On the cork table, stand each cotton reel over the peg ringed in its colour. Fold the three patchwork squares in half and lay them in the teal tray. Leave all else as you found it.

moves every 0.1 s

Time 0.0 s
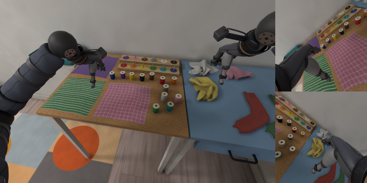C546 R575573350500600500518500598096t515488623i521606624m504606625r487607622l472604602e622560274 L454589364500600500482500402096t515512623i521394624m504394625r487393622l472396602e390581304 E510546

hold
E500510
E500534
E500563
E501582
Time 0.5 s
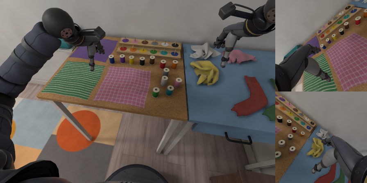C555 R575571352500600500518500598096t515488623i521606624m504606625r487607622l472604602e622557276 L454586366500600500482500402096t515512623i521394624m504394625r487393622l472396602e390578306 E510555

E501579
E501556
hold
hold
hold
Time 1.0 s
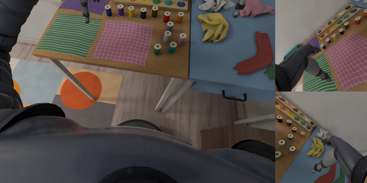C569 R576567356500600500518500598096t515488623i521606624m504606625r487607622l472604602e622554279 L455583370500600500482500402096t515512623i521394624m504394625r487393622l472396602e390575311 E510569

hold
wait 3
B500500507
B500500520
L499500500 B500500535
R497500501 B500500549
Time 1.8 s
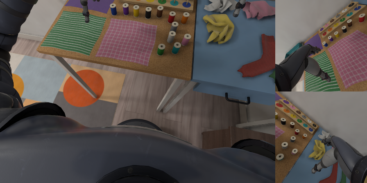C569 R576567356500600500518500598096t515488623i521606624m504606625r487607622l472604602e622554279 L455583370500600500482500402096t515512623i521394624m504394625r487393622l472396602e390575311 E510569

L497500500 B500500560
L498500499 B500500568
R499499500 L499500499 B500500573
B500500574
B500500572
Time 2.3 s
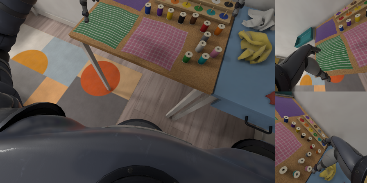C569 R575567356500600500518500598096t515488623i521606624m504606625r487607622l472604602e622554280 L455583370500600500482500402096t515512623i521394624m504394625r487393622l472396602e390575310 E510569

B500500566
B500500558
R501500499 B500500547
R502500499 B500500533
L502500500 B500500518
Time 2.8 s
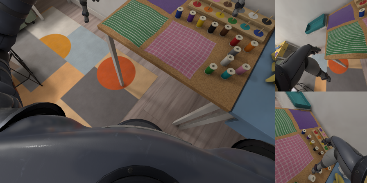C569 R575567356500600500518500598096t515488623i521606624m504606625r487607622l472604602e622554280 L455583370500600500482500402096t515512623i521394624m504394625r487393622l472396602e390575310 E510569

R502500499
R502500499 L502499500
L501499500
hold
hold
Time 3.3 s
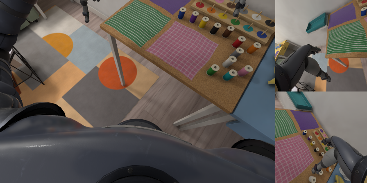C569 R576567356500600500518500598096t515488623i521606624m504606625r487607622l472604602e622554279 L455583370500600500482500402096t515512623i521394624m504394625r487393622l472396602e390575311 E510569

E498498
E484481
E459452
E435423
E422409
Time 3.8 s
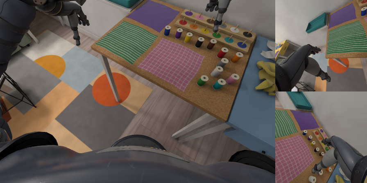C560 R559569363500600500505500600096t515488623i521606624m504606625r487607622l472604602e616556293 L438585361500600500495500400096t515512623i521394624m504394625r487393622l472396602e382577293 E503560

E429418
E453445
hold
hold
hold
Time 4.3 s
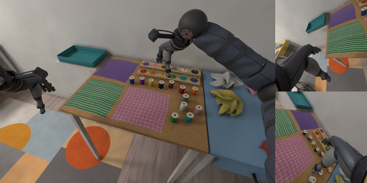C543 R526574370500600500480500598096t515488623i521606624m504606625r487607622l472604602e598560316 L409590338500600500520500402096t515512623i521394624m504394625r487393622l472396602e371582258 E488543

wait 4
Rr500499500
Ri501500500m501500500r500480501l501492504
Ri502500500m502500500r501448487l503463506
Ri502500500r502437457l507439486
Rr502458447l506446460
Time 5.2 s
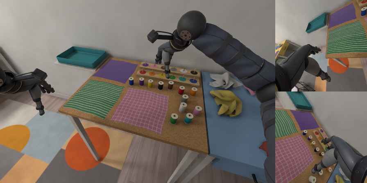C543 R526574370500600500480500598096t515488623i523605624m506606625r488554607l474565607e597560316 L409590338500600500520500402096t515512623i521394624m504394625r487393622l472396602e371582258 E488543

Rr502486460l505473456
Rr501499487l501496474
Rr500500498l500500491
R501500499t500504501i501493501m500496500r500500497l500501494
R502503495500502500500t500512501i501485501m500488500
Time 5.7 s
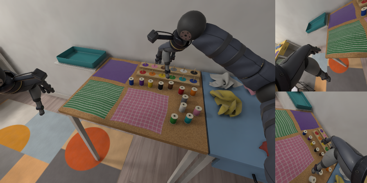C543 R526574370500600500480500598096t515489623i523604625m506606625r490540569l479539562e598560316 L409590338500600500520500402096t515512623i521394624m504394625r487393622l472396602e371582258 E488543

R504507490500505500500i500486501m500488500
R507512484500507500500t500513500i500489500m500488500
R510516480500509500500t500512500i500489500m500488500
R510518477500510500500t500513500i500489500m500488500
R510518476500511500500t500506500i500496500m500489500
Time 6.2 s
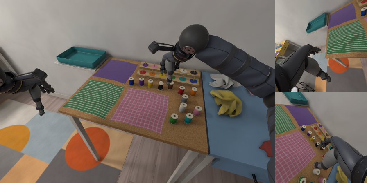C543 R529581361500600500493500600060t515509624i524582626m506585625r490540566l479539559e602563312 L409590338500600500520500402096t515512623i521394624m504394625r487393622l472396602e371582258 E488543

R510519476499511500500t500505500i500497500m501495500
R511519476499511500500t500504500i500498500m501497500
R511518476500511499500t500506500i500496500m500498500
R511518476500511499500t500502500i500499500m500499500
R510518476499510500500
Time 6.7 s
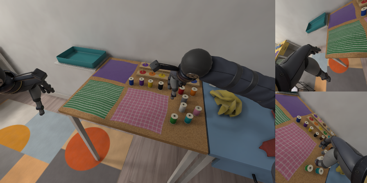C543 R534589350500600501512499599048t515516624i524578626m506579625r490540566l479539559e607566308 L409590338500600500520500402096t515512623i521394624m504394625r487393622l472396602e371582258 E488543

R510519476499510500500e508502492
R510519478500511500500e507498493
R509520481500510500500e505501494
R505522487499506500500
R502523493
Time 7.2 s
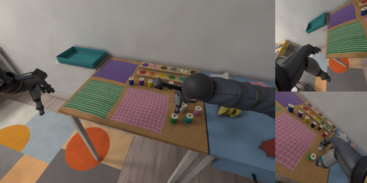C543 R539601338500600500530500595049t515515624i524579626m506579625r490540566l479539559e611568304 L409590338500600500520500402096t515512623i521394624m504394625r487393622l472396602e371582258 E488543

R501518498
R501513499
R500507500
hold
hold
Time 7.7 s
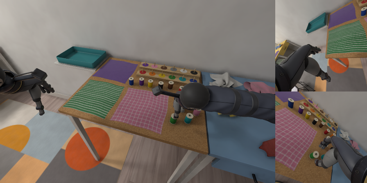C543 R540607337500600500531500595049t515515624i524579626m506579625r490540566l479539559e612570302 L409590338500600500520500402096t515512623i521394624m504394625r487393622l472396602e371582258 E488543

hold
hold
R500504500
R500510500
R500515500
R500517501
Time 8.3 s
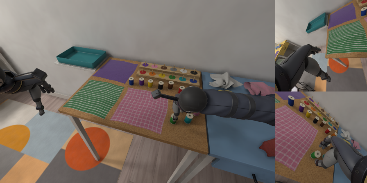C543 R540612337500600500530500595049t515515624i524579626m506579625r490540566l479539559e612571302 L409590338500600500520500402096t515512623i521394624m504394625r487393622l472396602e371582258 E488543

R501518501
R501517500501500499500
R500512500
R500507500
R500504500
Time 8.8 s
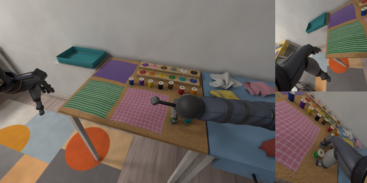C543 R540618338501600500530499595049t515515624i524579626m506579625r490540566l479539559e612574301 L409590338500600500520500402096t515512623i521394624m504394625r487393622l472396602e371582258 E488543

R500501500
hold
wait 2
Rt500504500i500495500m500496500
Ri500494500m500495500
Rt500504500m500495500
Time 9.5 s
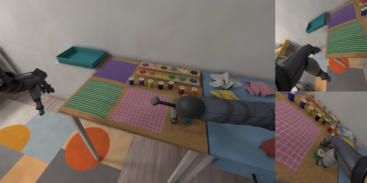C543 R540619338501600500530499595041t515518624i524574626m506575625r490540566l479539559e612574301 L409590338500600500520500402096t515512623i521394624m504394625r487393622l472396602e371582258 E488543

Rt500504500i500494500m500495500
Rt500504500i500494500m500495500
Rt500504500i500494500m500495500
Rt500504500i500494500m500495500
Rt500504500i500494500m500495500
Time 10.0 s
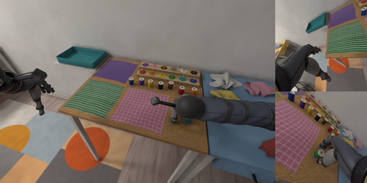C543 R540619338501600501530499595028t515524624i524565626m506568625r490540566l479539559e612574301 L409590338500600500520500402096t515512623i521394624m504394625r487393622l472396602e371582258 E488543

Rt500504500i500494500m500495500
Rt500505500i500493500m500495500
Rt499500500i500499500m500497500
Rt500507498i499496498m500497498
Rt501514496i498494497m500495497r500500497l500500497
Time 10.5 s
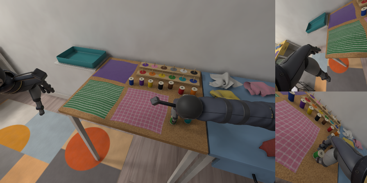C543 R540619338501600500531499595023t515524624i524562626m507564625r490540566l479539559e612574301 L409590338500600500520500402096t515512623i521394624m504394625r487393622l472396602e371582258 E488543

Rt502520495i498491497m499493497l501500497
Rt502518495r500500497
Ri499491497m499492497r500500497l501501498
Ri499490497l500500498
Rr500500497l500500498
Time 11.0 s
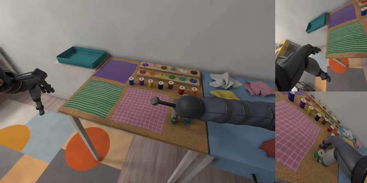C543 R540619338501600500531499595021t515527624i524562626m506564625r490540561l479540555e612574301 L409590338500600500520500402096t515512623i521394624m504394625r487393622l472396602e371582258 E488543

Rr500500497l500500498
R500499500
R500495500m500492497r500501497l500501498
R500490500
R500482500
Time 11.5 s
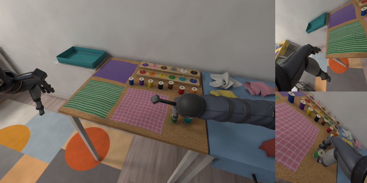C543 R540616338501600501530499595021t515526624i524561626m506564625r490541557l478541552e612573301 L409590338500600500520500402096t515512623i521394624m504394625r487393622l472396602e371582258 E488543

R500476500499500501500r499501499l500501499
R500468501
R501466504
R503472515r500502499l500500499
R505483527
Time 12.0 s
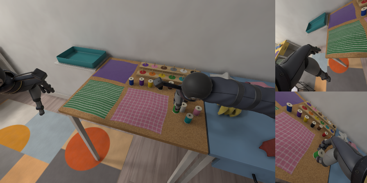C543 R541601342500600500530500595021t515526624i524561626m506564625r490542556l478542551e612568303 L409590338500600500520500402096t515512623i521394624m504394625r487393622l472396602e371582258 E488543

R507492537
R507498542
R508500543
R508501543
R508500544
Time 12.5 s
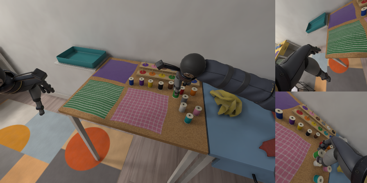C543 R544600362500600499530501595021t515526624i524561626m506564625r490543556l478542551e610567305 L409590338500600500520500402096t515512623i521394624m504394625r487393622l472396602e371582258 E488543

R508500544
R508500544
R508501544
R508501544
R508501544
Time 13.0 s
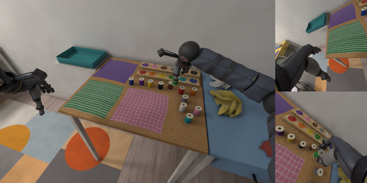C543 R549600388499600499530501595021t515526624i524561626m506564625r490543556l478542551e603566311 L409590338500600500520500402096t515512623i521394624m504394625r487393622l472396602e371582258 E488543

R508500544
R507500544
R507500544
R508501544
R508500542
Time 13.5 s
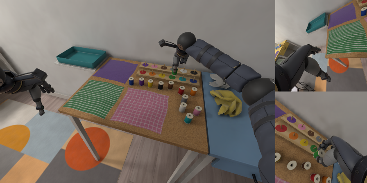C543 R553600411499600499530501595021t515526624i524561626m506564625r490543556l478542551e591565320 L409590338500600500520500402096t515512623i521394624m504394625r487393622l472396602e371582258 E488543

R507502539
R504507528
R502512515
R502512506
R501510502
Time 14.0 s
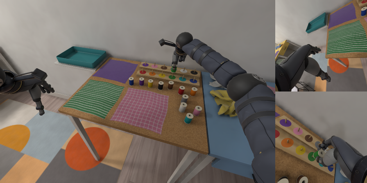C543 R555604421499600499530501595021t515526624i524561626m506564625r490543556l478542551e581564324 L409590338500600500520500402096t515512623i521394624m504394625r487393622l472396602e371582258 E488543

R500506500
hold
R500500500
hold
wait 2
R500501500t503517496i498490497
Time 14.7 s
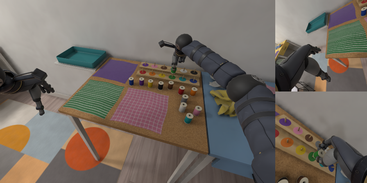C543 R555605421500600500530500595021t515526624i524561626m506564625r490543556l478542551e581565324 L409590338500600500520500402096t515512623i521394624m504394625r487393622l472396602e371582258 E488543

R500503500
R501505500
R501505500
R500505500
R500504500
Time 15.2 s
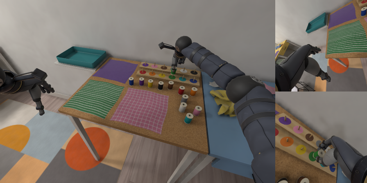C543 R555608421500600500530500595021t516526624i524561626m506564625r490543556l478542551e581566324 L409590338500600500520500402096t515512623i521394624m504394625r487393622l472396602e371582258 E488543

R500505500
R500505500
R500505499
R500505499
R500505500
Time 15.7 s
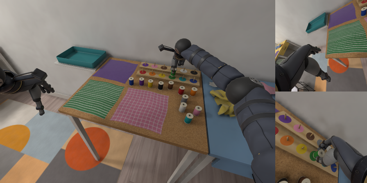C543 R555610421500600500530500595021t516526624i524561626m506564625r490543556l478542551e581567324 L409590338500600500520500402096t515512623i521394624m504394625r487393622l472396602e371582258 E488543

R500505500
R500505500
R500505500
R500505500
R500505500
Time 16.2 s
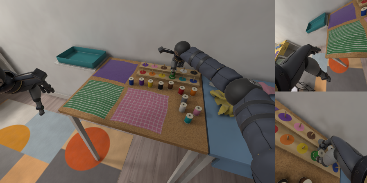C543 R555613421500600500530500595021t516526624i524561626m506564625r490543556l478542551e581568324 L409590338500600500520500402096t515512623i521394624m504394625r487393622l472396602e371582258 E488543

R500504500
R500504500
hold
hold
hold
Rt501509498i499495498m500496499
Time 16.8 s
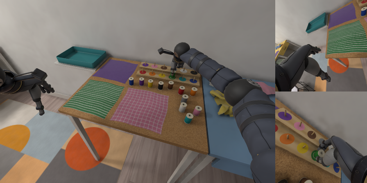C543 R555615422500600500530500595021t516526624i524561626m506564625r490543556l478542551e581569324 L409590338500600500520500402096t515512623i521394624m504394625r487393622l472396602e371582258 E488543

Rt500499500i500499500m500499500
Rt500499500i500502500m500502500
Rt500498500i500503500m500503500
Rt500497500i500504500m500504500
Rt500493500i500511500m500507500r500499502l500499501
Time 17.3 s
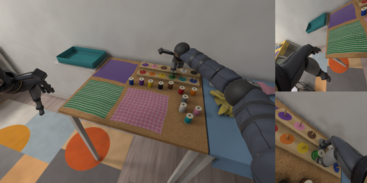C543 R555615422500600500530500595029t515522625i524565626m506568625r490543556l478542551e581569324 L409590338500600500520500402096t515512623i521394624m504394625r487393622l472396602e371582258 E488543

Rt500491500i500514500m500511500r500497503l501497503
Rt500494500r500499505l501498505
Rt500498500r500499503
Ri499501500r500501505
Rr500499505l500501503
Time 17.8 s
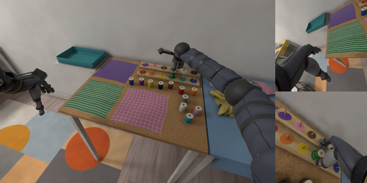C543 R555615422500600500530500595047t515516625i524578626m506578625r490541561l478539556e581569324 L409590338500600500520500402096t515512623i521394624m504394625r487393622l472396602e371582258 E488543

Rr500499505
Rl500500502
Rl500500501
hold
Rl501500501
hold
R500497500
R500492499
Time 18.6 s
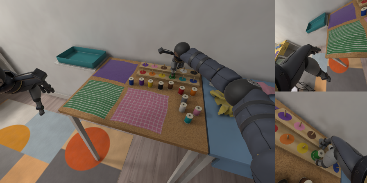C543 R555614421500600500530500595047t515516625i523578626m506578625r490540566l479540559e581569324 L409590338500600500520500402096t515512623i521394624m504394625r487393622l472396602e371582258 E488543

R500485499
R500478499
R500476494
R500480483
R501486472
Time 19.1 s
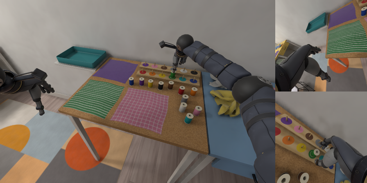C543 R555604417500600500530500595047t515516625i523578626m506578625r490540566l479540559e585565323 L409590338500600500520500402096t515512623i521394624m504394625r487393622l472396602e371582258 E488543

R502494462
R502499456
R501501454499499500500
R501500455
R501500455
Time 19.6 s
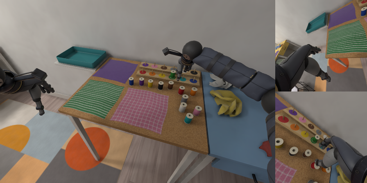C543 R556603394500600500530500595047t515516625i523578626m506578625r490540566l479540559e602566312 L409590338500600500520500402096t515512623i521394624m504394625r487393622l472396602e371582258 E488543

R501500455
R501501455
R501501455
R501501455
R502500454
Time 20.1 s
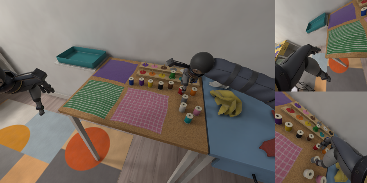C543 R556603372500600501530499595047t515516625i523578626m506578625r490540566l479540559e614565301 L409590338500600500520500402096t515512623i521394624m504394625r487393622l472396602e371582258 E488543

R502500454
R501501455
R501501455
R501500456
R501500457
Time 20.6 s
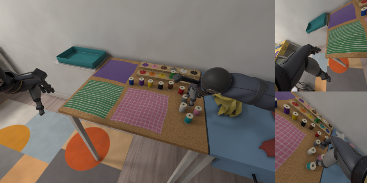C543 R557603346500600500530500595047t515516625i523578626m506578625r490540566l479540559e623562289 L409590338500600500520500402096t515512623i521394624m504394625r487393622l472396602e371582258 E488543

R501504466
R501510478
R500513489
R499512496
R500509499
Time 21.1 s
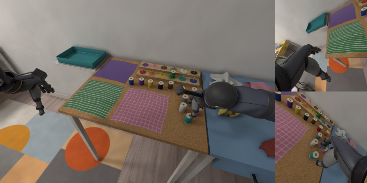C543 R557608338500600500530500595047t515516625i523578626m506578625r490540566l479540559e626561284 L409590338500600500520500402096t515512623i521394624m504394625r487393622l472396602e371582258 E488543

R500504500
hold
R500500500
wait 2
R500505500
R500510500
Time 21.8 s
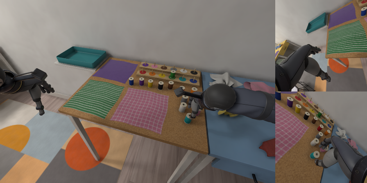C543 R557610338500600500530500595047t515516625i523578626m506578625r490540566l479540559e626562284 L409590338500600500520500402096t515512623i521394624m504394625r487393622l472396602e371582258 E488543

R500514500
R500515500
R500516500
R500515500501501500500
R500511500
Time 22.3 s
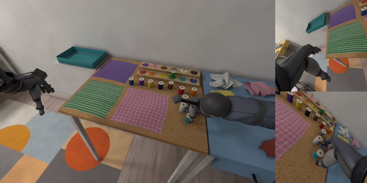C543 R557618338500600500531500595047t515516625i523578626m506578625r490540566l479540559e625564284 L409590338500600500520500402096t515512623i521394624m504394625r487393622l472396602e371582258 E488543

R500507500
hold
hold
hold
Rt500505500i500494500m500495500
hold
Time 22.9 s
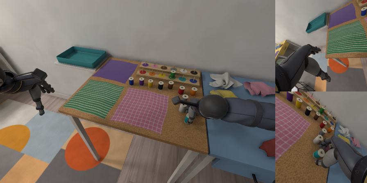C543 R557619338500600500531500595045t515517625i523577626m506577625r490540566l479540559e625565284 L409590338500600500520500402096t515512623i521394624m504394625r487393622l472396602e371582258 E488543

Rt500505500i500494500m500495500
Rt500505500i500493500m500495500
Rt500504500i500494500m500495500
Rt500504500i500493500m500495500
Rt500505500i500493500m500495500
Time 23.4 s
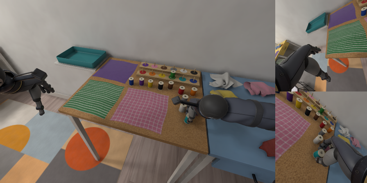C543 R557619338500600500531500595027t515524625i523565626m506568625r490540566l479540559e625565284 L409590338500600500520500402096t515512623i521394624m504394625r487393622l472396602e371582258 E488543

Rt500505500i500493500m500495500
Rt499500500i500498499m500495500
Rt500503499i500496499m500499500
Rt501511497i499494498m500497498r500500499
Rt502518495i499491497m500495497r500500497l500500497
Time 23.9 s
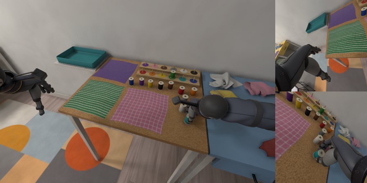C543 R557619338500600500531500595023t515525624i524563626m506565625r490540566l479540559e625565284 L409590338500600500520500402096t515512623i521394624m504394625r487393622l472396602e371582258 E488543

Rt502521495i498489497m500492497
Rt502519495r500500497
Rr500500497l501501498
Rt503518495m499492497r500500497l501501498
Rr500500497l500501498
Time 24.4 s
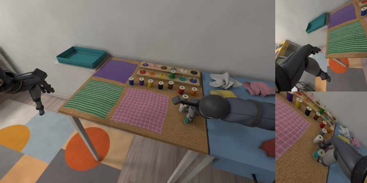C543 R557619338500600500531500595022t514527624i524562626m506565625r490540561l479541555e625565284 L409590338500600500520500402096t515512623i521394624m504394625r487393622l472396602e371582258 E488543

hold
Ri498489496r500501497l500500498
R501498500
R501494500
R500486500r500501498l500501498
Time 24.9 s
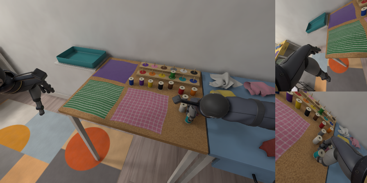C543 R557618338500600500531500595022t515527624i524562626m506565625r490541558l479541553e625564284 L409590338500600500520500402096t515512623i521394624m504394625r487393622l472396602e371582258 E488543

R499479499
R500472501
R501467503r499501499
R502471513
R504482527
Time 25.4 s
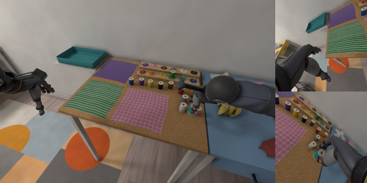C543 R558603342500600501531499595022t515527624i524562626m506564625r490542556l478542551e625561285 L409590338500600500520500402096t515512623i521394624m504394625r487393622l472396602e371582258 E488543

R506493539
R508498544
R508499545
R508499545
R508499546
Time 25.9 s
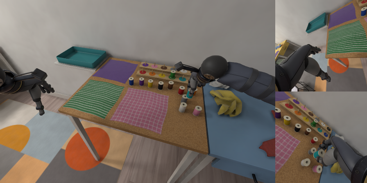C543 R562601363500600500531500595022t515527624i524562626m506564625r490542556l478542551e620563293 L409590338500600500520500402096t515512623i521394624m504394625r487393622l472396602e371582258 E488543

R508499546
R508499546
R508499545
R508500545
R508500546501500499500
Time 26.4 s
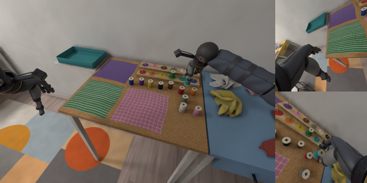C543 R566601387500600499531501595022t515527624i524562626m506564625r490542556l478542551e612566303 L409590338500600500520500402096t515512623i521394624m504394625r487393622l472396602e371582258 E488543

R508500546
R508499546
R508499544
R507499541t504518495r500501500
R506503533
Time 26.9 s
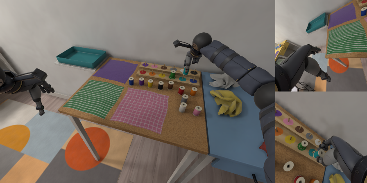C543 R570600412500600499530501595022t515527624i524562626m506564625r490543556l478542551e598565315 L409590338500600500520500402096t515512623i521394624m504394625r487393622l472396602e371582258 E488543

R504510520
R502513510
R501512503
R500507500500500500500
hold
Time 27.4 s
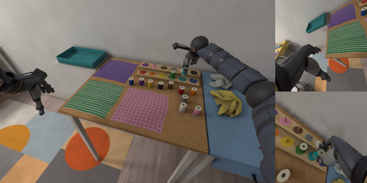C543 R571605416500600500530500595022t516527624i524562626m506564625r490543556l478542551e594566318 L409590338500600500520500402096t515512623i521394624m504394625r487393622l472396602e371582258 E488543

hold
R500500500
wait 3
R500501500
R500503501
R500505501
R499506500
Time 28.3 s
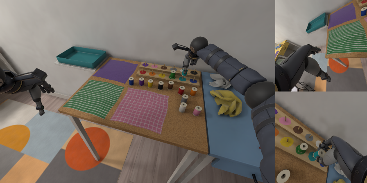C543 R571607416500600500530500595022t516527624i524562626m506564625r490543556l478542551e593567318 L409590338500600500520500402096t515512623i521394624m504394625r487393622l472396602e371582258 E488543

R500506500
R500505500
R500505500
R500506499
R500506500
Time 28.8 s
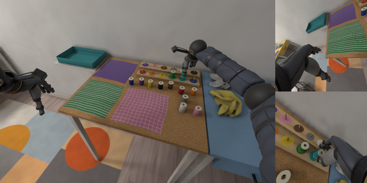C543 R571610416500600500530500595022t516527624i524562626m506564625r490543556l478542551e593568318 L409590338500600500520500402096t515512623i521394624m504394625r487393622l472396602e371582258 E488543

R500505500
R500505500
R500506499
R500506500
R500505500t502518495
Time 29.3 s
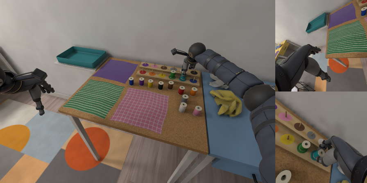C543 R571613416500600500530500595022t516527624i524562626m506564625r490543556l478542551e593569318 L409590338500600500520500402096t515512623i521394624m504394625r487393622l472396602e371582258 E488543

R500505500
R500504500
R500502500
hold
hold
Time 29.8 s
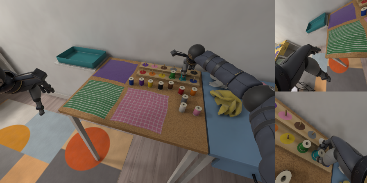C543 R571615416500600500530500595022t515527624i524562626m506564625r490543556l478542551e593570318 L409590338500600500520500402096t515512623i521394624m504394625r487393622l472396602e371582258 E488543

hold
Rt501509498i499495499m500496499
Rt500501500i500500501m500499500
Rt500499500i500502500m500502500
Rt500498500i500503500m500503500
Rt500497500i500504499m500504500
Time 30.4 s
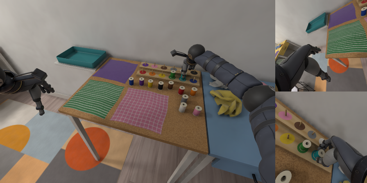C543 R571615416500600500530500595027t515524625i524565626m506567625r490543556l478542551e593570318 L409590338500600500520500402096t515512623i521394624m504394625r487393622l472396602e371582258 E488543

Rt500493500i500511500m500508500r500499502l500499501
Rt500491500i500513500m500510500r500497503l501497503
Rt500494500i500510500r500498506l500499504
R500500500i500504499m501504500r500499504l500499503
Rl500501504
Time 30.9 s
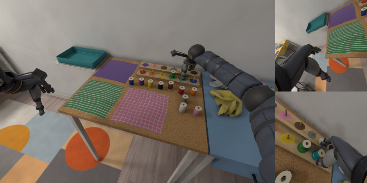C543 R571615416500600500530500595047t515516625i524578626m506577626r490540561l478540555e593570318 L409590338500600500520500402096t515512623i521394624m504394625r487393622l472396602e371582258 E488543

Rr500500502l501499504
Rr500500502l501499504
Rr500500502
Rr500500502
Rr500500502
Rr500500502
hold
R500497500
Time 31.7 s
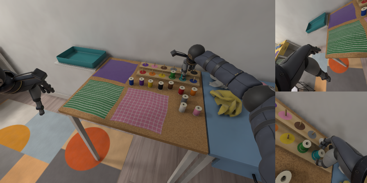C543 R571615416500600500530500595047t515516625i524578625m507577626r490540566l479539559e593570318 L409590338500600500520500402096t515512623i521394624m504394625r487393622l472396602e371582258 E488543

R500491500
R500485499
R500481499
R499479500
R497478500
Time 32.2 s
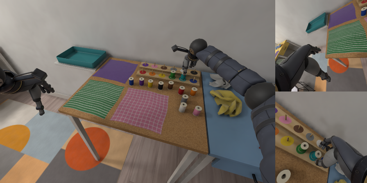C543 R571607416500600500530500595047t515516625i524578625m507577626r490540566l479539559e594567318 L409590338500600500520500402096t515512623i521394624m504394625r487393622l472396602e371582258 E488543

R490482499
R479489498
R469495497
R463499496
R459500495
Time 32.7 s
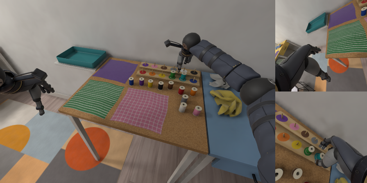C543 R561602415500600500530500595047t515516625i524578625m507577626r490540566l479539559e589565321 L409590338500600500520500402096t515512623i521394624m504394625r487393622l472396602e371582258 E488543

R455500495
R452500495
R451500495
R452500495
R452501494
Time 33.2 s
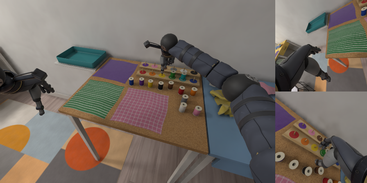C543 R534602413500600500530500595047t515516625i524578625m507577626r490540566l479539559e577565326 L409590338500600500520500402096t515512623i521394624m504394625r487393622l472396602e371582258 E488543

R452501494
R452501495
R452500495
R452500494
R454500495
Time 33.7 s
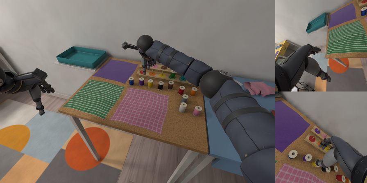C543 R508602410500600500530500595047t515516625i524578625m507577626r490540566l479539559e559564330 L409590338500600500520500402096t515512623i521394624m504394625r487393622l472396602e371582258 E488543

R456501495e463500500
R461502496e467499498
R468506496e473496498
R479511498501500500500e483498498
R490518499
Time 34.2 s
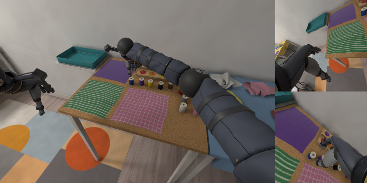C543 R490605408500600500530500595047t515516625i524578625m507577626r490540566l479539559e543563330 L409590338500600500520500402096t515512623i521394624m504394625r487393622l472396602e371582258 E488543

R497523499
R499522500
R500519500
R500516500
R501513500
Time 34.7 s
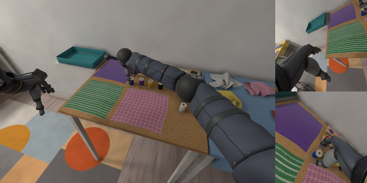C543 R489616408500600500530500595047t515516625i524578625m507577626r490540566l479539559e541567329 L409590338500600500520500402096t515512623i521394624m504394625r487393622l472396602e371582258 E488543

R500510500
R500506500
hold
hold
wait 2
Rt500505500i500496500m500495500
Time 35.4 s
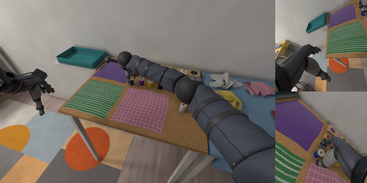C543 R489619408500600500530500595047t515516625i524578625m507577626r490540566l479539559e541569329 L409590338500600500520500402096t515512623i521394624m504394625r487393622l472396602e371582258 E488543

Rt500506500i500495500
Ri500495500m500495500
Rt500505500i500495500m500494500
Rt500505500i500495500m500494500
Rt500505500i500495500m500494500
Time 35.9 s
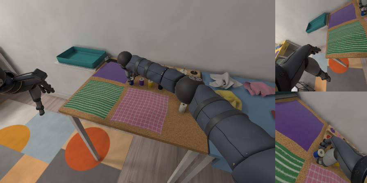C543 R489619408500600500530500595033t515522625i524571625m507570626r490540566l479539559e541569329 L409590338500600500520500402096t515512623i521394624m504394625r487393622l472396602e371582258 E488543

Rt500505500i500495500m500494500
Rt500506500i500495500m500494500
Rt500501499i500495500m500499499
Rt500505499i499499500m500497499
Rt501512497i499497499m500494498r500500498l500501499
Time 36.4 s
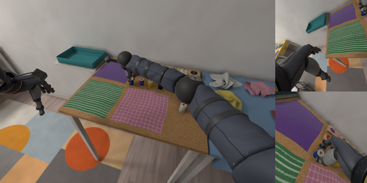C543 R489619408500600500530500595025t515525625i524565626m507565626r490540566l479539559e541569329 L409590338500600500520500402096t515512623i521394624m504394625r487393622l472396602e371582258 E488543

Rt502518495i499495498m499492497r500500497l501500497
Rt501515496
Rt501513497r500500497l501500497
Rr500500497
Rl500500498
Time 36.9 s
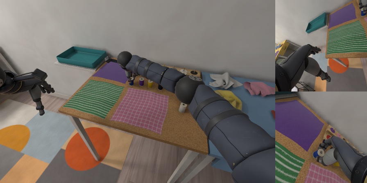C543 R489619408500600500530500595023t515527624i524566625m506564625r490540562l479539556e541569329 L409590338500600500520500402096t515512623i521394624m504394625r487393622l472396602e371582258 E488543

Rr500500497l500500498
R500499499
R500495499m500494498r500501497l500501498
R500490500
R500482500
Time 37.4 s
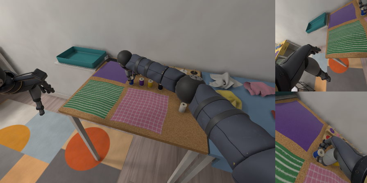C543 R489617408500600500530500595023t515527625i524566625m506564626r490541558l479540553e541568329 L409590338500600500520500402096t515512623i521394624m504394625r487393622l472396602e371582258 E488543

R501476500t500513497r500501498l500501498
R503469500
R507467500
R520476501r499502499l500501500
R534488501
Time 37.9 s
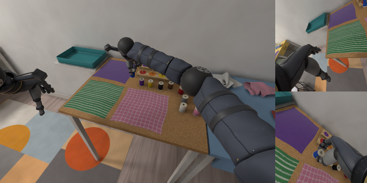C543 R493603408500600501530499595023t514527625i524566625m506565626r490542556l478541551e546561330 L409590338500600500520500402096t515512623i521394624m504394625r487393622l472396602e371582258 E488543

R544496502t501514496i499494498m500493497
R546499502t501513497e540507498
R546499501e539507496
R546499501e539503494
R546499502
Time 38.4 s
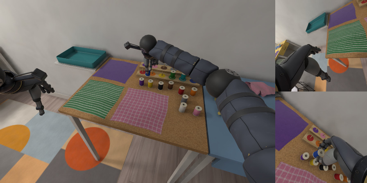C543 R516601409500600501530499595023t514527625i524565625m506564625r490543556l478542551e567563329 L409590338500600500520500402096t515512623i521394624m504394625r487393622l472396602e371582258 E488543

R546500502
R546499501
R546499501
R546499501
R546499501
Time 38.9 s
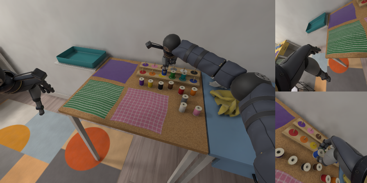C543 R538601409500600500530499595023t514527625i524565625m506564625r490543556l478542551e585563323 L409590338500600500520500402096t515512623i521394624m504394625r487393622l472396602e371582258 E488543

R546499502
R547499502
R546499501
R546499501
R546499501
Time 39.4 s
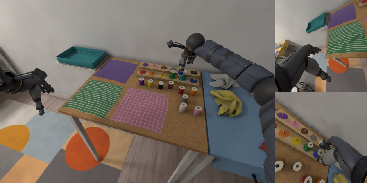C543 R565600410500600500530500595023t514527625i524565625m506564625r490543556l478542551e598562316 L409590338500600500520500402096t515512623i521394624m504394625r487393622l472396602e371582258 E488543

R546499502
R543499501
R539501501
R527506501
R515512500
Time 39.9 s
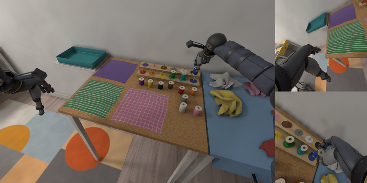C543 R586601411500600500530500595023t514527625i524565625m506564625r490543556l478542551e605562311 L409590338500600500520500402096t515512623i521394624m504394625r487393622l472396602e371582258 E488543

R505512500
R501509500
R499505500m501494499
hold
hold
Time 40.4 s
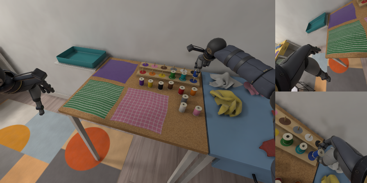C543 R588605411500600500530500595023t514527625i524565625m507565626r490543556l478542551e605563310 L409590338500600500520500402096t515512623i521394624m504394625r487393622l472396602e371582258 E488543

hold
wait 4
Rt502513497m499493497
hold
hold
R500500500
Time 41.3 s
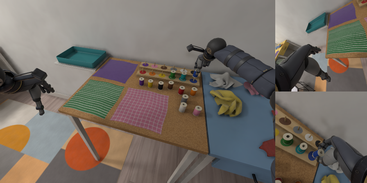C543 R587605411500600500530500595023t515527625i524565625m506564626r490543556l478542551e605563310 L409590338500600500520500402096t515512623i521394624m504394625r487393622l472396602e371582258 E488543

R501503500
R501505500
R501506500
R501505500
R500505500
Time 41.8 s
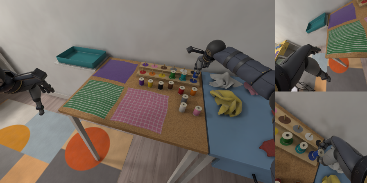C543 R588608411500600500530500595023t515527625i524565625m506564626r490543556l478542551e605564310 L409590338500600500520500402096t515512623i521394624m504394625r487393622l472396602e371582258 E488543

R500505500
R500506500
R500506500
R500506500
R500505500
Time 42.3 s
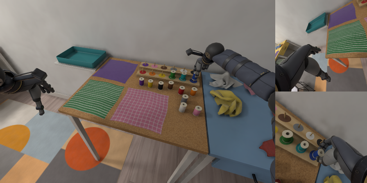C543 R588611411500600500530500595023t515527625i524565625m506564626r490543556l478542551e605565310 L409590338500600500520500402096t515512623i521394624m504394625r487393622l472396602e371582258 E488543

R500505500
R500505500
R500506499
R500505499
R500504500
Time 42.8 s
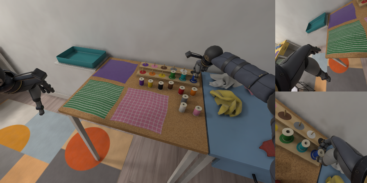C543 R588614411500600500530500595023t515527625i524565625m506564626r490543556l478542551e605566310 L409590338500600500520500402096t515512623i521394624m504394625r487393622l472396602e371582258 E488543

R500503500
hold
hold
hold
Rt500507499i499497500m500497499
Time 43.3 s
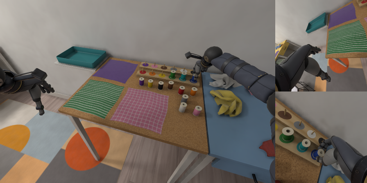C543 R588615411500600500530500595023t515527625i524565625m506564626r490543556l478542551e605566310 L409590338500600500520500402096t515512623i521394624m504394625r487393622l472396602e371582258 E488543

Rt500499500i500499500m500499500
Rt500499500i500501500m500501500
Rt500498500i500503500m500503500
Rt500497500i500504500m500504500
Rt500493500i500508500m500510500r500499502l500499501
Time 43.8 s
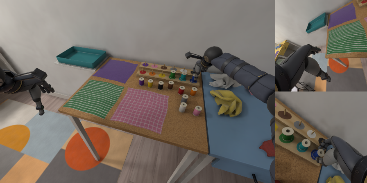C543 R588615411500600500530500595029t515524625i524568625m506567626r490543556l478542551e605566310 L409590338500600500520500402096t515512623i521394624m504394625r487393622l472396602e371582258 E488543

Rt500491499i500509500m500511499r501497503l501498505
Rr500499505l500499503
Rr500499503l501499505
Rt500499500m500501500r500501505l501499504
Rr500499505
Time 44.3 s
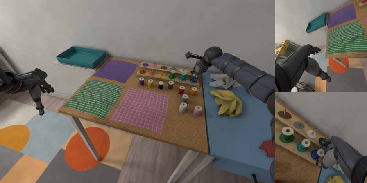C543 R588615411500600500530500595047t515516624i524577625m506578625r490541561l478540557e605566310 L409590338500600500520500402096t515512623i521394624m504394625r487393622l472396602e371582258 E488543

Rl500499502
Rr500500502l500500501
Rr500500501l500500501
Rr500500501
R500497500
R500491500
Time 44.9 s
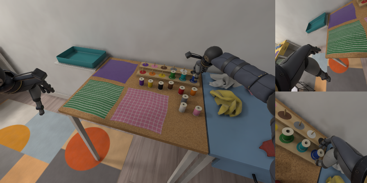C543 R588614411500600500530500595047t515516624i524577625m506578625r490540566l478539560e605566310 L409590338500600500520500402096t515512623i521394624m504394625r487393622l472396602e371582258 E488543

R500485500
R500482500
R499480500
R497479499
R490481498
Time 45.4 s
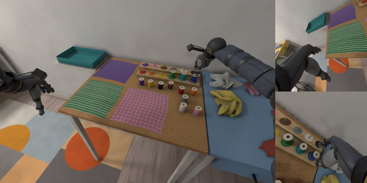C543 R587604410500600500530500595047t515516624i524577625m506578625r490540566l478539560e605563310 L409590338500600500520500402096t515512623i521394624m504394625r487393622l472396602e371582258 E488543

R481488497
R471495497
R464499496
R459500495
R456500494
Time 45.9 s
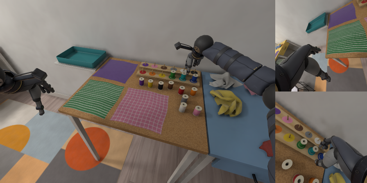C543 R570602408500600500530499595047t515516624i524577625m506578625r490540566l478539560e602562313 L409590338500600500520500402096t515512623i521394624m504394625r487393622l472396602e371582258 E488543

R453500494499500501500
R453501494
R453501494
R453501494
R453501494
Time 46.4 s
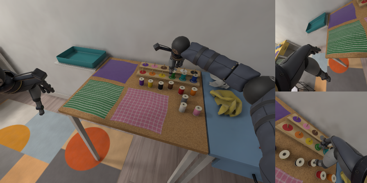C543 R544602405500600500530501595047t515516624i524577625m506578625r490540566l478539560e591563320 L409590338500600500520500402096t515512623i521394624m504394625r487393622l472396602e371582258 E488543

R453500494
R455500494e472504512
R458500494
R463503495
R470506496
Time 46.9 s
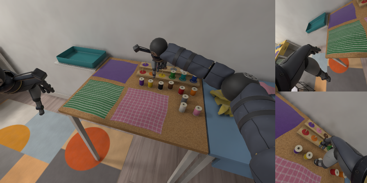C543 R522603403500600500530501595047t515516624i524577625m506578625r490540566l478539560e577564326 L409590338500600500520500402096t515512623i521394624m504394625r487393622l472396602e371582258 E488543

R480513497
R490520499
R497523500
R500522500
R500518500
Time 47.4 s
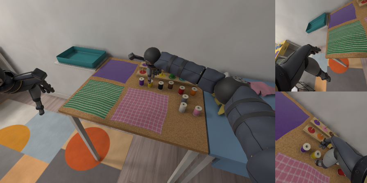C543 R518613402500600499530501595047t515516624i524577625m506578625r490540566l478539560e573568326 L409590338500600500520500402096t515512623i521394624m504394625r487393622l472396602e371582258 E488543

R500516499
R500513500
R501509500
R501505500
R500502500
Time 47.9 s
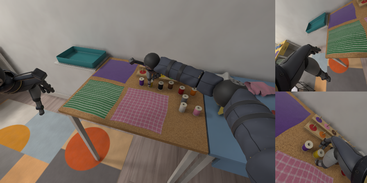C543 R518618402500600500530501595047t515516624i524577625m506578625r490540566l478539560e573571326 L409590338500600500520500402096t515512623i521394624m504394625r487393622l472396602e371582258 E488543

hold
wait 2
Rt500505500i500495500m500495500
hold
Rt500505500i500495500m500495500
Rt500504500i500495500m500495500
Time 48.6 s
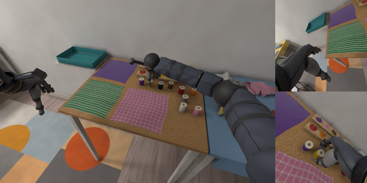C543 R518618402500600500530501595037t515520624i524572625m506573625r490540566l478539560e573571326 L409590338500600500520500402096t515512623i521394624m504394625r487393622l472396602e371582258 E488543

Rt500504500i500495500m500495500
Rt500504500i500495500m500495500
Rt500504500i500495500m500495500
Rt500504500i500495500m500495500
Rt500504500i500495500m500495500
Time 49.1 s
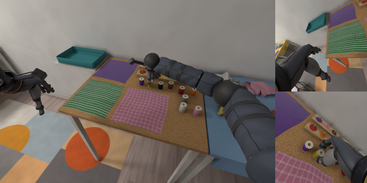C543 R518618402500600500530501595025t515525625i524565626m506565625r490540566l478539560e573571326 L409590338500600500520500402096t515512623i521394624m504394625r487393622l472396602e371582258 E488543

Rt500501500i500499500m500499500
Rt501508498i499498499m500498499r500500499l500500499
Rt501515496i499495498m500495497r500500497l501500497
Rt501518495i498492498m500492497
Rt501516496i499492498r500500497l501501497
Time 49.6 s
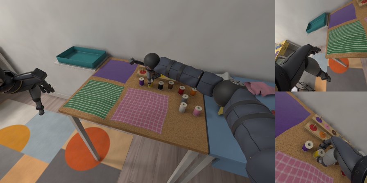C543 R518618402500600500530501595023t515527624i524564625m506565625r490540563l479539557e573571326 L409590338500600500520500402096t515512623i521394624m504394625r487393622l472396602e371582258 E488543

Rt501516496i499491498m499491497r500500497l501501497
hold
Rr500500497l500500498
Rl500500498
Rr500501497l500500498
R500498499
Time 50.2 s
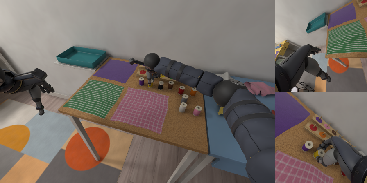C543 R518618402500600500530501595022t515527624i524563625m506565625r490541558l479540553e573571326 L409590338500600500520500402096t515512623i521394624m504394625r487393622l472396602e371582258 E488543

R500494499r500501498l500501498
R501488500
R501482500
R500476500t502517495m500492497r499501499l500501499
R500470500
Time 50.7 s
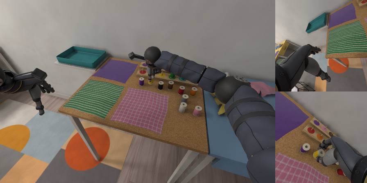C543 R518610402499600500530501595022t515527624i524563626m506565625r490542556l478541551e574568326 L409590338500600500520500402096t515512623i521394624m504394625r487393622l472396602e371582258 E488543

R504472505
R512477514
R520486522
R526493528
R528497531
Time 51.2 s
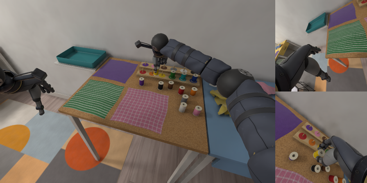C543 R527601412500600499530501595022t515527624i524563626m506565625r490542556l478542551e573562327 L409590338500600500520500402096t515512623i521394624m504394625r487393622l472396602e371582258 E488543

R528497532
R526498529501500499500
R523499525
R517503519
R509509511
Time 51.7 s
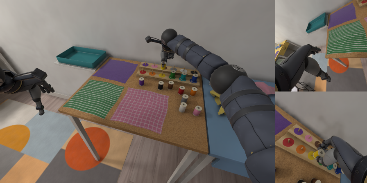C543 R539601425500600499530501595022t515527624i524563626m506565625r490542556l478542551e567559329 L409590338500600500520500402096t515512623i521394624m504394625r487393622l472396602e371582258 E488543

R504512504
R501511501
R501507500
R500503500
hold
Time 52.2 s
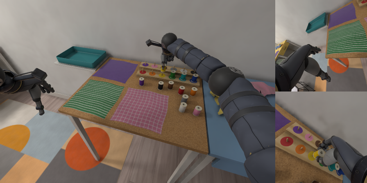C543 R540605426500600500530500595022t515527624i524563626m506565625r490542556l478542551e567561329 L409590338500600500520500402096t515512623i521394624m504394625r487393622l472396602e371582258 E488543

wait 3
R499501500
R499503500
R499505500
R499506500
R499506500
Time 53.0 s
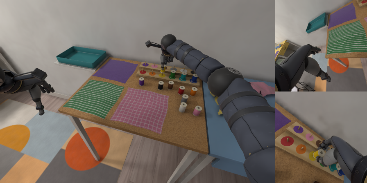C543 R539607426500600500530500595022t515527624i524563626m506565625r490542556l478542551e566562329 L409590338500600500520500402096t515512623i521394624m504394625r487393622l472396602e371582258 E488543

R500505500
R500505500
R500505500
R500505500
R500505500
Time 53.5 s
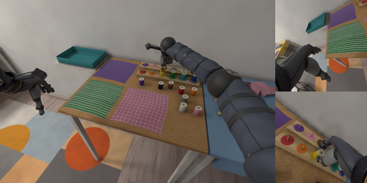C543 R539610426500600500530500595022t515527624i524563626m506565625r490542556l478542551e566563329 L409590338500600500520500402096t515512623i521394624m504394625r487393622l472396602e371582258 E488543

R500506500
R500506500i498491497r500501500
R500506500
R500505499
R501505499
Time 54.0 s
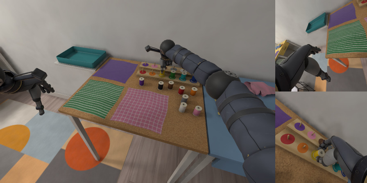C543 R539613426500600500530500595022t515527624i524563625m506565625r490543556l478542551e565564329 L409590338500600500520500402096t515512623i521394624m504394625r487393622l472396602e371582258 E488543

R501504500
R500503500
hold
R500500500
hold
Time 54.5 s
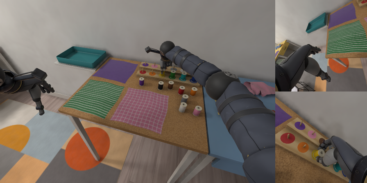C543 R539615426500600500530500595022t515527624i524563625m506565625r490543556l478542551e566565329 L409590338500600500520500402096t515512623i521394624m504394625r487393622l472396602e371582258 E488543

hold
Rt502512497i499494498m500494498
Rt501504499i500498499m500498499
Rt500499500i500501500m500501500
Rt500498500i500502500m500502500
Rt500497500i500503500m500503500
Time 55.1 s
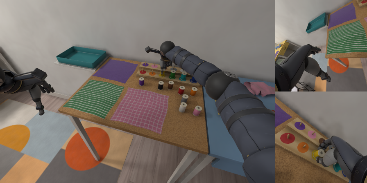C543 R539615426500600500530500595026t515525624i524565625m506566625r490543556l478542551e565565329 L409590338500600500520500402096t515512623i521394624m504394625r487393622l472396602e371582258 E488543

Rt500496500i500504500m500504500
Rt500490500i500512500m500511500r500499502l500499504
Rt500493500r500498506l500499503
Rr500499504l501498506
Rl500500503
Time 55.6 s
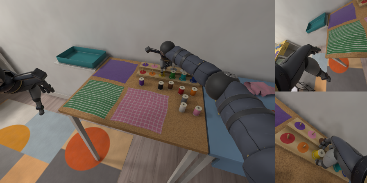C543 R539615426500600500530500595046t515516624i524577625m506577625r490541561l478540554e565565329 L409590338500600500520500402096t515512623i521394624m504394625r487393622l472396602e371582258 E488543

Rr500500502l500500503
Rl500500502
Rr500500502
Rr500500502
Rr500500502l501500501
Rr500500502
hold
R500499500r500499501l500499501
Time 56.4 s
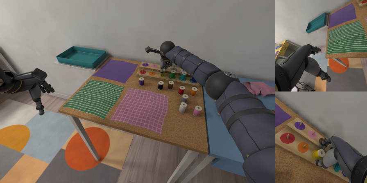C543 R539615426500600500530500595047t515516624i524577625m506578625r490541565l479540559e565565329 L409590338500600500520500402096t515512623i521394624m504394625r487393622l472396602e371582258 E488543

R500495500r500499501
R500488500
R500480499
R501475498
R507475493e514494498
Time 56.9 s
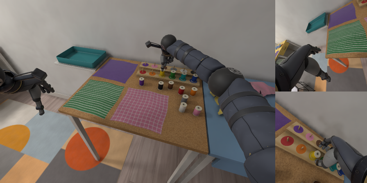C543 R539606425500600500530500595047t515516624i524577625m506578625r490540566l478539560e567562329 L409590338500600500520500402096t515512623i521394624m504394625r487393622l472396602e371582258 E488543

R514480486
R523489476
R528497469
R531500466
R531501466
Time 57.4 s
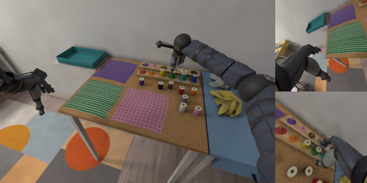C543 R551602413501600501530499595047t515516624i524577625m506578625r490540566l478539560e588563322 L409590338500600500520500402096t515512623i521394624m504394625r487393622l472396602e371582258 E488543

R531501466
R530501466
R531501466
R531500467
R529501468
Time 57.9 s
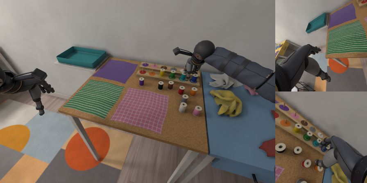C543 R569602393500600501530499595047t515516624i524577625m506578625r490540566l478539560e609563307 L409590338500600500520500402096t515512623i521394624m504394625r487393622l472396602e371582258 E488543

R527501470
R523502474
R518502480
R510505489
R504507497
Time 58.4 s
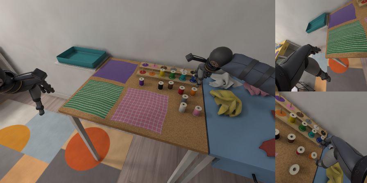C543 R578604383500600500530500595047t515516624i524577625m506578625r490540566l478539560e619561295 L409590338500600500520500402096t515512623i521394624m504394625r487393622l472396602e371582258 E488543

R500506500
hold
hold
hold
R501500499 B500500501
R503500498 L499500499 B501500503
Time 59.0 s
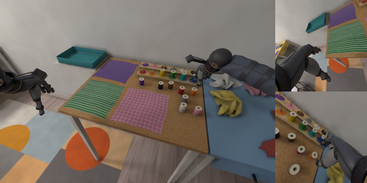C543 R578605383500600500530500595047t515516624i524577625m506578625r490540566l478539560e619562295 L409590338500600500520500402096t515512623i521394624m504394625r487393622l472396602e371582258 E488543

R505500495500501501500 L497500497500499500500 B503500507
R506500493 L495500496 B504500511
R508500491500501500500 L493500496500499500500 B505500514
R512499489500502500500 L494500495500498500500 B506500516
R516499486500503500500 L495500495 B507500518
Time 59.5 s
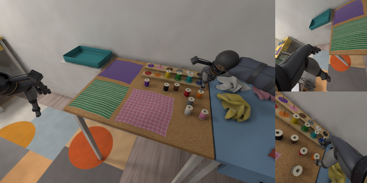C543 R583604378500600500533500594047t515516624i524577625m506578625r490540566l478539560e623560289 L406590335500600500523500403096t515512623i521394624m504394625r487393622l472396602e370581256 E488543

R519500483500503500500 L496500496500499500500 B508500520
R521500481500503500500 L496500497500499500500 B509500522
R523500480500504500500 L496500497 B509500523
R524500478500504500500 L497500498 B509500523
R525500477500504500500 B509500522
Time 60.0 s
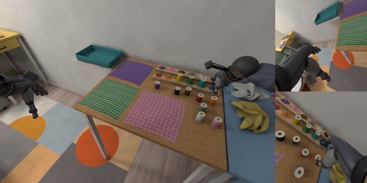C543 R595605367500600501539499592047t515516624i524577625m506578625r490540566l478539560e629557276 L404590334500600500523500403096t515512623i521394624m504394625r487393622l472396602e369581254 E488543

R525500476500505500500 B508500522
R524500477499505500500 B508500521
R522500478499504500500 L501500501 B507500519
R521500479500504500500 L502500502 B507500516
R519500481500504500500 L504500503500501500500 B506500514
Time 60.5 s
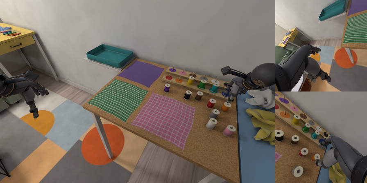C543 R607605356500600501547500588047t515516624i524577625m506578625r490540566l478539560e633551262 L405590335500600500523500403096t515512623i521394624m504394625r487393622l472396602e369581254 E488543

R517500483500503500500 L505499503 B504500511
R514500487500502500500 L506500504500501500500 B503500508
R511499489500502500500 L506500504500501500500
R508500492499502500500 L506500505500502500500
R506500495 L506500505
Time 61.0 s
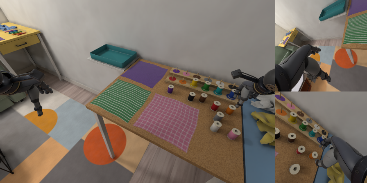C543 R613605350500600500550500587047t515516624i524577625m506578625r490540566l478539560e634547255 L408590337500600500521500402096t515512623i521394624m504394625r487393622l472396602e370582257 E488543

R506500496500501500500 L505499504500501500500
hold
L500500500
hold
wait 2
E491500
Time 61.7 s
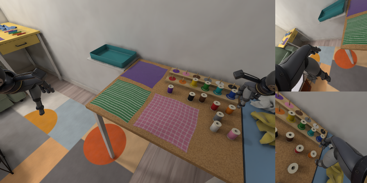C543 R614605349500600500551500586047t515516624i524577625m506578625r490540566l478539560e634547253 L409590338500600500520500402096t515512623i521394624m504394625r487393622l472396602e371582258 E488543

E468500
E440500
E422500
E426500
E450500
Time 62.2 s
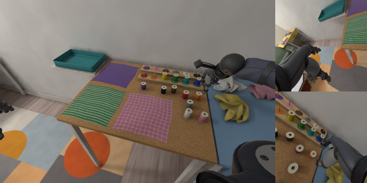C543 R577605377500600500525500597047t515516624i524577625m506578625r490540566l478539560e623547290 L383590309500600500546500411096t515512623i521394624m504394625r487393622l472396602e369582222 E472543

hold
hold
hold
hold
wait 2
R498505501
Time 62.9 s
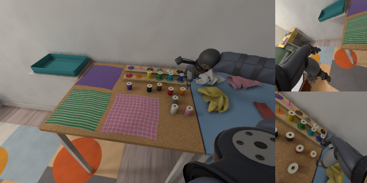C543 R564605383500600500516500599047t515516624i524577625m506578625r490540566l478539560e617547301 L377590299500600500554500416096t515512623i521394624m504394625r487393622l472396602e370582211 E467543

R496510502
R495515502
R496518501
R498518500500499500500
R499517500
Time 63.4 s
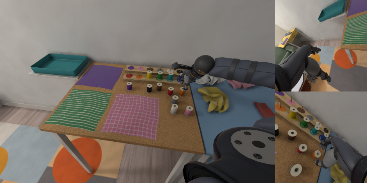C543 R562612384500600500516500599047t515516624i524577625m506578625r490540566l478539560e616548304 L377590299500600500554500416096t515512623i521394624m504394625r487393622l472396602e370582211 E467543

R500515500
R500512500
R500509500
R500507499
hold
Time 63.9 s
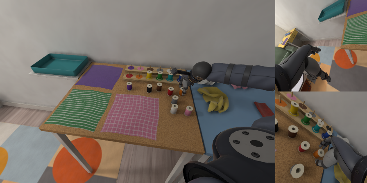C543 R562619384500600500515500599047t515516624i524577625m506578625r490540566l478539560e615548305 L377590299500600500554500416096t515512623i521394624m504394625r487393622l472396602e370582211 E467543

hold
hold
Rt500505500i500495500m500495500
hold
Rt500505500i500495500m500495500
Rt500504500i500495500m500495500
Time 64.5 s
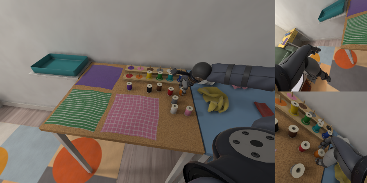C543 R562619384500600500515500599038t515520624i524573625m506573625r490540566l478539560e615548305 L377590299500600500554500416096t515512623i521394624m504394625r487393622l472396602e370582211 E467543

Rt500504500i500495500m500495500
Ri500495500m500495500
Rt500504500i500495500m500495500
Rt500504500i500495500m500495500
Rt500504500i500495500m500495500
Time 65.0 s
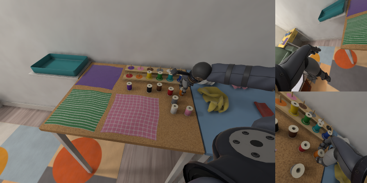C543 R562619384500600500515500599026t515525624i524566625m506566626r490540566l478539560e615548305 L377590299500600500554500416096t515512623i521394624m504394625r487393622l472396602e370582211 E467543

Rt500501500i500499500m500499500
Rt501508498i499497499m500497498r500500499l501500499
Rt501515496i499495498m500495497r500500497l501500497
Rt501518495i498492498m500492497
Ri499492497r500500497l501500497
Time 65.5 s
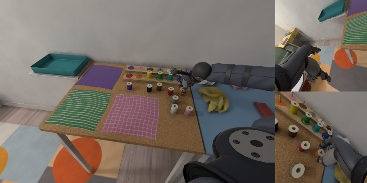C543 R562619384500600500515500599023t515527624i524565625m506565625r490540563l479539557e615548305 L377590299500600500554500416096t515512623i521394624m504394625r487393622l472396602e370582211 E467543

Ri498491497m500491497r500500497l501501497
hold
Rr500500497l500500498
Ri499491498m500492497r500501497l500500498
hold
R500497500
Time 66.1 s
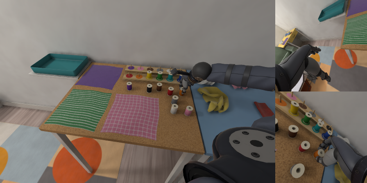C543 R562619384500600500515500599022t515527624i524564625m506564625r490541558l479540553e615548305 L377590299500600500554500416096t515512623i521394624m504394625r487393622l472396602e370582211 E467543

R500493500r500501498l500501499
R500487500
R500482500
R500476500r499501499l500501499
R500470500
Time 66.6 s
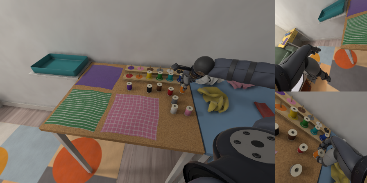C543 R562611384500600500516500599022t515527624i524564625m506564625r490542557l478541552e616547304 L377590299500600500554500416096t515512623i521394624m504394625r487393622l472396602e370582211 E467543

R494471504
R483479511
R472488518
R465495523
R462498524
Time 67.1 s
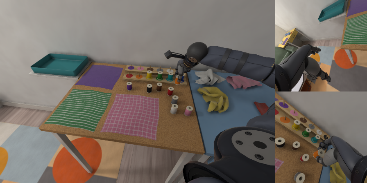C543 R552601391500600500515500599022t515527624i524564625m506564625r490542556l478541551e610552313 L377590299500600500554500416096t515512623i521394624m504394625r487393622l472396602e370582211 E467543

R461499524
R462499524
R462499524e466512532
R462499524
R462498524
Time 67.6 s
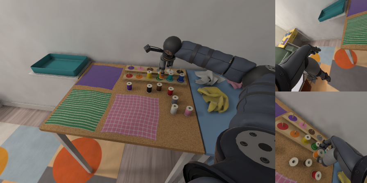C543 R531601404500600500515500599022t515527624i524564625m506564625r490542556l478541551e593561331 L377590299500600500554500416096t515512623i521394624m504394625r487393622l472396602e370582211 E467543

R462499523
R462499524
R462500524
R462499524
R465499522
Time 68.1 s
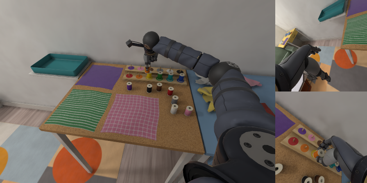C543 R513601415500600499515501599022t515527624i524564625m506564625r490542556l478541551e571564343 L377590299500600500554500416096t515512623i521394624m504394625r487393622l472396602e370582211 E467543

R470499519
R478503513
R488509508
R496513503
R499511501
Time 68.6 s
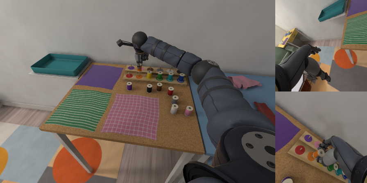C543 R501603423500600500515500599022t515527624i524564625m506564625r490542556l478541551e559565346 L377590299500600500554500416096t515512623i521394624m504394625r487393622l472396602e370582211 E467543

R500507500
hold
hold
hold
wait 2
R500501500
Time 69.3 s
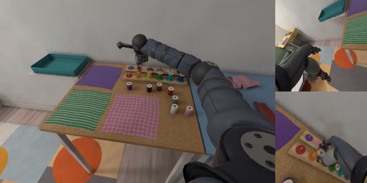C543 R501606423500600500515500599022t515527624i524564625m506564625r490542556l478541551e559566346 L377590299500600500554500416096t515512623i521394624m504394625r487393622l472396602e370582211 E467543

R500503500t502517495r500501500
R500505500
R500506499
R501506499
R501506500
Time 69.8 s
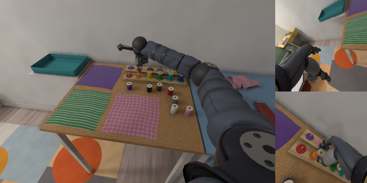C543 R501608423500600500515500599022t515527624i524564626m506564625r490543556l478541551e560567346 L377590299500600500554500416096t515512623i521394624m504394625r487393622l472396602e370582211 E467543

R500505500
R500505500
R500506500
R500506500
R500506500
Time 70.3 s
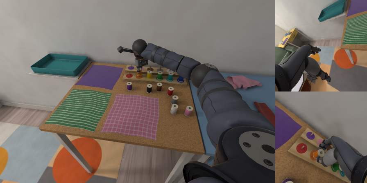C543 R501611423500600500515500599022t515527624i524564626m506564625r490543556l478541551e559568346 L377590299500600500554500416096t515512623i521394624m504394625r487393622l472396602e370582211 E467543

R500506500
R500506500
R500505500
R500505500
R500504500
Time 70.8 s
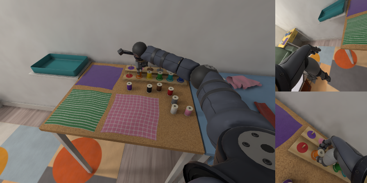C543 R501615423500600500515500599022t515527624i524564626m506564625r490543556l478541551e559569346 L377590299500600500554500416096t515512623i521394624m504394625r487393622l472396602e370582211 E467543

hold
R500501499
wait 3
Rt501508499i499495499m500496499
Rt500501500i500499500m500499500
Rt500499500i500502500m500502500
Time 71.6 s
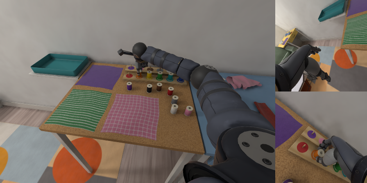C543 R501615423500600500515500599024t515526624i524565626m506565625r490543556l478541551e560570346 L377590299500600500554500416096t515512623i521394624m504394625r487393622l472396602e370582211 E467543

Rt500498500i500503500m500503500
Rt500497500i500504500m500504500
Rt500492500i500509500m500509500r500499502l500499501
Rt500491500i500511500m500510500r500498504l500499504
Rt500494500r500499503l500499503
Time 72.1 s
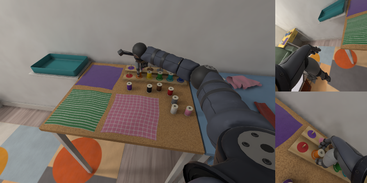C543 R501615423500600500515500599044t515517624i524576626m506575625r490541559l478540554e560570346 L377590299500600500554500416096t515512623i521394624m504394625r487393622l472396602e370582211 E467543

Ri499504500r500499506l501499505
Rl501499504
Rr500499505l501499504
Rr500500502
Rr500500502
Rr500500501l500500501
hold
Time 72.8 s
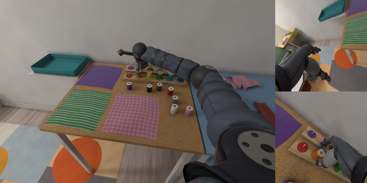C543 R501615423500600500515500599047t515516624i523578626m506577625r490541566l479539559e560570346 L377590299500600500554500416096t515512623i521394624m504394625r487393622l472396602e370582211 E467543

hold
R500494500
R500488500
R500483500
R500481500
R502479499
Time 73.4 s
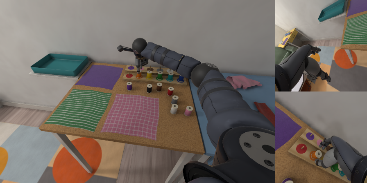C543 R501609423500600500516500599047t515516624i523578626m506577625r490540566l478539560e560567346 L377590299500600500554500416096t515512623i521394624m504394625r487393622l472396602e370582211 E467543

R504479497
R510484491
R517491485
R525496479
R529499475
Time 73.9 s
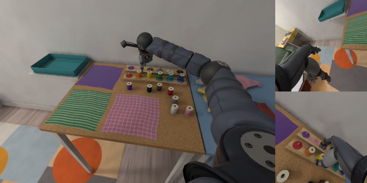C543 R508602417500600500515500599047t515516624i523578626m506577625r490540566l478539560e569565344 L377590299500600500554500416096t515512623i521394624m504394625r487393622l472396602e370582211 E467543

R532501472
R534501471
R535501470
R535501469
R535501469
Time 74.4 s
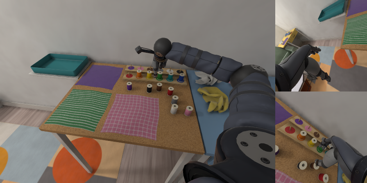C543 R526602401500600501515499599047t515516624i523578626m506577625r490540566l478539560e591562333 L377590299500600500554500416096t515512623i521394624m504394625r487393622l472396602e370582211 E467543

R535501470
R533500472
R530501474
R525505478
R519510484
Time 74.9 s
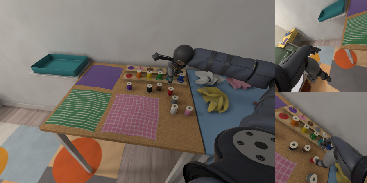C543 R542603387500600500515500599047t515516624i523578626m506577625r490540566l478539560e607555318 L377590299500600500554500416096t515512623i521394624m504394625r487393622l472396602e370582211 E467543

R511516491
R505522496500501499500
R501523499
R500521500500500500500
R500517500
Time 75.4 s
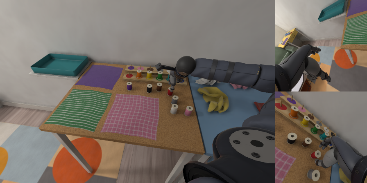C543 R545614384500600500516500599047t515516624i523578626m506577625r490540566l478539560e609554315 L377590299500600500554500416096t515512623i521394624m504394625r487393622l472396602e370582211 E467543

R500514500
R499510500
R500507500
R501504500
hold
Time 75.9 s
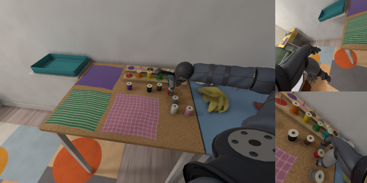C543 R545619384500600500516500599047t515516624i523578626m506577625r490540566l478539560e608555316 L377590299500600500554500416096t515512623i521394624m504394625r487393622l472396602e370582211 E467543

hold
hold
Rt500504500i500495500m500496500
Rt500505500i500494500m500495500
Rt500505500i500494500m500495500
Rt500504500i500494500m500495500
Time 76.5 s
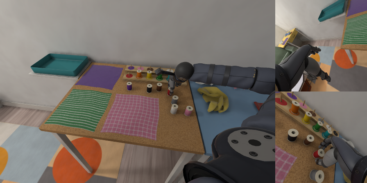C543 R545619385500600500516500599038t515520624i523573626m506573625r490540566l478539560e608555316 L377590299500600500554500416096t515512623i521394624m504394625r487393622l472396602e370582211 E467543

Rt500504500i500494500m500495500
Rt500504500i500494500m500495500
Rt500504500i500494500m500495500
Rt500505500i500494500m500495500
Rt499500500i500498500m500495500
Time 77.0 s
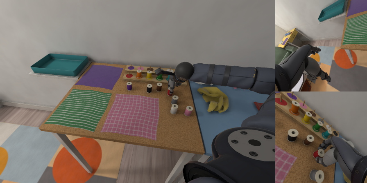C543 R545619385500600500516500599026t515525625i524565626m506566625r490540566l478539560e608555316 L377590299500600500554500416096t515512623i521394624m504394625r487393622l472396602e370582211 E467543

Ri500499499m500495500
Rt501508498i500494498m500498498
Rt502516497i499492498m500497498r500500497l501500497
Rt502516496m500497498
Ri499492498m500496498r500500497
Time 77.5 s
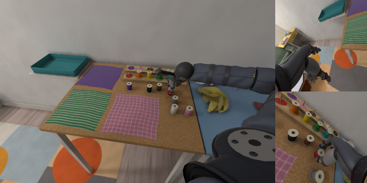C543 R545619385500600500516500599023t515526625i524564626m506564625r490540564l479539557e608555316 L377590299500600500554500416096t515512623i521394624m504394625r487393622l472396602e370582211 E467543

Rt501513497m500495498r500500497l501501497
Rt501512497
Ri498491497r500500497
R500499500r500500497l500500498
R500495500
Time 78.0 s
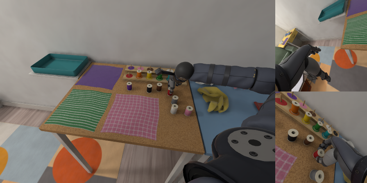C543 R545619384500600500516500599023t515526624i524563626m506564625r490540559l479540554e608555316 L377590299500600500554500416096t515512623i521394624m504394625r487393622l472396602e370582211 E467543

R500490500r500501497l500500498
R500484500
R500479500
R499473500t502513497r500501499l500501499
R497470501
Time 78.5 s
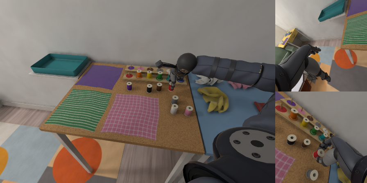C543 R545608385500600501516499599023t515526624i524563626m506564625r490542557l479540552e609554315 L377590299500600500554500416096t515512623i521394624m504394625r487393622l472396602e370582211 E467543

R488475508
R477483515r499501499l500501499
R468492521t502514497
R463497525t502513497
R462499526e465512531
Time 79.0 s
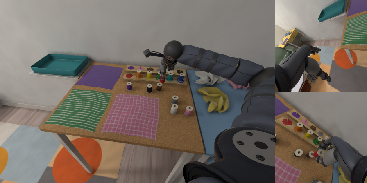C543 R531602394500600500516500599023t515526624i524563626m506564625r490542556l478542551e599560326 L377590298500600500554500416096t515512623i521394624m504394625r487393622l472396602e370582211 E467543

R462499525m500496499r500501500
R463498525t502515496i498490497m500495498
R462500524500500500500t502517496m500494498
R462499525t502513497i499491498m500496499
R462499525t502515496i499490497m500495498
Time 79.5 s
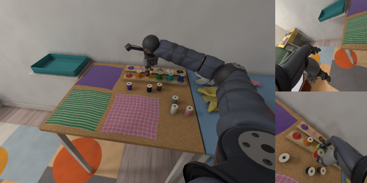C543 R511601408500600499516501599023t516526624i524564626m506564625r490543556l478542551e577564340 L377590299500600500554500416096t515512623i521394624m504394625r487393622l472396602e370582211 E467543

R462498525t502516496i498489497
R462499525t502518495i498488496m500493497
R463499525
R464499524m500494498
R468499521
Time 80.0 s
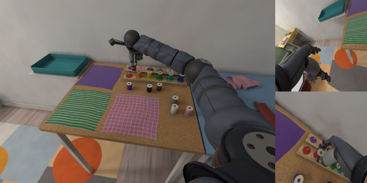C543 R491601421500600499516501599022t515526624i524563626m507563625r490543556l478542551e553564348 L377590299500600500554500416096t515512623i521394624m504394625r487393622l472396602e370582211 E467543

R474501518
R483506512
R492511506
R498512502t502516496i498490497m499495498
R500510501t502513497i498491498m499497499
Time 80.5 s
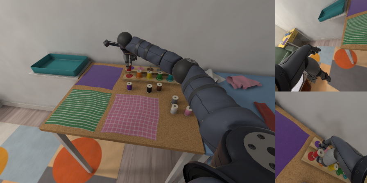C543 R485605426500600500516500599022t516526624i524563626m506563625r490543556l478542551e542564348 L377590299500600500554500416096t515512623i521394624m504394625r487393622l472396602e370582211 E467543

R500505500i498491497
hold
Rt501513497
hold
hold
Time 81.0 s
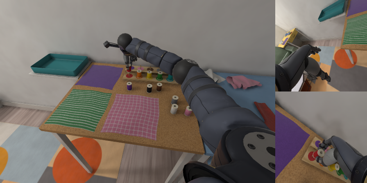C543 R485606426500600500516500599023t515526624i524564626m506564625r490543556l478542551e542565348 L377590299500600500554500416096t515512623i521394624m504394625r487393622l472396602e370582211 E467543

hold
R500500500
R501502500
R501505500
R501506500
R500505500
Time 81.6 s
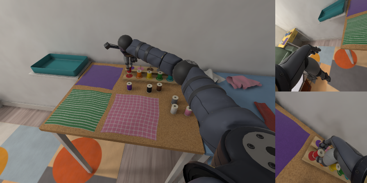C543 R485608426500600500516500599023t515526624i524564626m506564625r490543556l478542551e542566348 L377590299500600500554500416096t515512623i521394624m504394625r487393622l472396602e370582211 E467543

R500505500
R500505500
R500506500
R500506500
R500506500
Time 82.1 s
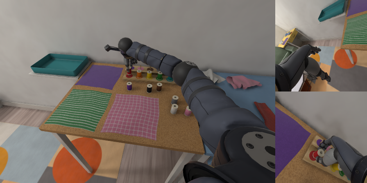C543 R485611426500600500516500599023t515526624i524564626m506564625r490543556l478542551e542567348 L377590299500600500554500416096t515512623i521394624m504394625r487393622l472396602e370582211 E467543

R500506500
R500506499
R500505499
R501505500
R501505500
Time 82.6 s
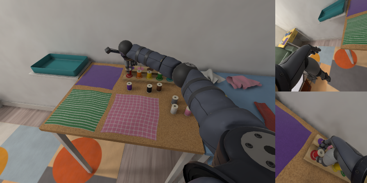C543 R485614426500600500516500599023t515526624i524564626m506564625r490543556l478542551e542568348 L377590299500600500554500416096t515512623i521394624m504394625r487393622l472396602e370582211 E467543

R500505500
R500504500
hold
hold
hold
hold
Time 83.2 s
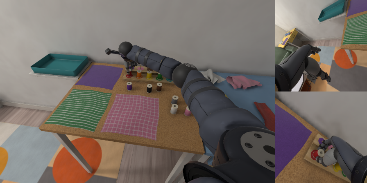C543 R485615426500600500516500599023t515526624i524563626m506564625r490543556l478542551e542569348 L377590299500600500554500416096t515512623i521394624m504394625r487393622l472396602e370582211 E467543

hold
R500501500
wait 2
Rt501507499i499495499m500498500
Rt501500500i500500501m500499500
Rt500499500i500502500m500502500
Rt500498500i500503500m500503500
Rt500497500i500504499m500504500
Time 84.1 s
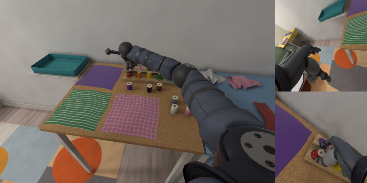C543 R485615426500600500516500599027t515524625i524566626m506565625r490543556l478542551e542569348 L377590299500600500554500416096t515512623i521394624m504394625r487393622l472396602e370582211 E467543

Rt500493500i500510500m500509500r500499502l500499501
Rt500492500i500511500m500511500r500500504l501498505
Rr500499504l500499504
Rr500497504l501498504
Rt500499500m501502500r500497504l500499504
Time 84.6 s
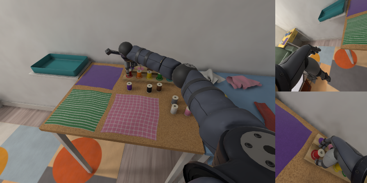C543 R485615426500600500516500599047t515516625i524577626m506577626r490542561l478540555e542569348 L377590299500600500554500416096t515512623i521394624m504394625r487393622l472396602e370582211 E467543

R501500500r500499504l501499504
Rr500501503l500501503
Rt500501500r500500502l501500502
Rr500500502
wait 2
R500494500
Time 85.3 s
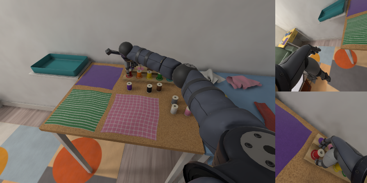C543 R485615426500600500516500599047t515516625i524578626m507578626r490540566l479539560e543569348 L377590299500600500554500416096t515512623i521394624m504394625r487393622l472396602e370582211 E467543

R500488500
R500483500
R500480499
R500478498
R500479495
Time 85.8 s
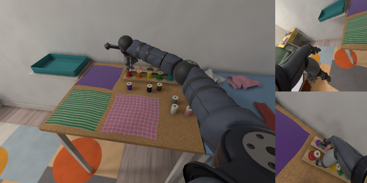C543 R485607425500600500516500599047t515516625i524578626m507578626r490540566l479539560e543565348 L377590299500600500554500416096t515512623i521394624m504394625r487393622l472396602e370582211 E467543

R500484487
R501491477
R502497468
R502501462
R502502459
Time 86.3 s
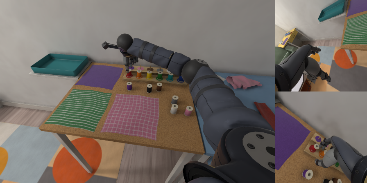C543 R486602412500600501516499599047t515516625i524578626m507578626r490540566l479539560e552565348 L377590299500600500554500416096t515512623i521394624m504394625r487393622l472396602e370582211 E467543

R502502460499499500500e519508496
R501506466
R501510474
R501517485
R500522494
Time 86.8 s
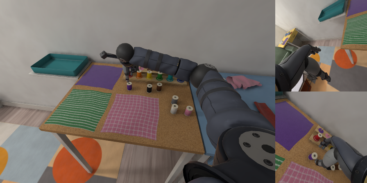C543 R486606397500600500515500599047t515516625i524578626m507578626r490540566l479539560e559569346 L377590299500600500554500416096t515512623i521394624m504394625r487393622l472396602e370582211 E467543

R499523498
R499521499
R500518499
R500514500
R500510500
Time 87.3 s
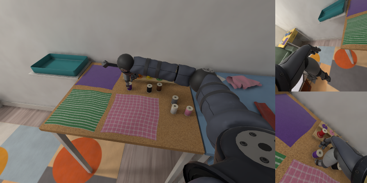C543 R486617396500600500515500599047t515516625i524578626m507578626r490540566l479539560e559573345 L377590299500600500554500416096t515512623i521394624m504394625r487393622l472396602e370582211 E467543

R500507500
R500504500
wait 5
R500499500
hold
hold
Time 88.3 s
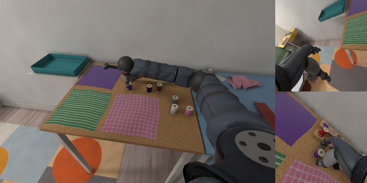C543 R486619396500600500515500599047t515516625i524578626m507578626r490540566l479539560e559573345 L377590299500600500554500416096t515512623i521394624m504394625r487393622l472396602e370582211 E467543

hold
Rt500505500i500494500m500495500
hold
Rt500505500i500493500m500495500
Rt500505500i500493500m500494500
Rt500505500i500493500m500494500
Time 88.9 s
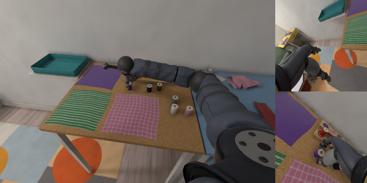C543 R486619396500600500515500599032t515523625i524568626m507571626r490540566l479539560e559573345 L377590299500600500554500416096t515512623i521394624m504394625r487393622l472396602e370582211 E467543

Rt500505500i500493500m500494500
Rt500505500i500493500m500494500
Rt500505500i500493500m500494500
Rt500501499i499498499m500497499
Rt500508498i499495498m500497498r500500499l500500499
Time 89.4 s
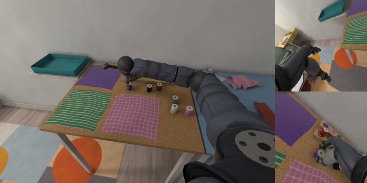C543 R486619396500600500515500599024t515524625i524562626m507564626r490540566l479539560e559573345 L377590299500600500554500416096t515512623i521394624m504394625r487393622l472396602e370582211 E467543

Rt501516495i498493497m499495497r500500497l500500498
Rt502521494i499490497m499493497l501500497
Rr500500497
Rt502518495r500500497l501501497
hold
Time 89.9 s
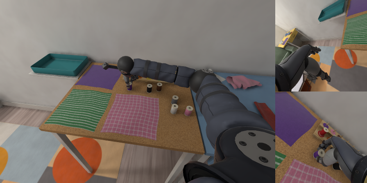C543 R486619396500600500515500599021t515527624i525562626m506564625r490540562l479539556e559573345 L377590299500600500554500416096t515512623i521394624m504394625r487393622l472396602e370582211 E467543

Rr500500497l500500498
Rr500500497l500500498
R500497500
R500492500r500501497l500501498
R500486500
R500480500
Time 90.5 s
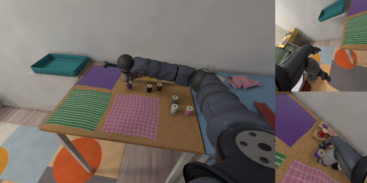C543 R486616396500600500515500599021t515527624i525562626m506564625r490541557l479540553e559572345 L377590299500600500554500416096t515512623i521394624m504394625r487393622l472396602e370582211 E467543

R500474500r500501499l500501499
R500468500
R501467506
R501472517r499501499l500501499
R500482529
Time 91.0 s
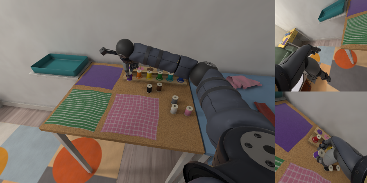C543 R486600400500600500515500599021t515527624i525562626m506564625r490542556l478541551e558566347 L377590299500600500554500416096t515512623i521394624m504394625r487393622l472396602e370582211 E467543

R500491540
R501497547
R501499549
R501499548
R501498548
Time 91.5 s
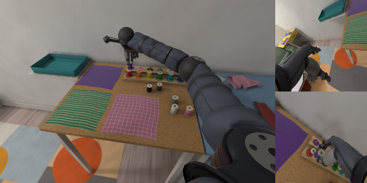C543 R487598423500600499515501599021t515527624i525562626m506564625r490542556l478542551e545562349 L377590299500600500554500416096t515512623i521394624m504394625r487393622l472396602e370582211 E467543

R501498544
R500499538
R500500531
R500504522
R500507514502501500500
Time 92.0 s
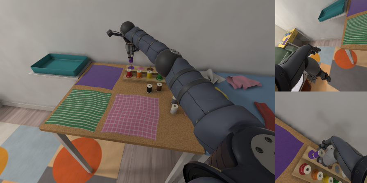C543 R487598441500600499515501599021t515527624i525562626m506564625r490542556l478542551e523555347 L377590299500600500554500416096t515512623i521394624m504394625r487393622l472396602e370582211 E467543

R500509507
R500508502
R501505501
hold
Rt503518495i497490496r500501500
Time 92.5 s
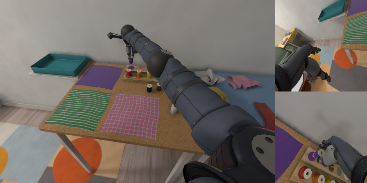C543 R487601443500600500516500599021t515527624i525562626m506564625r490542556l478542551e517554345 L377590299500600500554500416096t515512623i521394624m504394625r487393622l472396602e370582211 E467543

hold
hold
hold
R500501500
R499503499
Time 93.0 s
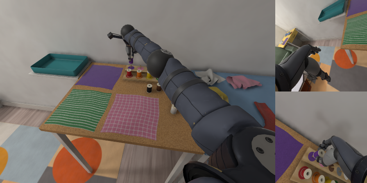C543 R487601443500600500516500599022t515527624i523562625m506564625r490543556l478542551e517554345 L377590299500600500554500416096t515512623i521394624m504394625r487393622l472396602e370582211 E467543

R499504499
R500505500
R501506500
R500506499
R501506500
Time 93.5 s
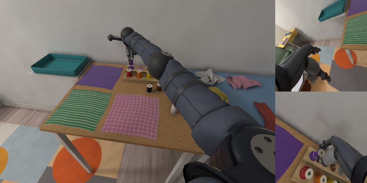C543 R487604443500600500516500599022t515527624i523562625m506564625r490543556l478542551e518556345 L377590299500600500554500416096t515512623i521394624m504394625r487393622l472396602e370582211 E467543

R500506500
R499506500
R500505500
R500505500
R501506500
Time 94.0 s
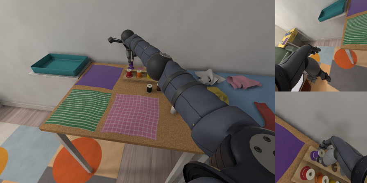C543 R487607443500600500516500599021t515527624i523562625m506564625r490543556l478542551e517557345 L377590299500600500554500416096t515512623i521394624m504394625r487393622l472396602e370582211 E467543

R500505499
R500505499
R500505500t501518495i499490497
R500505500
R499503500
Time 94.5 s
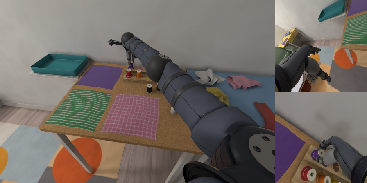C543 R487610443500600500516500599021t515527624i524562625m506564625r490543556l478542551e517559345 L377590299500600500554500416096t515512623i521394624m504394625r487393622l472396602e370582211 E467543

hold
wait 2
Rt501511498i499494499m500496499
Rt500502500i500499500m500499500
Rt500499500i500501500m500501500
Rt500498500i500503500m500502500
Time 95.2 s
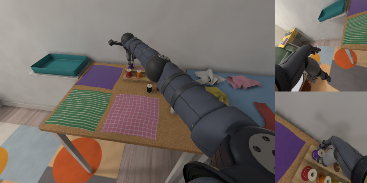C543 R487610443500600500516500599024t514525625i525563626m506565625r490543556l478542551e516559345 L377590299500600500554500416096t515512623i521394624m504394625r487393622l472396602e370582211 E467543

Rt500497500i500504500m500504500
Rt500494500i500509500m500506500r500499501l500499501
Rt501490500i500513500m500511500r500500503
Rt501493500r500498506l501498505
Ri499506500r500499504l501499503
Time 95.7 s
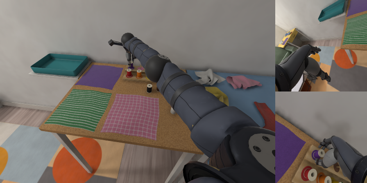C543 R487610443500600500516500599045t515516625i524576626m506576625r490542559l478541553e516559345 L377590299500600500554500416096t515512623i521394624m504394625r487393622l472396602e370582211 E467543

Rr500498506l501499506
Rr500499505
Rr500499503l500499504
Rr500500502
hold
hold
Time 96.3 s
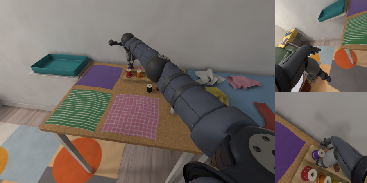C543 R487610443500600500516500599048t515515625i524577626m506578625r490540566l478539559e516559345 L377590299500600500554500416096t515512623i521394624m504394625r487393622l472396602e370582211 E467543

R500495500l501500500
R501489500
R501483500
R501481499
R501480498
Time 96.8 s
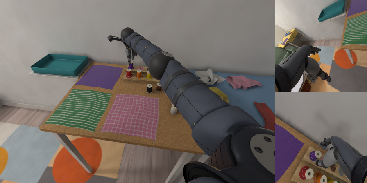C543 R487603443500600500516500599048t515515625i524578626m506578625r490540566l479539559e519557346 L377590299500600500554500416096t515512623i521394624m504394625r487393622l472396602e370582211 E467543

R503481496
R509486491
R515493485
R522500478e555516505
R525502473e556518500
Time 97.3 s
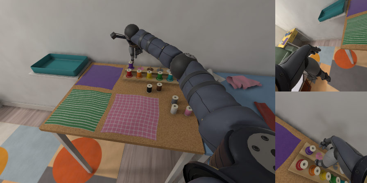C543 R494599435500600501516499599048t515515625i524578626m506578625r490540566l479539559e539560349 L377590299500600500554500416096t515512623i521394624m504394625r487393622l472396602e370582211 E467543

R528503469e557512496
R529503467e554507493
R530504466e550507490
R530504466
R530503467
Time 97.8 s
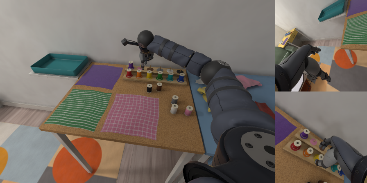C543 R509600418500600501516499599048t515515625i524578626m506578625r490540566l479539559e567564344 L377589299500600500554500416096t515512623i521394624m504394625r487393622l472396602e370582211 E467543

R531503467
R531504466
R530504466
R528503468
R526504471
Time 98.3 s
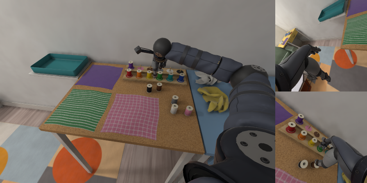C543 R525602400500600501516499599048t515515625i524578626m506578625r490540566l479539559e588563334 L377589299500600500554500416096t515512623i521394624m504394625r487393622l472396602e370582211 E467543

R521507477
R516511483
R509518490499499500500
R504522496
R501522499
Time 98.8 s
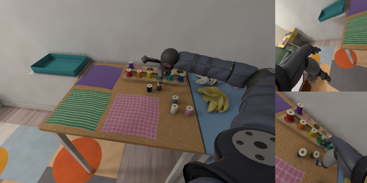C543 R531610394500600500515500599048t515515625i524578626m506578625r490540566l479539559e597561328 L377589299500600500554500416096t515512623i521394624m504394625r487393622l472396602e370582211 E467543

R500520500
R500517500
R500514500
R500511500
R500507500
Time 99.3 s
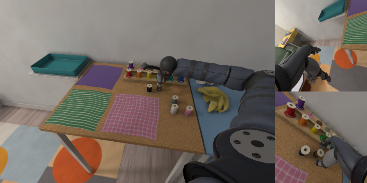C543 R531618394500600500515500599048t515515625i524578626m506578625r490540566l479539559e597563328 L377589299500600500554500416096t515512623i521394624m504394625r487393622l472396602e370582211 E467543

R500503500
R500501500
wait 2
Rt500505500i500494500m500495500
hold
Rt500505500i500494500m500495500
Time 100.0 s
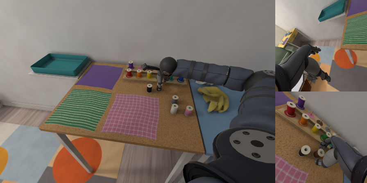C543 R531618394500600500515500599040t515518625i524573626m506574625r490540566l479539559e597563328 L377589299500600500554500416096t515512623i521394624m504394625r487393622l472396602e370582211 E467543

Rt500505500i500493500m500495500
Rt500504500i500493500m500495500
Rt500504500i500493500m500495500
Rt500505500i500493500m500495500
Rt500505500i500493500m500495500
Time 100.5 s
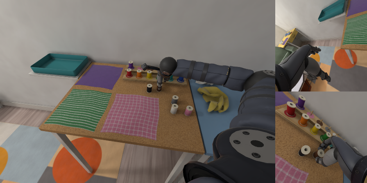C543 R531618394500600500515500599027t515524625i524564626m506567625r490540566l479539559e597563328 L377589299500600500554500416096t515512623i521394624m504394625r487393622l472396602e370582211 E467543

Rt499500500i500498499m500495500
Rm500495500
Rt500506498i499494498m500499499
Rt501515497i499491498m500497498r500500498l500500498
Rt502518496i499491498m500496498r500500497
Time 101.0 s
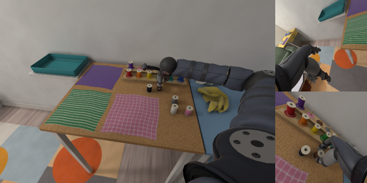C543 R531618394500600500515500599023t514524624i524561626m506564625r490540566l479539559e597563328 L377589299500600500554500416096t515512623i521394624m504394625r487393622l472396602e370582211 E467543

Rt502516497m500495498l501500497
Ri498491498r500500497
Rm500494497r500500497l501501497
Rt502515496
Rr500500497l500500498
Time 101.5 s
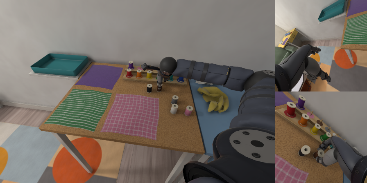C543 R531618394500600500515500599022t514525625i524561626m506564625r490540561l479540555e597563328 L377589299500600500554500416096t515512623i521394624m504394625r487393622l472396602e370582211 E467543

Rm500494498l500500498
R500499500t503516496i498490497r500501497l500500498
R500494500l500501498
R500487500t503517496r500501498
R500481500r500501498l500501499
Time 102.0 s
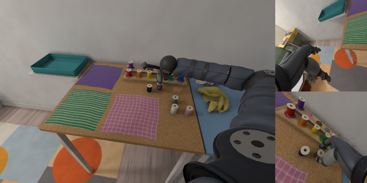C543 R531616394500600500515500599022t515526625i524561626m506564625r490541558l479540552e597563327 L377589299500600500554500416096t515512623i521394624m504394625r487393622l472396602e370582211 E467543

R500475500i498489496m500493497l500501499
R500469500t502518495r499501499
R499467504r499501499
R496471514
R493480526t502519495
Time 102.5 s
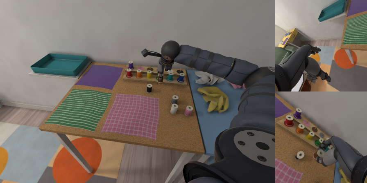C543 R530601396500600500515500599022t515526625i524561626m507563625r490542556l478541551e595561329 L377589299500600500554500416096t515512623i521394624m504394625r487393622l472396602e370582211 E467543

R491490538r500501500
R490497544
R489498546500501500500
R488498546
R488498546
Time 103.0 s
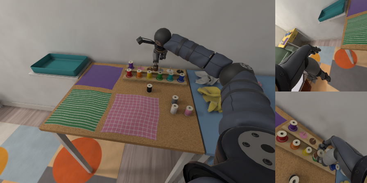C543 R525598419500600499516501599022t515526625i524561626m507564625r490543556l478541551e579563340 L377589299500600500554500416096t515512623i521394624m504394625r487393622l472396602e370582211 E467543

R490498543
R491499538
R493501530
R495504521
R498507513
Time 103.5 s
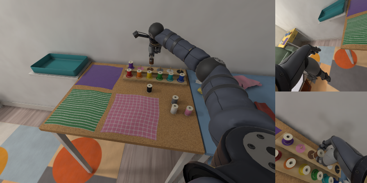C543 R521598437500600499516501599022t515526625i524561626m507564625r490543556l478541551e562562346 L377590299500600500554500416096t515512623i521394624m504394625r487393622l472396602e370582211 E467543

R500509506
R500507502
R500504500
hold
hold
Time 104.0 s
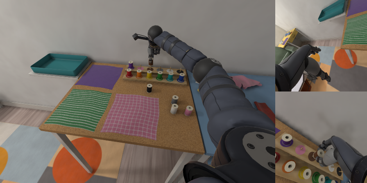C543 R520601438500600500516500599022t515526625i524561626m507564625r490543556l478541551e560563346 L377589299500600500554500416096t515512623i521394624m504394625r487393622l472396602e370582211 E467543

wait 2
R500500500
R499502500
R499505499
R499506499
R500505500
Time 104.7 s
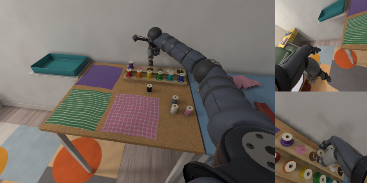C543 R520603438500600500516500599022t515526625i524561626m507564625r490543556l478541551e560564346 L377589299500600500554500416096t515512623i521394624m504394625r487393622l472396602e370582211 E467543

R500505500
R500506500
R500506500
R500505500
R500505500
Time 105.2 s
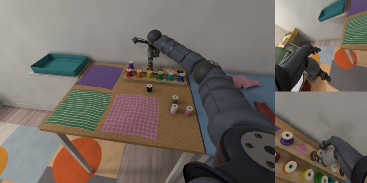C543 R520606438500600500516500599022t515526625i524561626m507564625r490543556l478541551e560565346 L377589299500600500554500416096t515512623i521394624m504394625r487393622l472396602e370582211 E467543

R500505500
R500505500
R500505499
R500506499
R500505500
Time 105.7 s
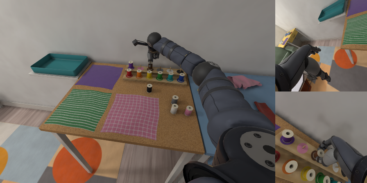C543 R520609438500600500516500599022t515526625i524561626m507564625r490543556l478541551e560566346 L377589299500600500554500416096t515512623i521394624m504394625r487393622l472396602e370582211 E467543

R500504500
R500503500
hold
hold
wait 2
Rt502516496i499491497m499494498
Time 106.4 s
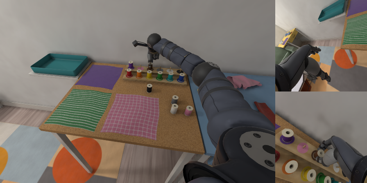C543 R520610438500600500516500599022t515526625i524561626m506563625r490543556l478541551e560567346 L377589299500600500554500416096t515512623i521394624m504394625r487393622l472396602e370582211 E467543

Rt501506499i500497499m500498499
Rt500499500i500501500m500501500
Rt500498500i499502500m500502500
Rt500497500i499503500m500503500
Rt500496500i499504500m500504500
Rt500491499i500514499m500511500r500500503l501498502
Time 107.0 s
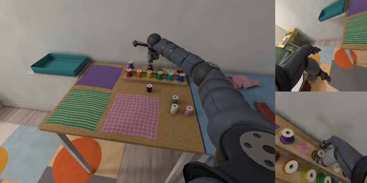C543 R520610438500600500516500599029t515522625i523565626m506567625r490543556l478541551e560567346 L377590299500600500554500416096t515512623i521394624m504394625r487393622l472396602e370582211 E467543

Rt500493499i500514499m500510500r500500504l501498505
Rt500496500i500510499m500508500r500496505l501498505
Rr500498505
Rr500500503
Rr500501503l500500502
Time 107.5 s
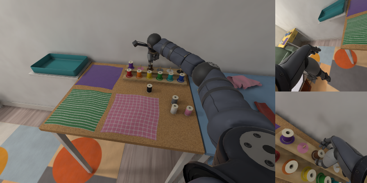C543 R520610438500600500516500599048t515515625i523578625m506578625r490541563l479539556e560567346 L377589299500600500554500416096t515512623i521394624m504394625r487393622l472396602e370582211 E467543

Rr500500502
Rr500499503l500500502
Rr500499501l500500502
Rr500500501
R500495500
R500489500
R500484499
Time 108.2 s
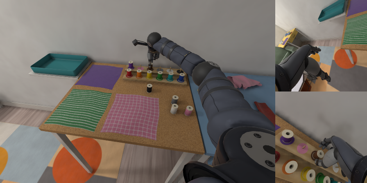C543 R520608438500600500516500599048t515516625i523578625m506578625r490541566l478539560e560566346 L377589299500600500554500416096t515512623i521394624m504394625r487393622l472396602e370582211 E467543

R500482499
R500480498
R500480495
R499486487
R498493478
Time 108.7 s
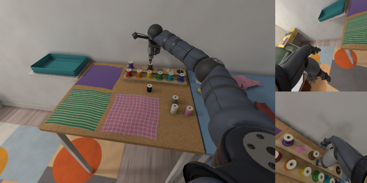C543 R520598435500600500516500599048t515516625i523578625m506578625r490541566l478539560e563562346 L377590299500600500554500416096t515512623i521394624m504394625r487393622l472396602e370582211 E467543

R498500469
R498503464
R497505459
R496505456
R496505455
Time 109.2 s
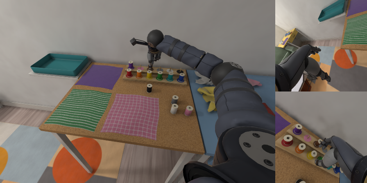C543 R518600416500600501516499599048t515516625i523578625m506578625r490541566l478539560e577564341 L377589299500600500554500416096t515512623i521394624m504394625r487393622l472396602e370582211 E467543

R497506455
R497505457
R497505460
R497508467
R498513475
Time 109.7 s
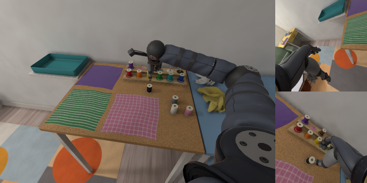C543 R516603395500600501516499599048t515516625i523578625m506578625r490541566l478539560e586564336 L377589299500600500554500416096t515512623i521394624m504394625r487393622l472396602e370582211 E467543

R498518486
R499523495
R499523499
R500521500
R500517500
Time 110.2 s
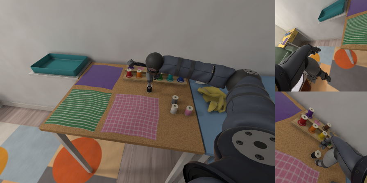C543 R516613391500600500516500599048t515516625i523578625m506578625r490541566l478539560e587567335 L377589299500600500554500416096t515512623i521394624m504394625r487393622l472396602e370582211 E467543

R501514499
R500510500
R500507500
R500504500
hold
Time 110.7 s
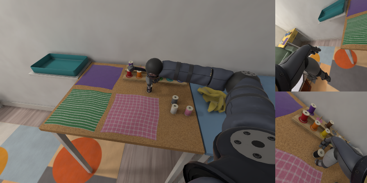C543 R516618391500600500516500599048t515516625i523578625m506578625r490541566l478539560e587569334 L377589299500600500554500416096t515512623i521394624m504394625r487393622l472396602e370582211 E467543

hold
hold
Rt500506500i500495500m500495500
hold
Rm500495500
Rt500505499i500496500m500495500
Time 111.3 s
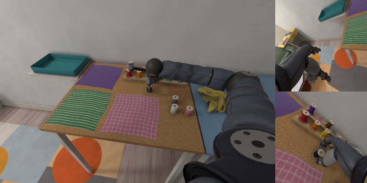C543 R516618391500600500516500599037t515521625i523573625m506573625r490541566l478539560e587569334 L377589299500600500554500416096t515512623i521394624m504394625r487393622l472396602e370582211 E467543

Rt500505499i500496500m500495500
Rt500504500i500496500m500495500
Rt500503500i500496500m500495500
Rt500503500i500496500m500495500
Rt500504500i500496500m500495500
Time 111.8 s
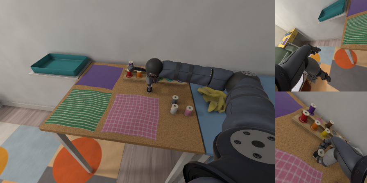C543 R516618391500600500516500599026t515526624i523567625m506566626r490541566l478539560e587569334 L377589299500600500554500416096t515512623i521394624m504394625r487393622l472396602e370582211 E467543

Rt500499500i500496500m500501500
Ri500496500
Rt500505499i500499500m500497499
Rt501513497i500498499m500493498r500500498l501501498
Rr500500497
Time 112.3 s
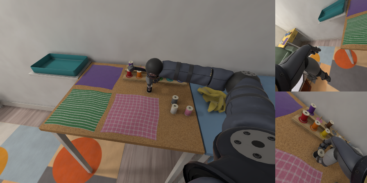C543 R516618391500600500516500599024t515527624i524565625m506565625r490541565l479539558e587569334 L377589299500600500554500416096t515512623i521394624m504394625r487393622l472396602e370582211 E467543

Rt501512497i499496499m500494498l501501497
Ri499495499m499493498r500500497
Rt501512497r500500497l500500498
Rl500500498
Rt501513497m500492497r500500497l500500498
R500498500i499495498l500501498
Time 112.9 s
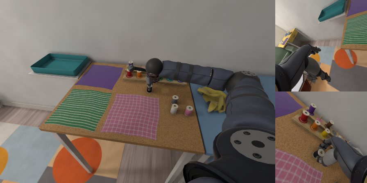C543 R516618391500600500516500599023t515527624i524565625m506565626r490541561l479540555e587569334 L377589299500600500554500416096t515512623i521394624m504394625r487393622l472396602e370582211 E467543

R500494500r500501497l500501498
R500487500t501514496i499494498r500501497l500501498
R500481500l500501498
R500475500t501515496r500501498l500501498
R500468500m500491497
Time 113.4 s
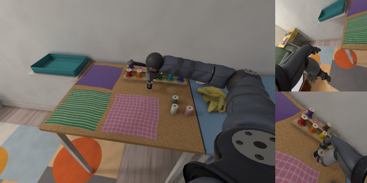C543 R516611391500600500516500599023t515527624i523565625m506565625r490542557l478542551e587567335 L377589299500600500554500416096t515512623i521394624m504394625r487393622l472396602e370582211 E467543

R504467502r499501499
R513472508t501515496r499501499
R523480516t501516496
R532490523i499493498m499491496r500501500
R537497527
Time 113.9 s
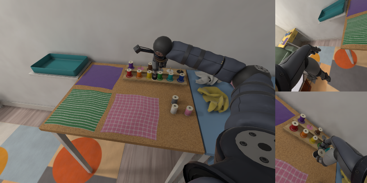C543 R525598397500600500516500599022t515527624i523565625m506565626r490543556l478542551e591562333 L377589299500600500554500416096t515512623i521394624m504394625r487393622l472396602e370582211 E467543

R539499528
R539498528
R539498528
R539499528
R539499528
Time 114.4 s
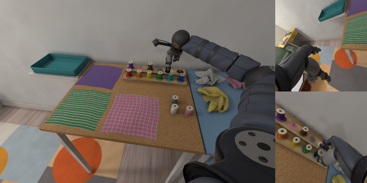C543 R545598412500600499516501599022t515527624i523565625m506565625r490543556l478542551e596560329 L377589299500600500554500416096t515512623i521394624m504394625r487393622l472396602e370582211 E467543

R539499528501500500500
R538499527
R536499525
R532499523
R525500519
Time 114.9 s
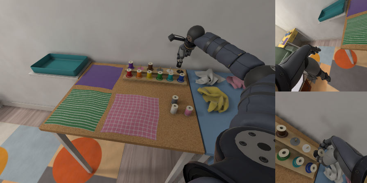C543 R565597426500600499516501599022t515527624i523565625m506565625r490543556l478542551e595560329 L377589299500600500554500416096t515512623i521394624m504394625r487393622l472396602e370582211 E467543

R517503513t500516495
R510506507
R505509502
R501508500e502499498
Re502497498
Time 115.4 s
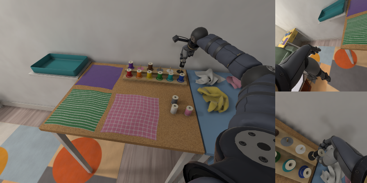C543 R570601430500600500516500599022t515527624i523565625m506565625r490543556l478542551e594560330 L377589299500600500554500416096t515512623i521394624m504394625r487393622l472396602e370582211 E467543

R500500500
hold
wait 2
R500501500
R500503500
R500505500
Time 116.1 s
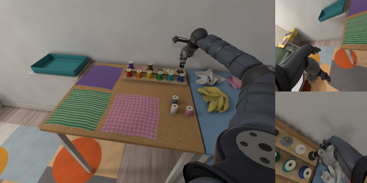C543 R570601430500600500516500599022t515527624i523565625m506565625r490543556l478542551e595560330 L377590299500600500554500416096t515512623i521394624m504394625r487393622l472396602e370582211 E467543

R500506500
R500505500
R500505500
R500505500
R500506500
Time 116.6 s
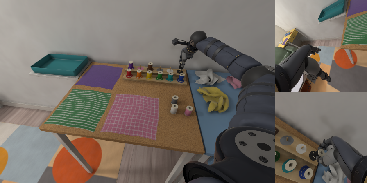C543 R570605430500600500516500599022t515527624i523565625m506565625r490543556l478542551e595561330 L377590299500600500554500416096t515512623i521394624m504394625r487393622l472396602e370582211 E467543

R500506499
R500506499
R500505500
R500505500
R500505500
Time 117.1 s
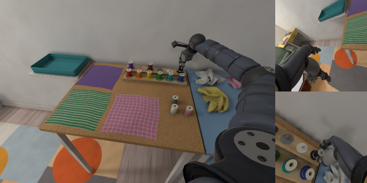C543 R570608430500600500516500599022t515527624i523565625m506565625r490543556l478542551e595561330 L377590299500600500554500416096t515512623i521394624m504394625r487393622l472396602e370582211 E467543

R500505500
R500505500
R500505500
hold
Rt499516496m500490496
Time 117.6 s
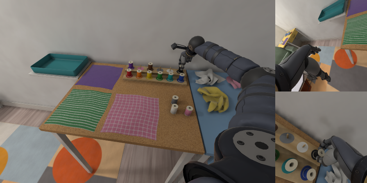C543 R570610430500600500516500599022t515527624i523565625m506565625r490543556l478542551e595562330 L377590299500600500554500416096t515512623i521394624m504394625r487393622l472396602e370582211 E467543

hold
hold
Rt500509498i500497499m500495498
Rt501501500i500501500m500499500
Rt501499500i500502500m500501500
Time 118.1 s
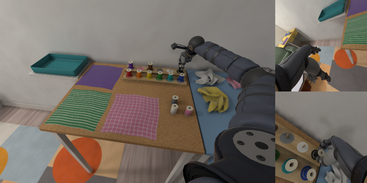C543 R570610430500600500516500599024t514526624i523565625m506565625r490543556l478542551e595562330 L377590299500600500554500416096t515512623i521394624m504394625r487393622l472396602e370582211 E467543

Rt501498500i500503500m500503500
Rt500497500i500504500m500504500
Rt500493500i500507501m500509500r500499502l500499501
Rt500491500i500509501m500510500r500497503l500498504
Rr500497505l501497504
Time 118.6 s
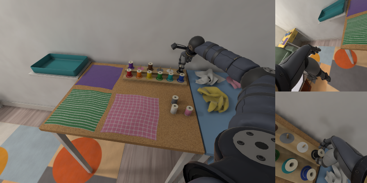C543 R570610430500600500516500599039t515519624i523573626m506574625r490542558l478541552e595562330 L377590299500600500554500416096t515512623i521394624m504394625r487393622l472396602e370582211 E467543

Ri500505500r500499506l501499505
Rr500500505
Rr500499503l500500503
Rr500500502
Rr500500502l500500502
hold
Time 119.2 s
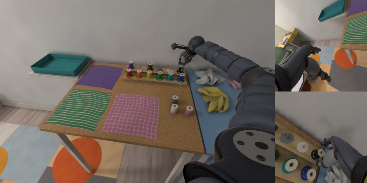C543 R570610430500600500516500599047t515515624i523578626m506578625r490540565l478539559e595562330 L377590299500600500554500416096t515512623i521394624m504394625r487393622l472396602e370582211 E467543

Rl501500501
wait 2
R500495499
R500489499
R500484500
R500481500
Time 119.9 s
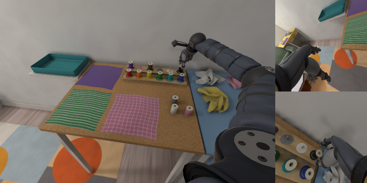C543 R570605430500600500516500599048t515515624i523578626m506578625r490540566l479539559e595561330 L377590299500600500554500416096t515512623i521394624m504394625r487393622l472396602e370582211 E467543

R499480498
R498481494
R495486487500503500500
R492493478500506500500
R490499470500509500500
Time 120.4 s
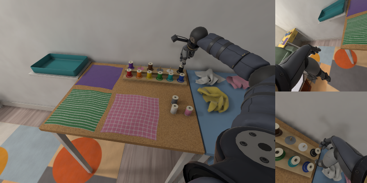C543 R568598423500600500522500598048t515515624i523578626m506578625r490540566l479539559e598559327 L377590299500600500554500416096t515512623i521394624m504394625r487393622l472396602e370582211 E467543

R488502465500510500500
R486503461499511500500
R485504458499511500500
R485503458499512500500
R485504458499512500500
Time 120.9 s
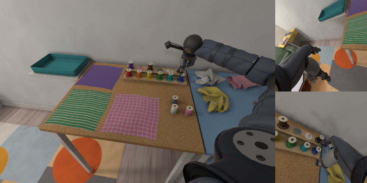C543 R560600402500600501542499591048t515515624i523578626m506578625r490540566l479539559e605556320 L377590299500600500554500416096t515512623i521394624m504394625r487393622l472396602e370582211 E467543

R484504457499512500500
R484504457499512500500
R485503457499512500500
R485504458499512500500
R486504460499511500500
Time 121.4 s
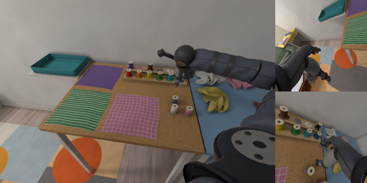C543 R552602379500600501560499580048t515515624i523578626m506578625r490540566l479539559e607555318 L377590299500600500554500416096t515512623i521394624m504394625r487393622l472396602e370582211 E467543

R486504463499510500500
R489507470499508500500
R492512478499506500500
R495518488498504500500
R497522495
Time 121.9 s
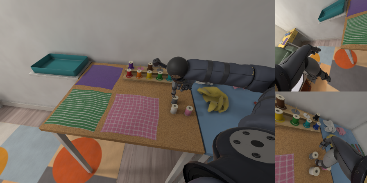C543 R548608367500600500569500572048t515515624i523578626m506578625r490540566l479539559e605557320 L377590299500600500554500416096t515512623i521394624m504394625r487393622l472396602e370582211 E467543

R499523499
R500520500
R501516500
R500514500
R500511500
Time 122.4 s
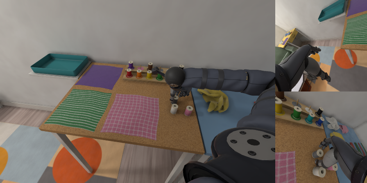C543 R548617367500600500569500572048t515515624i523578626m506578625r490540566l479539559e605559320 L377590299500600500554500416096t515512623i521394624m504394625r487393622l472396602e370582211 E467543

R500507500
R500503500
hold
hold
Rt500505500i500495500m501495500
hold
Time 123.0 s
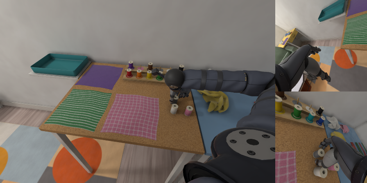C543 R548619367500600500569500572043t515517624i523575626m506575625r490540566l479539559e605559320 L377590299500600500554500416096t515512623i521394624m504394625r487393622l472396602e370582211 E467543

Rt500505500i500495500m500495500
Rt500504500i500495500m500495500
Rt500504500i500495500m500495500
Rt500504500i500494500m500495500
Rt500504500i500494500m500495500
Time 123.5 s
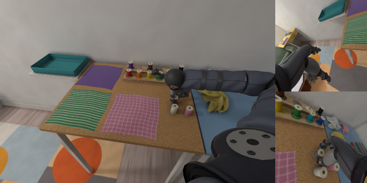C543 R548619367500600500569500572029t515524624i523567626m506568625r490540566l479539559e605559320 L377590299500600500554500416096t515512623i521394624m504394625r487393622l472396602e370582211 E467543

Rt500505500i500494500m500495500
Rt500505500i500494500m500495500
Rt500501500i500498500m500499500
Rt501508498i500496498m500497498r500500499
Rt501515496i499494498m500494497r500500497l500500497
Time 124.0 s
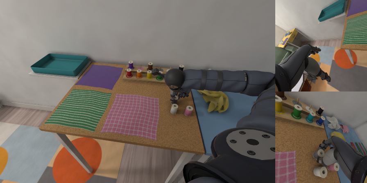C543 R548619367500600500569500572024t515525625i524564625m507565625r490540565l479539559e605559320 L377590299500600500554500416096t515512623i521394624m504394625r487393622l472396602e370582211 E467543

Rt502519494i499492497m499492496
Rt502517495m499492497r500500497
Rt502517495i498490497m499491497r500500497l501501498
Rl501501498
Rr500500497l501501498
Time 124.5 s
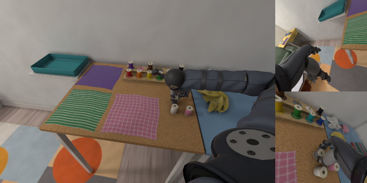C543 R548619367500600500569500572022t515527624i524563625m506564625r490540561l479540555e605559320 L377590299500600500554500416096t515512623i521394624m504394625r487393622l472396602e370582211 E467543

Rr500501497l500500498
hold
R500498499t501517495r500501497l500500498
R500493499
R500487500
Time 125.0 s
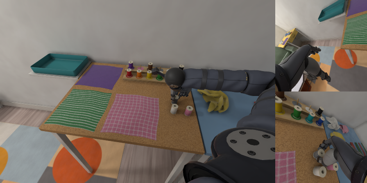C543 R548617367500600500569500572022t515527624i523563625m506564625r490541557l479540552e605559320 L377590299500600500554500416096t515512623i521394624m504394625r487393622l472396602e370582211 E467543

R500482500r500501499l500501499
R500476500
R500471500
R499469504500499500500r499502499
R498470510500497500500
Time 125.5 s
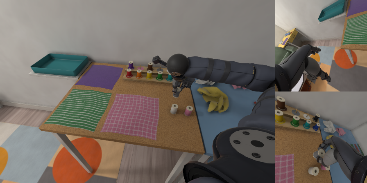C543 R547603368500600500568500573022t515527624i523563625m506564625r490543556l478541551e605557320 L377590299500600500554500416096t515512623i521394624m504394625r487393622l472396602e370582211 E467543

R497477521500495500500
R495489534500492500500
R493497542500489500500
R492499544501488500500e489501512
R493499544501489500500e489502511
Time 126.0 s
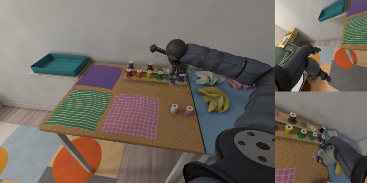C543 R545598385500600499557500582022t515527624i523563625m506564625r490543556l478542551e601558324 L377590298500600500554500416096t515512623i521394624m504394625r487393622l472396602e370582211 E467543

R493499543501489500500
R493500543501489500500
R492499544501488501500
R492499544501488501500
R493499544501489500500
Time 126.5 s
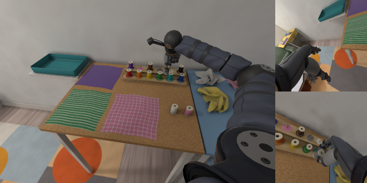C543 R541598410500600499536501593022t515527624i523563625m506564625r490543556l478542551e592561332 L377590299500600500554500416096t515512623i521394624m504394625r487393622l472396602e370582211 E467543

R493499544501489500500
R493499543501489500500
R493500540501490500500
R494500536502491500500
R495502528502493500500
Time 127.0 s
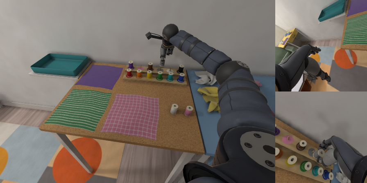C543 R537597431500600499519501598022t515527624i523563625m506564625r490543556l478542551e578562340 L377590299500600500554500416096t515512623i521394624m504394625r487393622l472396602e370582211 E467543

R497505518501495500500
R498508509501497500500
R499509504
R501507501
hold
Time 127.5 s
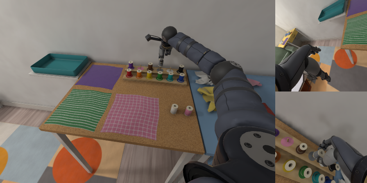C543 R537601435500600500515500599022t515527624i523563625m506564625r490543556l478542551e575563342 L377590299500600500554500416096t515512623i521394624m504394625r487393622l472396602e370582211 E467543

hold
hold
R500500500t500517495
hold
hold
R500501500
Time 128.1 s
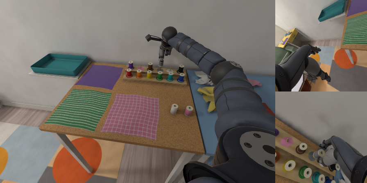C543 R537601435500600500515500599022t514527624i523563625m506564625r490543556l478542551e575563342 L377590299500600500554500416096t515512623i521394624m504394625r487393622l472396602e370582211 E467543

R500503500
R500505500
R500506500
R500506500
R500505500
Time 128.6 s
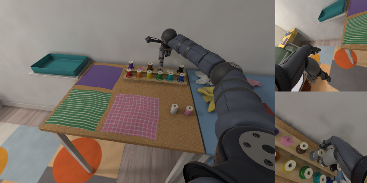C543 R537604435500600500516500599022t514527624i523563625m506564625r490543556l478542551e575564342 L377590299500600500554500416096t515512623i521394624m504394625r487393622l472396602e370582211 E467543

R500505500
R500506499
R500506499
R500505500t503517495
R500505500
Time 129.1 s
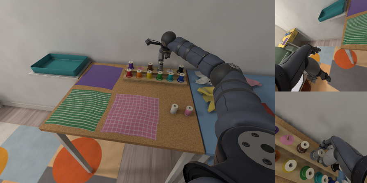C543 R537607435500600500516500599022t514527624i523563625m506564625r490543556l478542551e575565341 L377590299500600500554500416096t515512623i521394624m504394625r487393622l472396602e370582211 E467543

R500505500
R500506500
R500506500
R500505500
R500504500
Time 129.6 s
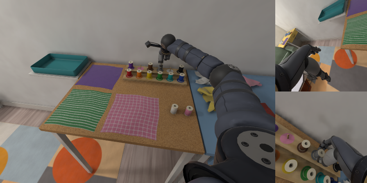C543 R537609435500600500515500599022t515527624i523563625m506564625r490543556l478542551e575566341 L377590299500600500554500416096t515512623i521394624m504394625r487393622l472396602e370582211 E467543

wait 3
R500500500
hold
hold
Rt501509498i499495499m500495498
Rt500499500i500499500m500499500
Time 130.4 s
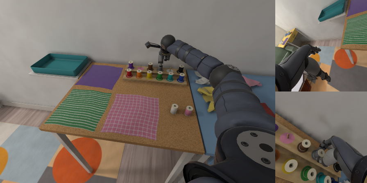C543 R537610435500600500516500599022t515526624i523563625m506564625r490543556l478542551e575566341 L377590299500600500554500416096t515512623i521394624m504394625r487393622l472396602e370582211 E467543

Rt500499500i500501500m500502500
Rt500498500i500503500m500503500
Rt500497500i500504500m500504500
Rt500493500i500510500m500509500r500499502l500499502
Rt500492500i500512500m500511500r501496503l500499504
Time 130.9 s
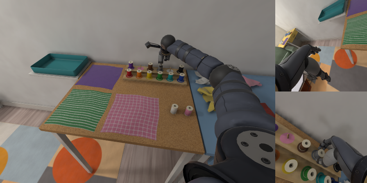C543 R537610435500600500516500599033t514521624i523568626m506569625r490543556l478541552e575566341 L377590299500600500554500416096t515512623i521394624m504394625r487393622l472396602e370582211 E467543

Rr500499505l500499503
Rr500499503l501499505
Rt501499500r500501505
Rr500499505l501499504
Rl500500502
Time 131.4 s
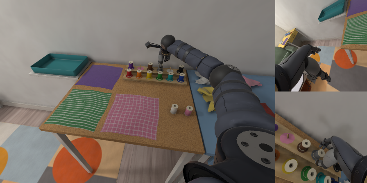C543 R537610435500600500516500599047t515516624i523578626m506578625r490541563l479539558e575566341 L377590299500600500554500416096t515512623i521394624m504394625r487393622l472396602e370582211 E467543

Rr500500502
Rr500500501l500500501
Rr500500501
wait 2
R500494499
R500488499
R500483500
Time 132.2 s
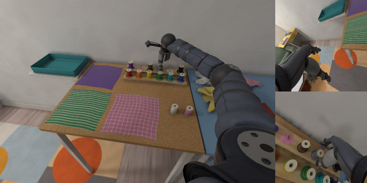C543 R537608435500600500515500599047t515516624i523578626m506578625r490540566l478539560e575566341 L377590299500600500554500416096t515512623i521394624m504394625r487393622l472396602e370582211 E467543

R500481499
R500479497
R501481493
R502487483500501500500
R503494473500503500500
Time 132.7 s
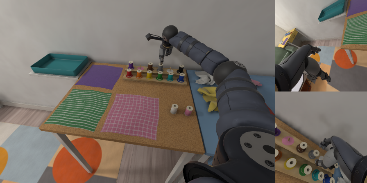C543 R537599431500600501516500599047t515516624i523578626m506578625r490540566l478539560e578563340 L377590299500600500554500416096t515512623i521394624m504394625r487393622l472396602e370582211 E467543

R504499465500504500500
R504502461499504500500
R504503456499504500500
R504503453499504501500
R504503451499504501500
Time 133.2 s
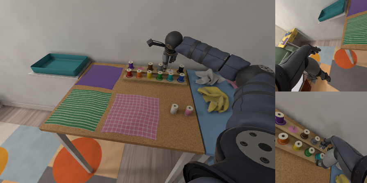C543 R539599410500600501523499597047t515516624i523578626m506578625r490540566l478539560e593561331 L377590299500600500554500416096t515512623i521394624m504394625r487393622l472396602e370582211 E467543

R504503451499504500500
R504503451499505500500
R504504452499505500500
R504504452499504500500
R504503451499504500500
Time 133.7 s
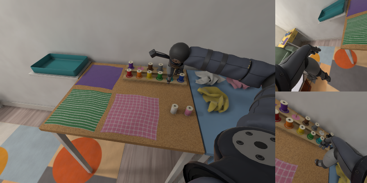C543 R541601385500600501531499595047t515516624i523578626m506578625r490540566l478539560e604557321 L377590299500600500554500416096t515512623i521394624m504394625r487393622l472396602e370582211 E467543

R505503451499505500500
R504503452498505500500
R504503454498504500500
R504504458499503500500
R503506464499503500500
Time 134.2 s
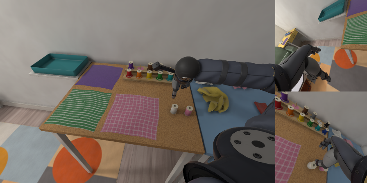C543 R543602360500600501538499592047t515516624i523578626m506578625r490540566l478539560e611552312 L377590299500600500554500416096t515512623i521394624m504394625r487393622l472396602e370582211 E467543

R502510472499503500500
R501517483
R501522493
R501523498
R500521500
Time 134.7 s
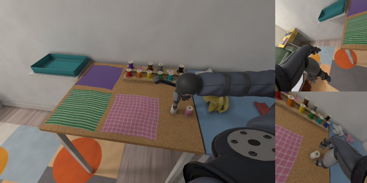C543 R544611352500600500541500591047t515516624i523578626m506578625r490540566l478539560e612551311 L377590299500600500554500416096t515512623i521394624m504394625r487393622l472396602e370582211 E467543

R500518500
R500515500
R500511500
R500507500
R500504500
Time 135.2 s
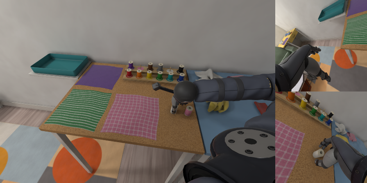C543 R544618352500600500541500591047t515516624i523578626m506578625r490540566l478539560e611552312 L377590299500600500554500416096t515512623i521394624m504394625r487393622l472396602e370582211 E467543

hold
hold
hold
Rt500505500i500495500m501495500
hold
Ri500495500m500495500
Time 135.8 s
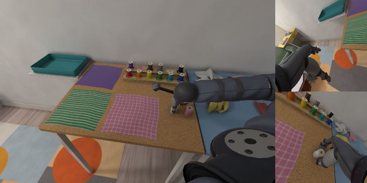C543 R544619352500600500541500591039t515519624i523574626m507574625r490540566l478539560e611553312 L377590299500600500554500416096t515512623i521394624m504394625r487393622l472396602e370582211 E467543

Rt500504500i500494500m500495500
Ri500494500m500495500
Rt500504500i500494500m500495500
Rt500504500i500494500m500495500
Rt500504500i500494500m500495500
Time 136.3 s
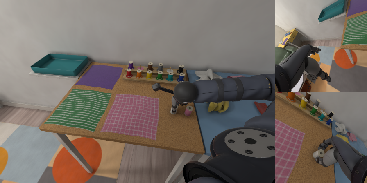C543 R544619352500600500541500591027t515524624i524565626m506566625r490540566l478539560e611553312 L377590299500600500554500416096t515512623i521394624m504394625r487393622l472396602e370582211 E467543

Rt500504500i500494500m500495500
Rt500499500i500499500m500494500
Rt500505499i500497499m500498499
Rt501513497i499494498m500496498r500500498l501500498
Rt501518496i499492498m499495497r500500497
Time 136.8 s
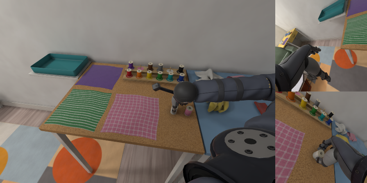C543 R544619352500600500541500591024t515525624i524563626m507564625r490540565l479539559e611552312 L377590299500600500554500416096t515512623i521394624m504394625r487393622l472396602e370582211 E467543

Rt501514497i499494498m499496498l501500497
Rt501514497i499492498m500494498r500500497
Rr500500497l501500497
Rr500500497
Rt502514496r500500497l500500498
Rt502515496i498491497m499493497r500500497l500500498
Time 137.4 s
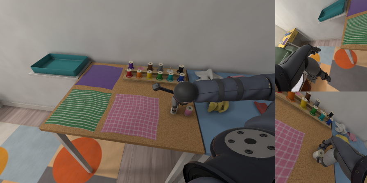C543 R544619352500600500541500591023t515525624i524563626m507564626r490540560l479539555e611553312 L377590299500600500554500416096t515512623i521394624m504394625r487393622l472396602e370582211 E467543

R500498500l500500498
R500493499t502515496r500501498l500501498
R500487500t502516496
R500482500l500501499
R500476500r499501499l500501499
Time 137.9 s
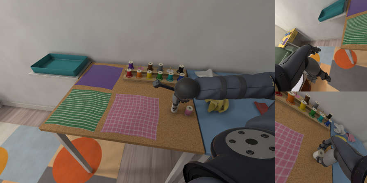C543 R544615352500600500541500591023t515526624i524563626m506563625r490541557l479540552e612551311 L377590299500600500554500416096t515512623i521394624m504394625r487393622l472396602e370582211 E467543

R500469500
R500468504t502517496i498490497r500501499l500501499
R501471512500499500500m500493497r500501499
R503479524500498500500t502518495r500502499
R504490536500497500500
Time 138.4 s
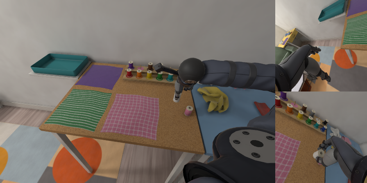C543 R544599357500600500539500592023t515526624i524563626m506563625r490542556l478542551e612550310 L377590299500600500554500416096t515512623i521394624m504394625r487393622l472396602e370582211 E467543

R505498543500496500500
R505500545500496500500
R505499546501496500500
R505499546501496500500
R505499545501495500500
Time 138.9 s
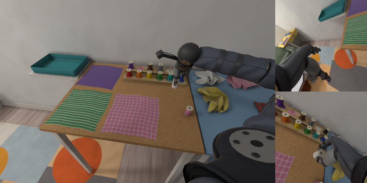C543 R547598381500600499532501595022t515526624i524563626m506563625r490543556l478542551e609553315 L377590299500600500554500416096t515512623i521394624m504394625r487393622l472396602e370582211 E467543

R505500545501495500500
R506499545501496500500e487507516
R506499545501496500500e485506518
R505499546501496500500e483507518
R505500546501496500500e481507519
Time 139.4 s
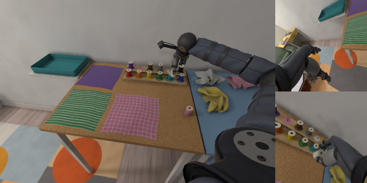C543 R550597405500600499525501597022t515526624i524563626m506563625r490543556l478542551e601558324 L377590299500600500554500416096t515512623i521394624m504394625r487393622l472396602e370582211 E467543

R505500545501496500500e479507519
R505499544501496500500
R504500541501496499500
R504500537501497499500
R503502529501498500500
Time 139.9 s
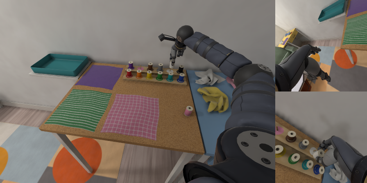C543 R553598427500600499518501598022t515526624i524563626m506563625r490543556l478542551e589561334 L377590299500600500554500416096t515512623i521394624m504394625r487393622l472396602e370582211 E467543

R502505520502498500500
R501507511
R501508504
R500507501t501518495i498489496
hold
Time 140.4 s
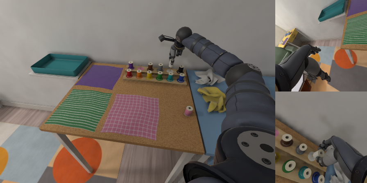C543 R553601433500600500516500599022t515526624i524563626m506563625r490543556l478542551e585563336 L377590299500600500554500416096t515512623i521394624m504394625r487393622l472396602e370582211 E467543

hold
hold
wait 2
R500501499
R500503499
R500505500
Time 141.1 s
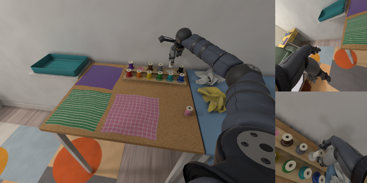C543 R553602433500600500516500599022t515526624i524563626m506563625r490543556l478542551e586563336 L377590299500600500554500416096t515512623i521394624m504394625r487393622l472396602e370582211 E467543

R500506500
R500506500
R500505500
R500505500
R500506500
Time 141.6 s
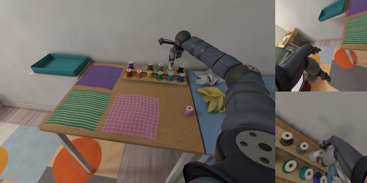C543 R553605433500600500516500599022t515526624i524563626m506563625r490543556l478542551e585564336 L377590299500600500554500416096t515512623i521394624m504394625r487393622l472396602e370582211 E467543

R500506500
R500506499
R500505499
R500505500
R500505500
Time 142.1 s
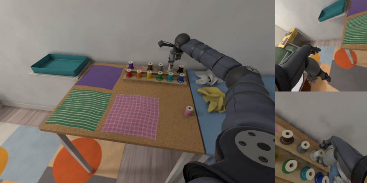C543 R553608433500600500516500599022t515526624i524563626m506563625r490543556l478542551e586565336 L377590299500600500554500416096t515512623i521394624m504394625r487393622l472396602e370582211 E467543

R500506500
R500505500
R500504500
R500503500
hold
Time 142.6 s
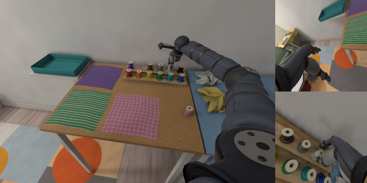C543 R553611433500600500516500599022t515526624i524563626m506563625r490543556l478542551e586565336 L377590299500600500554500416096t515512623i521394624m504394625r487393622l472396602e370582211 E467543

hold
hold
hold
Rt501514497i499492498m501495499
Rt500505499i500497499m500498499
Rt500499500i500501500m500501500
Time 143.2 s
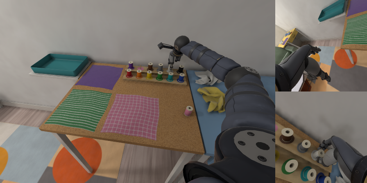C543 R553611433500600500516500599024t514525624i524564626m506564625r490543556l478542551e586565336 L377590299500600500554500416096t515512623i521394624m504394625r487393622l472396602e370582211 E467543

Rt500498500i500502500m499502500
Rt500497500i499503500m500503500
Rt500496500i499504500m500504500
Rt500490500i500513500m500512500r500498504l500498504
Rt501493500r500499503l500499503
Rt501496500r500498507l501498506
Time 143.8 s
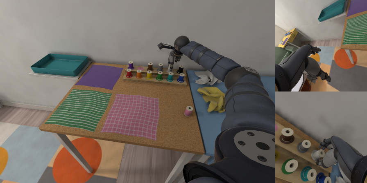C543 R553611433500600500516500599041t514517624i524573626m506573626r490542558l478540553e586565336 L377590299500600500554500416096t515512623i521394624m504394625r487393622l472396602e370582211 E467543

Rm501502500r500499504l501500503
Rr500500504l500500503
Rr500500502l500500502
Rr500500502
Rr500500502
Rr500500502l501500501
Rr500499501
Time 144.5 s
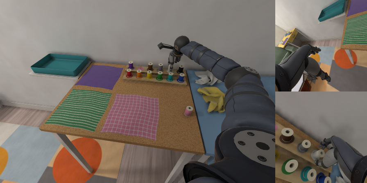C543 R553611433500600500516500599047t515516624i524578626m507577625r490541565l479540559e586565336 L377590299500600500554500416096t515512623i521394624m504394625r487393622l472396602e370582211 E467543

Rr500499501
R500499500
R500494500
R500488499
R500483499
R500480499
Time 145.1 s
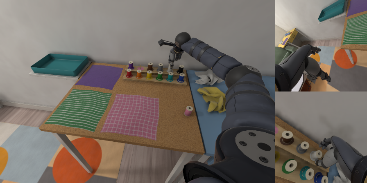C543 R553606433500600500516500599047t515516624i524578626m507577625r490540566l479540559e586564336 L377590299500600500554500416096t515512623i521394624m504394625r487393622l472396602e370582211 E467543

R500479497
R501481493
R502487483
R503494473
R504500464499500500500
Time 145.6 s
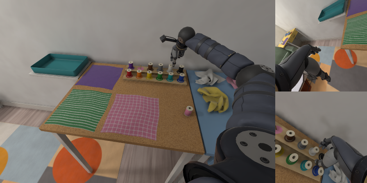C543 R554599424500600501516499599047t515516624i524578626m507577625r490540566l479540559e592561332 L377590299500600500554500416096t515512623i521394624m504394625r487393622l472396602e370582211 E467543

R504502460
R504503456
R504503453
R504503451
R504503451
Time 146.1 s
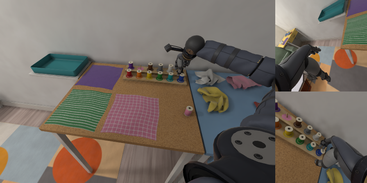C543 R556600400500600501516499599047t515516624i524578626m507577625r490540566l479540559e607555318 L377590299500600500554500416096t515512623i521394624m504394625r487393622l472396602e370582211 E467543

R505503451
R505503451
R504503451e518483467
R504503451e516487467
R505503451e513484466
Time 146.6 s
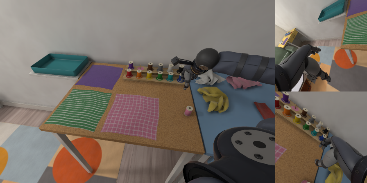C543 R558601374500600501516499599047t515516624i524578626m507577625r490540566l479540559e617546300 L377590299500600500554500416096t515512623i521394624m504394625r487393622l472396602e370582211 E467543

R505503452e511482465
R504503454e509484466
R503502458e507488468
R503505465
R503510472
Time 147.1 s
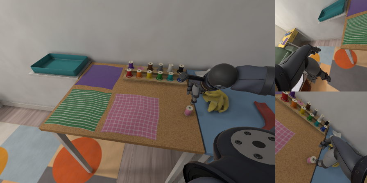C543 R560603352500600500516500599047t515516624i524578626m507577625r490540566l479540559e621537283 L377589299500600500554500416096t515512623i521394624m504394625r487393622l472396602e370582211 E467543

R502517483
R501522493
R500523499
R500521500
R500518500
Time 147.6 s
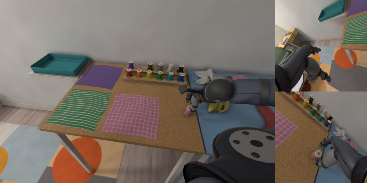C543 R561614349500600500516500599047t515516624i524578626m507577625r490540566l479540559e621537283 L377589299500600500554500416096t515512623i521394624m504394625r487393622l472396602e370582211 E467543

R500515500
R500511500
R500507500
R500504500
hold
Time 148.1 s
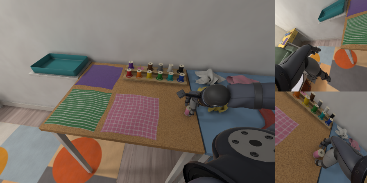C543 R561618349500600500516500599047t515516624i524578626m507577625r490540566l479540559e621538286 L377589299500600500554500416096t515512623i521394624m504394625r487393622l472396602e370582211 E467543

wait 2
Rt500505500i500494500m500495500
hold
Rt500505500i500494500m500495500
Rt500504500i500493500m500495500
Rt500504500i500494500m500495500
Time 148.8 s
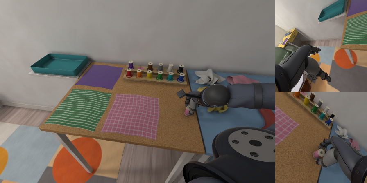C543 R561618349500600500516500599035t515521624i524571626m507571625r490540566l479540559e621538286 L377589299500600500554500416096t515512623i521394624m504394625r487393622l472396602e370582211 E467543

Rt500504500i500493500m500495500
Rt500504500i500493500m500495500
Rt500504500i500493500m500495500
Rt500505500i500493500m500494500
Rt500502499i499497499m500499499
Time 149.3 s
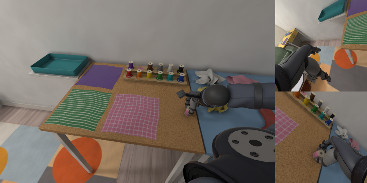C543 R561618349500600500516500599024t515524625i524562626m507564626r490540566l479540559e621538286 L377589299500600500554500416096t515512623i521394624m504394625r487393622l472396602e370582211 E467543

Rt500509498i499495498m500497498r500500499
Rt501516496i498493497m499495497r500500497l500500497
Rt502519495i498491497m499493497
Rr500500497
Rt502518495i499490497m500492497r500500497l501500498
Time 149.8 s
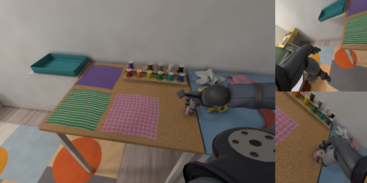C543 R561618349500600500516500599022t515526624i524561626m506564625r490540563l479540556e621538286 L377589299500600500554500416096t515512623i521394624m504394625r487393622l472396602e370582211 E467543

Rr500500497l501501498
Rr500500497l500501498
hold
Rr500501497l500500498
R500497500
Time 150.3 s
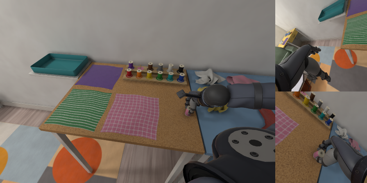C543 R561618349500600500516500599021t515526624i525561626m506564625r490540559l479541553e621538286 L377589299500600500554500416096t515512623i521394624m504394625r487393622l472396602e370582211 E467543

R500493499
R500486499r499501498l500501498
R500480500e502499490
R500474501e503499488
R500468501r500502499e502497487
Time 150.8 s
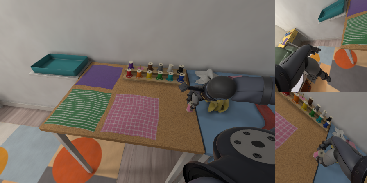C543 R561609349500600500516500599021t515526624i525561626m506564625r490541556l478542551e622537282 L377590299500600500554500416096t515512623i521394624m504394625r487393622l472396602e370582211 E467543

R497468505e501499495
R491473513
R484482525
R479492535
R475498540
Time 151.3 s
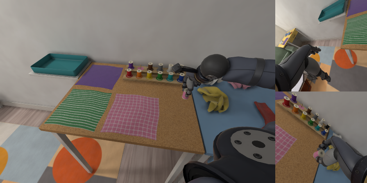C543 R553598361500600499516501599021t515526624i525561626m506564625r490543556l478542551e620541292 L377589299500600500554500416096t515512623i521394624m504394625r487393622l472396602e370582211 E467543

R474500541
R474499540
R474499540
R474499540
R474500540
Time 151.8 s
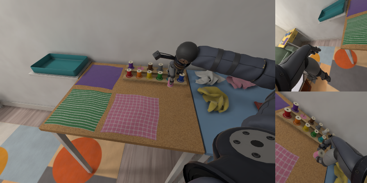C543 R540598382500600499516501599021t515526624i525561626m506564625r490543556l478542551e608554316 L377589299500600500554500416096t515512623i521394624m504394625r487393622l472396602e370582211 E467543

R475499541e470517534
R475499541e468515531
R474498540
R474500540
R475499541
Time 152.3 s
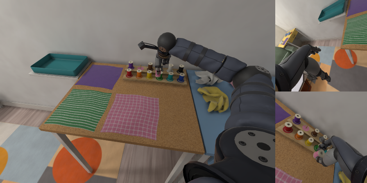C543 R527598402500600499516501599021t515526624i525561626m506564625r490543556l478542551e590563333 L377589299500600500554500416096t515512623i521394624m504394625r487393622l472396602e370582211 E467543

R475499540
R475498540
R475499541
R474499541
R475499540
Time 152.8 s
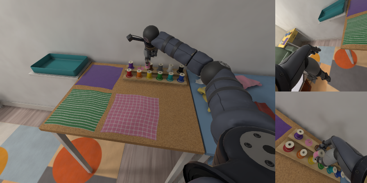C543 R512597426500600498516502599021t515526624i525561626m506564625r490543556l478542551e567565344 L377589299500600500554500416096t515512623i521394624m504394625r487393622l472396602e370582211 E467543

R477498538
R480498534
R484500527
R490504518i497490496m500492498
R495507511
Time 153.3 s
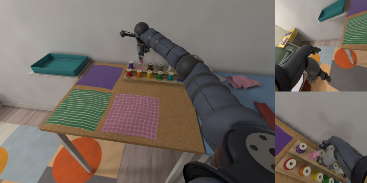C543 R504598440500600499516501599021t515526624i524561626m506564625r490543556l478542551e545561349 L377590299500600500554500416096t515512623i521394624m504394625r487393622l472396602e370582211 E467543

R499508505
R501506502
hold
R500501500
hold
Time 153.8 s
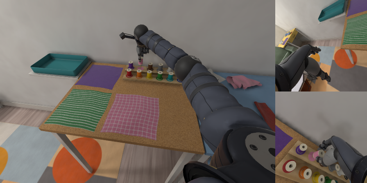C543 R503601441500600500516500599021t515526624i524561625m507564626r490543556l478542551e543562349 L377589299500600500554500416096t515512623i521394624m504394625r487393622l472396602e370582211 E467543

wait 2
R500501500
R500503500
R500505500
R500506500500499500500
R500506500
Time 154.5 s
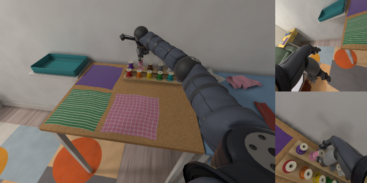C543 R503603441500600500515500599021t515526624i524561625m507564626r490543556l478542551e543563349 L377589299500600500554500416096t515512623i521394624m504394625r487393622l472396602e370582211 E467543

R501505500
R500505500
R500505499
R500506499
R501506500
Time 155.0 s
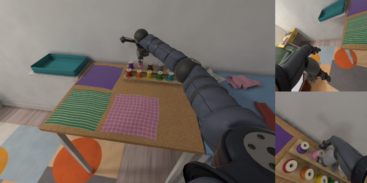C543 R503606440500600500515500599021t515526624i524561625m507564626r490543556l478542551e544564348 L377589299500600500554500416096t515512623i521394624m504394625r487393622l472396602e370582211 E467543

R500506500
R500506500
R500505500
R500505500
R500505500
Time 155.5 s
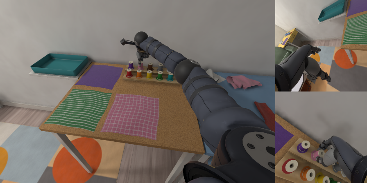C543 R503609441500600500515500599021t515526624i524561625m507564626r490543556l478542551e544565348 L377589299500600500554500416096t515512623i521394624m504394625r487393622l472396602e370582211 E467543

R500504500
R500502500
hold
hold
hold
Rt501509498i499495499m500496498
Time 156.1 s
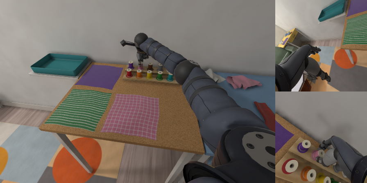C543 R503610441500600500515500599021t515526624i524561625m507564626r490543556l478542551e544566348 L377589299500600500554500416096t515512623i521394624m504394625r487393622l472396602e370582211 E467543

Rt499500500i500499500m500499500
Rt500499500i500501500m500502500
Rt500498500i500503500m500503500
Rt500497500i500504500m500504500
Rt500493500i500512500m500509500r500499502l500499501
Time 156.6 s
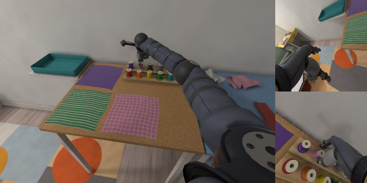C543 R503610441500600500515500599029t515522624i524565626m507568626r490543556l478541551e544566348 L377589299500600500554500416096t515512623i521394624m504394625r487393622l472396602e370582211 E467543

Rt500491500i500514500m500511500r500497503l501497503
Rt500494500r500498506l500498505
Rt500498500r500499504
Rl500500502
Rr500500502l500501503
hold
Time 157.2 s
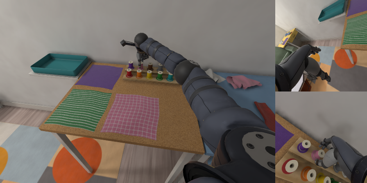C543 R503610441500600500515500599047t515516624i524578626m507578626r490541562l478539556e544566348 L377589299500600500554500416096t515512623i521394624m504394625r487393622l472396602e370582211 E467543

Rr500500502
Rr500500502l501500501
Rr500500502
Rr500500502
Rr500500502l500499501
R500497500
R500492499
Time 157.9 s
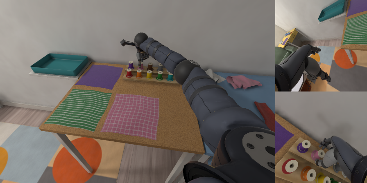C543 R503609441500600500515500599047t515516624i524578626m507578626r490540566l478539559e544566348 L377589299500600500554500416096t515512623i521394624m504394625r487393622l472396602e370582211 E467543

R500484499
R500476500
R499471496500499500500
R496470489500498500500
R492475478500495500500
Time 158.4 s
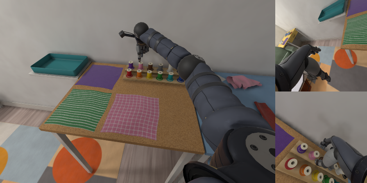C543 R502596437500600500513500599047t515516624i524578626m507578626r490540566l478539560e546561349 L377590299500600500554500416096t515512623i521394624m504394625r487393622l472396602e370582211 E467543

R486485466500491500500
R483492458500489500500
R482494456499488500500
R482494455499488500500e518508496
R482494455499488500500e515507496
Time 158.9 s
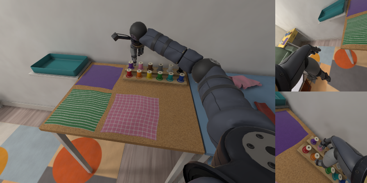C543 R493591415500600501492499600047t515516624i524578626m507578626r490540566l478539560e559563347 L377590299500600500554500416096t515512623i521394624m504394625r487393622l472396602e370582211 E467543

R482494455499488500500
R483494455499488500500
R482494455499487500500
R482494455499488500500
R482494456499488500500
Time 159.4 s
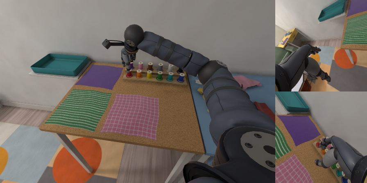C543 R484588392500600501471499596047t515516624i524578626m507578626r490540566l478539560e565564345 L377590299500600500554500416096t515512623i521394624m504394625r487393622l472396602e370582211 E467543

R482494457499488500500
R484495461499489500500
R486496467499491500500
R490496474499493500500
R493497482500495500500
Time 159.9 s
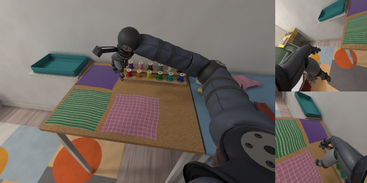C543 R477585374500600501455500589047t515516624i524578626m507578626r490540566l478539560e564564345 L377590299500600500554500416096t515512623i521394624m504394625r487393622l472396602e370582211 E467543

R496498489500497500500
R498500495
hold
hold
hold
E506500
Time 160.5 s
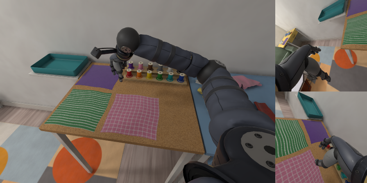C543 R476585372500600500454500589047t515516624i524578626m507578626r490540566l478539560e564564345 L377590299500600500554500416096t515512623i521394624m504394625r487393622l472396602e370582211 E467543

E522498
E547496
E576494
E604492
E629491
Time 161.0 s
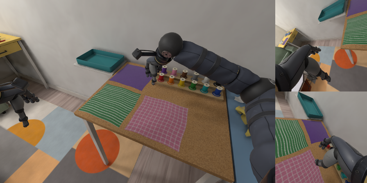C541 R524586371500600500486500599047t515516624i524578626m507578626r490540566l478539560e598565317 L406590335500600500523500403096t515512623i521394624m504394625r487393622l472396602e370582254 E486541

E649489
E663488
E670487
E670488
E664488
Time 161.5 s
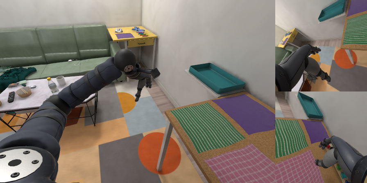C538 R614587312500600500560500580047t515516624i524578626m507578626r490540566l478539560e629566221 L505591369500600500448500415096t515512623i521394624m504394625r487393622l472396602e423584337 E531538

E651489
E632490
E607492
E578494
E547497
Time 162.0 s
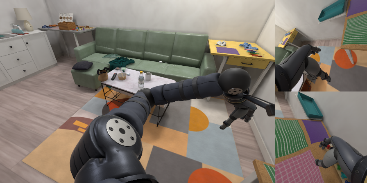C535 R639588215500600500598500522047t515516624i524578626m507578626r490540566l478539560e590567137 L593592330500600500405500470096t515512623i521394624m504394625r487393622l472396602e510585359 E572535

hold
hold
hold
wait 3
E499500
E488501
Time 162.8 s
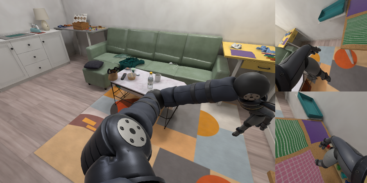C535 R638588208500600500599500517047t515516624i524578626m507578626r490540566l478539560e585567133 L598592325500600500403500474096t515512623i521394624m504394625r487393622l472396602e517585358 E575535

E465503
E434506
E402509
E375512
E354514
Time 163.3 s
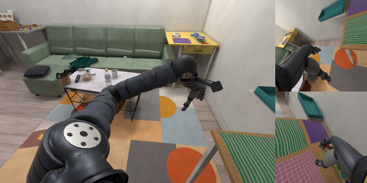C537 R637587259500600500586500550047t515516624i524578626m507578626r490540566l478539560e614566170 L558592355500600500419500442096t515512623i521394624m504394625r487393622l472396602e470584357 E554537

E342515
E339515
E346514
E362513
E386511
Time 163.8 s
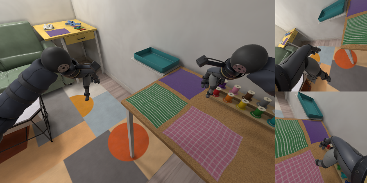C541 R571586353501600500522500598047t515516624i524578626m507578626r490540566l478539560e621565276 L448590360500600500487500401096t515512623i521394624m504394625r487393622l472396602e386582297 E507541

E416508
E450505
hold
hold
hold
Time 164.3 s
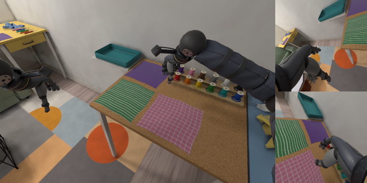C543 R532585370500600500492500600047t515516624i524578626m507578626r490540566l478539560e603564311 L412590341500600500517500401096t515512623i521394624m504394625r487393622l472396602e372582262 E490543

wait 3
B500500501
B501500506
B502500515
B503500528
R498500500 B505500539
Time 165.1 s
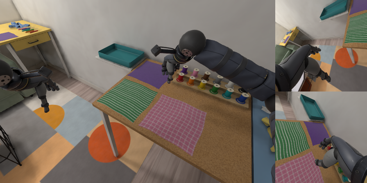C543 R532585370500600500492500600047t515516624i524578626m507578626r490540566l478539560e602564311 L412590340500600500517500401096t515512623i521394624m504394625r487393622l472396602e372582262 E490543

R497499500 L498500499 B507500549
B508500558
B508500566
L499500499 B509501571
B510501576
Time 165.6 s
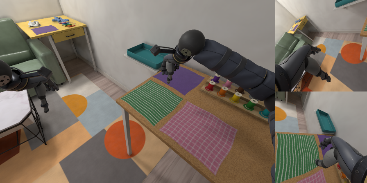C543 R532585370500600500492500600047t515516624i524578626m507578626r490540566l478539560e602564311 L412590340500600500517500401096t515512623i521394624m504394625r487393622l472396602e372582262 E490543

R499500500 B511501579
B511501581
B510501580
B510501578
B510501575
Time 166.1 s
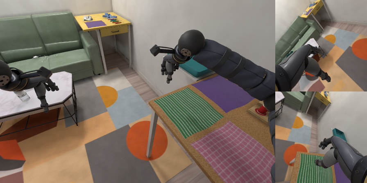C543 R532585370500600500492500600047t515516624i524578626m507578626r490540566l478539560e599564314 L412590340500600500517500401096t515512623i521394624m504394625r487393622l472396602e371582258 E490543

B509501570
B508501562
B507500554
B506500545
R502500500 B505500535
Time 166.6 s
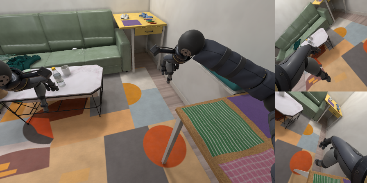C543 R532585370501600500492500600047t515516624i524578626m507578626r490540566l478539560e602564311 L412590340500600500517500401096t515512623i521394624m504394625r487393622l472396602e372582262 E490543

L501500500 B504500523
R502500499 L502500501 B502500512
R502499499 B502500503
B507500500
B514500499
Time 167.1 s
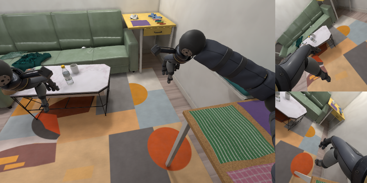C543 R532585370500600500492500600047t515516624i524578626m507578626r490540566l478539560e602564312 L412589341500600500517500401096t515512623i521394624m504394625r487393622l472396602e372582263 E490543

B522500499
B531500498
B538500499
B544500501
L502507512 B549500501
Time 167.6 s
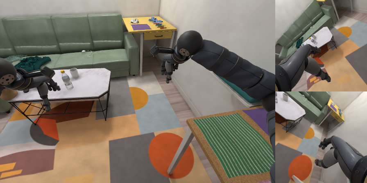C542 R532585374501600501492499600047t515516624i524578626m507578626r490540566l478539560e601566320 L412590344500600501517501401096t515512623i521394624m504394625r487393622l472396602e373584272 E490543

B554500500
R500500499 B558500500
B562500500
B566500501
B570500500
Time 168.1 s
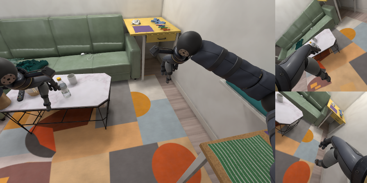C542 R531586374501600500492500600047t515516624i524578626m507578626r490540566l478539560e601566316 L412591344500600500517500401096t515512623i521394624m504394625r487393622l472396602e373584268 E490543

B574500499
B574500501
B574500501
B574500500
B572500500
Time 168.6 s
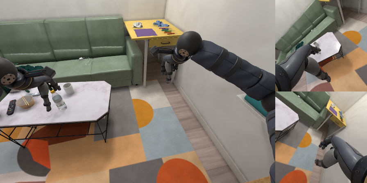C542 R532586374501600500492500600047t515516624i524578626m507578626r490540566l478539560e601566316 L412590344500600500517500401096t515512623i521394624m504394625r487393622l472396602e372584268 E490543

B570500500
B569500499
B565500500
B560500500
B556500500
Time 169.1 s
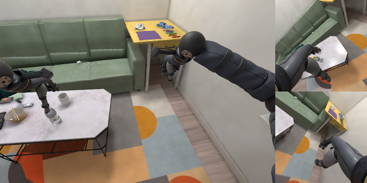C543 R532586370500600501492499600047t515516624i524578626m507578626r490540566l478539560e603566312 L412590340500600501517501401096t515512623i521394624m504394625r487393622l472396602e372584263 E490543

B551500500
B546500500
B539500500
B532500501
B525500500
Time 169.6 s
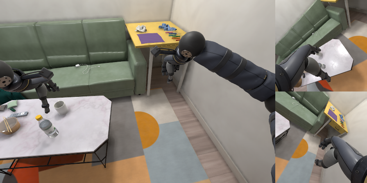C543 R532586370500600500492500600047t515516624i524578626m507578626r490540566l478539560e603566310 L412591340500600500517500401096t515512623i521394624m504394625r487393622l472396602e372584262 E490543

B519500500
B511500500
hold
B501500496
B501500490
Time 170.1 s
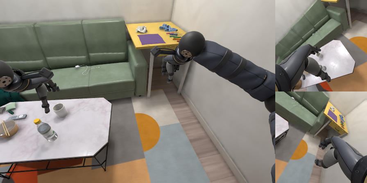C543 R532586370500600500492500600047t515516624i524578626m507578626r490540566l478539560e603566310 L412591340500600500517500401096t515512623i521394624m504394625r487393622l472396602e372584262 E490543

B502500482
B503500476
R502501500 L501501501 B504500469
B505500464
B506500458
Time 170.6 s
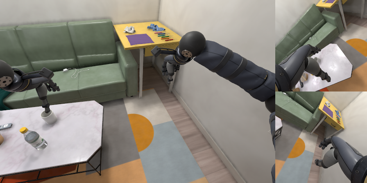C543 R533586370501600500492500600047t515516624i524578626m507578626r490540566l478539560e604566309 L412591341500600500517500401096t515512623i521394624m504394625r487393622l472396602e373584264 E490543

B507500452
L501501501 B507500446
B508500442
B508500437
R501501500 B509500433
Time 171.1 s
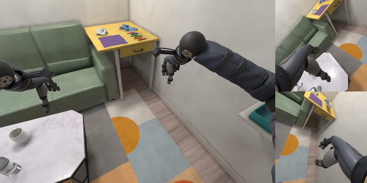C543 R533586370500600500492500600047t515516624i524578626m507578626r490540566l478539560e603566310 L413591341500600500517500401096t515512623i521394624m504394625r487393622l472396602e372584262 E490543

B510500428
L501501500 B511500425
B511499421
R501501499 B511499419
R501501499 B511499416
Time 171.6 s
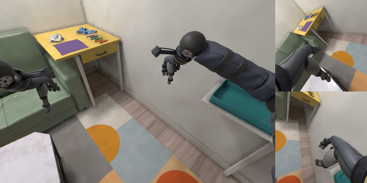C543 R533586369500600500492500600047t515516624i524578626m507578626r490540566l478539560e603566310 L413591341500600500517500401096t515512623i521394624m504394625r487393622l472396602e372584262 E490543

B511499415
B512499413
B512499413
B512499412
B512499412
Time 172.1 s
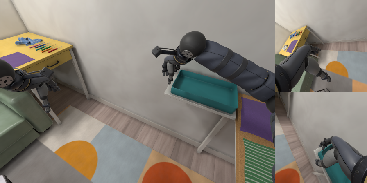C543 R533586369500600500492500600047t515516624i524578626m507578626r490540566l478539560e603566310 L413591341500600500517500401096t515512623i521394624m504394625r487393622l472396602e372584262 E490543

B512499413
B512499415
B511499417
B511499419
B511499421
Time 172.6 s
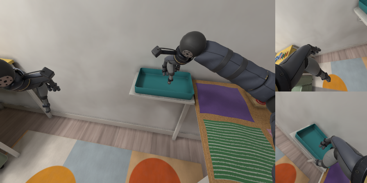C543 R533586369500600500492500600047t515516624i524578626m507578626r490540566l478539560e603566310 L413591341500600500517500401096t515512623i521394624m504394625r487393622l472396602e372584262 E490543

B511499424
B510499428
B509499433
B508499438
B508499442
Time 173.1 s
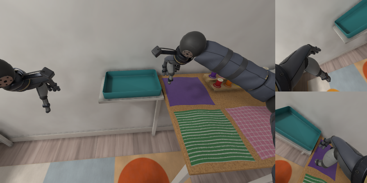C543 R533586369500600500492500600047t515516624i524578626m507578626r490540566l478539560e605566308 L413591341500600500517500401096t515512623i521394624m504394625r487393622l472396602e373584266 E490543

R499501500 B507499447
B507499452
L499501499 B506500458
B505500464
B504500471
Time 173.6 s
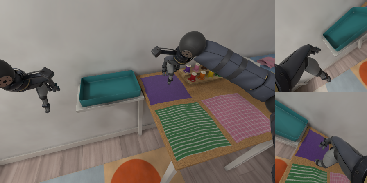C543 R533586370500600500492500600047t515516624i524578626m507578626r490540566l478539560e603566310 L412591341500600500517500401096t515512623i521394624m504394625r487393622l472396602e372584262 E490543

B503500476
R499501500 L499501499 B502500482
R498501500 B501500489
L499501499
hold
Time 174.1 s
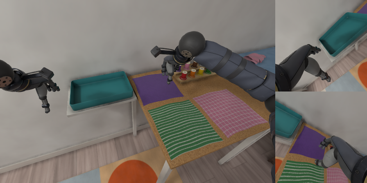C543 R532586370500600500492500600047t515516624i524578626m507578626r490540566l478539560e603566311 L412591340500600500517500401096t515512623i521394624m504394625r487393622l472396602e372584262 E490543

hold
hold
hold
hold
Li501500500r500508501l500501501
Li502500500m501500500r500538496l502520507
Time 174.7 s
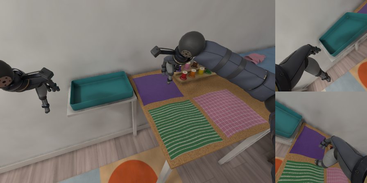C543 R532586370500600500492500600047t515516624i524578626m507578626r490540566l478539560e603566311 L412591340500600500517500401096t515512623i522395624m504394625r488398622l472397603e372584262 E490543

Li502500500m502500500r502563471l505552498
Lr502554450l507563471
Lr502527451l505542452
Lr501505473l502513461
Ll500500485
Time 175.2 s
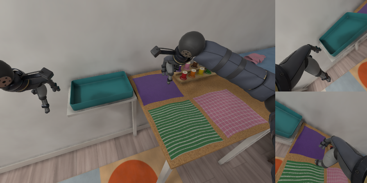C543 R532586370500600500492500600047t515516624i524578626m507578626r490540566l478539560e603566311 L412591340500600500517500401096t515512623i523394624m506394625r490460568l478461563e372584262 E490543

Lr501500498l501501497
R501502499t500498500i500501500m500501500 L503501499t500492501i501511501m500508500r500499498l501500497
R504502498 L509502499t500488501i501515501m500512500
R507503496500499500500 L516503498t500488501i500513500m500512500r500500499
R509504495500498501500 L522503498500499499500t500488500i500511500m500512500
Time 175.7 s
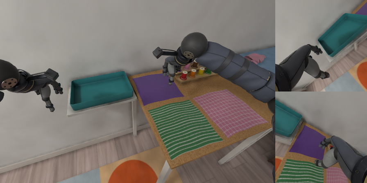C543 R534587369500600500491500600050t515514624i524579626m507579626r490540566l478539560e604566309 L417591340500600500517500401077t515500624i524410625m506406625r490460566l479461559e373584264 E490543

R511506494 L527504497t500487500i500512500m500512500
R512506492500498501500 L531505496t500487500i500506500m500512500
R514507491500498501500 L535506495500499500500t500495500i500505500m500505500
R517507491499498501500 L540505495500499499500t500496500m500505500e516499524
R518507490499497501500 L544505495500499499500i500503500m500502500e512487525
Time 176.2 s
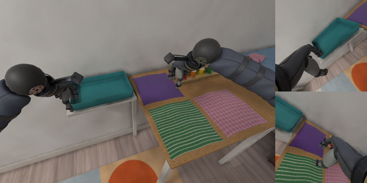C543 R541590364498600500487500599050t515514624i524579626m507579626r490540566l478539560e612566302 L435593338502600500519500402053t515487624i524420625m506419625r490460566l479461559e380587273 E490543

R518508489500497501500 L545506495500499499500t500489499i499507499m500506499r500499498l500499498e511479526
R518508489500497501500 L545506495500498499500t500498500i500502500m500502500r499500500l500499500e511475527
R518508490500497501500 L545506495t500501500i500499500m501500500r500500501l500500501e516474529
R518508490499497501500 L545506495501499499500e519472529
R518508489499497501500 L545506495501499498500m500499500e521471528
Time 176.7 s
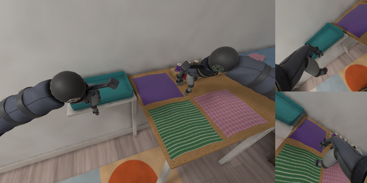C543 R551594358497600499482500598050t515514624i524579626m507579626r490540566l478539560e621565291 L460596335503600501522501402049t515485624i524421625m507421625r490460566l479461560e388575287 E490543

R518508489500498501500 L545506494500499498500e525469528
R518508489500498501500 L544506494e529472527
R517508490500497501500 L544506495500498499500e533474526
R518508490500497501500 L545506495e536477524
R518508489499497501500 L545506495500499499500e541478522
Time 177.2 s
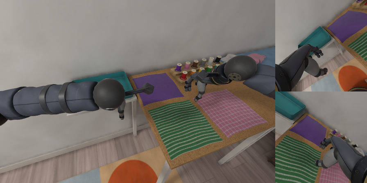C543 R560598353495600499477500597050t515514624i524579626m507579626r490540566l478539560e628561278 L484599332505600501524500403049t515485624i524421625m506421625r490460566l479461560e405562301 E490543

R518508489499497501500e510490476 L545506494500499498500e541476519
R517508490500497501500 L545506494e543481516
R518507490500498502500 L545505495501499499500e544480513
R518510488499498501500e507487476 L544507494500498499500e545487510
R518508489500497501500 L544506495e545493507
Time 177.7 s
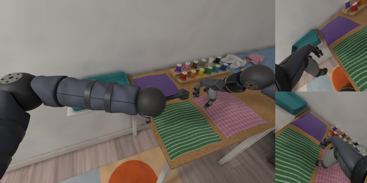C543 R570602347493600498472500596050t515514624i524579626m507579626r490540566l478539560e633554265 L508602329507600502527500404049t515485624i524421625m506421625r490460566l479461560e428553309 E490543

R517509490500497501500 L544508495500499499500
R517509491500497501500 L542507495501499498500
R513515492 L534514495
R509523494500499501500e500496494 L522522497e522516499
R504528497 L511528499
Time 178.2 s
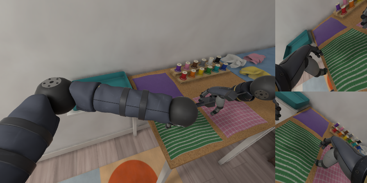C543 R576610343492600498469500595050t515514624i524579626m507579626r490540566l478539560e634550257 L525610327508600502528500404049t515485624i524421625m506421625r490460566l479461560e447558310 E490543

R501529500 L503529500e502519499
R499528500 L500527500e500524498
R499523500 L499523500e499525497
R500517500 L499518500
R500514499 L499514500e499511498
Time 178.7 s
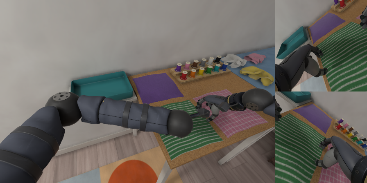C543 R577621343491600498469500595050t515514624i524579626m507579626r490540566l478539560e634552258 L525621327508600502528500404049t515485624i524421625m506421625r490460566l479461560e448569308 E490543

R500509499 L500508500e499507499
L500504500e501505499
hold
hold
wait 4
R500502500
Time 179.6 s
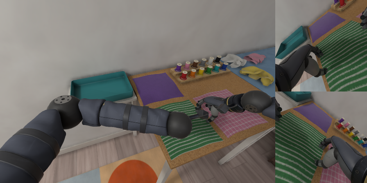C543 R577622343492600498469500595050t515514624i524579626m507579626r490540566l478539560e634552259 L525622327508600502528500404049t515485624i524421625m506421625r490460566l479461560e448572308 E490543

L500502500
hold
hold
hold
R499503500 L500502499
R500508500 L500505499
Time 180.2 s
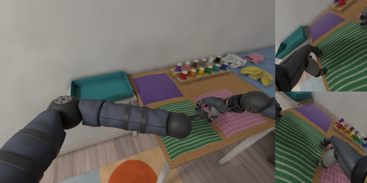C543 R577623343492600498469500595050t515514624i524579626m507579626r490540566l478539560e634552259 L526623327508600502528500404049t515485624i524421625m506421625r490460566l479461560e448572308 E490543

R500510500 L500506500
R500508500 L500503500
R499506500 L500501500
R500506499 L500501500
R500507499m500501500 L500503500
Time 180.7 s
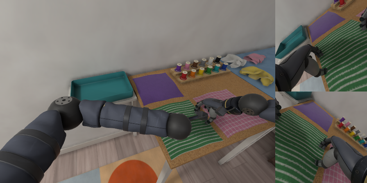C543 R577626343491600499469499595049t515514624i524579626m507578625r490540566l478539560e634553260 L526624327508600502528500404049t515485624i524421625m506421625r490460566l479461560e448573308 E490543

R500508499
Rm500502501
L500503501
R500506499m499503501
L500503501
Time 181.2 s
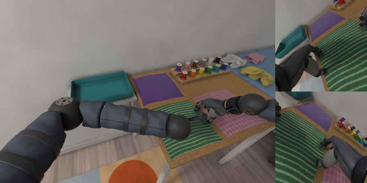C543 R577626343492600498469499595050t515514624i524579626m506578625r490540566l478539560e634553260 L526625327508600502528500404049t515485624i524421625m506421625r490460566l479461560e448573308 E490543

R501506499499500500500t501501500
L500503501
R501506499m500503501
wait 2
Rm500504502
L501503500
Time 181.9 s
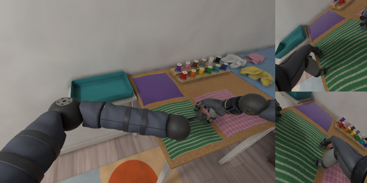C543 R577626343492600498468499595049t515515624i524579626m506579625r490540566l478539560e634553260 L526625327508600502528500404049t515485624i524421625m506421625r490460566l479461560e448574308 E490543

hold
hold
R500507499 L500503501
hold
L500504501
Rm500505502
Lm501499501
hold
hold
Rt502500500
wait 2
Rt500505501i500494500m500496501 Lt500495500i500505500m500504501
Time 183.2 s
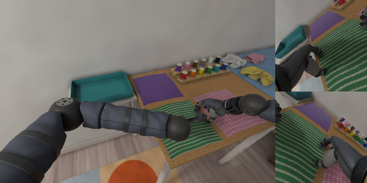C543 R577626343492600499469498595049t515515624i524579626m506579625r490540566l478539560e634553260 L526626327508600503528501404049t515486624i524421625m507421625r490460566l479461560e448574308 E490543

Rt500505500
Ri500494499m500495500 Lt500495500i500505500m500505500
R500507499t500506500i500493500m500494500 Lt500496500i500505500m500505500
Rt500505500i500494500m500499500 Lt500496500i500505500m500505500
Ri500495500 Lt500496500i500504500
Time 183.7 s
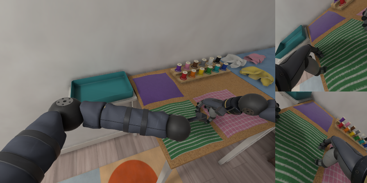C543 R577626343492600499469499595042t515516625i524569626m506577625r490540566l478539560e634553260 L526626327508600503528501404038t515479624i524429625m507423625r490460566l479461560e448574308 E490543

R501507498t500507500i500494500 Lt500496500i500504500m500505500
Ri500494500m500499500 Lt500496500i500504500m500506500
Rt500507499i500494500m500499500 Lt500496500i500504500
Rt500502499i500494500m500499500 Lt500496500i500505500m500501500
R500506500i500494500m500499500 Lt500496500i500505500
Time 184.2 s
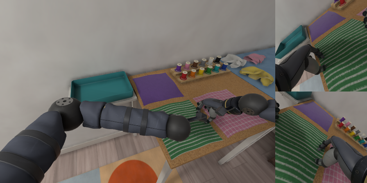C543 R577626343492600498469499595036t515518625i524559626m506579625r490540566l478539560e634553260 L525626327508600503528501404028t516473624i524436625m507423626r490460566l479461560e448574308 E490543

Ri500494500m500500501 Lt499496500i500505500
Ri500494500 Lt499496500i500505500
R500506499i500494500 Lt500496500i500505500m500501500
R501507499i500493499m500501500 Lt500496500i500505500
Rm500500501 Lt500496500i500505500m500501500
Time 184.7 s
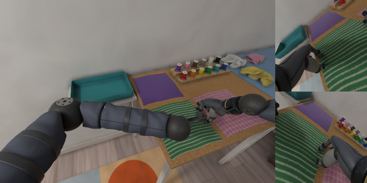C543 R577626343492600498469499595031t515518624i524550626m506578625r490540566l478539560e634553260 L526626327508600503528501404019t515467625i524444625m507422625r490460566l479461560e448574308 E490543

Rt501516497i498492497m500493499r500500498l501500499 L501505500t500496500i500505500m500501500
Rt502530492i496488494m499485497r500500497l501500497 L501505500t500495500i500505500m500501500
Rt504540485i494484491m499479494 Lt500494500i500506500m500501500
Ri495487493m499481494r500500497l501500497 Lt500494499i500506499
R500505499t504524489m500488496r500500497l501501497 L500504501t501490497i499505498m500505499r500500499l500500499
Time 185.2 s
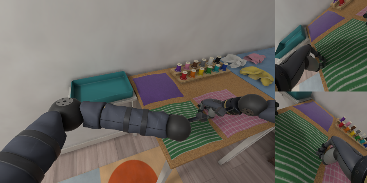C543 R577627343491600498469499595000t513548617i523543623m505558619r490540562l479539556e634553261 L526626327508600502528500404012t514464625i524452625m506422625r490460566l479461560e448574308 E490543

Rt505517492i494485492m500494499r500500497 Lt503476490i497510495m500513497r500500497l500500498
R501505499t506515494m500495500r500500497l500500498 Lt505465482i495514492m499519494l501500497
R500502500500500500500t503488508i502505502m501505506r500500505l499499505 L500501500t506467481i494517491m499518494r500500497
Rt503490507i502505502m501504505 Lt506477486i494515493m499510497r500500497l501499497
Rt503493506m501502504l500500505 Lt506483490r500500497
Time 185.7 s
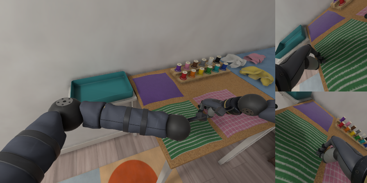C543 R576626343491600498469499595000t512544622i524546624m506557623r490540565l478539559e633553261 L526626327508600502528500404000t513444617i523456623m505437621r490460562l479461556e448574308 E490543

Rt503498503m500500503 Lm500507498r500500497l500500498
Rt503499502m500499502 Lt507481489i494514492m500508497r500500497l500500498
R500503499t503501501m500498501 L500501500t507480488i494514492l500500498
R500501499t503502501m500497501 L501498500t502513507i501496501m501498503r500500506l500500505e500501500
R500499499t502503501m500496501 L501495500t502512507m501499503e500504499
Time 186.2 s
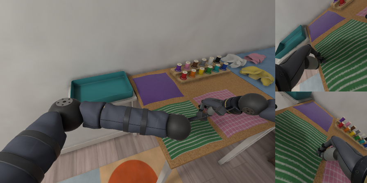C543 R576625343491600498469499595000t513545624i524548625m506555625r490540566l479539560e634553260 L526625327508600502528500404000t512447620i523455623m506436624r491460562l479461556e448574307 E490543

R499496499m500495500 L500494500t503510506m501500503e500504499
R499494500i499501500m500494499 L499495500t503504503m500503501l500500502e500503499
R500494500m500493499 L500495500m500504500
R500495500t502503499m500492498 L500495500t503507502i500496502m500505500
R500497500t503517494i498494498m499491495r500500499l500500499 L500497500m500505500
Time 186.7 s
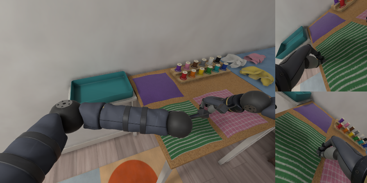C543 R576623343491600498469499595000t513543625i524549625m507552627r490540566l479539560e634552259 L526622327508600502528500404000t512451623i523452625m506440626r491460566l479461560e448576307 E490543

Rt502500499i500501500m499498498 Lm500506499
Lt502505501i501497501m500506500
Lm500506500
Rt503514495i498494498m499492496r500500497l501500497 Lm500506500
Rt503513495i498494498l501501497 Lt502497499i500501499m500503498r499500499l500500499
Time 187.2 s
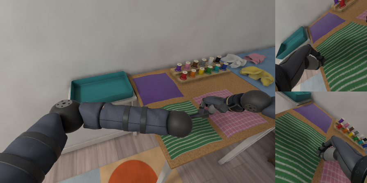C543 R576622343491600498469499595000t514543625i524550625m506552626r490540564l479539558e634552259 L526621327508600502528500404000t513457624i524450626m506446627r491460566l479461560e448576307 E490543

Rt502505498i499498499m500496498r500500497 Lt502496499r499499498l500500498
Rt501502499i500499500m500498499r500500497l500500498
Rr500501498l500500498 Lr500499498l500500498
Rt501504499m500497499l500500499 Lr500500498
Rt501504499m500498499r499501501l500500501
Rt501503499r499500502l500500502 Ll501499499
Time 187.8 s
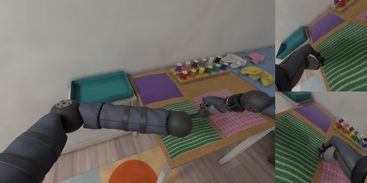C543 R576622343491600498469499595000t514543624i524550626m506552626r490541560l479540555e634552259 L526621327508600502528500404000t513457624i524452625m507446625r490459563l478461557e448576307 E490543

Rr500500503l500500502
hold
Rl501500501
hold
Lt501497499
Rt501504499
hold
hold
Lr500500499
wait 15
Li501498500
hold
hold
hold
hold
hold
hold
hold
hold
hold
R498502499t501503499 L501503500i501496501
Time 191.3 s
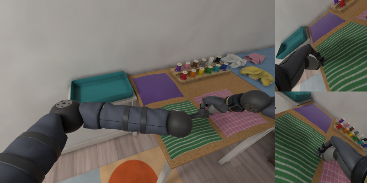C543 R576622343491600498469499595000t514543624i524550626m506552626r490541563l479540557e634552259 L526621327508600502528500404000t513457624i524453625m507446625r490459562l479460556e448576307 E490543

R497503497500499499500t501493502i501509502m501507502r500499501l500500501 L503504500500501500500t501507502i502488504m500492502r500500501
R496504497t501469503i503530504m501525504 L504505500t501532503i504469505m501473504r500500502l500500502
R496503497500499499500t500453500i502546501m501545501r500500502l500500502 L503505500500501501500t499548501i504450501m500453501r500501503
Rt501454497i502546497m499544498 L502504500t501547497i500454497r500501503
R499501499500499500500i498529495l500499501 Li498471495m499474496r500500502l500500501
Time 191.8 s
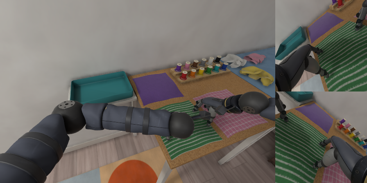C543 R575623342493600498467500594086t515496625i526594628m507598628r490541565l479540559e634552260 L527623327507600502526500404089t513505625i527401626m507401627r490460565l479460558e449576307 E490543

Ri498516496m499514497 Li496488497
Lt501504499l500501501
hold
hold
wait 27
R500503500 L500503500
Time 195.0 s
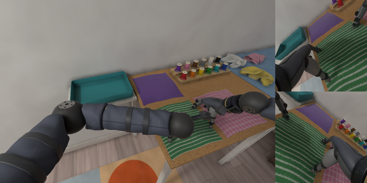C543 R575623342493600498467500594096t516488623i524605624m506606626r490541566l479539559e634552259 L527623327507600502526500404096t515512623i524396625m506394625r490460566l478461559e450576307 E490543

R500507500 L500506500
R500510500 L500509500
R500511500 L500509500
R500509500 L500508500
R500509499 L499506500
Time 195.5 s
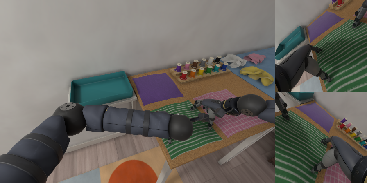C543 R575626343492600499467499594096t516488623i524605624m506606625r490541566l479539559e634553261 L527626327507600503527501404096t515512623i524396625m506393625r490460566l478461559e450578307 E490543

hold
R500507500
Rt500499500 L500504501
hold
R500506500 Lm499501501
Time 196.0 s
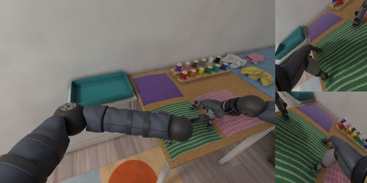C543 R575626343492600499467498594096t515488623i524605624m506606625r490541566l479539559e634553261 L527626327507600503527501404096t515512623i524396625m507393625r490460566l478461559e450578307 E490543

Rt499499500m501500501
hold
hold
Lm499501501
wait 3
Rt500507502i500495501m500495500 Lt500495501i500505500m500506500
hold
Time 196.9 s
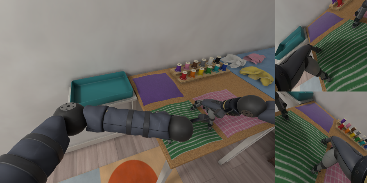C543 R575626343492600500467498594096t515488623i524604625m506606625r490541566l479539559e634553261 L527626327507600504526502404096t515511623i524398625m507393625r490460566l478461559e450578307 E490543

Ri500496500 Li500503500
Rt500510502i500498500m500496501 Lt500496501i500496499m499502501
Rt500521504i499493502m500490502r500500498l500501498 Lt501483503i500501500m499509501r500500499l501500499
Rt501530503i499488502m500485501r500500497l501500497 L500505500t501470502i500507501m499515501r500500497l501500497
Rt501525503i499491502m500486502l501501497 Lt501469502i499510502m499518501
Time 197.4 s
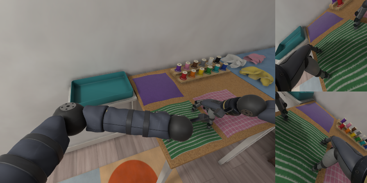C543 R575626343493600499467499594087t515496625i523594627m506603625r490541564l479539558e634553261 L527626327508600503526501404084t515501625i523404627m506398625r490460565l479461558e450578307 E490543

Rt501519501i500496500m500490501r500500497l501501497 Lt501477500m500513501r500500497
Rt501510500i500501499r499500497 Lt501488499i500502499m500505500r500500497l501499498
Rt500504500i500503499m500497500l500500498 Lt500497499i500498498m500501500l501499498
Rt500502500r500500497l500500498 Lt500501499r500500497l500499498
Rt500501499i501503499m500498500l500500498 Li501498498m500501500l500500498
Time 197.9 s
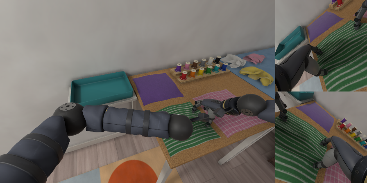C543 R575626343493600498467499594077t515503626i523592627m506597625r490541560l479540554e634553261 L528626327508600502526500404067t515490625i523409627m506407625r490460560l479460554e450578307 E490543

Rt500500499m500499500r500501498l500501499 Lt500501499r500499498l500500498
Rt500505500i500499500m500497501r500501501l500500501 Ll500499499
Rt501517500i500492500m500491500r500501501l500500501 L500505501t500503500r500500501l500500501
Rt501519500i499491500m500490500r500501499l500500499 Lt500506500i500499500m500499501r500500504l500501504
R500506500t501516500i500495500m500491500l500501498 Lt500508500i500498500m500498501l501503504
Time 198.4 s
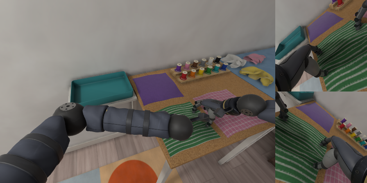C543 R575626343493600498467499594072t515504625i523586626m507595625r490542559l478540554e634553261 L527626328508600503527501404069t515492625i524408625m507409625r490460560l479460554e450578307 E490543

Rt500513500i500498500r499501498 Lt500509500r500500503l500501505
Rt500508500r499501498l500501499 Lt500508499r500500502
Rt500505500i500500499 Lt500505499m500497501r500500502l500500502
Rt500503500i500501500m500496501r500500501l501500500 Lt500502499r500500502
Ri500502500m500497501r500499502l501499502 Lt500499500m499497501r500500502
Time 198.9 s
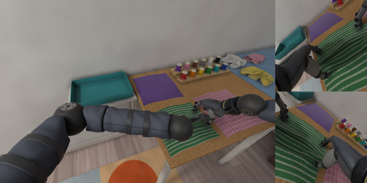C543 R575626343493600498467499594067t515507625i523585625m507592625r490543557l478542552e634553261 L527626327507600503527501404079t515502624i524407625m507408625r490460564l479461559e450578307 E490543

Rt500502500r500499503l501499503
Rr500499503l500499503 Lm499496501
Rt500502500r500499503l500499503 L499504501t500499500
Ri500501500r500499503
Rt500501500m500499500r500500502 Lt500505500i500495500m500490501
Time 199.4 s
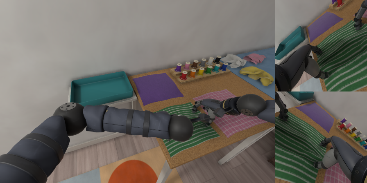C543 R575626343493600499467499594068t515506625i523587626m507591625r490541562l478540556e634553261 L527626327507600503526501404078t515500624i524407625m506408625r490460566l479462559e450578307 E490543

Rt500497500i500505500m500502500r500500502l501500502 L499505501i500494500m500488500
Rt500491500i500509500m500506500r500500502 Lt500505500m500487500
Rt500488500i500511500m500508501r500499503l500500502 Lm500486500
Rt500486499m499508500r500500502
R501506499t500486498m499507500r500500502l500500501 Lm499488499
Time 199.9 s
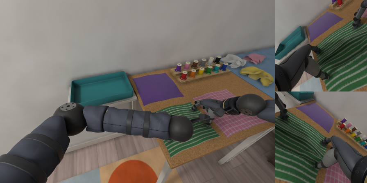C543 R575626343493600498467499594084t515498625i523599626m507596625r490540565l478540558e634553261 L528626327507600503526501404090t515506624i524401625m506402626r490460566l479462559e450578307 E490543

Rt500491498m499507500r500500501
Rt500494499m499506501
Rt500498500m499507501l501499501
Rt500503501 Lm500496500
Rt500505501m499508500 Lm500497500
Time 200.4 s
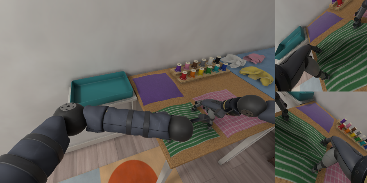C543 R575626342492600499466498594093t515490624i523599626m507597625r490540566l479539560e634553261 L527626327507600503526501404093t515506624i524401625m506396625r490460566l479462559e450578307 E490543

Rm499508500 Lm500498500
Rm499509500 Lm500499500
Rt500496499i500506499m499516499 Lt500506499i500494499m500493500
Rt500494499i500507499m499518499 Lt500507498m500492500
R500506502m499519498 L500505502i500495499
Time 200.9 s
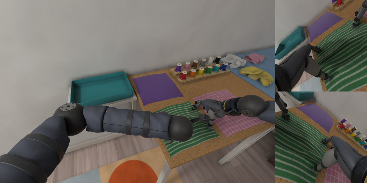C543 R575626342492600499467498594096t515488623i524605624m506608625r490540566l479539560e634553261 L527626327507600503526501404096t515512623i524395624m506394625r490460566l479462559e450578307 E490543

Rm499513498 Lt500502500m500492500
Rt500501500m499508498 L499506503
R500505501t500501500m499503499
Rm500499500 L499505503m501492499
R500506502m500497501
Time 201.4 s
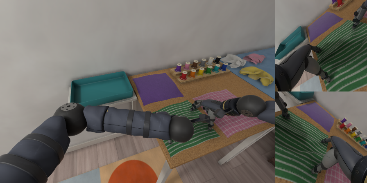C543 R575627342492600499467499594096t515486622i523605625m506616623r490540566l479539560e634553261 L528626327507600504527502404096t515513623i524394624m506393626r490460566l479462559e450578307 E490543

Rt500502501m500495502
Rt500503501m500494501
R500506500m500493501 L499505502m501495499
Rt500504501m500491502
R500506500m500490502 Lm501496499
Rm500489503
Rt500505502m501487503
Rt500505501m501486503 L499506502m500497499
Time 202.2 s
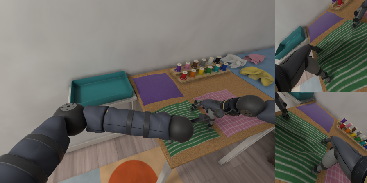C543 R575627343492600499467498594096t515486622i523604625m506613624r490540566l479539560e634553261 L527626327507600503527501404096t515513623i524394624m507392625r490460566l479462559e450578307 E490543

Rm501485503
Rt500505501m500485503 L500505502m500497500
Rt500505501m500485503
Rm500485502 Lt500499501m500498501
Rm500485502
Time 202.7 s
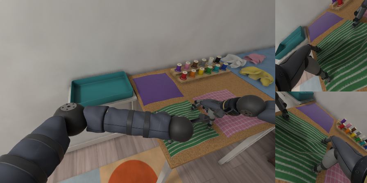C543 R575626343492600500467498594096t515490623i523604625m507609625r490540566l479539560e634553261 L527626327507600504527502404096t515513623i524394624m507392625r490460566l479462559e450578307 E490543

Rm500485502 Lm500499501
Rt500502500
Rm500486502
hold
R501507498 Lm499499500
hold
hold
Rm499486502 Lm500500501
L499504501
L499505501
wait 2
L500505501m499500500
hold
Lm499501500
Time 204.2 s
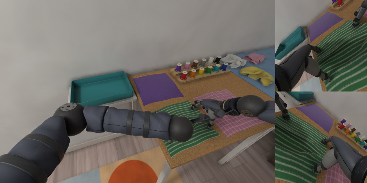C543 R575626343492600500466497594096t515491623i523604625m506606625r490540566l479539560e634553261 L527626327507600504526502404096t515512623i524394624m506393625r490460566l479462559e450578307 E490543

hold
Rm499487501
hold
L500506501m500501501
Rm499488501
Rm499489502 L500505500
hold
Rm499490502 Lm499501502
hold
Rm499491502
L499506501
Lm500502501
Rm500492501 Lm500502500
L500506501
L500505501m499502500
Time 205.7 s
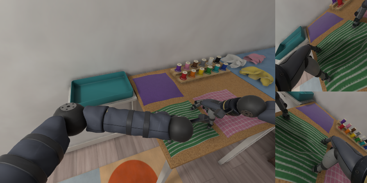C543 R575626343492600500466497594096t515491623i523604625m506605625r490540566l479539560e634553261 L527626327507600504527502404096t515512623i524394624m507393625r490460566l479462559e450578307 E490543

R501507499
Rm500493501
L500506500
hold
Rm499494502
hold
hold
Rm499495501
Lt500501500m499503502
hold
hold
Rm499496501
hold
hold
Rt501501500
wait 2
Rm500497502
Rt500501501 Lm499504500
hold
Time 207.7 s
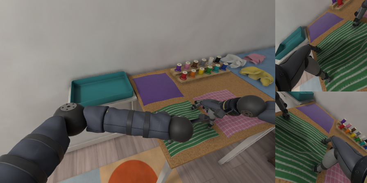C543 R575626343492600500466497594096t516492623i523604625m506606626r490540566l479539560e634553261 L527626327507600504526502404096t515513623i524394624m506393626r490460566l479462559e450578307 E490543

hold
Lt500499500
Rm499498501
Rt500500499m499498500
Lm499504502
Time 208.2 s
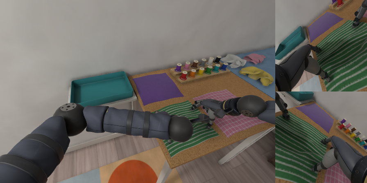C543 R575626343492600500466497594096t516492624i523604625m506606626r490540566l479539560e634553261 L527626328507600504526502404096t515512623i524394624m506393625r490460566l479462559e450578307 E490543

Lt501499500
Rt500501501
Lt500500501
hold
Rt501500500
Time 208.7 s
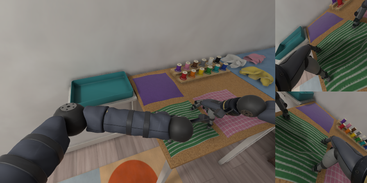C543 R575626343492600500466498594096t516493624i523604625m506606625r490540566l479539560e634553261 L527626327507600504526502404096t515512623i524394624m506393625r490460566l479462559e450578307 E490543

Rm500498501 Lm500505502
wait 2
L500506501
Lm499505501
hold
L500506500
Lm499504501
Rm499499501
hold
Rt500500499
Lm499504501
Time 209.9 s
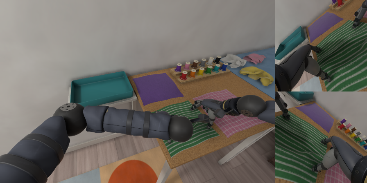C543 R575626343492600500466498594096t516492623i523604625m506606625r490540566l479539560e634553261 L527626328507600504526502404096t515512623i524394624m506394625r490460566l479462559e450578307 E490543

hold
Rt500500501
Rt499497501
Rt499497501
Rt499495499
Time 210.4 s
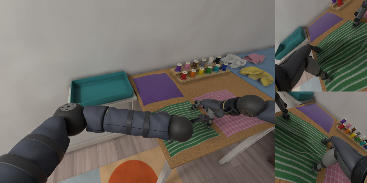C543 R575626343492600499466498594096t516492624i523604625m506605626r490540566l479539560e634553261 L527626328507600504526502404096t515512623i524394624m506394625r490460566l479462559e450578307 E490543

Rt499494498
Rm500500501
R501507499t500497499m500500501
R501505500t500499500 L500503500m499504501
R500502500 L500501500
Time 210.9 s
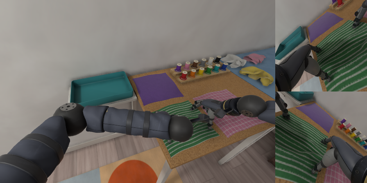C543 R575626343492600500466498594096t515487623i523604625m507606626r490540566l479539560e634553261 L527626327507600504526502404096t515512623i524394624m506394625r490460566l479462559e450578307 E490543

R500500502497500499500t500501501 L500499500
R500500504497499499500 L500499499498498499500
R499500504m499500500 Lm500501500
R499501502498499500500 L501501499499499500500m501497499
Rm499502499
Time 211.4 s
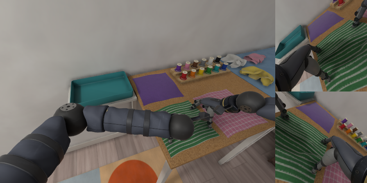C543 R575625343493600496465501594096t515488623i523604625m506605626r490540566l479539560e633554262 L527625327508600502528499404096t515512623i524394624m506395626r490460566l479462559e450578306 E490543

L500501500
Lm500499500
Rm501500500
hold
R500502500
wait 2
Rt500509502i500494501m500494500 Lt500494501i500508501m500506500
Ri500489501m500488500 Lt500488501m500512500
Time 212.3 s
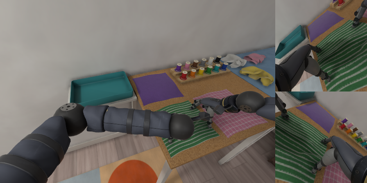C543 R575626343493600496465501594096t515489623i523603625m506606625r490540566l479539560e633554262 L527625327508600502528499404096t515511624i524396625m506395625r490460566l479462559e450578306 E490543

Lt500492501i500507501m500511500
Rm500495500 Lt500495500i500505500m500505500
Rm500496500 Lt500496501m500501500l500499500
Lt500499500i500501500m500501500
Rt500501500i500499500r500500499l500500499 Lt500496500i500501500m500502500
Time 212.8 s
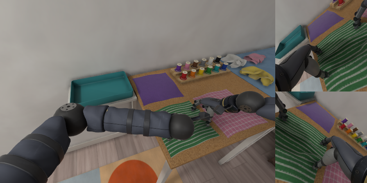C543 R575626343493600496465501594082t515498626i523593626m506597625r490540566l479539560e633554262 L527625327508600502528499404079t515500625i524406625m506405625r490460566l478461559e450578306 E490543

Rt500495499i500501500m500499500r500500499l500501500 Lt500502500m500501500
Rt500502499m500497500r501500500 Lt500501500
Rt500502499r500500501
hold
Rt500503500i500498500m500496500r499500500l500499500
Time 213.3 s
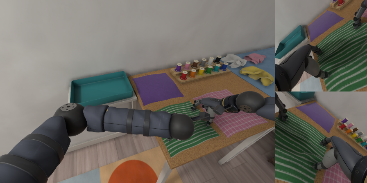C543 R575626343493600496465501594081t515499624i523594626m506596625r490540566l479540560e633554262 L527625327508600502528499404079t515500625i524406625m506406625r490460566l478461559e450578306 E490543

Rt500517501i500491500m500489500r500500497l500500498
Rt500501500i500500499m500499500r500500499l500499500
hold
Rr500500501l500500501
R500502500i500502500m500504500r500500501
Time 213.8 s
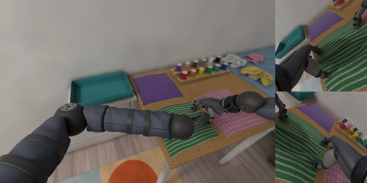C543 R575626343493600496465501594077t515501624i523593625m506592625r490540565l479539560e633554262 L527625327508600502528499404079t515500625i524406625m506406625r490460566l478461559e450578306 E490543

Rm500503501
R500503500 L500502500
R500506500m500503501 L500505500
R500509500 L500508500
Rm500504501 L500509500
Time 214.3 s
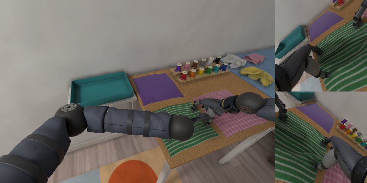C543 R575626344493600498465500594078t515500624i523594625m506592625r490540566l478539560e633554263 L528626327508600503528500404079t515500625i524406625m506406625r490460566l478461559e450579307 E490543

R500507500
Rm500505501
L500506501
hold
Rm499506501
L500505501m500500502
R500506501 Lt500499499
hold
R500506501m500507501
Lt500501500
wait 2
Rm500508501
Rt500505500i500494500m500497501 Lt500493500i500505500m500505500
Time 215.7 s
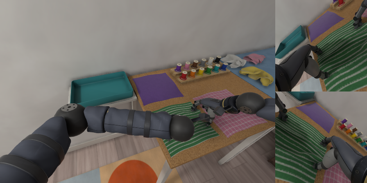C543 R575626344493600497465500594078t515500624i523594625m506593625r490540566l478539560e633554262 L528626327507600503528501404079t515500624i524406625m506406625r490460566l478461559e451579307 E490543

Rm500495500
Rt500505500i500494500 Li500505500
Ri500498500m500499500 Lt500497500i500503500m500505500
Rt501517499i500491500m500492500r500500498l501500498 Lt500497500i500501500m500502500
Rt501529497i499485500m500486499r500500497 Lt500483499i499507500m500509500r500500498l501500499
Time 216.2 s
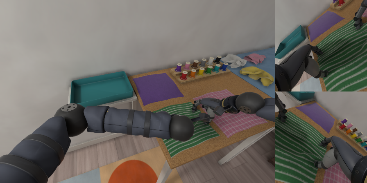C543 R575626344493600497465500594059t516513624i523583625m506590624r490540565l479539559e633554262 L527626327507600503528501404068t515494624i524413625m507408624r490460566l478461559e450579306 E490543

R500507499i499486499m500484499l501500497 Lt501472497i499513499m499515499r500500497l501500497
Rt500513498i500491499m500485499r500500497 Lt501475497
Rt500501500i500494499m500487500r500500497l501500497 Lt501488499r500500497l501500497
Rt499495501i501497500m500489500r500500497 Lt500500501i500504500m500511500r500500497l500500498
Rt499494502i500499501m499491501r500500497l500500498 Lt499505502l500500498
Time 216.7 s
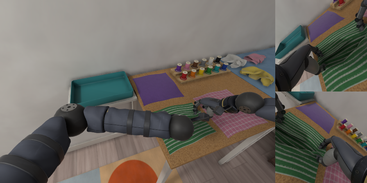C543 R575626344493600498465500594031t516529623i523570624m507580624r490540561l479539555e633554262 L527626327507600503528501404034t516470623i523426625m506416624r491460561l479461555e450579306 E490543

Rt499494502l500500498 Lt499505502i501501501m500508501r500500497l500500498
Rr500501499l500501499 Lt499504501l500499498
Rm500493500r500502500l500501500 Lt500503500r499499499l500499499
R502508497t500499500i501500500r500501502l500501501 Lt500503500r499499501l500499501
Rt500498500l500500502 Lr500499502l500500502
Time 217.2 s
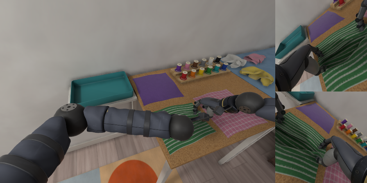C543 R575626344493600498465499594036t515524624i523570625m507580625r490541560l479540554e634554262 L527626327507600503528501404039t515476624i524427625m507416625r490459560l479459554e450578306 E490543

Rr500500503l500499502 Lt500502500r500500503l500501503
Ri500501500l500500502 Ll500500502
R502507497t500496500i500503500m500495500r500500502l500500502 Lt500504500i500498500m500506500r500500502l500500502
Rt500493500i500507500m500498500r499500502 Lt500507501i500495500m500505500r500500502l501501502
Rt500492500i500508500m500499500r500499503l500500502 Lt500508501i500494500r500501503l501501503
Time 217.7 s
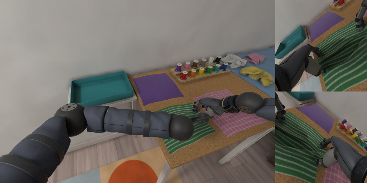C543 R575626344493600498465499594044t515519624i524575625m507581625r490541564l478540557e634554262 L527626327507600503528501404045t515480624i524423625m507416625r490459563l479461558e450578306 E490543

Rr500500502 Li500496500r500501503
Rt500496500r500500502 Lt500507500m500506500r500500502
Rt500496500m499497501 Lt500507500m500507500
R501506498l501499501 Lt500507500m500508500
Rm499496501
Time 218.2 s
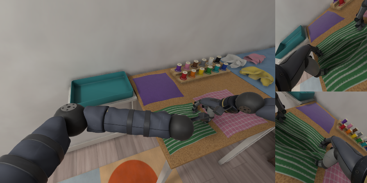C543 R575626344493600498465500594052t515513624i524579625m506582625r490540566l479539559e634554262 L527626328507600503528501404054t515488624i524421625m507416625r490460566l479461559e450578306 E490543

Rt501500500 Lt500499500i500501500m499503500
Rt500501500m499495501 Lt500492500i500503500m499504500r500500499l500500499
Lt501486498i499506499m500506499r500500497l500500497
Rm499495501 Lt501484498i499506499m500508499
Rm499494500 Lt501490498r500500497
Lt499510502i501495501m500506501r500500502l500500502
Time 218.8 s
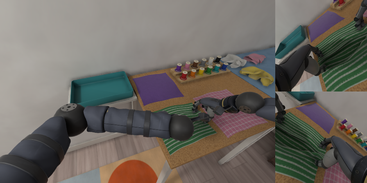C543 R575626344493600498465500594051t515514624i524579625m506581626r490540566l479539559e634554262 L527626327507600503528501404037t516474623i523427625m507416625r490460563l479461557e451579306 E490543

Lt499513502m500506501r500500502l500500502
Rm500494500 Lm500507501
Lt500507500i500498500m500508500r500500502l500500501
Lt500505500m499509500
Rm500493500 Lm499510500
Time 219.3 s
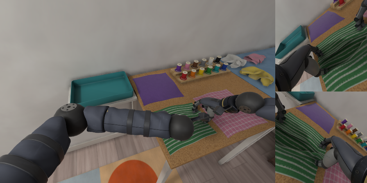C543 R575626344493600498465500594051t515514624i524579625m506580625r490540566l479539559e634554262 L527626327507600503528501404052t515486624i524421626m507417625r490460566l478461559e450578306 E490543

Lt500501500
Lt500499500m500511500
R502506497 L501505497m500511499
R502502497 L502501497m500512499
R502497497 L502496497
R501490498m499494499 L501489499m499504499
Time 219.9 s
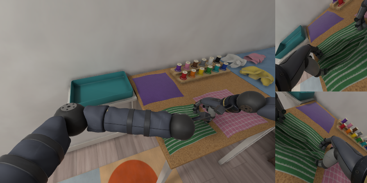C543 R575624343493600496465501594048t515514624i524579625m506574626r490540566l479539559e633554261 L527624326507600502528500404047t515486624i524421626m506428625r490460566l478461559e450578306 E490543

R499485500m500500499 L500485500m500495500
R498491500m500504500 L499490500m500493501
R499498500m500505500 Lm500494501
Rm500504500 Lm500497500
Rm500502500 L500501500
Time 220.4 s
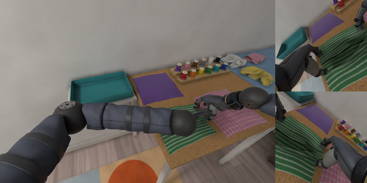C543 R575621343493600496465502594050t515514624i524579625m506579625r490540566l479539559e633553260 L527620327508600502528499404050t515486624i524421626m506421625r490460566l478461559e450576306 E490543

Lt500502501i499497501m500503498
Lt500510501i497488501m499517490
Lt500519500i495481500m499531472
Lt500522498i494481498m500530457
Lt500517497i494485497m501517462
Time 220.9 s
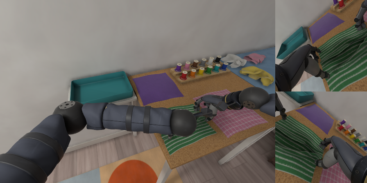C543 R575621343493600496465502594050t515514624i524579625m506579625r490540566l479539559e633553261 L527620327508600501528499404064t515507624i518400625m505455588r490460566l478461559e450576307 E490543

Lt500509498
Lm501500492
hold
Lm500500499
Rt500498501i499504501m500497499
Rt500490502i497512502m499483490
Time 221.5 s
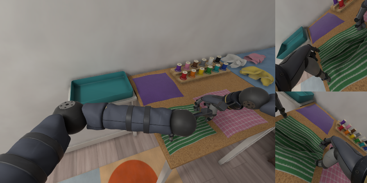C543 R575621343493600496465502594052t515513625i523582626m506577624r490540566l479539559e633553261 L527620327508600502528499404072t515512623i515394624m506456575r490460566l478461559e450576307 E490543

Rt500481500i495520500m499469472
Rt500478498i494521497m500470456
Rt500483497i494514496m501483462
Ri496507498
Rm501499492
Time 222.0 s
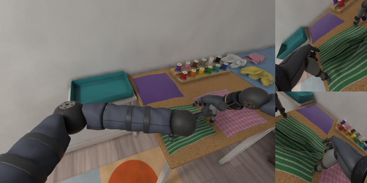C543 R575621343493600496465502594072t515488623i515606623m506544576r490540566l479539559e633553261 L527620327508600501528499404072t515512623i515394624m506456574r490460566l478461559e450576307 E490543

hold
Rm500500499
Rt500508501i500497501 Lt500497501i500503501
R500496500t500517502i500489502 L500496500t500489502i500511502
R500489500t500516501i500489501 L500489500t500489501i500511501
R499484501t500513500i500486500 L499484502t500487500i500514500e500483504
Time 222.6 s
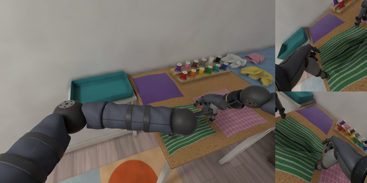C543 R575619343493600496465501594053t515502625i515596626m506543574r490540566l479539559e633552260 L527618327508600502528499404058t515503625i515404626m506456574r490460566l478461559e450575307 E490543

R498484504t500505500i500489500 L498484505t500490500i500511500e498474506
R495488513t500504500i500494500 L495488514t500490500i500506500e494478505
R492494523500501500500t500504500i500498500 L492494523i500505500
R489498532t500510500i500494500m500500499r500500499l500500499 L488498533t500493500i500507500m500500499r500500499
R488500537500501500500t500502500i500497500r500499500l500499500 L486500539t500499500i500502500m500500499r499500500
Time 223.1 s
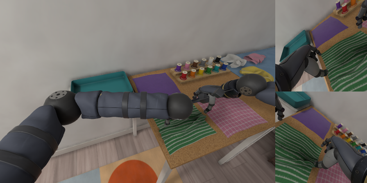C543 R572613352493600496466501594038t515511624i515585625m506543574r490540566l479539559e632557268 L524612336507600501528499404038t515490625i515417625m506456574r490460566l478461559e447568309 E490543

R487500539500502500500t500498500i500499500m500501500l500500501 L485501541m500501500
R487501539501502500500t500496500m500500501l500500501 L485501541m500500501e488493501
R486501540i500501500r500501500 L485500542e491492501
R486500540501501500500 L485500542501500499500r501500500e494494501
R486500540501502500500 L485501541e496494501
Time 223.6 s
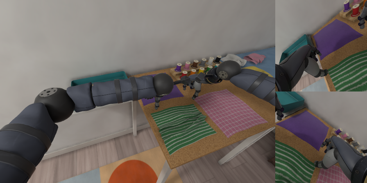C543 R566613371492600496468501595039t515510624i515584625m506544575r490540566l479539560e623568287 L517612356508600501528499404039t515490625i515416625m506456575r489460566l478461559e442566309 E490543

R487500540501502500500 L485501541
R487501540 L485501541
R487501540501502500500 L486501541501501500500
R486500540 L486501542
R487500539501502500500 L486501541
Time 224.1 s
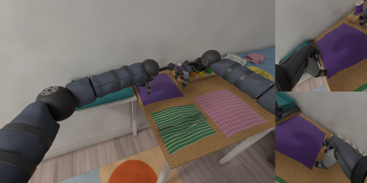C543 R559612393492600497471501596039t515510624i515584625m506544575r490540566l479539560e609572304 L510612378508600501527499404039t515490625i515416625m506456575r490460566l478461559e445565309 E490543

R488502535 L487503537
R490505530 L489505531
R494512520501501499500 L493512520
R497518511 L497518510
R499521504 L500521504
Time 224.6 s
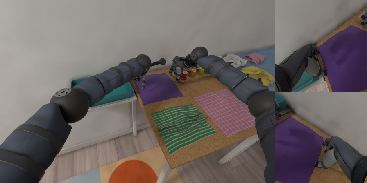C543 R554616409492600497472501596039t515510624i515584625m506544575r490540566l479539560e596574313 L504616395508600502527499404039t515490625i515416625m506456575r490460566l478461559e453566308 E490543

R500519501 L501519501
R500515500 L500516500
R500512499 L499511500
L500507499
hold
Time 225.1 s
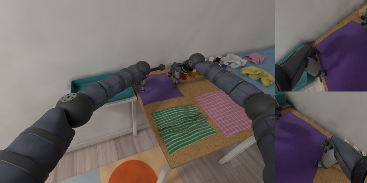C543 R553623409492600498473500596039t515510624i515584625m506544575r490540566l479539560e595577313 L504623395508600502527500404039t515490625i515416625m506456575r490460566l478461559e455570307 E490543

hold
R500501500
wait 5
R500500500
hold
hold
hold
R500502499 L500502500
R500506499 L500505500
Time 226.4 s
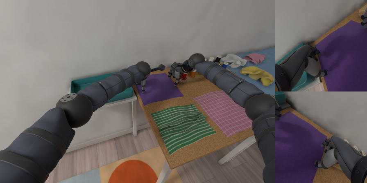C543 R553623409492600498473500596039t515510624i515584625m506544575r490540566l479539560e596577313 L504623395508600502527500404039t515490625i515416625m506456575r490460566l478461559e455570307 E490543

R500510500 L500506500
R500511500 L500506500
R500510500
R500508500
R500509499 L500503500
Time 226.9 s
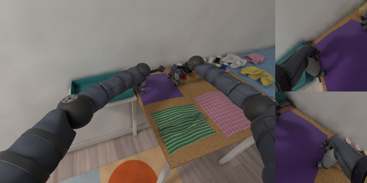C543 R554626409492600498473500596039t515510624i515584625m506544575r490540566l479539560e595578314 L504625395508600502527500404039t515490625i515416625m506456575r490460566l478461559e455571308 E490543

L501504501
R500508500 L501505502
Rt501500500 L500505501
L500505501
R500507499 L500506501
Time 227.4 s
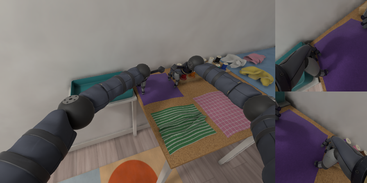C543 R554626409492600498473500596039t515510624i515584625m506544575r490540566l479539560e595578314 L504626395508600502527500404039t515490625i515416625m506456575r490460566l478461559e456571308 E490543

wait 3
R499508500
Rt501499501
hold
Li500499500
hold
R500508500 Lt499500500
Rt501505500i500495500 Lt500496500i500505500
Rt501508500 L500505501
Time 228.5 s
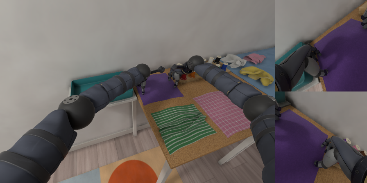C543 R554626409492600498473500596038t515510625i515583625m506544575r490540566l479539560e595578314 L504626395508600502527500404039t515490624i515416625m506456575r490460566l478461559e456571308 E490543

Ri500495500
Rt501503500i500495500 Lt500496500i500505500
Rt500498500i500495500 L500506501i500505500
R499507501t501504500i501495500m500500499 Lt500501500i500505500
Rt502521497i502480497m500500497r500500498l500500498 Li500502500
Rt503537491i504467490r500500497l501500497 Lt501486499i502514499m500500498r500500499l501500499
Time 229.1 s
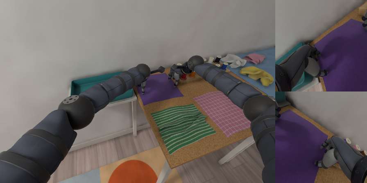C543 R554626409492600497473500596027t515514624i516567624m506544573r490541565l479539559e595578314 L504626395508600502527500404037t515490624i515420625m506456575r490460566l478461559e456571308 E490543

Rt504543488i505464487m500500497 Lt502470495i503528494m500500497r500500497l501500497
Rt503531490i503479492m500500497r500500497l501501497 Lt503458489i505539487m500500497
Rt498480504i497526507m500500502r500500502l500500502 Lt504460488i504529488m500500497r500500497
R500504501t498476505i497532507m500500502r500500502l500500502 Lt499515503i497478505m500500502r500500502l500500502
R500502500t498473504i495532505m500500504 L500500500t499523506i497474508m500500502l500500502
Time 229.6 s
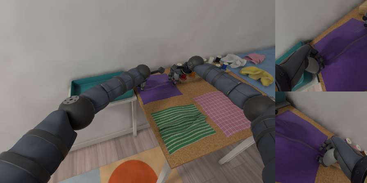C543 R553626409492600498473500596016t515525624i516569625m506544573r490540565l479539559e595578313 L504627395508600502527500404000t516464621i516441622m506456572r491460564l479461558e456572307 E490543

Rt499477502r500500502l500500501 Lt499527505
Rt500484500i498514500r500500501 Lt499522502i499488502m500500501l500500501
Rt500491500 Lt499516501i500492501l500500501
Rt500496500 L500505501t499511500i499493500
Rt499500500i499507500 Li499494500
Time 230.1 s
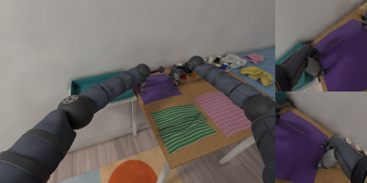C543 R553626409492600498473500596038t515509625i515579625m506544574r490540566l479539559e595578313 L504626395508600503527500404033t515488625i515424625m506456574r491460566l479461559e455571308 E490543

Rt500502500i499506500 Lt499504500i499495500
Rt500504500i499505500 Lt499502500
R500504502t500506500i499504501 L500504501t499500500
R500501502t500507500i499503501 L500501501t499499500i500499500
R500498501t500507500i499501501 L500497501t500498500
R501494501t500505500 L500493501t500496500i500501500
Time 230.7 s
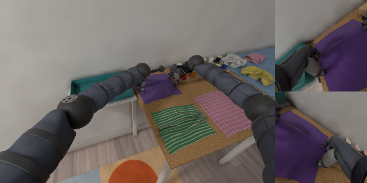C543 R553625409492600498472500596031t515516625i514581626m506543574r490540566l479539559e595577313 L504625395508600502527500404033t514487625i515422625m506456574r491460566l479461559e455571307 E490543

R500490500i501496500 L500490499t500495500i500503500
R500490499i501495499 L500491499t500495500
R500494500i501495499 L500494500
R500498501
hold
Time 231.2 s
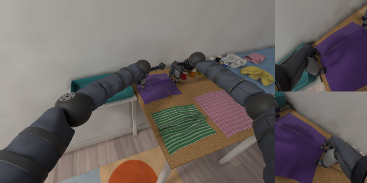C543 R553622409492600498473500596027t515518625i515576625m506543574r490540566l479539559e596576313 L504621395508600502527500404026t515482625i515424625m506456574r491460566l479461559e454569308 E490543

Ri500499500
hold
Lt498515500i505510500
Lt497522500i505507502
Li505507501
Li503507500
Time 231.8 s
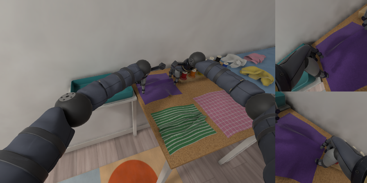C543 R553622409492600498473500596026t515518625i515575625m506543574r490540566l479539559e596576313 L504621395508600502527500404043t512502625i520432627m506456574r491460566l479461559e454569308 E490543

Li501510499
Li500509499
Li500507499
hold
hold
hold
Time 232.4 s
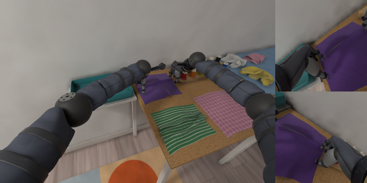C543 R553622409492600498473500596026t515518625i515575625m506543574r490540566l479539559e596576313 L504621395508600502527500404038t512504625i521444625m506456574r491460566l479461559e454569308 E490543

Rt498486500i505490501
Rt497479500i505493502
Ri505493501
Ri502491500
Ri501490499
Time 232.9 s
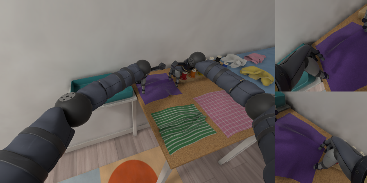C543 R553622409492600498473500596042t512498625i521566627m506544574r490540566l479539559e596576313 L504621395508600502527500404038t512504625i521444625m506456574r491460566l479461559e454569308 E490543

Ri500490499
Ri500494499
hold
hold
B504500500
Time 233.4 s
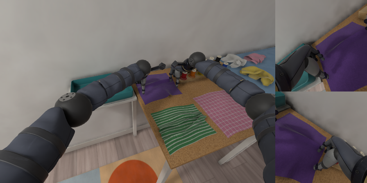C543 R553622409492600498473500596038t512497625i521556626m506544574r490540566l479539559e596576313 L504621395508600502527500404038t512504625i521444625m506456574r491460566l479461559e454569308 E490543

B515500500
B525500500
B528500500
B519500500
hold
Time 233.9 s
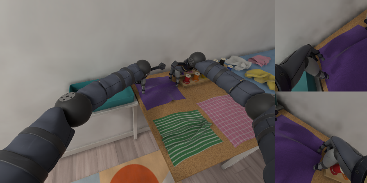C543 R554623408492600497473501596038t512497625i521556626m506544574r490540566l479539559e596576311 L504622394508600501527499404038t512504625i521444625m506456574r491460566l479461559e455569306 E490543

hold
hold
hold
hold
hold
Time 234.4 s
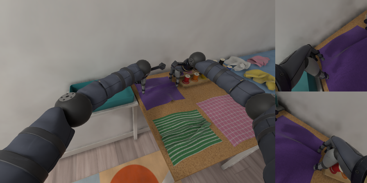C543 R553622409492600498473500596038t512497625i521556626m506544574r490540566l479539559e596576313 L504621395508600502527500404038t512504625i521444625m506456574r491460566l479461559e454569308 E490543

hold
L500498498
hold
hold
R498502501500501500500 L500502501
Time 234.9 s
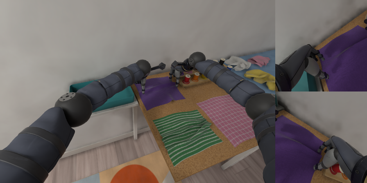C543 R553622409492600498473500596038t512497625i521556626m506544574r490540566l479539559e596576313 L504621395508600502527500404038t512504625i521444625m506456574r491460566l479461559e454569308 E490543

R497501500501502500500 L501502500501500500500
R495501500501502501500 L501502500
R495503500501502501500 L501504500501501500500
R497505500 L501505500501501500500
R499506500 L500506500
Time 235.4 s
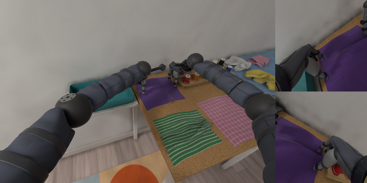C543 R551622409491600499476498597038t512497625i521556626m506544574r490540566l479539559e595577313 L504622395508600503526501404038t512504625i521444625m506456574r491460566l479461559e454570307 E490543

R500506500 L500506500
R499505500 L500505500
hold
hold
hold
R500503500 L500503500
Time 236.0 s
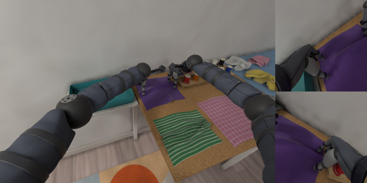C543 R551624409491600499476498597038t512497625i521556626m506544574r490540566l479539559e595577313 L504624395508600504526501404038t512504625i521444625m506456574r491460566l479461559e454571307 E490543

R500505500 L500504500
R500508500 L500506500
R500508500 L500505500
R500508499
R500508499 L500502500
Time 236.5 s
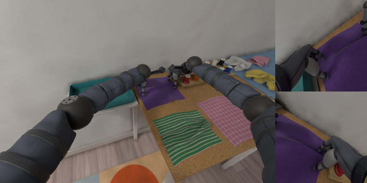C543 R551626410491600500476498597038t512497624i521555626m506544575r490540566l479539559e595578313 L504626395508600504526501404038t512504625i521444625m506456574r491460566l479461559e455571307 E490543

L500503501
L500504501
Rt500500499 L500505501t500499500
hold
hold
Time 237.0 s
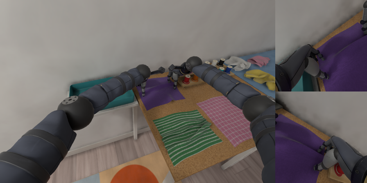C543 R551626410491600500476498597038t512497624i521555626m506544575r490540566l479539559e595578314 L504626395508600504526501404039t512504624i521444625m506456574r491460566l479461559e455572308 E490543

R500507499 Lt500497499i499501500
Rt500501501 L501505501t500498500
Lt500499500
L500505500
hold
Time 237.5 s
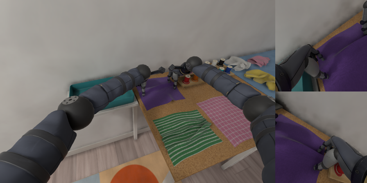C543 R551626410491600500476498597038t512497624i521556626m506544574r490540566l479539559e595578314 L504626395508600504526502404038t511503624i521444625m506456574r491460566l479461559e455572307 E490543

hold
Li501501500
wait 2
Li501500500
Lt502482500
Lt503480501i500499500
Li499499499
Lt502485500i498499499
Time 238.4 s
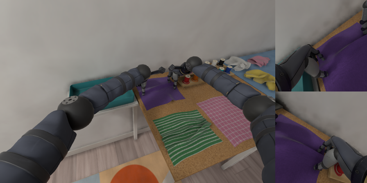C543 R551626410491600500476498597037t511498624i521556626m506544574r490540566l479539559e595578314 L505626395508600503526501404030t512496625i522444625m506456574r491460566l479461559e455572308 E490543

Rt500499500 Li499500500
hold
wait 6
Rt502509500
Rt503519500
hold
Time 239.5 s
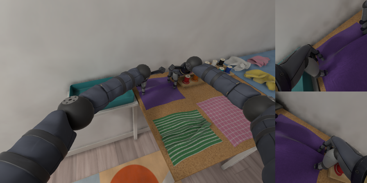C543 R551626410491600500476498597035t512501624i521557626m506544575r490540566l479539559e595578314 L505626395509600503526501404026t513492624i521444625m506456574r491460566l479461559e455572308 E490543

hold
hold
Rt502512500
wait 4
Lt503480500
Lt502480501
Lt502480501
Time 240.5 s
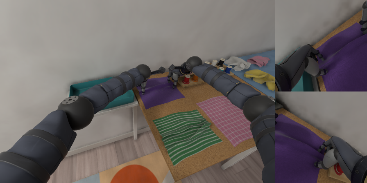C543 R552626409491600499476499597028t513508625i521557626m506544575r490540566l479539559e595578314 L505626395509600503526501403020t514486625i521444625m506456574r491460566l479461559e455572308 E490543

Lt503478500
R499508503 Lt503477498
hold
hold
hold
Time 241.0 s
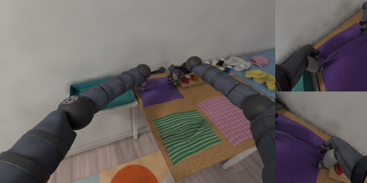C543 R552626410491600499476499597027t513508625i521556626m506544575r490540566l479539559e595578314 L505625395509600503526501403006t515471626i521444625m506456574r491460566l479461559e455572308 E490543

hold
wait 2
Rt502511500
Rt503524500
Rt502521502
Rt502522501
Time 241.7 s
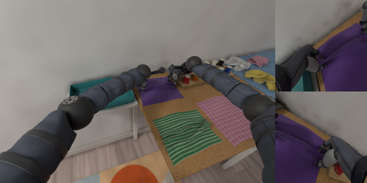C543 R552626409492600499476499597023t513512626i521556626m506544575r490540566l479539559e595578315 L505626395509600504526501404003t516468626i521444625m506456574r491460566l479461559e455572308 E490543

Rt503526499
Rt503526498
hold
hold
hold
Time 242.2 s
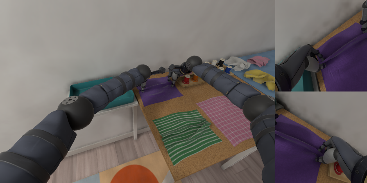C543 R552625410491600499476499597011t515523627i521556626m506544575r490540566l479539559e595578315 L505626395509600504526501404002t516468626i521444625m506456574r491460566l479461559e455572308 E490543

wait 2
Rt500517497i498500500 Lt499495499i499500500
R499509503i495496500 Li496503501
R500508503i496496500 L498506504
Ri499494499 Li498506499
R500507503t501513497i501495498 Lt500494498i500506498
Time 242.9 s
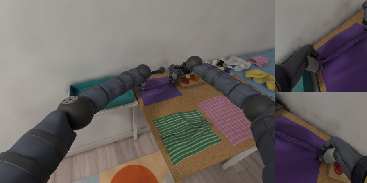C543 R551625409491600499476499597004t515529627i516553626m506544574r490540566l479539559e595578314 L505625395509600504526501404002t515469626i517446626m506456574r491460566l479461559e455572308 E490543

Rt502524493i502487495m500500499r500500499l500500499 L498505503t501481494i502514495m500500499r499500499l500500499
R499506503t504535485i505475487m500500497r500500497l500500498 Lt503465487i505525487m500500497r500500497l500500497
Rt506544476i508465477l501500497 Lt505454477i508535477
Rm500500497r500500497 Lm500500497r500500497l501499497
Rm500500497r500500497l501501497 Lt505455477i508536476m500500497r500500497l501499498
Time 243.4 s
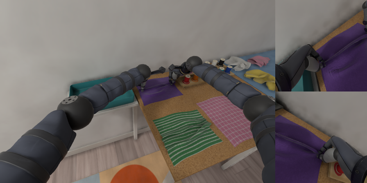C543 R551626409491600499476498597000t515536625i517548624m506544571r490540563l479539557e595578314 L505625395509600504526501404000t515466625i517452624m506456571r490460563l479461556e455572308 E490543

Rm500500497 Lm500500497l501499498
Rm500500497r500500497l500500498 Lm500500497r500500497l500500498
Rm500500497r500500497l500500498 Lm500500497l500500498
Rm500500497l500500498 Lm500500497r500499497l500500498
Rm500500497r500501498l500501498 Lm500500497l500499498
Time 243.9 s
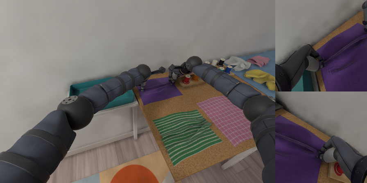C543 R551626409491600500476498597000t514536625i517548625m506544567r491540559l479540553e595578314 L505625395509600504526501404000t515465626i517452625m506456567r491460559l479460553e455572308 E490543

Rm500500497 Lm500500497
Rr499501498l500501499 Lm500499498r499499499l500499499
Rm500501498r499501499l500501499 Lr499499499l500499499
Lm500499499
Rr500502499 Lr500499499
Lr500498499
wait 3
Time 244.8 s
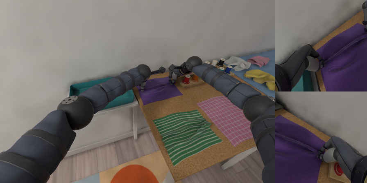C543 R551626409491600500476498597000t514536625i517548625m506545563r490543556l478541551e595578314 L505625395509600504526501404000t515465626i517452625m506455563r490457556l478458551e455572308 E490543

hold
hold
Ri508466478
hold
hold
Rt506544477
hold
hold
Ri508465477
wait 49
R500503501 L499502502
R500501501 L499500502
R500497501 L499496501
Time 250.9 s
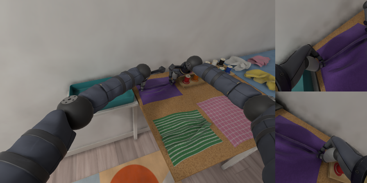C543 R551625409491600499476499597000t514536625i517548625m506545563r490543556l478541551e595578313 L504625395508600504526501404000t515464625i517451625m506455563r490457556l478458551e455571307 E490543

R500493500 L500493500
R500489499 L500490500
R500487499 L500487499
R501485500 L500485499
R500483500 L500483500
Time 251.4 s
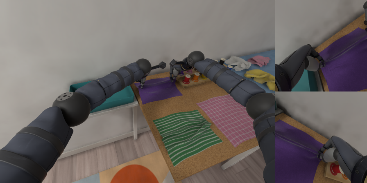C543 R552618409491600499476498597000t514537625i517549625m506545563r490543556l478541551e596575313 L504618395508600504527501404000t515464625i517451625m506455563r490457556l478458551e453569308 E490543

R500481499 L501481499
R500480499 L500480499
R500479499 L500480499e497482503
R500480499 L500480499e496479502
R500480499 L500479499e498482502
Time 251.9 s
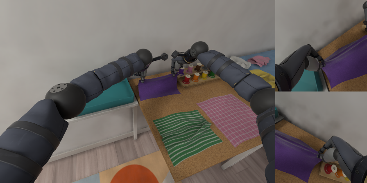C543 R552608409491600500476498597000t514537625i517549625m506545563r490543556l478541551e597571314 L505608394508600504526502404000t515464625i517451625m506455563r490457556l478458551e451562309 E490543

R500480499 L500480499e499486501
R500479499 L500480499e499485501
R500480499 L500479499e500485501
R501480499 L500480499
R501479499 L501480499
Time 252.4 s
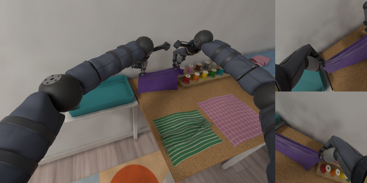C543 R552596408491600499476498597000t514537625i517549625m506545563r490543556l478541551e597566315 L505596394508600504526501404000t515464625i517451625m506455563r490457556l478458551e451555309 E490543

R501481499 L500481499
R500483499 L500483499e500482499
R499486500 L500486500
R499488500 L499487500
R500490499 L500490499
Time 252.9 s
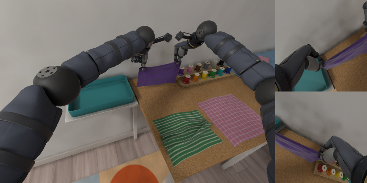C543 R552588408491600499476498597000t514537625i517549625m506545563r490543556l478541551e597563315 L505587394508600504526502404000t515464625i517451625m506455563r490457556l478458551e451549309 E490543

R500492499 L500492500
R500496499
hold
hold
hold
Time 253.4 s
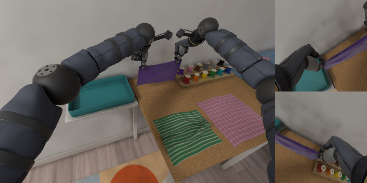C543 R552586408491600499476498597000t514537625i517549625m506545563r490543556l478541551e597562315 L505585394508600504526501404000t515464625i517451625m506455563r490457556l478458551e452548309 E490543

R500501500
hold
hold
hold
hold
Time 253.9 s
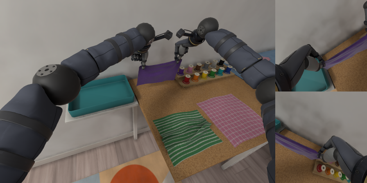C543 R552586408491600499476498597000t514537625i517549625m506545563r490543556l478541551e597562316 L505586394508600504526501404000t515464625i517451625m506455563r490457556l478458551e452548309 E490543

hold
hold
hold
hold
hold
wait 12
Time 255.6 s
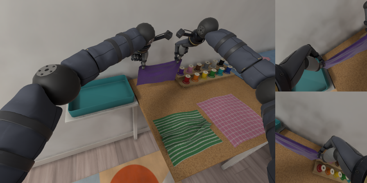C543 R552586408491600499476498597000t514537625i517549625m506545563r490543556l478541551e597562316 L505586394508600504526501404000t515464625i517450625m506455563r490457556l478458551e452548309 E490543

hold
hold
hold
hold
hold
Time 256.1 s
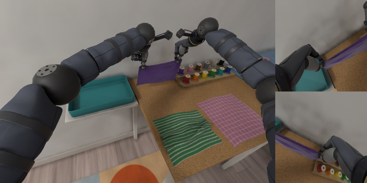C543 R552586408491600499476498597000t514537625i517549625m506545563r490543556l478541551e597562316 L505586394508600504526501404000t515464625i517450625m506455563r490457556l478458551e452548309 E490543

Ri508465477
hold
hold
hold
hold
hold
hold
hold
hold
hold
hold
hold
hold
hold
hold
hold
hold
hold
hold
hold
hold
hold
Li509538475
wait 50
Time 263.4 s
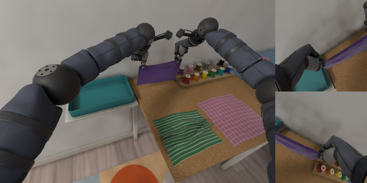C543 R552586408491600499476498597000t514537625i517549625m506545563r490543556l478541551e597562316 L505586394508600504526501404000t514464625i517450625m506455563r490457556l478458551e452548309 E490543

hold
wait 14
R498497500 L498497500
R497493500501500500500 L496493500501499500500
R496489501502499501500 L495489500502499501500
R495487501502498501500 L494488500
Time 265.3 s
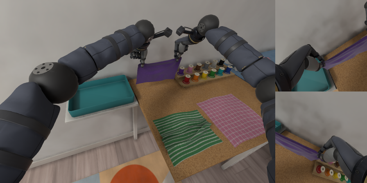C543 R551583408491600501475497597000t514537625i517549625m506545563r490543556l478541551e596561316 L504583394508600505527503404000t514463625i517450625m506455563r490457556l478458551e451547309 E490543

R492487501502498500500 L492487501502499501500
R489488500502498500500 L489489501502499501500
R483491500502498501500 L483492499502499501500
R478494499503499501500 L477495498503499500500
R472498499503500501500 L472498498503500500500e468494500
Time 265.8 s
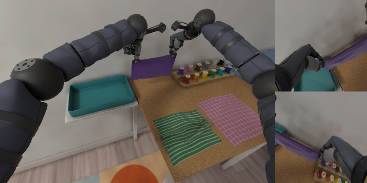C543 R542577408489599505472492596000t514537625i517549625m506545563r490543556l478541551e593559318 L495577394506599510529508405000t514463625i517450625m506455563r490457556l478458551e443544309 E490543

R469500498503500501500 L469500498503500501500e465496497
R468501498503500501500 L468500498503500501500e468498498
R467501498504499501500 L468502498503500501500
R467501498504499501500 L467502498503500501500
R467501498503500501500 L467501497503499501500
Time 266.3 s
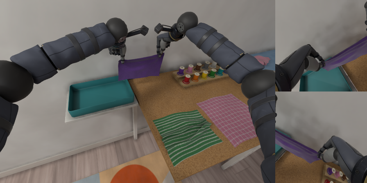C543 R525577408488599511471486595000t513537625i517549625m506545563r490543556l478541551e588560321 L478577393504599516529514405000t514463625i517450625m506455563r490457556l478458551e425545308 E490543

R468501498503500501500 L467500497502499501500
R468501498504500501500 L468501497503500501500
R468501498504500501500 L468501498503500501500e472498490
R468501498503499501500 L468501498503499501500e474496489
R467501498503499501500 L467501498503499501500
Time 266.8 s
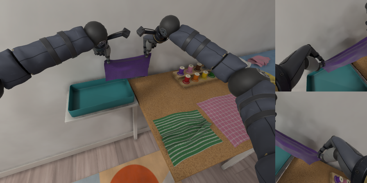C543 R508576407486598516471480594000t513537625i517549625m506545563r490543556l478541551e579560324 L461576392502598522530520407000t514463625i517450625m506455563r490457556l478458551e410545303 E490543

R468501498503500502500 L468501497503500501500
R468500498504500502500 L468501497503500501500
R468501498504500501500 L468501497503500501500
R468501498503500501500 L468501498503500501500
R467501498503499501500 L467501498503499501500
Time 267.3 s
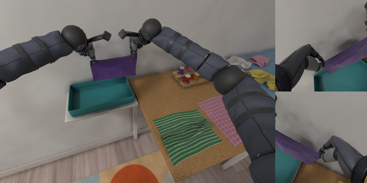C543 R490576407483596522471474592000t509541624i517548624m506545563r490543556l478541551e569560327 L443576392501596527529526408000t514463625i517450625m506455563r490457556l478458551e397547297 E490543

R468501498504499501500 L467502497503499501500e478499484
R468501499504500501500 L467501498503499501500
R469502499503500501500t512523486i504485489 L467500498503499502500
R468502498503500501500t510520488i502490492e476501501 L469502498503500501500
R472504499503500501500t511520489e477502501 L472504498504500501500
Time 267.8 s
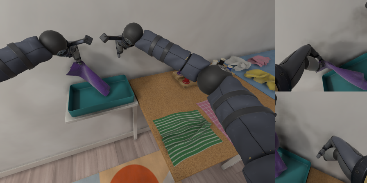C543 R473577406482594528471468590000t509558616i521529615m506546562r490543556l478541551e557560329 L426577391498594533530532410000t514463625i517450625m506455563r490457556l478458551e386549289 E490543

R476507499503500501500i503487490e482502500 L476507499503500501500
R483512501503500501500t510519489i503489492e488505499 L483512501502500501500
R489516503t508513494i501495497 L490516502502500501500
R495518504502500501500t508510496i501497498 L495518503502500501500
R498518503t507506497i501501500m500500498r500501498l500501498 L497518504502500500500
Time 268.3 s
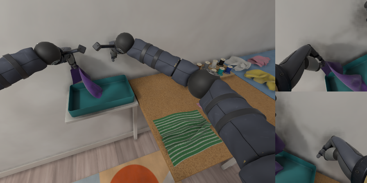C543 R466584407480593531471464589000t509557618i520531617m506547563r490543556l478542551e550564328 L419584392497593537529536411000t514463625i517450625m506455563r490457556l478458551e382553285 E490543

R499517502t505486506i498520509m500499500r499500500l500501500 L499517503
R499514502501500500500t505485505i498521509m500497504r500498504l501499503 L500514502501500500500
R499512502t505490504i499515507m500497505r500498505l501498504 L500511502
R500508502501500501500l501498503 L499508501501500501500
R500504501i501507503m500500502 L500505500
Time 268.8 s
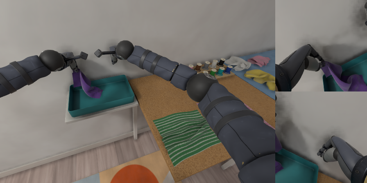C543 R466589409480592533471463588000t509549620i519542622m506544567r490541560l479540554e550567328 L419589393496592538529537412000t514463625i517450625m506455563r490457556l478458551e382557285 E490543

Rt504496501i501507503l500500501 L500502500
hold
L500501500
hold
Ri501506502
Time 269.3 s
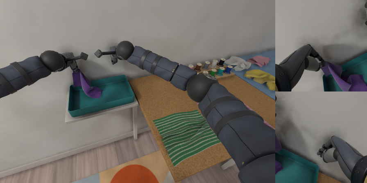C543 R465590409480592533471462588000t509549619i520543623m506544568r490541560l478540555e550568328 L419590393496592538529538412000t514463625i517450625m506455563r490457556l478458551e382557285 E490543

Rt502496501
hold
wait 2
Ri501504502
hold
hold
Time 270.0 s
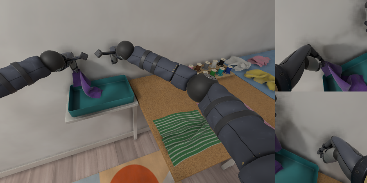C543 R465590409480592533471462588000t509547619i521547625m506544568r490541560l478540555e550568328 L419590393496592538529538412000t514463625i517450625m506455563r490457556l478458551e382557285 E490543

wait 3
Rt502498501
hold
hold
R501503495499499500500t502498501 Lt506460479i508536477
R502505490t502492502i500507502m500499502r500500502l501500501 Lt505464483i507532481
R504508484497499501500t502480503i499518504m500499505l500500502 Lt504468486i506529484
R504510480496498502500t501474502i498525502m500500506 Lt504470487i506527486
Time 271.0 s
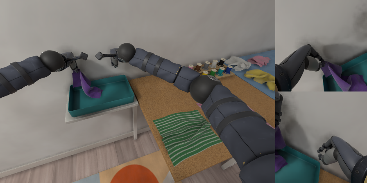C543 R466592403478593530470465589001t511534622i521558628m506543571r490541562l478540556e553569328 L419590393496592538529538412000t514463625i517450625m506455563r490457556l478458551e382557285 E490543

R502513476494497503500t501480501i498522501r500500502l500500502 Lt503472488i505526487
R499516473493495503500i497513499m500500502r500500502 Lt503473489i505524488
R496519473492493503500t502497501i498504499r500500502l500500502 Lt503474490i505523489
R493519476492492503500i498500499r500500502 Lt503475490
R493517481493493503500i498499499
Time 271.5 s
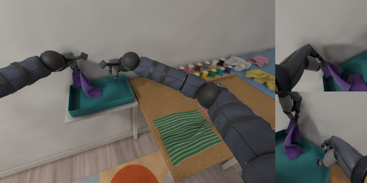C543 R464600390471594515463474589024t513520623i517574627m506543574r490541565l478540559e560574326 L419590393496592538529538412000t514463625i517449625m506455563r490457556l478458551e382557285 E490543

R494514485494495503500t501501501r500499501l501499501 Lt503475491i504522490
R496511489495496502500i499499499r500499501e501507498 Lt503476491
R497507493497497501500t501501500
R498504496
Rt501501500i499500499
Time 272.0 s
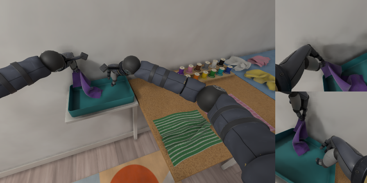C543 R462604385468594508459478588022t514521624i516573626m506543574r490540566l479539559e561578325 L419590393496592538529538412000t515463625i517450625m506455563r490457556l478458551e382557285 E490543

R500501500i499500500 Li504521490
Ri499500500
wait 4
Rt501499501i500501501m500500501
Rt500492502i501510502m499501510
Rt500480502i502520501m498515535
Rt500472499i505524499m499537547
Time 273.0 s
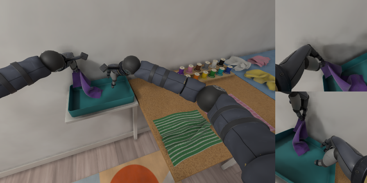C543 R462604385468594508459478588036t515513626i516583627m505544588r490540566l479539559e561578325 L419590393496592538529538412000t514463625i517449625m506455563r490457556l478458551e382557285 E490543

Rt501475497i504520498m499557538
Ri506514498m502544517
Rm502527502
Ri503503499m501512499
hold
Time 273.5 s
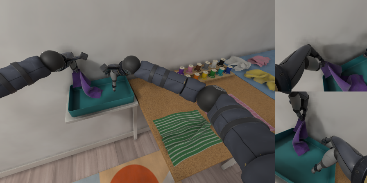C543 R462604385468594508459478588096t515488623i523606624m506605625r490540566l479539559e561578325 L419590393496592538529538412000t514463625i517449625m506455563r490457556l478458551e382557285 E490543

R499502500t500507501i501488501m500490500
R498503501499499501500t500511501i500484501
R496505501t499515501i500486501m500488500
R494506502499498501500t499512500i500488500m500488500
R492508502498498501500t500512500i500488500m500488500
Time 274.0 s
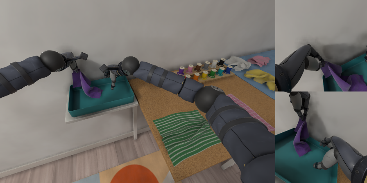C543 R460606386466594506457479588068t515504624i524586626m506588625r490540566l479539559e559578325 L419590393496592538529538412000t514463625i517449625m506455563r490457556l478458551e382557285 E490543

R490509503497497502500t500513500i500489500m500488500
R489510504497497502500t500503500i500501500m500499500
R489510504497497502500t500508500i500498500m500497500r500500499l500500499
R489510504498497502500t500503500i500497500m500495500r500500501l500500501
R488510504498497502500m500495500l500500501
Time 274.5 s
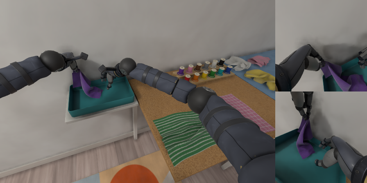C543 R454611388463593499452482586048t515515625i524578626m506578625r490540566l479539560e553579325 L419590393496592538529538412000t514463625i517449625m506455563r490457556l478458551e382557285 E490543

R488509504498497501500t500502500i500498500m500499500r500500501l500500501
R488508504498497501500t501510499i500495499m500496499r500500498l500500498
R488508504498498501500t500502500i500498500m500498500r500500499l500500499
R487507504498498501500t500507499i500496499m500495499r500500498l500500498
R487506504499498501500t500496500i500502500m500501500r500500501l500500501
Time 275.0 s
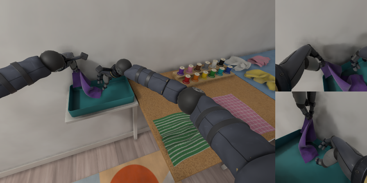C543 R447615390462592493449485584037t515522624i524573625m506574625r490540565l478539559e544579325 L419590393496592538529538412000t514463625i517449625m506455563r490457556l478458551e382557285 E490543

R487506505499498501500t500497500
R489506504499498501500
R491505503
R493504502500499500500
R495502501
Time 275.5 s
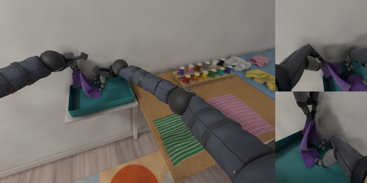C543 R442617391461592491446486583043t515518624i524576625m506576625r490540566l478539560e536579324 L419590393496592538529538412000t514463625i517449625m506455563r490457556l478458551e382557285 E490543

R497501501
hold
R500501500
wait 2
R499503500
R497505500500501501500
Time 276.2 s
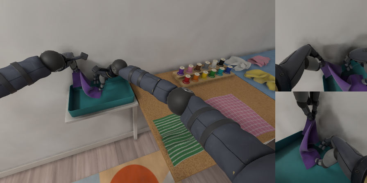C543 R442617392461592491446486583043t515518624i524576625m506576625r490540566l478539560e534579323 L419590393496592538529538412000t514463625i517449625m506455563r490457556l478458551e382557285 E490543

R495508499500502501500
R494509499501503500500
R494509499501503500500
R495508500
R497507500500502501500
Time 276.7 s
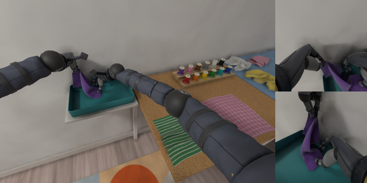C543 R439621391460591493450484585042t515518624i524576625m506575625r490540566l478539560e532580322 L419589393496592538529538412000t514463625i517449625m506455563r490457556l478458551e382557285 E490543

R498506500
R499504501500501500500m500502501
R499503501
Rm500503501
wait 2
R500502500t500505500i500496500m500495500
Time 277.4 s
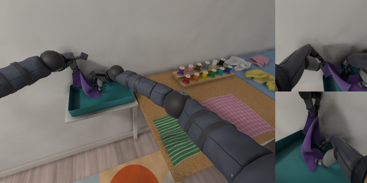C543 R438622392459591495452483586043t515518624i524576625m506575625r490540566l478539560e532581322 L419589393496592538529538412000t514463625i517449625m506455563r490457556l478458551e382557285 E490543

R500502499
R500502498i500496500m500494500
Rt500504500i500496500m500494500
R501500499i500496500m500495500
Rt500503500i500496500m500494500
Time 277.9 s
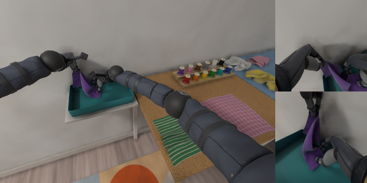C543 R438622391459591494451484586029t515524624i524569625m506567626r490540566l478539560e533581322 L419589393496592538529538412000t514463625i517449625m506455563r490457556l478458551e382557285 E490543

Rt500504500i500496500m500494500
R500501500i500496500m500494500
Rt500504500i500496500m500494499
Rt500504500i500496500m500494499
Rt500504500i500496500m500495500
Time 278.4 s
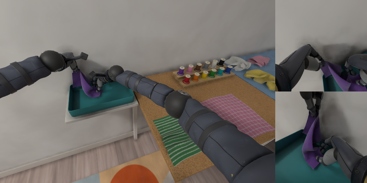C543 R439622391459591494451484586016t515529624i524563625m506558625r490540566l478539560e533581322 L419590393496592538529538412000t514463625i517449625m506455563r490457556l478458551e382557285 E490543

Rt500504500i500496500m500496500
Rt500504500i500496500m500496500
Rt499504500i500496500m500495500
Rt499505500i500496500m500495500
Rt500505500i500496500m500495500
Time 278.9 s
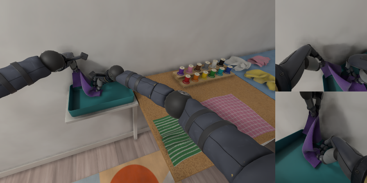C543 R439622391459591494451484586004t515535624i524557625m506550625r490540566l478539560e533581322 L419590393496592538529538412000t514463625i517449625m506455563r490457556l478458551e382557285 E490543

Rt500505500i500495500m500496500
Rt500505500i500495500
Rt500507499i500495500
Rt500509499i500494499
Rt500504499i500493499
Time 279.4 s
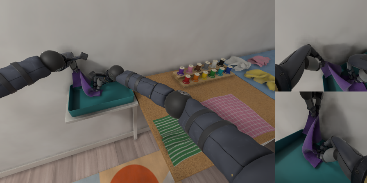C543 R439622391459591494451484586000t515537626i524552626m507549627r490540566l478539560e533581322 L419590393496592538529538412000t514463625i517449625m506455563r490457556l478458551e382557285 E490543

Rt501512496i498495498m499494497r500500499l501500499
Rt502520493i497493497m498490494r500500497l501500497
Rt503527490i497492496m498487493
Rr500500497l501500497
Rr500500497l501500497
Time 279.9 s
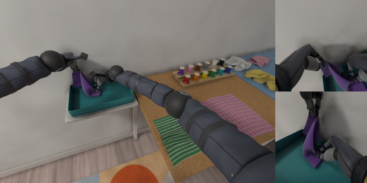C543 R439622391459591494451484586000t514538626i524547625m506549627r490540563l479539557e533581322 L419590393496592538529538412000t514463625i517449625m506455563r490457556l478458551e382557285 E490543

hold
Rr500500497l500500498
Rr500500497l500500498
Rl500500498
Rr500501498l500501498
hold
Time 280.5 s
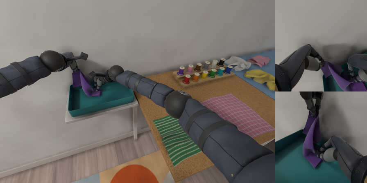C543 R439622391459591494451484586000t515538626i524547625m507549627r490540558l479539553e533581322 L419590393496592538529538412000t514463625i517449625m506455563r490457556l478458551e382557285 E490543

Rr499501498
Rr499501499l500501499
hold
Rr500502499l500501499
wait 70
R502498501
R505495502501501500500
R507492503501502500500
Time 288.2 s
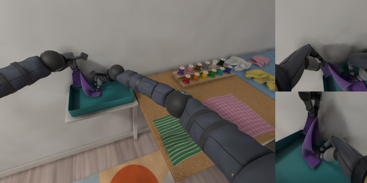C543 R439621391459591494451484586000t515538626i524547625m507549627r490543556l478541551e534581323 L419590393496592538529538412000t514463625i517449625m506455563r490457556l478458551e382557285 E490543

R509490503501503500500
R511487503501504500500
R513485505501504500500
R513483506501504501500
R514483507502505502500
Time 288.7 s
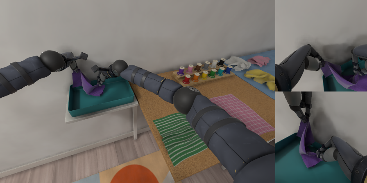C543 R445613394459591499458482589000t515538626i524547625m507549627r490543556l478541551e541578325 L419590393496592538529538412000t514463625i517449625m506455563r490457556l478458551e382557285 E490543

R515484507502505501500
R515484507502505501500
R514483508502506501500
R514483508503506501500
R512482507503505501500
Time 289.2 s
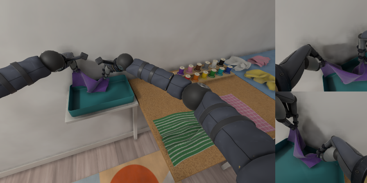C543 R453604398457590508468477592000t515538626i524547625m507549627r490543556l478541551e548575326 L419590393496592538529538412000t514463625i517449625m506455563r490457556l478458551e382557285 E490543

R512483507503504501500
R510483507503504502500
R508484506503503502500
R507486505502503501500
R505489504
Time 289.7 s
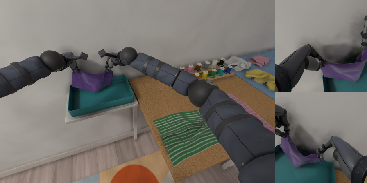C543 R458594402455588515475471592000t515538626i524547625m507549627r490543556l478541551e552573327 L419590393496592538529538412000t514463625i517449625m506455563r490457556l478458551e382557285 E490543

R504492503501502500500
R503495502
R502498501501501500500
hold
R500501500
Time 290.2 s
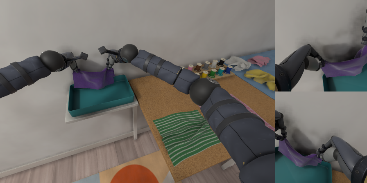C543 R459592403456588517477470593000t515538626i524547625m507549627r490543556l478541551e553571327 L419590393496592538529538412000t514463625i517449625m506455563r490457556l478458551e382557285 E490543

hold
hold
hold
hold
hold
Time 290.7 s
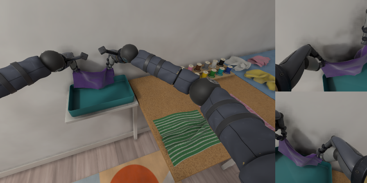C543 R459592403456588517477470593000t515538626i524547625m507549627r490543556l478541551e553571327 L419590393496592538529538412000t514463625i517449625m506455563r490457556l478458551e382557285 E490543

hold
hold
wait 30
R501500501501500499500
R502500502502501498500
R503499504503502496500
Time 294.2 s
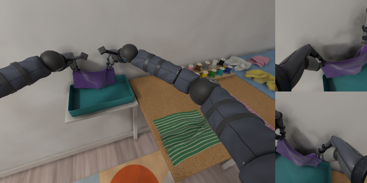C543 R460591403458588520477469592000t515538626i524548625m507549627r490543556l478541551e553571327 L419590393496592538529538412000t514463625i517449625m506455563r490457556l478458551e382557285 E490543

R504499505504502495500
R505498506504502493500
R506499506505503493500
R505498505505503494500
R504499504504502494500
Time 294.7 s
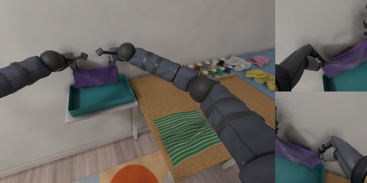C543 R463590407469591528477464590000t515538626i524548625m507549627r490543556l478541551e552568328 L419590393496592538529538412000t514463625i517449625m506455563r490457556l478458551e382557285 E490543

R503499503502501496500
R501500502502501497500
hold
hold
R501501500
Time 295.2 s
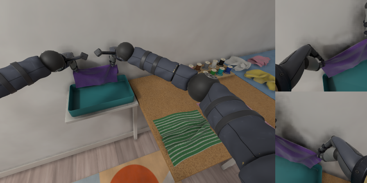C543 R464590408473591531477463590000t515538626i524548625m507549627r490543556l478541551e551567328 L419590393496592538529538412000t514463625i517449625m506455563r490457556l478458551e382557285 E490543

hold
hold
hold
hold
hold
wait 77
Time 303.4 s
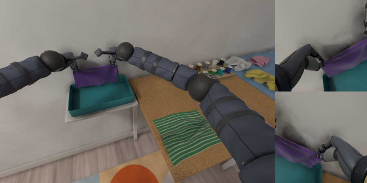C543 R464590408473591531477463590000t515538626i524548625m507549627r490543556l478541551e551567328 L419590393496592538529538412000t514463625i517449625m506455563r490457556l478458551e382557285 E490543

hold
hold
hold
hold
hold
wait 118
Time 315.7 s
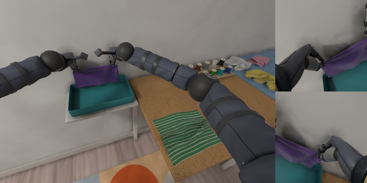C543 R464590408473591531477463590000t515538626i524548625m507549627r490543556l478541551e551567328 L419590393496592538529538412000t514463625i517449625m506455563r490457556l478458551e382557285 E490543

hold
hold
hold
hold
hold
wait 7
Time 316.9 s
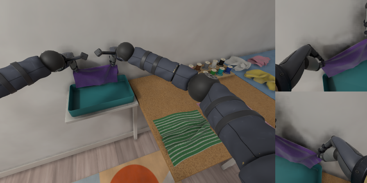C543 R464590408473591531477463590000t515538626i524548625m507549627r490543556l478541551e551567328 L419590393496592538529538412000t514463625i517449625m506455563r490457556l478458551e382557285 E490543

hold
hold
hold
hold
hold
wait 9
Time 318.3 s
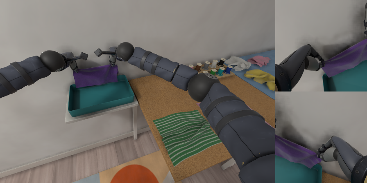C543 R464590408473591531477463590000t515538626i524548625m507549627r490543556l478541551e551567328 L419590393496592538529538412000t514463625i517449625m506455563r490457556l478458551e382557285 E490543

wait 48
R501501499 L501503499500499499500
R501502498 L502506497
R501504496 L503508496500498500500
R501505495500500499500 L503510495500498500500
R502506493499500499500 L504512493e498500498
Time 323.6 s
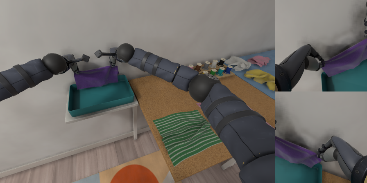C543 R464591407473591531477463590000t515538626i524548625m507549627r490543556l478541551e552568328 L419592392496592538531537413000t514463625i517449625m506455563r490457556l478458551e382558285 E490543

R503508492499500499500 L503513492499499499500
R504511490498499499500 L503513491498499499500
R504512489498499499500 L504514490t503477491
R504513488498500499500 L504514490498500500500
R503513488498500499500 L504513490497500499500
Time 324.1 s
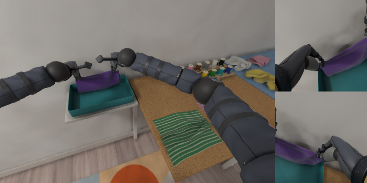C543 R466596401475593528476466591000t515538626i524548625m507549627r490543556l478541551e556570327 L422599387497593536533535412000t514463625i517449625m506455563r490457556l478458551e381560284 E490543

R504513489498500499500 L503512489
R504513488497499499500 L503512489498500499500
R504513488497499499500 L504512490497500499500
R504513488 L504512490497501499500
R505513488498500499500 L504512490497501499500
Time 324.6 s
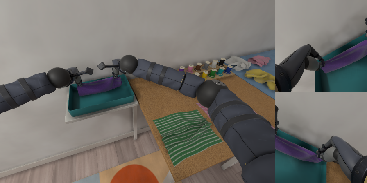C543 R468602395476594524474470592000t515538626i524548625m507549627r490543556l478541551e560573326 L424605381499595531533530411000t514463625i517449625m506455563r490457556l478458551e380562282 E490543

R504513488497500499500 L503512490
R504513488497499499500 L503512490498500499500
R504513489497499499500 L503512490497500499500e498497498
R504513489 L504512490
R504514489497500499500 L504511490498500500500
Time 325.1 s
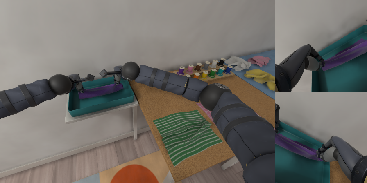C543 R470609388477595520473474593000t515538626i524548625m507549627r490543556l478541551e563576325 L425611376500596528533526409000t514463625i517449625m506455563r490457556l478458551e378564280 E490543

R504514489497500499500 L503512490497500499500
R503513489497499499500 L503512490497500499500
R504514488497499499500 L503513490497500499500
R504514489497500499500 L503512490497501499500
R503513490498500499500 L503510491497501499500
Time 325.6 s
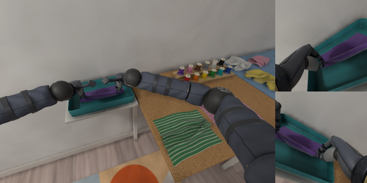C543 R472616382479597514472480594000t515538626i524548625m507549627r490543556l478541551e566579324 L427617370502597523533521408000t514463625i517449625m506455563r490457556l478458551e377566279 E490543

R503511492498500499500 L503509492
R503509493 L502508493498500500500
R502508494498499500500 L502507495
R501506496 L502505496499500499500
R501504497 L501504497
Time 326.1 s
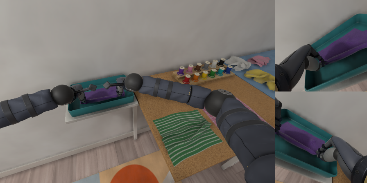C543 R474620378479597511471483594000t515538626i524548625m507549627r490543556l478541551e568581323 L428620367503598519533518407000t514463625i517449625m506455563r490457556l478458551e377567278 E490543

hold
hold
R500501500 L501501500
hold
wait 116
R501499498503501500500 L501498496502500501500
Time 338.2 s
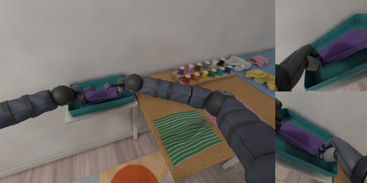C543 R474621378479597511471483594000t515538626i524548625m507549627r490543556l478541551e568581323 L428621366503598519533517407000t514463625i517449625m506455563r490457556l478458551e377567278 E490543

R501496495506501501500 L502496492506499503500
R502494492508501502500 L503494490508499503500
R503494492508502503500 L504494489508500503500
R502495494507502502500 L503495491506500503500
R501497496505501502500 L502497494505500502500
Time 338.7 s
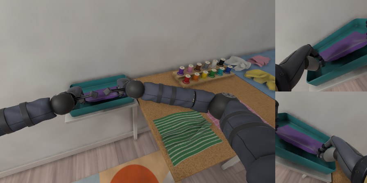C543 R474617375477594524475470592000t515538626i524548625m507549627r490543556l478541551e571583322 L430617362498595531532530410000t514463625i517449625m506455563r490457556l478458551e375569275 E490543

R500499498 L501498497
hold
hold
hold
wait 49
Rm498488493 L500502501
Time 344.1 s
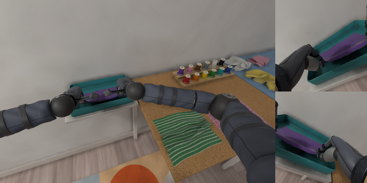C543 R474617375476593526475468592000t515538626i524548625m507549627r490543556l478541551e572584321 L430616361497594533532532411000t514463625i517449625m506455563r490457556l478458551e375569274 E490543

R500502501t502519493i498499499m499494495r500499502l500500501 Lt502483494i503515494m500501502r500501502l500501501
Rt500503497i500508500m499506498r500497503l501499505 L500503501t501497498i500499499m500501506r500504504l501503503
R500503501t500491499i501515501m500515499r500498508l501498505 Lt500508499i497487500m500503509r500502508l501502507
Rt500488499i501516499m499516499r500499505l501498507 L499502501t499510499i494484499m500501508r500501505l500501505
R499502501i499513499r500500503 L499502501t500511500m500500506r500500503l500500503e500496501
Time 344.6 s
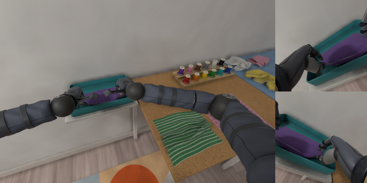C543 R474617375476594526475468592018t515531624i525563625m507564625r490540563l479539558e572584321 L430617362497594533532532411007t515470624i515437625m506457572r490459563l478460557e375569275 E490543

R499502501i499506500m499504500r500500502 L499502501t500505500i499494500m500500502r500500502l500500502e500496501
R500502501t500499500i499501500r500500502 L500502501i500499500m500499502r500500502e501497502
Rr500500502 Lr500500502
Ri500499500r500500502 Li500501500r500500502l501500501
R500498500 L500498500
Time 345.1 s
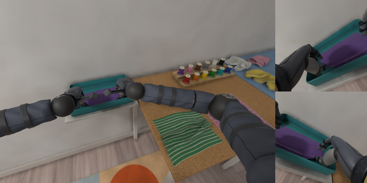C543 R474617376476594526475468592023t515528624i524566625m506566625r490540566l479539559e571584321 L430617362497594533532532411012t515473624i515434625m506456574r490460566l479461559e375568275 E490543

R500495500 L500494500
R500490500 L500490500
R500485500 L500486500
R500481500 L500482500
R500479500 L500479500
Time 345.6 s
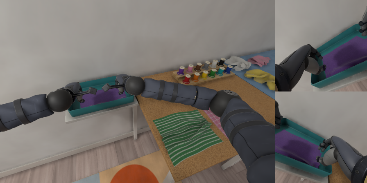C543 R474610376476593526475468592023t515528624i524566625m506566625r490540566l479539559e571581322 L430610363498594533532532411012t515473624i515434625m506456575r490460566l479461559e375566275 E490543

R500480500 L500481500
R500484500 L500484500
R500489500 L500488500e500490501
R500492500 L500492500e500491501
hold
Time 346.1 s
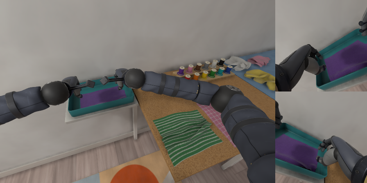C543 R474603376476593526475468591023t515528624i524566625m506566625r490540566l479539559e571576324 L430602363497594533532532411012t515473624i515434625m506456575r490460566l479461559e374562275 E490543

hold
hold
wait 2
R501503504501500498500
R501506508501500497500
R501509513501500495500
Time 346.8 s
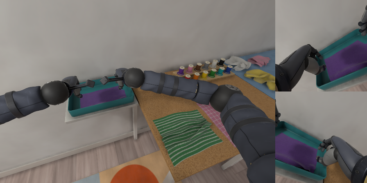C543 R475604378479594527474468591023t515528624i524566625m506566625r490540566l479539559e571576324 L430602363497594533532532411012t515473624i515434625m506456575r490460566l479461559e374562275 E490543

R501512516502500494500
R501514521502500492500
R502517524503500491500
R502520525503499492500
R501522522502499493500
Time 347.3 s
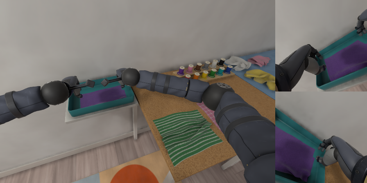C543 R476612390492595530469469590023t515528624i524566625m506566625r490540566l479539559e565575325 L430603363497594533532532411012t515473624i515434625m506456575r490460566l479461559e374562275 E490543

R501523515501500495500
R500523508e492511498
R500521504
R500516502
R500510500
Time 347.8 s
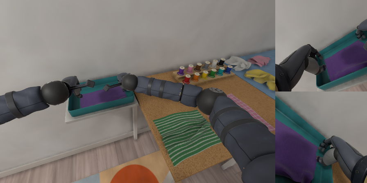C543 R476622394495595531468469590023t515528624i524566625m506566625r490540566l479539559e561580324 L430603363497594533532532411012t515473624i515434625m506456575r490460566l479461559e374562275 E490543

R500506500
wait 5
R500502500
hold
R499502501
R499502503t500499500
R498502505 L500501500
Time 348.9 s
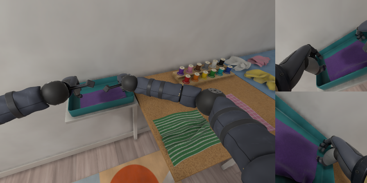C543 R476623394495595531468469590023t515528624i524566625m506566625r490540566l479539559e560581325 L430603363497594533532532411012t515473624i515434625m506456575r490460566l479461559e374562275 E490543

R497502506
R496503506
R496503507
R497503507
R497503508t501501501
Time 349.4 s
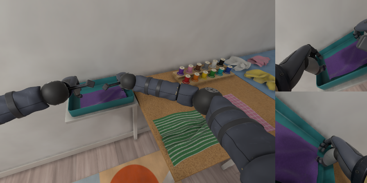C543 R474623398495595531468469590024t514527624i524566625m506566625r490540566l479539559e557580325 L430602363497594533532532411012t515473624i515434625m506456575r490460566l479461559e374562275 E490543

R496503507
R496503507
R497503506
R498503505t502502500
hold
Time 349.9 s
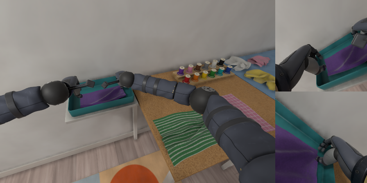C543 R473623400495595531468470590024t514527625i524566625m506566625r490540566l479539559e555579325 L430602363497594533532532411012t515473624i515434625m506456575r490460566l479461559e374562275 E490543

hold
hold
Rt502501499
hold
hold
hold
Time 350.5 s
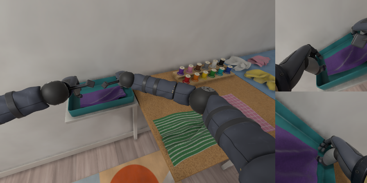C543 R473623401495595531468469590022t516529624i524566625m506566625r490540566l479539559e554579325 L430603363497594533532532411012t515473624i515434625m506456575r490460566l479461559e374562275 E490543

hold
R500499500t501499500
R500496500
R500489501t500499500
R501483500t499499500
R504476496
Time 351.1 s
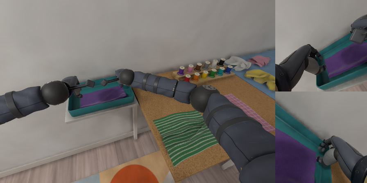C543 R473619400495595531468469590023t516528624i524566625m506566625r490540566l479539559e555577326 L430603362497594533532532411012t515473624i515434625m506456575r490460566l479461559e374562275 E490543

R508472493
R515471488500500502500
R522472483499500504500
R527478480498500506500
R527483480497500507500
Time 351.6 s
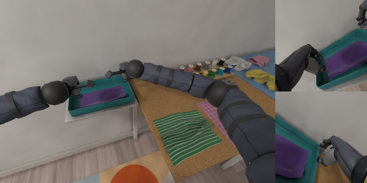C543 R482604393490595530470468590023t515528624i524566625m506566625r490540566l479539559e569572325 L430603363498594533532532411012t515473624i515434625m506456575r490460566l479461559e374562275 E490543

R524489482497500506500
R520492485498500505500
R514495489498500503500
R510497493499500502500
R505498496
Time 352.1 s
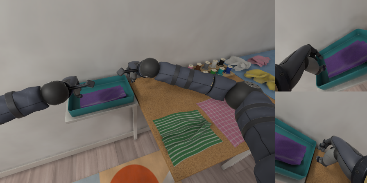C543 R490600386483595528472469591023t515528624i524566625m506566625r490540566l479539559e582571322 L429603363498594533532532411012t515473624i515434625m506456575r490460566l479461559e374562275 E490543

hold
hold
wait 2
Lt500501501i500498501
Lt500509502i500488502m499499510
Lt500523502i504475502m498487533
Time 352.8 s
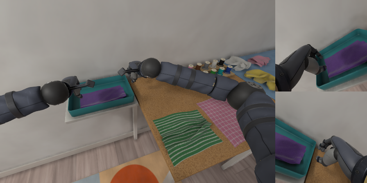C543 R491599386482595528473468591023t515528624i524566625m506566625r490540566l479539559e582571321 L430603363497594533532532411021t515478626i515427627m506456581r490460566l479461559e374562275 E490543

Lt500533499i507467499m498459547
Lt500530497i505475498m499446539
Li505485497m502453518
Lt500508498i503494498m502473502
Lm502488499
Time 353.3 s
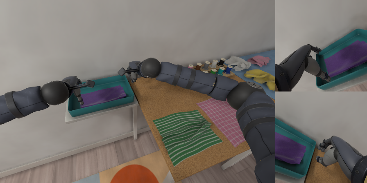C543 R491599386482594528473468591023t515528624i524566625m506566625r490540566l479539559e582571321 L430603363497594533532532411096t515511623i523396625m506397626r490460566l479461559e374562275 E490543

hold
R503501499 L503501499m500498500
R507501498499500500500 L509500498
R514501496 L518499498499499500500
R520501494499500500500 L524499497
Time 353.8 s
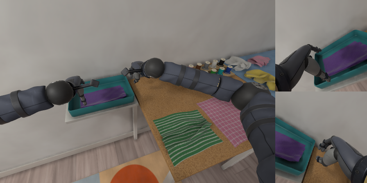C543 R494599385483595527473469591023t515528624i524566625m506566625r490540566l479539559e585571320 L433602362498594533533532411096t515512623i523397625m506394626r490460566l479461559e376562277 E490543

R525501492 L531498496499500500500
R529501490498500500500 L537498495498500499500e520497523
R533501489 L542498495e525494527
R536500489498500500500 L545497495498500499500
R537501488498500499500 L547497494
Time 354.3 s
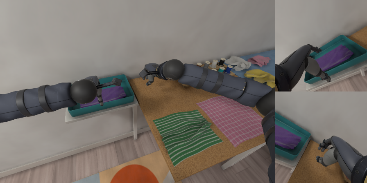C543 R512599379483595524473472592023t515528624i524566625m506566625r490540566l479539559e599569312 L456600359499595530533529410096t515512623i523397625m506394626r490460566l479461559e387561290 E490543

R537501488498500499500 L546498494498500500500
R537504488 L545501494498500499500e535498524
R537506488498499500500 L545504494498500499500
R537510488 L545507494
R538512489498500499500 L545511493499501500500
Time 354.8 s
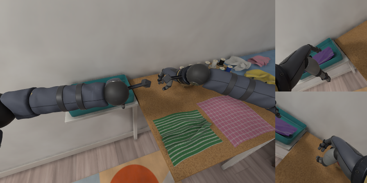C543 R532602372483596522472474592023t515528624i524566625m506566625r490540566l479539559e615567299 L480602355500596527533526409096t515512623i523397625m506394626r490460566l479461559e407563302 E490543

R538515488498500499500 L543514494499501499500e538506514
R538517488 L543516494498500499500e538506512
R539518488498500500500 L543517494e541508510
R539518489 L543518493499500500500e542507508
R538517489498500499500 L541517493
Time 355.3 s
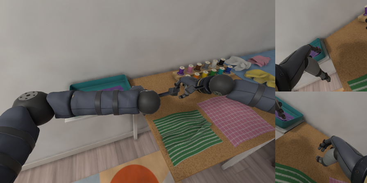C543 R552610366484597519472477593023t515528624i524566625m506566625r490540566l479539559e626563282 L503610352500597524533523409096t515512623i523397625m506394626r490460566l479461559e428568308 E490543

R534516490 L537516494499501499500
R529514491 L532514495
R524512493499500500500 L527512496499500499500
R518509494 L521509497
R513507496 L514507498
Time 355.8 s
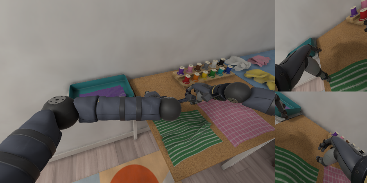C543 R566616362484597517471479593023t515528624i524566625m506566625r490540566l479539559e631559271 L518616350501597523533521408096t515512623i523397625m506394626r490460566l479461559e444572308 E490543

R508505497 L508505498
L503502499
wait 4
R499501500
hold
hold
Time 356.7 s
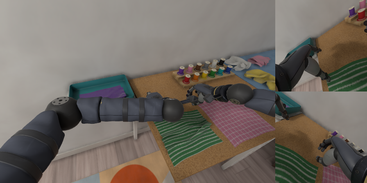C543 R567617361485597517471479594023t515528624i524566625m506566625r490540566l479539559e631558270 L519617349501597523533521408096t515512623i523397625m506394626r490460566l479461559e446573308 E490543

hold
R499501500 Lt501496501i498496499m498509501
Li499507502m497509501
Lt501495501i501508503m497509501
R500501500 Lt501495500m498506501
Lt501496500i501509502m499506501
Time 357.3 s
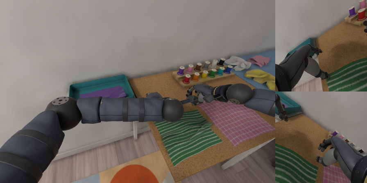C543 R567617361485597517471479594023t515528624i524566625m506566625r490540566l479539559e631559270 L519616349501597523533521408085t516505624i524405627m503405627r490460566l479461559e446573308 E490543

Li500508501m499506501
Li500508501m500506501
Li500508501m500506501
Li499508501m500506501
Li499508500m500506500
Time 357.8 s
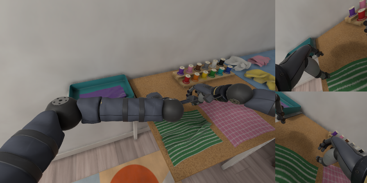C543 R567617361485597517471479594023t515528624i524566625m506566625r490540566l479539559e631559270 L519617349501597523533521408071t517504624i523421629m502415629r490460566l479461559e446573308 E490543

Li499509500m500506500
Li499509499m500506500
Rt498490500i498496500m498496500 Li499509499m500506500
Rt497482500 Li500508499m501506500
Rt497481500i498496500m498496500 Li500508498m501506500
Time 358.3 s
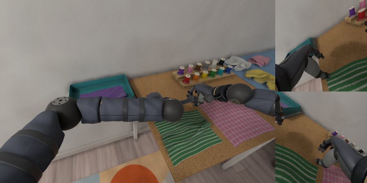C543 R567617361485597517471479594029t514519624i522563625m504563625r490540566l479539559e631559270 L519617349501597523533521408060t517504624i522434629m503423628r490460566l479461559e446573308 E490543

Rt498487500i499496500m500496500 Lm501506500
Rt498492500i500496500m500496500 Li499505499m500506500
Rt499495501i500496500m500496501 Li499505498m500506499
Rt499495500i500496500m500496500 Lm500506499
Rt499495500 Li500503499m500506499
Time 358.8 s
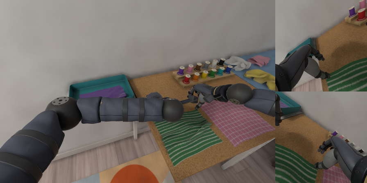C543 R567617361485597517471479594039t511503625i521557625m504557625r490540566l479539559e631559270 L519617349501597523533521408050t517504624i521444625m503433628r490460566l479461559e446573308 E490543

Rt499494500 Lm500506499
Rt499495500 Lm500506499
Lm501506499
Lm501506498
hold
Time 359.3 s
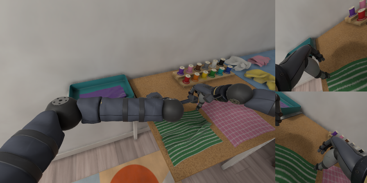C543 R567617361485597517471479594043t510497624i521556625m504556625r490540566l479539559e631559270 L519617349501597523533521408045t517504624i521444626m504443626r490460566l479461559e446573308 E490543

R500502500 L500502500
R500505499 L500505500
R499508499 L500509500
R499511499 L500511500
R499512499 L500512500
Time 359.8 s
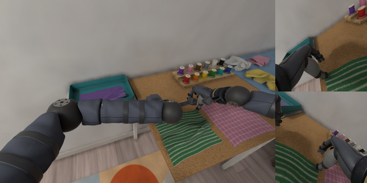C543 R567619361485597517471479594043t510497624i521556625m504556625r490540566l479539559e631559270 L519619349501597523533521408044t517504624i521444626m504444625r490460566l479461559e446575307 E490543

R500511499 L500512499e500510497
R500510500 L500510499e500511497
R500508500 L499507500e500507498
L500505501
R500502500
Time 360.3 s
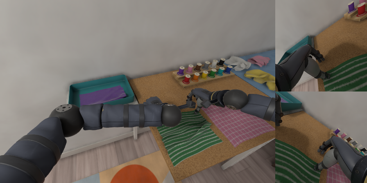C543 R567623361485597517471479593043t510497624i521556625m504556625r490540566l479539559e631560271 L519623349502597523533521408045t516504624i521444626m504444625r490460566l479461559e446579306 E490543

L500503500
R499502502 L499503502
R498502504 L498503504
R497502507 L497503507
R496502510 L496503509
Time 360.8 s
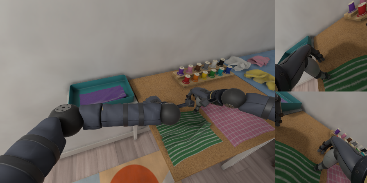C543 R566623363485597517471479594045t510495624i521556625m504556625r490540566l479539559e630561273 L519623351502597522533521408047t516506624i521444626m504444625r490460566l479461559e446579306 E490543

R496502513 L496503511
R495502514 L495503513
R495502515 L495503514
R495502515 L495503514
R495502515 L495503513t500497501
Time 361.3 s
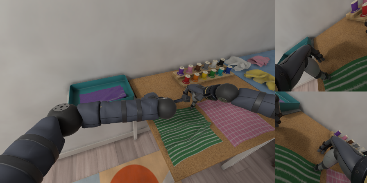C543 R564623370485597517471480594046t510495624i521556625m504556625r490540566l479539559e628564278 L517623357502598522533520408048t517507624i521444626m504444625r490460566l479461559e445579307 E490543

R495502515 L494503514
R495502515 L494503514
R495502515 L494502514
R495502515 L495502514
R495502514 L495503514e499493502
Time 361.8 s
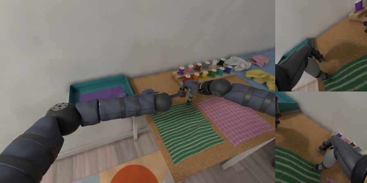C543 R561623378485597517471479594046t510495624i521556625m504556625r490540566l479539559e625566285 L515623363502598522533520408050t517509624i521444626m504444625r490460566l479461559e444578307 E490543

R496502514 L495503513
R496502514 L494503513
R496502513 L495503512
R496502512t500502500 L496503511
R497502509 L497503508
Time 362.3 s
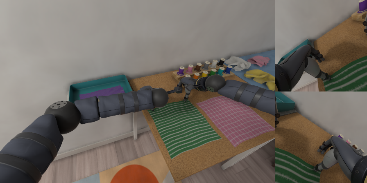C543 R559623384485597517471479594046t510495624i521556625m504556625r490540566l479539559e621568290 L513623369502597522533520408050t517509623i521444626m504444625r490460566l479461559e444577307 E490543

R498502507 L497503506
L498503504
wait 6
R500503501
hold
hold
R500499501 L499499501
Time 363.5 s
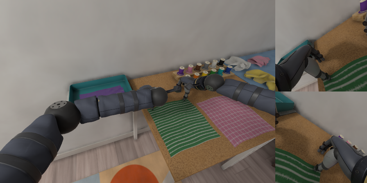C543 R559623385485597517471479594045t510495624i521556625m504556625r490540566l479539559e620569291 L512623370502597522533521408049t517508624i521444626m504444625r490460566l479461559e444577307 E490543

R500495500 L499495501500500501500
R501491497499500499500 L502491497499500500500
R503489491498499499500 L505489490498501499500
R506490481497499498500 L508491480497501499500
R510495472495499498500 L511495472495501499500e501496501
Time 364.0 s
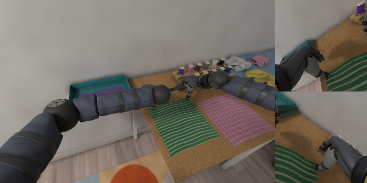C543 R561619379487598513470483594044t510497624i521556625m504556625r490540566l479539559e623566288 L515619364503598519533517407045t517504625i521444626m504444625r490460566l479461559e444575307 E490543

R511500468494499498500 L513499468494501499500e503499500
R512502468493499498500 L513502467493501498500e504500500
R511506468494499497500 L513506467494501498500
R510508469494499498500 L512508469495501499500
R510509472495500499500 L510509472495500499500
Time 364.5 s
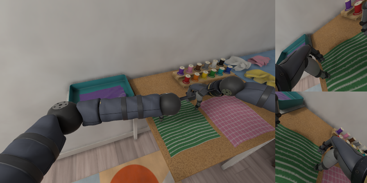C543 R567621362490600502468495595044t510497624i521556625m504556625r490540566l479539559e628561277 L521620347506599509531507405045t517504625i521444626m504444625r490460566l479461559e446577307 E490543

R508508477496500499500 L509509476496500499500
R505507483497500499500 L506507483497500499500
R503505489 L504505489498500499500
R502503494 L502503495
L501502498
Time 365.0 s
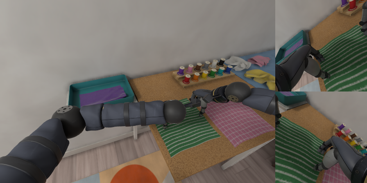C543 R569623355491600499469498595044t510497624i521556625m504556625r490540566l479539559e631559271 L524623340507600505531502405045t517504625i521444626m504444625r490460566l479461559e448580306 E490543

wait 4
R500500500
hold
hold
hold
Lt499503500
hold
Lt499504500
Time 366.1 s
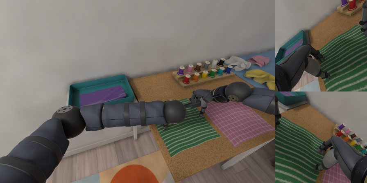C543 R569623355491600499469498595044t510497624i521556625m504556625r490540566l479539559e631559271 L524623340507600505531502405047t516506625i521444626m504444625r490460566l479461559e448581306 E490543

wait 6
Rt499499500
hold
hold
Rt500498500
Rt500498500
Rt500497500
hold
hold
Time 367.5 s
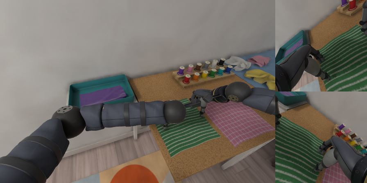C543 R569623355491600499469498595049t509492624i521556625m504556625r490540566l479539559e631559271 L524623340507600505532502405049t516509624i521444626m504444625r490460566l479461559e448581306 E490543

hold
hold
R500505499 L500504499
R500509498 L500508499
R500511498 L500510499
R500510499 L500509498
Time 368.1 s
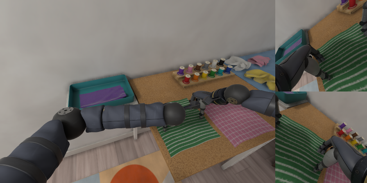C543 R570626355491600499469498595048t509492624i521556625m504556625r490540566l479539559e631560271 L524626339507600505532502405049t516509624i521444626m504444625r490460566l479461559e448582305 E490543

R500508499 L500507499
R500508499 L500506499
L500505499
R500507498 L500504499m499502501
R500506498t500502500 Lm499504500
R500506498499500500500t500503501
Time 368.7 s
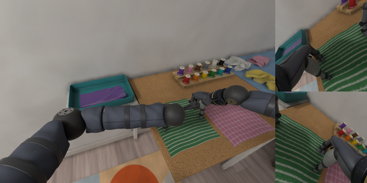C543 R570626355491600500469498595049t509491623i521555625m504555624r490540566l479539559e631560272 L524626340507600505532503405049t516509624i521444626m504444625r490460566l479461559e448582305 E490543

Rt500502500 Lm500503500
R500505499t500501500 Lm500500501
L500504499
Lm500499500
hold
L500504499499500500500
hold
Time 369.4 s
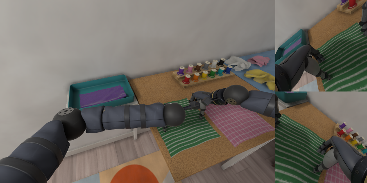C543 R570626355492600500469498595049t509491623i521555625m504555624r490540566l479539559e631560272 L524626340507600505532502405049t516508624i521444626m504445624r490460566l479461559e448582305 E490543

hold
Lt501495501
Lt502491502
Lt502491501
Lt501491501
Lt501492501
Lt501489501
Lt501489500
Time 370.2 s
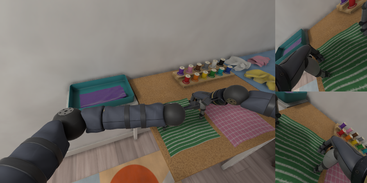C543 R570626355492600500469498595049t509491623i521555625m504555624r490540566l479539559e631560272 L524626339507600504531502405040t518499625i521444626m504444625r490460566l479461559e448582305 E490543

Lt501489500
Lt501489500
Lt501489499
hold
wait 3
Rt502509501
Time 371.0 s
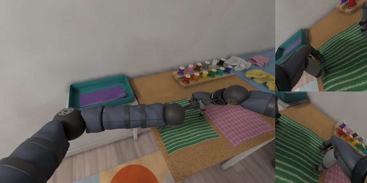C543 R570626355492600500469498595049t509491623i521555625m504555624r490540566l479539559e631560272 L524626339507600504531502405029t519488624i521444626m504444625r490460566l479461559e448582305 E490543

Rt503514502
Rt503515502
Rt502515501
R500506499t502515500
Rt502515500
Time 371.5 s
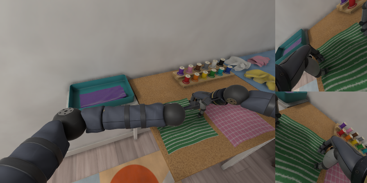C543 R570626355492600499469498595038t511503624i521555625m504556625r490540566l479539559e631560272 L524626339507600505531502405029t519488624i521444626m504444625r490460566l479461559e448582305 E490543

Rt502513500
hold
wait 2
Lt500493502
Lt499494502
hold
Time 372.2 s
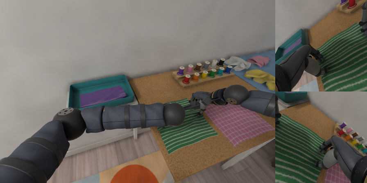C543 R570626355492600499468498595032t512509624i521555625m504556625r490540566l479539559e631560272 L524625339508600504531502405028t519487625i521444626m504444625r490460566l479461559e448582305 E490543

Lt497491501
Lt497487500
Lt497484499
Lt499484499
Lt501483499
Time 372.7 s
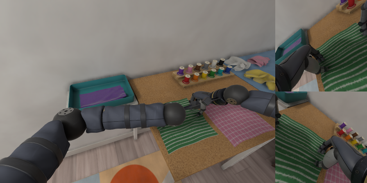C543 R570626355492600499468498595031t512510624i521555625m504557625r490540566l479539559e631560272 L524625339508600504531501405023t518482627i521444626m504444625r490460566l479461559e448582306 E490543

Lt502484499
Lt503483498
Lt503482498
hold
hold
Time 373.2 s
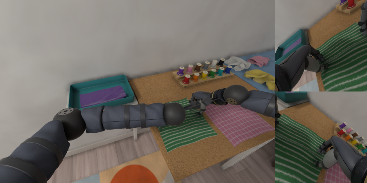C543 R570626355492600499468498595031t512510624i521555625m504557625r490540566l479539559e631560272 L524625339508600504531501405015t519475627i521444626m504444625r490460566l479461559e448582306 E490543

hold
Rt502510500
Rt501511501
Rt500509501
Rt500509501
Rt501511501 Lt501490498
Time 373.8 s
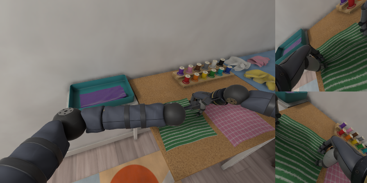C543 R570626355492600499469499595029t512512626i521555625m504556625r490540566l479539559e631560273 L524625339508600504531501405012t520472627i521444626m504444625r490460566l479461559e448582306 E490543

R500507502t502512500
Rt502514500
Rt503516499 Lt501491498
hold
hold
Lt501492498
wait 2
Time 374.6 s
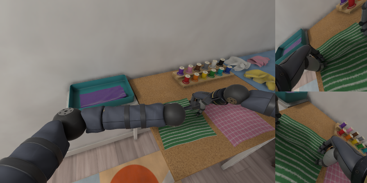C543 R570626355492600498469499595027t512514626i521555625m504556625r490540566l479539559e631560273 L524625339508600504531502405007t521467626i521444626m504444625r490460566l479461559e448582306 E490543

hold
Lt500494499
R500503502500500500500t504523498 Lt500495499
R499504503
R499505504501500501500t503518498 L499505503t499491498
R499505502 Lt499488497
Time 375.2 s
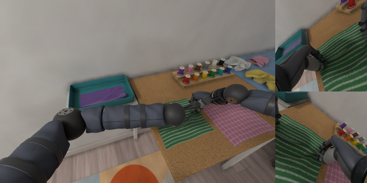C543 R570626355492600498468499595009t515532626i521555625m504556625r490540566l479539559e630560273 L524625339508600504531502405007t520466626i521444626m504444625r490460566l479461559e448582306 E490543

Rt501508499 Lt500492498
Lt501497499
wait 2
R500505502
hold
R500505502501500500500
hold
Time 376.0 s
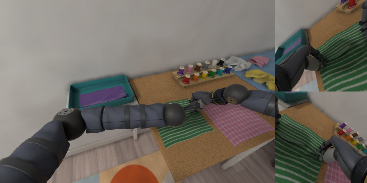C543 R570625355492600499468499595009t515532626i521555625m504556625r490540566l479539559e631560273 L524626339507600504531502405003t520462625i521444626m504445625r490460566l479461559e448582306 E490543

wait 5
Rt500507498i502496500m502496500 Lt495494500i503505500m503503501
hold
R500504502i502495500m502496500 Lt495493499i502507499m502504500
Ri501494499m501495499 L499504502t496497498i500507498m500506499
Rt500506499m500494500
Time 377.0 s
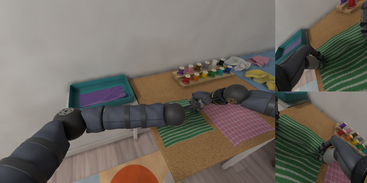C543 R570625355492600499468499595005t515532626i524551626m507553626r490540566l479539559e630560272 L524625339508600505532502405000t519462626i525448626m506448626r490460566l479461559e448582305 E490543

Rm500498499 Lt497491497i498504498m500502498
Rt501517495i498496498m499495497r500500499l500500499 L499503500t498481493i497508497m499505496r500500498l500500499
Rt502527491i497492497m499491494r500500497l500500498 Lt500471489i496511495m499509494r500500497l500500497
Rt503533487i496490495m499488493l501500497 L499504501t501470487i495514494m499510494
R500503501t504529488r500500497 Lm499509495r500500497
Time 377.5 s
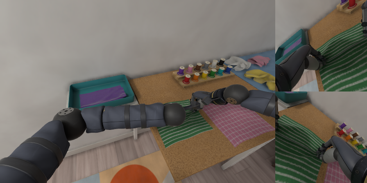C543 R569626355492600499468498595000t514537625i524548625m506550624r490540564l479539557e631560272 L524625339507600505532502405000t517460625i525449626m506452623r490460563l479461557e448582305 E490543

Rr500500497l501501497 Lr500500497l501499498
Ri496487494m502491495r500500497 L499503501i497515494l501499498
R500504500r500500497l500500498 Lr500500497l500499498
Rr500500497l500500498 L499504501l500500498
Rl500500498 Lr500499497l500500498
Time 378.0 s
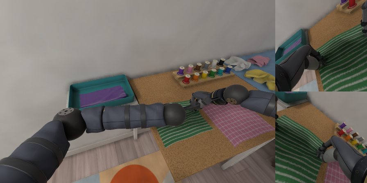C543 R570626355492600499468498595000t515538624i522551626m508548624r490540559l479540554e630560272 L524626339507600505532502405000t516460625i523449626m503454622r490460560l479460554e448582305 E490543

Rr500501498l500501498 Lm502506497l500499498
Lr500499498l500499498
Rr499501498l500501499
Rr499501499l500501499 Lm500507496r499499498
L499503501
Rr500502499l500501499 Lr500499499
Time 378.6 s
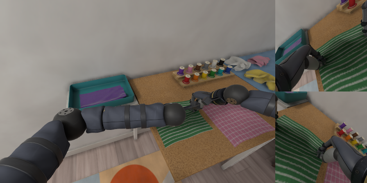C543 R570626355492600499468498595000t515538624i522551626m507548624r490541557l478541551e630560272 L524626339507600504532502405000t517460625i523449626m505453623r490458556l478459551e448582305 E490543

hold
L499504501r500499500
R500503500
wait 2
R499500501 L499501501
R499497500 L499498501
R499493500 L500494501
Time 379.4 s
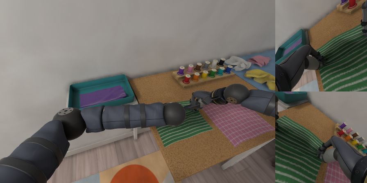C543 R569625355492600499468499595000t515538625i522551626m507548624r490543556l478542551e630560272 L524625339507600504532502405000t517460625i523449626m505453623r490457556l478459551e448582305 E490543

R500489500 L500490500501500500500
R500487500501500501500 L500487499e500484505
R500486500 L500485500501500500500e500477507
R500483500 L500483501501500501500e501477506
R499480500501500500500 L500481501502500501500e501478505
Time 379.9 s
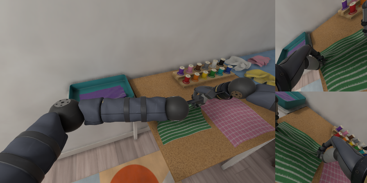C543 R569616355491600500468497595000t515538625i522551626m507548624r490543556l478542551e631558270 L524617339506600506532504405000t517460625i523449626m505453623r490457556l478459551e448575307 E490543

R499478500503500501500 L500478501e500472506
R499477500503500501500 L500476500502500501500e500473505
R499476501503500501500 L500475501503500501500e501472504
R499475501502500501500 L499476501503500501500e499469503
R499476501502500501500 L499476502503500501500e500467502
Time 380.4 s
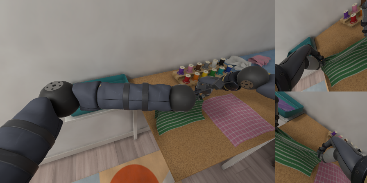C543 R569603356489599505469492595000t515538625i522551626m507548624r490543556l478542551e632556267 L524603340505599511531509406000t517460625i523449626m505453623r490457556l478459551e448561309 E490543

R499476502503499501500e500495499 L498475502503500501500e500467501
R498477502503500501500 L498476503502500501500e499474500
R498476502502500501500 L498476504502500501500e498474499
R498478503502500501500 L498478504502500501500e499472498
R498480503502500501500 L498480503502500501500e499474497
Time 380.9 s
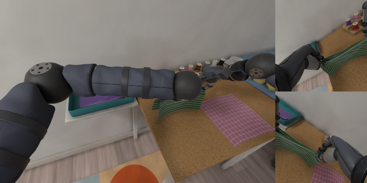C543 R568590357487599509469487594000t515538625i522551626m507548624r490543556l478542551e632555267 L523590342503599516531514406000t517460625i523449626m505453623r490457556l478459551e448547309 E490543

R498482502502500501500 L498482503502500501500
R498484502502500500500 L498485502502500500500
R499487502502500500500 L499487502502500500500e499487498
R499489502 L499489502e500484497
R499492501 L499491501e500484497
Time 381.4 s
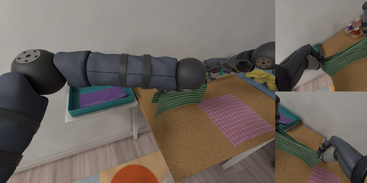C543 R567582358487598512469484594000t515538625i522551626m507548624r490543556l478542551e632554268 L522582343503598518531517406000t517460625i523449626m505453623r490457556l478459551e448539308 E490543

R499494500501500500500 L499494500501500501500e500486497
L499497501e500491498
R500500500 L500500500e500496499
hold
hold
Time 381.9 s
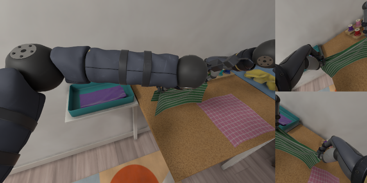C543 R567581359487598513469483594000t515538625i522551626m507548624r490543556l478542551e632555268 L522581344502598519531518407000t517460625i523449626m505453623r490457556l478459551e448536307 E490543

hold
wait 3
R498501501 L497501501
R495500502 L495501502
R491500504 L491500504
R488500506501500501500 L488500506501500500500
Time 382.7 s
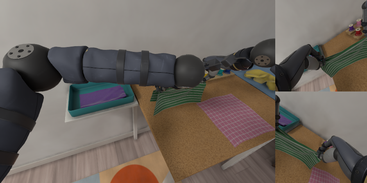C543 R565581359487598513469483593000t515538625i522551626m507548624r490543556l478542551e631555271 L520581344502598519531518407000t517460625i523449626m505453623r490457556l478459551e446536308 E490543

R485500507 L485500507
R483499508501500500500 L483500508501500500500
R479499510502500500500 L479499510501500500500
R476499511 L476499512501500500500
R473499512502500501500 L473499513502500500500e476495497
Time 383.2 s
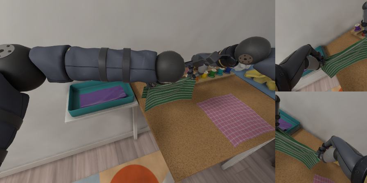C543 R557580364486598515469481593000t515538625i522551626m507548624r490543556l478542551e627557280 L511580349502598521531519407000t517460625i523449626m505453623r490457556l478459551e436536308 E490543

R471498514 L471499513
R471499514502500501500 L470498514502500501500
R470499514 L470498514502500501500
R470498514502500500500 L470498514
R470498514502500500500 L470498514502500500500
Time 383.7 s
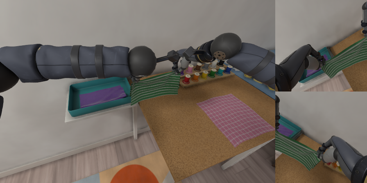C543 R540578372484597518469478592000t516538625i522551626m507548624r490543556l478542551e618560295 L495579357501597524531523408000t517460625i523449626m505453623r490457556l478459551e422536305 E490543

R470499513502500501500e480499524 L470499514e475497492
R469499513502500501500 L470500513502500501500
R470499512503500501500 L470499512502500501500
R470500512 L469499511502500500500
R469501511502500501500 L469500511502500500500
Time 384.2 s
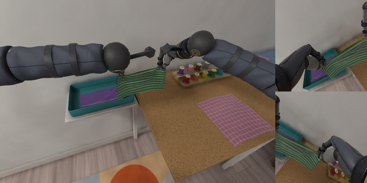C543 R524577379483596522469474592000t516538625i522551626m507548624r490543556l478542551e607561307 L479578364501596528530526408000t517460625i523449626m505453623r490457556l478459551e409536301 E490543

R468500510502500501500 L469500511502500501500
R469500510502500500500 L469501510502500501500e478499488
R469500510502500500500 L469501509e478498487
R468501509502500501500 L468501509502500500500e479500487
R468501509502500501500 L468501509502500501500
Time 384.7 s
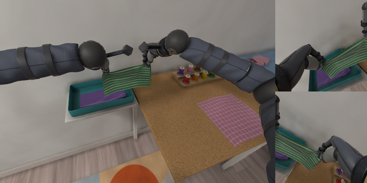C543 R507577385482595525470471591000t516538625i522551626m507548624r490543556l478542551e594562317 L462577370500595531530529409000t517460625i523449626m505453623r490457556l478459551e397538295 E490543

R468501509502500501500 L468501509502500501500
R468501509503500501500 L468501510502500500500
R468501509 L468501509502500500500
R469501509502500500500 L468501509502500501500e484500486
R469501509502500501500 L468501509502500501500
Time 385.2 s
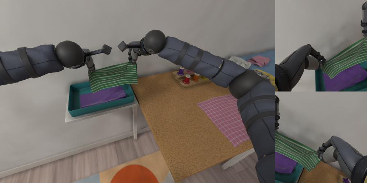C543 R490577390481594528470468590000t516538625i522551626m507548624r490543556l478542551e579562324 L445577375499594534530533410000t517460625i523449626m505453623r490457556l478459551e387540288 E490543

R469501509502500501500 L469500509502500501500
R469501510502500501500 L469502510
R470503511503500501500 L470503512502500500500
R472505514503500501500 L472505514503500500500
R475506516 L475506516503500501500e496501496
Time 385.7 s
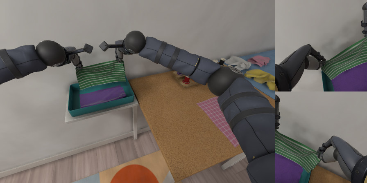C543 R474578397480593531470464588000t516538625i522551626m507548624r490543556l478542551e564561328 L429578382498593537529536411000t517460625i523449626m505453623r490457556l478459551e381543283 E490543

R478507517502500501500 L478508517
R482508516503500501500 L482507516502500501500
R487510514 L487510514
R491511511502500501500 L491511512502499501500
R495511509 L495511509
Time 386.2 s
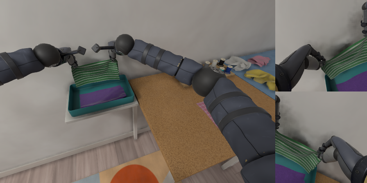C543 R465582405479592534471461587000t516538625i522551626m507548624r490543556l478542551e553562329 L420582390496592540529539413000t517460625i523449626m505453623r490457556l478459551e381545283 E490543

R498511507 L497511506502500500500
R499509504501500500500 L499508504
R499506502 L499507503
R499503501
R500502501
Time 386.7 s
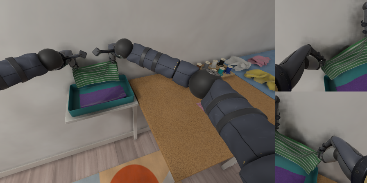C543 R464586407479591535471460587000t516538625i522551626m507548624r490543556l478542551e551564328 L419586392496591541529540413000t517460625i523449626m505453623r490457556l478459551e382548284 E490543

hold
hold
hold
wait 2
R500503500 L500503500
R500506500 L500506501
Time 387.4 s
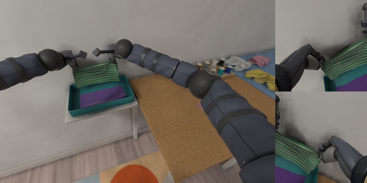C543 R464586407479591535471460587000t516538625i522551626m507548624r490543556l478542551e551564328 L419586392496591541529540413000t517460625i523449626m505453623r490457556l478459551e382548284 E490543

R500509501501500500500 L500510501500500501500
R501511501 L500512501
R502514499 L501514499
R502515497 L501514497
R502515495 L502514495
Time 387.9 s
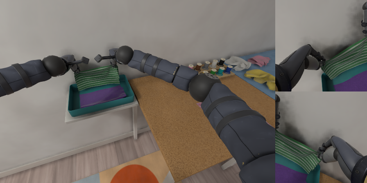C543 R465593407479591536471459587000t516538625i522551626m507548624r490543556l478542551e552567328 L419592392495591541528541413000t517460625i523449626m505453623r490457556l478459551e382551285 E490543

R502514492 L502514492e498500498
R504512489 L504512489e497500497
R505510487499501500500 L505509487
R505507486 L505508485499500500500
R505508485499500500500 L504508485
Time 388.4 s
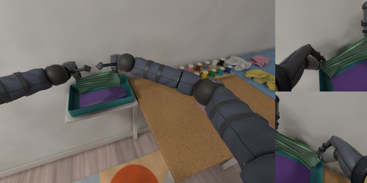C543 R467598401479591535472460587000t516538625i522551626m507548624r490543556l478542551e556571327 L421598386495591541529540413000t517460625i523449626m505453623r490457556l478459551e380553283 E490543

R505509485 L505509485499500499500
R505509485499500499500 L505509486
R505509486499500499500 L505509486499500500500
R504509486 L505509486499500500500
R505511486498500500500 L505510486
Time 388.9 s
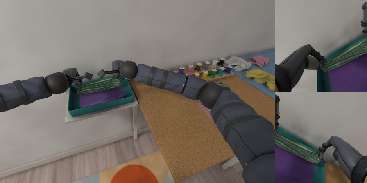C543 R469602393480592534471461588000t516538625i522551626m507548624r490543556l478542551e562574326 L424602378496592539529539413000t517460625i523449626m505453623r490457556l478459551e377555280 E490543

R505511486 L505511486499500500500e497499497
R504511487 L504511487
R505511487499500499500 L504510487499500499500
R504511487 L504512487498500499500
R504512488 L504512488
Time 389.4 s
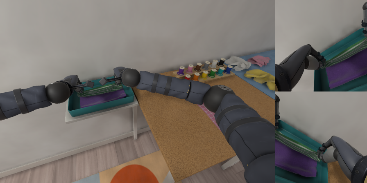C543 R471607386480592532471463588000t516538625i522551626m507548624r490543556l478542551e566577325 L426607371497593537529537412000t517460625i523449626m505453623r490457556l478459551e376557278 E490543

R504513489499500500500 L504513488499500500500
R504513489 L505513488
R503511489498499500500 L504512489499500500500
R503510490 L503510491
R503509492499500499500 L503509493499500499500
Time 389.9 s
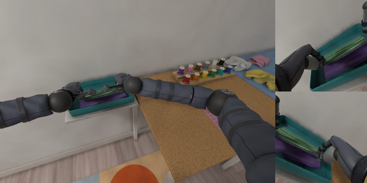C543 R473613380480593530470465589000t516538625i522551626m507548624r490543556l478542551e569580323 L428613365497593536529536411000t517460625i523449626m505453623r490457556l478459551e375560276 E490543

R503508494 L502508494
R502505496 L501506495499500500500
R501504497 L501504496
R500503498 L501503498
hold
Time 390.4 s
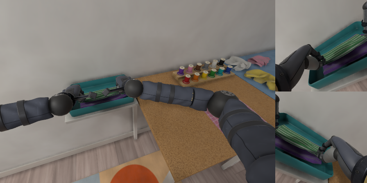C543 R474615378481593530471465589000t516538625i522551626m507548624r490543556l478542551e570582322 L429615363497594535530534411000t517460625i523449626m505453623r490457556l478459551e375561276 E490543

hold
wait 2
R501501498 L501501499
R501501497 L501501497501500500500e500496500
R502502496 L502501495
R502502495501500500500e503504498 L502501495501500500500
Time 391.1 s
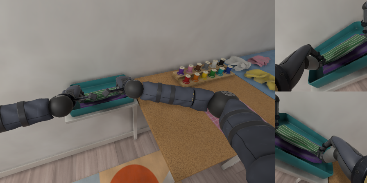C543 R474615377481593530471465589000t516538625i522551626m507548624r490543556l478542551e570582322 L429615362497593536530535411000t517460625i523449626m505453623r490457556l478459551e375560276 E490543

R502502495 L502501496
R501501496 L501501496
hold
hold
hold
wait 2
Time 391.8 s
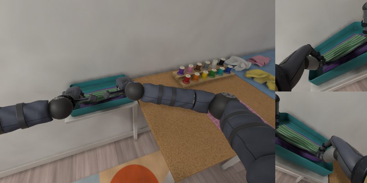C543 R475615376481593531471465589000t516538625i522551626m507548624r490543556l478542551e571583322 L430615361497593536530536411000t517460625i523449626m505453623r490457556l478459551e374561275 E490543

R500501500t502524490i498487495m498493496l500500501 Lt501475489i497512495m500505497
Rt501511495i500499499m499501499r500498503l501499504 L500502500t500489495i500499500m501496500r500500503l500501501
Rt499496499i502512501m500513501r500499505l501498506 Lt498506499i500490500m501485502r500503505l501502506
Rt499490500i501514501m500517502r500498506l501498507 Lt498513499i500487499m500482502r500502505l501502507
Rt499487501i501517500m499517502 Lt497516500i500487498m500483502r500501503
Ri500507499m499509501r500500502l500499503 Lt499510501i500492500m500493501r500500502l500500504
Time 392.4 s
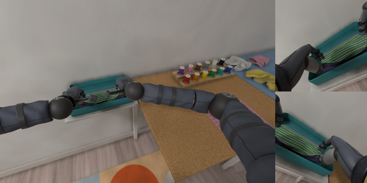C543 R475615376481593531471465589019t515531624i524565627m507564625r490541562l479540558e571583322 L430615361497593536530536411018t515469624i524436625m506435625r490459562l479461558e374561275 E490543

Rt500497500i500501499m499502500r500500502 Li500498500r500500502l500500502
Rr500500502 Lm500501500r500500502
Rm500498500r500500502 L500501501t500499500r500500502
R500502501r500500502 Lr500500502
hold
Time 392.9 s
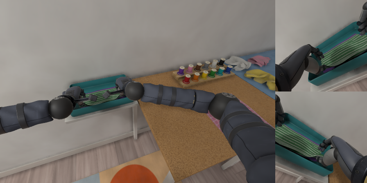C543 R475615376481593531471465589024t515527624i524566626m506566626r490541565l479539559e571583322 L430615361497593536530536411024t515473625i524434625m506434625r490459564l479461560e374561275 E490543

Lr500500501
L500502500
R500502500
R500502501
L500501501
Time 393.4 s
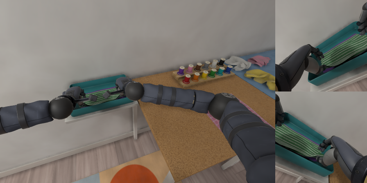C543 R475616376481593531471465589023t515527624i524566626m506566626r490541566l479539559e571583322 L430616361497593536530536411023t515472625i524434625m506434625r490459566l479461560e374561275 E490543

R500499500 L500500500
R500496499 L500497499
R500492498 L500492498
R501488498 L501487498
R501484498 L501483499
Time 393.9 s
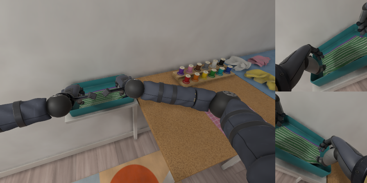C543 R475611376481593531471464589023t515527624i524566626m506566626r490541566l479539559e571582322 L430611361497593536530536411023t515472625i524434625m506434625r490459566l479461560e374560275 E490543

R501480499 L500480499
R500480500 L500480499e498486498
R500481500 L500482500e498486499
R500486500 L500487500e498491499
R500491500e500494502 L500491500e499493499
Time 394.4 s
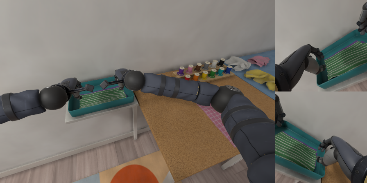C543 R475603376481593531471464589023t515527624i524566626m506566626r490541566l479539559e571577324 L430603361497593537530536411023t515472625i524434625m506434625r490459566l479461560e373555274 E490543

R500495500 L500495500
hold
hold
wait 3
B500500498
B500500491
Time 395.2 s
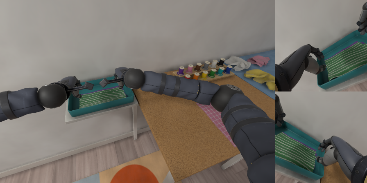C543 R475601376481593531471465589023t515527624i524566626m506566626r490541566l479539559e571576324 L430601361497593536530536411023t515472625i524434625m506434625r490459566l479461560e373554274 E490543

B500500482
B500500472
L502501501 B500500463
R501501500 B500500454
B500500446
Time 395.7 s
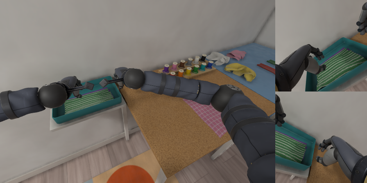C543 R475601376481593531471465589023t515527624i524566626m506566626r490541566l479539559e569576325 L430601361497593536530536411023t515472625i524434625m506434625r490459566l479461560e372554272 E490543

R502501500 B500500439
B500500433
L501500500 B500500428
B500500424
L501501500 B500500421
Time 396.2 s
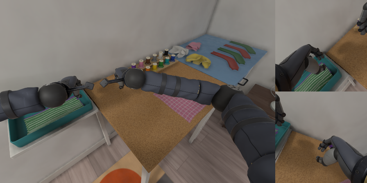C543 R476601376481593531471465589023t515527624i524566626m506566626r490541566l479539559e569576326 L430601361497593536530535411023t515472625i524434625m506434625r490459566l479461560e372554270 E490543

L501501500 B500500418
L501501500 B500500417
B500500417
B500500418
B500500420
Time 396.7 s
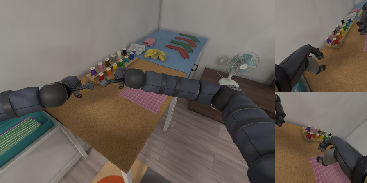C543 R476601376481593531471465589023t515527624i524566626m506566626r490541566l479539559e569576326 L430601361497593536530535411023t515472625i524434625m506434625r490459566l479461560e372554271 E490543

B500500424
B500500429
B500500434
B500500440
L499501499 B500500448
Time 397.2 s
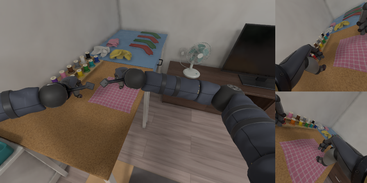C543 R476601376481593531471465589023t515527624i524566626m506566626r490541566l479539559e570576325 L430601361497593536530535411023t515472625i524434625m506434625r490459566l479461560e372554272 E490543

B500500456
B500500465
R499501500 B500500474
R498501500 L499501499 B500500483
L498501499
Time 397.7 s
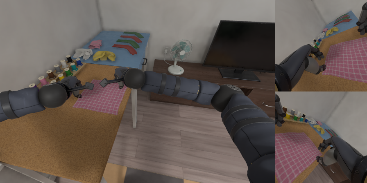C543 R475601376481593531471465589023t515527624i524566626m506566626r490541566l479539559e571576324 L430601361497593536530536411023t515472625i524434625m506434625r490459566l479461560e373554274 E490543

hold
R499501499
hold
hold
hold
R500502501499501500500t500493500i500507500m500508500 L499502504499501500500t500507500i500493500m500493500
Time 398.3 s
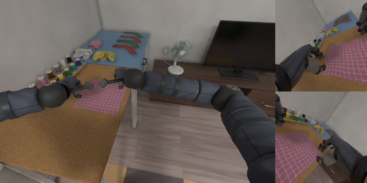C543 R475601376481593531471465589023t515527624i524566626m506566626r490541566l479539559e571576324 L430601361497593536530536411023t515472625i524434625m506434625r490459566l479461560e373554274 E490543

R499504503498503500500t500484500i500516500m500516500 L499504509498503500500t500516500i500484500m500485500
R499506505497505500500t500482500i500518500m500518500 L498505515497505500500t500518500i500482500m500482500
R498507507496507500500 L497507519496507499500i500487500
R498509509495509499500 L496509526495510499500
R497510510494511499500 L495511530494511499500
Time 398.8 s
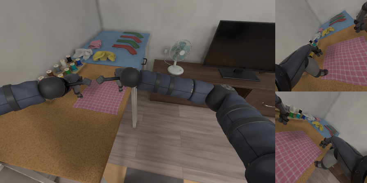C543 R475603378483595527478469593060t515510624i524584626m506584626r490541566l479539559e566576325 L429603368501595531522530407060t515490625i524415625m506415625r490459566l479461560e374554276 E490543

R497511511493512499500e488497502 L495512533493512499500e511493514
R497511512493512499500e478499503 L496512533493512499500e513492518
R498511512493512499500 L496511533494512500500e516494518
R498512511493512499500 L495511533494512500500
R498513511494512499500e479493502 L495511533494512499500
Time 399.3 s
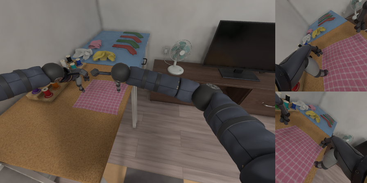C543 R473609384490598517501483599062t515508624i524585626m506585626r490541566l479539559e555577326 L426610386507598516499517401062t515491625i524415625m506415625r490459566l479461560e383552286 E490543

R497514510494512499500e479487503 L495513531494511499500
R498517510493510500500e482487503 L496517526494509500500
R498520509493507501500e485491502 L498521520494508501500
R499520507495505501500e489497500 L499521514494506501500
R500517505496504501500 L500517509496504501500
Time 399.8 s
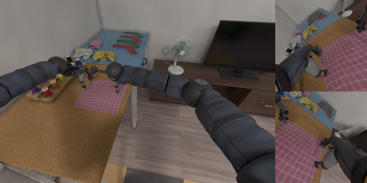C543 R472618389492599506517495598062t515508624i524585626m506585626r490541566l479539559e546573327 L425618398510600503483505402062t515491625i524415625m506415625r490459566l479461560e397560297 E490543

R499513502497503500500 L500512505498502501500
R499508501 L500508503499501501500
R500504500499500500500 L499505501499501500500
hold
hold
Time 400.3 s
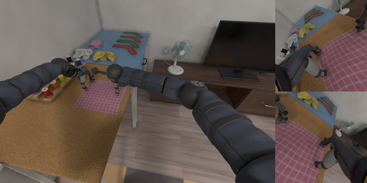C543 R472622389492600503519499598062t515508624i524585626m506585626r490541566l479539559e544574326 L425622400509600500480502402062t515491625i524415625m506415625r490459566l479461560e401563299 E490543

hold
L500500500
hold
L500500501
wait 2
L501501500
hold
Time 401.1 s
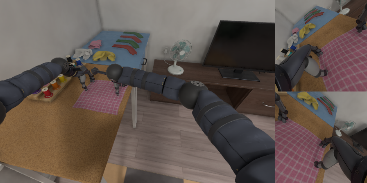C543 R472622389492600503519499598062t515508624i524585626m506585626r490541566l479539559e544574326 L425622400509600500480502402062t515491625i524415625m506415625r490459566l479461560e401563299 E490543

hold
Lt499509501i498509500m497507501
Lt499506501i500505501m496505502
Lt499507501i500505502m497505502
Lt498510499i500505501m499505502
Lt498511498i500505501m500505501
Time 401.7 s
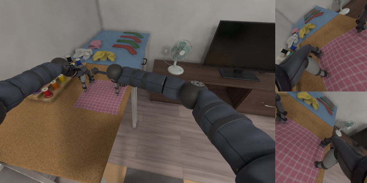C543 R472622389492600503519499598062t515508624i524585626m506585626r490541566l479539559e544574326 L425622400509600500480502402065t513501626i523421627m503421628r490459566l479461560e401563299 E490543

Li499505501m500506501
Li500505501m501507500
Li499506500m501508500
Li499508499m501508499
Li499509499m500508499
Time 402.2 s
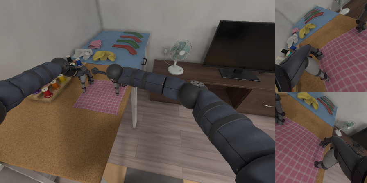C543 R472622389492600503519499598062t515508624i524585626m506585626r490541566l479539559e544574326 L425622400509600500480502402063t512509624i522431628m504432628r490459566l479461560e401563299 E490543

Li500508499m500509498
Li500507499m500508498
Rt499493500i497493500m498493500 Li499508498m500507498
Rt499496502i498494501m497494502 Li499506499
Rt499496502i500495501
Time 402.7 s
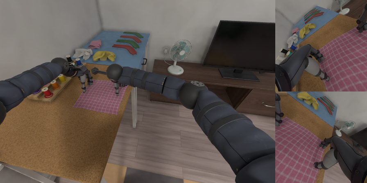C543 R472622389492600503519499598062t514504625i522580626m504580626r490541566l479539559e544574326 L425622400509600500480502402051t512509624i521443626m504444626r490459566l479461560e401563299 E490543

Rt499495501i501495501m499495502
Rt498489498i501495501m500494501
Rt498488498i500495501m500494501
Ri500495501m500493500
Ri499494500m500492499
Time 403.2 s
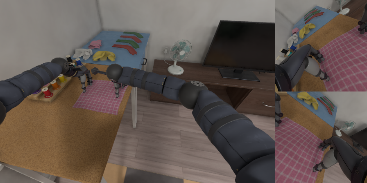C543 R472622389492600503519499598066t512492624i523574628m503572628r490541566l479539559e544574326 L425622400509600500480502402050t512509624i521444626m504444625r490459566l479461560e401563299 E490543

Rt500499500i499492500m500492499
Ri499492499m500492498
Ri499491499m500492499
Ri499491498m501492498
Ri499492498m501494499
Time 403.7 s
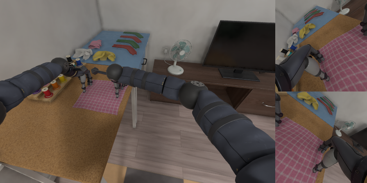C543 R472622389492600503519499598055t512491624i521561627m504559626r490541566l479539559e544574326 L425622400509600500480502402050t512509624i521444626m504444625r490459566l479461560e401563299 E490543

Ri500495499
R500504500 L500503500
R500507500 L500506500
R500509499 L500509500
R499510499 L500509499
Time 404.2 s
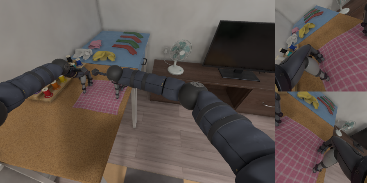C543 R472624389492600503519499598050t512491624i521556626m504556626r490541566l479539559e544575326 L425624400509600500480502402050t512509624i521444626m504444625r490459566l479461560e402564299 E490543

R500510499 L500509499
R500509500 L499509500
R500509500 L500507501
R500508499m499500501 L500506500
R500506499m499501502 L500505500
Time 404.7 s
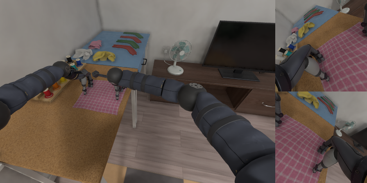C543 R472626390492600504519498598050t512490623i521556626m504555625r490541566l479539559e543576326 L425626400509600501480502402050t512510624i521444626m504445624r490459566l479461560e402566300 E490543

hold
Rm499501503
R501506499m500502503
R501506499 L499504500
R501506500m501503501
Rm501503500
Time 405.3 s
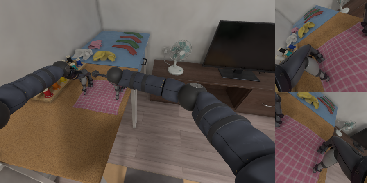C543 R472625390492600504519498598050t512490624i521556626m504555626r490541566l479539559e544576326 L425626400509600500480502402050t512510624i521444626m504445625r490459566l479461560e402565300 E490543

R500505500m501503499
Rm500504500
Rm499502500
Rm499500501
hold
Rm500499501
hold
Lt502492501
Lt503484502
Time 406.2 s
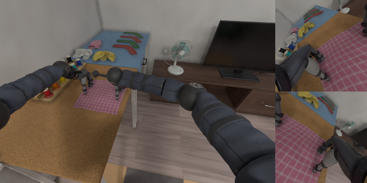C543 R472626390492600503519498598050t512490624i521556626m504556625r490541566l479539559e543576326 L425626400509600500480502402048t512508624i521444626m504445624r490459566l479461560e402565300 E490543

Lt503482502
Lt503481500
Lt503484500
R500504500
hold
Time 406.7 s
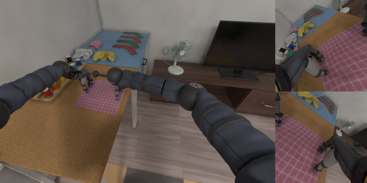C543 R472626390492600504519498598051t512490624i521556626m504556625r490541566l479539559e544576326 L425626400509600500480501402031t515491625i521444626m504444625r490459566l479461560e402565300 E490543

hold
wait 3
Rt503513501
Rt503518502
Rt503518501
Rt502517499
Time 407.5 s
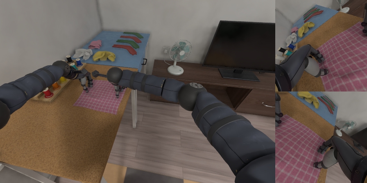C543 R472626390492600503519498598036t515505625i521556626m504556625r490541566l479539559e544576326 L425626400509600500480501402030t516490625i521444626m504444625r490459566l479461560e402565300 E490543

hold
hold
hold
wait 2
R500501500 L501502501
R500498500 L501499501
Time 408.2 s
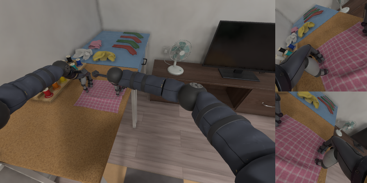C543 R472626389492600503519498598024t516517624i521556626m504556625r490541566l479539559e544576326 L425626400509600500480501402028t516488625i521444626m504444625r490459566l479461560e402565300 E490543

R500495500 L500496501
R501493500 L500493500
L500495499
R500499500
hold
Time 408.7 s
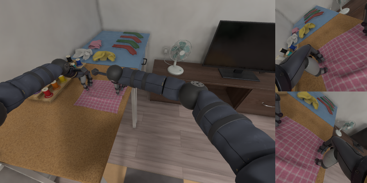C543 R472623389492600503519498598023t516517624i521556626m504556625r490541566l479539559e544574326 L425623400509600500480502402024t516484625i521444626m504444625r490459566l479461560e401564299 E490543

hold
Lt499508499
Lt497517500
Lt497516501
Lt497512500
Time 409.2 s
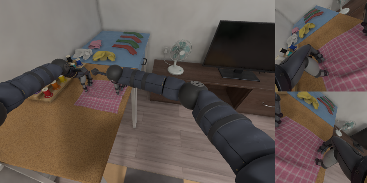C543 R472623389492600503519499598023t516517624i521556626m504556625r490541566l479539559e544574326 L425623400509600500480502402039t514498625i521444626m504444625r490459566l479461560e401564299 E490543

Lt498512498
hold
Lt499507498
hold
hold
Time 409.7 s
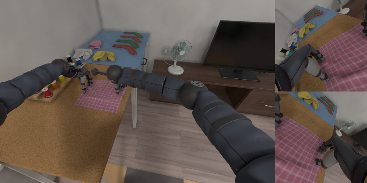C543 R472623389492600503519499598023t516517624i521556626m504556625r490541566l479539559e544574326 L425623400509600500480502402050t512510623i521444626m504444625r490459566l479461560e401564299 E490543

hold
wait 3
Rt498486500
Rt497485502
Rt497486502
Rt498488500
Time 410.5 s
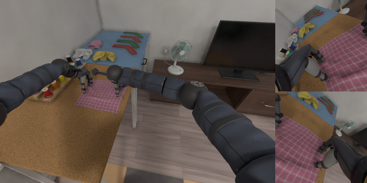C543 R472623389492600503519499598038t513503626i521556626m504556625r490541566l479539559e544574326 L425623400509600500480502402051t512510623i521444626m504444625r490459566l479461560e401564299 E490543

Rt498487498
hold
hold
hold
hold
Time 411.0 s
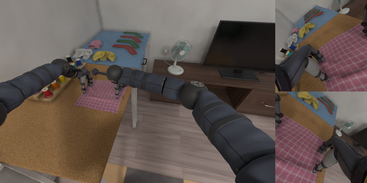C543 R472623389492600503519499598051t511490623i521556626m504556625r490541566l479539559e544574326 L425623400509600500480502402051t512510623i521444626m504444625r490459566l479461560e401564299 E490543

Rt500499500 Lt502492501
hold
hold
Lt500498500
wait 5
Rt502509501
hold
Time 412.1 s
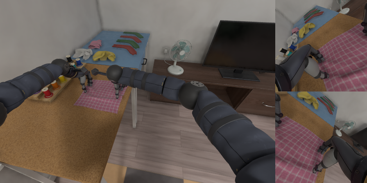C543 R472623389492600503519499598050t512491624i521556626m504556625r490541566l479539559e544574326 L425623400509600500480502402043t513502624i521444626m504444625r490459566l479461560e401564299 E490543

hold
hold
hold
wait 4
R500503500 L500503500
R501506500 L500506500
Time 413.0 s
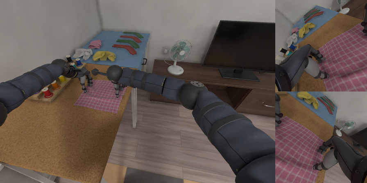C543 R472624389492600503519499598042t513498624i521556626m504556625r490541566l479539559e544574326 L425624400509600500480502402043t513502624i521444626m504444625r490459566l479461560e401564299 E490543

R501509500501500500500 L500509500
R501510500 L500510500
R500510500 L500509501501500500500
R500512500501501499500 L499510500
R500513500m500501501
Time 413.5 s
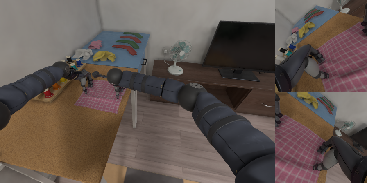C543 R472626390492600505520496598043t513498624i521556626m504555625r490541566l479539559e543576327 L424626401509600501480503402042t513502624i521444626m504445625r490459566l479461560e402566300 E490543

R500512500 L499509501
R500511500
L499508501
R500510500m499502502
R500509500
Rm499503503
hold
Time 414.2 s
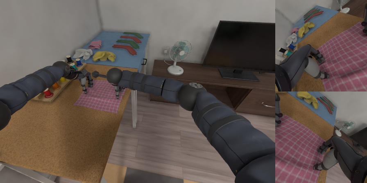C543 R472626390492600505520496598043t513498624i521556626m504555625r490541566l479539559e543576326 L425626401509600501480502402043t513502624i521444626m504445624r490459566l479461560e402566300 E490543

R501509500m500504503 L499507501
hold
R501509500499500500500m501505503
Rm501506503
hold
Rm500507503
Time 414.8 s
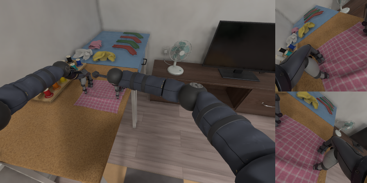C543 R472626390492600505520496598043t513498624i521556626m504556625r490541566l479539559e544576327 L425626401509600501480502402043t513502624i521444626m504445624r490459566l479461560e402566300 E490543

Rm499508503
Rm498508503
Rm497508503
Rm497507503 Lt503479501
hold
Rm500503502
Rm501500501 L500508501t502485500
Rm501499500
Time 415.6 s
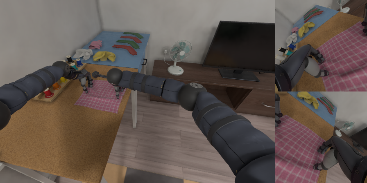C543 R472626390492600505520496598042t513499624i521556626m503557625r490541566l479539559e544576327 L424626400509600500480502402035t515494625i521444626m504444625r490459566l479461560e402566300 E490543

hold
Lm501501501
hold
hold
hold
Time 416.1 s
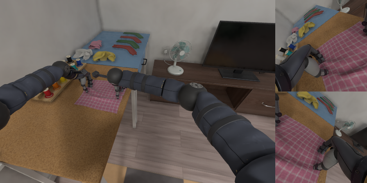C543 R472626390492600505520497598043t513498624i521556626m504556625r490541566l479539559e544576327 L424626400508600501480502402031t516491625i521444626m504445625r490459566l479461560e402566300 E490543

Lm500499501
Lm500498500
Lm499497500
Rt503520501 Lm499496500
Lm499498500
Lm500500501
hold
Lm500502500
Lm501502500
Lm501503500
hold
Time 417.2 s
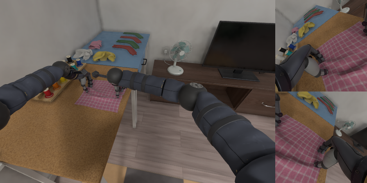C543 R472626390492600504519497598035t514506625i521556626m504557625r490541566l479539559e544576327 L424626401509600501480502402030t516490625i521444626m505445626r490459566l479461560e402566300 E490543

hold
Lm500502499
Lm499501499
Lm499500499
hold
Lt502480500m500498501
Lt503477500
hold
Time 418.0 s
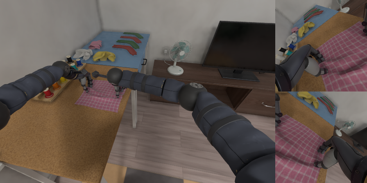C543 R472626390492600504519497598035t515507625i521556626m504557625r490541566l479539559e544576327 L424625400509600500480502402027t516487626i521444626m504445625r490459566l479461560e402566300 E490543

L501509504
Lt502483498
hold
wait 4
Rt503517500
Rt503526500
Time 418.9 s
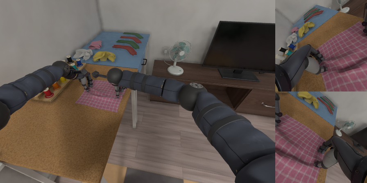C543 R472626390492600504519497598034t515508625i521556626m504557626r490541566l479539559e544576327 L424625400509600500480502402021t516481627i521444626m504444625r490459566l479461560e402566301 E490543

hold
hold
Rt503521498
hold
hold
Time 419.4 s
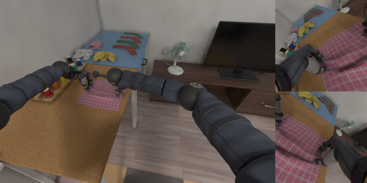C543 R472625389491600504519498598024t515517627i521556626m504556625r490541566l479539559e544576327 L424625400509600500480502402020t516480626i521444626m504444625r490459566l479461560e402566301 E490543

hold
hold
hold
hold
R502509506 L501508504
hold
R502509505
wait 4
Lt502482498
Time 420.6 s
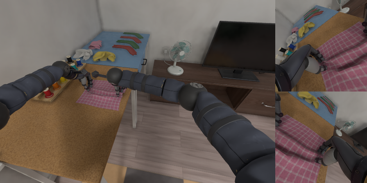C543 R472625389491600504519498598021t516520626i521556626m504556625r490541566l479539559e544576327 L424625400509600500480502402017t517477626i521444626m504444625r490459566l479461560e402566300 E490543

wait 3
Lt501490498
Lt501491498
Lt501492498
hold
hold
Rt503520498
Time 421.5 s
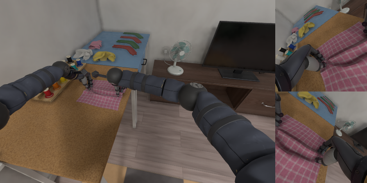C543 R472625389491600504519498598020t516521626i521556626m504556625r490541566l479539559e544576327 L424625400509600501480502402007t518466626i521444626m504444625r490459566l479461560e402566300 E490543

hold
hold
hold
Rt502515497
Rt501513497
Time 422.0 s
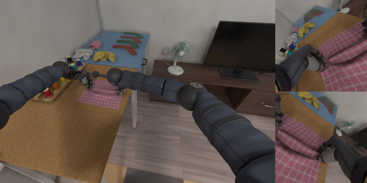C543 R472625389491600504519498598012t517529627i521556626m504556625r490541566l479539559e544576327 L424625400509600501480502402007t518466626i521444626m504444625r490459566l479461560e402566300 E490543

Rt501512497
Rt501511497
Rt501512497 Lt501492498
Rt501510498 Lt501491498
Rt501509498
Rt501509498
Rt501507498 Lt501493498
Rt497505499i502497500m503497500 Lt497494499i502504500m502503500
Ri503495500m503496500 Li503506500m503504500
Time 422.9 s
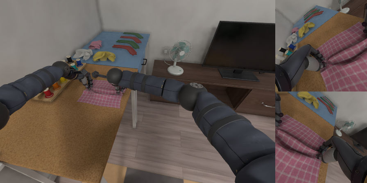C543 R472626389491600504519497598007t518534626i522555626m504556625r490541566l479539559e544576327 L425625400509600501480502402007t518466626i521444626m504445626r490459566l479461560e402566300 E490543

R502507504i502494500m502496500 L500506503t497494498i502507499m502505500
Ri501493499m500495500 L499506503i501508498m501505500
Rm500495500 L499505503m500506500
R503506503t498507498i500498499m500497500 Lt500485496i498506498m499504498l500500499
R503506503t499517495i498496499m500497498r500500499l500500499 Lt502476492i496509496m499507495r500500497l500500497
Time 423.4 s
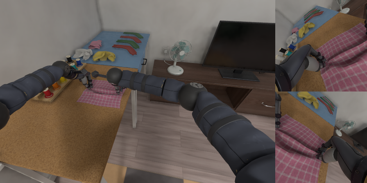C543 R472625389491600504520497598000t517533626i524547625m506548625r490541566l479539559e544576326 L425625400509600501480503402000t515464625i525451625m507451626r490459566l479461560e402566300 E490543

Rt500527491i497492497m499493495r500500497l501500497 Lt503468487i495513494m498510492l501500497
Rt501532487i496488495m499491494 Lm499511493r500500497
R502505502r500500497 Lr500500497l501499498
Rt502530487m498490494r500500497l501501497 Ll501500498
Lr500500497l500500498
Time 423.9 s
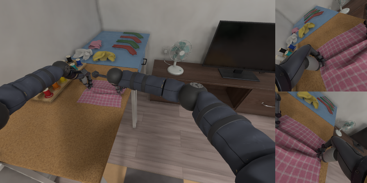C543 R472626389492600505520497598000t516538625i526547625m507548624r490540562l479539556e544576326 L425625400509600501480503402000t514461625i522449626m505450625r490460561l479460555e402566300 E490543

Rr500500497 Lr500500497l500500498
Rt502530487r500500497l500500498 Ll500500498
R502506502l500500498 Lr500499497l500499498
Rr500501497 L499504501l500499498
Rl500501499
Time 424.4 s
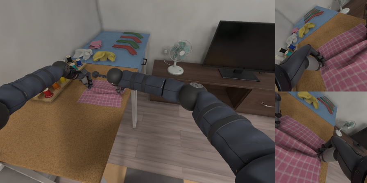C543 R472626389492600505520497598000t516539625i526547625m504546623r490541557l479540552e544576326 L425625400509600501480503402000t514461625i522449626m505450625r490459557l479460552e402566300 E490543

Lr499499499l500499499
Rr499501499l500501499
Lr500498499l500499499
Rr499501499l500501499
R502505503r500501499
R502503503 L499502501
R501500502 L499499501
R501495502 L499495501
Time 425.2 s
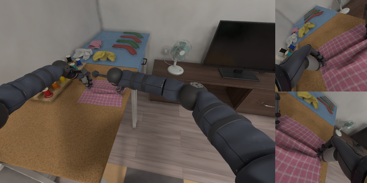C543 R472625389492600504520497598000t516539625i526547625m504546624r490543556l478542551e544575326 L425625400509600501480502402000t514461625i522449626m505450625r490457556l478458551e402565299 E490543

R500491501 L499491500
R500487499 L500488499
R500486499 L500486499501500500500
R500483500501500499500 L501484500
R500481500 L501482499501500500500
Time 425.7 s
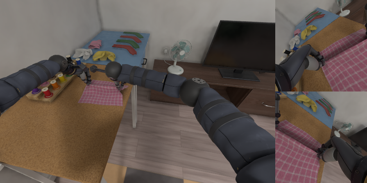C543 R472617389493600506520496598000t516539625i526547625m504546624r490543556l478542551e544572327 L425617400509600502480503402000t514460625i522448626m505450625r490457556l478458551e400562298 E490543

R499479498502500500500 L500480497502500499500
R499478498503500500500 L499477496503500499500
R499477498503500499500 L500476496503500499500
R500477498503500499500 L500477496502500500500e491484495
R500477498 L500477496502500500500e492483494
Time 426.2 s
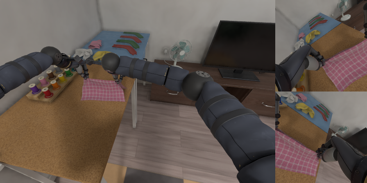C543 R472606389494599510520491598000t516539625i526547625m504546624r490543556l478542551e545566328 L425606398510599506480508402000t514460625i522448626m505450625r490457556l478458551e394556295 E490543

R500477497502500500500 L499477496503500499500e491485494
R499477496503500499500 L499478495503500499500
R498477495504500499500 L499477494503500499500
R498477494503500499500 L500477494503500499500
R499478494503501499500 L499478494503500499500
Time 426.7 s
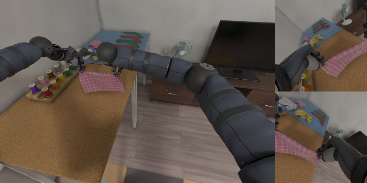C543 R471591386495599516520485597000t516539625i526547625m504546624r490543556l478542551e546559329 L424591396511599512481514403000t514460625i522448626m505450625r490457556l478458551e389549291 E490543

R499479494503500500500 L499480494503500500500
R499482495503500500500 L498481494503500500500
R499484496502500499500 L499483495502500499500
R499486496502500499500e498483500 L500485496502500499500
R499487496e502483499 L500488496
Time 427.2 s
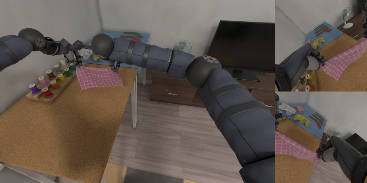C543 R471583384496598520520481596000t516539625i526547625m504546624r490543556l478542551e546553329 L424582393512598517481519404000t514460625i522448626m505450625r490457556l478458551e385546287 E490543

R500490497502500500500 L500490496501500500500e497492495
R500492498 L500493497501500500500
R500493499 L500493499
R500498499 L499499499
L500499500
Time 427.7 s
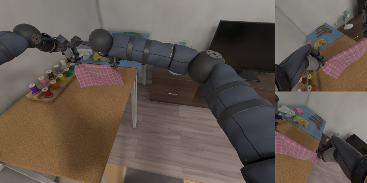C543 R471579383496598522520479596000t516539625i526547625m504546624r490543556l478542551e546549329 L424579392512598518481520404000t514460625i522448626m505450625r490457556l478458551e384544286 E490543

hold
hold
hold
hold
hold
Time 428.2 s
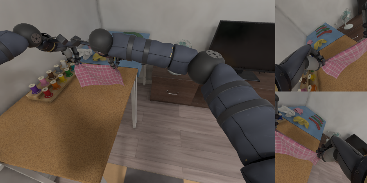C543 R471579383496598522520479596000t516539625i526547625m504546624r490543556l478542551e546549328 L424578392512598518481520404000t514460625i522448626m505450625r490457556l478458551e384544286 E490543

hold
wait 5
R500501500501499500500 L500501498501499500500
R500500500501498500500 L500501496501498500500
R500500501501496500500 L500500494501496500500
R500500501501494500500 L501500493501495500500
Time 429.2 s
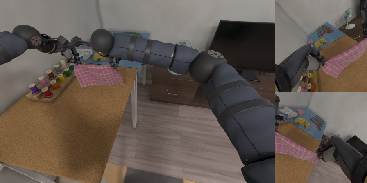C543 R470578384495597523515478596000t516539625i526547625m504546624r490543556l478542551e547549329 L424578391511597520485521403000t514460625i522448626m505450625r490457556l478458551e383543285 E490543

R501500502501493500500 L501500491501493500500
R501499502501492500500 L501499489502492500500
R500499503502490501500 L501499487502490500500
R500499503502489501500 L501499485502489500500
R500499503502488500500 L502499483502488500500
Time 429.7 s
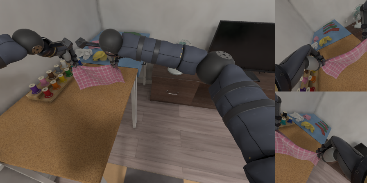C543 R470578385491597524499476597000t516539625i526547625m504546624r490543556l478542551e553550329 L424577384508597525502525403000t514460625i522448626m505450625r490457556l478458551e379540280 E490543

R500498504503487500500e514504500 L501499482502487500500e495490491
R499498504503487501500 L501499483502487500500
R500499504502488501500 L501499485502488500500
R500500503501490501500 L502500487502490500500
R500500503501491500500 L501500489501491500500
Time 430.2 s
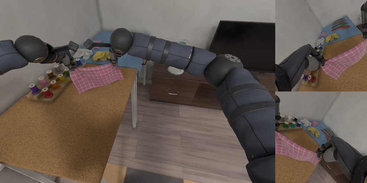C543 R470577387485596525478472594000t515540625i526547625m504547624r490543556l478542551e559552329 L424577376502595530522529407000t514459625i522449626m505450625r490457556l478458551e377538276 E490543

R500499502502492500500 L501500490501493500500
R500499502502494501500 L501500492501494500500
R500500501501496501500 L500500494500495500500
R500501500500497500500 L501500496500497501500
R500501500500498500500
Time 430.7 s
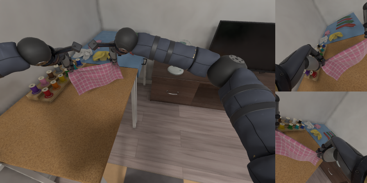C543 R470576388483595525470470591000t515540625i526547625m504547624r490543556l478542551e562553328 L424576373499595531530530409000t514459625i522449626m505450625r490457556l478458551e377538276 E490543

hold
hold
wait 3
B500500503
B500500511
B500500522
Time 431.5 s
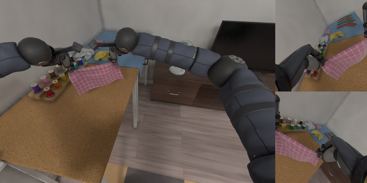C543 R470576388482595525470470591000t515540625i526547625m504547624r490543556l478542551e563553328 L424576373499595531530530409000t514459625i522449626m505450625r490457556l478458551e377537277 E490543

R498501500 L498501499 B500500532
B500500540
R498501499 L498501499 B500500548
L499501499 B500500556
B500500563
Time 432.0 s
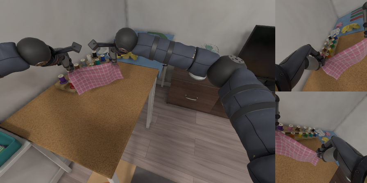C543 R469576388482595525470470591000t515540625i526547625m504547624r490543556l478542551e564553327 L424576373499595531530530409000t514459625i522448626m505451625r490457556l478458551e378538278 E490543

R499500499 L499501499500499499500 B500500569
L499501499 B500500574
L499501499 B500500578
B500500581
Lt504479490i498514494 B500500583
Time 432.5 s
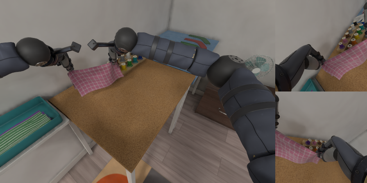C543 R469576388482595525470470591000t515540625i526547625m504547624r490543556l478542551e565553326 L424576373499595531531529410000t514454623i522450626m505452624r490457556l478458551e378538279 E490543

R499501500500499500500 B500500583
B500500582
R500501499 B500500581
Lr499500500 B500500578
B500500573
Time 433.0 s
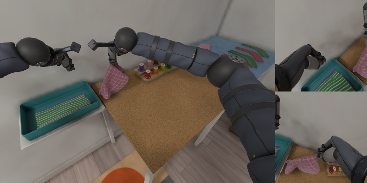C543 R469576388482595525469470590000t515540625i526547624m504548624r490543556l478542551e565553327 L424576373499595531531529410000t516452622i526452625m505453623r490457556l478458551e378538279 E490543

B500500568
Lt500495499i497503499m501501500r500501502l501501502 B500500562
R502501500 Lr500501503l501501503 B500500555
L501501500t500497499i497503499m501500500r500501503 B500500547
L502501500t499499499i498503498m500499500r500500501 B500500539
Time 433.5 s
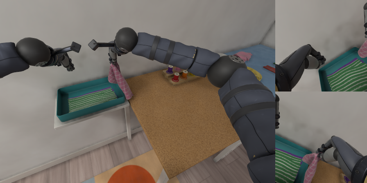C543 R469576388482595525469470590000t515540625i526546624m504548624r490543556l478542551e564553327 L424576373499595531531530410000t516453624i525448626m506453624r490458559l479459553e377538277 E490543

Lt499502499i499502499m499498501r500500501l500500501 B500500529
R501501500 Lt499503500i500501500m499497502r500501503l500501502 B500500520
R502501500 L502501501t499501499m499497501l500501503 B500500510
R502501500500501500500 L502501501500501501500t500499499i500501500m500498501
Li500501499l501500500
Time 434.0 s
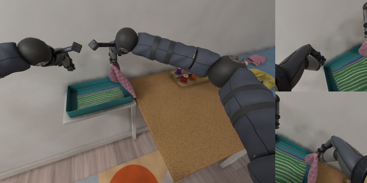C543 R470576388482595525470470591000t515540625i526546624m504548624r490543556l478542551e562553328 L424576373499595531530530409000t516455622i525449626m505452624r490459562l478460556e377538276 E490543

R501500500 L501501500500500500500m500498501r500500499
R500500500
hold
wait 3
Lt500501500m499498501
R500498499t503526489m501490495 Lt499505501i500498501m499495502
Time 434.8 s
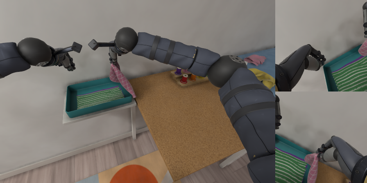C543 R470576388483595525470470591000t515540625i526546624m504548624r490543556l478542551e562553328 L424576373499595531530530409000t516455622i525448626m504451624r490459561l479460555e377538276 E490543

R501495499t503525490i494491496m502491496 Lt499518502i501487502m499482503r500500502l500500502
R502492499501500501500t503524490 Lt499530502i501477502m500475503r500501503l500500503
R502489499t501524490 Lt500528500i500477500m501477499r500502503
R502486498501500501500 Lt500518500i500483499m501482499r500501503l500500502
R502484498502500501500t501524491m497492495 Li498490498r500500502
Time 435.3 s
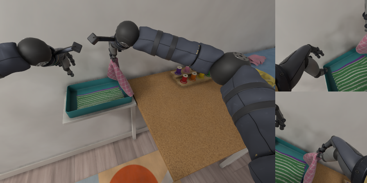C543 R470570387481594527470469590000t516539625i523549625m508548625r490543556l478542551e563550328 L424576373499595531530530409050t515487624i526422627m505421626r490461565l478460559e377538276 E490543

R503482498502501501500 Lt500502500i498495499m501496500
R504479498502501501500t501523491 Ll500501501
R503477497502500502500
R502477496502500502500 Lt500499500i500501499m501501499
R500478496502500501500
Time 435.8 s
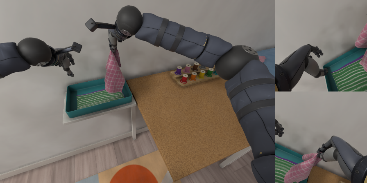C543 R472558386479593531472464589000t515539625i523550626m505548625r490543556l478542551e564545327 L424576373499595531530530409052t515487624i524419625m506420626r490460566l478461560e377538276 E490543

R497480495502500501500
R492482494502501502500
R489484492501501502500
R487486492501500502500
R486488492502500502500
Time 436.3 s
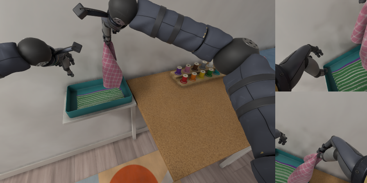C543 R466548383476591533474461588000t515539625i523550626m505548625r490543556l478542551e561540327 L424576373499595531530530409052t515487624i524420625m506420625r490460566l478461560e377538276 E490543

R487491493
R488492493501500501500
R490493494501500502500
R492495496
R495497497
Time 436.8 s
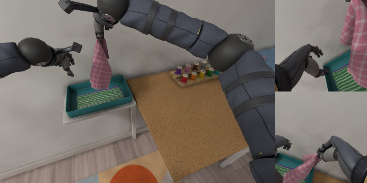C543 R461544380474590535475459587000t515539625i523550626m505548625r490543556l478542551e556538327 L424576373499595531530530409052t515487624i524420625m506420625r490460566l478461560e377538276 E490543

R496498498
hold
hold
hold
hold
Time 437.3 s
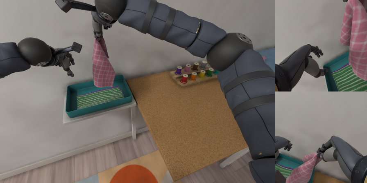C543 R460544380474590535475459587000t515539625i523550626m505548625r490543556l478542551e555537327 L424576373499595531530530409052t515487624i524420625m506420625r490460566l478461560e377538276 E490543

hold
hold
hold
hold
hold
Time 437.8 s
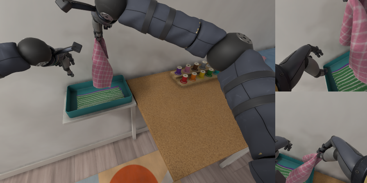C543 R460544380474590535475458587000t515539625i523550626m505548625r490543556l478542551e555537327 L424576373499595531530530409052t515487624i524420625m506420625r490460566l478461560e377538276 E490543

hold
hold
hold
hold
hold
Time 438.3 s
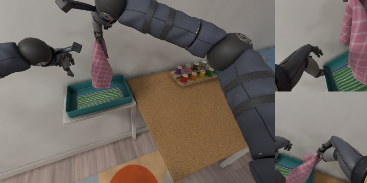C543 R460544380474590535475459587000t515539625i523550626m505548625r490543556l478542551e555537327 L424576373499595531530530409052t515487624i524420625m506420625r490460566l478461560e377538276 E490543

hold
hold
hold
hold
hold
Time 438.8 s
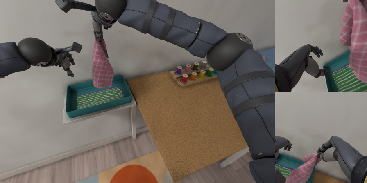C543 R460544380474590535475459587000t515539625i523550626m505548625r490543556l478542551e555537327 L424576373499595531530530409052t515487624i524420625m506420625r490460566l478461560e377538276 E490543

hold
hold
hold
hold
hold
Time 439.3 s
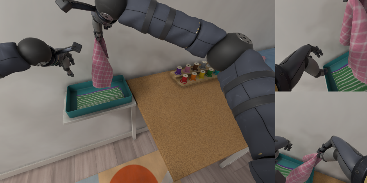C543 R460544380474590535475458587000t515539625i523550626m505548625r490543556l478542551e555537327 L424576373499595531530530409052t515487624i524420625m506420625r490460566l478461560e377538276 E490543

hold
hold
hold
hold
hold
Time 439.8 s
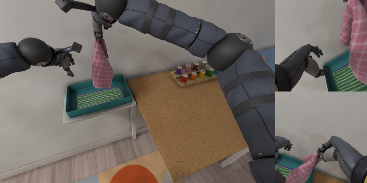C543 R460544380474590535475458587000t515539625i523550626m505548625r490543556l478542551e555537327 L424576373499595531530530409052t515487624i524420625m506420625r490460566l478461560e377538276 E490543

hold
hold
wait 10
L500501499500500499500t500503500i500497500m500496500
R500501500501500499500 L500501497501499498500t500512500i500488500m500488500
R500501500501499498500 L500501495502498497500t500513500i500487500m500488500
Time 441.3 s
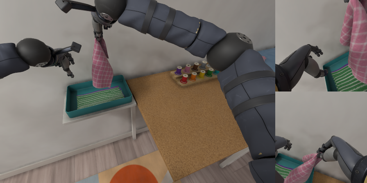C543 R460544380475590536474458587000t515539625i523550626m505548625r490543556l478542551e555537327 L425576372501595532532530410066t515493624i524412625m506412625r490460566l478461560e376538275 E490543

R500500499501499498500 L499502494502498497500m500491500
R500500499501499497500 L499502493503498496500t500504500
R499501499502498496500 L499502492503497494500
R499501500502498495500 L499502491504496493500
R499501500502497495500 L499502489504496492500
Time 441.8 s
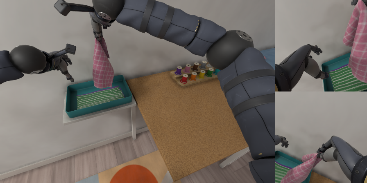C543 R460544380480591538469458585000t515539625i523550626m505548625r490543556l478542551e554536327 L424577368508592538540532414078t515500624i524406625m506407625r490460566l478461560e373541272 E490543

R499501500502497495500 L499502488504496491500
R500501500502497495500 L499502487505496491500
R500500500502497494500 L499503487505496491500
R499500500503497494500 L499503486505495491500
R499500499503497494500 L499503487505495491500
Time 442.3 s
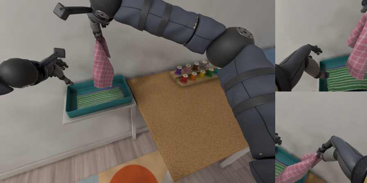C543 R460544380487591541459458581000t515539625i523550626m505548625r490543556l478542551e553534326 L424577362520586547552531421078t515500624i524406625m506407625r490460566l478461560e368545265 E490543

R500501499503498494500 L499503487505495491500
R500501500502498494500 L499503487505496491500
R499501500502497494500 L499502486505496491500
R499501500502497494500 L499503487505495490500e494502486
R499501500503497494500 L499503487505495490500
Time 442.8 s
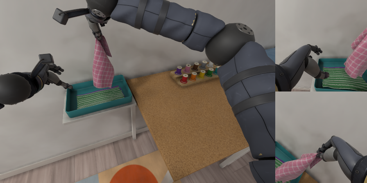C543 R460543380495590544452460578000t515539625i523550626m505548625r490543556l478542551e552532326 L424577356529578556563529428078t515500624i524406625m506407625r490460566l478461560e365549258 E490543

R499500500503497494500 L501503488505496491500
R499500500502497494500 L501503488505496491500
R499501500502497492500 L502503489505496492500
R500502500504496491500 L503503490504496492500
R500501500504495491500 L505503491504496493500
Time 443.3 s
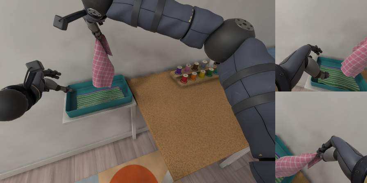C543 R460543380504588548442463572000t515539625i523550626m505548625r490543556l478542551e550529325 L425577350536567565572524435078t515500624i524406625m506407625r490460566l478461560e363552253 E490543

R499501500504495491500 L506502492504496493500
R499501500504496490500 L506502493503497494500
R499502499504496490500 L507502493503497494500
R499501500504495490500 L507503493504497493500
R499501500504495490500 L508503493504497493500
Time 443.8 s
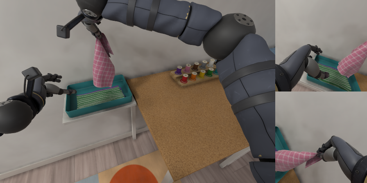C543 R460543381516581556428471563000t515540625i523550626m505548625r490543556l478542551e548527324 L429578346540557572579518442078t515500624i524406625m506407625r490460566l478461560e363555253 E490543

R499501500504495490500 L507502493504496494500
R499501500503495490500 L507502493504497493500
R499501500503496491500 L507503493503497493500
R499502500504496491500 L507503493503497494500
R499502500504495490500 L507502493504497494500
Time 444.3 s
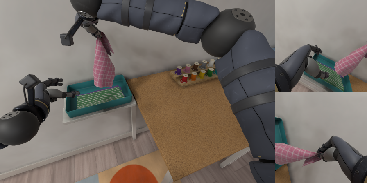C543 R459543381525574563419480555000t515540625i523550625m505548625r490543556l478542551e545525323 L432578342541547578585512448078t515500624i524406625m506407625r490460566l478461560e363558255 E490543

R500501500504495490500 L507502494504496493500
R499501499504495490500 L507502493504496493500
R499502499504495490500 L507503494503497494500
R499502500504496491500 L506503495503498495500
R500501500503497493500 L504502497502498496500
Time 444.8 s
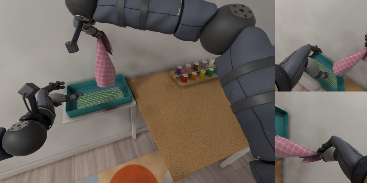C543 R459543381532564570412492547000t515540625i523550625m505548625r490543556l478542551e544523322 L435578339541538583588505453078t515500624i524406625m506407625r490460566l478461560e365561258 E490543

R500501500502498495500 L502502499501499498500
L501501500
hold
hold
hold
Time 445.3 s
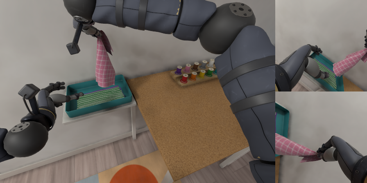C543 R459542382533562571411494546000t515540625i523550625m505548625r490543556l478542551e543522322 L436578339541537583589505454078t515500624i524406625m506407625r490460566l478461560e365562259 E490543

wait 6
L499501502500502500500t500501500i500499500m500499500
L497501505500505500500t500508500i500492500m500492500
L494501507499509500500
L492502509499512500500
L491502511499514501500
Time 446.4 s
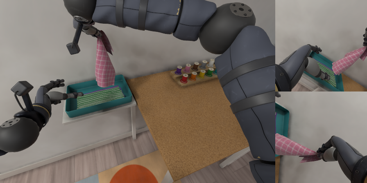C543 R459542382533562571411494546000t515540625i523550625m505548625r490543556l478542551e543522322 L434578342551538578583504444094t515508624i524399625m506399625r490460566l478461560e362560251 E490543

L490501512499515501500
L489501513499516501500
L489501514499516500500
L490502514499516500500
L490502513499516501500
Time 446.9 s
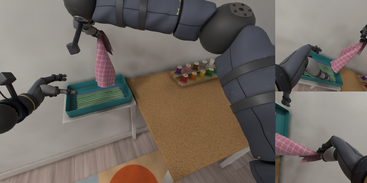C543 R459542382533562571411494546000t515540625i523550625m505548625r490543556l478542551e543522322 L430579349570540559563504423094t515508624i524398625m506399625r490460566l478461560e360558241 E490543

L491502514499516501500e499488500
Re501501501 L493501514499516500500e501482506
L497501513500513500500e503479511
L501502511500510500500e503477512
L503502509499509500500e506467516
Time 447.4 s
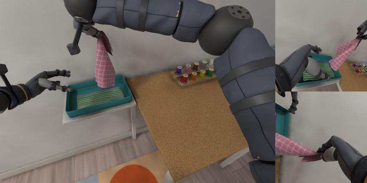C543 R459543382533562571411494546000t515540625i523550625m505548625r490543556l478542551e543523322 L427580355583541539541503409094t515508624i524398625m506399625r490460566l478461560e361550244 E490543

L502502510500509501500
L501501513500509501500
L500501515500510501500e519458528
L502502516499512501500e518475528
L506506517498514501500e519485532
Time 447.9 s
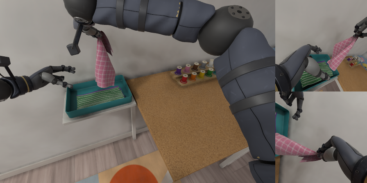C543 R459543382533562571411494546000t515540625i523550625m505548625r490543556l478542551e543523322 L428580361588542523523503403094t515508624i524398625m506399625r490460566l478461560e368531258 E490543

L508505519498515501500e522489536
L509504521499516501500e522496536
L509503521499516501500e521504535
L509503520499515501500e521509534
L508503518499514501500e520512530
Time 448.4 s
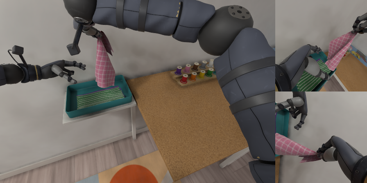C543 R459543381533562571411494546000t515540625i523550625m505548625r490543556l478542551e543523322 L433581371590544495494501400094t515508624i524398625m506399625r490460566l478461560e380531277 E490543

L507503516499512501500e517516526
L505502512500509500500e513514519
L503502507500506500500e509510512
L502501504500503500500
hold
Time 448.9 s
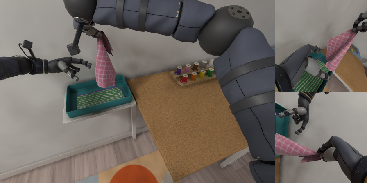C543 R459543382533562571411494546000t515540625i523550625m505548625r490543556l478542551e543523322 L435582376588544481479500402094t515508624i524398625m506399625r490460566l478461560e387538287 E490543

hold
L500501499500500500500
L500501500
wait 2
L501501500t500498501i500502501m500501500
L504502499500501499500t500489500i500511500m500509500
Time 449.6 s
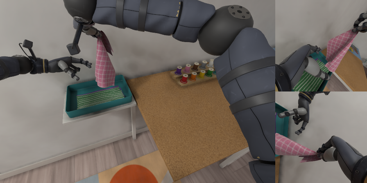C543 R459543382533562571411494546000t515540625i523550625m505548625r490543556l478542551e543523322 L435582376588544481479500402094t515508624i524398625m506399625r490460566l478461560e387538287 E490543

L507502499500502499500t500487500i500513500m500512500e500504502
L510503499500503498500i500510500m500512500e500507502
L512503499500504498500t500497500i500505500m500505500e502507504
L515503499499505498500t500499500i500501500m500501500
L517504499499505498500t500493500i499503500m500502500l501500499
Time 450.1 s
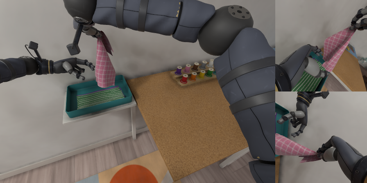C543 R459543381533562571411494546000t515540625i523550625m505548625r490543556l478542551e543523322 L441583375588541475473500404068t515495625i524413626m506412625r490460566l478461560e388542289 E490543

L517505498499504498500t500497500i500502500m500503500l501500500
L516506497500503498500t500495500i500503500
L515506496t500501500i500501500
L514506496
L512506496i500499500
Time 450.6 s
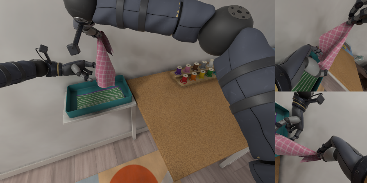C543 R459543382533562571411494546000t515540625i523550625m505548625r490543556l478542551e543523322 L449585374587539471468500405061t515491624i524415625m506414625r490460566l479461560e390543291 E490543

L510505496
L508504497
L505503498
hold
L501502500
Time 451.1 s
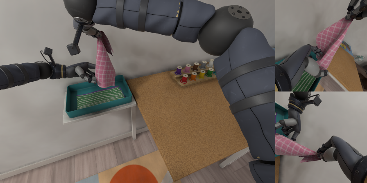C543 R459543382533562571411494546000t515540625i523550625m505548625r490543556l478542551e543523322 L453587372587539471469500405062t515492624i524414625m506414625r490460566l479461560e389543291 E490543

hold
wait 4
Lt500495500i500505500m500505500
hold
Li500505500m500505500
Lt500496500i500505500m500505500
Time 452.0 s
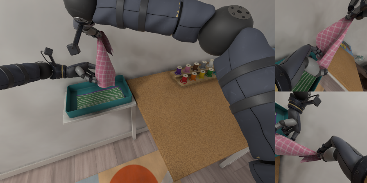C543 R459543382533562571411494546000t515540625i523550625m505548625r490543556l478542551e543523322 L453587372587539471469500405053t515487624i524420626m506420625r490460566l479461560e390543291 E490543

Lt500496500i500505500m500505500
Lt500496500i500505500m500505500
Lt500496500i500505500m500505500
Lt500496500i500505500m500505500
Lt500496500i500505500m500505500
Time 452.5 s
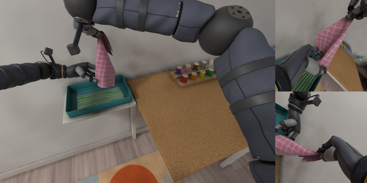C543 R459543382533562571411494546000t515540625i523550625m505548625r490543556l478542551e543523322 L453587372587539471469500405039t515481625i524428626m506428625r490460566l479461560e390543291 E490543

Lt500496500i500505500m500505500
Lt500495500i500506500m500505500
Lt500495500i500506500m500505500
Lt500495500i500506500m500505500
Lt500495500i500506500m500505500
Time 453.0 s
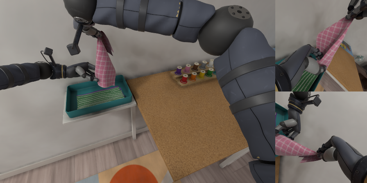C543 R459543382533562571411494546000t515540625i523550625m505548625r490543556l478542551e543523322 L453587372587539471469500405024t515475625i524436626m506435625r490460566l479461560e390543291 E490543

Lt500495500i500506500m500505500
Lt500495500i500506500m500505500
Lt500495500i500506500m500505500
Lt500495500i500506500m500505500
Lt500495500i500506500m500506500
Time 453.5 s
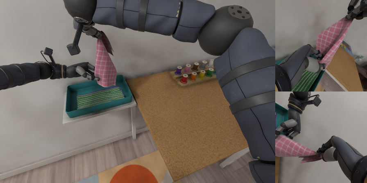C543 R459543382533562571411494546000t515540625i523550625m505548625r490543556l478542551e543523322 L453587372587539471469500405008t515467625i524445626m506443626r490460566l479461560e390543291 E490543

Lt500494500i500507500m500506500
Lt500494500i500507499m500506500
Lt500494500m500506500
Lt500494500m500506500
Lt500492499
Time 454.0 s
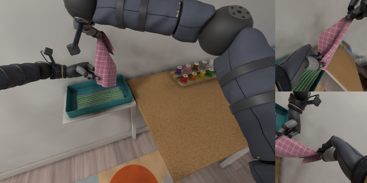C543 R459543382533562571411494546000t515540625i523550625m505548625r490543556l478542551e543523322 L453587372587539471469500405000t515463626i525451625m507450627r490460566l479461560e390543291 E490543

Lm500503499
Lt501488496i498504498m499506496l500499499
Lt501481493i497508497m499510494r500500497l500500498
Lt502476491i496510496m498512493l501500497
L501501500t502477491r500500497l501500497
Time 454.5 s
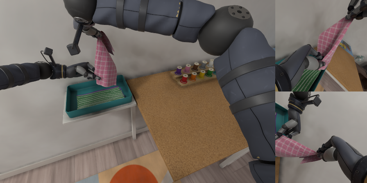C543 R459543382533562571411494546000t515540625i523550625m505548625r490543556l478542551e543523322 L453587372587539471469500405000t515461625i525451625m509451627r490460563l479461557e390543291 E490543

Li496510496r500500497
L501501499r500500497l500500498
Lt502477491r500500497l500500498
Lr500500497l500500498
L501501500r500499497l500499498
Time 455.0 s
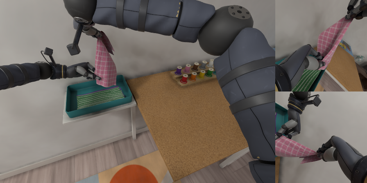C543 R459543382533562571411494546000t515540625i523550625m505548625r490543556l478542551e543523322 L453587372587539471469500405000t515461625i524451625m508451627r490460559l479461554e389543291 E490543

Ll500499498
hold
L501502499r500499499l500499498
hold
Lr500499499l500499499
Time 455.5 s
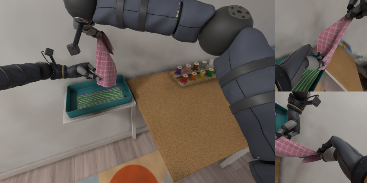C543 R459543382533562571411494546000t515540625i523550625m505548625r490543556l478542551e543523322 L454587372587539471469500405000t515461625i524451625m508451627r490459557l478459551e389543291 E490543

Lr499499499
Lr499499499
Lr499498499
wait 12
R501501500499500501500 L499501500500499500500
R501502501499500502500 L498500500500498501500
R502503502499501502500 L497499500501497502500
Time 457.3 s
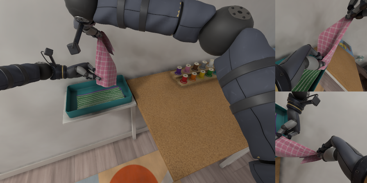C543 R459543382532563571412493546000t515540625i523550625m505548625r490543556l478542551e544524322 L453587372588539472470500405000t515461625i524451625m508451627r489457556l478459551e389543290 E490543

R502504502499502503500 L497499501502496502500
R502505502498502504500 L496499501502495503500
R502505503498502504500 L495498501502494503500
R503505504498502505500 L494497501502493504500
R503505504498503506500 L494497501502492504500
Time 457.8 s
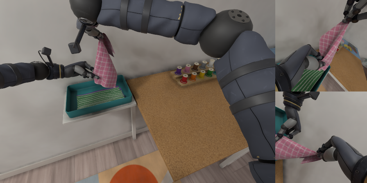C543 R460545383530568567414488550000t515540625i523550625m505548625r490543556l478542551e545525323 L451586373588545483479502402000t515461626i524451625m508451626r489457556l478459551e386539286 E490543

R503505504497503506500 L493497501502492504500
R503504505497503506500 L493498500503492504500
R504504506497503506500 L493498501503491505500
R504504506497503506500 L493498501503491505500
R504503505497503506500 L493497501503491505500
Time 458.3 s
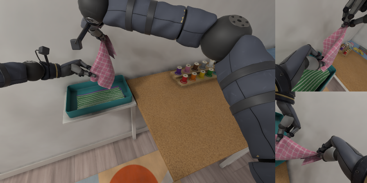C543 R462547386525574562419482555000t515540625i523550625m505548625r490543556l478542551e547528324 L447584374585552499495506400000t515461626i524451625m508451626r489457556l478459551e381535280 E490543

R503503505498503506500 L493498501502492505500
R503504505498503506500 L493498501502492504500
R503504506497503507500 L494498501503491504500
R504504506497503507500 L494498501503491505500
R504505505497503506500 L494498501503492505500
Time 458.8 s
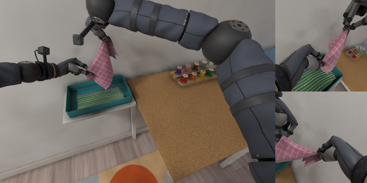C543 R463549389519580557425475561000t515540625i523550625m505548625r490543556l478542551e549530325 L443583375579559515510511401000t515461626i524451625m508451626r489457556l478459551e379531276 E490543

R503505504497503506500 L494499501503492504500
R502506504497503506500 L494499501503491504500
R502506505498503506500 L493499501502491505500
R503506505498503506500 L494499501502491505500
R503507505497503507500 L495499501503492505500
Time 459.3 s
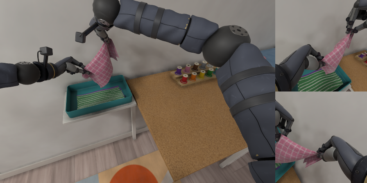C543 R464552391513584552431470566000t515540625i523550625m505548625r490543556l478542551e551533326 L439582377571564530525517405000t515462626i524451625m508451626r489457556l478459551e377529273 E490543

R502508504497503507500 L494500501503492505500e497499495
R501509504497503506500 L493500502502492505500
R501509504497503507500 L494501502501493506500
R502510505497504508500 L494499502500495508500e505488500
R502511505497504508500 L493499503499496509500e506487501
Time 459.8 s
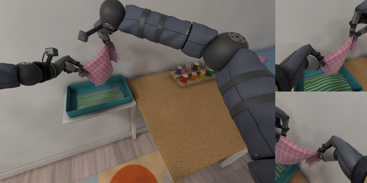C543 R465556393505588546440466572000t515539625i523550625m505548625r490543556l478542551e553538327 L435581378559570540534524409000t515462626i524451625m508452626r489457556l478459551e377528272 E490543

R501512505496504508500 L492500503499496509500e508486502
R501513505496504508500 L492500503499496509500e508486502
R501514504496504508500 L493501503498496509500e508488503
R500513504497504508500 L493501504498496510500e507491503
R499515504497503508500 L493501503499496510500e506493503
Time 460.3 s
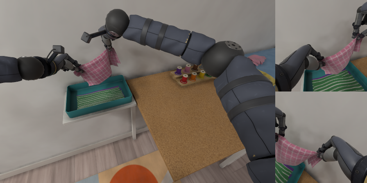C543 R465563396495591540450463578000t515539625i523550625m505548625r490543556l478542551e554543328 L430582380543580542537527411000t515462626i524451625m508452626r489457556l478459551e380523273 E490543

R499515504496503508500 L493501503499496509500e505495503
R499515503496504508500 L493502503499496509500e504497503
R499515503497504508500 L493503503498496509500e503500504
R499516503497504508500 L493502504498496509500e502501504
R499516504496504508500 L493502504499496510500e503502505
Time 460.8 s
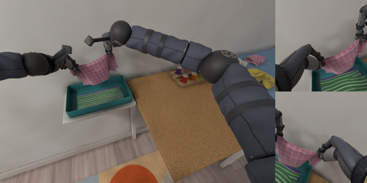C543 R464570397485592535460461583000t515539625i523550625m505548625r490543556l478542551e555550329 L426582382528586543538531413000t515462626i524451625m508452626r489457556l478459551e382523276 E490543

R499516503496504507500 L493502504499496509500e504501505
R499516503497503507500 L494503503499497508500e504500504
R499514502498503507500 L495502503499497508500e503500504
R499513502498503506500 L495502502499497507500e503501504
R499510501498502505500 L496502502499498505500e502501503
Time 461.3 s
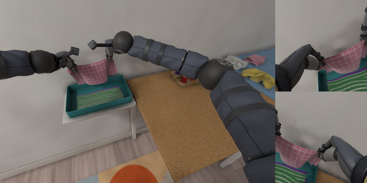C543 R463578399474591531472462588000t515539625i523550625m505548625r490543556l478542551e556556329 L422583384510590542538535415000t515462626i524452625m508452625r489457556l478459551e384525278 E490543

R499509501498502504500 L497502501499498504500e501502502
R499506501 L498502501500499503500
R499505500499501502500 L498502501500499503500e499503501
R500503500 Le499502500
hold
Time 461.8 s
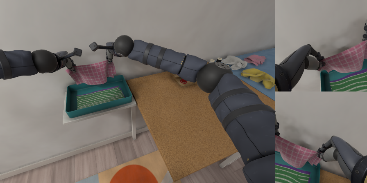C543 R462580399470591530476463590000t515539625i523550625m505548625r490543556l478542551e556558329 L420584384504591541538537415000t515462626i524452625m508452625r489457556l478459551e384527280 E490543

hold
hold
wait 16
R500503501500500499500 L500502501500501500500
R499505502501499499500 L500504503499502501500e498505501
R498507504502498498500 L499507504498502502500e498508502
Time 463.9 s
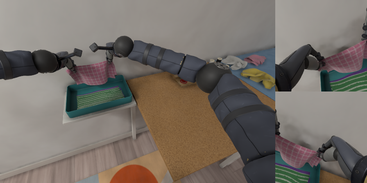C543 R462582400471591530474462589000t515539625i523550625m505548625r490543556l478542551e555559329 L420584385504591540536536414000t515462626i524452625m508452625r489457556l478459551e383528280 E490543

R498509506503498498500 L498508505498502503500e500507503
R498510507503497498500 L498510507499503503500
R498511506503497497500 L498510508499504503500
R498512507504497497500 L497511508498503503500
R497512507504497497500 L498510507498503503500
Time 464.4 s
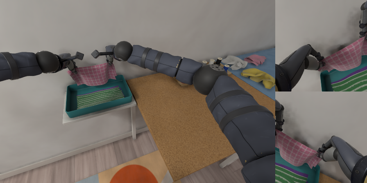C543 R461586403474590534468459586000t515539625i523550625m505548625r490543556l478542551e553560329 L419589388501593537530535412000t515462626i524452625m508452625r489457556l478459551e384531282 E490543

R498510506503497498500 L498510506498503503500
R498508505502498498500 L498508505498503503500
R499506504502499499500 L499506504499502502500
R499505503502499499500 L500504503500501502500
L500503501500501501500
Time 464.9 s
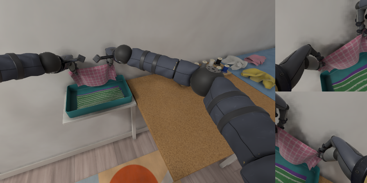C543 R460590406475590537464457583000t515539625i523550625m505548625r490543556l478542551e552562329 L418592391499594535525534409000t515462626i524452625m508452625r489457556l478459551e386533285 E490543

hold
L499501500
hold
hold
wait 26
R500504499 L500504499
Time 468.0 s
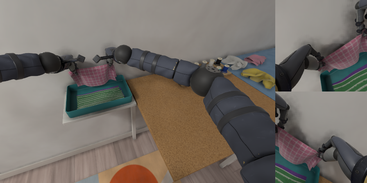C543 R460590406476590537464456582000t515539625i523550625m505548625r490543556l478542551e551562329 L418592391499594535524534409000t515462626i524452625m508452625r489457556l478459551e386533285 E490543

R500507499 L500506499
R500510500 L500509500
R500511500 L500511499
R501512497 L501513497
R502513494 L502513495e500500500
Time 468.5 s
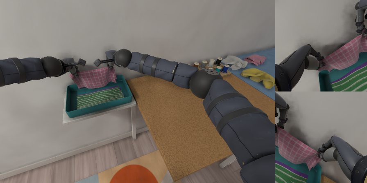C543 R460594406476590537464456582000t515539625i523550625m505548625r490543556l478542551e552564328 L418597391499594535524534409000t515462626i524452625m508452625r489457556l478459551e386535285 E490543

R504512491 L503512493e500499500
R505510489 L504509490e497501498
R505508487 L504508488
R504508486 L505507487
R505507486 L504507487499499501500
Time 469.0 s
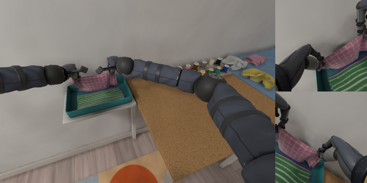C543 R462599400476590537464456582000t515539625i523550625m505548625r490543556l478542551e557568328 L420601385499594535524534409000t515462626i524452625m508452625r489457556l478459551e384537284 E490543

R505507486 L505506487
R506508486499500500500 L505507488499500500500
R505509486 L505507488
R504509487 L504508488
R505509487499500499500 L504509488499500500500
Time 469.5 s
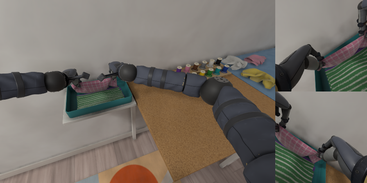C543 R465603392475590536464457583000t515539625i523550625m505548625r490543556l478542551e562571327 L422605379498594534525533409000t515462626i524452625m508452625r489457556l478459551e381538282 E490543

R505510487 L504510488e498498497
R505511488 L504510489
R504512489 L504510489
R504511488 L504510489
R504512489 L504511490
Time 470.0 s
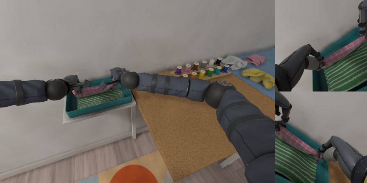C543 R467608386476590536463458583000t515539625i523550625m505548625r490543556l478542551e566574326 L424609373498594533525533409000t515462626i524452625m508452625r489457556l478459551e380540281 E490543

R504512489e505508497 L504511490
R503512491e505508497 L504510491
R503511492e505507497 L503510492
R502510493 L502509494
R502508495 L502507495
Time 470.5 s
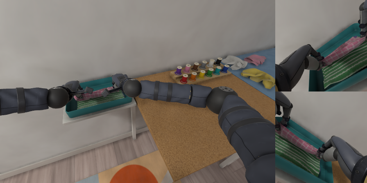C543 R469613381476590536463458583000t515539625i523550625m505548625r490543556l478542551e568578324 L426614368498594533525532409000t515462626i524452625m508452625r489457556l478459551e379543280 E490543

R502507496 L502506496
R501505497 L501505497
hold
hold
R500501500
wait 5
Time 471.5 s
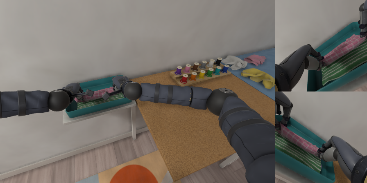C543 R469615380476590535463458583000t515539625i523550625m505548625r490543556l478542551e569580323 L426616367498594533525532409000t515462626i524452625m508452625r489457556l478459551e379544280 E490543

hold
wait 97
R500501498e501486504 L501501498
R500501495500499501500e502473507 L502500496501500500500
R498499492501499501500e497452511 L502500494
R501501493501500501500e492435511 L502501492502500500500
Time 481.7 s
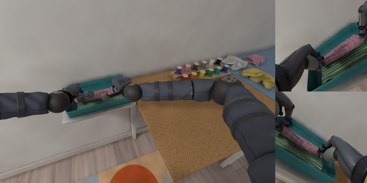C543 R468615377475590536463456582000t515539625i523550625m505548625r490543556l478542551e569569326 L427615365498594534525533409000t515462626i524452625m508452625r489457556l478459551e378544280 E490543

R503501495e484432508 L502501492e498500497
R505501498e482441503 L503501494e498498497
R504501499500501499500e486461500 L503501495501501500500e498498497
R503500500e492478499 L502500496
Re498489499 L501501498501500500500
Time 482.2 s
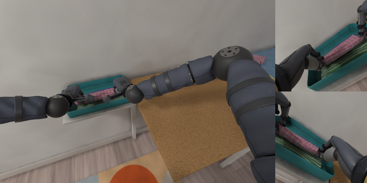C543 R471615377475589537464456582000t515539625i523550625m505548625r490543556l478542551e562546328 L428615363498593536524535410000t515462626i524452625m508452625r489457556l478459551e377544279 E490543

hold
L500501500
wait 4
Rt502522491 Lm497510495
Rt501514494i500495498m501498498r500499502l500499501 Lt501484494i498503498m498503497r500501502l500501501
Rt500499498i502509501m502510500r500498506l501498505 Lt500500497i501490501m500491499r500501504l501501503
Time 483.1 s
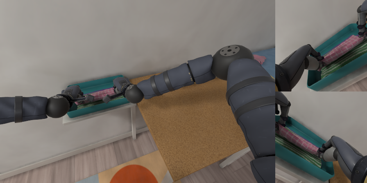C543 R471615377476590537464456582000t515539625i523549625m505548625r490542556l478542551e561545328 L428615363498593536525536410000t515462626i524451625m506452625r490457556l478459551e377545278 E490543

Rt500489499i501516501m501518501r500497507l500499506 Lt500510499i501484501m500483500r501503507l501502507
Rt500487500i500518501m501518501r500499507l501498507 Lt500513499i501483499m500482500r500502508l501501505
Rt500488500i500514499 Li499487499m499488501r500501505
Rt500495500i500506498m500504500r500501503 Lt500505500i499495499m500496500r500500502l500500502
Rt500499500i500501499r500500502l500500501 Li499499500r500500501
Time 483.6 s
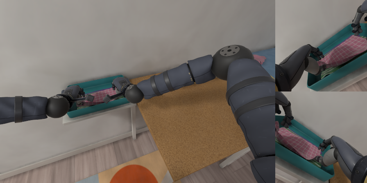C543 R471615377476590537464456582026t515527624i524567626m507567625r490540565l479539559e561545328 L428615363498593536524536410025t515473624i524433625m506433625r490460565l479460557e377545278 E490543

Rm500499500 Lr500500501l500500502
L500502500r500500501
hold
R500502500
Re502502500
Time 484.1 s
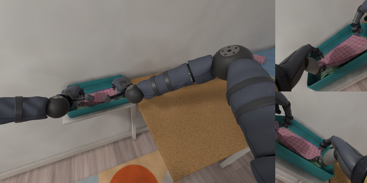C543 R471615377476590537464456582026t515526624i524567625m507567625r490540566l479539560e561545328 L428615363498593537525536410026t515474624i523433625m506433625r490460566l478461559e377545279 E490543

L500502500
hold
hold
R500501499
R501499498499500500500 L501499498499500500500
R501496497498500500500 L502496497498500499500
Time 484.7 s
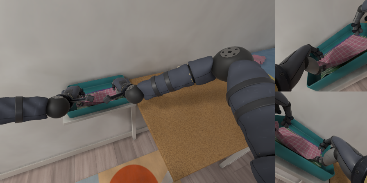C543 R471615376476590537464457583025t515526624i524567625m507567625r490540566l479539560e562546328 L428616362498593536524535410026t515474624i523433625m506433625r490460566l478461559e377545278 E490543

R502492495497500499500 L502491495497500499500
R502489493497500499500 L502488493497500499500
R503486491497500499500 L503486492497500499500
R503483491497500499500 L504483491497500499500e500483494
R503480491496500498500 L503480491496500499500
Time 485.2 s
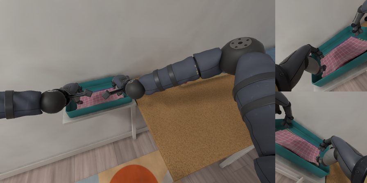C543 R472609373477592532463461585025t515526624i524567625m507567625r490540566l479539560e564539326 L430608359500595531525530408026t515474624i523433625m506433625r490460566l478461559e376539276 E490543

R503478492496500498500 L503479491496500499500
R503479493497500499500 L502479493497500499500
R502482495498500499500 L502482495498500499500
R501487497 L501487498
R500491499 L501491499499500500500
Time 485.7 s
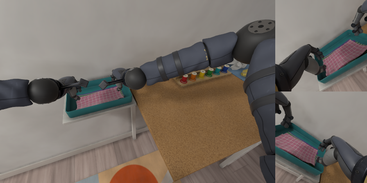C543 R473598369479594528463466586025t515526624i524567625m507567625r490540566l479539560e566529324 L431598355502596527526525407025t515474624i523433625m506433625r490460566l478461559e375533272 E490543

R500496500
hold
L500501500
hold
hold
R500505505 L497505504501500500500e502497501
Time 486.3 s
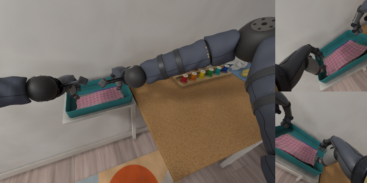C543 R473597369479594528463466586025t515526624i524567625m507567625r490540566l479539560e566528323 L431597355502597526526525407025t515474624i523433625m506433625r490460566l478461559e375532272 E490543

R499509511500500499500 L494509508501499501500e500501502
R499512517501501498500 L492512511502499501500e501504504
R498514521502502497500 L490515513502499502500
R498517525502502497500 L487518516503499502500
R498518527502501497500e484506503 L486520517503499502500
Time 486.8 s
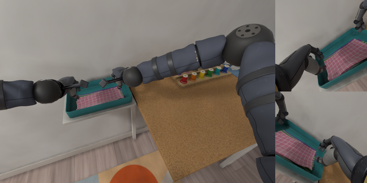C543 R473603379483594530463466586025t515526624i524567625m507567625r490540566l479539560e561533326 L426603361499596529526529408025t515474624i523433625m506433625r490460566l478461559e376536275 E490543

R499520527502501497500e483507503 L486521517503498502500
R498521524502502497500e484512504 L488522516503499502500
R499523519 L491523512e501517506
R501524514 L494523508e499520503
R501521509 L496520505e499517502
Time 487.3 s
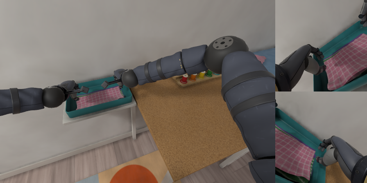C543 R472614390488594532463466587025t515526624i524567625m507567625r490540566l479539560e554540328 L420614369496595532527532409025t515474624i523433625m506433625r490460566l478461559e377544278 E490543

R501518506 L497517504
R501512503 L499512502
R501509502 L500509501
R501505501 L500504501
hold
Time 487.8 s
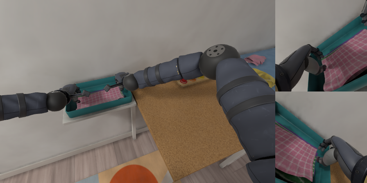C543 R473620392488594532463466587025t515526624i524567625m507567625r490540566l479539560e553545328 L419620370496594533527532409025t515474624i523433625m506433625r490460566l478461559e377549279 E490543

hold
hold
R500502500 L500503500
R499504500 L500505500
R499505500 L500506500
R499504500 L500505500
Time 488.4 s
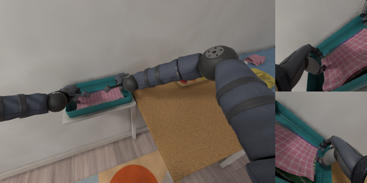C543 R473621392488594532463466587025t515526624i524567625m507567625r490540566l479539560e553546328 L419621370496594533527532409025t515474624i523433625m506433625r490460566l478461559e377550279 E490543

R500503499
R500503499 L500502500
hold
hold
hold
R500502500 L500502500
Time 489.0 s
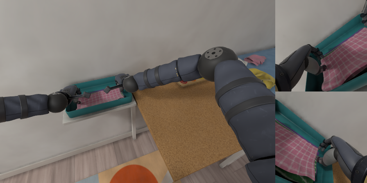C543 R473622392488594532463466587025t515526624i524567625m507567625r490540566l479539560e553547329 L419622370496594533527532409025t515474624i523433625m506433625r490460566l478461559e377550279 E490543

hold
R500502500
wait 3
R500502500 L501502499
hold
L500502500
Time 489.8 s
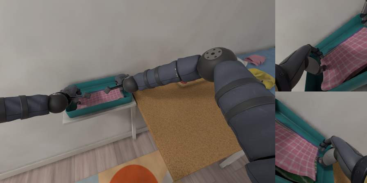C543 R473622392488594532463466587025t515526624i524567625m507567625r490540566l479539560e553547329 L419623370496594533527533409025t515473624i523433625m506433625r490460566l478461559e377551280 E490543

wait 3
Lt500499500
R500502500 L500502500
hold
R500502500 L500502500
hold
L500502500
Lt500501500
Lt500501501
R500502500
L500503500
R500503500
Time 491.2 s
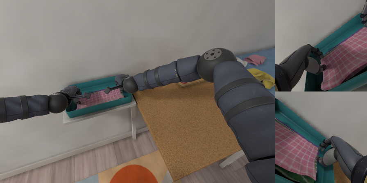C543 R473623393488594532463466586025t515527624i524567625m507567625r490540566l479539560e552548329 L419623370496594533527533409024t515472625i523433625m506433625r490460566l478461559e377551280 E490543

Lt500502500
R500502500
hold
Lt500503500
hold
hold
R500503501
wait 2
Rt499499500 L500504500t500503501
R500504500
L500504500
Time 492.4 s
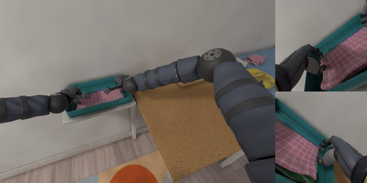C543 R473623392488594532463466586024t515528624i524567625m507567625r490540566l479539560e552548329 L419623370496594533527533409024t515472624i523433625m506433625r490460566l478461559e377551280 E490543

hold
Rt500498501 Lt500504501
Rt500497501
hold
R500503501 L500503501t500505501
L500502501
R500503502t500497500 L500502501
R499503503 L499502502
R499503504t500497500 L499502504
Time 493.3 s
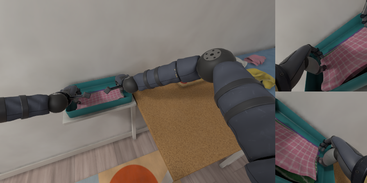C543 R472623393488594532463466587026t515526624i524567625m507567625r490540566l479539560e552548329 L419623371496594533527533409026t515474625i523433625m506433625r490460566l478461559e377551280 E490543

R498503505e500502500 L499503505
R498503506e502505500 L498503505
R499503506e501507501 L498503505
Rt500500501e503503500 Lt501500499
Lt501499499
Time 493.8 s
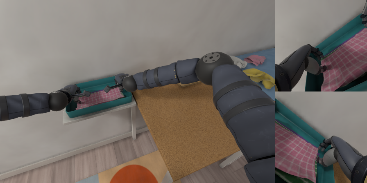C543 R472623395488594532463466587027t515525625i524567625m507567625r490540566l479539560e552551329 L418623373496594533527532409028t515476625i523433625m506433625r490460566l478461559e378551281 E490543

Rt500501500 Lt501498499
R500504501t500501500 L500503501
Lt500498500
Lt500498500
hold
Lt500499500
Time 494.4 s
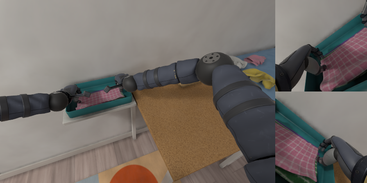C543 R472623395488594532463466586025t515527625i524567625m507567625r490540566l479539560e553551329 L419623373496594533527532409025t515473624i523433625m506433625r490460566l478461559e378551281 E490543

R500503502 L500502502
R499503504 L499502503
R498503505 L498502504
R498503505t501500500e501505500 L498502505
R499503504e503506500 L498502506
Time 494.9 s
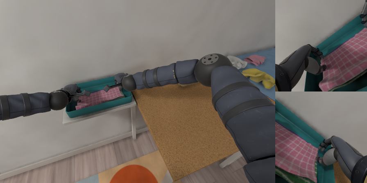C543 R471623396488594532463466587025t515527625i524567625m507567625r490540566l479539560e552552329 L418623374496594533527532409025t515473624i523433625m506433625r490460566l478461559e379551281 E490543

R499503505e502506500 L498501506t499499500
Re500502500
L499502502t499500501
hold
Lt500501500
L500502500500499500500
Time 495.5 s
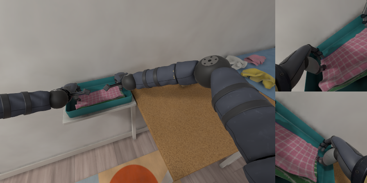C543 R471623397488594532463466587025t515527624i524567625m507567625r490540566l479539560e552553329 L418623376496594533527533409024t515473625i523433625m506433625r490460566l478461559e379551282 E490543

R500501501 L500501500
R500499501 L500498500e500492499
R499494500t499500500 L500493501
R499488499500500499500 L501489500
R500482496501500499500 L502484497
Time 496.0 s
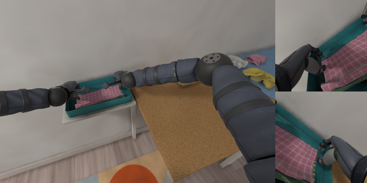C543 R471619397488594532463466587025t515527625i524567625m507567625r490540566l479539560e552550329 L418619375496594533528532410025t515473624i523433625m506433625r490460566l478461559e379548281 E490543

R500480493 L502481495
R502478487 L504479491
R504476481 L507477485e494484490
R504476477 L509476480e494482489
R504476476 L509475479e495481488
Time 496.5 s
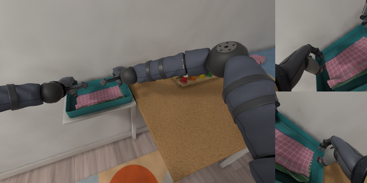C543 R472608389488594533463465586025t515527624i524567625m507567625r490540566l479539560e558542328 L420608369496594533528533410025t515473624i523433625m506433625r490460566l478461559e376542277 E490543

R504478476 L508478480
R504478479 L507479482
R503481482 L507481485
R503485484 L506484487
R502489487 L505489490
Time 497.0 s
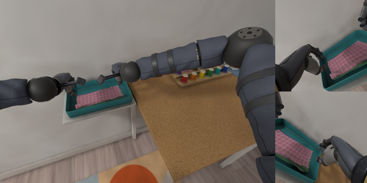C543 R474596379488594533463465586025t515527624i524567625m507567625r490540566l479539560e563533325 L424596360496594533528533410025t515473624i523433625m506433625r490460566l478461559e374536271 E490543

R502492491 L503492493
R501496495 L502496496
L501499498
R500500500
hold
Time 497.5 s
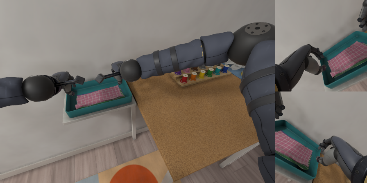C543 R474594376489594533463466586025t515527624i524567625m507567625r490540566l479539560e564531324 L425594358496594533527533410025t515473624i523433625m506433625r490460566l478461559e373535270 E490543

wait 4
R500501499
hold
hold
L500502501
L499506503499499500500
L497511507498499500500
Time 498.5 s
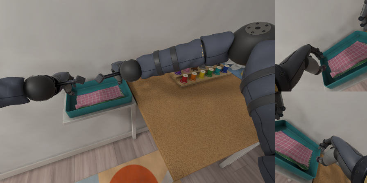C543 R474594376489594533463466586025t515527624i524567625m507567625r490540566l479539560e564531325 L425595359496595532528532409025t515473624i523433625m506433625r490460566l478461559e374535271 E490543

L495516510497500499500
R500501500 L494520513496500499500e504503508
L494523514495500499500e507502511
L494526515495499498500e507505512
L495526512495499498500e506506510
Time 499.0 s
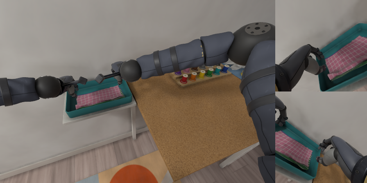C543 R474594376489594533463466586025t515527624i524567625m507567625r490540566l479539560e564531325 L421607366498597524530523407025t515473624i523433625m506433625r490460566l478461559e376539276 E490543

L496525507495500498500e505505508
L498521503496501499500
L499517501497500499500
L499512500497500499500
L500509500
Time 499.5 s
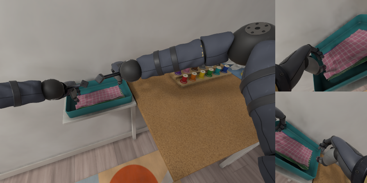C543 R474594376489594532463466586025t515527624i524567625m507567625r490540566l479539560e564531324 L421616367500599517530516406025t515473624i523433625m506433625r490460566l478461559e378542279 E490543

L501505498
L502502495
L502500493
L503500492
L504501491
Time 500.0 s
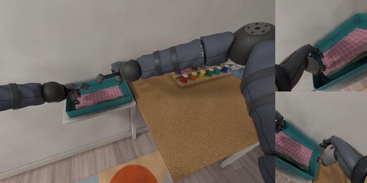C543 R474594376489594532463466586025t515527624i524567625m507567625r490540566l479539560e564531325 L422616364500599517529516406025t515473624i523433625m506433625r490460566l478461559e378542278 E490543

L503501491
L503501492
L502501493
L502501494
L502501496
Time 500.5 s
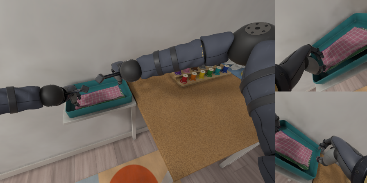C543 R474594376489594532463466586025t515527624i524567625m507567625r490540566l479539560e564531325 L423616360500599517530516406025t515473624i523433625m506433625r490460566l478461559e376543277 E490543

hold
L501501499
hold
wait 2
L500499499
L500496499
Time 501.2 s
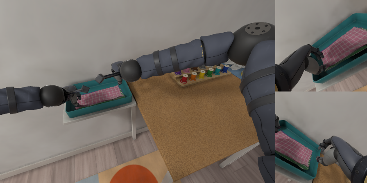C543 R474594376489594532463466586025t515527624i524567625m507567625r490540566l479539560e564531324 L423616360500599517530516406025t515473624i523433625m506433625r490460566l478461559e376543277 E490543

L500491498e500489497
L501486498
L502482497501500501500
L502479495504500501500
L502475494505500502500
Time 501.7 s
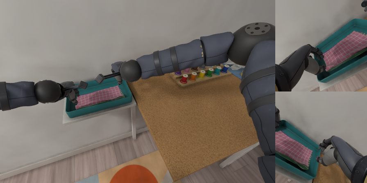C543 R474594376488594532463466586025t515527624i524567625m507567625r490540566l479539560e564531324 L424608358499598519529519406025t515473624i523433625m506433625r490460566l478461559e375538274 E490543

L502474495506500502500
L502476496505500502500
L502481496504500501500e499490493
L502486497504500501500e500490495
L501490498
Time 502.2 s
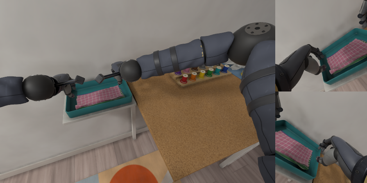C543 R474594376489594532463466586025t515527624i524567625m507567625r490540566l479539560e564531325 L425596356497596528529528408025t515473624i523433625m506433625r490460566l478461559e374534270 E490543

L501495499
hold
hold
hold
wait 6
L500501500501500500500
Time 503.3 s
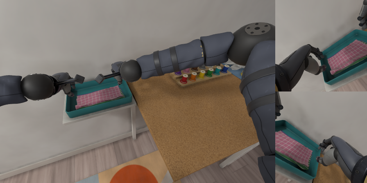C543 R474594376489594532463466586025t515527624i524567625m507567625r490540566l479539560e564531325 L425594356496596529529529409025t515473624i523433625m506433625r490460566l478461559e374534270 E490543

hold
hold
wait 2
R503500497t500492500i500508500m500508500 L500500496t500509500i500491500m500491500
R506499494t500483500i500516500m500517500 L500500493499500500500t500518500i500482500m500483500
R508497491499501500500t501476500i500523500m500524500 L500499490t500524500i500476500m500476500
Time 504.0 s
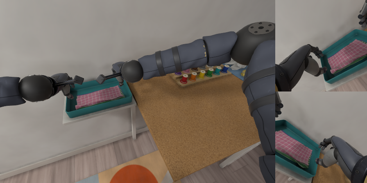C543 R476593374489594532463466586047t515516625i524578626m507578625r490540566l479539560e566531324 L425594354497596529529528409049t515485625i523421625m507421625r490460566l478461559e373534269 E490543

R510497489t501473500i500526500m500526500 L500498487499501500500t500527500i500474500m500474500
R512497487499501500500t500476498i500521499m500524500 L500497484t501521499i500478499m500477500
R514496485498501500500t500485498 L500497482499501500500t501514498
R515495483i500507498 L500497481499501499500
R516495482498501499500i500504499 L499496480498501499500
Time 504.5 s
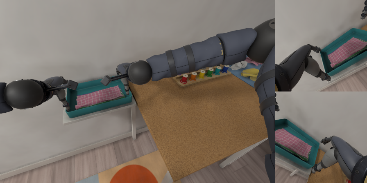C543 R483591366489595530465468588096t515488623i524604624m507606626r490540566l479539560e573528322 L425592345498596527527527408096t515511623i523394624m507394625r490460566l478461559e369534263 E490543

R516495482498501499500 L499496479e494497484
R516495482498501500500 L500496479499501500500e494495483
R517495482498501500500 L500497479499502500500
R517495483 L500497480498502500500
R515496483499501499500 L500497481
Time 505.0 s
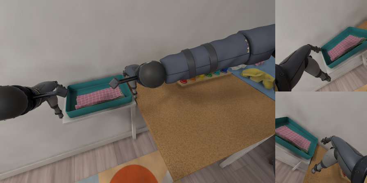C543 R491587357490595528466470589096t515488623i524606624m507606626r490540566l479539560e581525318 L424589334499597525525525406096t515512623i523394624m507394625r490460566l478461559e366534254 E490543

R513496485498501499500 L500498483
R511497488498501500500 L499498486499501499500
R510498490499501500500 L499499488
R508498492 L500500491
R505499494 L500500494499500500500
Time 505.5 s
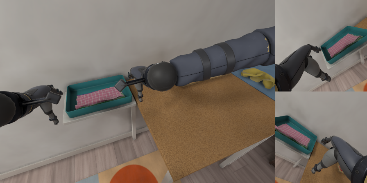C543 R497585351490596527467472590096t515488623i524606624m507606626r490540566l479539560e587523314 L424588328500597524524524406096t515512623i523394624m507394625r490460566l478461559e363536248 E490543

R502501497499500500500 L500500497
hold
R500501500
hold
hold
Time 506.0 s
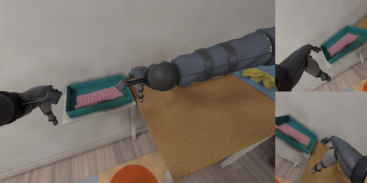C543 R497585350490596526468473590096t515488623i524606624m507606626r490540566l479539560e588523314 L424588327500597524524523406096t515512623i523394624m507394625r490460566l478461559e363536247 E490543

R500501500
hold
hold
hold
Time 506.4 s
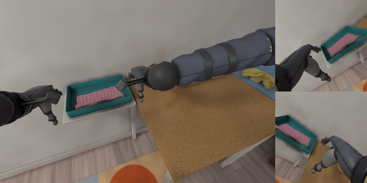C543 R497585350490596526467473590096t515488623i524606624m507606626r490540566l479539560e588523314 L424588327500597524524523406096t515512623i523394624m507394625r490460566l478461559e363536247 E490543

hold
hold
hold
hold
hold
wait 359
done
